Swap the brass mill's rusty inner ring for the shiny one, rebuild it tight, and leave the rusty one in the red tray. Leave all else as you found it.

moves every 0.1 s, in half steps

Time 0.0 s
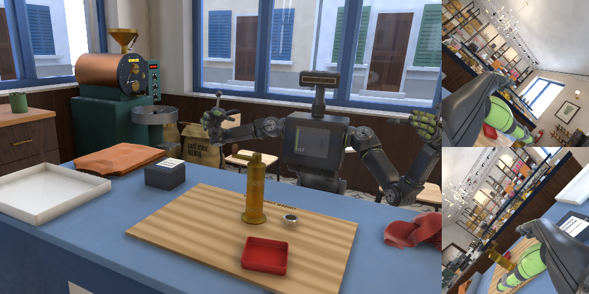C518 R503572572552498415415491448096t515488623i521606624m504606625r487607622l472604602e500624684 L643550491402483503497538592096t515512623i521394624m504394625r487393622l472396602e684639542

R501498502 L501498502
R501496502 L501496502
R501488502e500490500 L501488502e500490500
R503478501e500480500 L503478501e500480500
R503468501e500470500 L503468501e500470500
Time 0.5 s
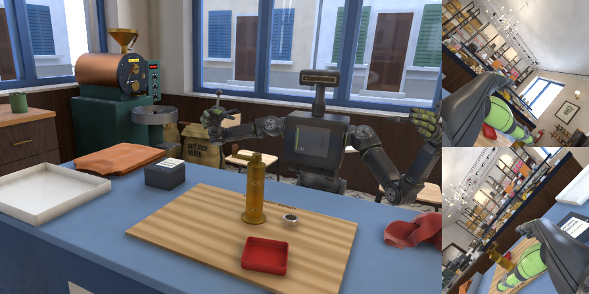C518 R503570572552498415415491448096t515488623i521606624m504606625r487607622l472604602e499622684 L643548491402483503497538592096t515512623i521394624m504394625r487393622l472396602e683636541

R502460499e500462500 L503460501e500462500
R500450500e499454498 L501452502e502454499
R501444502e497448499 L501444502e501448497
R501448502e498450501 L501448502e501450497
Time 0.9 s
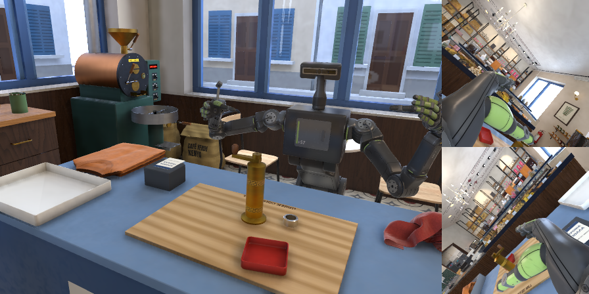C518 R503560571552498415415491448096t515488623i521606624m504606625r487607622l472604602e499612684 L643538491402483503497538592096t515512623i521394624m504394625r487393622l472396602e684627541

R501454502e500456500 L501454502e500456500
R501458502e500460500 L500458500e500460500
R503460501e500462500 L503460501e500462500
R503458501e500460500 L503460501e500462500
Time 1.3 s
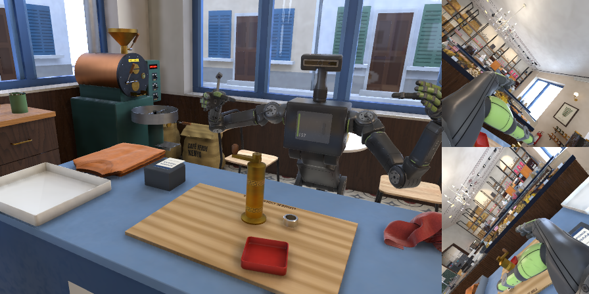C518 R503551571552498415415492448096t515488623i521606624m504606625r487607622l472604602e499603684 L643528491402483503497538592096t515512623i521394624m504394625r487393622l472396602e684617541

R501458502e500460500 L501458502e498462501
R501456502e500458500 L501456502e500458500
R501458502e500460500 L501458502e501460502
R501456502e500458500 L504456503e500458500
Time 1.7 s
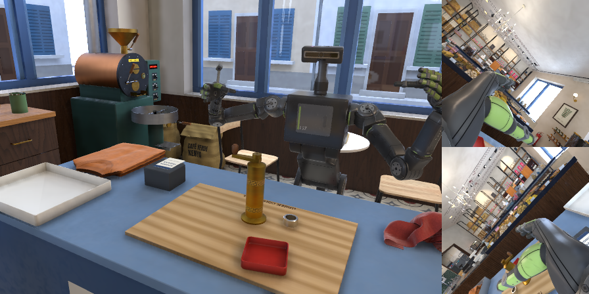C518 R503542571552498415415491448096t515488623i521606624m504606625r487607622l472604602e499594684 L643519491402483503497538592096t515512623i521394624m504394625r487393622l472396602e684608541

R503458501e500460500 L504458503e498462501
R504456503e500460500 L502458504e500460500
R502458504e500462500 L501460502e501462502
R501458502e500460500 L501458502e500460500
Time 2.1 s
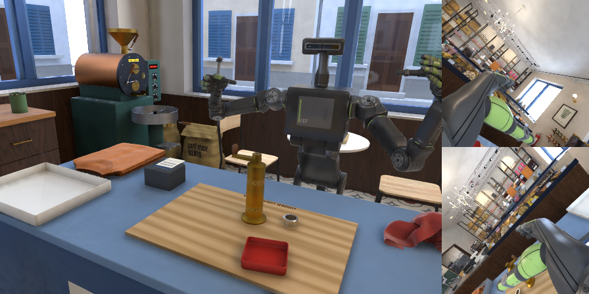C518 R503533571552498415415491448096t515488623i521606624m504606625r487607622l472604602e499585684 L643511491402483503497538592096t515512623i521394624m504394625r487393622l472396602e684600541

R501458502e500460500 L501458502e500460500
R501458502e500460500 L502458504e500460500
R502458504e500460500 L504458503e500460500
R504458503e500462500 L503458501e500460500
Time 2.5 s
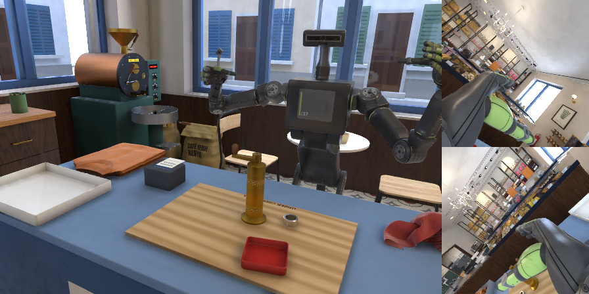C518 R503525571552498415415491448096t515488623i521606624m504606625r487607622l472604602e499577684 L643502491402483503497538592096t515512623i521394624m504394625r487393622l472396602e684591541

R504458503e500462500 L503460501e498460501
R503458501e500460500 L502458504e498460501
R501462502e501462502 L502460504e499462503
R501468502e503468501 L501468502e500468504
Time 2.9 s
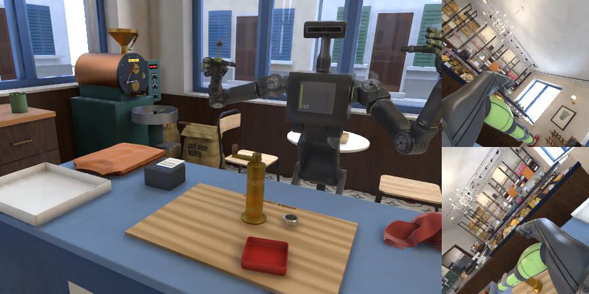C518 R503516571552498415415491448096t515488623i521606624m504606625r487607622l472604602e499568684 L643494491402483503497538592096t515512623i521394624m504394625r487393622l472396602e684583541

R502480504e503480501 L503480501e500480504
R502490504 L504490503
hold
L502496504
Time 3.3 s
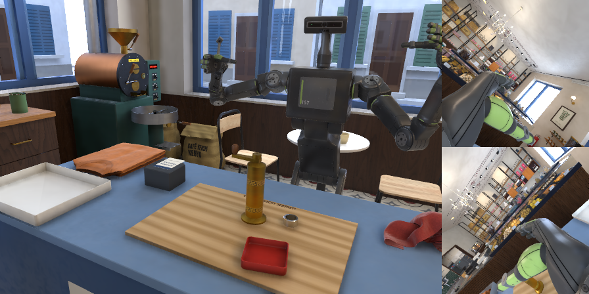C518 R503514571552498415415491448096t515488623i521606624m504606625r487607622l472604602e500566685 L643492491402483503497538592096t515512623i521394624m504394625r487393622l472396602e684580542

hold
hold
hold
R503496501 B505499496
B515498487
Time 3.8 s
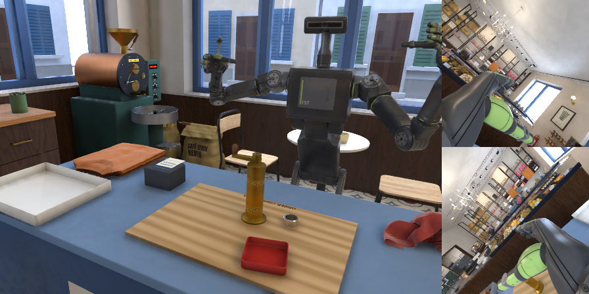C518 R503514572552498414415491449096t515488623i521606624m504606625r487607622l472604602e499566684 L642491491402483504497538592096t515512623i521394624m504394625r487393622l472396602e683580541

B527496476
B538494467
B545492461
B550491457
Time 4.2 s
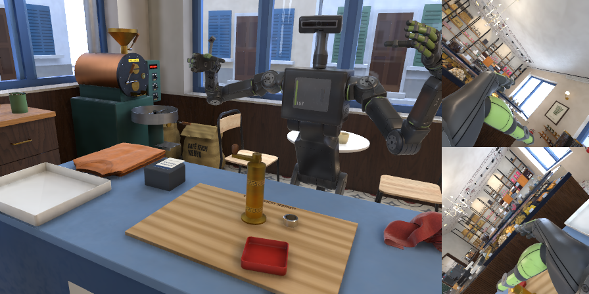C518 R488514571544498410410491457096t515488623i521606624m504606625r487607622l472604602e494565684 L619491478402483512505538592096t515512623i521394624m504394625r487393622l472396602e664580524

B551490455
B548491457
R504496509 B542492462
B534494470
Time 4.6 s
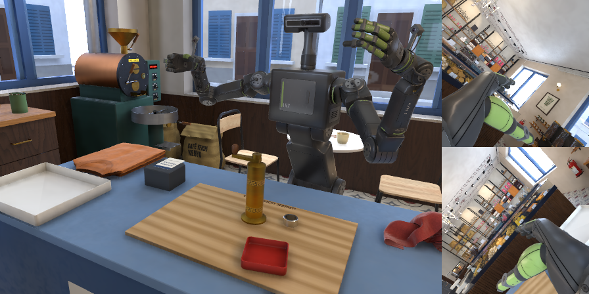C518 R464514572532498405406492468096t515488623i521606624m504606625r487607622l472604602e487565684 L583492463405483525517538591096t515512623i521394624m504394625r487393622l472396602e635580504

B523496479
B511498490
hold
hold
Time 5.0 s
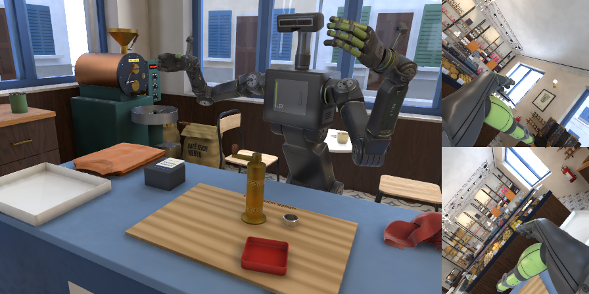C518 R458514574528498404404492472096t515488623i521606624m504606625r487607622l472604602e484566685 L572491461406483529521538590096t515512623i521394624m504394625r487393622l472396602e626580499

hold
hold
hold
hold
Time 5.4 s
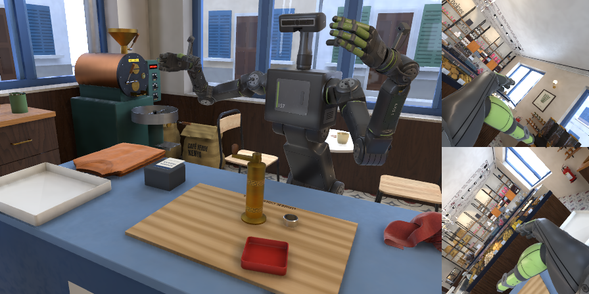C518 R459514574528498404404492472096t515488623i521606624m504606625r487607622l472604602e484565685 L573491461406483529521538590096t515512623i521394624m504394625r487393622l472396602e626580499

hold
hold
hold
hold
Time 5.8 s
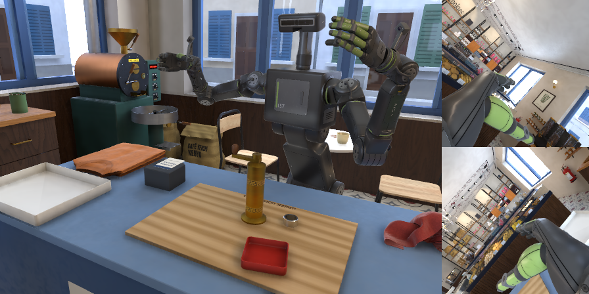C518 R459514575528498404404491472096t515488623i521606624m504606625r487607622l472604602e484565685 L573491461406483529520538590096t515512623i521394624m504394625r487393622l472396602e625580499

E508512
E524538
E544570
E557592
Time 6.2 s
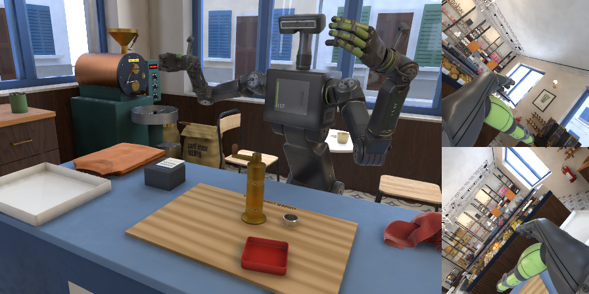C518 R458514574528498404404492472096t515488623i521606624m504606625r487607622l472604602e484565685 L573491461406483529521538590096t515512623i521394624m504394625r487393622l472396602e625580499

E559594
E546574
hold
hold
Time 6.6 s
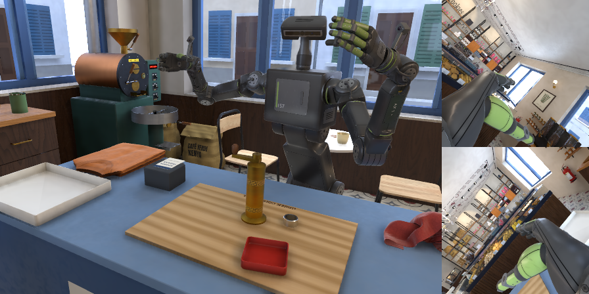C518 R459514574528498404404491472096t515488623i521606624m504606625r487607622l472604602e484565685 L573491461406483529521538590096t515512623i521394624m504394625r487393622l472396602e625580499

hold
hold
hold
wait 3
Li501500500r500507501l500501500
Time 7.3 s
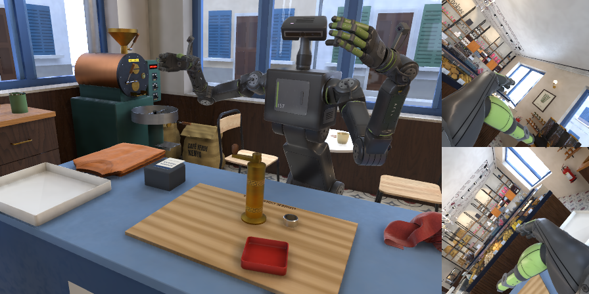C518 R459514574528498404404491472096t515488623i521606624m504606625r487607622l472604602e484565685 L573491461406483529521538590096t515512623i521394624m504394625r487393622l472396602e625580499

Li502500500m501500500r500533498l502518507
Lm502500500r502561474l505549500
Li502500500r502554453l507562474
Lr504530452l505543455
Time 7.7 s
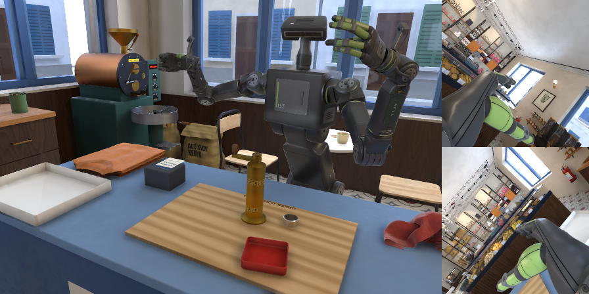C518 R459514574528498404404491472096t515488623i521606624m504606625r487607622l472604602e484565685 L573491461406483529521538590096t515512623i524395624m506394625r490458586l477456591e625580499

Ll503514462
Lr500501491l501500480
Lr500500498
Lr500499496l501500496
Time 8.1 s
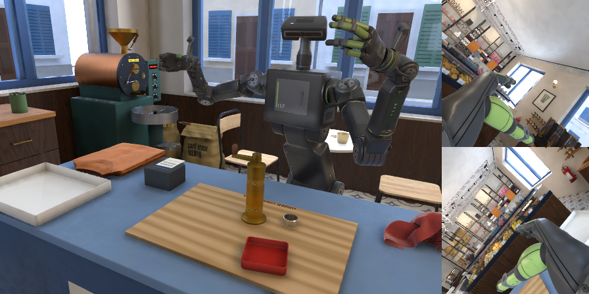C518 R459514574528498404404491472096t515488623i521606624m504606625r487607622l472604602e484565685 L573491461406483529521538590096t515512623i524395624m506394625r490460569l479461561e625580499

Ri501500500r500494501l500499500 Lr500500498
Ri502500500m501500500r500467498l502482507 Lr500500498l500500499
Rm502500500r502439474l505451500 Lr500500499
Ri502500500m502500500r502445453l507438474
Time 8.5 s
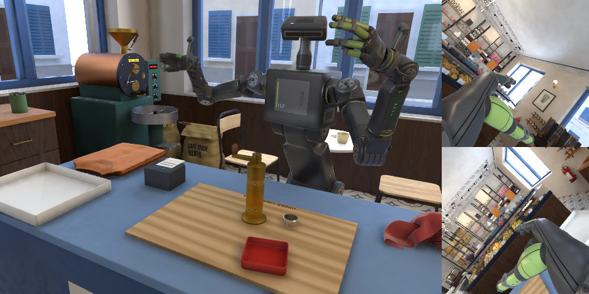C518 R459514574528498404404491472096t515488623i523605624m505606625r486555608l474567608e484565685 L573491461406483529521538590096t515512623i524395624m506394625r490460567l479461559e625580499

Rr504470452l505457454
Rr502493474l503486462
Rr500499492l501500481
Rr500500495l501501493
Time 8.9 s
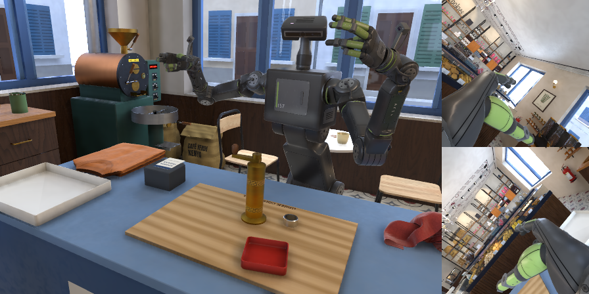C518 R459514574528498404404491472096t515488623i524605624m506606625r490539571l479539562e484565685 L573491461406483529521538590096t515512623i524395624m506394625r490460566l479461559e625580499

R505502496500498500500t500510501i500486501m500489500r500501495 L501500502499500498500t500490501i500514501m500511500
R508510483503494501500t500512501i500485501m500488500 L497506503497502493500t500488501i500515501m500512500
R513520464506490504500t500514501i500487500m500488500 L493514505492504486500t500486501i500513500m500512500
R518534445509484505500t500512500i500489500m500488500 L489524505489506479500t500488500i500511500m500512500
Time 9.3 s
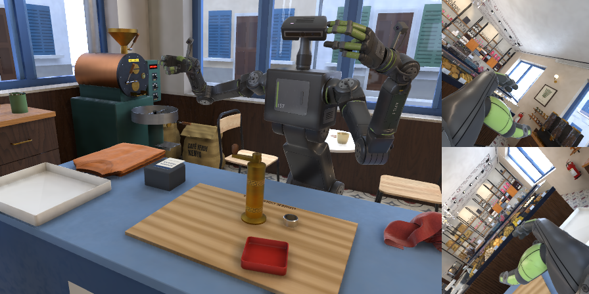C518 R461517569534502406406491466075t515502624i524589625m506593625r490540566l479539560e483565683 L571494461405491531525540588075t515498624i524411625m506407625r490460566l479461559e627579499

R522542430511480506500t500513500i500488500m500488500 L483532505486508473500t500487500i500512500m500512500
R525548422511478506500t500512500i500488500m500488500 L481534506485508470500t500488500i500512500m500512500
R528550418511478506500t500511500i500489500m500488500 L480534509485508470500t500489500i500510500m500512500
R529552416514476507500t500510500i500495500m500489500 L481534511484510468500t500491500i500505500m500507500
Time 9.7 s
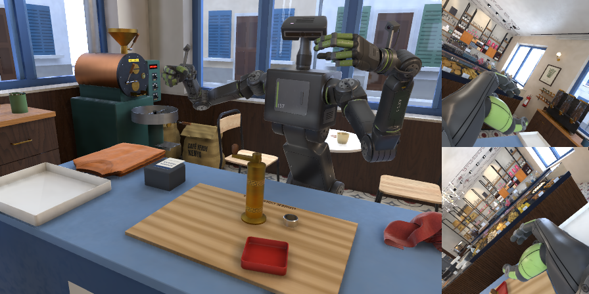C518 R466529551549511413414490450045t515516624i524574626m506577625r490540566l479539560e478570669 L567503463408516536540542582045t515484624i524425626m506423625r490460566l479461559e631575497

R529550416514476507500t500502500i500496500m500495500 L481536511484510468500t500498500i500503500m500505500
R527552416514476507500t500502500m500497500 L481536511484508468500t500498500m501503500
R527552416514476507500t500501500i500497500m500498500 L478534509482508468500t500497499i500503499
R527550416512478508500t501513498i499493499m500493498r500500498l500500498 L478534509483508470500t501485497i499508498m500507498r500499498l500500498
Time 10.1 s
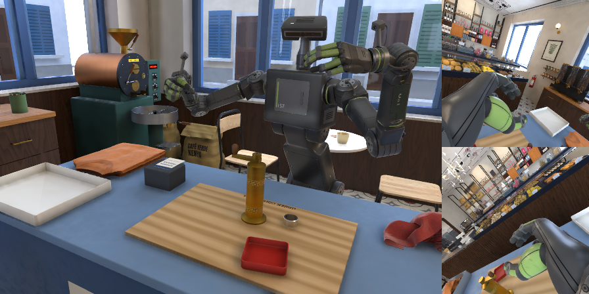C518 R473540533563523426425492434037t515520624i524571626m506572625r490540566l479539560e476574650 L562512464418541539555540574037t515480624i524428625m507427625r490460566l479461559e633570495

R528550418511478506500t500504499i500498499m500498499r499500500l500499500 L479534511485508470500t500496500i500502500m500502500r500500499l501500500
R529552416513478505500t500499500i500502500m500502500 L477534512484508468500t500502501i500497501m500499500l500500501
R527550416514478507500r500500501l500500501 L477534512484510468500m500497501r500500501
R527550416512476508500 L477536512484510468500
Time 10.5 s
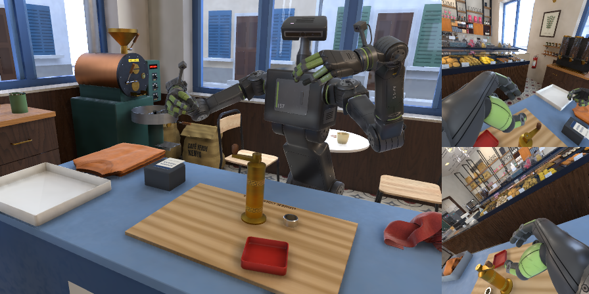C518 R479552515573533440438496422035t515522624i524571625m506572625r490540566l479539560e477575631 L558521466433564538568533565036t515478624i524427625m506427625r490460566l479461560e632565493

R531550419511478506500i500501500 L477536512485508470500
R538546425511482506500 L475534513483508470500
R544540435509488505500 L475534513482508468500
R545534448506492504500 L476534515484510468500
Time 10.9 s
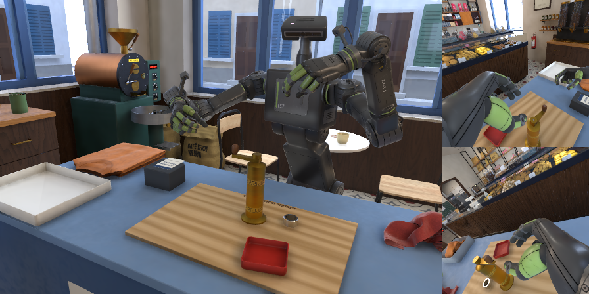C518 R488563499579539453449500414036t515521624i524572625m506573625r490540566l479539560e482573613 L553530468452582533579523557037t515479624i524427626m506427625r490460566l478461560e629560492

R544528460503494503500 L476536515484510468500
R545520468 L474536515483508470500
R540518476 L471536514483508470500
R527512486500500500500 L471536514483512470500
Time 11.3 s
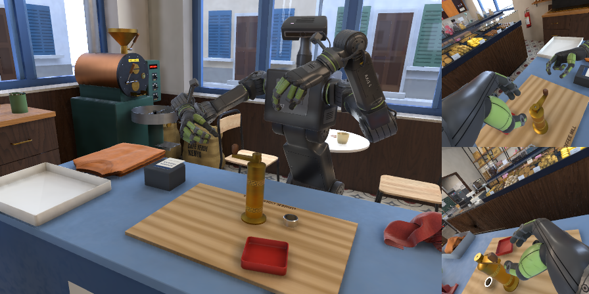C518 R497568492580541455451500413036t515521624i524572625m506573625r490540566l479539560e486574607 L548539469475593525586510549037t515479624i524427626m506427625r490460566l478461560e624555491

R515504494 L469536513482516473500
L465536515480520478500
L461536515480524483500
L460532513482528488500
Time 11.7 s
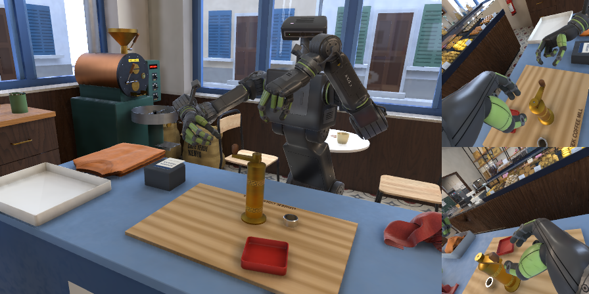C518 R498568491580541455451500413036t515521624i524572625m506573625r490540566l479539560e487574606 L541547471493599514594502534037t515479624i524427626m506427625r490460566l478461560e617553492

L460528513483530492500
L460526513483532496500
L463524511486530497500
L469520509488526497500
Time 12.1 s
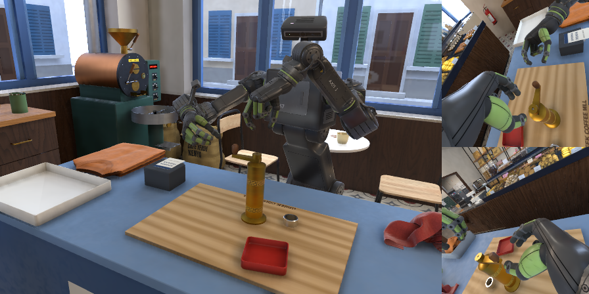C518 R498568491580541455451500413036t515521624i524572625m506573625r490540566l479539560e487574606 L533553473499600504599500511037t515479624i524427626m506427625r490460566l478461560e610554493

R502498504 L477512508491518499500
L488506507494512501500
L495502504
L499500503
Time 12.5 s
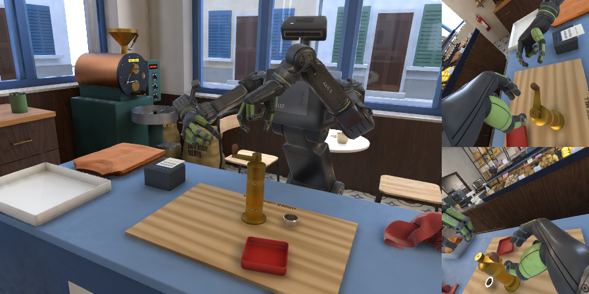C518 R498568491580541455451500413036t515521624i524572625m506573625r490540566l479539560e487574606 L530555473500600500600500504037t515479624i524427626m506427625r490460566l478461560e608554494

L499498503500500500500
hold
hold
L502498504
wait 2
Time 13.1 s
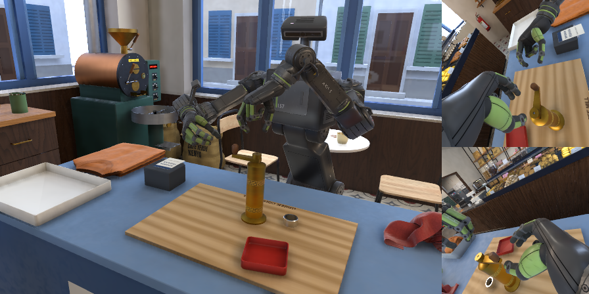C518 R498568491580541455451500413036t515521624i524572625m506573625r490540566l479539560e487574606 L530555473500600500600500504037t515479624i524427626m506427625r490460566l478461560e608554494

hold
R502496506 L502496506
R502494506
hold
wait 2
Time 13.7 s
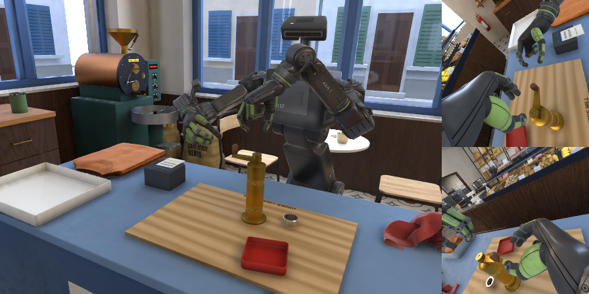C518 R498568491580541455451500413036t515521624i524572625m506573625r490540566l479539560e487574606 L530555473500600500600500504037t515479624i524427626m506427625r490460566l478461560e608554494

R514506496t500504500i500499500m500499500 L502500504500506500500i500501500
R528514490t501517496i499492498m500493498r500500498l500500498 L502504504500514500500
R546520480t500508499i500497500m500497500r500500499l500500499 L502510504500522500500
R556522474t502519494i499490498m500490497r500500498l500500498 L503514503500528500500
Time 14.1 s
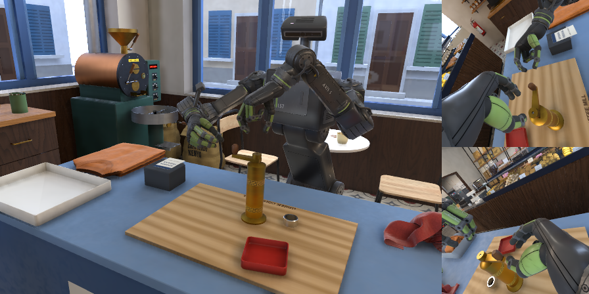C518 R503571489580541455451500413020t516532622i523567624m506568624r490540565l478539558e488576604 L530556473500600500600500494036t515479624i524428625m506427625r490460566l478461560e607554494

R554518475t499492502i501503501m500502501r500500501l500500501e526514474 L504516500500534500500
R545510478 L504516500500536500500
R531504487 L503516503498536501500
R519500494 L502518506498536501500
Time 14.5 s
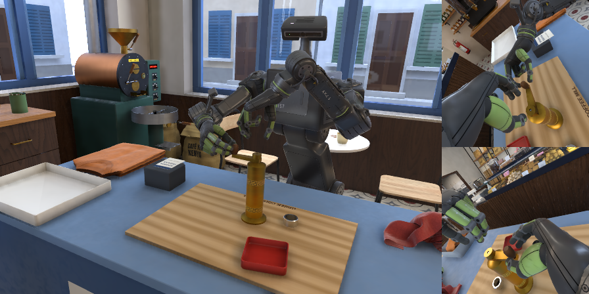C518 R513574483580541455451500413029t515526624i524569625m506570625r490540566l478539559e493578600 L531560473500600500595500469036t515479624i524428625m506427625r490460566l478461560e605554494

L502518506500536500500
R503496503l501500500 L502518504499536498500
L503518501499536498500
L503518503500536500500
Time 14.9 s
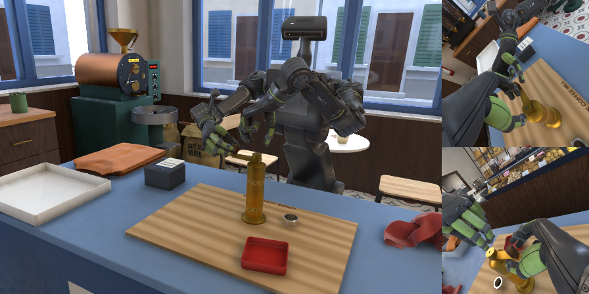C518 R514574483580541455451500413030t515524624i524570625m506570625r490540566l479539559e493578600 L531565473500600500583500444036t515479624i524428625m506427625r490460566l478461560e601552496

L503522503500536500500
L502526504500534500500
L502522504500528500500
L502518506500520500500
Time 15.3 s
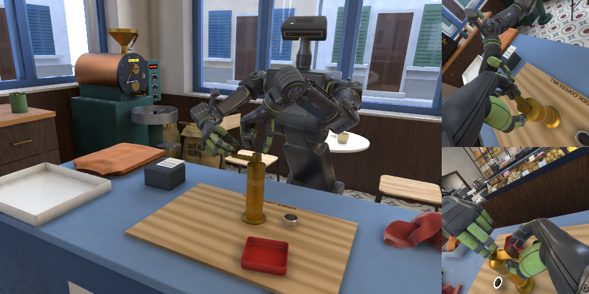C518 R514574483580541455451500413031t515524624i524570625m506570625r490540566l479539559e493578600 L532571473500600501567501426036t515479624i524428625m506427625r490460566l478461560e597550497

L502516504498512501500
L502514504497506499500
L502508504499502498500
hold
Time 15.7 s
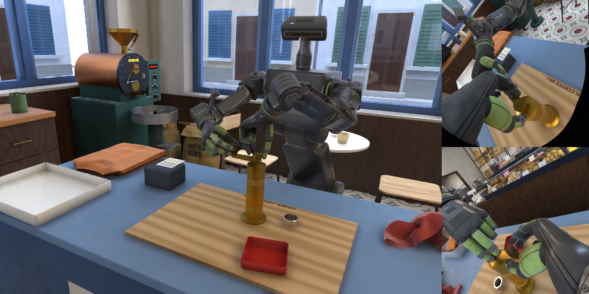C518 R514574483580541455451500413031t515524624i524570625m506570625r490540566l479539559e493578600 L532574473500600500562500422036t515479624i524428625m506427625r490460566l478461560e596551498

L500498504
L500498504
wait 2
Rt500511500i500489500m500489500 Lt500489500i500511500m500511500
R501496502 L502498506t500495499i500502499m500502499l500500499
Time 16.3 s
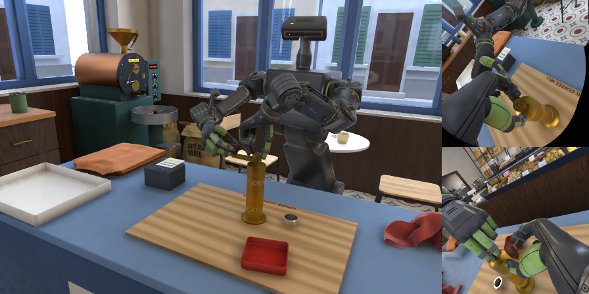C518 R514574483580541455451500413026t515526624i524568625m506568625r490540566l479539559e493578600 L532574473500600500562500422032t515477625i524430626m506429626r490460566l478461560e595551498

Rt501502500i499499500m500499500 Lt500496500i500504500m500504500l501500500
Rt501506498i499499499m500499499r500500499l500500499 Lt500499500i500505500m500505500
Rt502513496i499496498m500496498r500500497l500500497 Lt500494499i500505500m500504500r500500499l500500499
Rt502517494i499491497m500492497 Lt501487497i499506498m500506498r500500497l500500497
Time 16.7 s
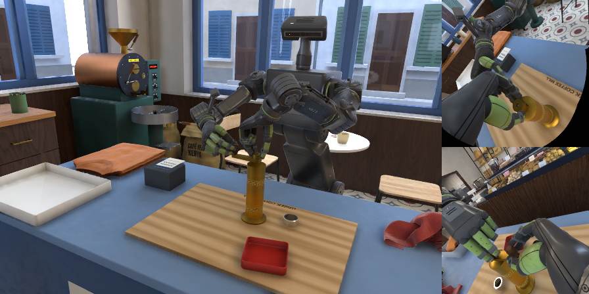C518 R514574483580541455451500413016t515533624i524563625m506563625r490540565l479539558e493578600 L532574473500600500562500422022t515473624i524436626m506435626r490460566l479461559e596551498

Rt501515495r500500497l501500497 Lt501483495i499507498m500507497
Rr500500497l501501498 Li499507498r500500497l501499497
Rl501501498 Lt501484495i499508498m499508497r500500497
Rr500500497l500500498 L501498506l501499498
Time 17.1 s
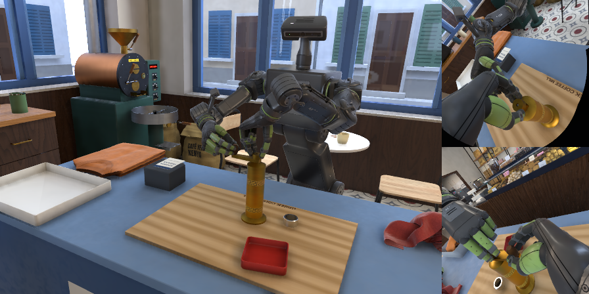C518 R514574483580541455451500413014t515533624i524563625m506563625r490540561l479540555e493578600 L532574473500600500562500422019t515470624i524436625m506436625r490460562l479460556e596551498

Rl500500498 Lr500500497l500500498
Rr500501497l500500498 Li498508497l500500498
Lr500499497l500500498
Rt502514496l500501498
Rr499501499 L500498504500496500500r500499498l500499498
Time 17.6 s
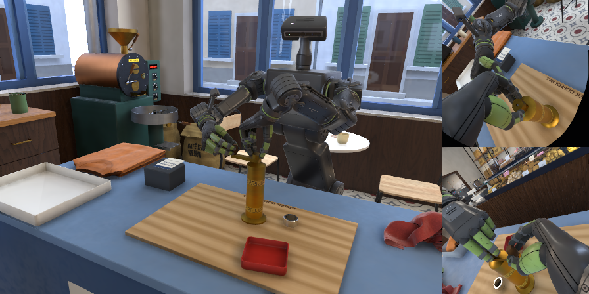C518 R514574483580541455451500413014t515533624i524563625m506563625r490541557l479541552e493578600 L532574473500600500563500422019t515471624i523437625m506436625r490459558l479460553e596551498

R502496504 L501498506500488500500
L502498506501480502500
Rr500501499l500501500 L502498504501470502500r499499499l500499499
L500498504500464500500
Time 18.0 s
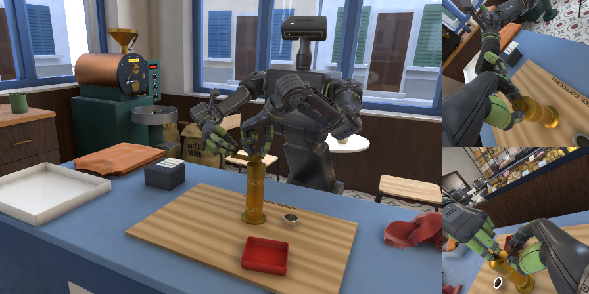C518 R514574483580541455451500413014t515533624i524563625m506563625r490542557l478542551e493578600 L532574473500600500575500434019t514471624i523437625m506436625r490458557l478458551e600556497

L500498504500462500500
L500498504500464500500i499507498r500499499
L500498504498468501500
L500498504498478501500
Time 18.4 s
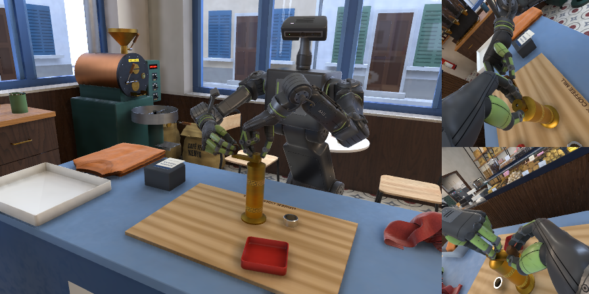C518 R514574483580541455451500413014t515533624i524563625m506563625r490542556l478542551e493578600 L532574473500600500589500455019t514471624i523437625m506436625r490458556l478458551e606561496

L500498504500490500500
hold
hold
L500498504500474500500e519510498
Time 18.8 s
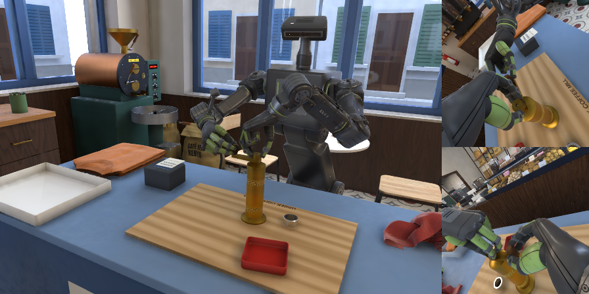C518 R514574483580541455451500413014t515533624i524563625m506563625r490542556l478542551e493578600 L532574473500600500591500459019t513471624i523437625m506436625r490457556l478458551e606562496

L500498504500444500500
L500498504500416500500t504483495r500499500
R502496504 L500498504500398500500
L498498505501390502500
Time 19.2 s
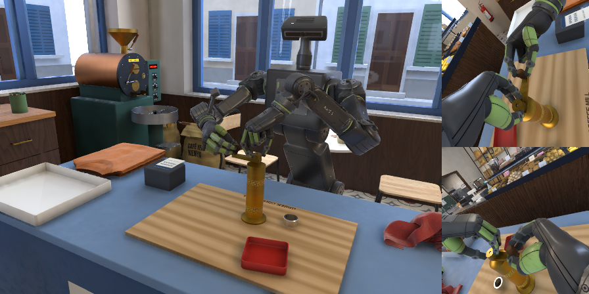C518 R514574483580541455451500413014t515533624i524563625m506563625r490542556l478542551e493578600 L532574473501600500597499523019t514471624i523437625m506436625r490457556l478458551e614567495

L497498503499388503500
L497498503500388500500
L497496503500386500500
L496496502500386500500
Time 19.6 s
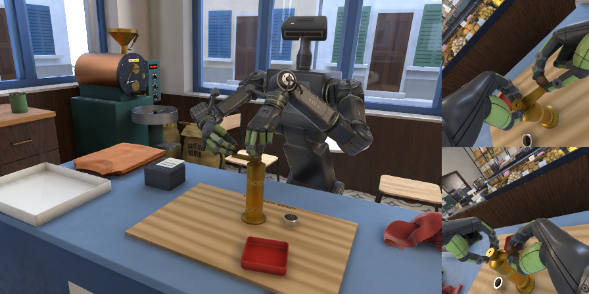C518 R514574483580541455451500413014t515533624i524563625m506563625r490542556l478542551e493578600 L531574473499600500549500587019t514471624i523437625m506436625r490457556l478458551e609568496

L497496503500390500500e429466513
L498496505499408498500e460418493
L499498503499426498500e480386485
L504498498502434499500e482384493
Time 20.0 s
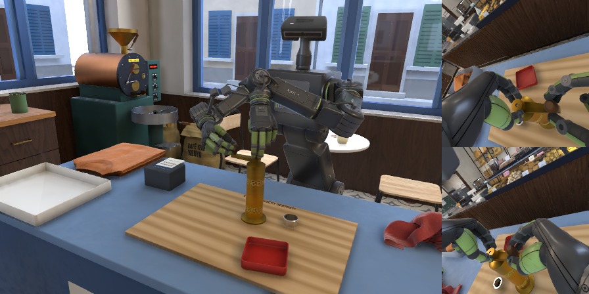C518 R514574483580541455451500413014t515533624i524563625m506563625r490542556l478542551e493578600 L531574473500600499487501599019t513470624i523437625m506435625r490457556l478458551e600553496

Re504500498 L504498500502430499500e467390510
L504500500502414499500t505484496m500509497e447390529
L502498499500406500500e428408546
Rt503514495m499492497r500501499 L504498498498414501500e428434550
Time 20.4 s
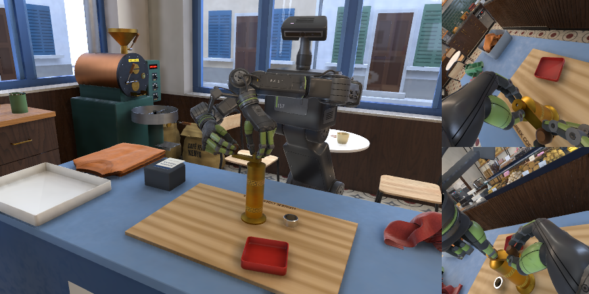C518 R514574483580541455451500413014t515533624i524563625m506563625r490542556l478542551e493578599 L531574473500600500432500573019t515470624i523437625m506436625r490457556l478458551e591531501

L502496499498436501500e445462545
L504496500500466500500
hold
hold
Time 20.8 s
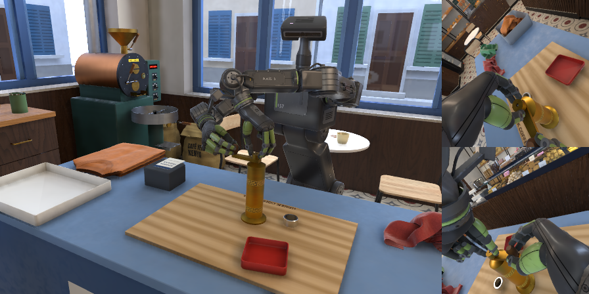C518 R514574483580541455451500413014t515533624i524563625m506562625r490543556l478542551e493578599 L531574473500600500417500556019t515471624i523437625m506436625r490457556l478458551e584526507

hold
Lt502489497i499505499m500505498e493496505
Lt500497500i500501500m500501500
Lt500501500i500498500m500498500e494492507
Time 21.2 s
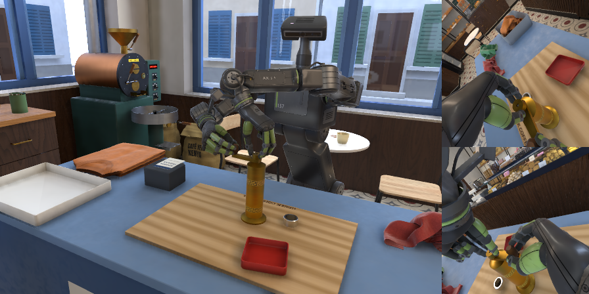C518 R514574483580541455451500413014t516533624i524563625m506562625r490543556l478542551e493578600 L531574473500600500418500557021t515472625i523436625m506436625r490457556l478458551e584525507

L503496501498506501500t500503500i500496500m500496500
L503496501500530500500t500506500i500493500m500493500r500501501l500500501e518484492
L503498501500556500500r500502503l500502504e541468485
L503498503500582500500r500503505l500501503
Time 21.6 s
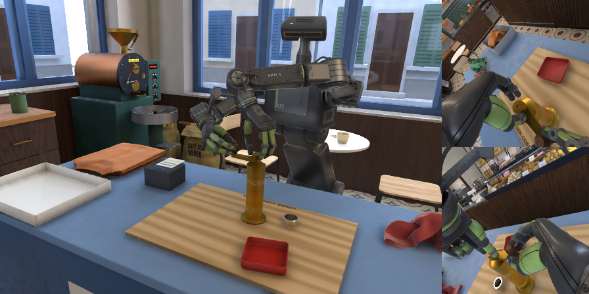C518 R514574483580541455451500413014t516533624i524563625m506562625r490543556l478542551e493578600 L531574473500600500438500578033t515478625i523430625m506429625r490458558l478459553e589520505

L503498503502602499500r500502506l500501504e584472466
L503500503502610499500m501500500r500500504
L503498503500612500500r500500502l501502504
L502498504500612500500t500499500r500500502
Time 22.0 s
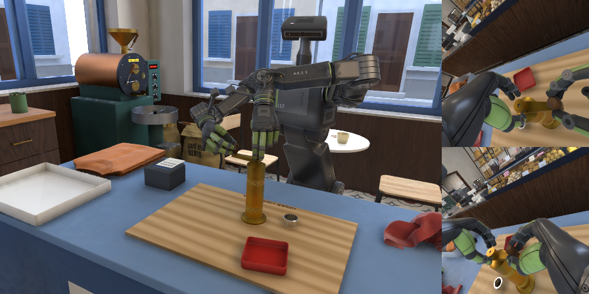C518 R514574483580541455451500413014t516533624i524563625m506562625r490543556l478542551e493578600 L532574473500600500514500599034t515478625i523429625m506429625r490460563l478461557e609517497

L501498502502610499500r500500502l501501503
L501500502502606499500r500500502
L501498502501600502500r500500502e564532486
L501498502501592502500
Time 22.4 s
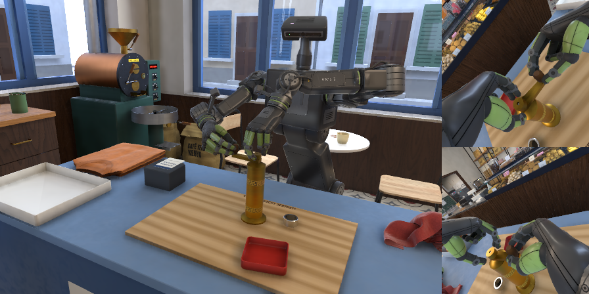C518 R514574483580541455451500413014t516533624i524563625m506562625r490543556l478542551e493578600 L532574472500600500579500561033t515477625i523429625m507429625r490460566l479461559e626523493

Rt501514495m500493497 L500496500501586502500
L501498502500584500500
L499498503500584500500
L499498503500584500500e464558492
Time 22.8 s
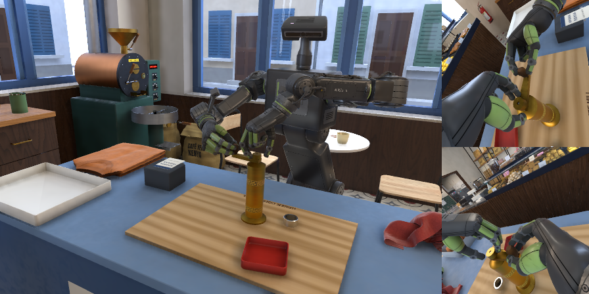C518 R514574483580541455451500413014t515533624i524563625m506562624r490543556l478542551e493578600 L532574472500600500600500503033t515477625i523429625m507429625r490460566l479461559e629530491

L499498503500588500500e441568495
L501500502500596500500
L501498502500598500500
L500496504500586500500
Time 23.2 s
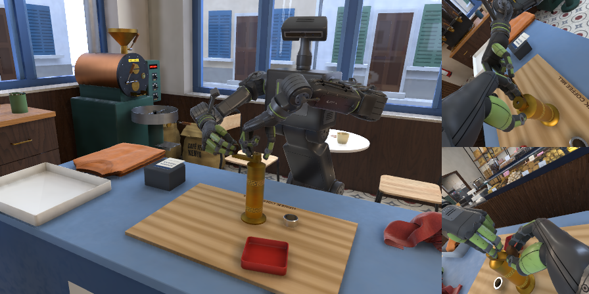C518 R514574483580541455451500413014t515533624i524563625m506562624r490543556l478542551e493578600 L532574472499600501579501439033t515477625i523429625m507429625r490460566l479461559e614540492

L500498504499568498500t500497499m500501500
L502498504497538499500t500492498i500503499m500503499r500500499l500500499
Lt500497500i500501500m500501500r499500500l501500500
L505496502t500494499i500503500m500503499r500500499l500500499
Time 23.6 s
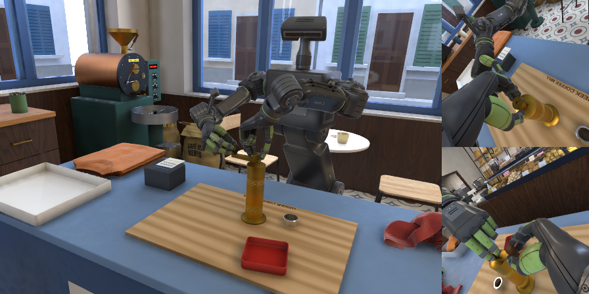C518 R514574483580541455451500413014t515533624i524563625m506562624r490543556l478542551e493578600 L532574472500600500562500422027t515472624i524430625m507431625r490460566l479461559e602539495

Lt500504501i500501501m500500501
L502496504500500500500r500500501l500500501
Lr500500501l500500501
L500498504
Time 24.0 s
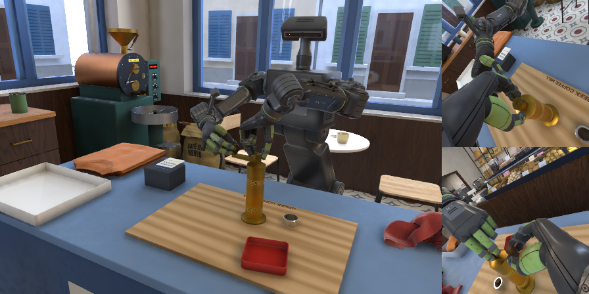C518 R514574483580541455451500413014t515533624i524563625m506562624r490543556l478542551e493578600 L532574472500600500562501422030t515476624i524431626m507431626r490460566l478461560e602539495

Lm500500499
Lt500494500i500507499m500506499
L499498507
L498498510i500501500m499500500
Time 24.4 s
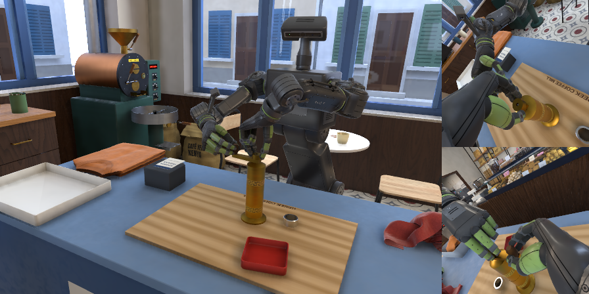C518 R514574483580541455451500413014t515533624i524563625m506562624r490543556l478542551e493578599 L531574472500600500562500422023t515472625i524435625m507434625r490460566l478461560e602539495

Rt500514496 Lt500499500i500501500m500501500
L501498506500490500500t501492498i499504499m500503499r500500499l501500499
L501498506500464500500t501486496i499509498m500507498r500500497l501500497
L502498504498438501500t501483494i499509497m499508497
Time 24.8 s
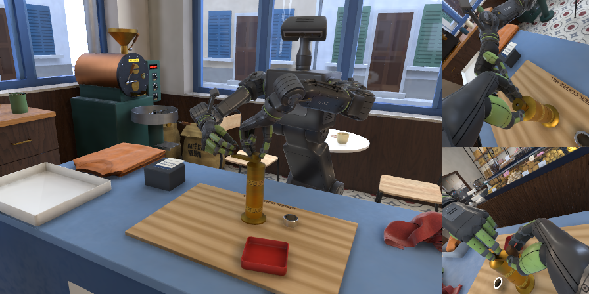C518 R514574483580541455451500413014t515533624i524562625m506562624r490543556l478542551e493578600 L531574473500600500575500434020t515470624i524436625m506435625r490460564l479461558e606540493

L502498504498416501500t502483495i499509498m499509497r500500497l501500497e592502480
L502498506501404502500r500500497l501500497
L501496506501404502500
L499498507501406502500i498509497r500500497l500500498
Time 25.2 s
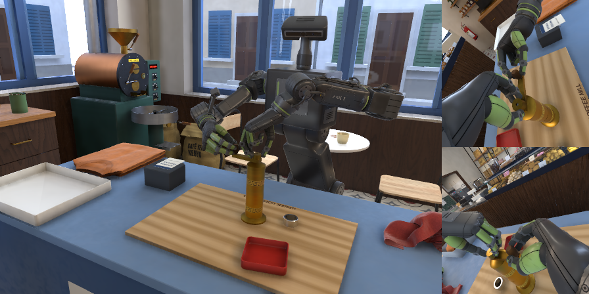C518 R514574483580541455451500413014t515533624i524562625m506562624r490543556l478542551e493578600 L532574473500600500600500496019t514470624i524436626m506435625r490460561l479461555e625539490

L498498505500408500500l500500498e527470502
L498498505500410500500r500499497
L498498505500410500500
L500498504501404502500t504483495r500499498l500499499
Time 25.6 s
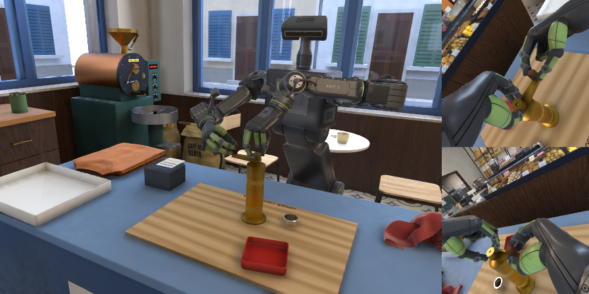C518 R514574483580541455451500413014t515533624i524562625m506562624r490543556l478542551e493578600 L531574473500600500581500559019t514470624i524436625m506436625r490459558l479461553e628533491

L499496503500398500500
L499496503500394500500
L497498503498390501500r499499499l500499499
L499496503498386501500
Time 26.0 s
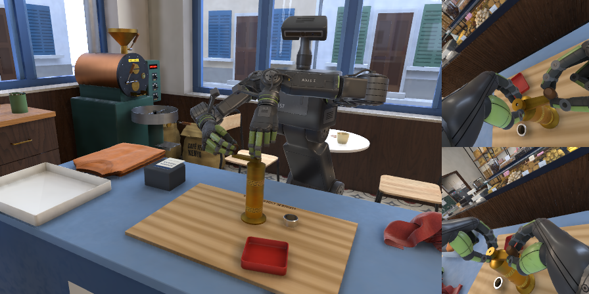C518 R514574483580541455451500413014t515533624i524562625m506562624r490543556l478542551e493578600 L531574473499600500525500597019t514470624i524436625m506436625r490459557l479460552e615529493

L500496504499386498500e392490533
L500498504501386497500r500499499l500499499e392474546
L502498506499386498500e394460558
L502496506500400500500e407470557
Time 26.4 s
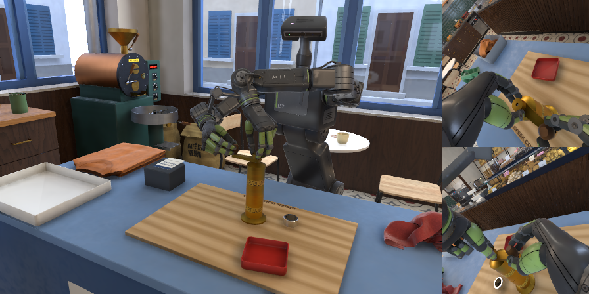C518 R514573483580541455451500413014t514533624i524562625m506562624r490543556l478542551e493578599 L531574474500600500437500578019t514470624i524436625m506436625r490458556l478458551e593524501

L502494504498420501500t503486496i499508498m500506498r500499500
L501496502498454501500t501494498i499503499m500503499
L503498503500484500500t500501500i500499500m500499500r500501500
L503494503t500503500i500497500m500497500r500501500
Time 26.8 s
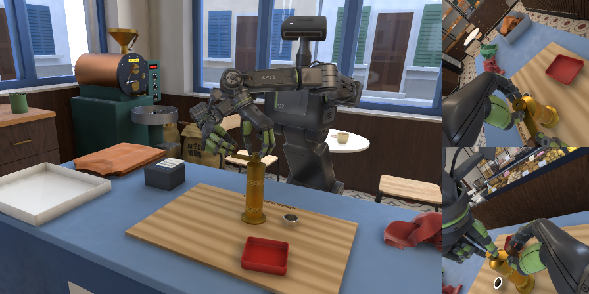C518 R514574483580541455451500413014t514533624i524562625m506562624r490543556l478542551e493578600 L531574474500600500418500557022t514472624i524435625m506435625r490458556l478458551e584524507

Rt502515495 L503494503500504500500t500504500i500495500m500495500
L502496504500524500500t501506500i500494500m500494500r500501504l501502502
L501498502500550500500m500496500l501502505e535472485
L503498501500578500500i500498500r500501507l500501504
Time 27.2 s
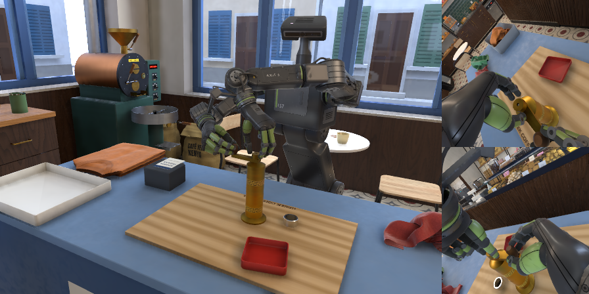C518 R514574483580541455451500413014t515533624i524562625m506562624r490543556l478542551e493578600 L531574473500600500435500576034t515477624i524429625m506429625r490459560l479460554e588521505

L505498502502600499500t500501500m501500500l500501503e582464469
L505500502502610499500r500501504l500501504
L503498501502612499500r500500502l501501504
L501498502500612500500r500500502l500499503
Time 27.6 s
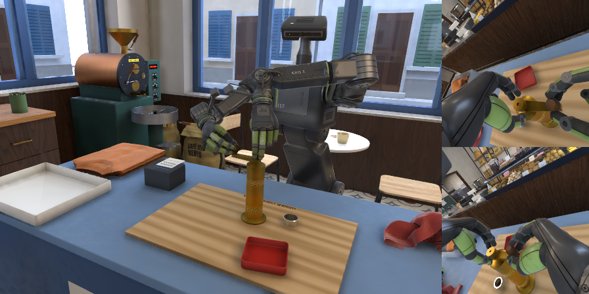C518 R514573483580541455451500413014t515533624i524562625m506562624r490543556l478542551e493578600 L531574473500600500510500599034t515478624i524429625m507429625r490460565l479461558e608516498

L501498502500612500500l500500501
L502498504502606499500r500500501l500500501
L501498502501602502500
L499498503501596502500
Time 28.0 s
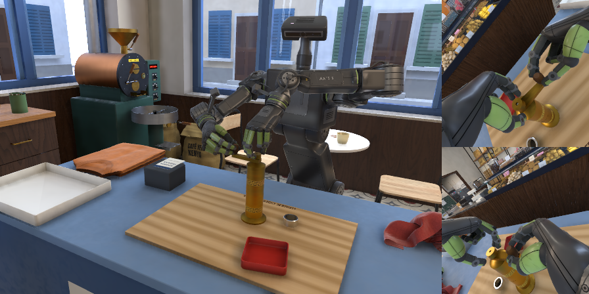C518 R514574483580541455451500413014t515533624i524562625m506562624r490543556l478542551e493578600 L531574473500600500577500563034t515478624i524429625m507429625r490460566l478461560e625523493

L500498500501588502500e529532492
L500498500502582499500
L498498501500584500500
L497496503500586500500e468560492
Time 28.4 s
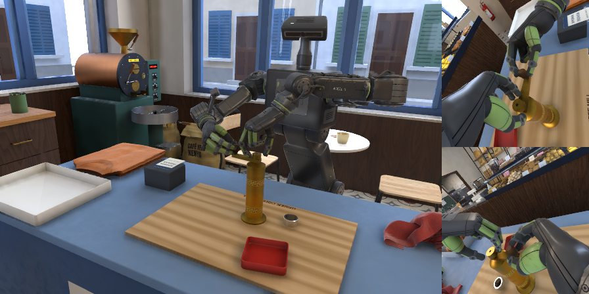C518 R514574483580541455451500413014t515533624i524562625m506562624r490543556l478542551e493578600 L531573473500600500600500506034t515478624i524429625m507429625r490460566l478461560e628530491

L499496503500590500500e443572494
L503500501500598500500
L501500502500600500500
L500498504500590500500
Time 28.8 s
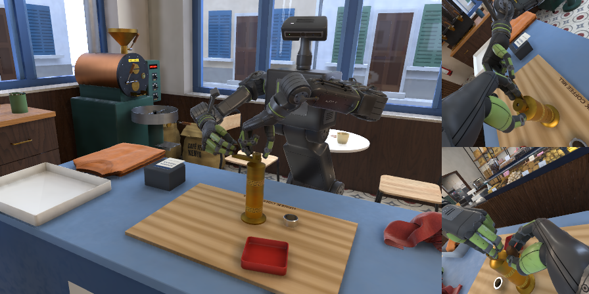C518 R514574483580541455451500413014t515533624i524562625m506562624r490543556l478542551e493578600 L531573473500600501580501440034t515478624i524429625m507429625r490460566l478461560e614540492

L501496506498570501500t500499500i500501500
L502496504497540499500t500494499i499503499m500503499r500500499l501500499
L503496503497514499500t500499500i500501500m500501500r500500501l501500500
Lt501493499i500503499m500503499r500500499l500500499
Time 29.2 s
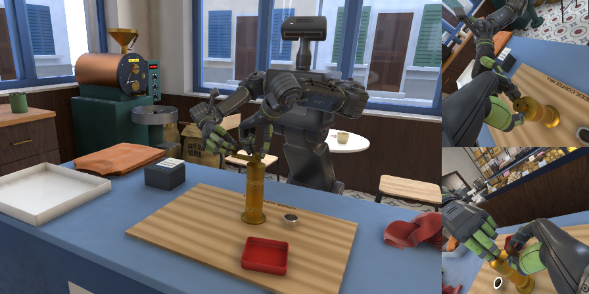C518 R514574483580541455451500413014t515533624i524562625m506562624r490543556l478542551e493578600 L531573473500600500562500422029t515475624i524430625m507430625r490460566l479461559e602539495

Lt500501500i500499500m500499500r500500501l500500501
Lt500494499i500502500m500503500r500500499l500500499
Lt500503501i500499501m500499501r500500501l500500501
hold
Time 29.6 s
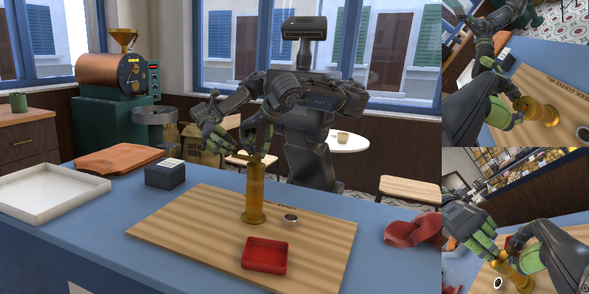C518 R514574483580541455451500413014t515533624i524562625m506562624r490543556l478542551e493578600 L531574473500600500562500422027t515473624i524431625m507431625r490460566l479461559e602539495

L500498504500500500500t500504501
L501498506
hold
hold
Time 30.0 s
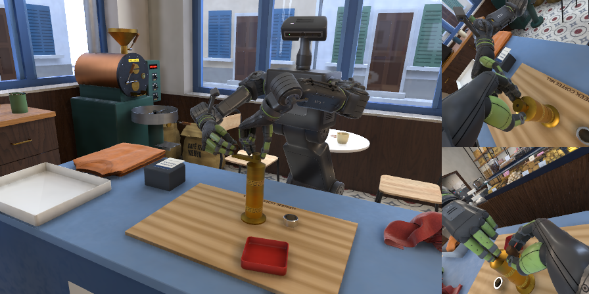C518 R514574483580541455451500413014t515533624i524562625m506562624r490543556l478542551e493578600 L531574473500600500562500422030t515476625i524431626m507430625r490460566l478461560e602539495

Lt500498500i500502500m500501500
L499498503t500494500i500506500m500505500
hold
Lt500494500i500506500m500505500
L502498504500494500500t500496499i500502499m500501499l500500499
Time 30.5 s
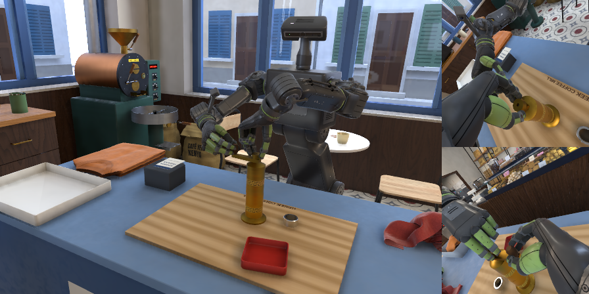C518 R514574483580541455451500413014t515533624i524562625m506562624r490543556l478542551e493578600 L531574473500600500562500422022t515472625i524435626m507435626r490460566l478461560e602539495

L502500504500470500500t501490497i499505498m499503498r500500498l500499498
L502500504500442500500t501484495i499508497m499506497r500500497l501500497
L502498506500420500500t502483494i498509497m499507497r500500497l501499497e586504478
L502498506498406501500t503483495m500508498r500500497
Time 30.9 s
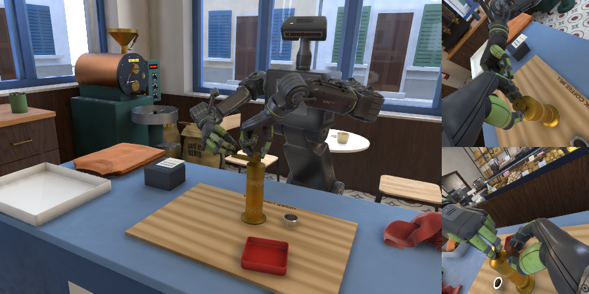C518 R514574483580541455451500413014t515533624i524562625m506562624r490543556l478542551e493578600 L531574472501600500587499450019t514470624i524436625m506436624r490460564l479461557e615540491

L501498506499402503500i498509498r500500497l501500498
L499498507501408502500r500500497l500500498
L496498506501410502500r500500497l500500498
L498498505501410502500e514468503
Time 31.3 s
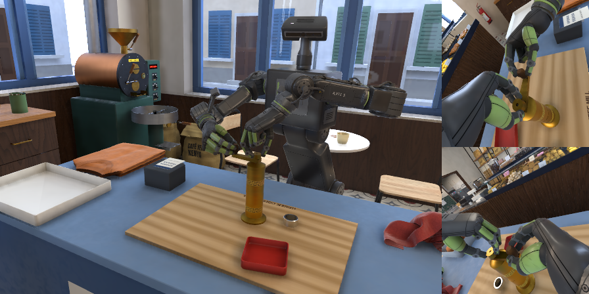C518 R514574483580541455451500413014t515533624i524562625m506562624r490543556l478542551e493578600 L531574473500600500598500518019t514470624i524436625m506436625r490460560l479460555e628537490

L498498505501410502500r500499497l500499498e494476502
L500498504500404500500
L500498504500400500500
L498498505500394500500t504483495m500507497r499499498l500499498
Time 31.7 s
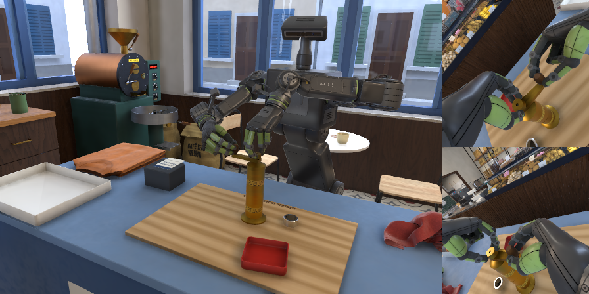C518 R514574483580541455451500413014t515533624i524562625m506562624r490543556l478542551e493578600 L531574473499600500564500577019t514470624i524437626m506436625r490459558l479459553e624532491

L497498503500390500500e411478516
L497498503499386498500
L500496504499386498500t505483495r500498499
L501498506501386497500e392482542
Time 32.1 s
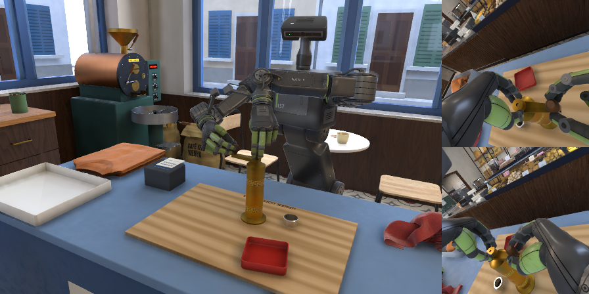C518 R514574483580541455451500413014t515533624i524562625m506562624r490543556l478542551e493578600 L531574473499600500488500599019t514470624i524436626m506436625r490458556l478458551e605529495

L502498506502386499500e393462555
L502496506499396498500e402468560
L501496506499414498500t504484495
L500496504500446500500t502492498i499504499m500503499
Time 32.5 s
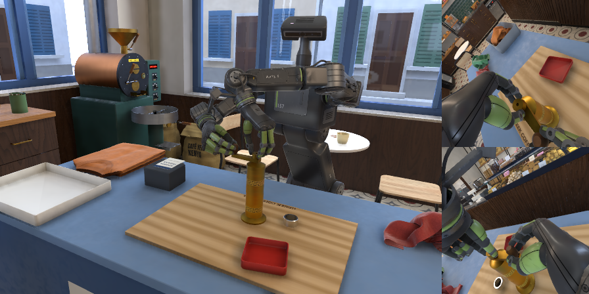C518 R514574483580541455451500413014t515533624i524562625m506562624r490543556l478542551e493578600 L531574473500600500424500565019t515470624i524436626m506436625r490457556l478458551e586524506

L502496504500478500500t499500500i500500499m500499500
Lt500503500i500498500m500498500
L503496503500502500500t500504500i500496500m500496500e496494506
L503496503500520500500t501507500i500493500m500494500r500502502l500501502
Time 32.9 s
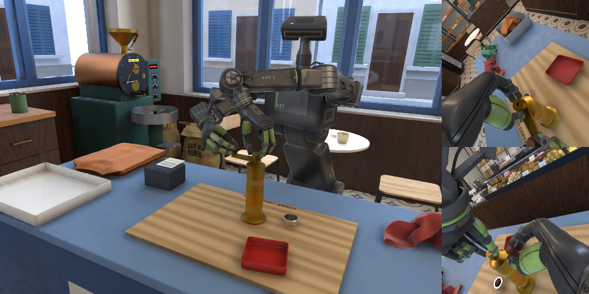C518 R514573483580541455451500413014t515533624i524562625m506562624r490543556l478542551e493578600 L531574473500600500418500557025t514473624i524433626m506433625r490457556l478458551e583524507

L502496504500546500500t501505500r500501504l500501503e533474486
L503498501500572500500i500497500m500498500r500502507l501503504e560464477
L504498500502596499500l501501505
R503496503 L505498502502608499500i500501500r500500504
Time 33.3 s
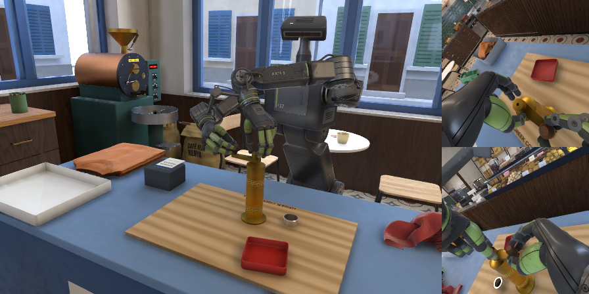C518 R514574483580541455451500413014t515533624i524562625m506562624r490543556l478542551e493578600 L531574473500600500456500590034t515478624i524428626m506429625r490459562l479461555e596518502

L503498503502610499500r500500502l500500503
R502498504 L502498504502612499500r500500502
L501498502503612501500l500500502
L501498502501608502500r500500502e582526478
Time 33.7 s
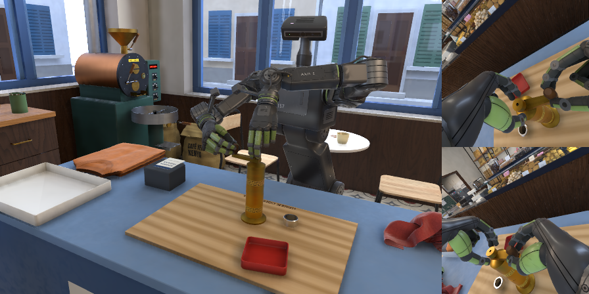C518 R514574483580541455451500413014t515533624i524562625m506562624r490543556l478542551e493578600 L531573473500600500536499593034t515478624i524429626m506429625r490459565l478461559e617520495

L501498502500602500500r500501501
L501498502500596500500
L501498502503590501500
L500498500503584501500
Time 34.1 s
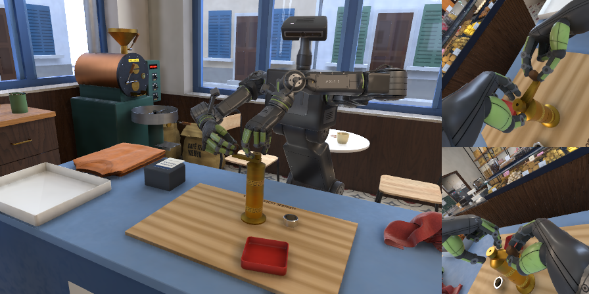C518 R514574483580541455451500413014t515533624i524562625m506562624r490543556l478542551e493578600 L531573473500600500589500546034t515478624i524429626m506429625r490460566l478461559e628526492

L498498501500584500500
L499498503500584500500e475552493
L499498503500588500500e450568495
L501500502500596500500
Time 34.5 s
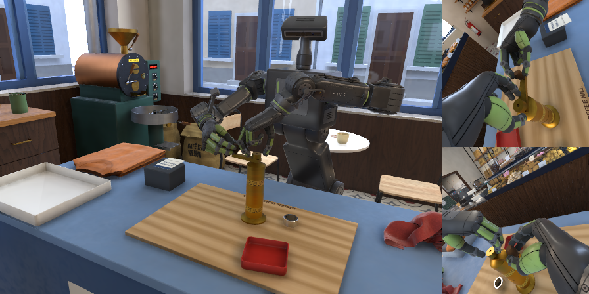C518 R514574483580541455451500413014t515533624i524562625m506562624r490543556l478542551e493578600 L531573473500600500599500485034t515478624i524429626m506429625r490460566l478461559e624537490

L500500504500602500500
L500494504500592500500
L500498504500574500500t500498500i500502500m500502500
L502498504498546501500t500496499i499503499
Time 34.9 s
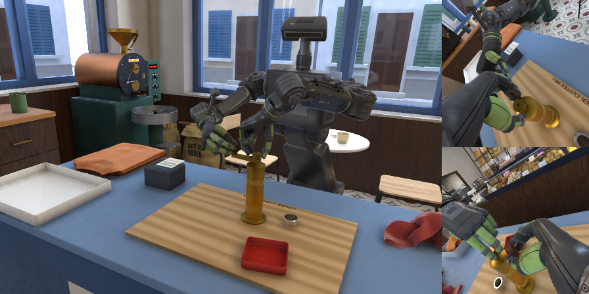C518 R514574483580541455451500413014t515533624i524562625m506562624r490543556l478542551e493578600 L531573473500600501569501427033t515478624i524429626m506429625r490460566l478461559e605539494

L502496504497518499500t500498500i500502500
L503496503497504499500t500496499i500503499m500502499
Lt500501500i500499500m501500500
Li500499500m500499500
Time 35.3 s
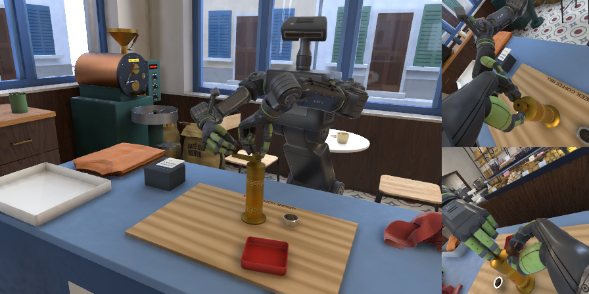C518 R514573483580541455451500413014t515533624i524562625m506562624r490543556l478542551e493578600 L531573473499600500562500422027t515474623i524432625m506431625r490460566l478461559e601539495

Lt500502501m500499501
hold
hold
L502500504t500495500i500504500m500505500
L502502506m500506500
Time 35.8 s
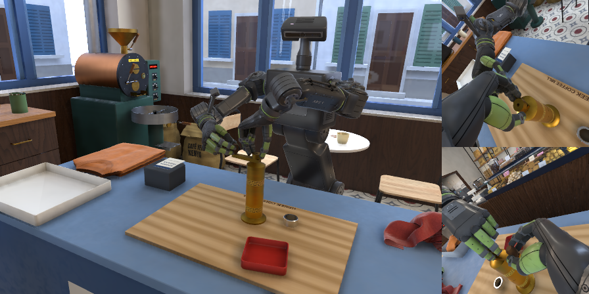C518 R514574483580541455451500413014t515533624i524562625m506562624r490543556l478542551e493578600 L531574473500600500562500422026t515474624i524433625m506433626r490460566l478461559e601539495

L502502506500498500500t500495500i500504500m500506500
L502498504500494500500t500499500i500504500m500504500
L502498504500470500500i500502500m500501499
L502500504500442500500t501493498m500504498
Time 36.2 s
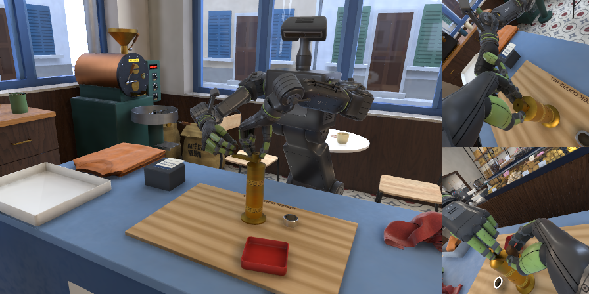C518 R514574483580541455451500413014t515533624i524562625m506562624r490543556l478542551e493578600 L531574473500600500574500432022t515473625i524435625m506436626r490460566l478461559e605540494

L504500505500420500500t502486496i499504498m500506497r500500497l501500497e591504478
L502498506498406501500t502482495i499507498m500508497
L501496506499402503500r500500497
L499498507501408502500i499508498r500500497l501500498
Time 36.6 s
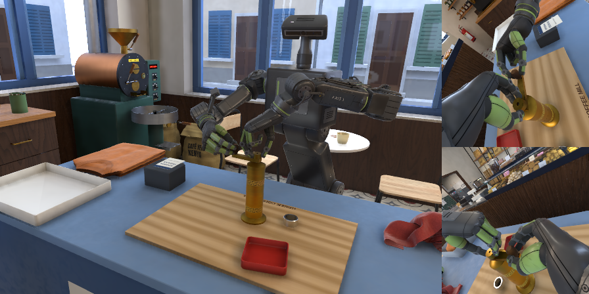C518 R514574483580541455451500413014t515533624i524562625m506562624r490543556l478542551e493577600 L532574473500600500600500493019t514470624i524435625m507438625r490460563l479461556e624539490

L499496507501410502500t504484496l500500498
L498496505498410501500r500500497l500500498e510470502
L498498505498410501500r500500497l500500498
L498498505500406500500
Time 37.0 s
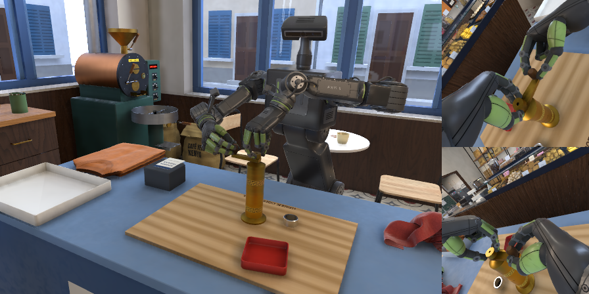C518 R514574483580541455451500413014t515533624i524562625m506562624r490543556l478542551e493578600 L532574473500600500583500556019t514470624i524436625m507437625r490460559l479460554e628534491

L496496506500400500500r500499498l500499498
L496496506498394501500
L495496504497390499500
L497496503499388498500t505484495r499499499l500499499
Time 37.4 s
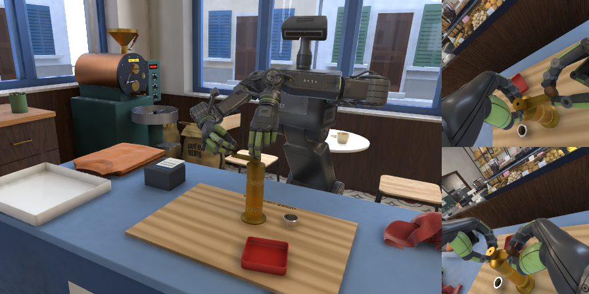C518 R514573483580541455451500413014t515533624i524562625m506562624r490543556l478542551e493578600 L531574473499600501519499598019t514470624i524435625m507437625r490459558l478459552e616530492

L498496505497386499500e392490531
Rt503516495i498492498m500494498 L498498505497386499500e392478542
L498498505499388498500i498509497r500499499l500499499e391464555
L500496504499398498500e403468559
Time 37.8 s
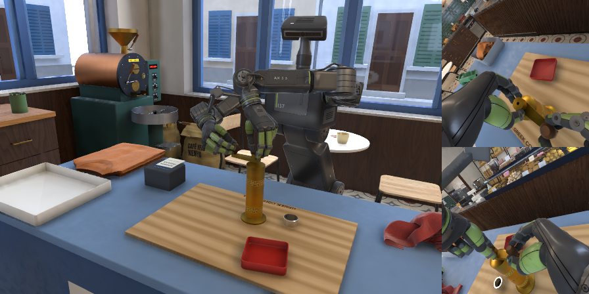C518 R514574483580541455451500413014t515533624i523563625m506562625r490543556l478542551e493578600 L531574473500600500441500580019t515470624i524435625m507437625r490458556l478458551e594525500

L502496504499416498500t504486496e419482554
L502494504500444500500t502493498i499504499m500503499
Lt499500500i501500500m500499500r500501501l500501501
Lt499502500i500498500m500497500
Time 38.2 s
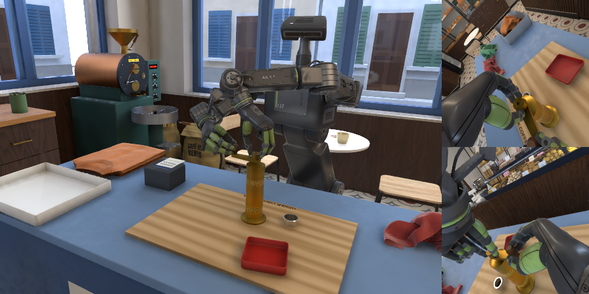C518 R514574483580541455451500413014t515533624i523563625m506562625r490543556l478542551e493578600 L531574474500600500418500557021t515471624i525434625m507436625r490459557l478458551e584523507

L503494503t500504500i500496500m500496500
L501494502500518500500t500506500i499494500m500493500r500500502l500500501e508490499
L501496502500544500500m500494500r500500504l500500501e533470490
Rt501515495 L503498501500574500500i500498500r500501503l501502504e557458480
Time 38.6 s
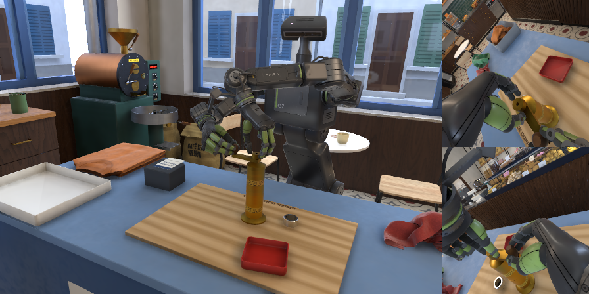C518 R514574483580541455451500413014t516533624i523563625m506562625r490543556l478542551e493578600 L530574474500600500433500574033t514476624i524428625m507429625r490459560l478459553e587520506

L505498502500596500500t501502500r500501506l501501503
L505498502500608500500i500501500l501503504
L503498503502612499500r500499503
L501498502502612499500r500500502l501501503
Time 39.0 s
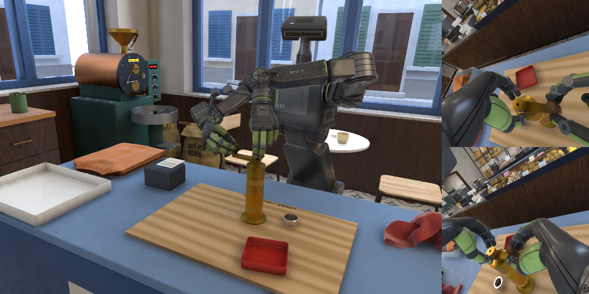C518 R514573483580541455451500413014t515533624i523563625m506562625r490543556l478542551e493578600 L531574473500600501506499600034t515478624i524429625m507428625r490460565l479462557e606515499

L501500502500612500500
L502500504500608500500r500500501e586528476
L502498504500602500500l500499501
L501498502501596502500
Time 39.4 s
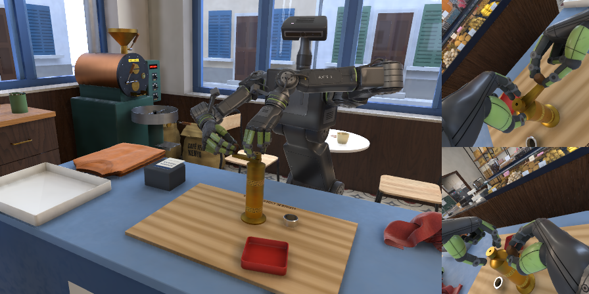C518 R514573483580541455451500413014t515533624i523563625m506562625r490543556l478542551e493578600 L531573473500600499575500566034t515478624i524429625m507428625r490460566l479461559e625521493

L500498500503588501500
L500498500502584499500
L498498501500584500500
L497498503500584500500e473550492
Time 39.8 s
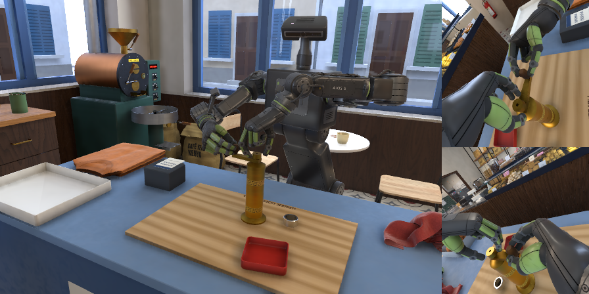C518 R514574483580541455451500413014t515533624i523563625m506562625r490543556l478542551e493578600 L531573473500600500600500509034t515478624i524429625m507428625r490460566l479461559e629529491

L499498503500584500500e458566494
L501498502500592500500e433564501
L501500502500600500500
L500500504500592500500
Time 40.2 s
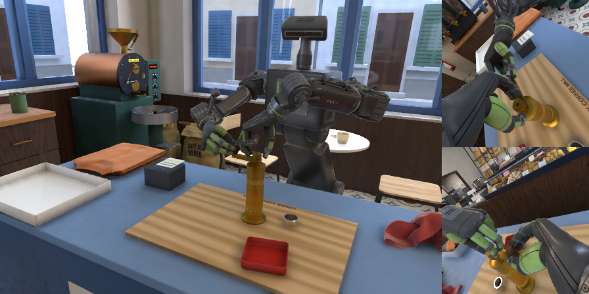C518 R514574483580541455451500413014t515533624i523563625m506562625r490543556l478542551e493578600 L531574473500600501583501444034t515478624i524429625m507428625r490460566l479461559e615540491

L500496504498578501500t500498500i500502500m500502500
L502494506497548499500t500497500
L502496506499522498500t500499500
Lt500496499i500503499m499502499
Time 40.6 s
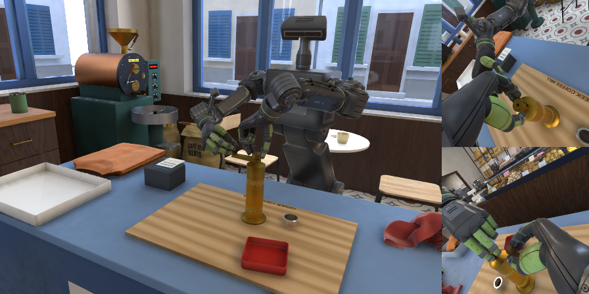C518 R514574483580541455451500413014t515533624i523563625m506562625r490543556l478542551e493578600 L531574473500600501562501422030t515476624i524431625m507430625r490460566l479461559e602539495

Rt500515495 Lt499500500i500501500m500501500
Li500499500
Lt500501501
Lt500498500i500503500m500503500
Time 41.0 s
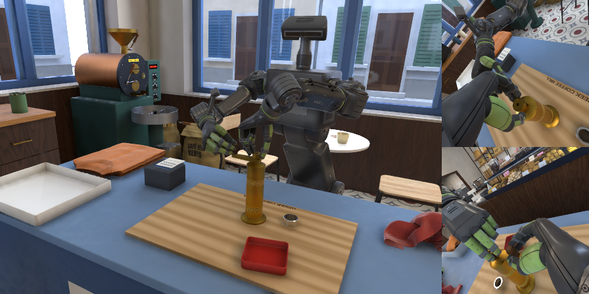C518 R514574483580541455451500413014t514533624i523563625m506563625r490543556l478542551e493578600 L531574473500600501562500422030t515475624i524431625m507431625r490460566l479461559e602539495

Lt500496500i500504500m500505500
L502500504t500495500i500505500
L502500504498498501500t500496500i500505500m500505500
L502500504498496501500t500499500i500501500m500501500
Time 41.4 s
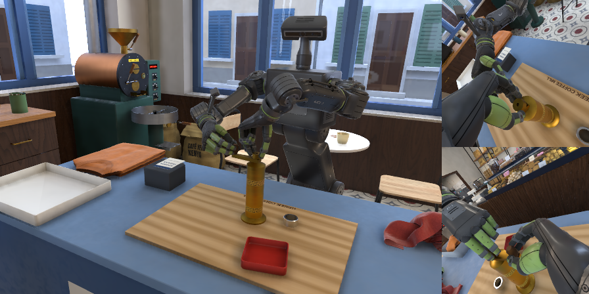C518 R514574483580541455451500413014t514533624i523563625m506563625r490543556l478542551e493578600 L531574473500600500563500422022t515472625i524435626m507436625r490460566l479461559e602539495

L502500504500476500500t501493498i499503499m499503499r500500499l500500499
L500500504500448500500t502486496i499505498m499505497r500500497l500500497
L502498506500422500500t502483495i499507498m499507497l501500497e586508478
L502498506501408502500t502485495r500500497
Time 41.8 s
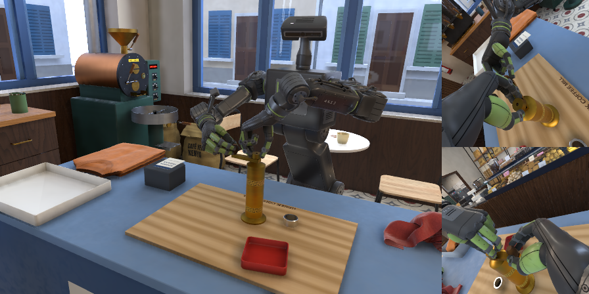C518 R514574483580541455451500413014t514533624i523563625m506563625r490543556l478542551e493578600 L531574473501600500590499456019t515470624i524436625m506437625r490460563l479461557e614540491

L501498506501404502500t502484496i499508498m500507498r500500497l501499498
L499498507501406502500l500500498
L498498505501408502500r500500497l500500498e537474499
L498498505500410500500t502484495r500500497l500500498
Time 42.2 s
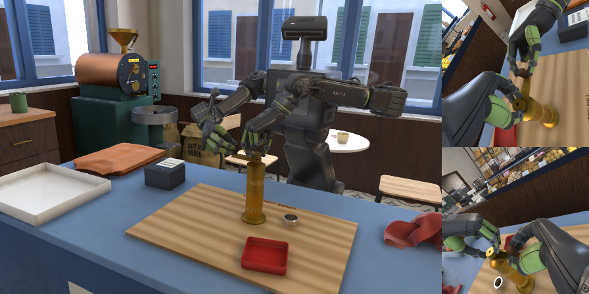C518 R514573483580541455451500413014t514533624i523563625m506563625r490543556l478542551e493578600 L531574473500600500597500523019t514470624i524436625m506437625r490460560l479460554e628537490

L498498505500410500500
L498498505500406500500t503484495r500499498l500499498
L498498505500400500500
L498498505500396500500
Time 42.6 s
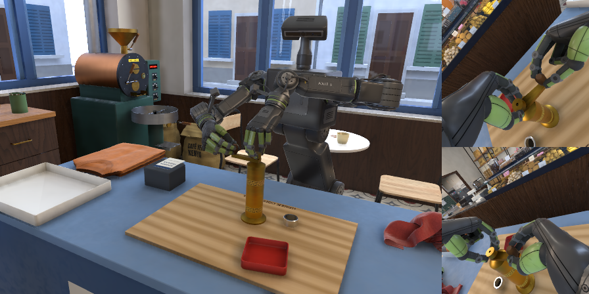C518 R514574483580541455451500413014t514533624i523563625m506563625r490543556l478542551e493578600 L531574473500600500567500574019t514470624i524436625m506437625r490459558l479460552e624532491

L497498503500390500500m500508497r499499499l500499499
L499498503499386498500
L500498504499386498500e395488530
Rt502514495i500492498m500493497 L501498506499386498500t504484495i498508498r500499499e393480539
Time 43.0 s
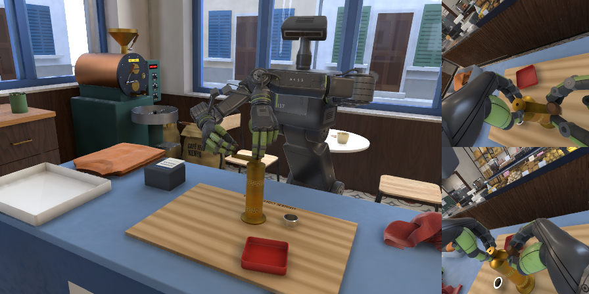C518 R514574483580541455451500413014t514533624i523563625m506563625r490543556l478542551e493578600 L531574473499600500481500598019t514470624i524436625m506437625r490458557l478459551e606529495

L501498506499386498500e392466553
L500498504499394498500e400464560
L502496504500410500500e417478555
L502496506500438500500t502491498i499505499m500504499
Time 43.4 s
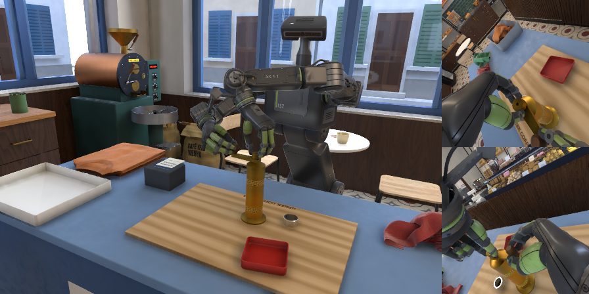C518 R514574483580541455451500413014t515533624i524562625m506562625r490543556l478542551e493578600 L531574473500600499422500563019t515470624i524436625m506437625r490458556l478459551e587523505

L502496506500470500500t500499500i500501500m500501500e464502522
Lt500502500i500498500m500498500
Lt500504500i500496500m500496500
L503496503502514499500t500506500i500494500m500493500r500501502l500501501
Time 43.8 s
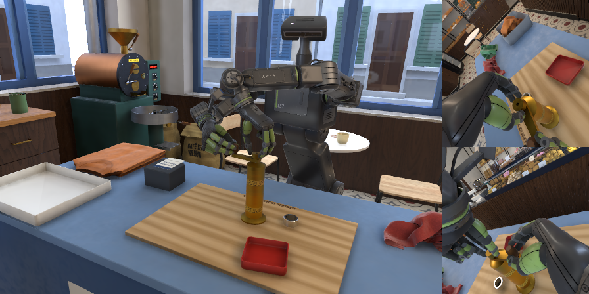C518 R514573483580541455451500413014t515533624i524562625m506562625r490543556l478542551e493578600 L531574474500600500418500558026t514473624i524432626m506433625r490458556l478459551e584522508

L501496502502540499500i500495500m500494500r500500504e526482489
L503496501500568500500r500501503l501502505e550462481
L505498502500592500500t501501500m500499500r500501506l501501504
L505498502502606499500
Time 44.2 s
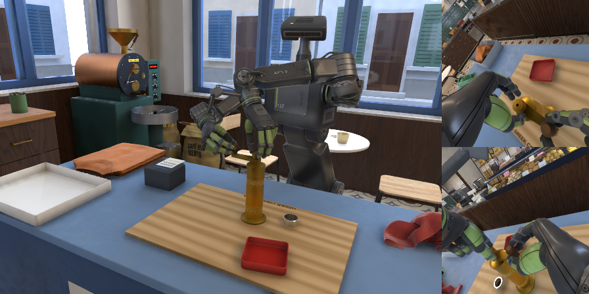C518 R514573483580541455451500413014t515533624i524562625m506562625r490543556l478542551e493578600 L531574474500600500461500592034t515477624i524428626m506428626r490459562l479461556e595516503

L503498503502612499500r500501505l500500502
L501498502502612499500r500500502
L501500502502612499500r500500502l500500502
L501500502501608502500e586524476
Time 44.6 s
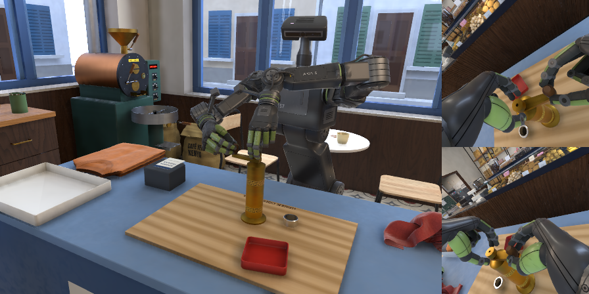C518 R514574483580541455451500413014t515533624i524562625m506562625r490543556l478542551e493578600 L531574473501600500533499595034t515477624i524428626m506428626r490460565l478461557e616518495

L502498504501604502500l500500502
L502496504501598502500
Rt502515495 L501498502500590500500
L500498500500586500500
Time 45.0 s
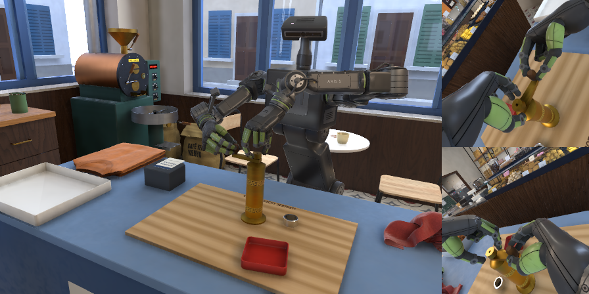C518 R514573483580541455451500413014t515533624i524562625m506562625r490543556l478542551e493578600 L531573473500600499591500542034t515477624i524428626m506428626r490460566l478461559e629524492

L498498501502582499500
L498498501502582499500e479552492
L497498503500584500500e457568492
L499498503500592500500e432570499
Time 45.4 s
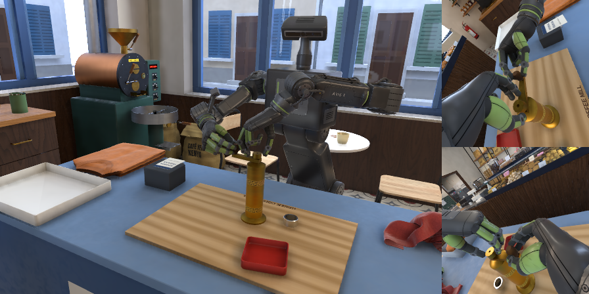C518 R514574483580541455451500413014t515533624i524562625m506562625r490543556l478542551e493578600 L531573473500600500598500481034t515477624i524428626m506428626r490460566l478461559e625535491

L501500502500600500500l501500500
L502500504500596500500
L500496504498580501500t500499500i500502500m500502500
L502496504498554501500t500497499i500503499m500502499
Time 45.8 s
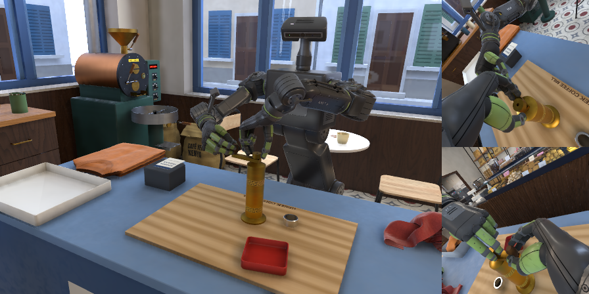C518 R514574483580541455451500413014t515533624i524562625m506562625r490543556l478542551e493578600 L531574473499600500567501426033t515477624i524429626m506429626r490460566l479461559e606540493

L502496504499526498500t500491499i499506499m500505499r500500498l500500499
L503496503499508498500t500497499i499503499m500502499r500500499l500501500
Lt501492499i499504499m500504499r500500498l500500498
Lt500504501i500498501m500498501r500500501l500500501
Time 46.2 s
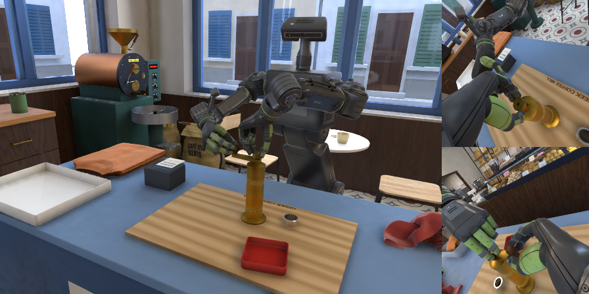C518 R514573483580541455451500413014t515533624i524562625m506562625r490543556l478542551e493578600 L531573473500600501562501422023t515472623i523433625m506433624r490460565l479461558e601539495

Li501497501
L500498504t499506501i501497501
Lt500502500
Lt500497500i500503500m500503500
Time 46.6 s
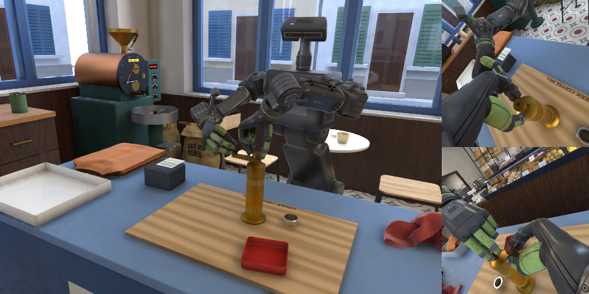C518 R514574483580541455451500413014t515533624i524562625m506562625r490543556l478542551e493578600 L531573473500600500562500422031t515477624i524430626m506431626r490460566l479461560e601539495

L502500506t500494500i500506500m500506500
Rt503515495i498492497 L505502507i500506500
Lt500495500i500505500m500505500
L502500504500498500500t500496499i499503499m500502499
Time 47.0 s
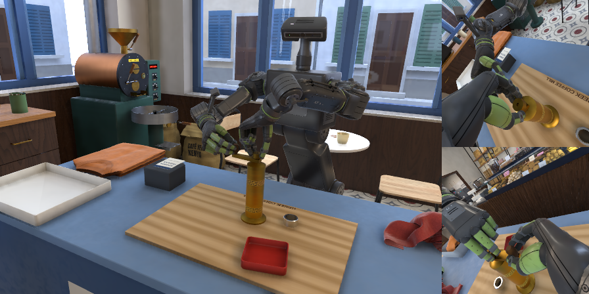C518 R514574483580541455451500413014t515533624i523562625m506562624r490543556l478542551e493578600 L531574473500600500562500422022t515472625i524436626m506436626r490460566l479461560e602539495

L502500504500478500500t501489497i499506498m500504498r500500498l500500498
L502500504500450500500t502483495i498508497m500507497r500500497l501500497e564506481
L502500506498426501500t503483495m500507497
L502498506498408501500t504483495i499509497m500508497r500500497l501499497
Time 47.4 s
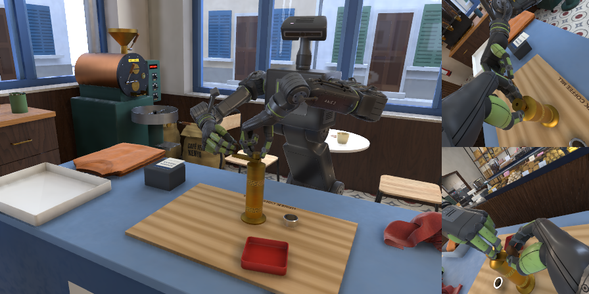C518 R514573483580541455451500413014t515533624i523562625m506562624r490543556l478542551e493578600 L531574473500600499588499453019t514471624i523437625m506437625r490460563l479461557e614540491

L502498506501402502500r500500497
L501498506501404502500l500500498
L498498505501408502500r500500497l500500498e537476499
L498498505500410500500
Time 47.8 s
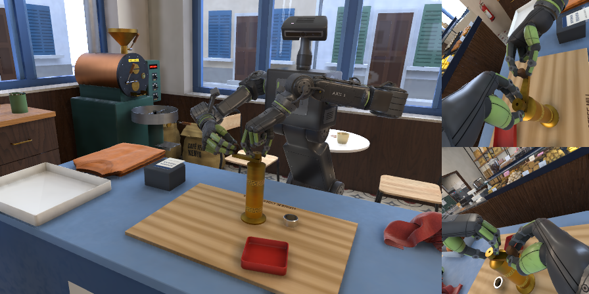C518 R514573483580541455451500413014t515533624i523562625m506562624r490543556l478542551e493578600 L532574473500600500599500514019t514471624i524437625m507437625r490460560l479460554e628538490

L498498505500412500500m499508497r500499497l500499498
L500498504498408501500
L500498504498402501500
L498498505500396500500t505483495r499499499l500499499
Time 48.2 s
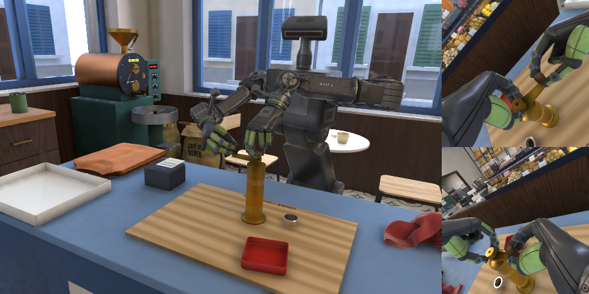C518 R514574483580541455451500413014t515533624i523562625m506562624r490543556l478542551e493578600 L532574473499600500561500579019t514470624i524437625m506437625r490459558l479459552e625533491

L498498505499392498500
L497498503499388498500e400482521
L499498503499386498500r500499499l500500499
L500498504499386498500e392486538
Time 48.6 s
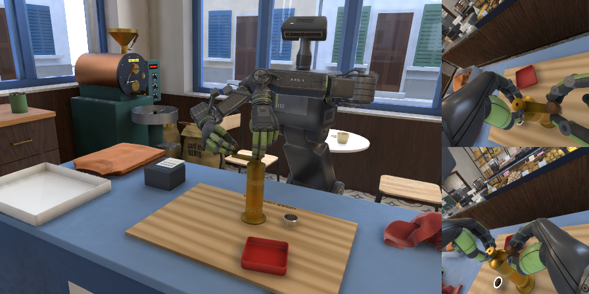C518 R514574483580541455451500413014t515533624i523562625m506562624r490543556l478542551e493578600 L531574473499600500484499599019t514470624i524437625m506437625r490458557l478458551e607530494

L501498506499386498500e393468550
L502498506499392498500e399460559
L502496506499410498500e415472556
L502494504500434500500
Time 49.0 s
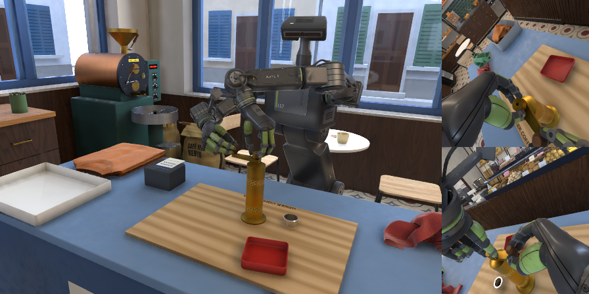C518 R514573483580541455451500413014t515533624i523562625m506562624r490543556l478542551e493578600 L531574474500600500423500563019t516471624i525436625m506438625r490458556l478458551e588523505

L501494502500468500500
L503494503
L503490503
L503488503e494492507
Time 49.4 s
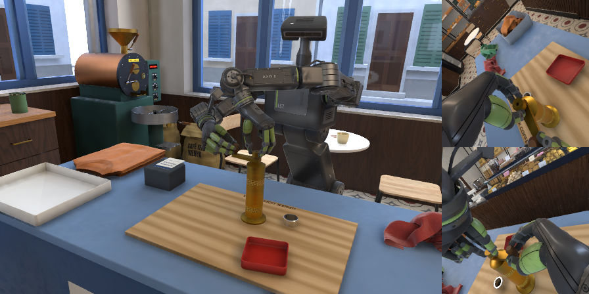C518 R514573483580541455451500413014t516533624i523562625m506562624r490543556l478542551e493578600 L531573474500600500418500557019t516471624i525436625m506438625r490458556l478458551e584523507

hold
hold
hold
hold
hold
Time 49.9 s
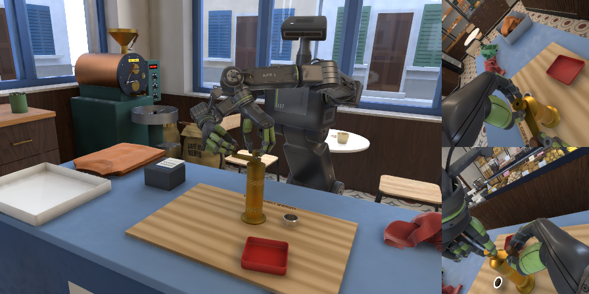C518 R514574483580541455451500413014t516533624i523562625m506562624r490543556l478542551e493578600 L531573474500600500418500557019t516471624i525436625m506438625r490458556l478458551e584522508

hold
Rt501515495m499494498 L505498502
L504498500
hold
hold
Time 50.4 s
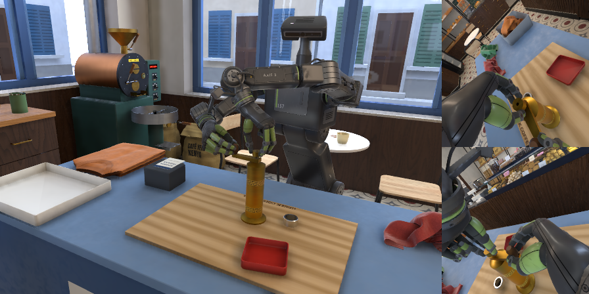C518 R514574483580541455451500413014t515533624i523562625m506562625r490543556l478542551e493578600 L531573474500600500418500557019t516471624i525436625m506438625r490458556l478458551e584522507

Lt501483495i498510498m500506498r500499499
hold
L504484505
L505470507
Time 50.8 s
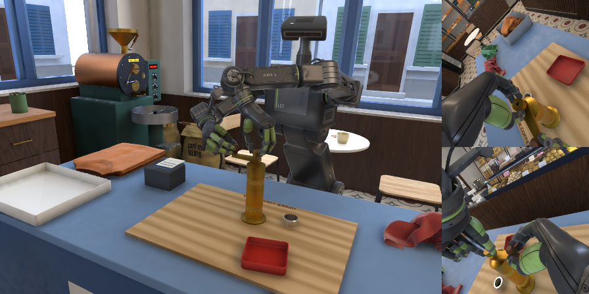C518 R514574483580541455451500413014t515533624i523562625m506562625r490543556l478542551e493578600 L531572474500600500418500557019t515471624i524436626m506437625r490457556l478458551e584521508

L520470522500506500500e520462500
L541482545500512500500e549442492
R503488503 L555514557500520500500e563444488
R503478503 L558548558502526499500e558470484
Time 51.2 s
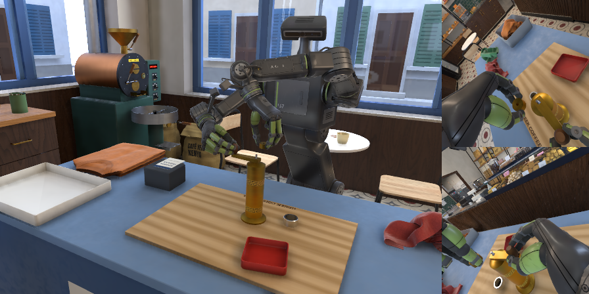C518 R514573483580541455451500413014t515533624i523562625m506562625r490543556l478542551e493578600 L538569481500600500423500564019t515471624i524436626m506437625r490457556l478458551e594511506

R502466504 L546578546502528499500e539504479
R497460503 L527592528502528499500e518528477
R476466515 L518602521502526499500e509546475
R450480530 L515604520502526499500e507554475
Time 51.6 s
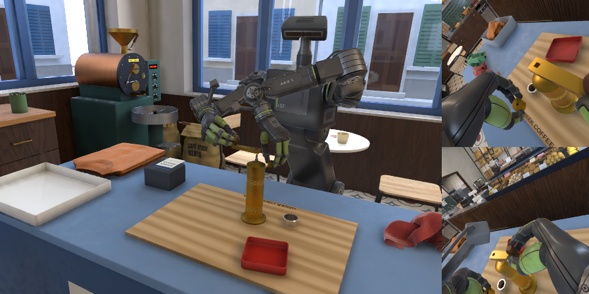C518 R512566484580541455451500413014t515533624i523562625m506562625r490543556l478542551e491574600 L545589488500600500438500578019t515471624i524436626m506437625r490457556l478458551e600515501

R429492543 L515602520502528499500
R419496550 L515598520500528500500
R414498554 L514594518500522500500
R416500553 L510588513501514502500e496568486
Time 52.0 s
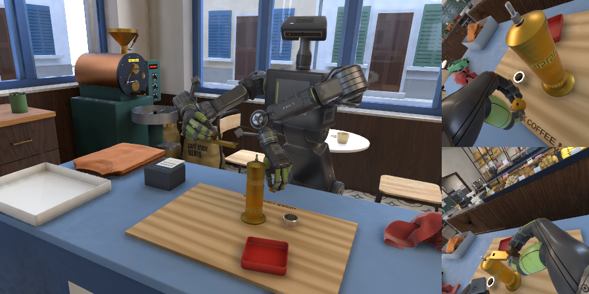C518 R496565494580541455451500413014t515533624i523562625m506562625r490543556l478542551e485574607 L548611492501600501454500589019t515471624i524436626m506437625r490457556l478458551e600526497

R422500546 L505572507501508502500e496560491
R432500540 L503554503e496550495
R454498530 L501532502e500540496
R474496520 L501518502t502485496i498509497m500506498e505530496
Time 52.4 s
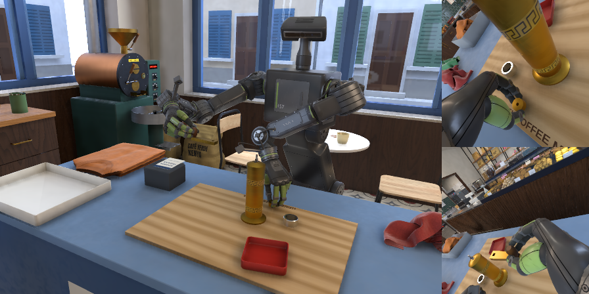C518 R481566502580541455451500413014t515533624i523562625m506562625r490543556l478542551e482573612 L548624492500600501457499590019t515471624i524436626m506437625r490457556l478458551e600537496

R491498508 L503508501t501494499i499504499m500502499e499518498
Lt500501500i500499500m500499500
Lt500502500i500497500m500497500
R503504501 Lt500504500i500495500m500495500
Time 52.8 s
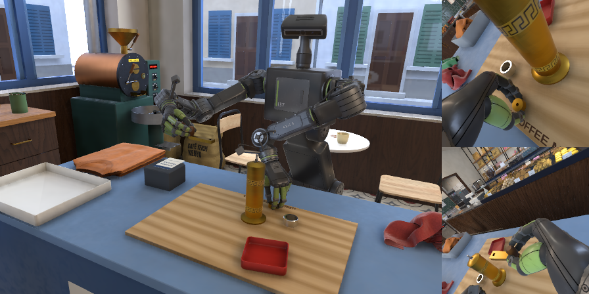C518 R479566503580541455451500413014t515533624i523562625m506562625r490543556l478542551e482572613 L549625492500600501457499590022t515473625i524436626m506436625r490457556l478458551e600539495

Lt500506500i500491500m500492500r500502504l500501503
Lt501507500i500491500m500495500
Li500492500r500502507l501502506
Rt501514496 Lt501504500i499494500
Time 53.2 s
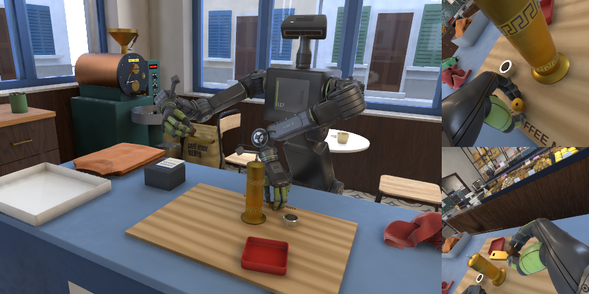C518 R479566503580541455451500413014t515533624i523562625m506562625r490543556l478542551e482572613 L549625492500600501457499590035t515479624i524428625m506429625r490459560l478460554e600539495

Lt500502500r500500504l500500503
Lt500498500i500498500r500500504l500500503
Lt500493499i500501500m500502499r500500502
Lt500486498i500505500m500505499r500500499l501500499
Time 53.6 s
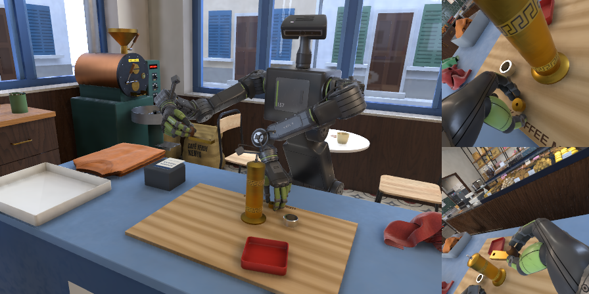C518 R479566503580541455451500413014t515533624i523562625m506562625r490543556l478542551e482572613 L549625492500600501457499590036t515478624i523426625m506430625r490460566l478461559e600539495

Lt501482496i499509499m500508498r500500497
Lt500503501i500503500m500498501r500500501l500500501
Lt499509502l500500502
Lt499511502i501498501m500495501
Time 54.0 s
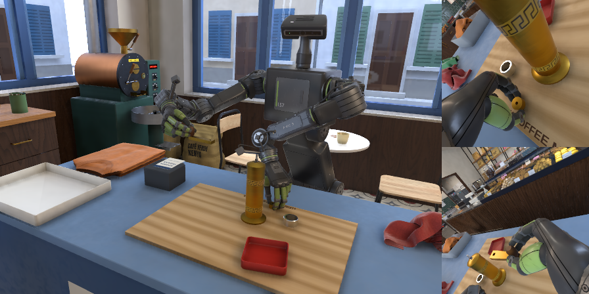C518 R479566503580541455451500413014t515533624i523562625m506562625r490543556l478542551e482572613 L549625492500600501457499590028t515474624i523431625m506431625r490460565l478461559e601539495

L501494502t499511500i501492500m500492500
L501480502t500524499i501478500m500482500
L502460499501502502500i500477500m500481500
L501436493499508507500t500513500i500486500
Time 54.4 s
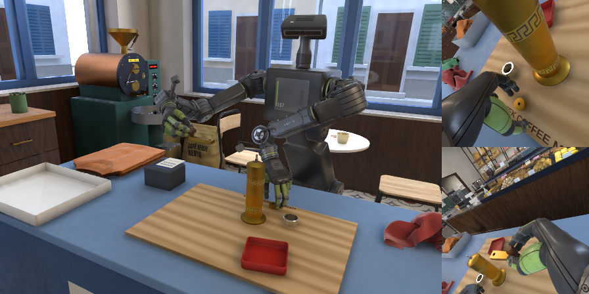C518 R479566503580541455451500413014t515533624i523562625m506562625r490543556l478542551e482572613 L548621492499600501457499590067t515495624i524411626m506414626r490460566l478460559e602537495

L503424486498514512500i499497500
L502430480499520518500t500500501i500501500e556460489
L502444473499524522500e567470489
L503450471499528524500e580476490
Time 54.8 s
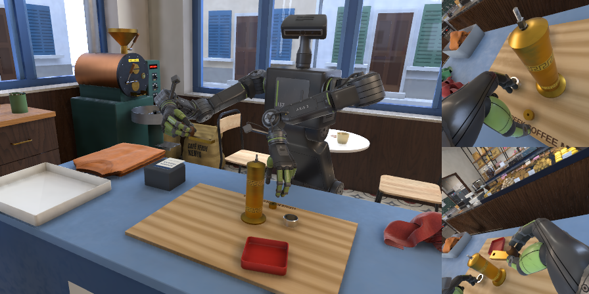C518 R479566503580541455451500413014t515533624i523562625m506562625r490543556l478542551e482571613 L548607488487599501471495595075t515498625i524408626m506409625r490460566l478460559e614529492

L503450471500528526500
L501448471498528527500
L501448471498528527500
L501450471498528525500
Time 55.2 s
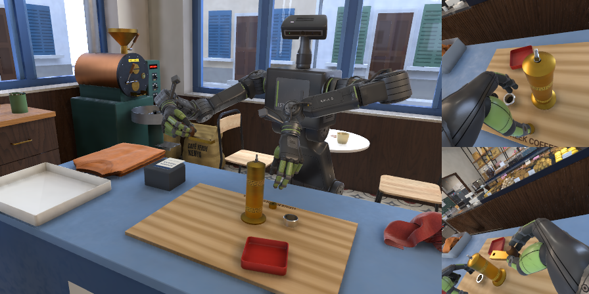C518 R479566503580541455451500413014t515533624i523562625m506562625r490543556l478542551e482572613 L548596481469595505493493599075t515498625i524408626m506409625r490460566l478460559e633527492

L500448470498526525500
L501450471500526526500
L501450471500528526500
L499450472498528527500e556506513
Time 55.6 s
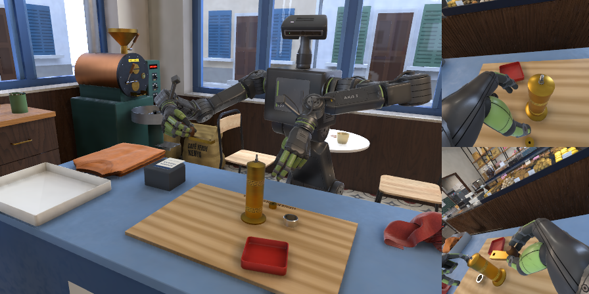C518 R479566503580541455451500413014t515533624i523562625m506562625r490543556l478542551e482572613 L547585475454588512515494599075t515498625i524408626m506409625r490460566l478460559e649529494

L499452472499526524500
L500458474499522522500
L498466481499518518500
L500478489498512512500
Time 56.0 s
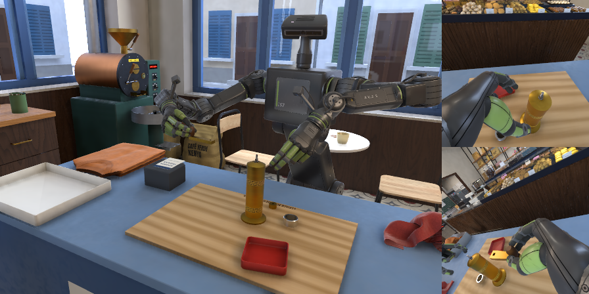C518 R480566503580541455451500413014t515533624i523562625m506562625r490543556l478542551e482572613 L546577469443580520532499595075t515498625i524408626m506409625r490460566l478460559e657530496

L500486496499506507500
L500494500
L499496503
hold
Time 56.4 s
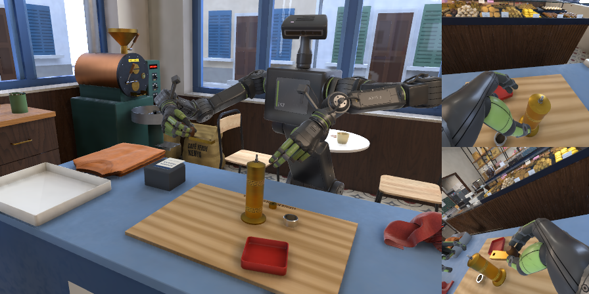C518 R480566503580541455451500413014t515533624i523562625m506562625r490543556l478542551e482572613 L546575468441578521534500594075t515498625i524408626m506409625r490460566l478460559e658531496

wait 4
L498498505
hold
hold
L499498503
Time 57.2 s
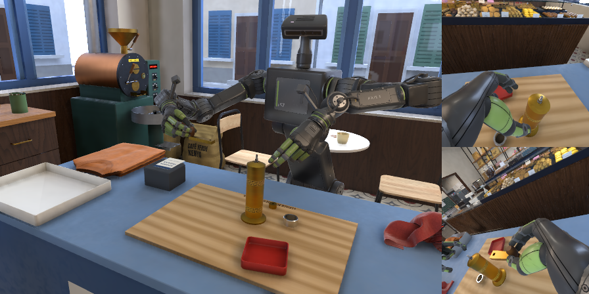C518 R479566503580541455451500413014t515533624i523562625m506562625r490543556l478542551e482572613 L546575468441578521534500594075t515498625i524408626m506409625r490460566l478460559e658531496

L490510507
L478526509
L462546514
Rt501515495m500495498 L451558519500502500500
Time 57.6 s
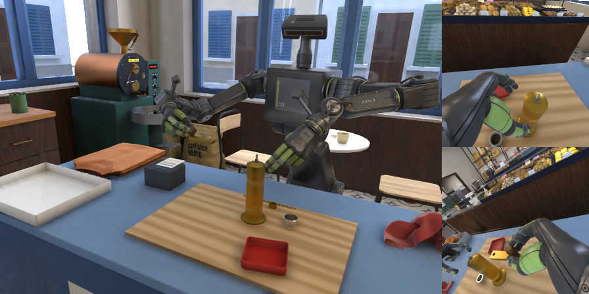C518 R480566503580541455451500413014t515533624i523562625m506562625r490543556l478542551e482572613 L541581469441578521534500594075t515498625i524408626m506409625r490460566l478460559e653532494

L452558520e447516483
L461548517500500500500t500496500i500505500m500506500e453514487
L475530513t500490500i500511500m500512500
L487516510i500511500m500512500
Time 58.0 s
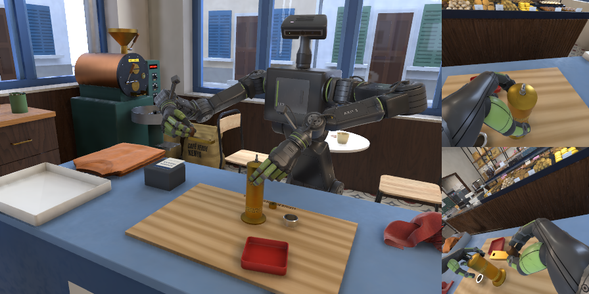C518 R479566503580541455451500413014t514533624i523562625m506562625r490543556l478542551e482572613 L533592472441578522535500594065t515494625i524414626m506414625r490460566l478460559e644535492

L496506506t500491500i500511500m500512500
Lt500491500m500501500
Lt500491500i500505500m500498500
Lt500499499i499502499m500503499
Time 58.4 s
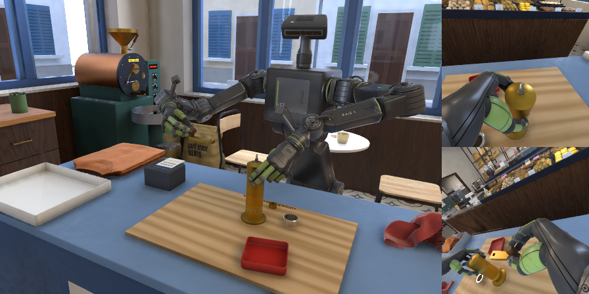C518 R479566503580541455451500413014t514533624i523562625m506562625r490543556l478542551e482572613 L532593473441578522535500594050t515486625i524422626m506420626r490460566l478460559e643536491

Lt501492498i499507498m500509498r500500498l500500498
Lt501483497i499512498m500512497r500500497
Lt502480497l501500497
L502494504t501478497i499512499m500512498r500500497
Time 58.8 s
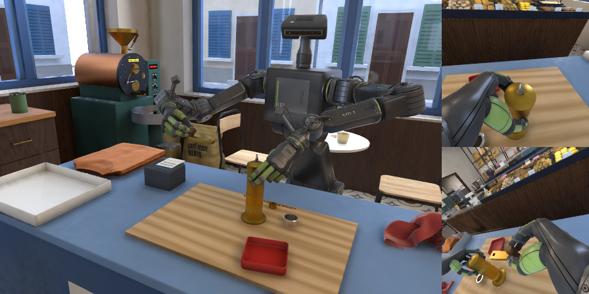C518 R479566503580541455451500413014t514533624i523562625m506562625r490543556l478542551e482572613 L532593472441578522535500594047t515486624i524424625m506423625r490460563l479460557e643536491

L502478504t501478496r500500497l501499498
L502460504l501499498
L500440504t503478496r500500497l500500498
L501428502l500500498
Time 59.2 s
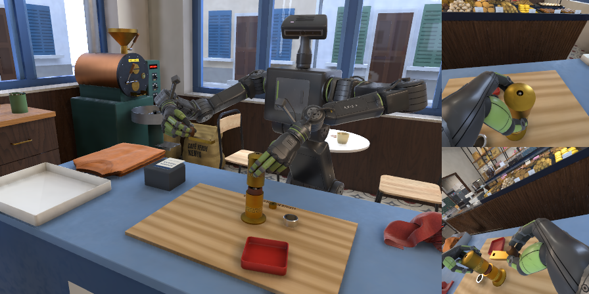C518 R479566503580541455451500413014t514533624i523562625m506562625r490543556l478542551e482572613 L532584473441578522535500594047t514486624i524424626m506423626r490460560l479460554e644533492

L500412500e505460507
L499400503r500499497l500499498e501454508
L495396513500498500500e495454509
L488406529500496500500e486458508
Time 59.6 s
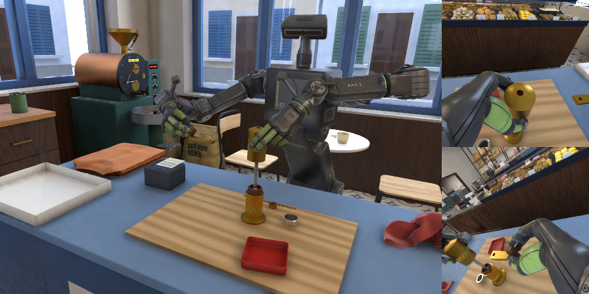C518 R479566503580541455451500413014t514533624i523562625m506562625r490543556l478542551e482572613 L532564474441578522534500594047t515486624i524424626m506424626r490459557l479459552e645524494

L473440559500492500500r499499499l500499499
L460482585499488498500
L456528591499486498500
L460558580498484501500r500499499
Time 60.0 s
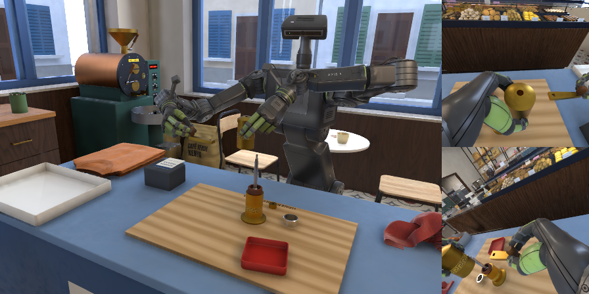C518 R479566503580541455451500413014t514533624i523562625m506562625r490543556l478542551e482572613 L523564490440578516525500597047t515486624i524424626m506424626r490458556l478458551e635519494

L472580562501482502500e427520492
L480592550501484502500e428532494
L486598543500484500500e427542497
L487600540500484500500e426552499
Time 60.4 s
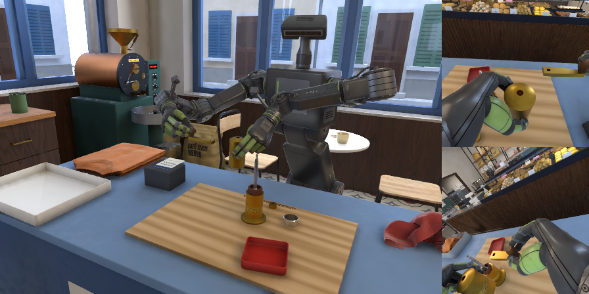C518 R479566503580541455451500413014t514533624i523562625m506562625r490543556l478542551e482572613 L519581499438578509514500599047t515486624i524424626m506424626r490457556l478458551e620526492

L484598539501484502500
L485596537501486502500e437590505
Re501498493 L488594529500490500500e461612506
L493584518500492500500e483612507
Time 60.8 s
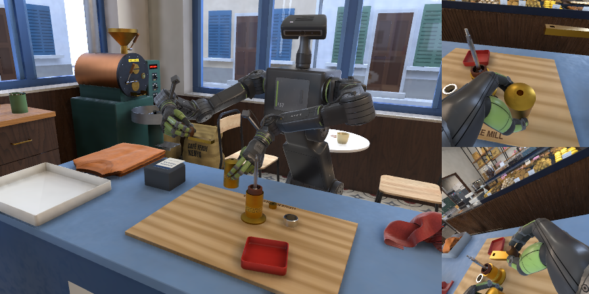C518 R479566503580541455451500413014t514533624i523562625m506562625r490543556l478542551e482572613 L515605506438578502504500600047t515486624i524424626m506424626r490457556l478458551e608544493

L499564509e495582509
L504544505e503554507
L503526501e508534503
L503516501t502483498i499509499m499509498e506528504
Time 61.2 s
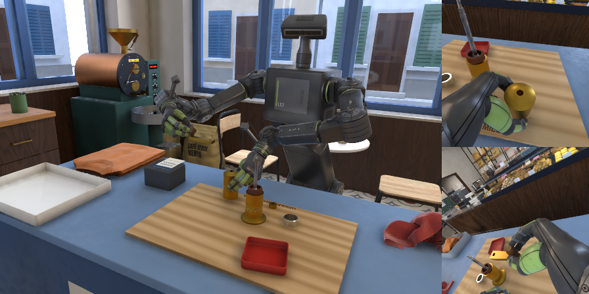C518 R479566503580541455451500413014t514533624i523562625m506562625r490543556l478542551e482572613 L515615507438578501502500600047t515486624i524424626m506424626r490457556l478458551e608557495

L501506502t501494500i500503500m500503500
Lt500501500i500499500m500499500
Lt500503500i500497500m500497500
Lt500504500i500495500m500495500
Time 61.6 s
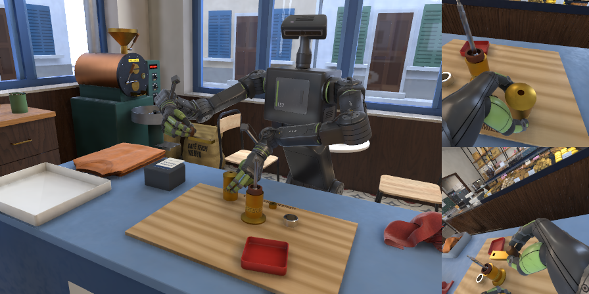C518 R479566503580541455451500413014t514533624i523562625m506562625r490543556l478542551e482572613 L515616507437578501502500600052t515489625i524422626m506421626r490457556l478458551e608559495

Lt500509499i500488499m500488499r500500503l501502503
Lt500505499i500491499m500491499r500501503l500501503
Lt500502500m500495500r500502507l501502505
Rt503515495m500494498 Li499500500r500501504l500501503
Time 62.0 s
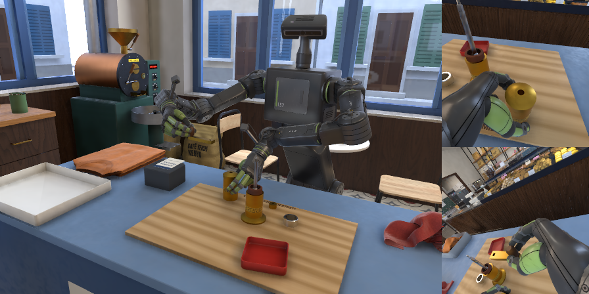C518 R479566503580541455451500413014t514533624i523562625m506562625r490543556l478542551e482572613 L515616507438578501502500600067t515494624i524412625m506412625r490459561l479460555e608559495

Lm500501500
Lr500500502l500500502
hold
Lr500500502
Lr500500502l500500502
hold
L502498499r500500502l501500501
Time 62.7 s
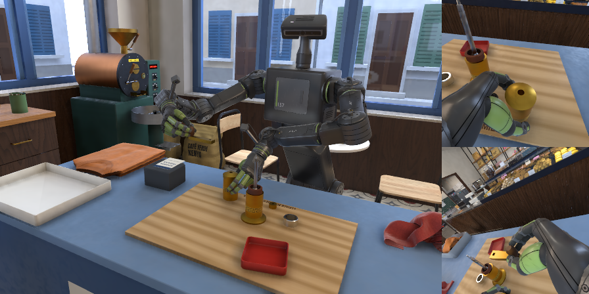C518 R479566503580541455451500413014t515533624i523562625m506562625r490543556l478542551e482572613 L515616507438578501502500600066t515494624i523413625m506413625r490459565l478461559e608559495

L504498498
hold
hold
hold
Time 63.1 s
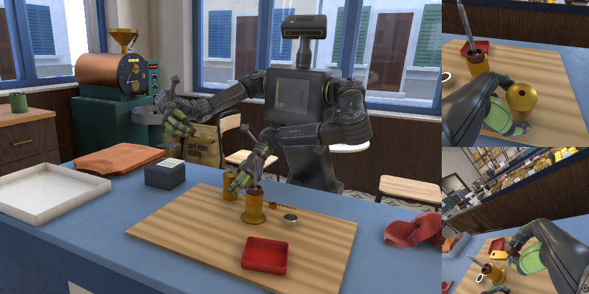C518 R479566503580541455451500413014t515533624i523562625m506562625r490543556l478542551e482572613 L515616506438578501502500600066t515494624i523413625m506413625r490459566l479460559e609559495

L513488501t500507500i500493500m500493500
L529474501
L548456499
L562444497e558466482
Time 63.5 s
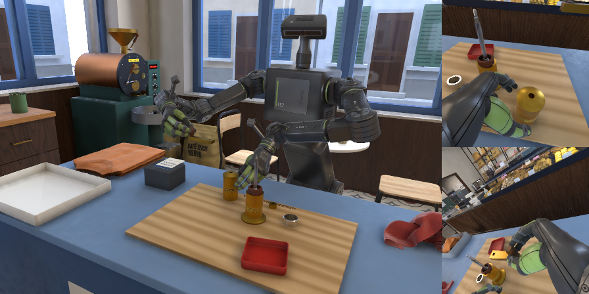C518 R479566503580541455451500413014t515533624i523562625m506562625r490543556l478542551e482572613 L522609506438578501502500600079t515500625i523406625m506406625r490459566l479460559e614557493

L572440486500504500500e578460484
L577442471501508497500e599458488
L573448451501514497500e616456496
L565458438498518496500e620460505
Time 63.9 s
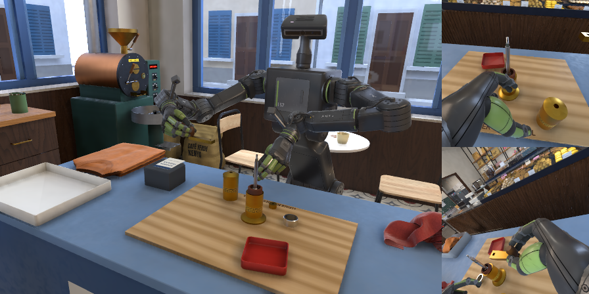C518 R479566503580541455451500413014t515533624i523562625m506562625r490543556l478542551e482572613 L538598498439579506510500600080t515501624i523406625m506406625r490459566l479460559e635548490

L549460427498522496500e604462514
L534460418499522494500
L518460414499520494500
L505462415498520496500
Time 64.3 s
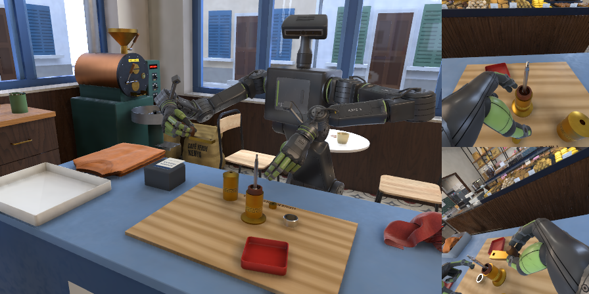C518 R480566503580541455451500413014t515533624i523562625m506562625r490543556l478542551e482572613 L544590481444581515525500597080t515501624i523406625m506406625r490459566l479460559e653541494

L494466426497518499500
L491472439497514499500
L492480460499508498500
L496488480499504498500
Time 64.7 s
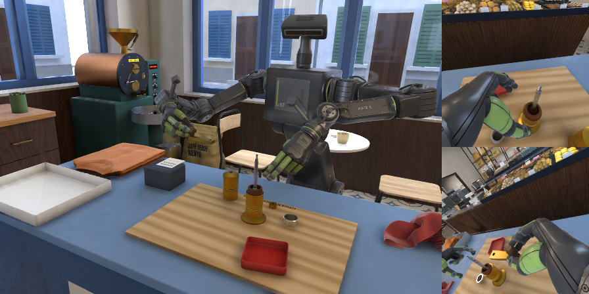C518 R479566503580541455451500413014t515533624i523562625m506562625r490543556l478542551e482572613 L543585469446582520534500594080t515501624i523406625m506406625r490459566l479460559e653538494

L499494494
hold
Rt501515495
hold
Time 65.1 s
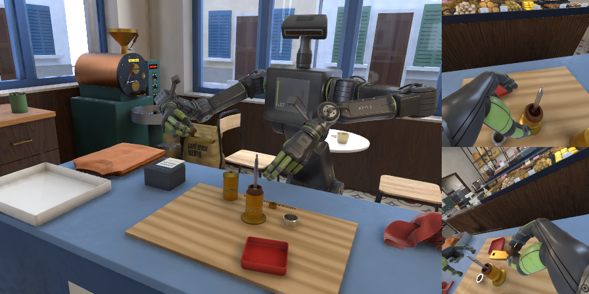C518 R480566503580541455451500413014t515533624i523562625m506562625r490543556l478542551e482572613 L543585468446582520534500594080t515501624i523406625m506406625r490459566l479460559e653538494

hold
hold
L500498504
L498498505
hold
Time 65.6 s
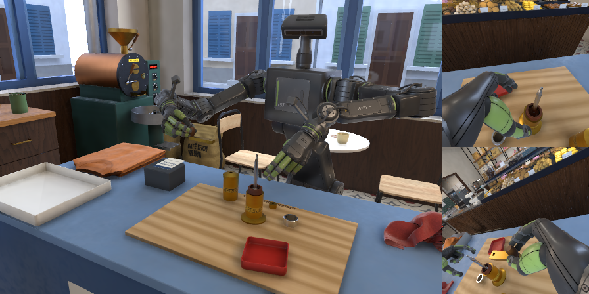C518 R479566503580541455451500413014t514533624i523562625m506562625r490543556l478542551e482572613 L543585469446582520534500594080t515501624i523406625m506406625r490459566l479460559e653538494

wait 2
Li500499500m500501500
Lt500503500i498496500m499514497
Lt500507500i495492500m498539481
Lt500509499i493491499m499545463
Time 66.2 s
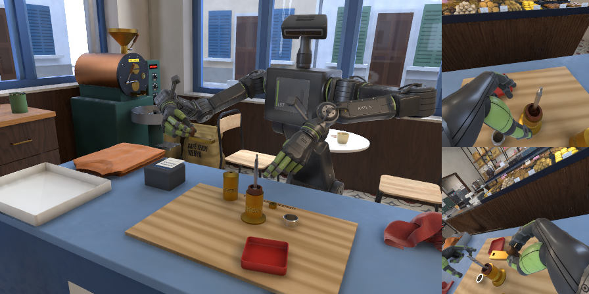C518 R480566503580541455451500413014t514533624i523562625m506562625r490543556l478542551e482572613 L543585469446582520534500594074t515506625i520399625m504435614r490459566l479460559e653538494

Lt500508498i494494498m501531458
Lm501513473
hold
Lm501501494
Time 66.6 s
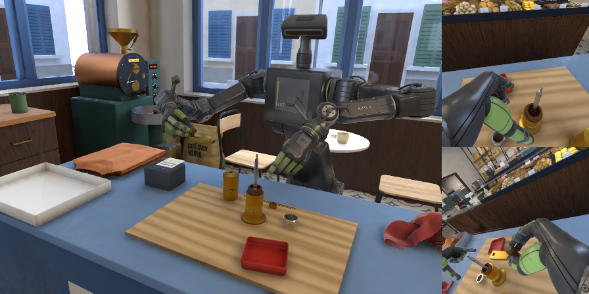C518 R479566503580541455451500413014t514533624i523562625m506562625r490543556l478542551e482572613 L543585469446582520534500594069t515512623i515399625m506457579r490459566l479460559e653538494

Lm501500495
hold
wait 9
L500500504t500498501i499500500
L492512508t500482502i499511500
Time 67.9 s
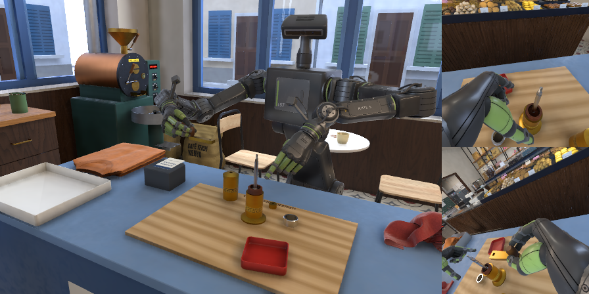C518 R479566503580541455451500413014t514533624i523562625m506562625r490543556l478542551e482572613 L543585469446582520534500594069t515512623i515399625m507456575r490459566l479460559e653538494

L483524512
L475538513500502500500i500510499e466508491
L471542514t500492500i500503500
L473542514t500497500i500505500m500500499r500500499
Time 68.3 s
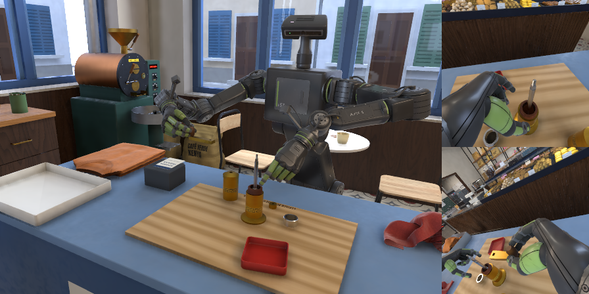C518 R479566503580541455451500413014t514533624i523562625m506562625r490543556l478542551e482572613 L538593471447582520535500594045t515494625i515412625m507456575r490459566l479460559e647540492

L477536512t500497500i500505500m499500500r500501500
L481530512t501497500i501504500m500500499r500500499
L483524512t500498500i500504500m500500501r500501500
L488516507t500491500i500512500
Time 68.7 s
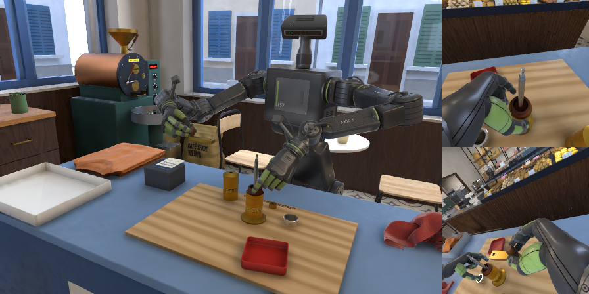C518 R479566503580541455451500413014t514533624i523562625m506562625r490543556l478542551e482572613 L533600472447582520535500594038t515490625i515417625m506456574r490460566l479460559e642543491

L492510506t500490500i500512500
L495504504t500491500i500510500
Lt500499500i500502500m500500499r500499500
Lt500500499i501505499r500499499
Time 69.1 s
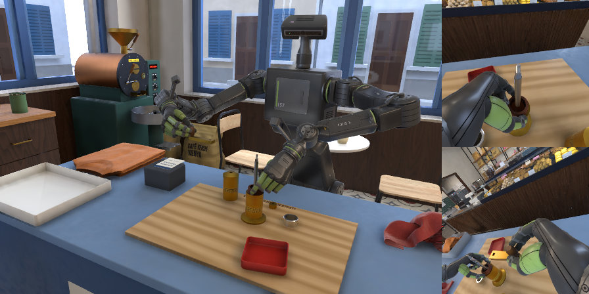C518 R479566503580541455451500413014t514533624i523562625m506562625r490543556l478542551e482572613 L532602473446582520535500594026t515482625i515425626m506456574r490460566l479460559e641544491

Lt501494499i502511498m500500497r500500497l500500498
Lt501489498i502515497m500500497r500500497
Lm500500497r500500497l501500497
Lt500487498i501517497m500500497r500500497
Lm500500497r500500497l501500498
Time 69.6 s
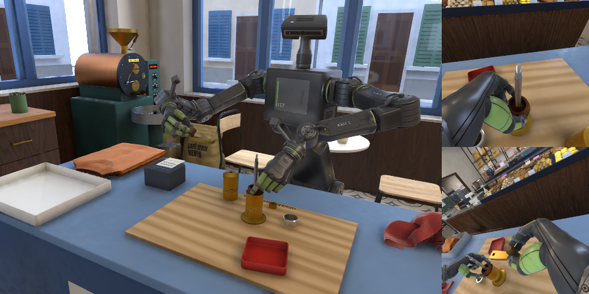C518 R479566503580541455451500413014t514533624i523562625m506562625r490543556l478542551e482572613 L532602473446582520535500594024t515481624i515427625m506456570r490460562l479460556e641545491

Lm500500497r500500497l500500498
Lm500500497r500500497l500500498
hold
Lm500500497r500499498l500499498
hold
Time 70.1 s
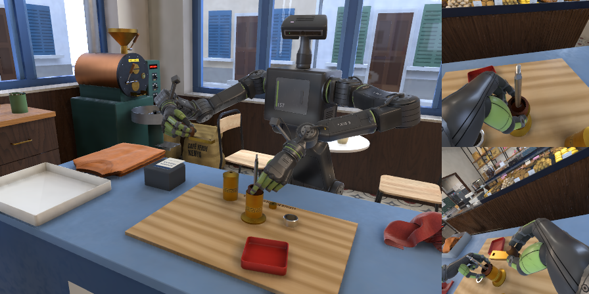C518 R479566503580541455451500413014t514533624i523562625m506562625r490543556l478542551e482572613 L532602473446582520535500594024t515481624i514428626m506456566r491460558l479460553e641545491

hold
L502482504m500499498r499499499l500499499
L502464504
Re502498495 L501444502e500470500
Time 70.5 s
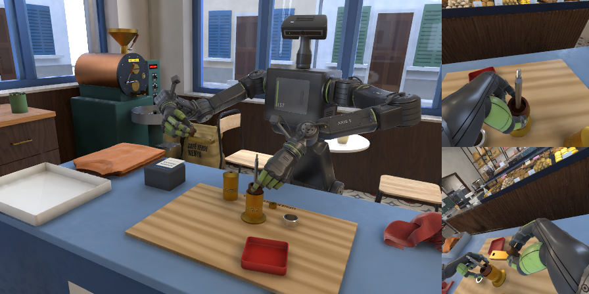C518 R479566503580541455451500413014t514533624i523562625m506562625r490543556l478542551e482572613 L532599473447582520535500594024t515481625i514428626m506455563r490459557l478459552e641543491

L501434502t502486497r500499499l500500499
L501420502
L500410500
L499400498
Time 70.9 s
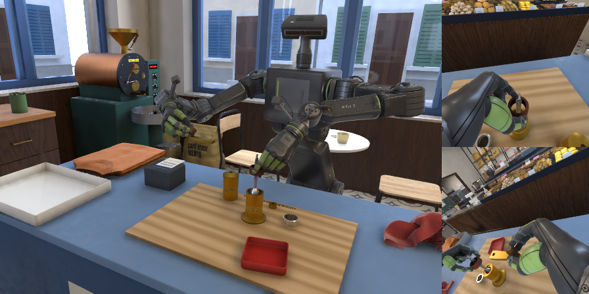C518 R479566503580541455451500413014t514533624i523562625m506562625r490543556l478542551e482572613 L532583473446582520535500594025t515482624i514429626m506455563r490458556l478459551e643536491

L501402491499498498500e500458504
L503424462499492498500
L502456429500486500500
L503492412500482500500
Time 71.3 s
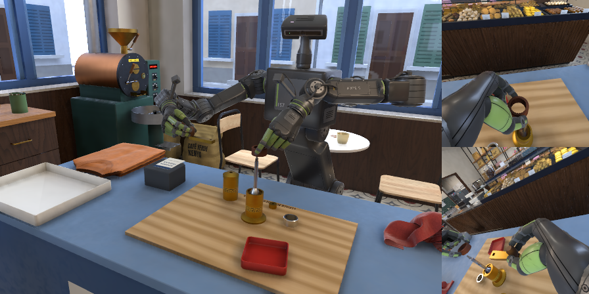C518 R479566503580541455451500413014t514533624i523562625m506562625r490543556l478542551e482572613 L533567464446582517530500595025t515482624i514429626m506455563r490458556l478459551e642530492

L504518407498480501500
L505544415498478501500
L505558426498478501500e469520494
L504570433500476500500e465522495
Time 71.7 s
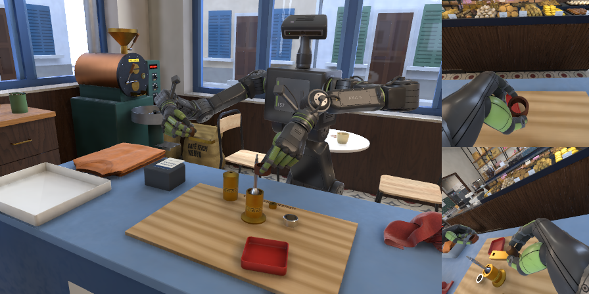C518 R479566503580541455451500413014t514533624i523562625m506562625r490543556l478542551e482572613 L533576445444582509515500599025t515482624i514429626m506455563r490458556l478459551e637533491

L504572437498476501500e458530494
L502576438498478501500e457534497
L502574438498478501500t500485497r500499500
L502576443500478500500
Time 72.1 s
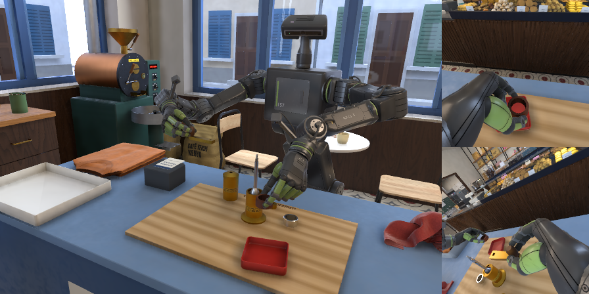C518 R479566503580541455451500413014t514533624i523562625m506562625r490543556l478542551e482572613 L534592430443582499498500600025t515482624i514429626m506455563r490458556l478459551e629540490

L504578448500480500500
L502570464498486501500
L501558482498492501500
L500538496
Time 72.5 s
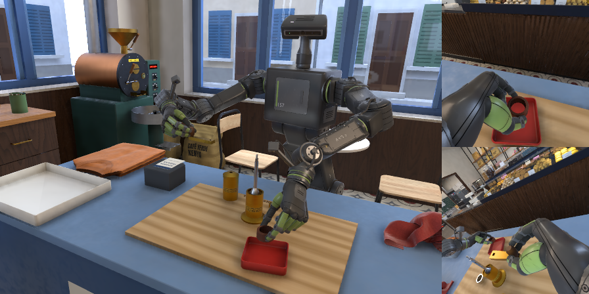C518 R479566503580541455451500413014t514533624i523562625m506562625r490543556l478542551e482572613 L534608421443582494488500599025t514482624i514429626m506455563r490457556l478459551e620549491

L501520502
L500506504
Rt503515495i500493498
hold
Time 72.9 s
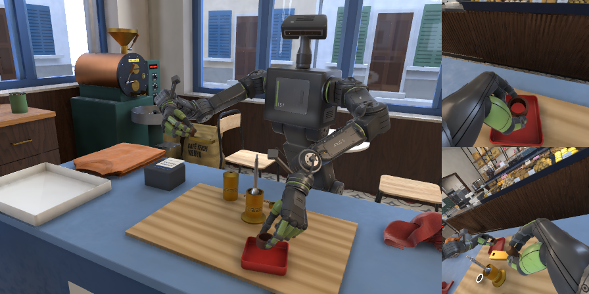C518 R479566503580541455451500413014t515533624i523562625m506562625r490543556l478542551e482572613 L534612421443582493487500599025t514482624i514429626m506455563r490457556l478459551e619551491

hold
hold
hold
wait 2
L505512507
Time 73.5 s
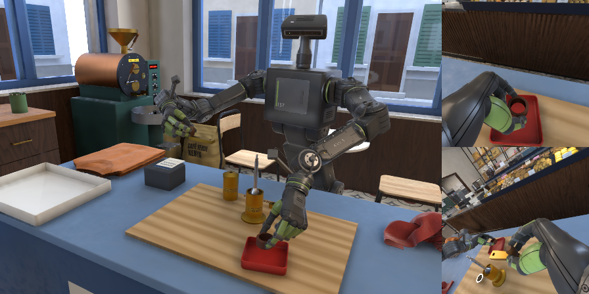C518 R479566503580541455451500413014t515533624i524562625m506562625r490543556l478542551e482572613 L534612421443582493487500599025t514482624i514429626m506455563r490457556l478459551e619551491

L506528508502500499500e488510503
L507538510
L504534509
L505528507
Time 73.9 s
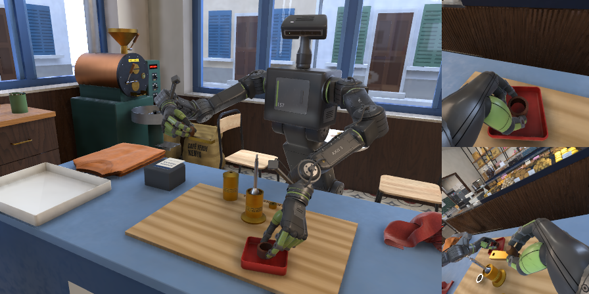C518 R479566503580541455451500413014t515533624i524562625m506562625r490543556l478542551e482572613 L535620422444583494487499599025t514482624i514429626m506455563r490457556l478459551e618554492

L502514506t502489499i502511498
L500504504t501496500i501504500
Lt500501500i500499500
Lt500503500i500497500
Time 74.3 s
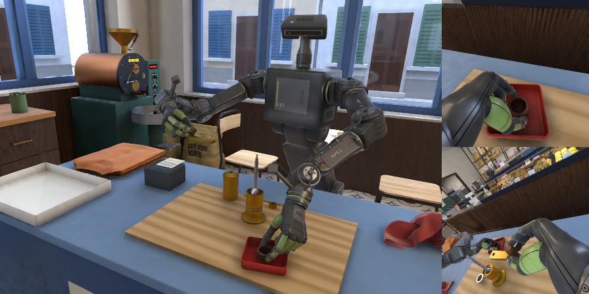C518 R479566503580541455451500413014t515533624i524562625m506562625r490543556l478542551e482572613 L535622422444582494487499599027t514483624i515427626m506455563r490457556l478459551e618555492

Lt500505500i500495500
Lt500508500i500489499m500501505r500501502l500500503
Lt500504500i500492500m500502507r500502506l500501503
Lt501500500i500496500m500502507r500501504l501502506
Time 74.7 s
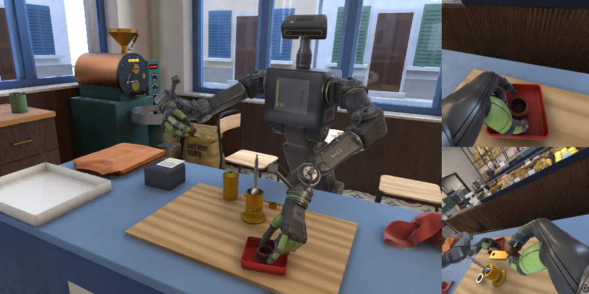C518 R479566503580541455451500413014t515533624i524562625m506562625r490543556l478542551e482572613 L535622422444582494487499599037t514489624i515418626m506457569r490459560l478459554e618555492

Lm500500506l500501503
Li500501500r500500502l500500503
Lm500499503l500500502
Lr500500502
Lr500500502
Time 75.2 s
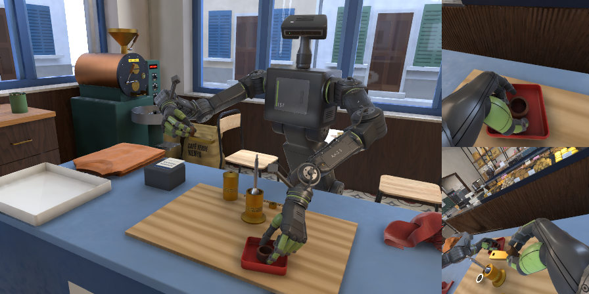C518 R479566503580541455451500413014t515533624i524562625m506562625r490543556l478542551e482572613 L535622422444582494487499599035t515488624i515418626m506456574r490459563l478460558e618555492

L502494504t500503500i500498500r500500502l501500501
L504480505r500500502
L507460506
L513438510r500501501l500501501
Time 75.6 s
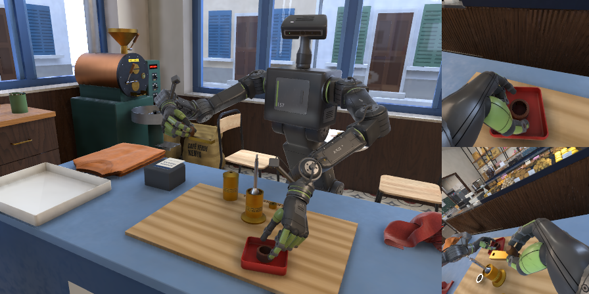C518 R479566503580541455451500413014t515533624i524562625m506562625r490543556l478542551e482572613 L536617422444582494487499599039t515490624i515416626m506456574r490459565l479460559e620553491

L522428521502502499500r500501501e540458492
L541444545502508499500e569462494
L560468570500514500500e596476500
L570488583500516500500e599488508
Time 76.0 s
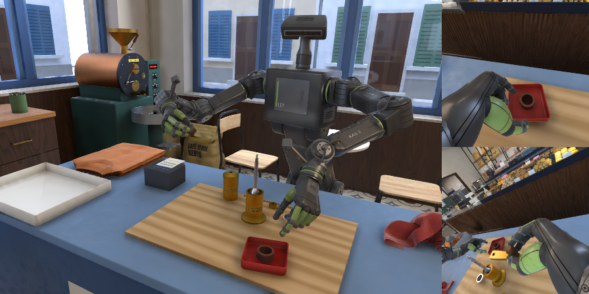C518 R479566503580541455451500413014t515533624i524562625m506562625r490543556l478542551e482572613 L546607433444583497494499600039t515491624i515416626m506456574r490460566l479461560e635546490

L570494587500518500500e600492516
L570498587500518500500e594492521
L570502587502518499500
L567494586500518500500
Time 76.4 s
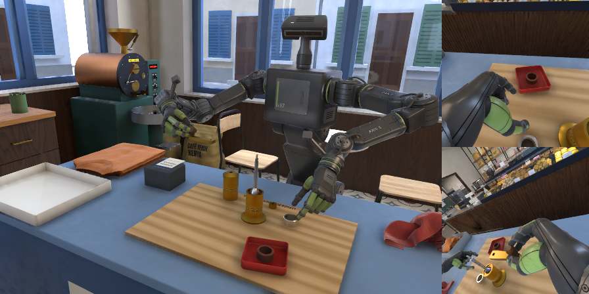C518 R480566503580541455451500413014t515533624i524562625m506562625r490543556l478542551e482572613 L561606451444583504506500600039t515491624i515416626m506456574r490460566l479461560e657544495

L565500585499518498500
L545514574500514500500
L520528557500510500500
L502528534502506499500
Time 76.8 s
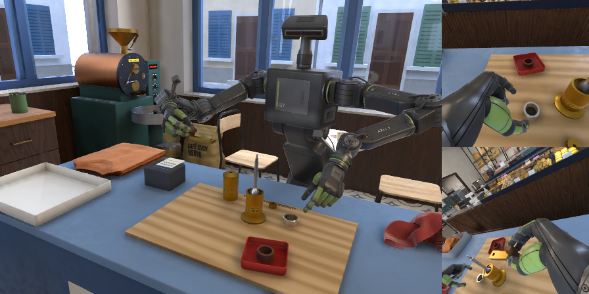C518 R480566503580541455451500413014t515533624i524562625m506562625r490543556l478542551e482572612 L569610465445583508515500599039t515491624i515416626m506456574r490460566l479461560e669546501

L493518514
L493508505
L497502503
hold
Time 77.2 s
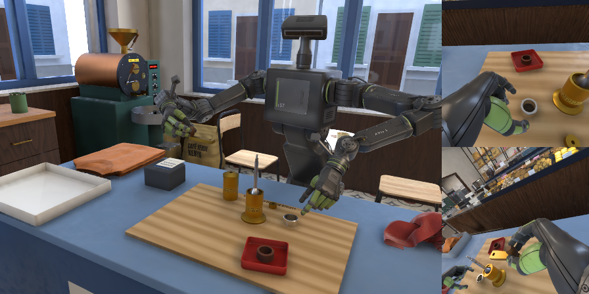C518 R480566503580541455451500413014t515533624i524562625m506562625r490543556l478542551e482572612 L568612466445583509515500599039t515491624i515416626m506456574r490460566l479461560e668546500

hold
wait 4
L499498503
Rt501514495i498492497
hold
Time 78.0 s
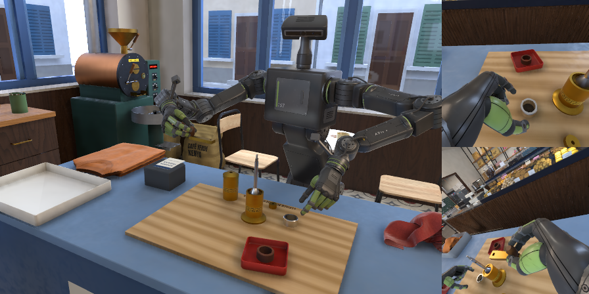C518 R480566503580541455451500413014t515533624i524562625m506562625r490543556l478542551e482572612 L568612465445583509515500599039t515491624i515416626m506456574r490460566l479461560e668547500

L501498502
hold
L499500503
L490510502
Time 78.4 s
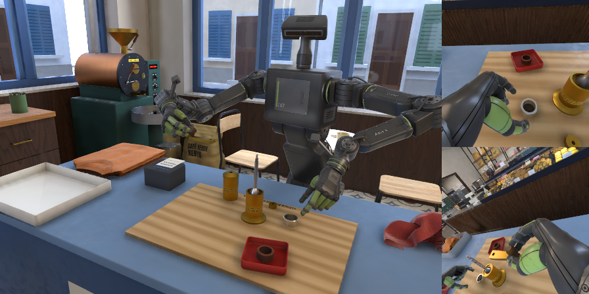C518 R480566503580541455451500413014t515533624i524562625m506562625r490543556l478542551e482572612 L568613465445583509515500599039t515491624i515416626m506456574r490460566l479461560e668547500

L478524501
L470536502
L467542505t500494500i500504500e455516480
L476532506t500488500i500510500
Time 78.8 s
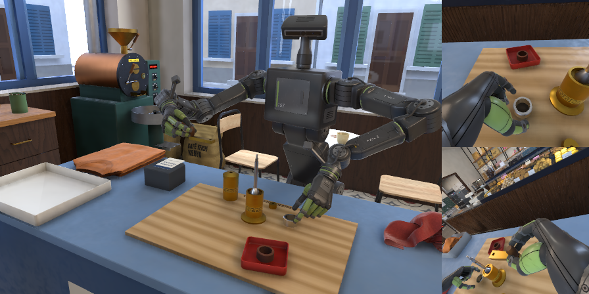C518 R479566503580541455451500413014t515533624i524562625m506562625r490543556l478542551e482572612 L562620465445583509516500599038t515490625i515417626m506456574r490460566l479461560e661550497

L486518504i500511500
L495506504t500490500i500506500
Lt500498500
Lt500498499i501507498
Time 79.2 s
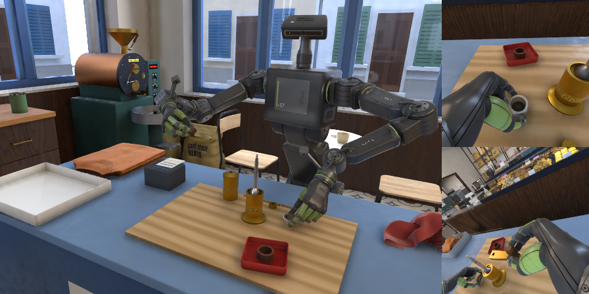C518 R480566503580541455451500413014t515533624i524562625m506562625r490543556l478542551e482572612 L560623465445583509515500599024t515480625i515424626m507456574r490460566l479461560e658551496

Lt501493498i502514497m500500497r500500497l501499498
Lt501487497i502517496
Li501514497m500500497r500500497l501500497
L499494503t501485497m500500497r500500497l501500497
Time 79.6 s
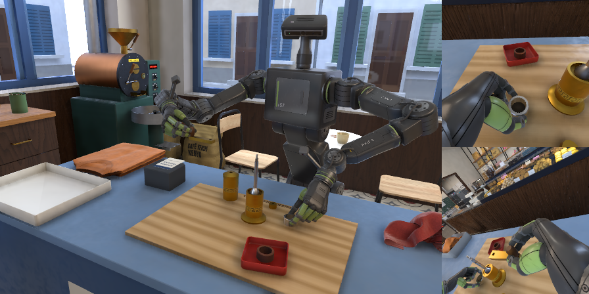C518 R479566503580541455451500413014t515533624i524562625m506562625r490543556l478542551e482572612 L560623465445583509515500599024t515481624i515428625m507456571r490460563l479461557e658551496

L499480503m500500497r500500497
L499462503m500500497r500500497l500500498
L499436503498502501500m500500497r500500497l500500498
L495418504500504500500
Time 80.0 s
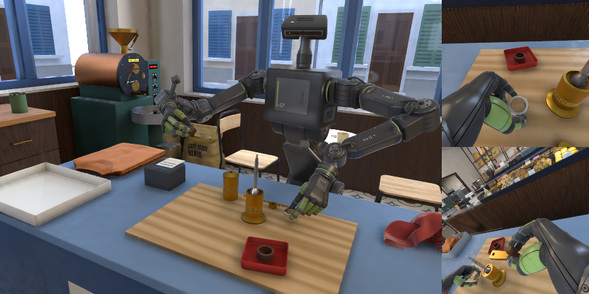C518 R480566503580541455451500413014t515533624i524562625m506562625r490543556l478542551e482572612 L560616465445583509516500599024t515481624i514428625m507456567r491460559l479461554e660548497

L489404505500506500500m500500497r500499498l500499498
L485398504500510500500e506462499
Re501496497 L483394505500512500500e500460500
L483394505500510500500m500499498r499499499l500499499
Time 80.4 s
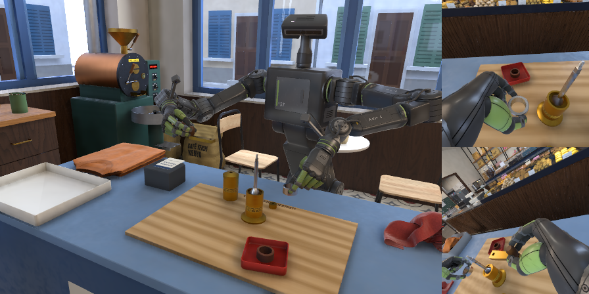C518 R480566503580541455451500413014t515533624i524562625m506562625r490543556l478542551e482571613 L557595466445583513522500597024t515481624i514428625m507456564r491459558l479460553e663540497

L483398505499510498500
L479396507498510501500
L463406511500510500500r500499499l500499499
L444418517500510500500
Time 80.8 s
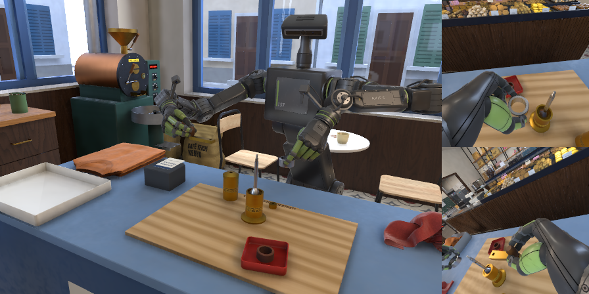C518 R480566503580541455451500413014t515533624i524562625m506562625r490543556l478542551e482571613 L552574467447583516529500596024t515481624i514428625m507455563r490458557l478459552e660535497

L423446522500510500500e428466479
L413480524500506500500e417472479
L429526522498504501500e429498482
L454566515e453518487
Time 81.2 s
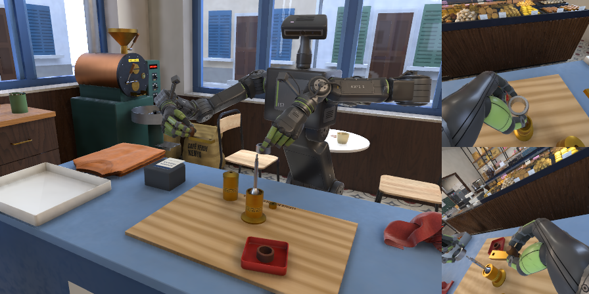C518 R479566503580541455451500413014t515533624i524562625m506562625r490543556l478542551e482572613 L535569472448583519535500594024t515481624i514428625m507455563r490458556l478458551e646530493

L480588509
L496592506501500502500
L504580505
L503562503
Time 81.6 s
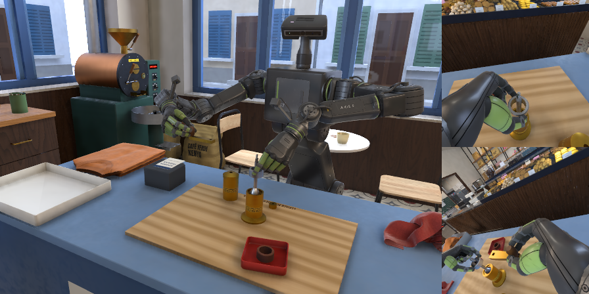C518 R480566503580541455451500413014t515533624i524562625m506562625r490543556l478542551e482572613 L532589472448583520535500594024t515481624i514428625m507455563r490458556l478458551e642537491

L501538502
L500520504
L500506504
hold
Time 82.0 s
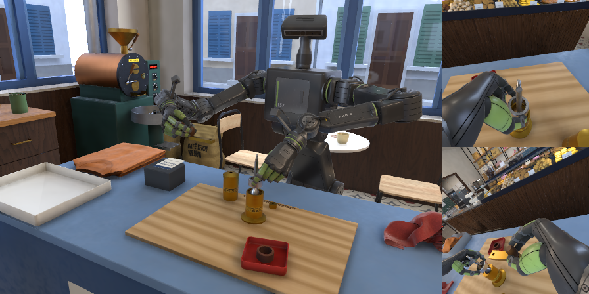C518 R479566503580541455451500413014t515533624i524562625m506562625r490543556l478542551e482572613 L532595472448583519535500594024t515481624i514428625m507455563r490458556l478458551e641541491

L501498502
hold
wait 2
L502504504502500499500
L500512504
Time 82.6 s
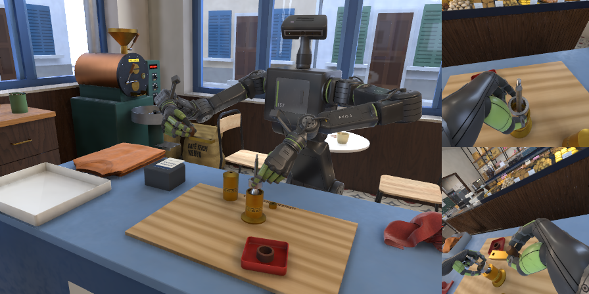C518 R479566503580541455451500413014t515533624i524562625m506562625r490543556l478542551e482572613 L532596473448583520535499594024t515481624i514428625m507455563r490458556l478458551e641541491

L500522504503500501500e488506498
L499524503
L501522502
L502516504t500489498i502511498r500499500
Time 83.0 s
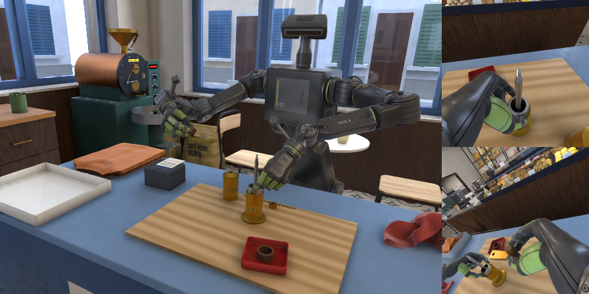C518 R479566503580541455451500413014t515533624i524562625m506562625r490543556l478542551e482572613 L532601472447582521535498594024t515481624i514428625m507455563r490458556l478458551e640543491

Lt500496500i501504500
Lt500501500i500499500r500501500
Lt500503500i499497500r500501500
Rt502514496m500493497 Lt500505500i499495500
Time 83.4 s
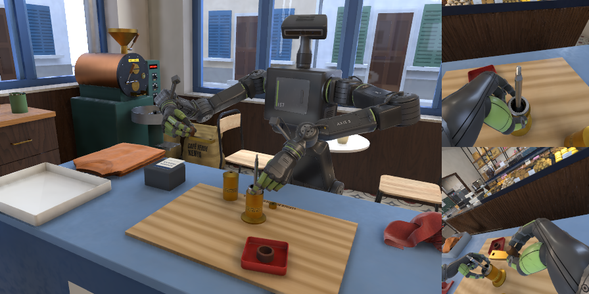C518 R479566503580541455451500413014t515533624i524562625m506562625r490543556l478542551e482572613 L532602473447582521535499594028t515483624i514425625m507455563r490458556l478458551e640543491

Lt500507500i500492500m500501505r500501504l501502502
Lt500504500i501494500m500502507l500501503
Li501497500m500501508r500501507l501502506
Lm500500506l500501504
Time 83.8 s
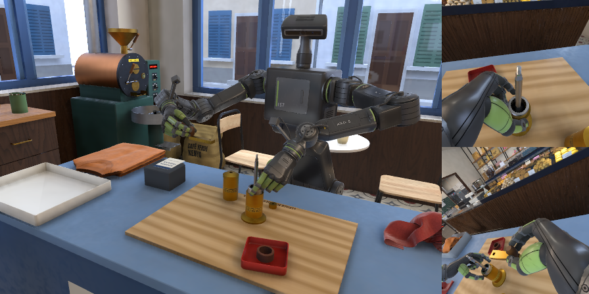C518 R479566503580541455451500413014t515533624i523562625m506562624r490543556l478542551e482572613 L532602473447582521535499594035t515488624i515419625m507457571r490460562l479460556e640543491

Lm500499504r500500504
Ll500500502
Lr500500502
hold
L503496501t500506500i500494500m500500501l500500501
L510484498t500513500i500487500
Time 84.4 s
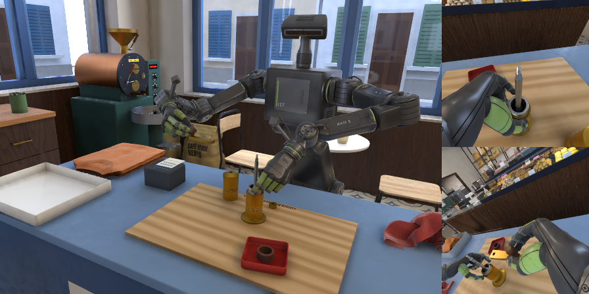C518 R479566503580541455451500413014t515533624i523562625m506562624r490543556l478542551e482572613 L532602473447582521535499594037t515489624i515417625m507456574r490460566l478460559e640543491

L520466496
L536444493
L549430498
L554444534499494503500
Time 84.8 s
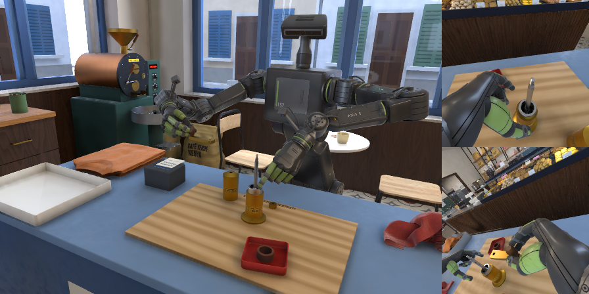C518 R479566503580541455451500413014t515533624i523562625m506562624r490543556l478542551e482572613 L538593471447582521534499594055t515501624i515406625m507456574r490460566l478461559e649539492

L549470573500490504500e548494514
L524494596502488504500
L495506605502488506500
L462516599501488506500
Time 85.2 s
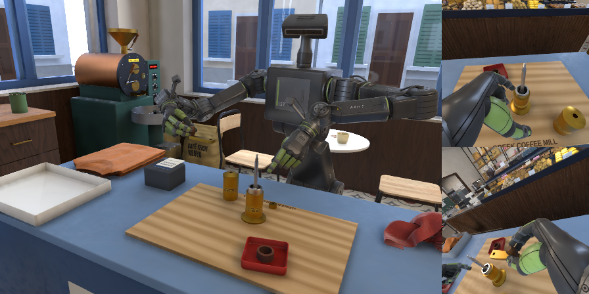C518 R480566503580541455451500413014t515533624i523562625m506562624r490543556l478542551e482571613 L545588486443581517527500596055t515501624i515406625m507456574r490460566l478461559e653540494

L439518585500488504500e400516475
L436524564502492504500e398512481
L446530543501496502500
L466526523
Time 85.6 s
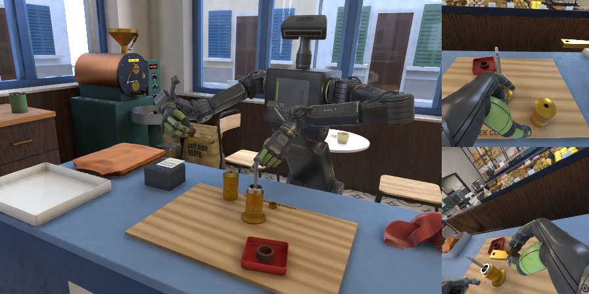C518 R479566503580541455451500413014t515533624i523562625m506562624r490543556l478542551e482572612 L532594502440579513520500598055t515501624i515406625m507456574r490460566l478461559e634543490

L483516512
L495506504
Rt502515495i499493498m499494498
hold
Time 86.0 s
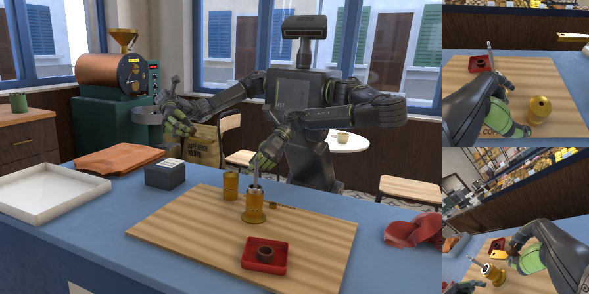C518 R479566503580541455451500413014t515533624i523562625m506562624r490543556l478542551e482572613 L529597503440579512520500598055t515501624i515406625m507456574r490460566l478461559e631545490

hold
hold
hold
L503500501
hold
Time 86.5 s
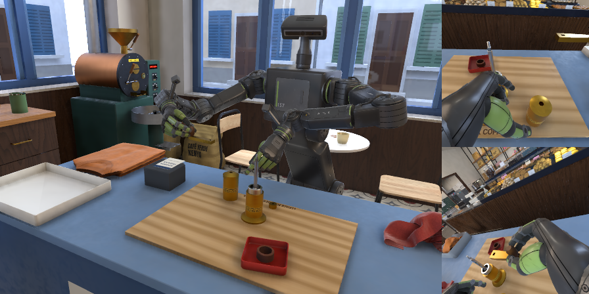C518 R479566503580541455451500413014t515533624i524562625m505562625r490543556l478542551e482572613 L530597503440579512520500598055t515501624i515406625m507456574r490460566l478461559e631545490

L503498501
hold
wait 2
Lt500501500i501498500m499500504
Lt500504500i504494500m499496522
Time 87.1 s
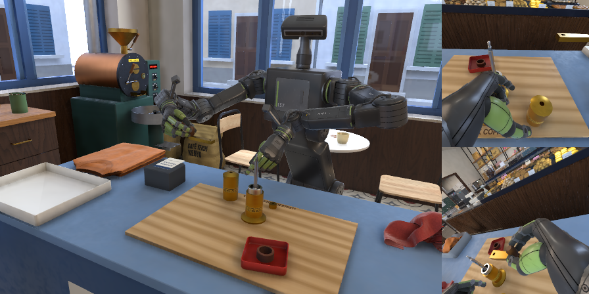C518 R479566503580541455451500413014t515533624i524562625m505562625r490543556l478542551e482572613 L530597503440579513520500598056t515502624i515404625m506456577r490460566l478461559e631545490

Lt500508500i506491500m498473543
Lt500509499i507491499m499448544
Lt500507499i505495499m500449526
Lm503463507
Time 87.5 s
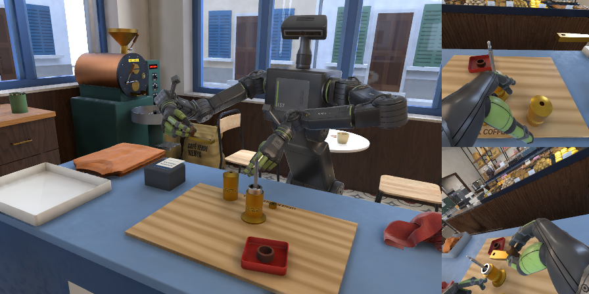C518 R479566503580541455451500413014t515533624i524562625m505562625r490543556l478542551e482572613 L530597503440579512520500598096t515512623i523395624m505406626r490460566l478461559e631545490

Lm502483500
hold
L501500502t500495501i500508501m500507499
L493508503t500490501i500514501m500511500
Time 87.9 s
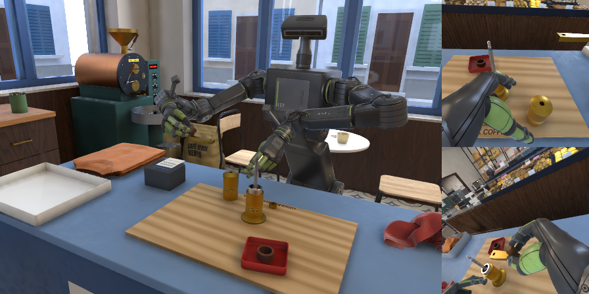C518 R479566503580541455451500413014t515533624i524562625m505562625r490543556l478542551e482572613 L530597503440579512520500598095t515509624i523400625m506399625r490460566l478461559e631545490

L483520507t500491501m500512500
L472532512t500493500i500505500m500506500
L466538512t500494500i500501500m500503500
Rt501515495 L467540514t500493501i500504500m500502500e457526506
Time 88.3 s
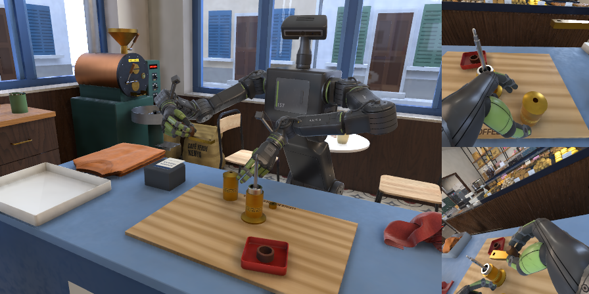C518 R479566503580541455451500413014t515533624i524562625m505562625r490543556l478542551e482572613 L523605505440579513520500598076t515499624i523408625m506408625r490460566l478461559e624550490

L469538513t500498500i500501500m500501500e459522507
L472534510e464520507
L475530508e470520506
L482524508e476518506
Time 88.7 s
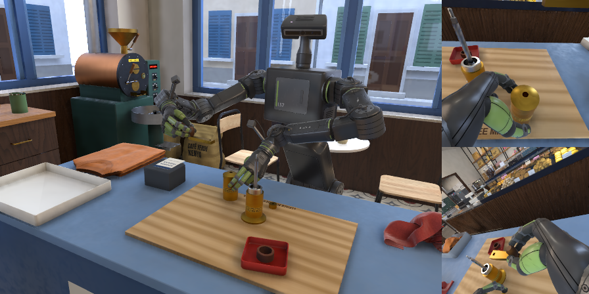C518 R479566503580541455451500413014t515533624i524562625m505562625r490543556l478542551e482572613 L517612507440579513520500598074t515498624i523409625m506409625r490460566l478461559e617554492

L485518506t500493500i500506500m500506500e481516506
L489514505t500487500i500512500m500512500e486510504
L493508503t500487500i500512500m500512500e490504502
L496504502t500489500i500512500m500512500
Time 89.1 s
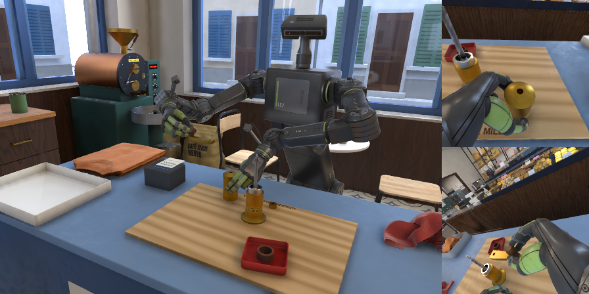C518 R479566503580541455451500413014t515533624i524562625m505562625r490543556l478542551e482572613 L515615507440579512520500598051t515486624i523420625m506420625r490460566l478461559e613557493

Lt500501500i501500500m500500499
L502498504500502500500t501494499i500502499m500501499r500500499l501500499
L502498504t501485498i499505499m500505498r500500497l501500497
Lt501481497i499509499m500509498
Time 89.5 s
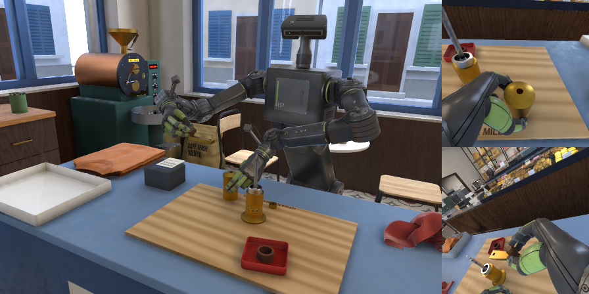C518 R479566503580541455451500413014t515533624i524562625m505562625r490543556l478542551e482572613 L515616507440579513521500598048t515484624i524421625m506421625r490460564l479460557e613557493

Li499510499r500500497
Lt501480497i499513499m500512498r500500497l500500498
Ll500500498
L501494502r500500497l500499498
L501480502t502479496r500500497l501499498
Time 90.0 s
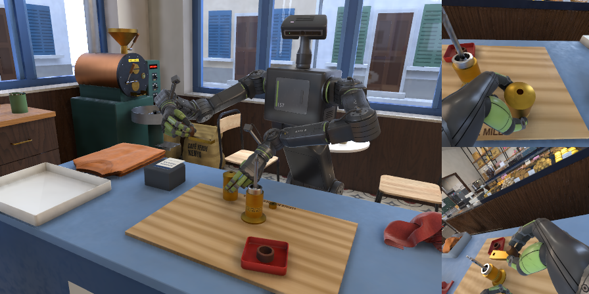C518 R479566503580541455451500413014t515533624i524562625m505562625r490543556l478542551e482572613 L515615507440579513521500598047t515484624i524422626m506422625r490460560l479460554e613556493

L503460501
L506430493t502478496i499511498r500499498l500499498e514462492
L509408485498502501500e521442489
L513396475498506501500e537438489
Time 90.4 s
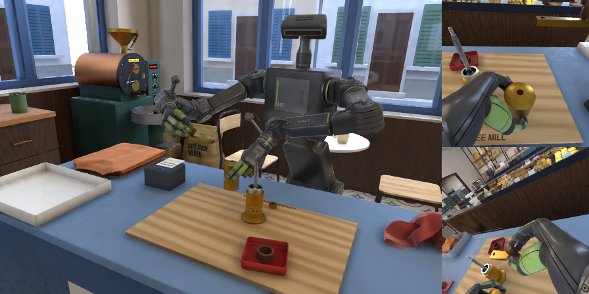C518 R479566503580541455451500413014t515533624i524562625m505562625r490543556l478542551e482572613 L515602505440579513521500598047t514485624i524423626m506422625r491459558l479459552e616549491

Re502498495 L520396470500508500500r499499499l500499499e546440491
L519390464501508502500e550436496
L519396464500508500500e546444500
L518394462500508500500t503478496r500499499e543448503
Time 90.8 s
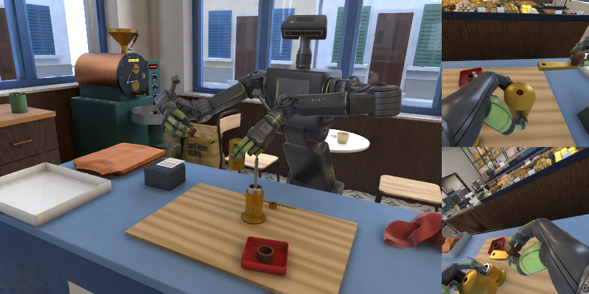C518 R479566503580541455451500413014t515533624i524562625m505562625r490543556l478542551e482572613 L519583499440578516526500596047t514485624i524423625m506422625r490458557l478458551e627536490

L519396459500508500500e544454505
L526408450500508500500e544466507
L533424436500506500500e549476507
L542452419500506500500
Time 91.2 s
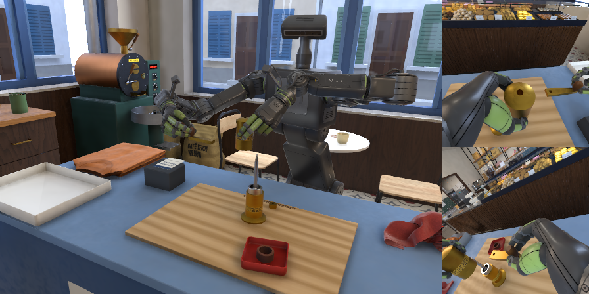C518 R479566503580541455451500413014t515533624i524562625m505562625r490543556l478542551e482572613 L525561487441579520532500595047t515485624i524423625m506422625r490457556l478458551e637528492

L545488413
L534540433500502500500
L520578465498502501500
L507586491
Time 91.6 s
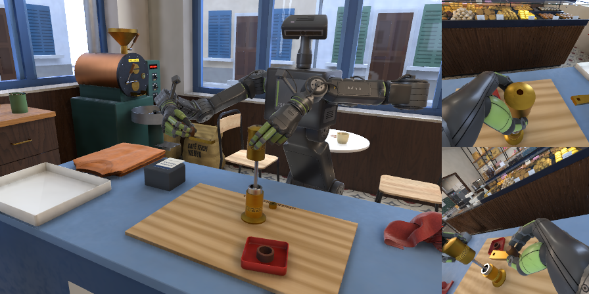C518 R480566503580541455451500413014t515533624i524562625m505562625r490543556l478542551e482572613 L532568473442579522535500594047t515485624i524423625m506422625r490457556l478458551e645533492

L501570502e497524497
L500544504
L501522506
L502508504
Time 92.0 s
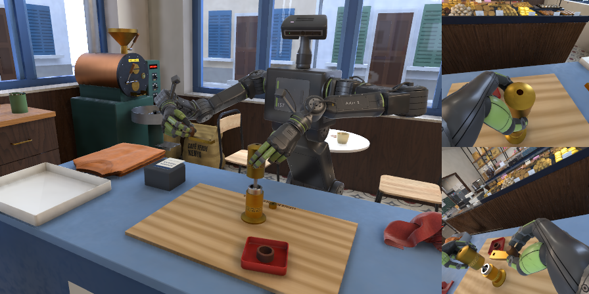C518 R479566503580541455451500413014t515533624i524562625m505562625r490543556l478542551e482572613 L532579472442579521535500594047t515485624i524423625m506422625r490457556l478458551e645537492

hold
hold
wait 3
L501496506
hold
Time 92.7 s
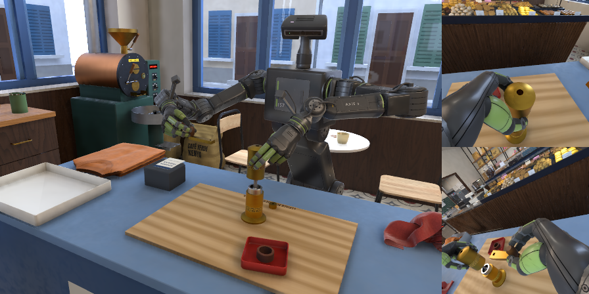C518 R479566503580541455451500413014t515533624i524562625m505562625r490543556l478542551e482572613 L532580472442579521535500594047t515485624i524423625m506422625r490457556l478458551e645537492

L500494504
hold
hold
hold
L502502506501500497500
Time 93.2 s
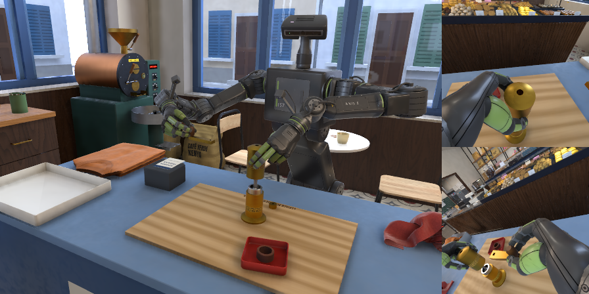C518 R479566503580541455451500413014t515533624i524562625m505562625r490543556l478542551e482572613 L532580473442579521535500594047t515485624i524423625m506422625r490457556l478458551e645537492

L505510507
L504518505
L502522504502500499500
L501528502
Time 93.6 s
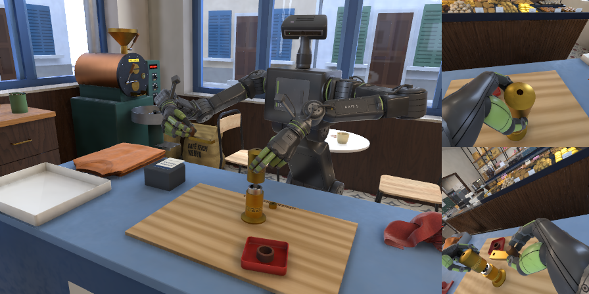C518 R479566503580541455451500413014t515533624i524562625m505562625r490543556l478542551e482572613 L532584473443579522535499594047t515485624i524423625m506422625r490457556l478458551e645539492

L499532503
L500532504
L500526504
L502518504
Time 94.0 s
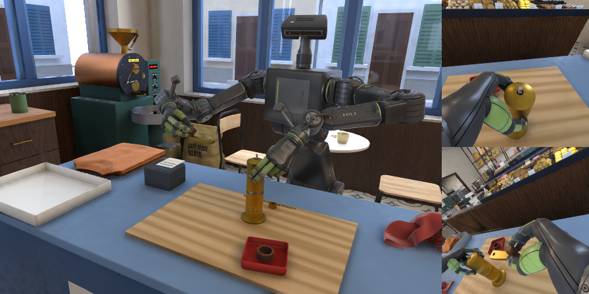C518 R479566503580541455451500413014t515533624i524562625m505562625r490543556l478542551e482572613 L532591473443579522535499594047t515485624i524423625m506422625r490457556l478458551e644542491

L502510504
L502502504
Rt500515495i499492498m501494498
hold
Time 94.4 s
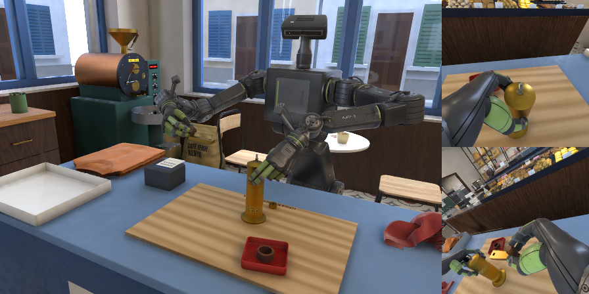C518 R480566503580541455451500413014t514533624i524562625m506562625r490543556l478542551e482572613 L532593473443579522535499594047t515485624i524423625m506422625r490457556l478458551e644543491

L501500502
Lt502483497i500508499m499508498
Lt500494500i500503500m500503500
Lt500501500i500499500m500499500
Lt500503500i499497500m500497500
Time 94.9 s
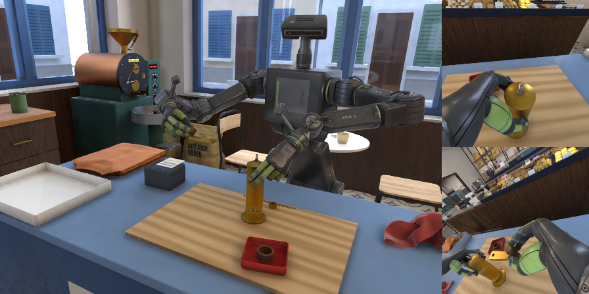C518 R479566503580541455451500413014t514533624i524562625m507563625r490543556l478542551e482572613 L532593473443579522535499594049t515486625i524422626m506422625r490457556l478458551e644543491

Lt500504500i499495500m500495500
Rt502515495 Lt500513500i500486500m500486500r500500503l500502502
Lt500511500i500489500m500489500r500501504l500501503
Lt500507500r500502507l501502506
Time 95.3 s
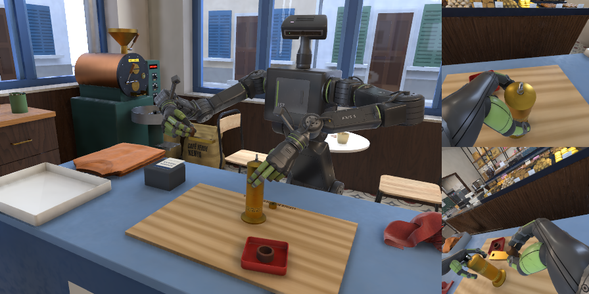C518 R479566503580541455451500413014t514533624i524562625m507563625r490543556l478542551e482572613 L532593473443579522535499594072t515497625i524410626m506410625r490458559l478459553e644543491

Lt500501500r500501504l500501503
Lr500500503
Lr500500502l500500502
Rt503515495m499493497 Lr500501503
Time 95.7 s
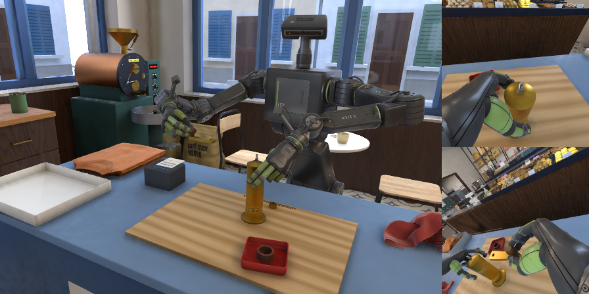C518 R479566503580541455451500413014t514533624i524562625m507563625r490543556l478542551e482572613 L532593473443579522535499594074t515498625i523409626m506409625r490459564l478460557e644543491

L503496503r500500502
L514492498r500500502l500500502e509492501
L531486491r500500501e526488504
Re501496497 L556478483499500498500e546486511
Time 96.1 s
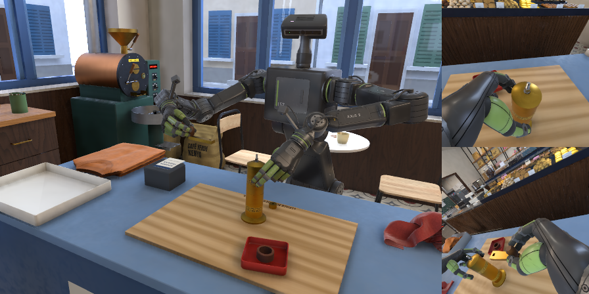C518 R479566503580541455451500413014t515533624i524562625m506562625r490543556l478542551e482571613 L537591471443579522535499594074t515498625i523409626m506409625r490460566l478460559e647542492

L575476481498498494500t500496500i500505500m500506500l501501501e557490517
L574492499496492486500t500490500i500511500m500512500e546492515
L560508522494486476500t500490500i500511500m500512500
L540522537494484470500t500490500i500511500m500512500
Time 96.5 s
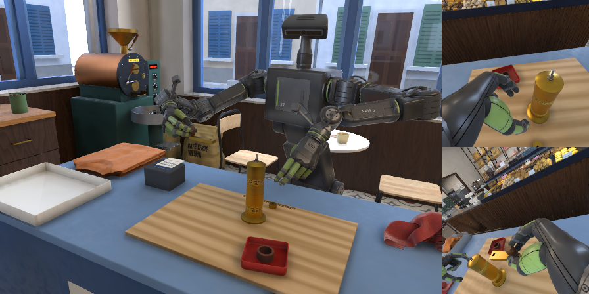C518 R480566503580541455451500413014t515533624i524562625m506562625r490543556l478542551e482571613 L552591472452586516528498596054t515489625i523419626m506420625r490460566l479461560e657540495

R501498502 L524526542495484467500t500491500i500505500m500505500
R511498495 L512528543494484466500t500492500i500505500m500505500
R528496488 L503528542492482466500t500500499m500502500l500500499
R551494476498498501500 L495528544493482468500t500495499i500507499m500506499r500500498l500499498e412488481
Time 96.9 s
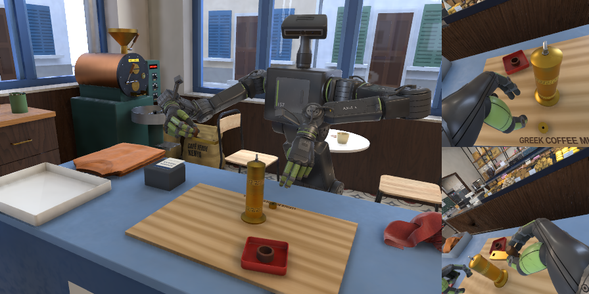C518 R483566501580541455451500413014t515533624i524562625m506562625r490543556l478542551e483572612 L555598480473596507514497599041t515482624i523426626m506426625r490460566l479461560e649539492

R568490466499498503500 L485528546493484468500t500498500i500502500m500501500r500500499l500500499
R580490459499498503500 L474528546493484468500t500491499i500503499m500503499r500500499l500500499
R581488456498498501500 L469532544494484470500t500499500i500499500m500498500r500500501l500500501
R584490457498498501500 L472544536496488476500t500501500
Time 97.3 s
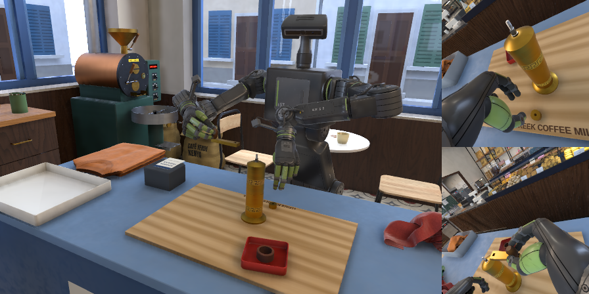C518 R500564491580541457453499412014t515533624i524562625m506562625r490543556l478542551e486572606 L550606489494600501502499600033t515477624i523429625m506428624r490460565l479461559e626538490

R577490461499498503500 L482550523497492484500m500498501
R565496468 L492540512e460518504
R549504477e521506473 L498522505499498498500e482506503
R532508488 L502508504
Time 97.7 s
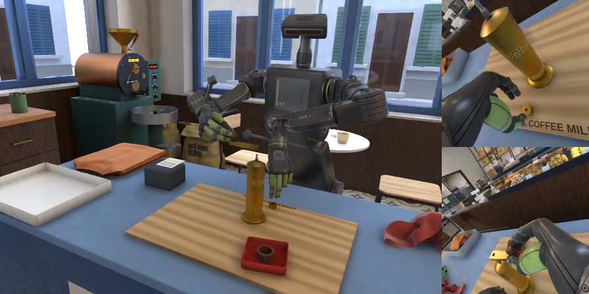C518 R513565484580542457454498411014t515533624i524562625m506562625r490543556l478542551e490572600 L548614491500600500499500600037t515479624i523428625m506427625r490460566l479461559e616541491

R515508496
R504498500
hold
R502498504
hold
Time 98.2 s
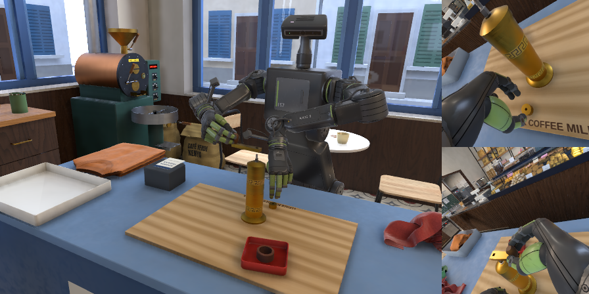C518 R514565484580542457453498412014t515533624i524562625m506562625r490543556l478542551e491573599 L548614491500600500499500600037t515479624i523428625m506427625r490460566l479461559e616541491

R502498504 L501498502
Rt503515495
hold
hold
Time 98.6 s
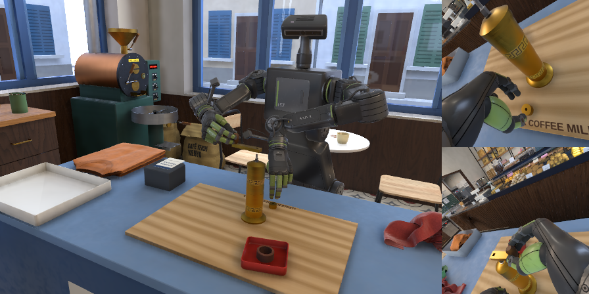C518 R514565484580542457453498412014t515533624i524562625m506562625r490543556l478542551e492573599 L548614491500600500499500600037t515479624i523428625m506427625r490460566l479461559e616541491

hold
L501498502
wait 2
R501500502500498496500 L502512504
R501506502501498491500 L504528505
R501518502501498491500 L504540505
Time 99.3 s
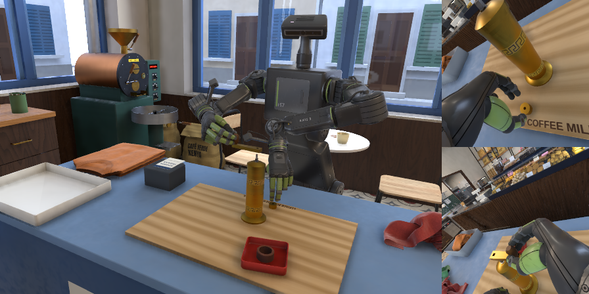C518 R514566484582540458454500411014t515533624i524562625m506562625r490543556l478542551e492573598 L549617491500600500499500600037t515479624i523428625m506427625r490460566l479461559e616543491

R499526503 L502542506t500494500i500505500m500506500
R499526503 L502532504t500488500i500511500m500512500
R502520504 L502518504i500511500m500512500
R502514504 L501506502t500498500i500501500m500501500
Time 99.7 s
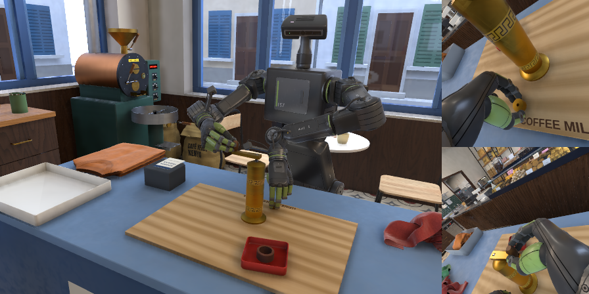C518 R514572483582538458455501411014t515533624i524562625m506562625r490543556l478542551e493576599 L549624491500600500499500600021t515472625i524436626m506436626r490460566l479461559e615547491

R502512504 L502502504t501493498i499501499m500501498r500500498l500500499
R502508504 Lt501486495i499504498m500504497r500500497l501500497
Lt501485495i499507498m500507497
Lt501485496i499509498m500508498r500500497l501499497
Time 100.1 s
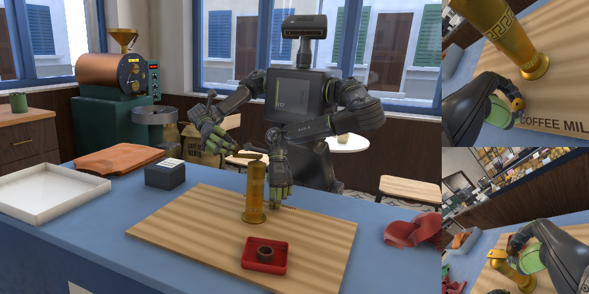C518 R514574483582538458455501411014t516533624i524562625m506562624r490543556l478542551e494577599 L549624491500600500499500600019t515469624i524435625m506435625r490460563l479461557e615548492

R501498502 Lt501486496r500500497
Lr500500497l500500498
L501496502r500500497l500500498
Ri498491497m500495498 L501482502
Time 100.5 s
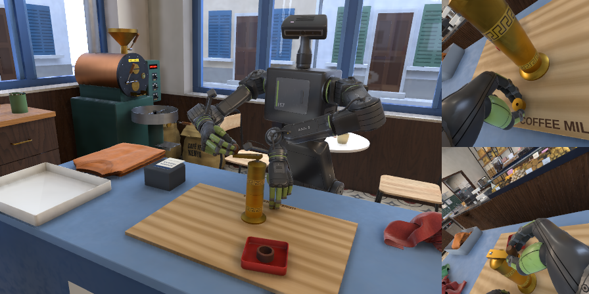C518 R514574483582538458455501411014t516533624i524562625m506562624r490543556l478542551e494577599 L549624491500600500499500600019t515470624i524436625m507436625r490460560l479460554e615547491

L499462503m499507497r500499497l500499498e504478498
L497434499498492501500e499464498
Re500502496 L494414496498484501500e494458501
L492414497499474498500r499499499l500499498e482464503
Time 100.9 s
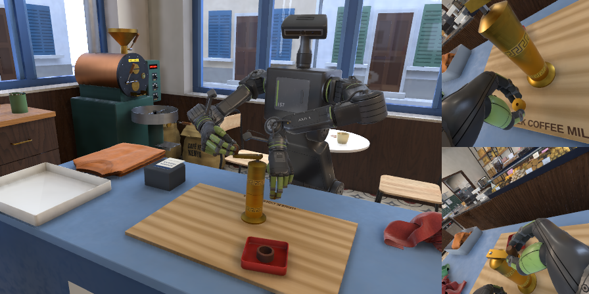C518 R514574483582538458455501411014t516533624i523562625m506562624r490543556l478542551e494578599 L549612491500600500493500600019t515470624i524436625m506436625r491459557l479459552e615541491

L488412492500466500500e473464507
L489420489500462500500e469468509
L492422491499462498500r500499499e472456512
L489416489500464500500e468434518
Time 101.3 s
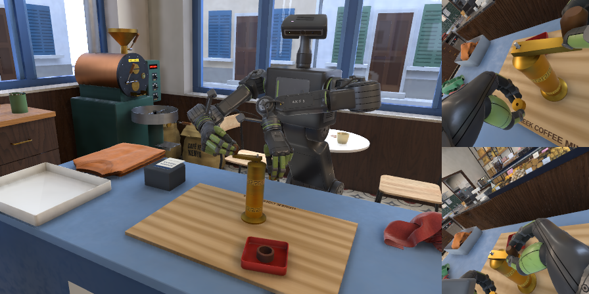C518 R514574483582538458455501411014t515533624i523562625m506562624r490543556l478542551e494577599 L546595488500600500467500594019t515470624i524436625m506436625r490458556l478458551e610532493

L490420491500464500500e466430523
L487418490500462500500e464428528
L489420489499462498500e464432533
Rt501515495 L486422487499464498500e464436537
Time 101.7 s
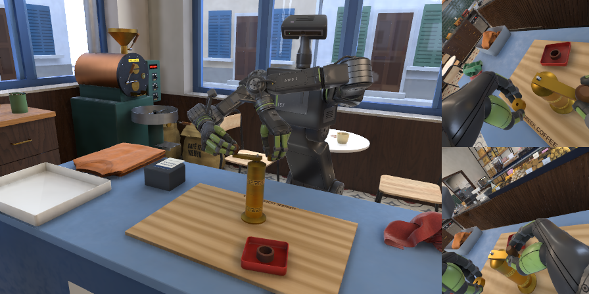C518 R514574483582538458455501411014t515533624i523562625m506562624r490543556l478542551e494577599 L544578486500600500443500582019t515470624i524436625m506436625r490458556l478458551e603517499

L481428482498464501500e456444540
L467442468498462501500e439464546
L454458454497466499500e421496545
L452482453499474498500e421524538
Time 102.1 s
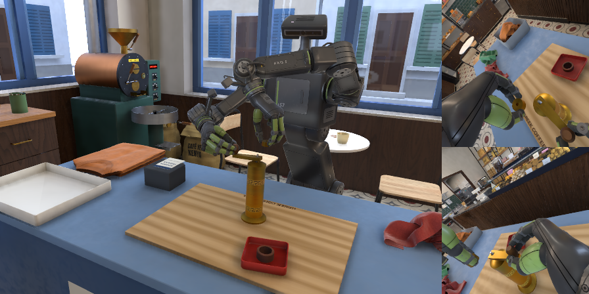C518 R514574483582538458455501411014t515533624i523562625m506562624r490543556l478542551e494577599 L537566479500600500423500564019t515470624i524436625m506436625r490458556l478458551e591509508

L462502462500482500500
L481514480
L495514493498496501500
R504496505 L503506501
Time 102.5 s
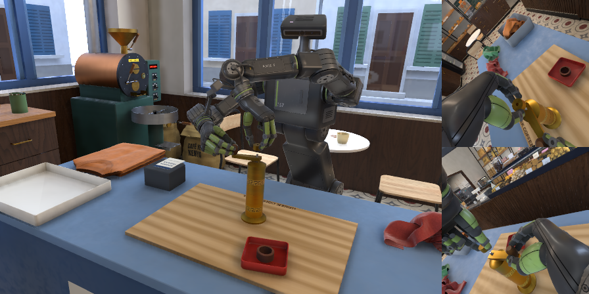C518 R514574483582538458455501411014t515533624i523562625m506562624r490543556l478542551e494577599 L531568474501600501418500557019t515470624i524436625m506436625r490458556l478458551e583514511

L503502503
hold
hold
hold
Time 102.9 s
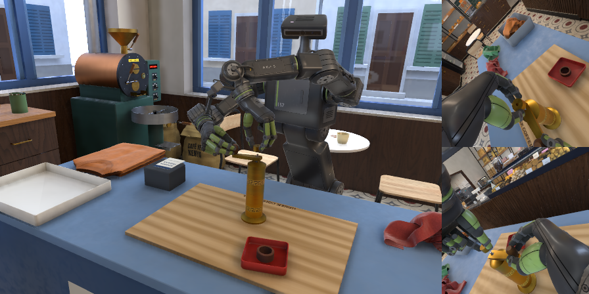C518 R514574484582538458455501411014t515533624i523562625m506562624r490543556l478542551e494577599 L531568474500600500417500556019t515470624i524436625m506436625r490458556l478458551e583515511

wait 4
L503498503
hold
hold
L503496503
hold
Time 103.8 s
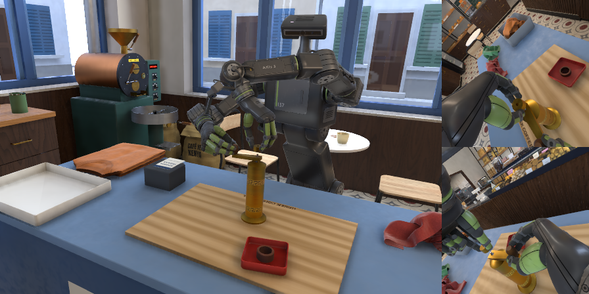C518 R514574483582538458455501411014t515533624i523562625m506562624r490543556l478542551e494577599 L531568474500600500417500556019t515470624i524436625m506436625r490458556l478458551e583514511

R503496503501500502500 L502500506
R503496503502500506500 L504506509
R503496501502500510500 L504512509
R503496501501500508500 L502518506
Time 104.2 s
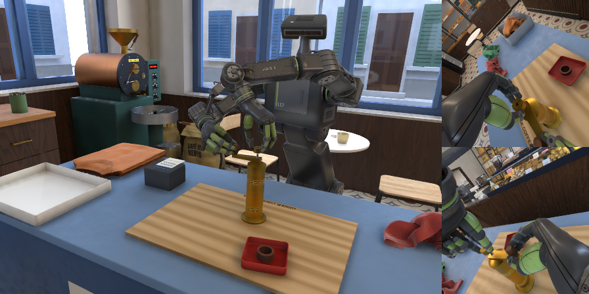C518 R514574483580543459455500411014t515533624i523562625m506562624r490543556l478542551e493576599 L531570475500600500417500556019t515470624i524436625m506436625r490458556l478458551e583515510

L502518504
R502496504501500502500 L503516503
L503508503
hold
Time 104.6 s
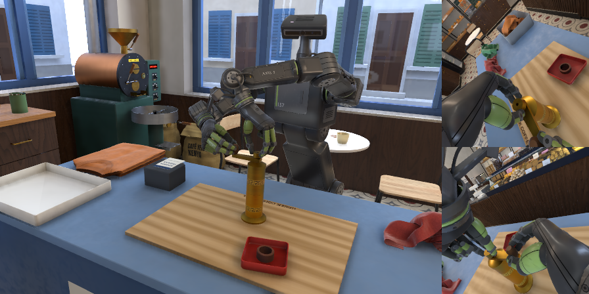C518 R514574483580544459455500411014t515533624i523562625m506562624r490543556l478542551e493575599 L532574475500600500417500556019t515470624i524436625m506436625r490458556l478458551e583516510

L502498504
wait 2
L503498501500530500500
R501498502t500515495m500496499 L503498501500562500500e544472481
L505498502500586500500
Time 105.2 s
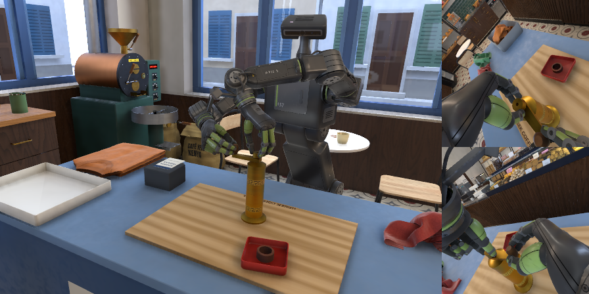C518 R514574483580544459455500411014t515533624i523562625m506562624r490543556l478542551e493575599 L531574475500600500432500573019t516470624i524436625m506436625r490458556l478458551e588513508

L505498502502602499500t499485496i499509497m501506498r500499500
L505500502502610499500e594482466
L504500500502612499500
L503500503502612499500e599510466
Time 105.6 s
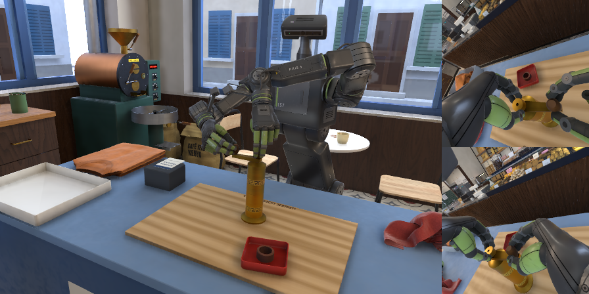C518 R514574483580544459455500411014t514533624i523562625m506562625r490543556l478542551e493576599 L532574475500600500504500600019t515470624i524436625m507436625r490457556l478458551e608509500

L503500503503610501500
L503500501501604502500e580532474
L503500501501598502500
L503500501500592500500
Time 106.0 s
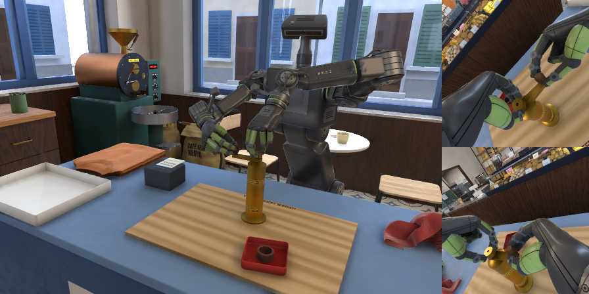C518 R514574483580544459455500411014t514533624i523562625m506562625r490543556l478542551e493575599 L532574475500600500572500569019t514470624i524436625m507436625r490457556l478458551e626514495

L502500499500586500500
L500500500502582499500t501485495m499506498
L500500500502582499500e493568483
L500500500503584501500e473584483
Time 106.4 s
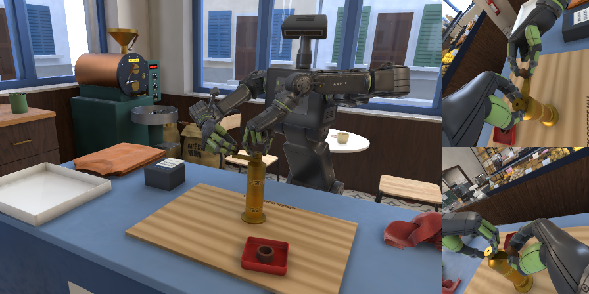C518 R514574483580544459455500411014t514533624i523562625m506562625r490543556l478542551e493575599 L532573474501600499598500521019t514470624i524436625m506436625r490457556l478458551e630525492

L500498500503590501500e450584489
L500498500500600500500e417570499
L501500502500604500500
L500500504500592500500
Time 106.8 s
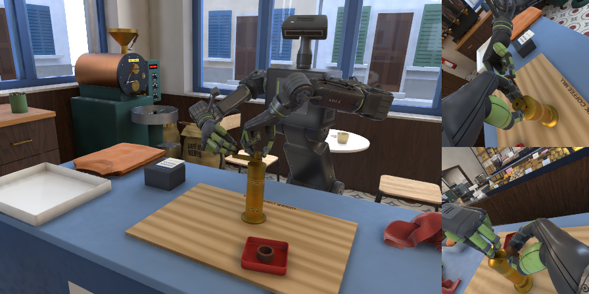C518 R514574483580544459454500411014t514533624i523562625m506562625r490543556l478542551e493576599 L532574473500600501584501445019t515470624i524436625m506436625r490457556l478458551e615539491

L500498504497568499500t501490498i499505499m500504499
Rt502515495i499492497 L502498504497536499500t500498500i500501500m500501500
L503498501t500502500i500499500m500499500
Lt500503500i500497500m500496500
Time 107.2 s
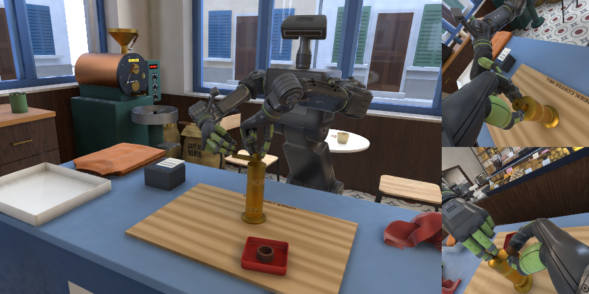C518 R514574483580544459455500411014t514533624i523562625m506562625r490543556l478542551e493576599 L532574474499600500563501422021t515471624i524435625m506435625r490457556l478458551e605539494

L503496503499490498500t500506500i500494500m500494500r500501501l500500501
L502496504500466500500t500506500i500494500m500494500r500502503l500502504
L500498504498440501500i500496500m500497500r500501503l500501503
L502498504498418501500i500499500r500501506l501502505e582500482
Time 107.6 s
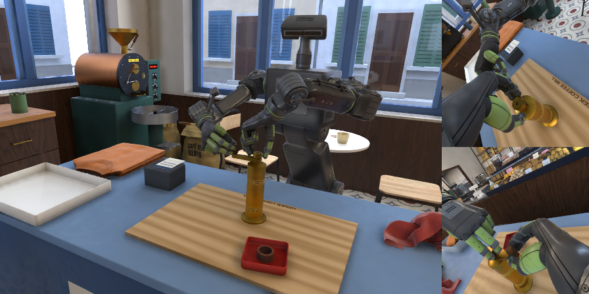C518 R514574483580544459455500411014t514533624i523562625m506562625r490543556l478542551e493576599 L532574473500600500579499439034t515477624i524429625m506428625r490459559l478460554e613540492

L502496506501406502500r500501505l500500503
L501496506501404502500r500500504l500500503
L499496507499406503500r500500502l500500502
L498496505501410502500r500500502e529472501
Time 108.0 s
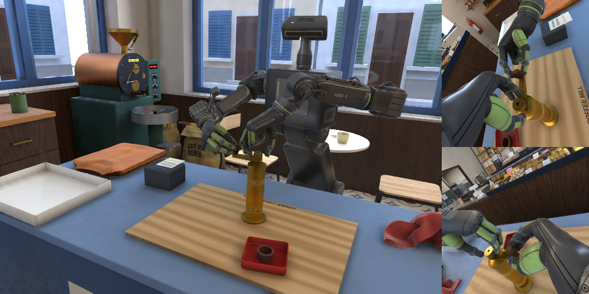C518 R515574483580544459455500411014t514533624i523562625m506562625r490543556l478542551e493576599 L533574474500600499600500504034t515478624i524429625m506429625r490459564l478460557e628537490

L498496505501410502500
L498496505500410500500l501500501
L500500504500404500500r500501501
L499496503500400500500
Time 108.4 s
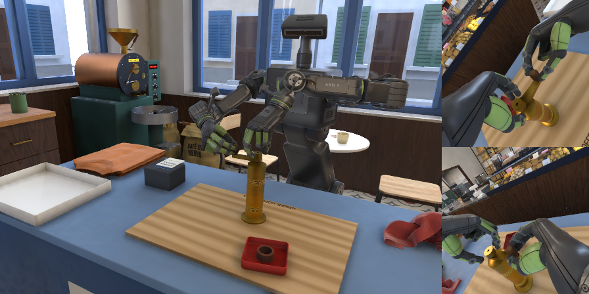C518 R514574483580544459455500411014t514533624i523562625m506562625r490543556l478542551e493575599 L532574474500600500576500566034t515478624i524429625m506429625r490459566l479460559e627531491

L499496503498394501500l500501501
L499496503498388501500
L499498503500386500500e398490522
L500498504499386498500
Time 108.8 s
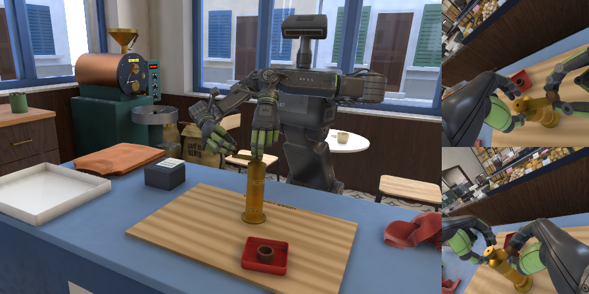C518 R514574483580544459455500411014t514533624i523562625m506562625r490543556l478542551e493575599 L532574474499600500505500600034t515478624i524429625m506429625r490460566l479461560e611528493

L501498506499386498500e390474543
L501500506501388497500e395458556
L502494504500402500500e409460556
L502494504498422501500t500498500i500502500m500502500e429482548
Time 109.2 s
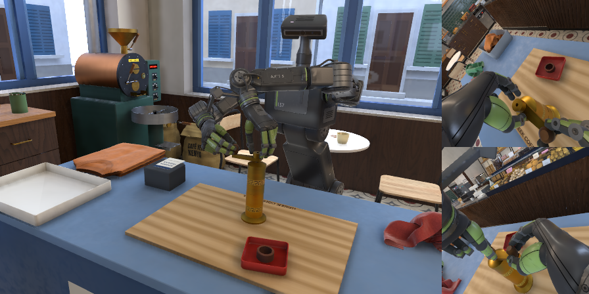C518 R514574483580544459455500411014t514533624i523562625m506562625r490543556l478542551e493575599 L532574474500600500432500573034t515478624i524429625m506429625r490460566l479461560e590521503

L503494503498452501500t501496500i499502500
L503496503500480500500t500498500
Lt500495499i499503499m500503499l500500499
Rt503514495m499494498 L503500501500500500500t500501500i501500500m500501500l500499500
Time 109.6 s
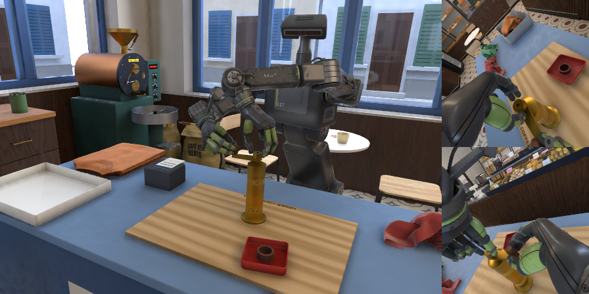C518 R514574483580544459455500411014t514533624i523562625m506562625r490543556l478542551e493575599 L532573474500600500418500557028t515474624i523431625m506431625r490460566l479461559e585521507

L501500502500500500500i501500500
hold
Lm500499500
Lt500498500i500503500m500504500
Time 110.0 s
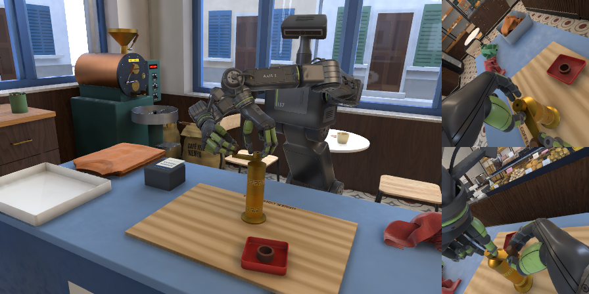C518 R514574483580544459455500411014t515533624i523562625m505562625r490543556l478542551e493575599 L532574474500600500418500557029t515475624i524431625m506431625r490460566l478460560e585521507

Lt500496500i500504500m500505500
L504498505i500504500m500505500l500501500
Lt500496500i500504500m500504500
L502496504500504500500t500499500i499500500m500501500
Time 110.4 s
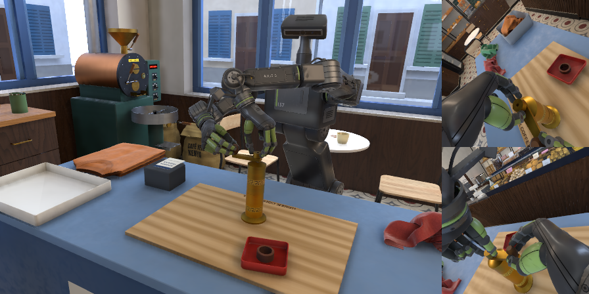C518 R514574483580544459455500411014t515533624i523562625m505562625r490543556l478542551e493575599 L532574475500600500418500557023t515473624i524435625m506436626r490460566l478461560e585521507

L502498504500524500500t500493498i499503499m500504498r500499498l501500499
L503498501500552500500t501486496i499505498m500506497r500500497l501499497e537468489
Rt501515495m500496498 L504498500500580500500t501484496i499507498m500508497r500500497
L505498502502600499500t500485496i499508498m500508497r500500497l501500497e579468471
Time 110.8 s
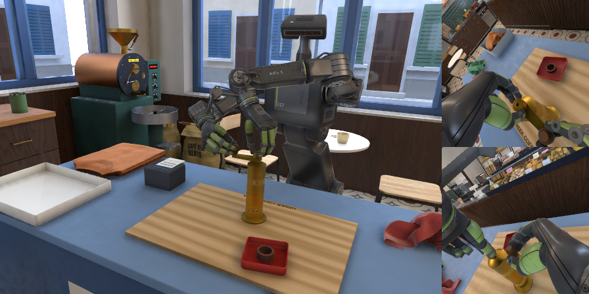C518 R514574483580544459455500411014t515533624i523562625m505562625r490543556l478542551e493575599 L532574474500600500443500582019t516471624i524436625m506437625r490460563l479460557e593516504

L503498503502610499500r500500497l501500498
L503498501500612500500r500500497l500500498
L503498501500612500500r500500497l500500498
L501498502502612499500
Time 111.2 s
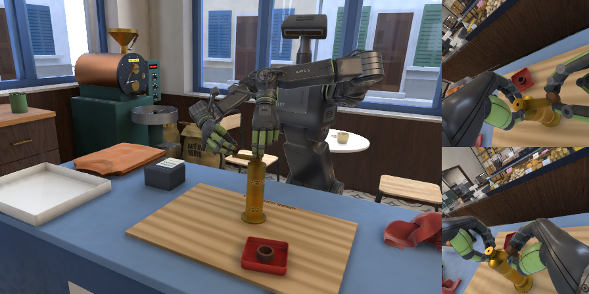C518 R514574483580544459455500411014t515533624i523562625m505562624r490543556l478542551e493575599 L532574474500600500521500598019t517471624i524436625m506437625r491460560l479460555e614515496

L501498502502606499500t499485495r500499497l500499498
L501498502501598502500e565532485
L501498502501594502500
L501498502501588502500t498485496r499499499l500499498
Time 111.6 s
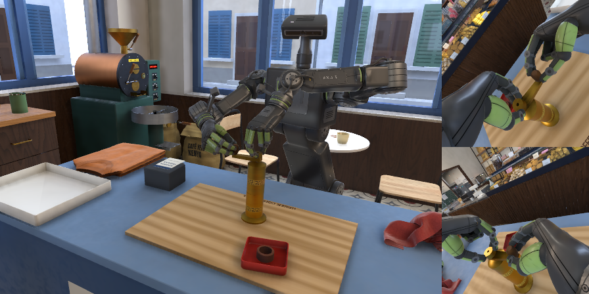C518 R514574483580544459455500411014t515533624i523562625m505562624r490543556l478542551e493575599 L532574474500600500582500557019t516470624i524436625m506437625r491459557l479460553e629521493

L501498502501584502500
L500498500500584500500e493552490
L500498500502586499500r500499499e469566489
L499498503500590500500e451576493
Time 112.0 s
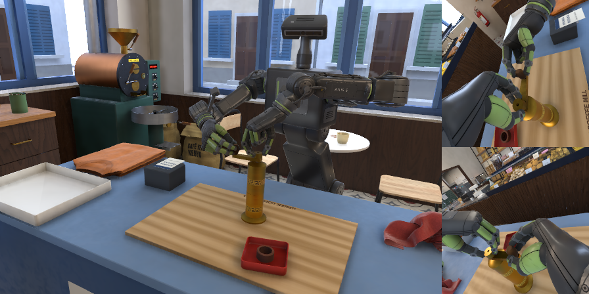C518 R515574483580544459455500411014t515533624i523562625m505562624r490543556l478542551e493576599 L532573474500600500600500498019t516471624i524436625m506437625r490458556l478459551e628532491

L501498502500598500500e424562500
L501498502500604500500
L501498502500594500500
L502498504499572498500t499490497i499505499m500505498r500499500
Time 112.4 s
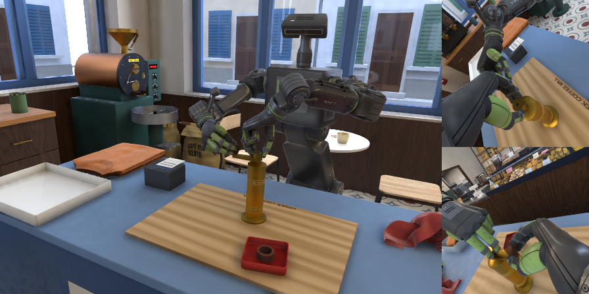C518 R514574483580544459455500411014t515533624i523562625m505562624r490543556l478542551e493575599 L532574474499600501575501433019t515470624i524436625m506437625r490458556l478459551e611540492

L502496506497538499500t500497499i500501499m500502499r500499500
L503496503t500501500i500499500m500499500r500501500
Lt500503500i500497500m500497500r500501500
L503496503500492500500t500505500i500495500m500494500
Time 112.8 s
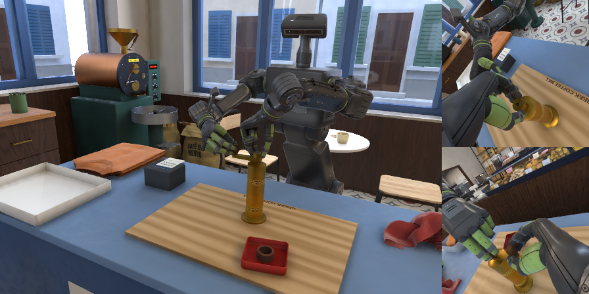C518 R515574483580544459455500411014t515533624i523562625m505562624r490543556l478542551e493575599 L532574474500600500562500422023t516472624i524434625m506434625r490458556l478459551e605539494

L502496504500468500500t500506500i500494500m500493500r500501502l501502502
L500498504500442500500i500496500m500495500r500501506l500502505
L502498504500420500500m500498500r500501505l500501504e585504485
L502498506500404500500l500500503
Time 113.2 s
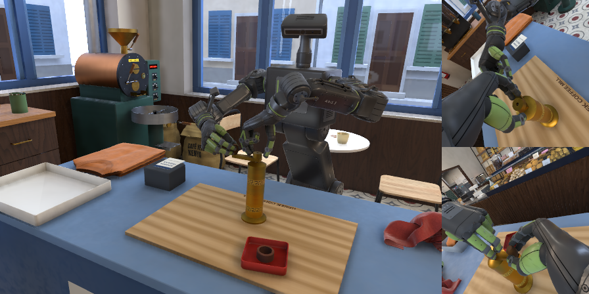C518 R514574483580544459455500411014t515533624i523562625m505562624r490543556l478542551e493575599 L532574474500600500587500451034t515478624i524428625m506428625r490459561l478461555e617540491

R502498506 L502496506498402501500r500500502l500499503
Rt501514496 L499494507499406503500r500500502
L496498506501410502500r500500502l500500502
L498498505501412502500r500500502
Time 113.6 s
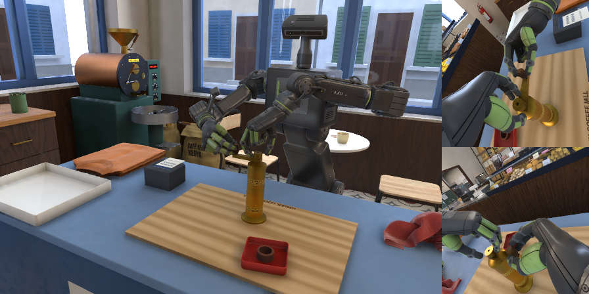C518 R515574483580544459455500411014t514533624i523562625m505562624r490543556l478542551e493576599 L533574474500600500598500519035t515478624i524429625m506428625r490460563l478460558e629537490

L500498504500410500500r500500502l500500501
R501498502 L500496504500404500500r500500502l501500501
L497496503498400501500
L497496503498394501500
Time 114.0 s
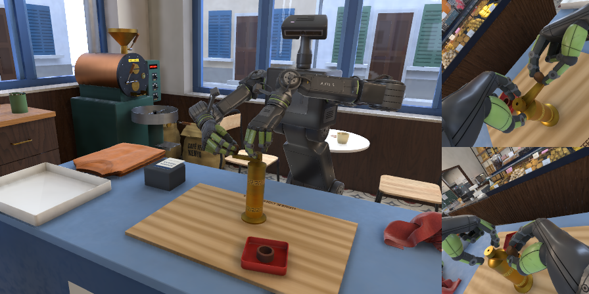C518 R515574483580544459455500411014t514533624i523562625m505562624r490543556l478542551e493576599 L532574474500600500563500578035t515478624i524429625m506428625r490460566l479460559e624532491

L499496503500390500500l500501501e410480514
L499498503500388500500
L500498504500388500500e395484530
L501500506499386498500e394464543
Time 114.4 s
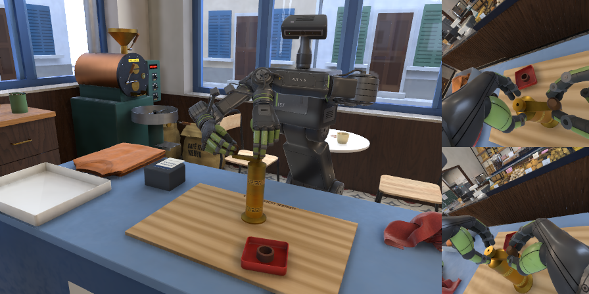C518 R514574483580544459455500411014t514533624i523562625m505562624r490543556l478542551e493576599 L532574474499600500487499599035t515478624i524429625m506428625r490460566l479461560e606529495

L502496504499386498500e397452555
L502494504499398498500e408458559
L502494504498420501500t500498500i500502500m500502500
L502494504498448501500t500497500i500501500
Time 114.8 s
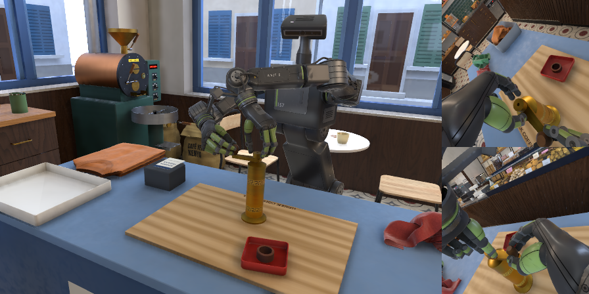C518 R514574483580544459455500411014t514533624i523562625m505562624r490543556l478542551e493576599 L532573475500600500424500565034t515478624i524429625m506429625r490460566l479461560e588521505

L503500503500478500500t499500500m500501500
L503498501500494500500t500497500i500502500m500502500
Lt499500500i500501500m500501500
Lt500496500i499502500m500502500l500500499
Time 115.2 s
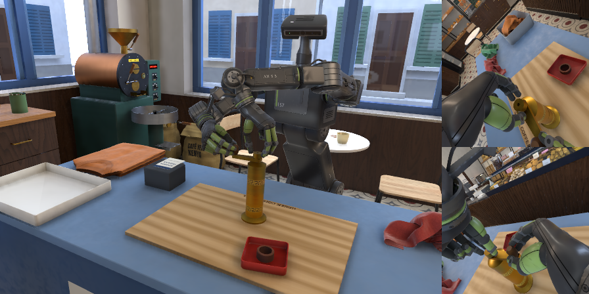C518 R514574483580544459455500411014t514533624i523562625m505562624r490543556l478542551e493576599 L532573475500600500417500556029t515475624i524431625m506431625r490460566l479461560e585522506

Lt500501500i499500500m500499500l501500500
Lt500501500i500499500m500499500
Li501499500m500499500
L503500501t500496500i501504500m500505500
L503502501
L503504501500502500500i500505500m500505500
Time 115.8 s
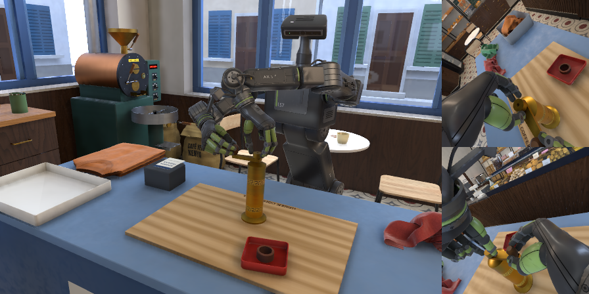C518 R514574483580544459455500411014t514533624i523562625m505562624r490543556l478542551e493576599 L532574475500600500417500556026t515474624i524433625m506433625r490460566l479461560e585523506

Lt500501500i500505500m500505500
L503500501500510500500t500496499i499501499m500502499e503492501
L503498501500534500500t501489497i499503499m500503498r500500498l500500498e522472495
L503498501500564500500t502482495i499505498m500505497r500500497l500500497
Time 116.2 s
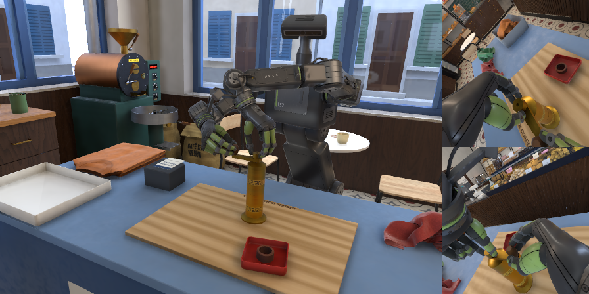C518 R514574483580544459455500411014t514533624i523562625m505562624r490543556l478542551e493576599 L532574474500600500425500566021t515472624i524435625m506436625r490460565l479461559e588520506

L505498502502590499500i499507498e569468473
L505498502502604499500t500484496i499508498m500506498r500500497l501500497
L503500501502610499500t500485496r500500497
L501498502500612500500l501499498
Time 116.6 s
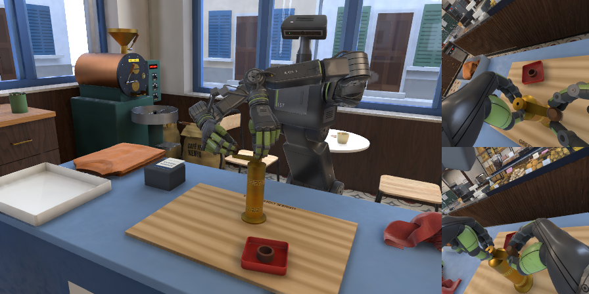C518 R514574483580544459455500411014t514533624i523562625m505562624r490543556l478542551e493576599 L532574474500600500487500599019t516470624i524435625m506437624r491460561l480461555e605515499

L501500502500614500500r500500497l500500498
L501500502502612499500
L501500502502604499500r499499497l500500498e577530482
L501500502501596502500
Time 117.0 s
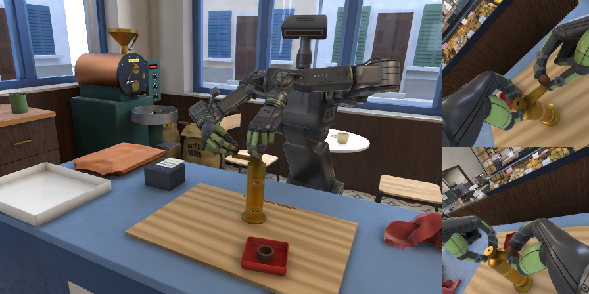C518 R514574483580544459455500411014t514533624i523562625m505562624r490543556l478542551e493576599 L532574474501600500563500577019t516470624i524435625m506437625r490460559l479461553e624520493

L501500502501590502500
L501500502501586502500t500486496r500499499l500499499
L501500502502584499500
L501500502502582499500
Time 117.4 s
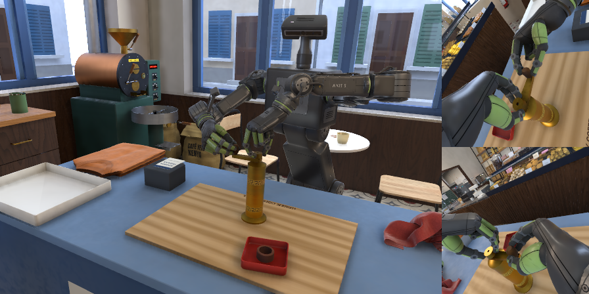C518 R514574483580544459455500411014t514533624i523562625m505562624r490543556l478542551e493576599 L532574474500600500597500523019t515470624i524435625m506437625r490459557l479460552e630527491

L499498503500582500500r500499499l500499499e468560492
L499498503498590501500e443572494
L500500500499600498500t499491497i499506498m500504499r500499499l500499499
L501500502499602498500
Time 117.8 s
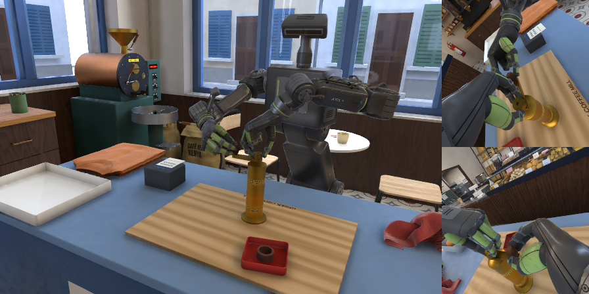C518 R515574483580544459455500411014t514533624i523562625m505562624r490543556l478542551e493575599 L532574473500600500595500467019t515470624i524435625m506437625r490458556l478459551e620539491

L502498504500588500500t500489497i499507498
L502498504500560500500t500494498i499504499m500503499
L503498503499530498500t501499500i500500501m500501500
L503498503497508499500t501502500i500498500m500498500
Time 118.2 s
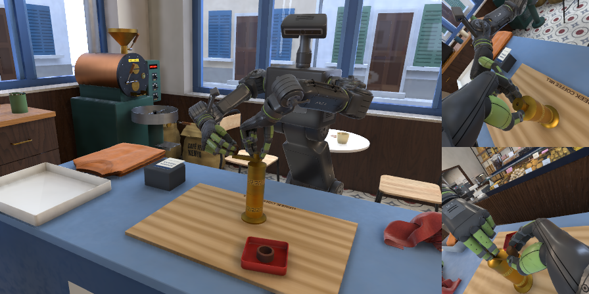C518 R514574483580544459455500411014t514533624i523562625m505562624r490543556l478542551e493575599 L532574474499600501563501422021t515471624i524435625m506436625r490457556l478458551e604539494

R502496504 L505496502t500504500i500496500m500496500
L503496503499486498500t500505500i500494500m500494500r500501502l500501501
L502496504500460500500t500505500i500495500m500494500r500501504l501503503
L500498504498434501500i500498500l500501504
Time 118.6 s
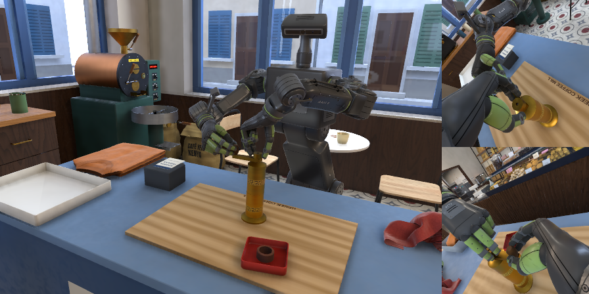C518 R514574483580544459455500411014t514533624i523562625m505562624r490543556l478542551e493575599 L532574473500600500572500431032t515476624i524429625m506430625r490458558l478460552e609539493

L502498504498414501500r500501506l500501503
L502498506501404502500t500501501l500500505e578492488
L501496506501404502500m500501500r500501505
L499496507501408502500r500500502l501500504
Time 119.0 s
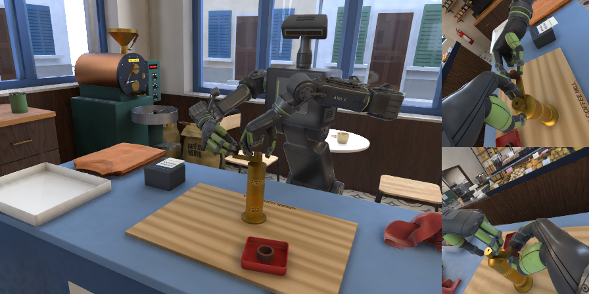C518 R515574483580544459455500411014t514533624i523562625m505562624r490543556l478542551e493576599 L533574473501600500600499490035t515478624i524428625m506428625r490460564l478461558e627538490

L496496506499408503500r500500502
L498498505500410500500
L500496504500410500500
L500496504500404500500
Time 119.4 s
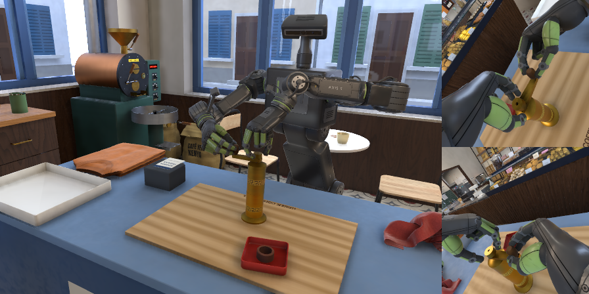C518 R514574483580544459455500411014t514533624i523562625m505562624r490543556l478542551e493575599 L533574474501600500584499554034t515478625i524428625m506429625r490460566l479461560e629533490

L499496503498398501500
L499496503498394501500
L497498503500388500500e407486516
Rt502515495m500496499 L499498503500386500500
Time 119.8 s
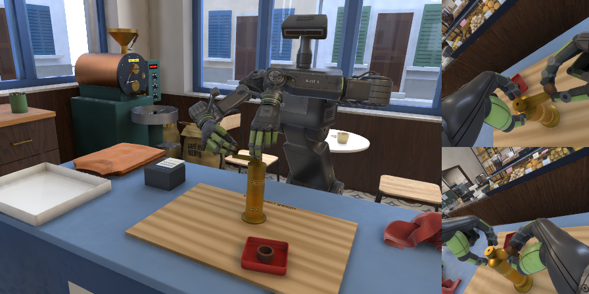C518 R514574483580544459455500411014t514533624i523562625m505562624r490543556l478542551e493575599 L532574474499600500522500598034t515478625i524428625m506429625r490460566l479461560e615530492

L500496504500386500500e396486531
L501498506499386498500e395468545
L502498504499390498500e397458555
L502496504499404498500e415466556
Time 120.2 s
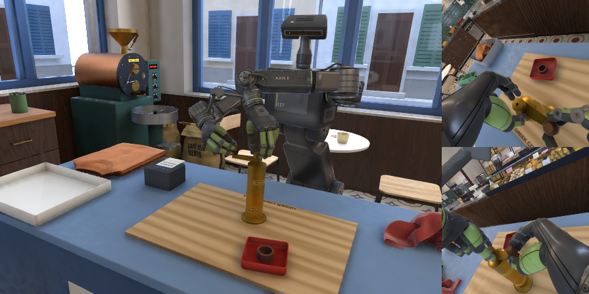C518 R514574483580544459455500411014t514533624i523562625m505562625r490543556l478542551e493576599 L532575474500600500443500582034t515478625i524428625m506429625r490460566l479461560e594524501

L502494504500428500500t500498500e432484544
L502494504498458501500t500493499i499503500m500502500r500500499l500500499
L503498501498484501500t500498500i499500500m500500501r499500500l500501500
L504500500500496500500t500493498i499504499m500503499r500500499l500500499
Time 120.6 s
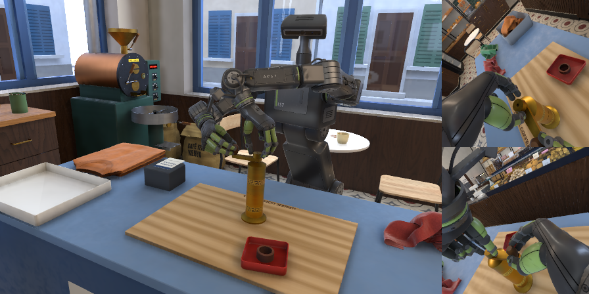C518 R514574483580544459455500411014t514533624i523562625m505562625r490543556l478542551e493575599 L532574474500600500418500557029t515474624i523430625m506430625r490460565l479461559e585522506

Lt500502500i500501500m500501500r500500501l500500501
L502498504
hold
hold
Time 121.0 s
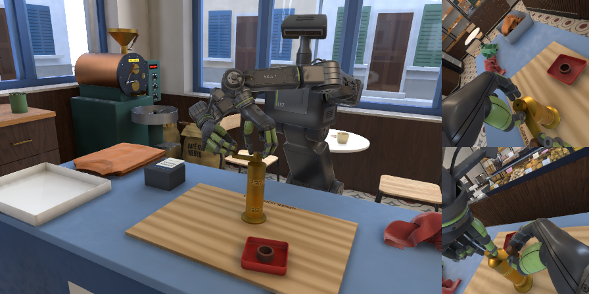C518 R514574483580544459455500411014t514533624i523562625m505562625r490543556l478542551e493575599 L532574474500600500417500556030t515475624i523431625m506431625r490460566l479461560e585522506

hold
Lt500496500i500505500m500505500
L502496504500502500500
Lt500496500i500505500m500505500
L501498502500506500500t500499500i500504500m500504500
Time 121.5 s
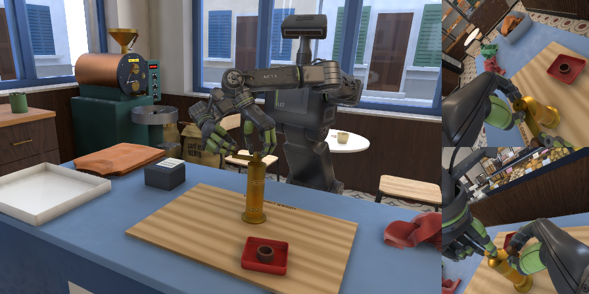C518 R514574483580544459455500411014t514533624i523562625m505562625r490543556l478542551e493575599 L532574474500600500418500557023t515473624i523435626m506435625r490460566l479461560e585522506

L501498502500530500500t500495499i500503499m500502499r500500499l500500499e517484495
L503498501500558500500t501488497i499505498m500504498r500500497l501500497e540466487
L505498502502584499500t501483495i499507498m500506497
L505498502502602499500i499507498r500500497l501499497
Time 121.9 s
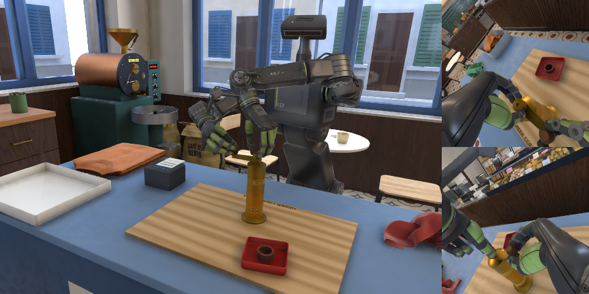C518 R514574484580544459455500411014t514533624i523562625m505562625r490543556l478542551e493576599 L532574474500600500446500584020t516471624i523436625m506437625r490460564l479461558e594516503

L503498501500610500500t500484495i499509497m499507497r500500497l501500497
L503498501500612500500r500500497
L503498501502612499500r500500497l500500498
L501498502502612499500r500500497l500500498e594520475
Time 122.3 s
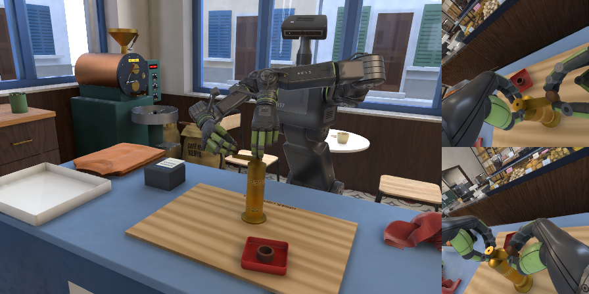C518 R514574483580544459455500411014t514533624i523562625m505562625r490543556l478542551e493576599 L532574474500600500525500597019t516471624i524436625m506437624r490460560l479461555e615517496

L501498502501606502500
L503498501501598502500r500499497l500499498
L503498501501592502500
L501498502500586500500
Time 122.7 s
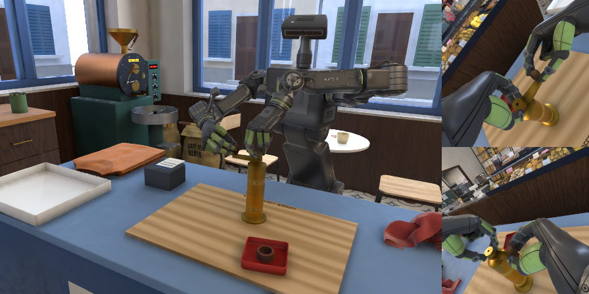C518 R515574483580544459455500411014t514533624i523562625m505562625r490543556l478542551e493576599 L532574474500600500584500555019t516470624i524436625m506437624r491459557l479460552e629523492

L500498500500584500500i499509498r499499499l500499499
L500498500502582499500
L500498500503584501500e470560491
L499498503500588500500r500498499e445572493
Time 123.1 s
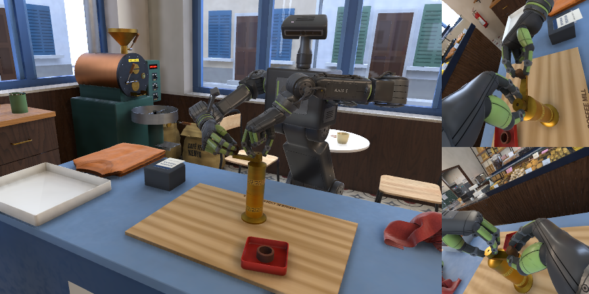C518 R514574483580544459455500411014t514533624i523562625m505562625r490543556l478542551e493575599 L532574474500600500600500497019t516470624i524436625m506437624r490458556l478459551e628532491

L501498502500598500500
L501498502500602500500
L501498502500590500500
L502498504499568498500t500490497i499506498m500504499
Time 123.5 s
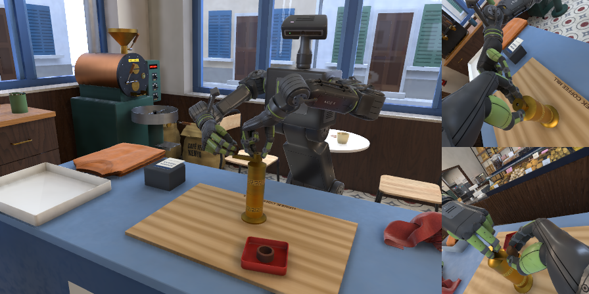C518 R514574483580544459455500411014t514533624i523562625m505562625r490543556l478542551e493576599 L532574473499600501574501433019t516470624i524436625m506437624r490457556l478459551e610539492

L502496504497536499500t500498500i500501500m500501500
L503496503t500502500i500498500m500499500
Lt500503500i500496500m500496500
L503496503500490500500t500506500i500493500m500494500r500501501l500500501
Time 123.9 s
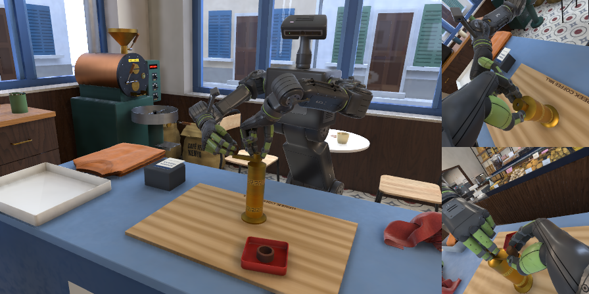C518 R515574483580544459455500411014t514533624i523562625m505562625r490543556l478542551e493576599 L532574473500600500563500422023t516473624i524434626m506435625r490457556l478459551e604538494

L502496504500466500500i500494500m500493500r500502504l500500503
L500498504500440500500m501496500r500501503l500501503
L502498504498418501500i499499500r500502506l501502505
L502498506498404501500r500500504
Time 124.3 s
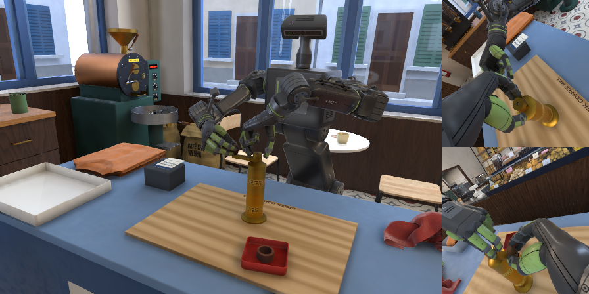C518 R514574483580544459455500411014t514533624i523562625m505562625r490543556l478542551e493576599 L532574473500600500588499453034t515478624i524428626m506429625r490459560l478460555e618540491

L501498506501402502500r500500504l500500503e569482494
L499496507501408502500r500500502l500500502
L499496507501410502500r500500502l500500502
L498498505501410502500
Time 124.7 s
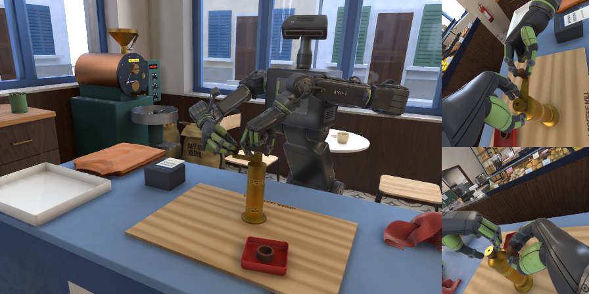C518 R515574483580544459455500411014t514533624i523562625m505562625r490543556l478542551e493576599 L532574474500600500598500520034t515478624i523428626m507429625r490459564l478461558e630535490

L500498504500408500500r500500502
L500496504500406500500r500501501
L497496503498400501500r500501501
L497496503498394501500
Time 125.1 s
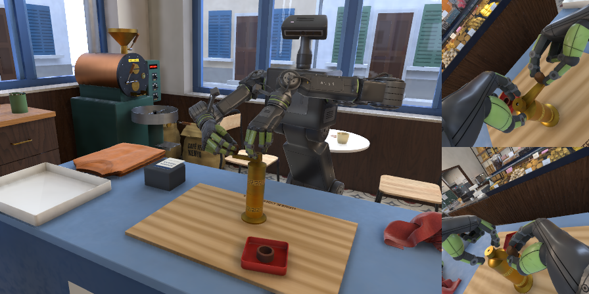C518 R515574483580544459455500411014t514533624i523562625m505562625r490543556l478542551e493576599 L532574474500600500562500579034t515478624i523428626m507429625r490460566l478461559e624531491

L499496503500390500500
L499498503500386500500
L500498504499386498500e395492530
L501500506499386498500e392474542
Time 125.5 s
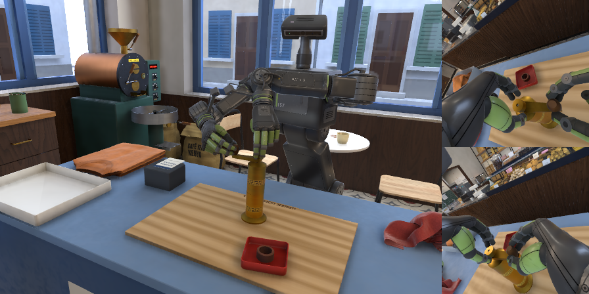C518 R514574483580544459455500411014t514533624i523562625m505562625r490543556l478542551e493576599 L532574474499600500485500599034t516478624i523428626m507429625r490460566l478461559e605529495

L502498506499386498500e395458554
L502496504500400500500e409462556
L502494504500420500500t499498500i500502500m500502500e425482549
L503496503500452500500t500496500i500503500m500501500
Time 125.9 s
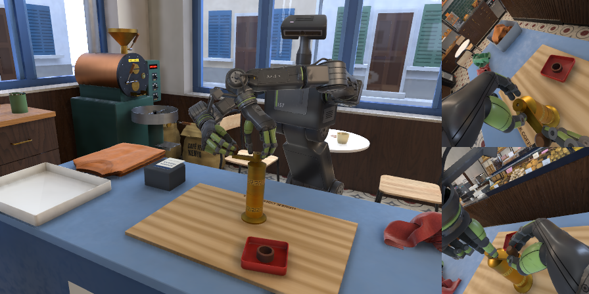C518 R514574483580544459455500411014t514533624i523562625m505562625r490543556l478542551e493576599 L532574475500600500423500564034t515478624i523429626m507429625r490460566l478461559e587521505

L503496501500480500500t500498500m500501500
Lt500496499i500503499m500502499
Lt500501500i501500500m500501500
L502498504i500499500
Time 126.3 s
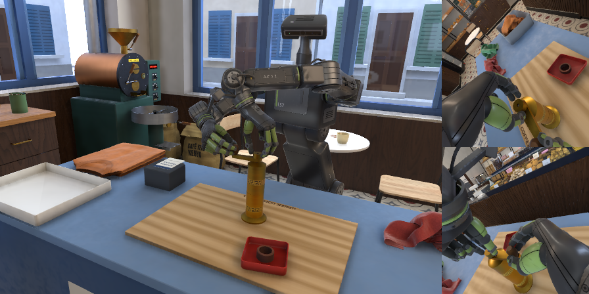C518 R514574483580544459455500411014t514533624i523562625m505562625r490543556l478542551e493576599 L532574474500600500417500556027t515474624i523432625m506431624r490460566l478461559e585522507

hold
Lt500498500i500504500m500503500
Lt500496500i500505500m500504500
L502500504i500505500m500504500
Lt500496500i500505500m500504500
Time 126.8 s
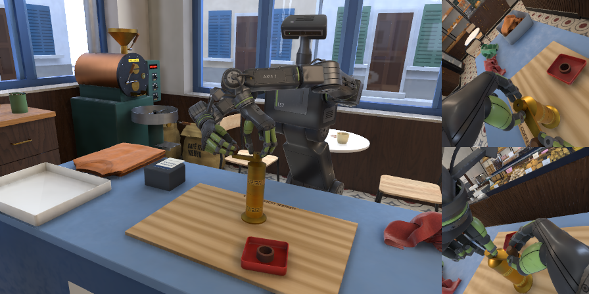C518 R514574483580544459455500411014t514533624i523562625m505562625r490543556l478542551e493576599 L532574474500600500418500557023t515473624i524435626m506435625r490460566l478461559e585522507

L502498504498504501500t500499500i500501500m499500500
L501498502498526501500t500493498i499504498m500502499r500500499l501500499e511484495
L501498502500552500500t501487496i499507497m500505497r500500497l501500497e535466490
L504498500502580499500t501484495i499509497m500507497
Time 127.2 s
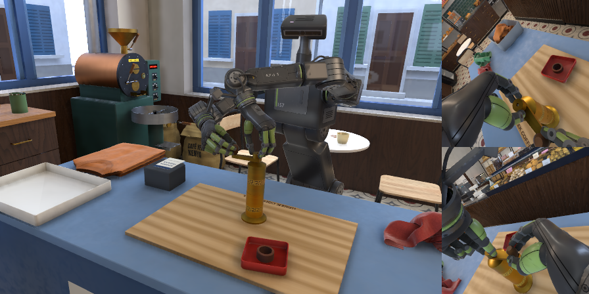C518 R514574483580544459455500411014t514533624i523562625m505562625r490543556l478542551e493576599 L531574474500600500430500572020t516471624i524436625m506436624r490460565l479461558e589518505

L505498502502600499500t501486496r500500497
L505498502502610499500t500486496r500500497l500500498
L503498501500612500500l500500498
L503498501500612500500r500500497l500499498e598512469
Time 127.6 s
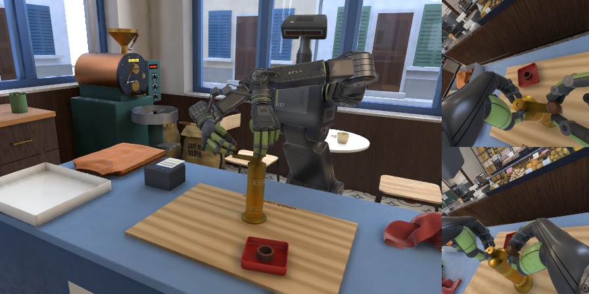C518 R515574483580544459455500411014t514533624i523562625m505562625r490543556l478542551e493576599 L532574474500600500501500600019t516471624i524436625m506437624r490460561l479460555e608516497

L501500502502612499500
L501500502502606499500r500499497l500499498e583526480
L501498502501598502500
L501498502501592502500
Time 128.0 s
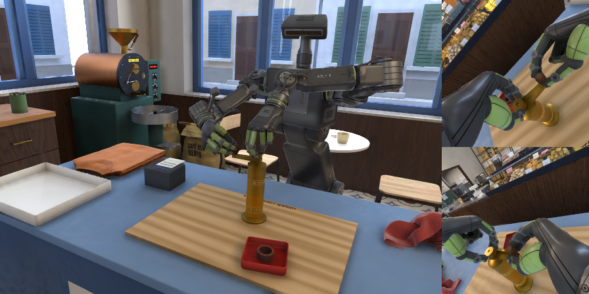C518 R514574483580544459455500411014t514533624i523562625m505562625r490543556l478542551e493575599 L532574474501600500571500571019t516471624i524436625m506437624r490459558l479459553e626520493

L500500500501588502500r499499498l500499498
L501498502500584500500
L501498502500582500500
L500498500500584500500m500505499r500498499e475556491
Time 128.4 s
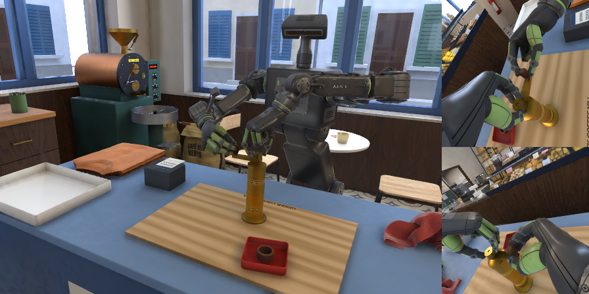C518 R514574483580544459455500411014t514533624i523562625m505562625r490543556l478542551e493575599 L532574474500600500599500515019t516471624i524436625m506437624r490459556l478458551e630528491

L499498503500586500500e451570493
L501498502500596500500e428564500
L501498502500604500500
L501498502500594500500
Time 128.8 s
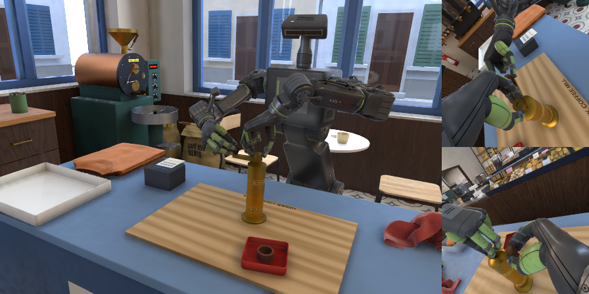C518 R515574483580544459455500411014t515533624i523562625m505562625r490543556l478542551e493575599 L532574473500600501586501448019t516470624i524436625m506436625r490457556l478458551e616540491

L500498504497574499500t499489497i499507498m500504498
L502498506497544499500t500496499i500502499m500502499
Lt500501500i500499500m500499500
L504496500t500503500i500497500m500497500
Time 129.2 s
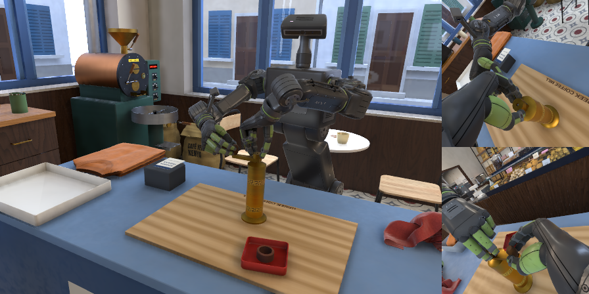C518 R514574483580544459455500411014t515533624i523562625m505562625r490543556l478542551e493575599 L532574474500600500562500422021t516471624i524435625m506436624r490457556l478458551e604539494

L503496501500492500500t500505500i500495500m500495500
L502496504500470500500
L502498504500444500500i500497500m500496500r500501502l500501501
L502498504498420501500t499502500r500502504l500502504e581502481
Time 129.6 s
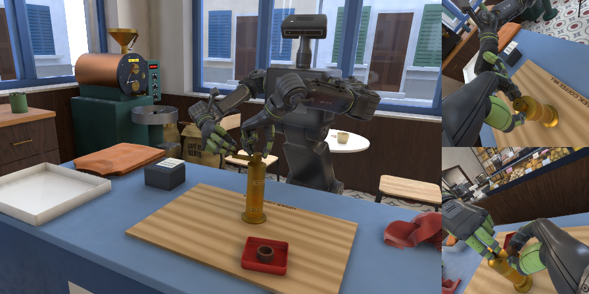C518 R514574483580544459455500411014t515533624i523562625m505562625r490543556l478542551e493575599 L532574473500600500578500437030t516476624i524430625m506431625r490457556l478458551e612540492

L502498506498406501500i499499500r500503505l500501503
L502496506501404502500m500499501r500501506l501501505
L499494507501408502500
L498498505500410500500i500499500r500500504l500500503e529472501
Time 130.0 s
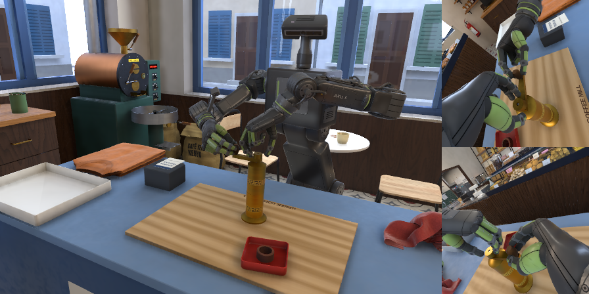C518 R515574483580544459455500411014t515533624i523562625m505562625r490543556l478542551e493576599 L533574474500600500600500500033t515477624i523430625m506429625r490459563l479460556e628538490

L498498505500410500500l500500502
L500498504501410502500t500501501r500500502l500500502
L498496505499406503500
L499496503498400501500r500500501
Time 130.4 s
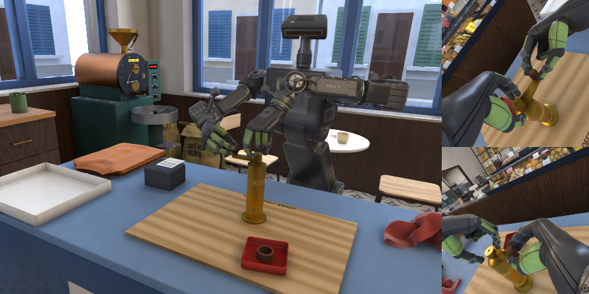C518 R514574483580544459455500411014t515533624i523562625m505562625r490543556l478542551e493575599 L532574474500600500578500563034t515478625i524429625m506429625r490459566l478460559e628532491

L499496503500394500500l501501501
L499496503500390500500
L497496503499386498500
L500498504499386498500e393492529
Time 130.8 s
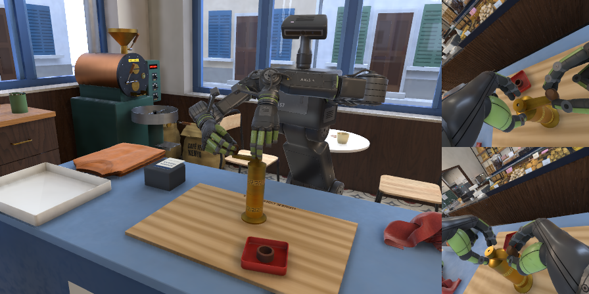C518 R514574483580544459455500411014t515533624i523562625m505562625r490543556l478542551e493575599 L532574474499600500509500600035t515478625i524429625m506429625r490460566l479461560e611529493

L501500506499388498500e393478539
L502498504499386498500e397460553
L502496504500398500500e409460556
L502494504498416501500t500498500m500502500e424476552
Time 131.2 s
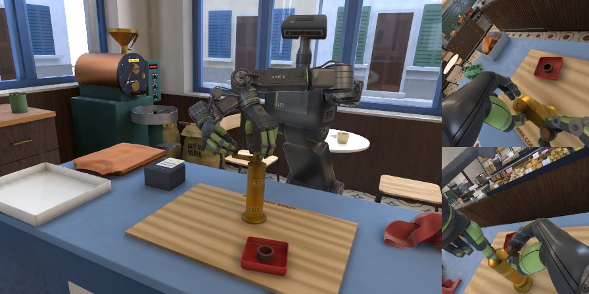C518 R514574483580544459455500411014t514533624i523562625m505562625r490543556l478542551e493576599 L532574474500600500435500576035t515478625i524429625m506429625r490460566l479461560e591522503

L502494504498446501500t500496499
L503496503500476500500t500490498i500504500m500504499r500500498l500499498
Lt500496499i500501500m500502499r500500499l500499500
L503500501500498500500t501492499i500503500m500504499r500500498l500500498
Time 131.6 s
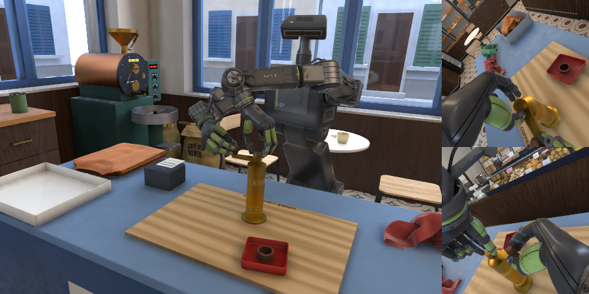C518 R514574483580544459455500411014t514533624i523562625m505562625r490543556l478542551e493576599 L532574475500600500418500557026t515472624i524431625m506432625r490460565l479461559e585522507

Lt500504501i500500501m500499501r500500501l500500501
Lt500505501m500498501
Lt500506501i500499500
Lt500502500
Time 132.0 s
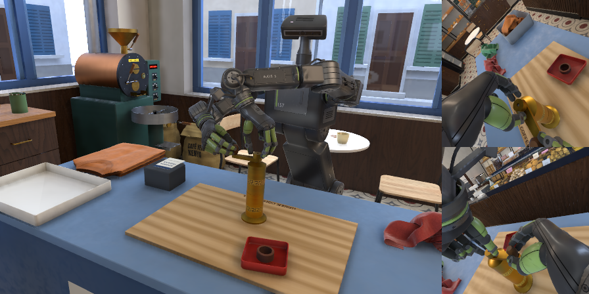C518 R514574483580544459455500411014t514533624i523562625m505562625r490543556l478542551e493576599 L532574474500600500417500556031t515477625i524431626m506431625r490460566l479461560e585522507

Lt500494500i500507500m500505500
L503498503500502500500i500505500
Lt500494500i500506500m500506500
Lt500498499i500502499m500501499
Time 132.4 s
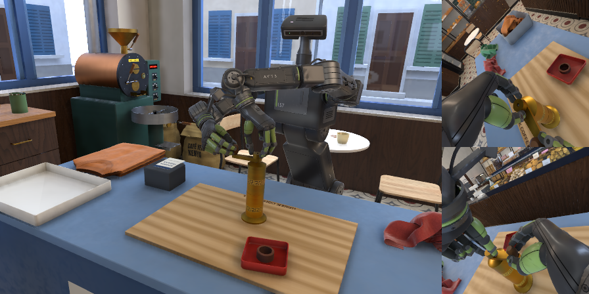C518 R514574483580544459455500411014t514533624i523562625m505562625r490543556l478542551e493576599 L532574475500600500418500557022t515473625i524435626m506435626r490460566l479461560e585522507

L501500502500506500500t500491497i499505498m500503498r500500499l500500499
L501500502500526500500t501485495i499508497m500506497r500500497l500500497e515484496
L503498503500550500500t501482495i499509498m500507498l501500497e535464490
L505498502500578500500i499509498m500507498r500500497
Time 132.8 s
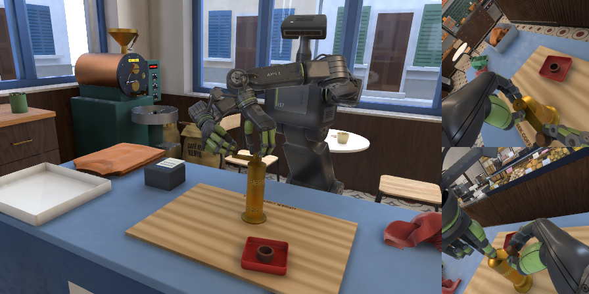C518 R514574483580544459455500411014t514533624i523562625m505562625r490543556l478542551e493575599 L532574474500600500435500576020t516471624i524436625m506436625r490460563l479461557e589518505

L505498502502598499500t501484495r500500497l501499498
L503498501502606499500l500500498
L503500501502608499500r500500497l500500498
L503500501500608500500r500500497l500500498
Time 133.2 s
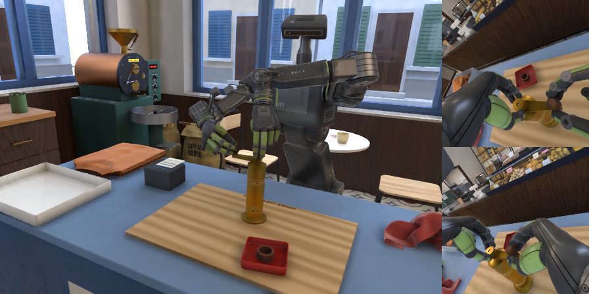C518 R514574483580544459455500411014t515533624i523562625m505562625r490543556l478542551e493576599 L532574474500600500508500600020t516471624i524436626m506436625r490460560l479460554e608515498

L501500502500608500500e593518473
L501500502502608499500i498509497r500499498l500499498
L503500501502604499500
L503500501501596502500
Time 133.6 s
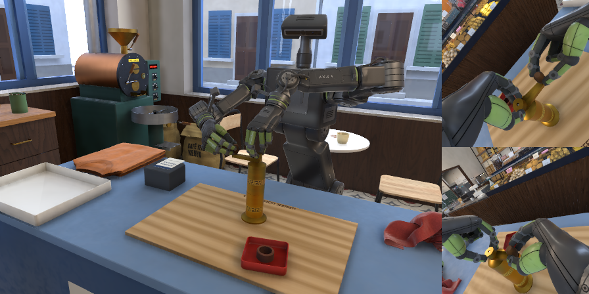C518 R514574483580544459455500411014t514533624i523562625m505562625r490543556l478542551e493575599 L532574474501600500575500566020t516471624i524436625m506436625r490459558l479459552e625520493

L501500502501588502500r499499498l500499499e534530492
L500500500502582499500
L500500500502582499500
L500498500501582502500t499484495i499510497r500498499l500500499e477562488
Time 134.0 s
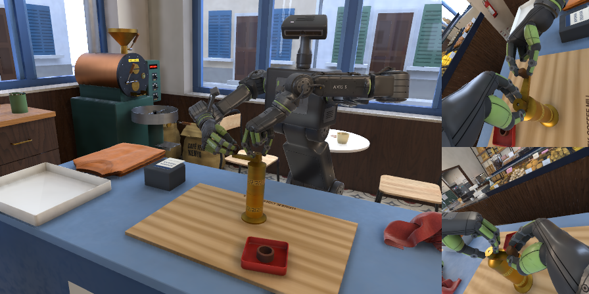C518 R514574483580544459455500411014t515533624i523562625m505562625r490543556l478542551e493575599 L532574474500600500599500510020t516471624i524435625m506436625r490458556l478458551e630527492

L501500502501574502500
L503500501500562500500t499487497i499509498m500505498r500499500
L502498504499538498500t500495499i499504499m500502499r500501500
Lt500501500i499499500m500499500l500500501
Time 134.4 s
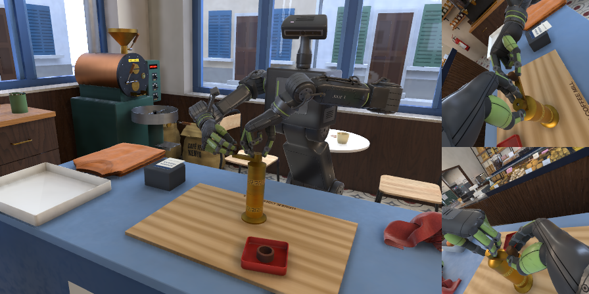C518 R514574483580544459455500411014t515533624i523562625m505562625r490543556l478542551e493575599 L532574474500600500596500474020t517471624i524435626m506436625r490458556l478458551e624535490

Lt499503500i500497500m500497500
L503498501500498500500t499505500i500496500m500495500
L501496502500482500500t499506500i500494500m500493500r500500503l501502502
L501496502498458501500t499504500i500496500m500495500r500501504l501501503
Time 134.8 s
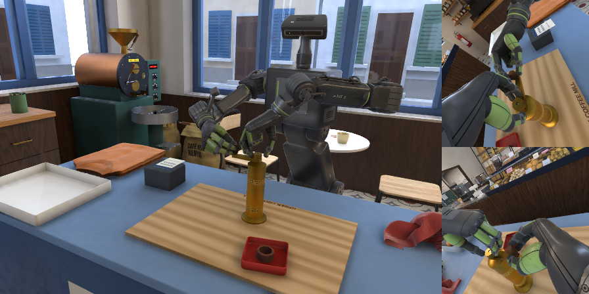C518 R514574483580544459455500411014t515533624i523562625m505562625r490543556l478542551e493575599 L532574474500600500599500483032t516476624i524429626m506430625r490458557l478460552e625534490

L500496504498438501500r500502507l501502504
L502498504500424500500r500501505l501501505
L500496504500416500500r500500504
Rm501495498 L498496505498416501500r500500502l500500503
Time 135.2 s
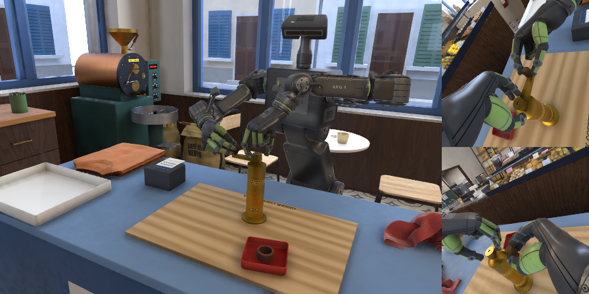C518 R514574483580544459455500411014t515533624i523562625m506562625r490543556l478542551e493575599 L533574474500600500592500538034t516478624i524428626m506428625r490459564l479461558e630529491

L498496505498414501500r500500502l500500502
L499498503500408500500r500500502
L499498503501398502500
L499498503498390501500e419474515
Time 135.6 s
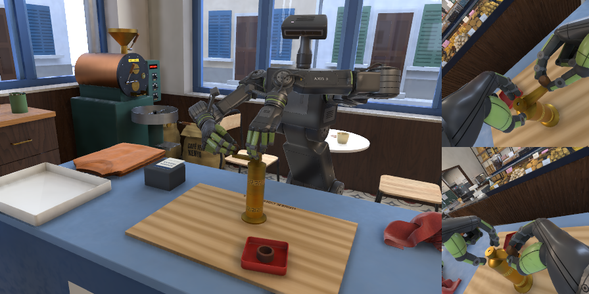C518 R514574483580544459455500411014t515533624i523562625m507562624r490543556l478542551e493575599 L532574474500600501546500589034t516478624i524428626m506428625r490460566l478461559e623524492

L499496503498388501500
L498494505498402501500
L500498504499426498500i500503499m500501500e427492523
L502498504501454497500t500498500
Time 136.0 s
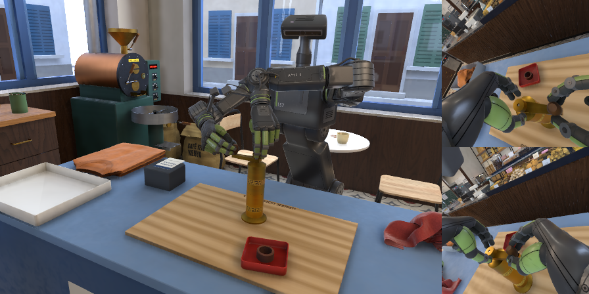C518 R514574483580544459455500411014t515533624i523562625m507562624r490543556l478542551e493575599 L532574474500600499483500599033t516478624i524430625m506429625r490460566l478461559e606521497

L503498503500478500500t500492499i499505499m500503499r500500498l500500499
Lt500497500i500501500m500501500r500501500l501500500
Lt500492498i500504499m500504499r500500498l501500498
Lt499503501i500498501m500500501r500500501l500500501
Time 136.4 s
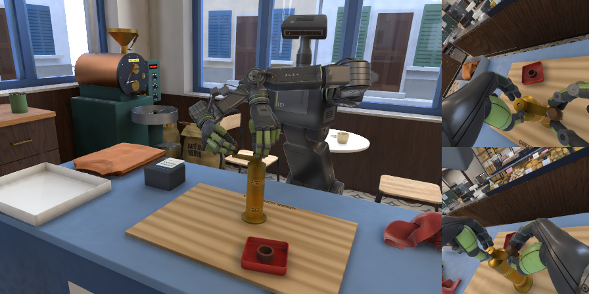C518 R514574483580544459455500411014t515533624i523562625m507562624r490543556l478542551e493575599 L532574474500600500478500598024t516472623i524433624m506432624r490460565l479461558e603520497

L499498503i500498501l500500501
Lt499505501
Lt500499500i500501500m500501500
L501500502t500494500i500506500m500505500
L499502503
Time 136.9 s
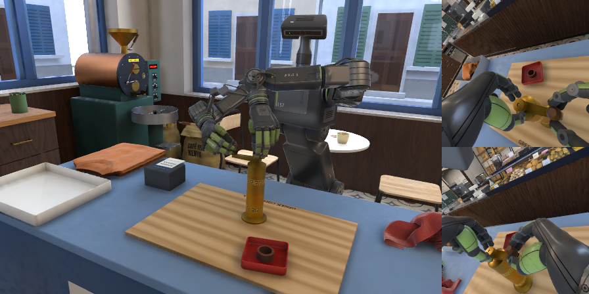C518 R514574483580544459455500411014t515533624i523562625m507562624r490543556l478542551e493575599 L532574474500600500478500598026t515474625i524433626m506432625r490460566l479461560e603520498

L499502503t500495500i500506500m500505500
Lt500498499i500502499m500501499
L501500502500516500500t502488496i499506498m500505498r500500499l500500499
L501500502500538500500t503477492i498511496m500509496r500500497l501500497
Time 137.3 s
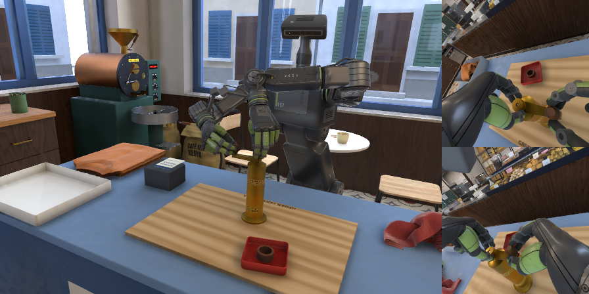C518 R514574484580544459455500411014t515533624i523562625m507562624r490543556l478542551e493575599 L531575474500600500482500598020t515471624i524436625m506436625r490460566l479461560e604521497

L503500501502564499500t503476492i498512496m499510496
L503500501502590499500t501482494i499511497m499508497r500500497l501499497
L503498503500590500500t500482494r500500497l501500497e573512482
L502498504500572500500t499479493i498513496m500508497
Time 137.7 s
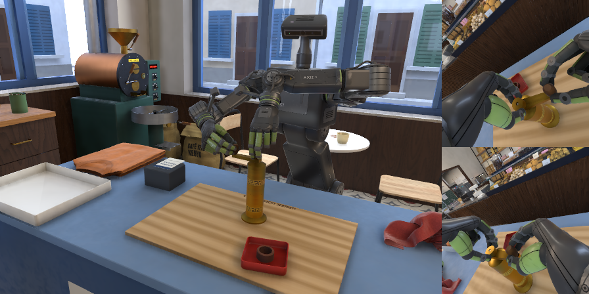C518 R514574484580544459455500411014t515533624i523562625m507562624r490543556l478542551e493575599 L532575474500600500538500593018t518469624i524435626m505437624r490460562l479460556e618523493

L499498503500544500500t498477491i498514495m501509496r500500497l500500498
L499498503501520502500t498475490i497516494m501511495l500500498
Lr500499497l500500498
Ll500499498
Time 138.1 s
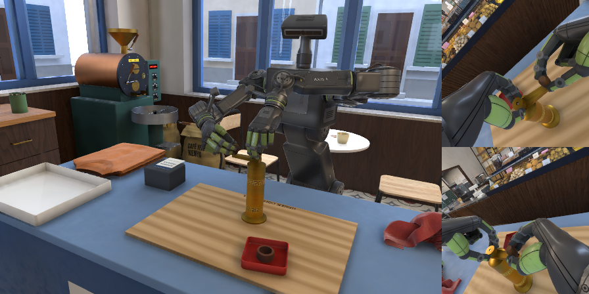C518 R514574483580544459455500411014t515533624i523562625m507562624r490543556l478542551e493575599 L532575474500600500556500583018t518469624i523435625m506437624r491460559l479461553e623524492

L501498506
L501498506500506500500t497475491r499499499
L500498504500516500500
L500498504500524500500t496475490r499499499l500499499
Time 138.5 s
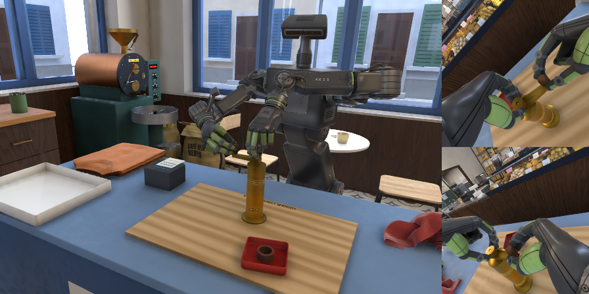C518 R514574484580544459455500411014t515533624i523562625m507562624r490543556l478542551e493575599 L532575474500600500560501580018t518469624i523435625m506437624r490459557l479460552e624525492

L500498504500526500500
L500498504500520500500
L498498505502514499500t495475490r500499499l500499500
hold
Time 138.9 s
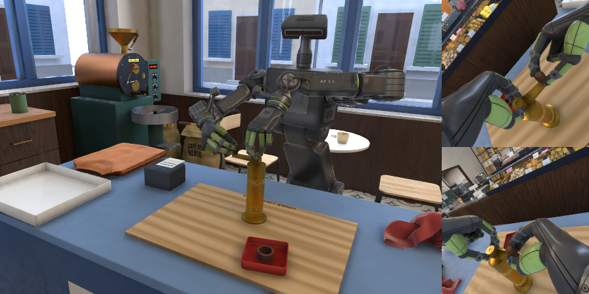C518 R514574484580544459455500411014t515532624i523562625m507561624r490543556l478542551e493575599 L532575473500600500571500571018t519469624i523435625m506437625r490458556l478458551e626526492

hold
L501498506500504500500t493476490
L501498506500510500500
L501500506500518500500
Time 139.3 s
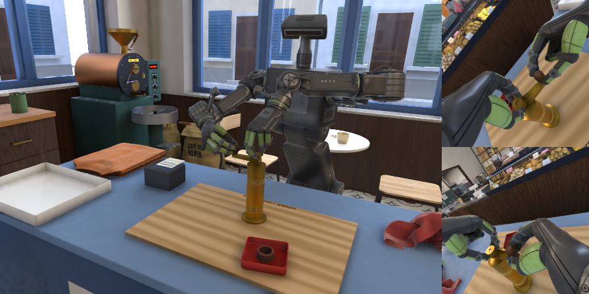C518 R514574484580544459455500411014t515532624i523562625m507561624r490543556l478542551e493575599 L532575474500600499573500568018t518469624i523435625m506437625r490457556l478458551e627526492

L500500504500522500500
Ri500493498m499497500 L500498504502520499500
L499498507502516499500t492476491m500510496
hold
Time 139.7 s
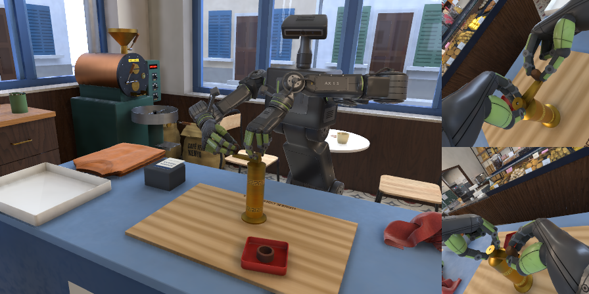C518 R514574484580544459455500411014t515532624i524561625m506561624r490543556l478542551e493575599 L532575473500600499581500558018t518468624i523434625m505437625r490457556l478458551e628527491

L499500507501506502500
Lt491476490i499517494
L501500506502502499500
hold
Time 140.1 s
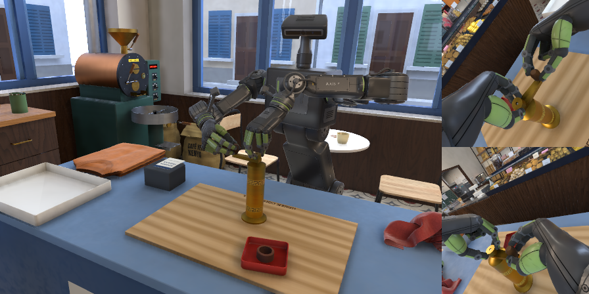C518 R515574484580544459455500411014t516532624i524561625m506561625r490543556l478542551e493575599 L532575473499600500582501557018t517468624i524435625m505436625r490457556l478458551e629528491

hold
L501500506500486500500e490490502
Rt500513496i499495499m500498499 L501498506500472500500t494482494i498512497m501509497
Rt500504499i500498500m500499500 L501498506500470500500t498494498i499504499m500503499
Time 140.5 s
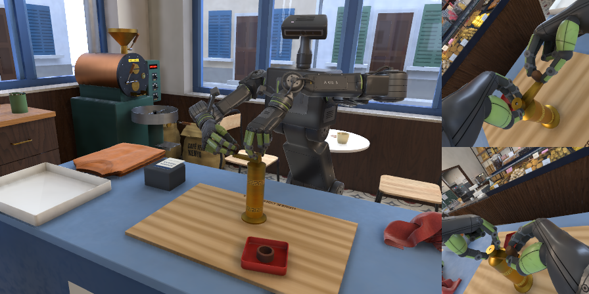C518 R515574484580544459455500411014t516532624i524562625m506561625r490543556l478542551e493576599 L532575474499600500576501565018t515468624i524435625m505436625r490457556l478458551e628526492

Rt500499500i500501500m500501500 L500500504500476500500t502501500i500499500m500499500
Rt500497500i500503500m500503500 L502500504501484497500t502503500i500496500m499497500
Rt500495500i500505500m500505500 L502498504501492497500t502504500i500494500m500495500
Rt500488500i500512500m500512500r500498504l501498502 L501496502500496500500t500512500i500489500m500489500r500500503l501502503
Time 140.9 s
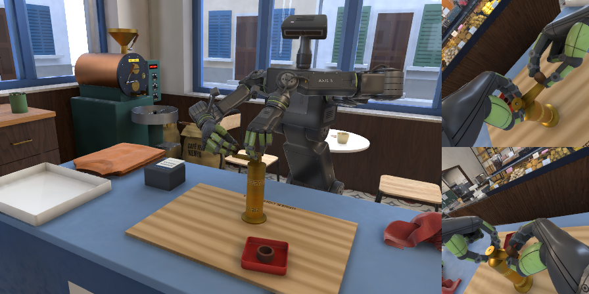C518 R514574483580544459455500411021t516529624i524565625m506564625r490543556l478542551e493576599 L532575474500600500567500574025t516472624i524431625m505433625r490457556l478458551e625525492

Rt499490500i500509500r500499504l500499503 L501492502t499507500i500495500m501494500r500501504l500501503
Rr500498507l501498505 L501480502t499511500i499492500m501491500r500502507l500501504
R498496505t500496500i499504500m500504500l500499503 L502464504t499506500i499497500m501496500r500501504l500501502
R488496512t500495500i499506500m500505500r500500504 L510442502502498504500t499510500i500491500m501491500r500499503l501502504
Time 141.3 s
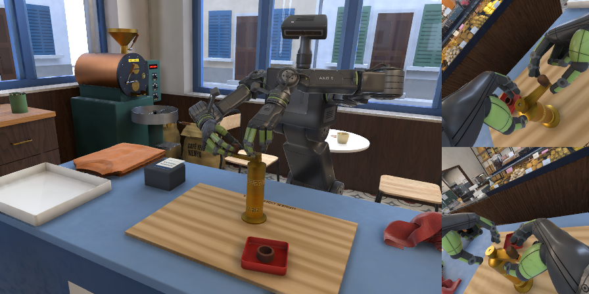C518 R514574483580544459455500411041t515519624i524574625m506575625r490541562l479540556e493576599 L532571474500600500567500575046t515483624i524422626m506422625r490459562l478460555e626524492

R476492519r500500502l500500502 L522430501505496507500r500500502e524478505
R461488530r500500502 L549440498513496514500t500505500i500495500m500495500r500500502l501501503e558490503
R450482541t500495500i500505500m500505500 L572458495518496523500
R451478554t500494500i500505500m500506500r500500501l500500502 L586474493522494525500r500500501l500500501
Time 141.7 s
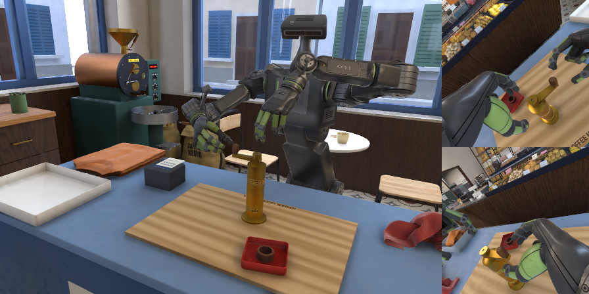C518 R506572489580544459454500411051t515514624i523580625m506580625r490541565l478540558e489575603 L541559473489599508564501577059t515490624i524416626m506416625r490459565l479461559e639523493

R461472567r500500501 L586480493523494527500r500501501
R470468576 L585482494523494527500
R478466581500500500500 L583482495522494525500r500501501
R488472573 L571484498518496523500
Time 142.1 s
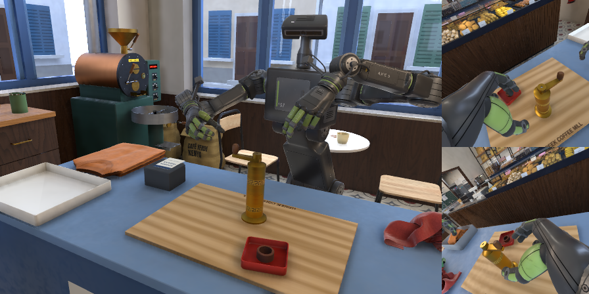C518 R499566504580544459454500411060t515509624i523584625m506585625r490541566l478540559e482575616 L559555472469592523560501580060t515491624i524416626m506416625r490460566l478461559e661531498

R493478555 L554488499516496517500
R495484535 L536494498511498511500
R495490519 L519496498505500507500
R498496510 L507496501
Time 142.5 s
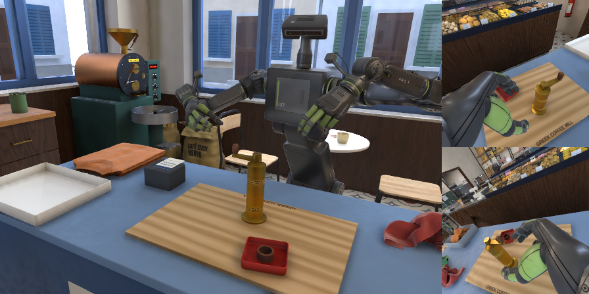C518 R498563512580544459454500411060t515509624i523584625m506585625r490541566l478540559e480575623 L567554471459587529559501581060t515491624i524416626m506416625r490460566l478461559e670535502

hold
hold
hold
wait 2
L497498503
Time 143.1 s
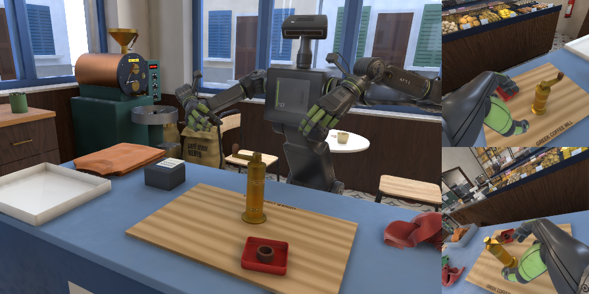C518 R498563512580544459454500411060t515509624i523584625m506585625r490541566l478540559e480575623 L568554471459586529559500581060t515491624i524416626m506416625r490460566l478461559e671535502

hold
hold
hold
hold
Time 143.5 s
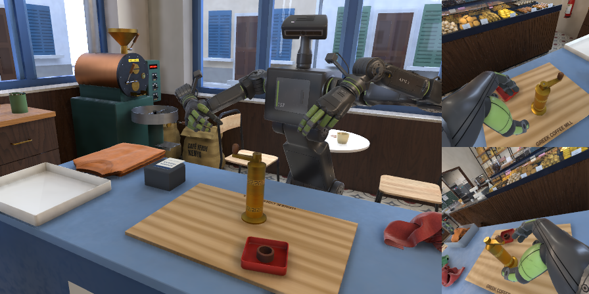C518 R498563512580544459454500411060t515509624i523584625m506585625r490541566l478540559e480575623 L567554471459587529559500581060t515491624i524416626m506416625r490460566l478461559e670535502

hold
hold
hold
hold
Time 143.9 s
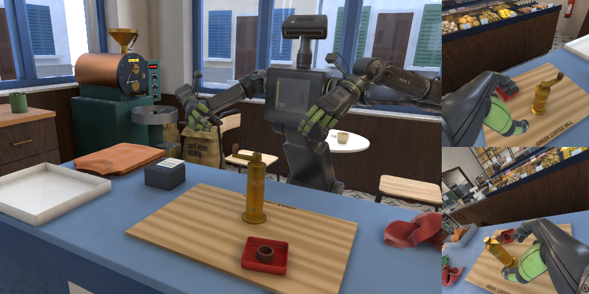C518 R498563512580544459454500411060t515509624i523584625m506585625r490541566l478540559e480575623 L567554471459587529559500581060t515491624i524416626m506416625r490460566l478461559e670535502

hold
hold
hold
hold
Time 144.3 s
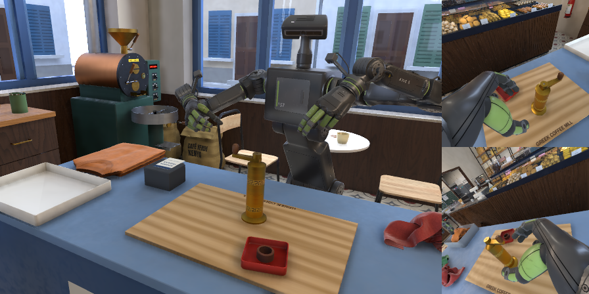C518 R498563512580544459454500411060t515509624i523584625m506585625r490541566l478540559e480575623 L567554471459587529559500581060t515491624i524416626m506416625r490460566l478461559e670535502

done
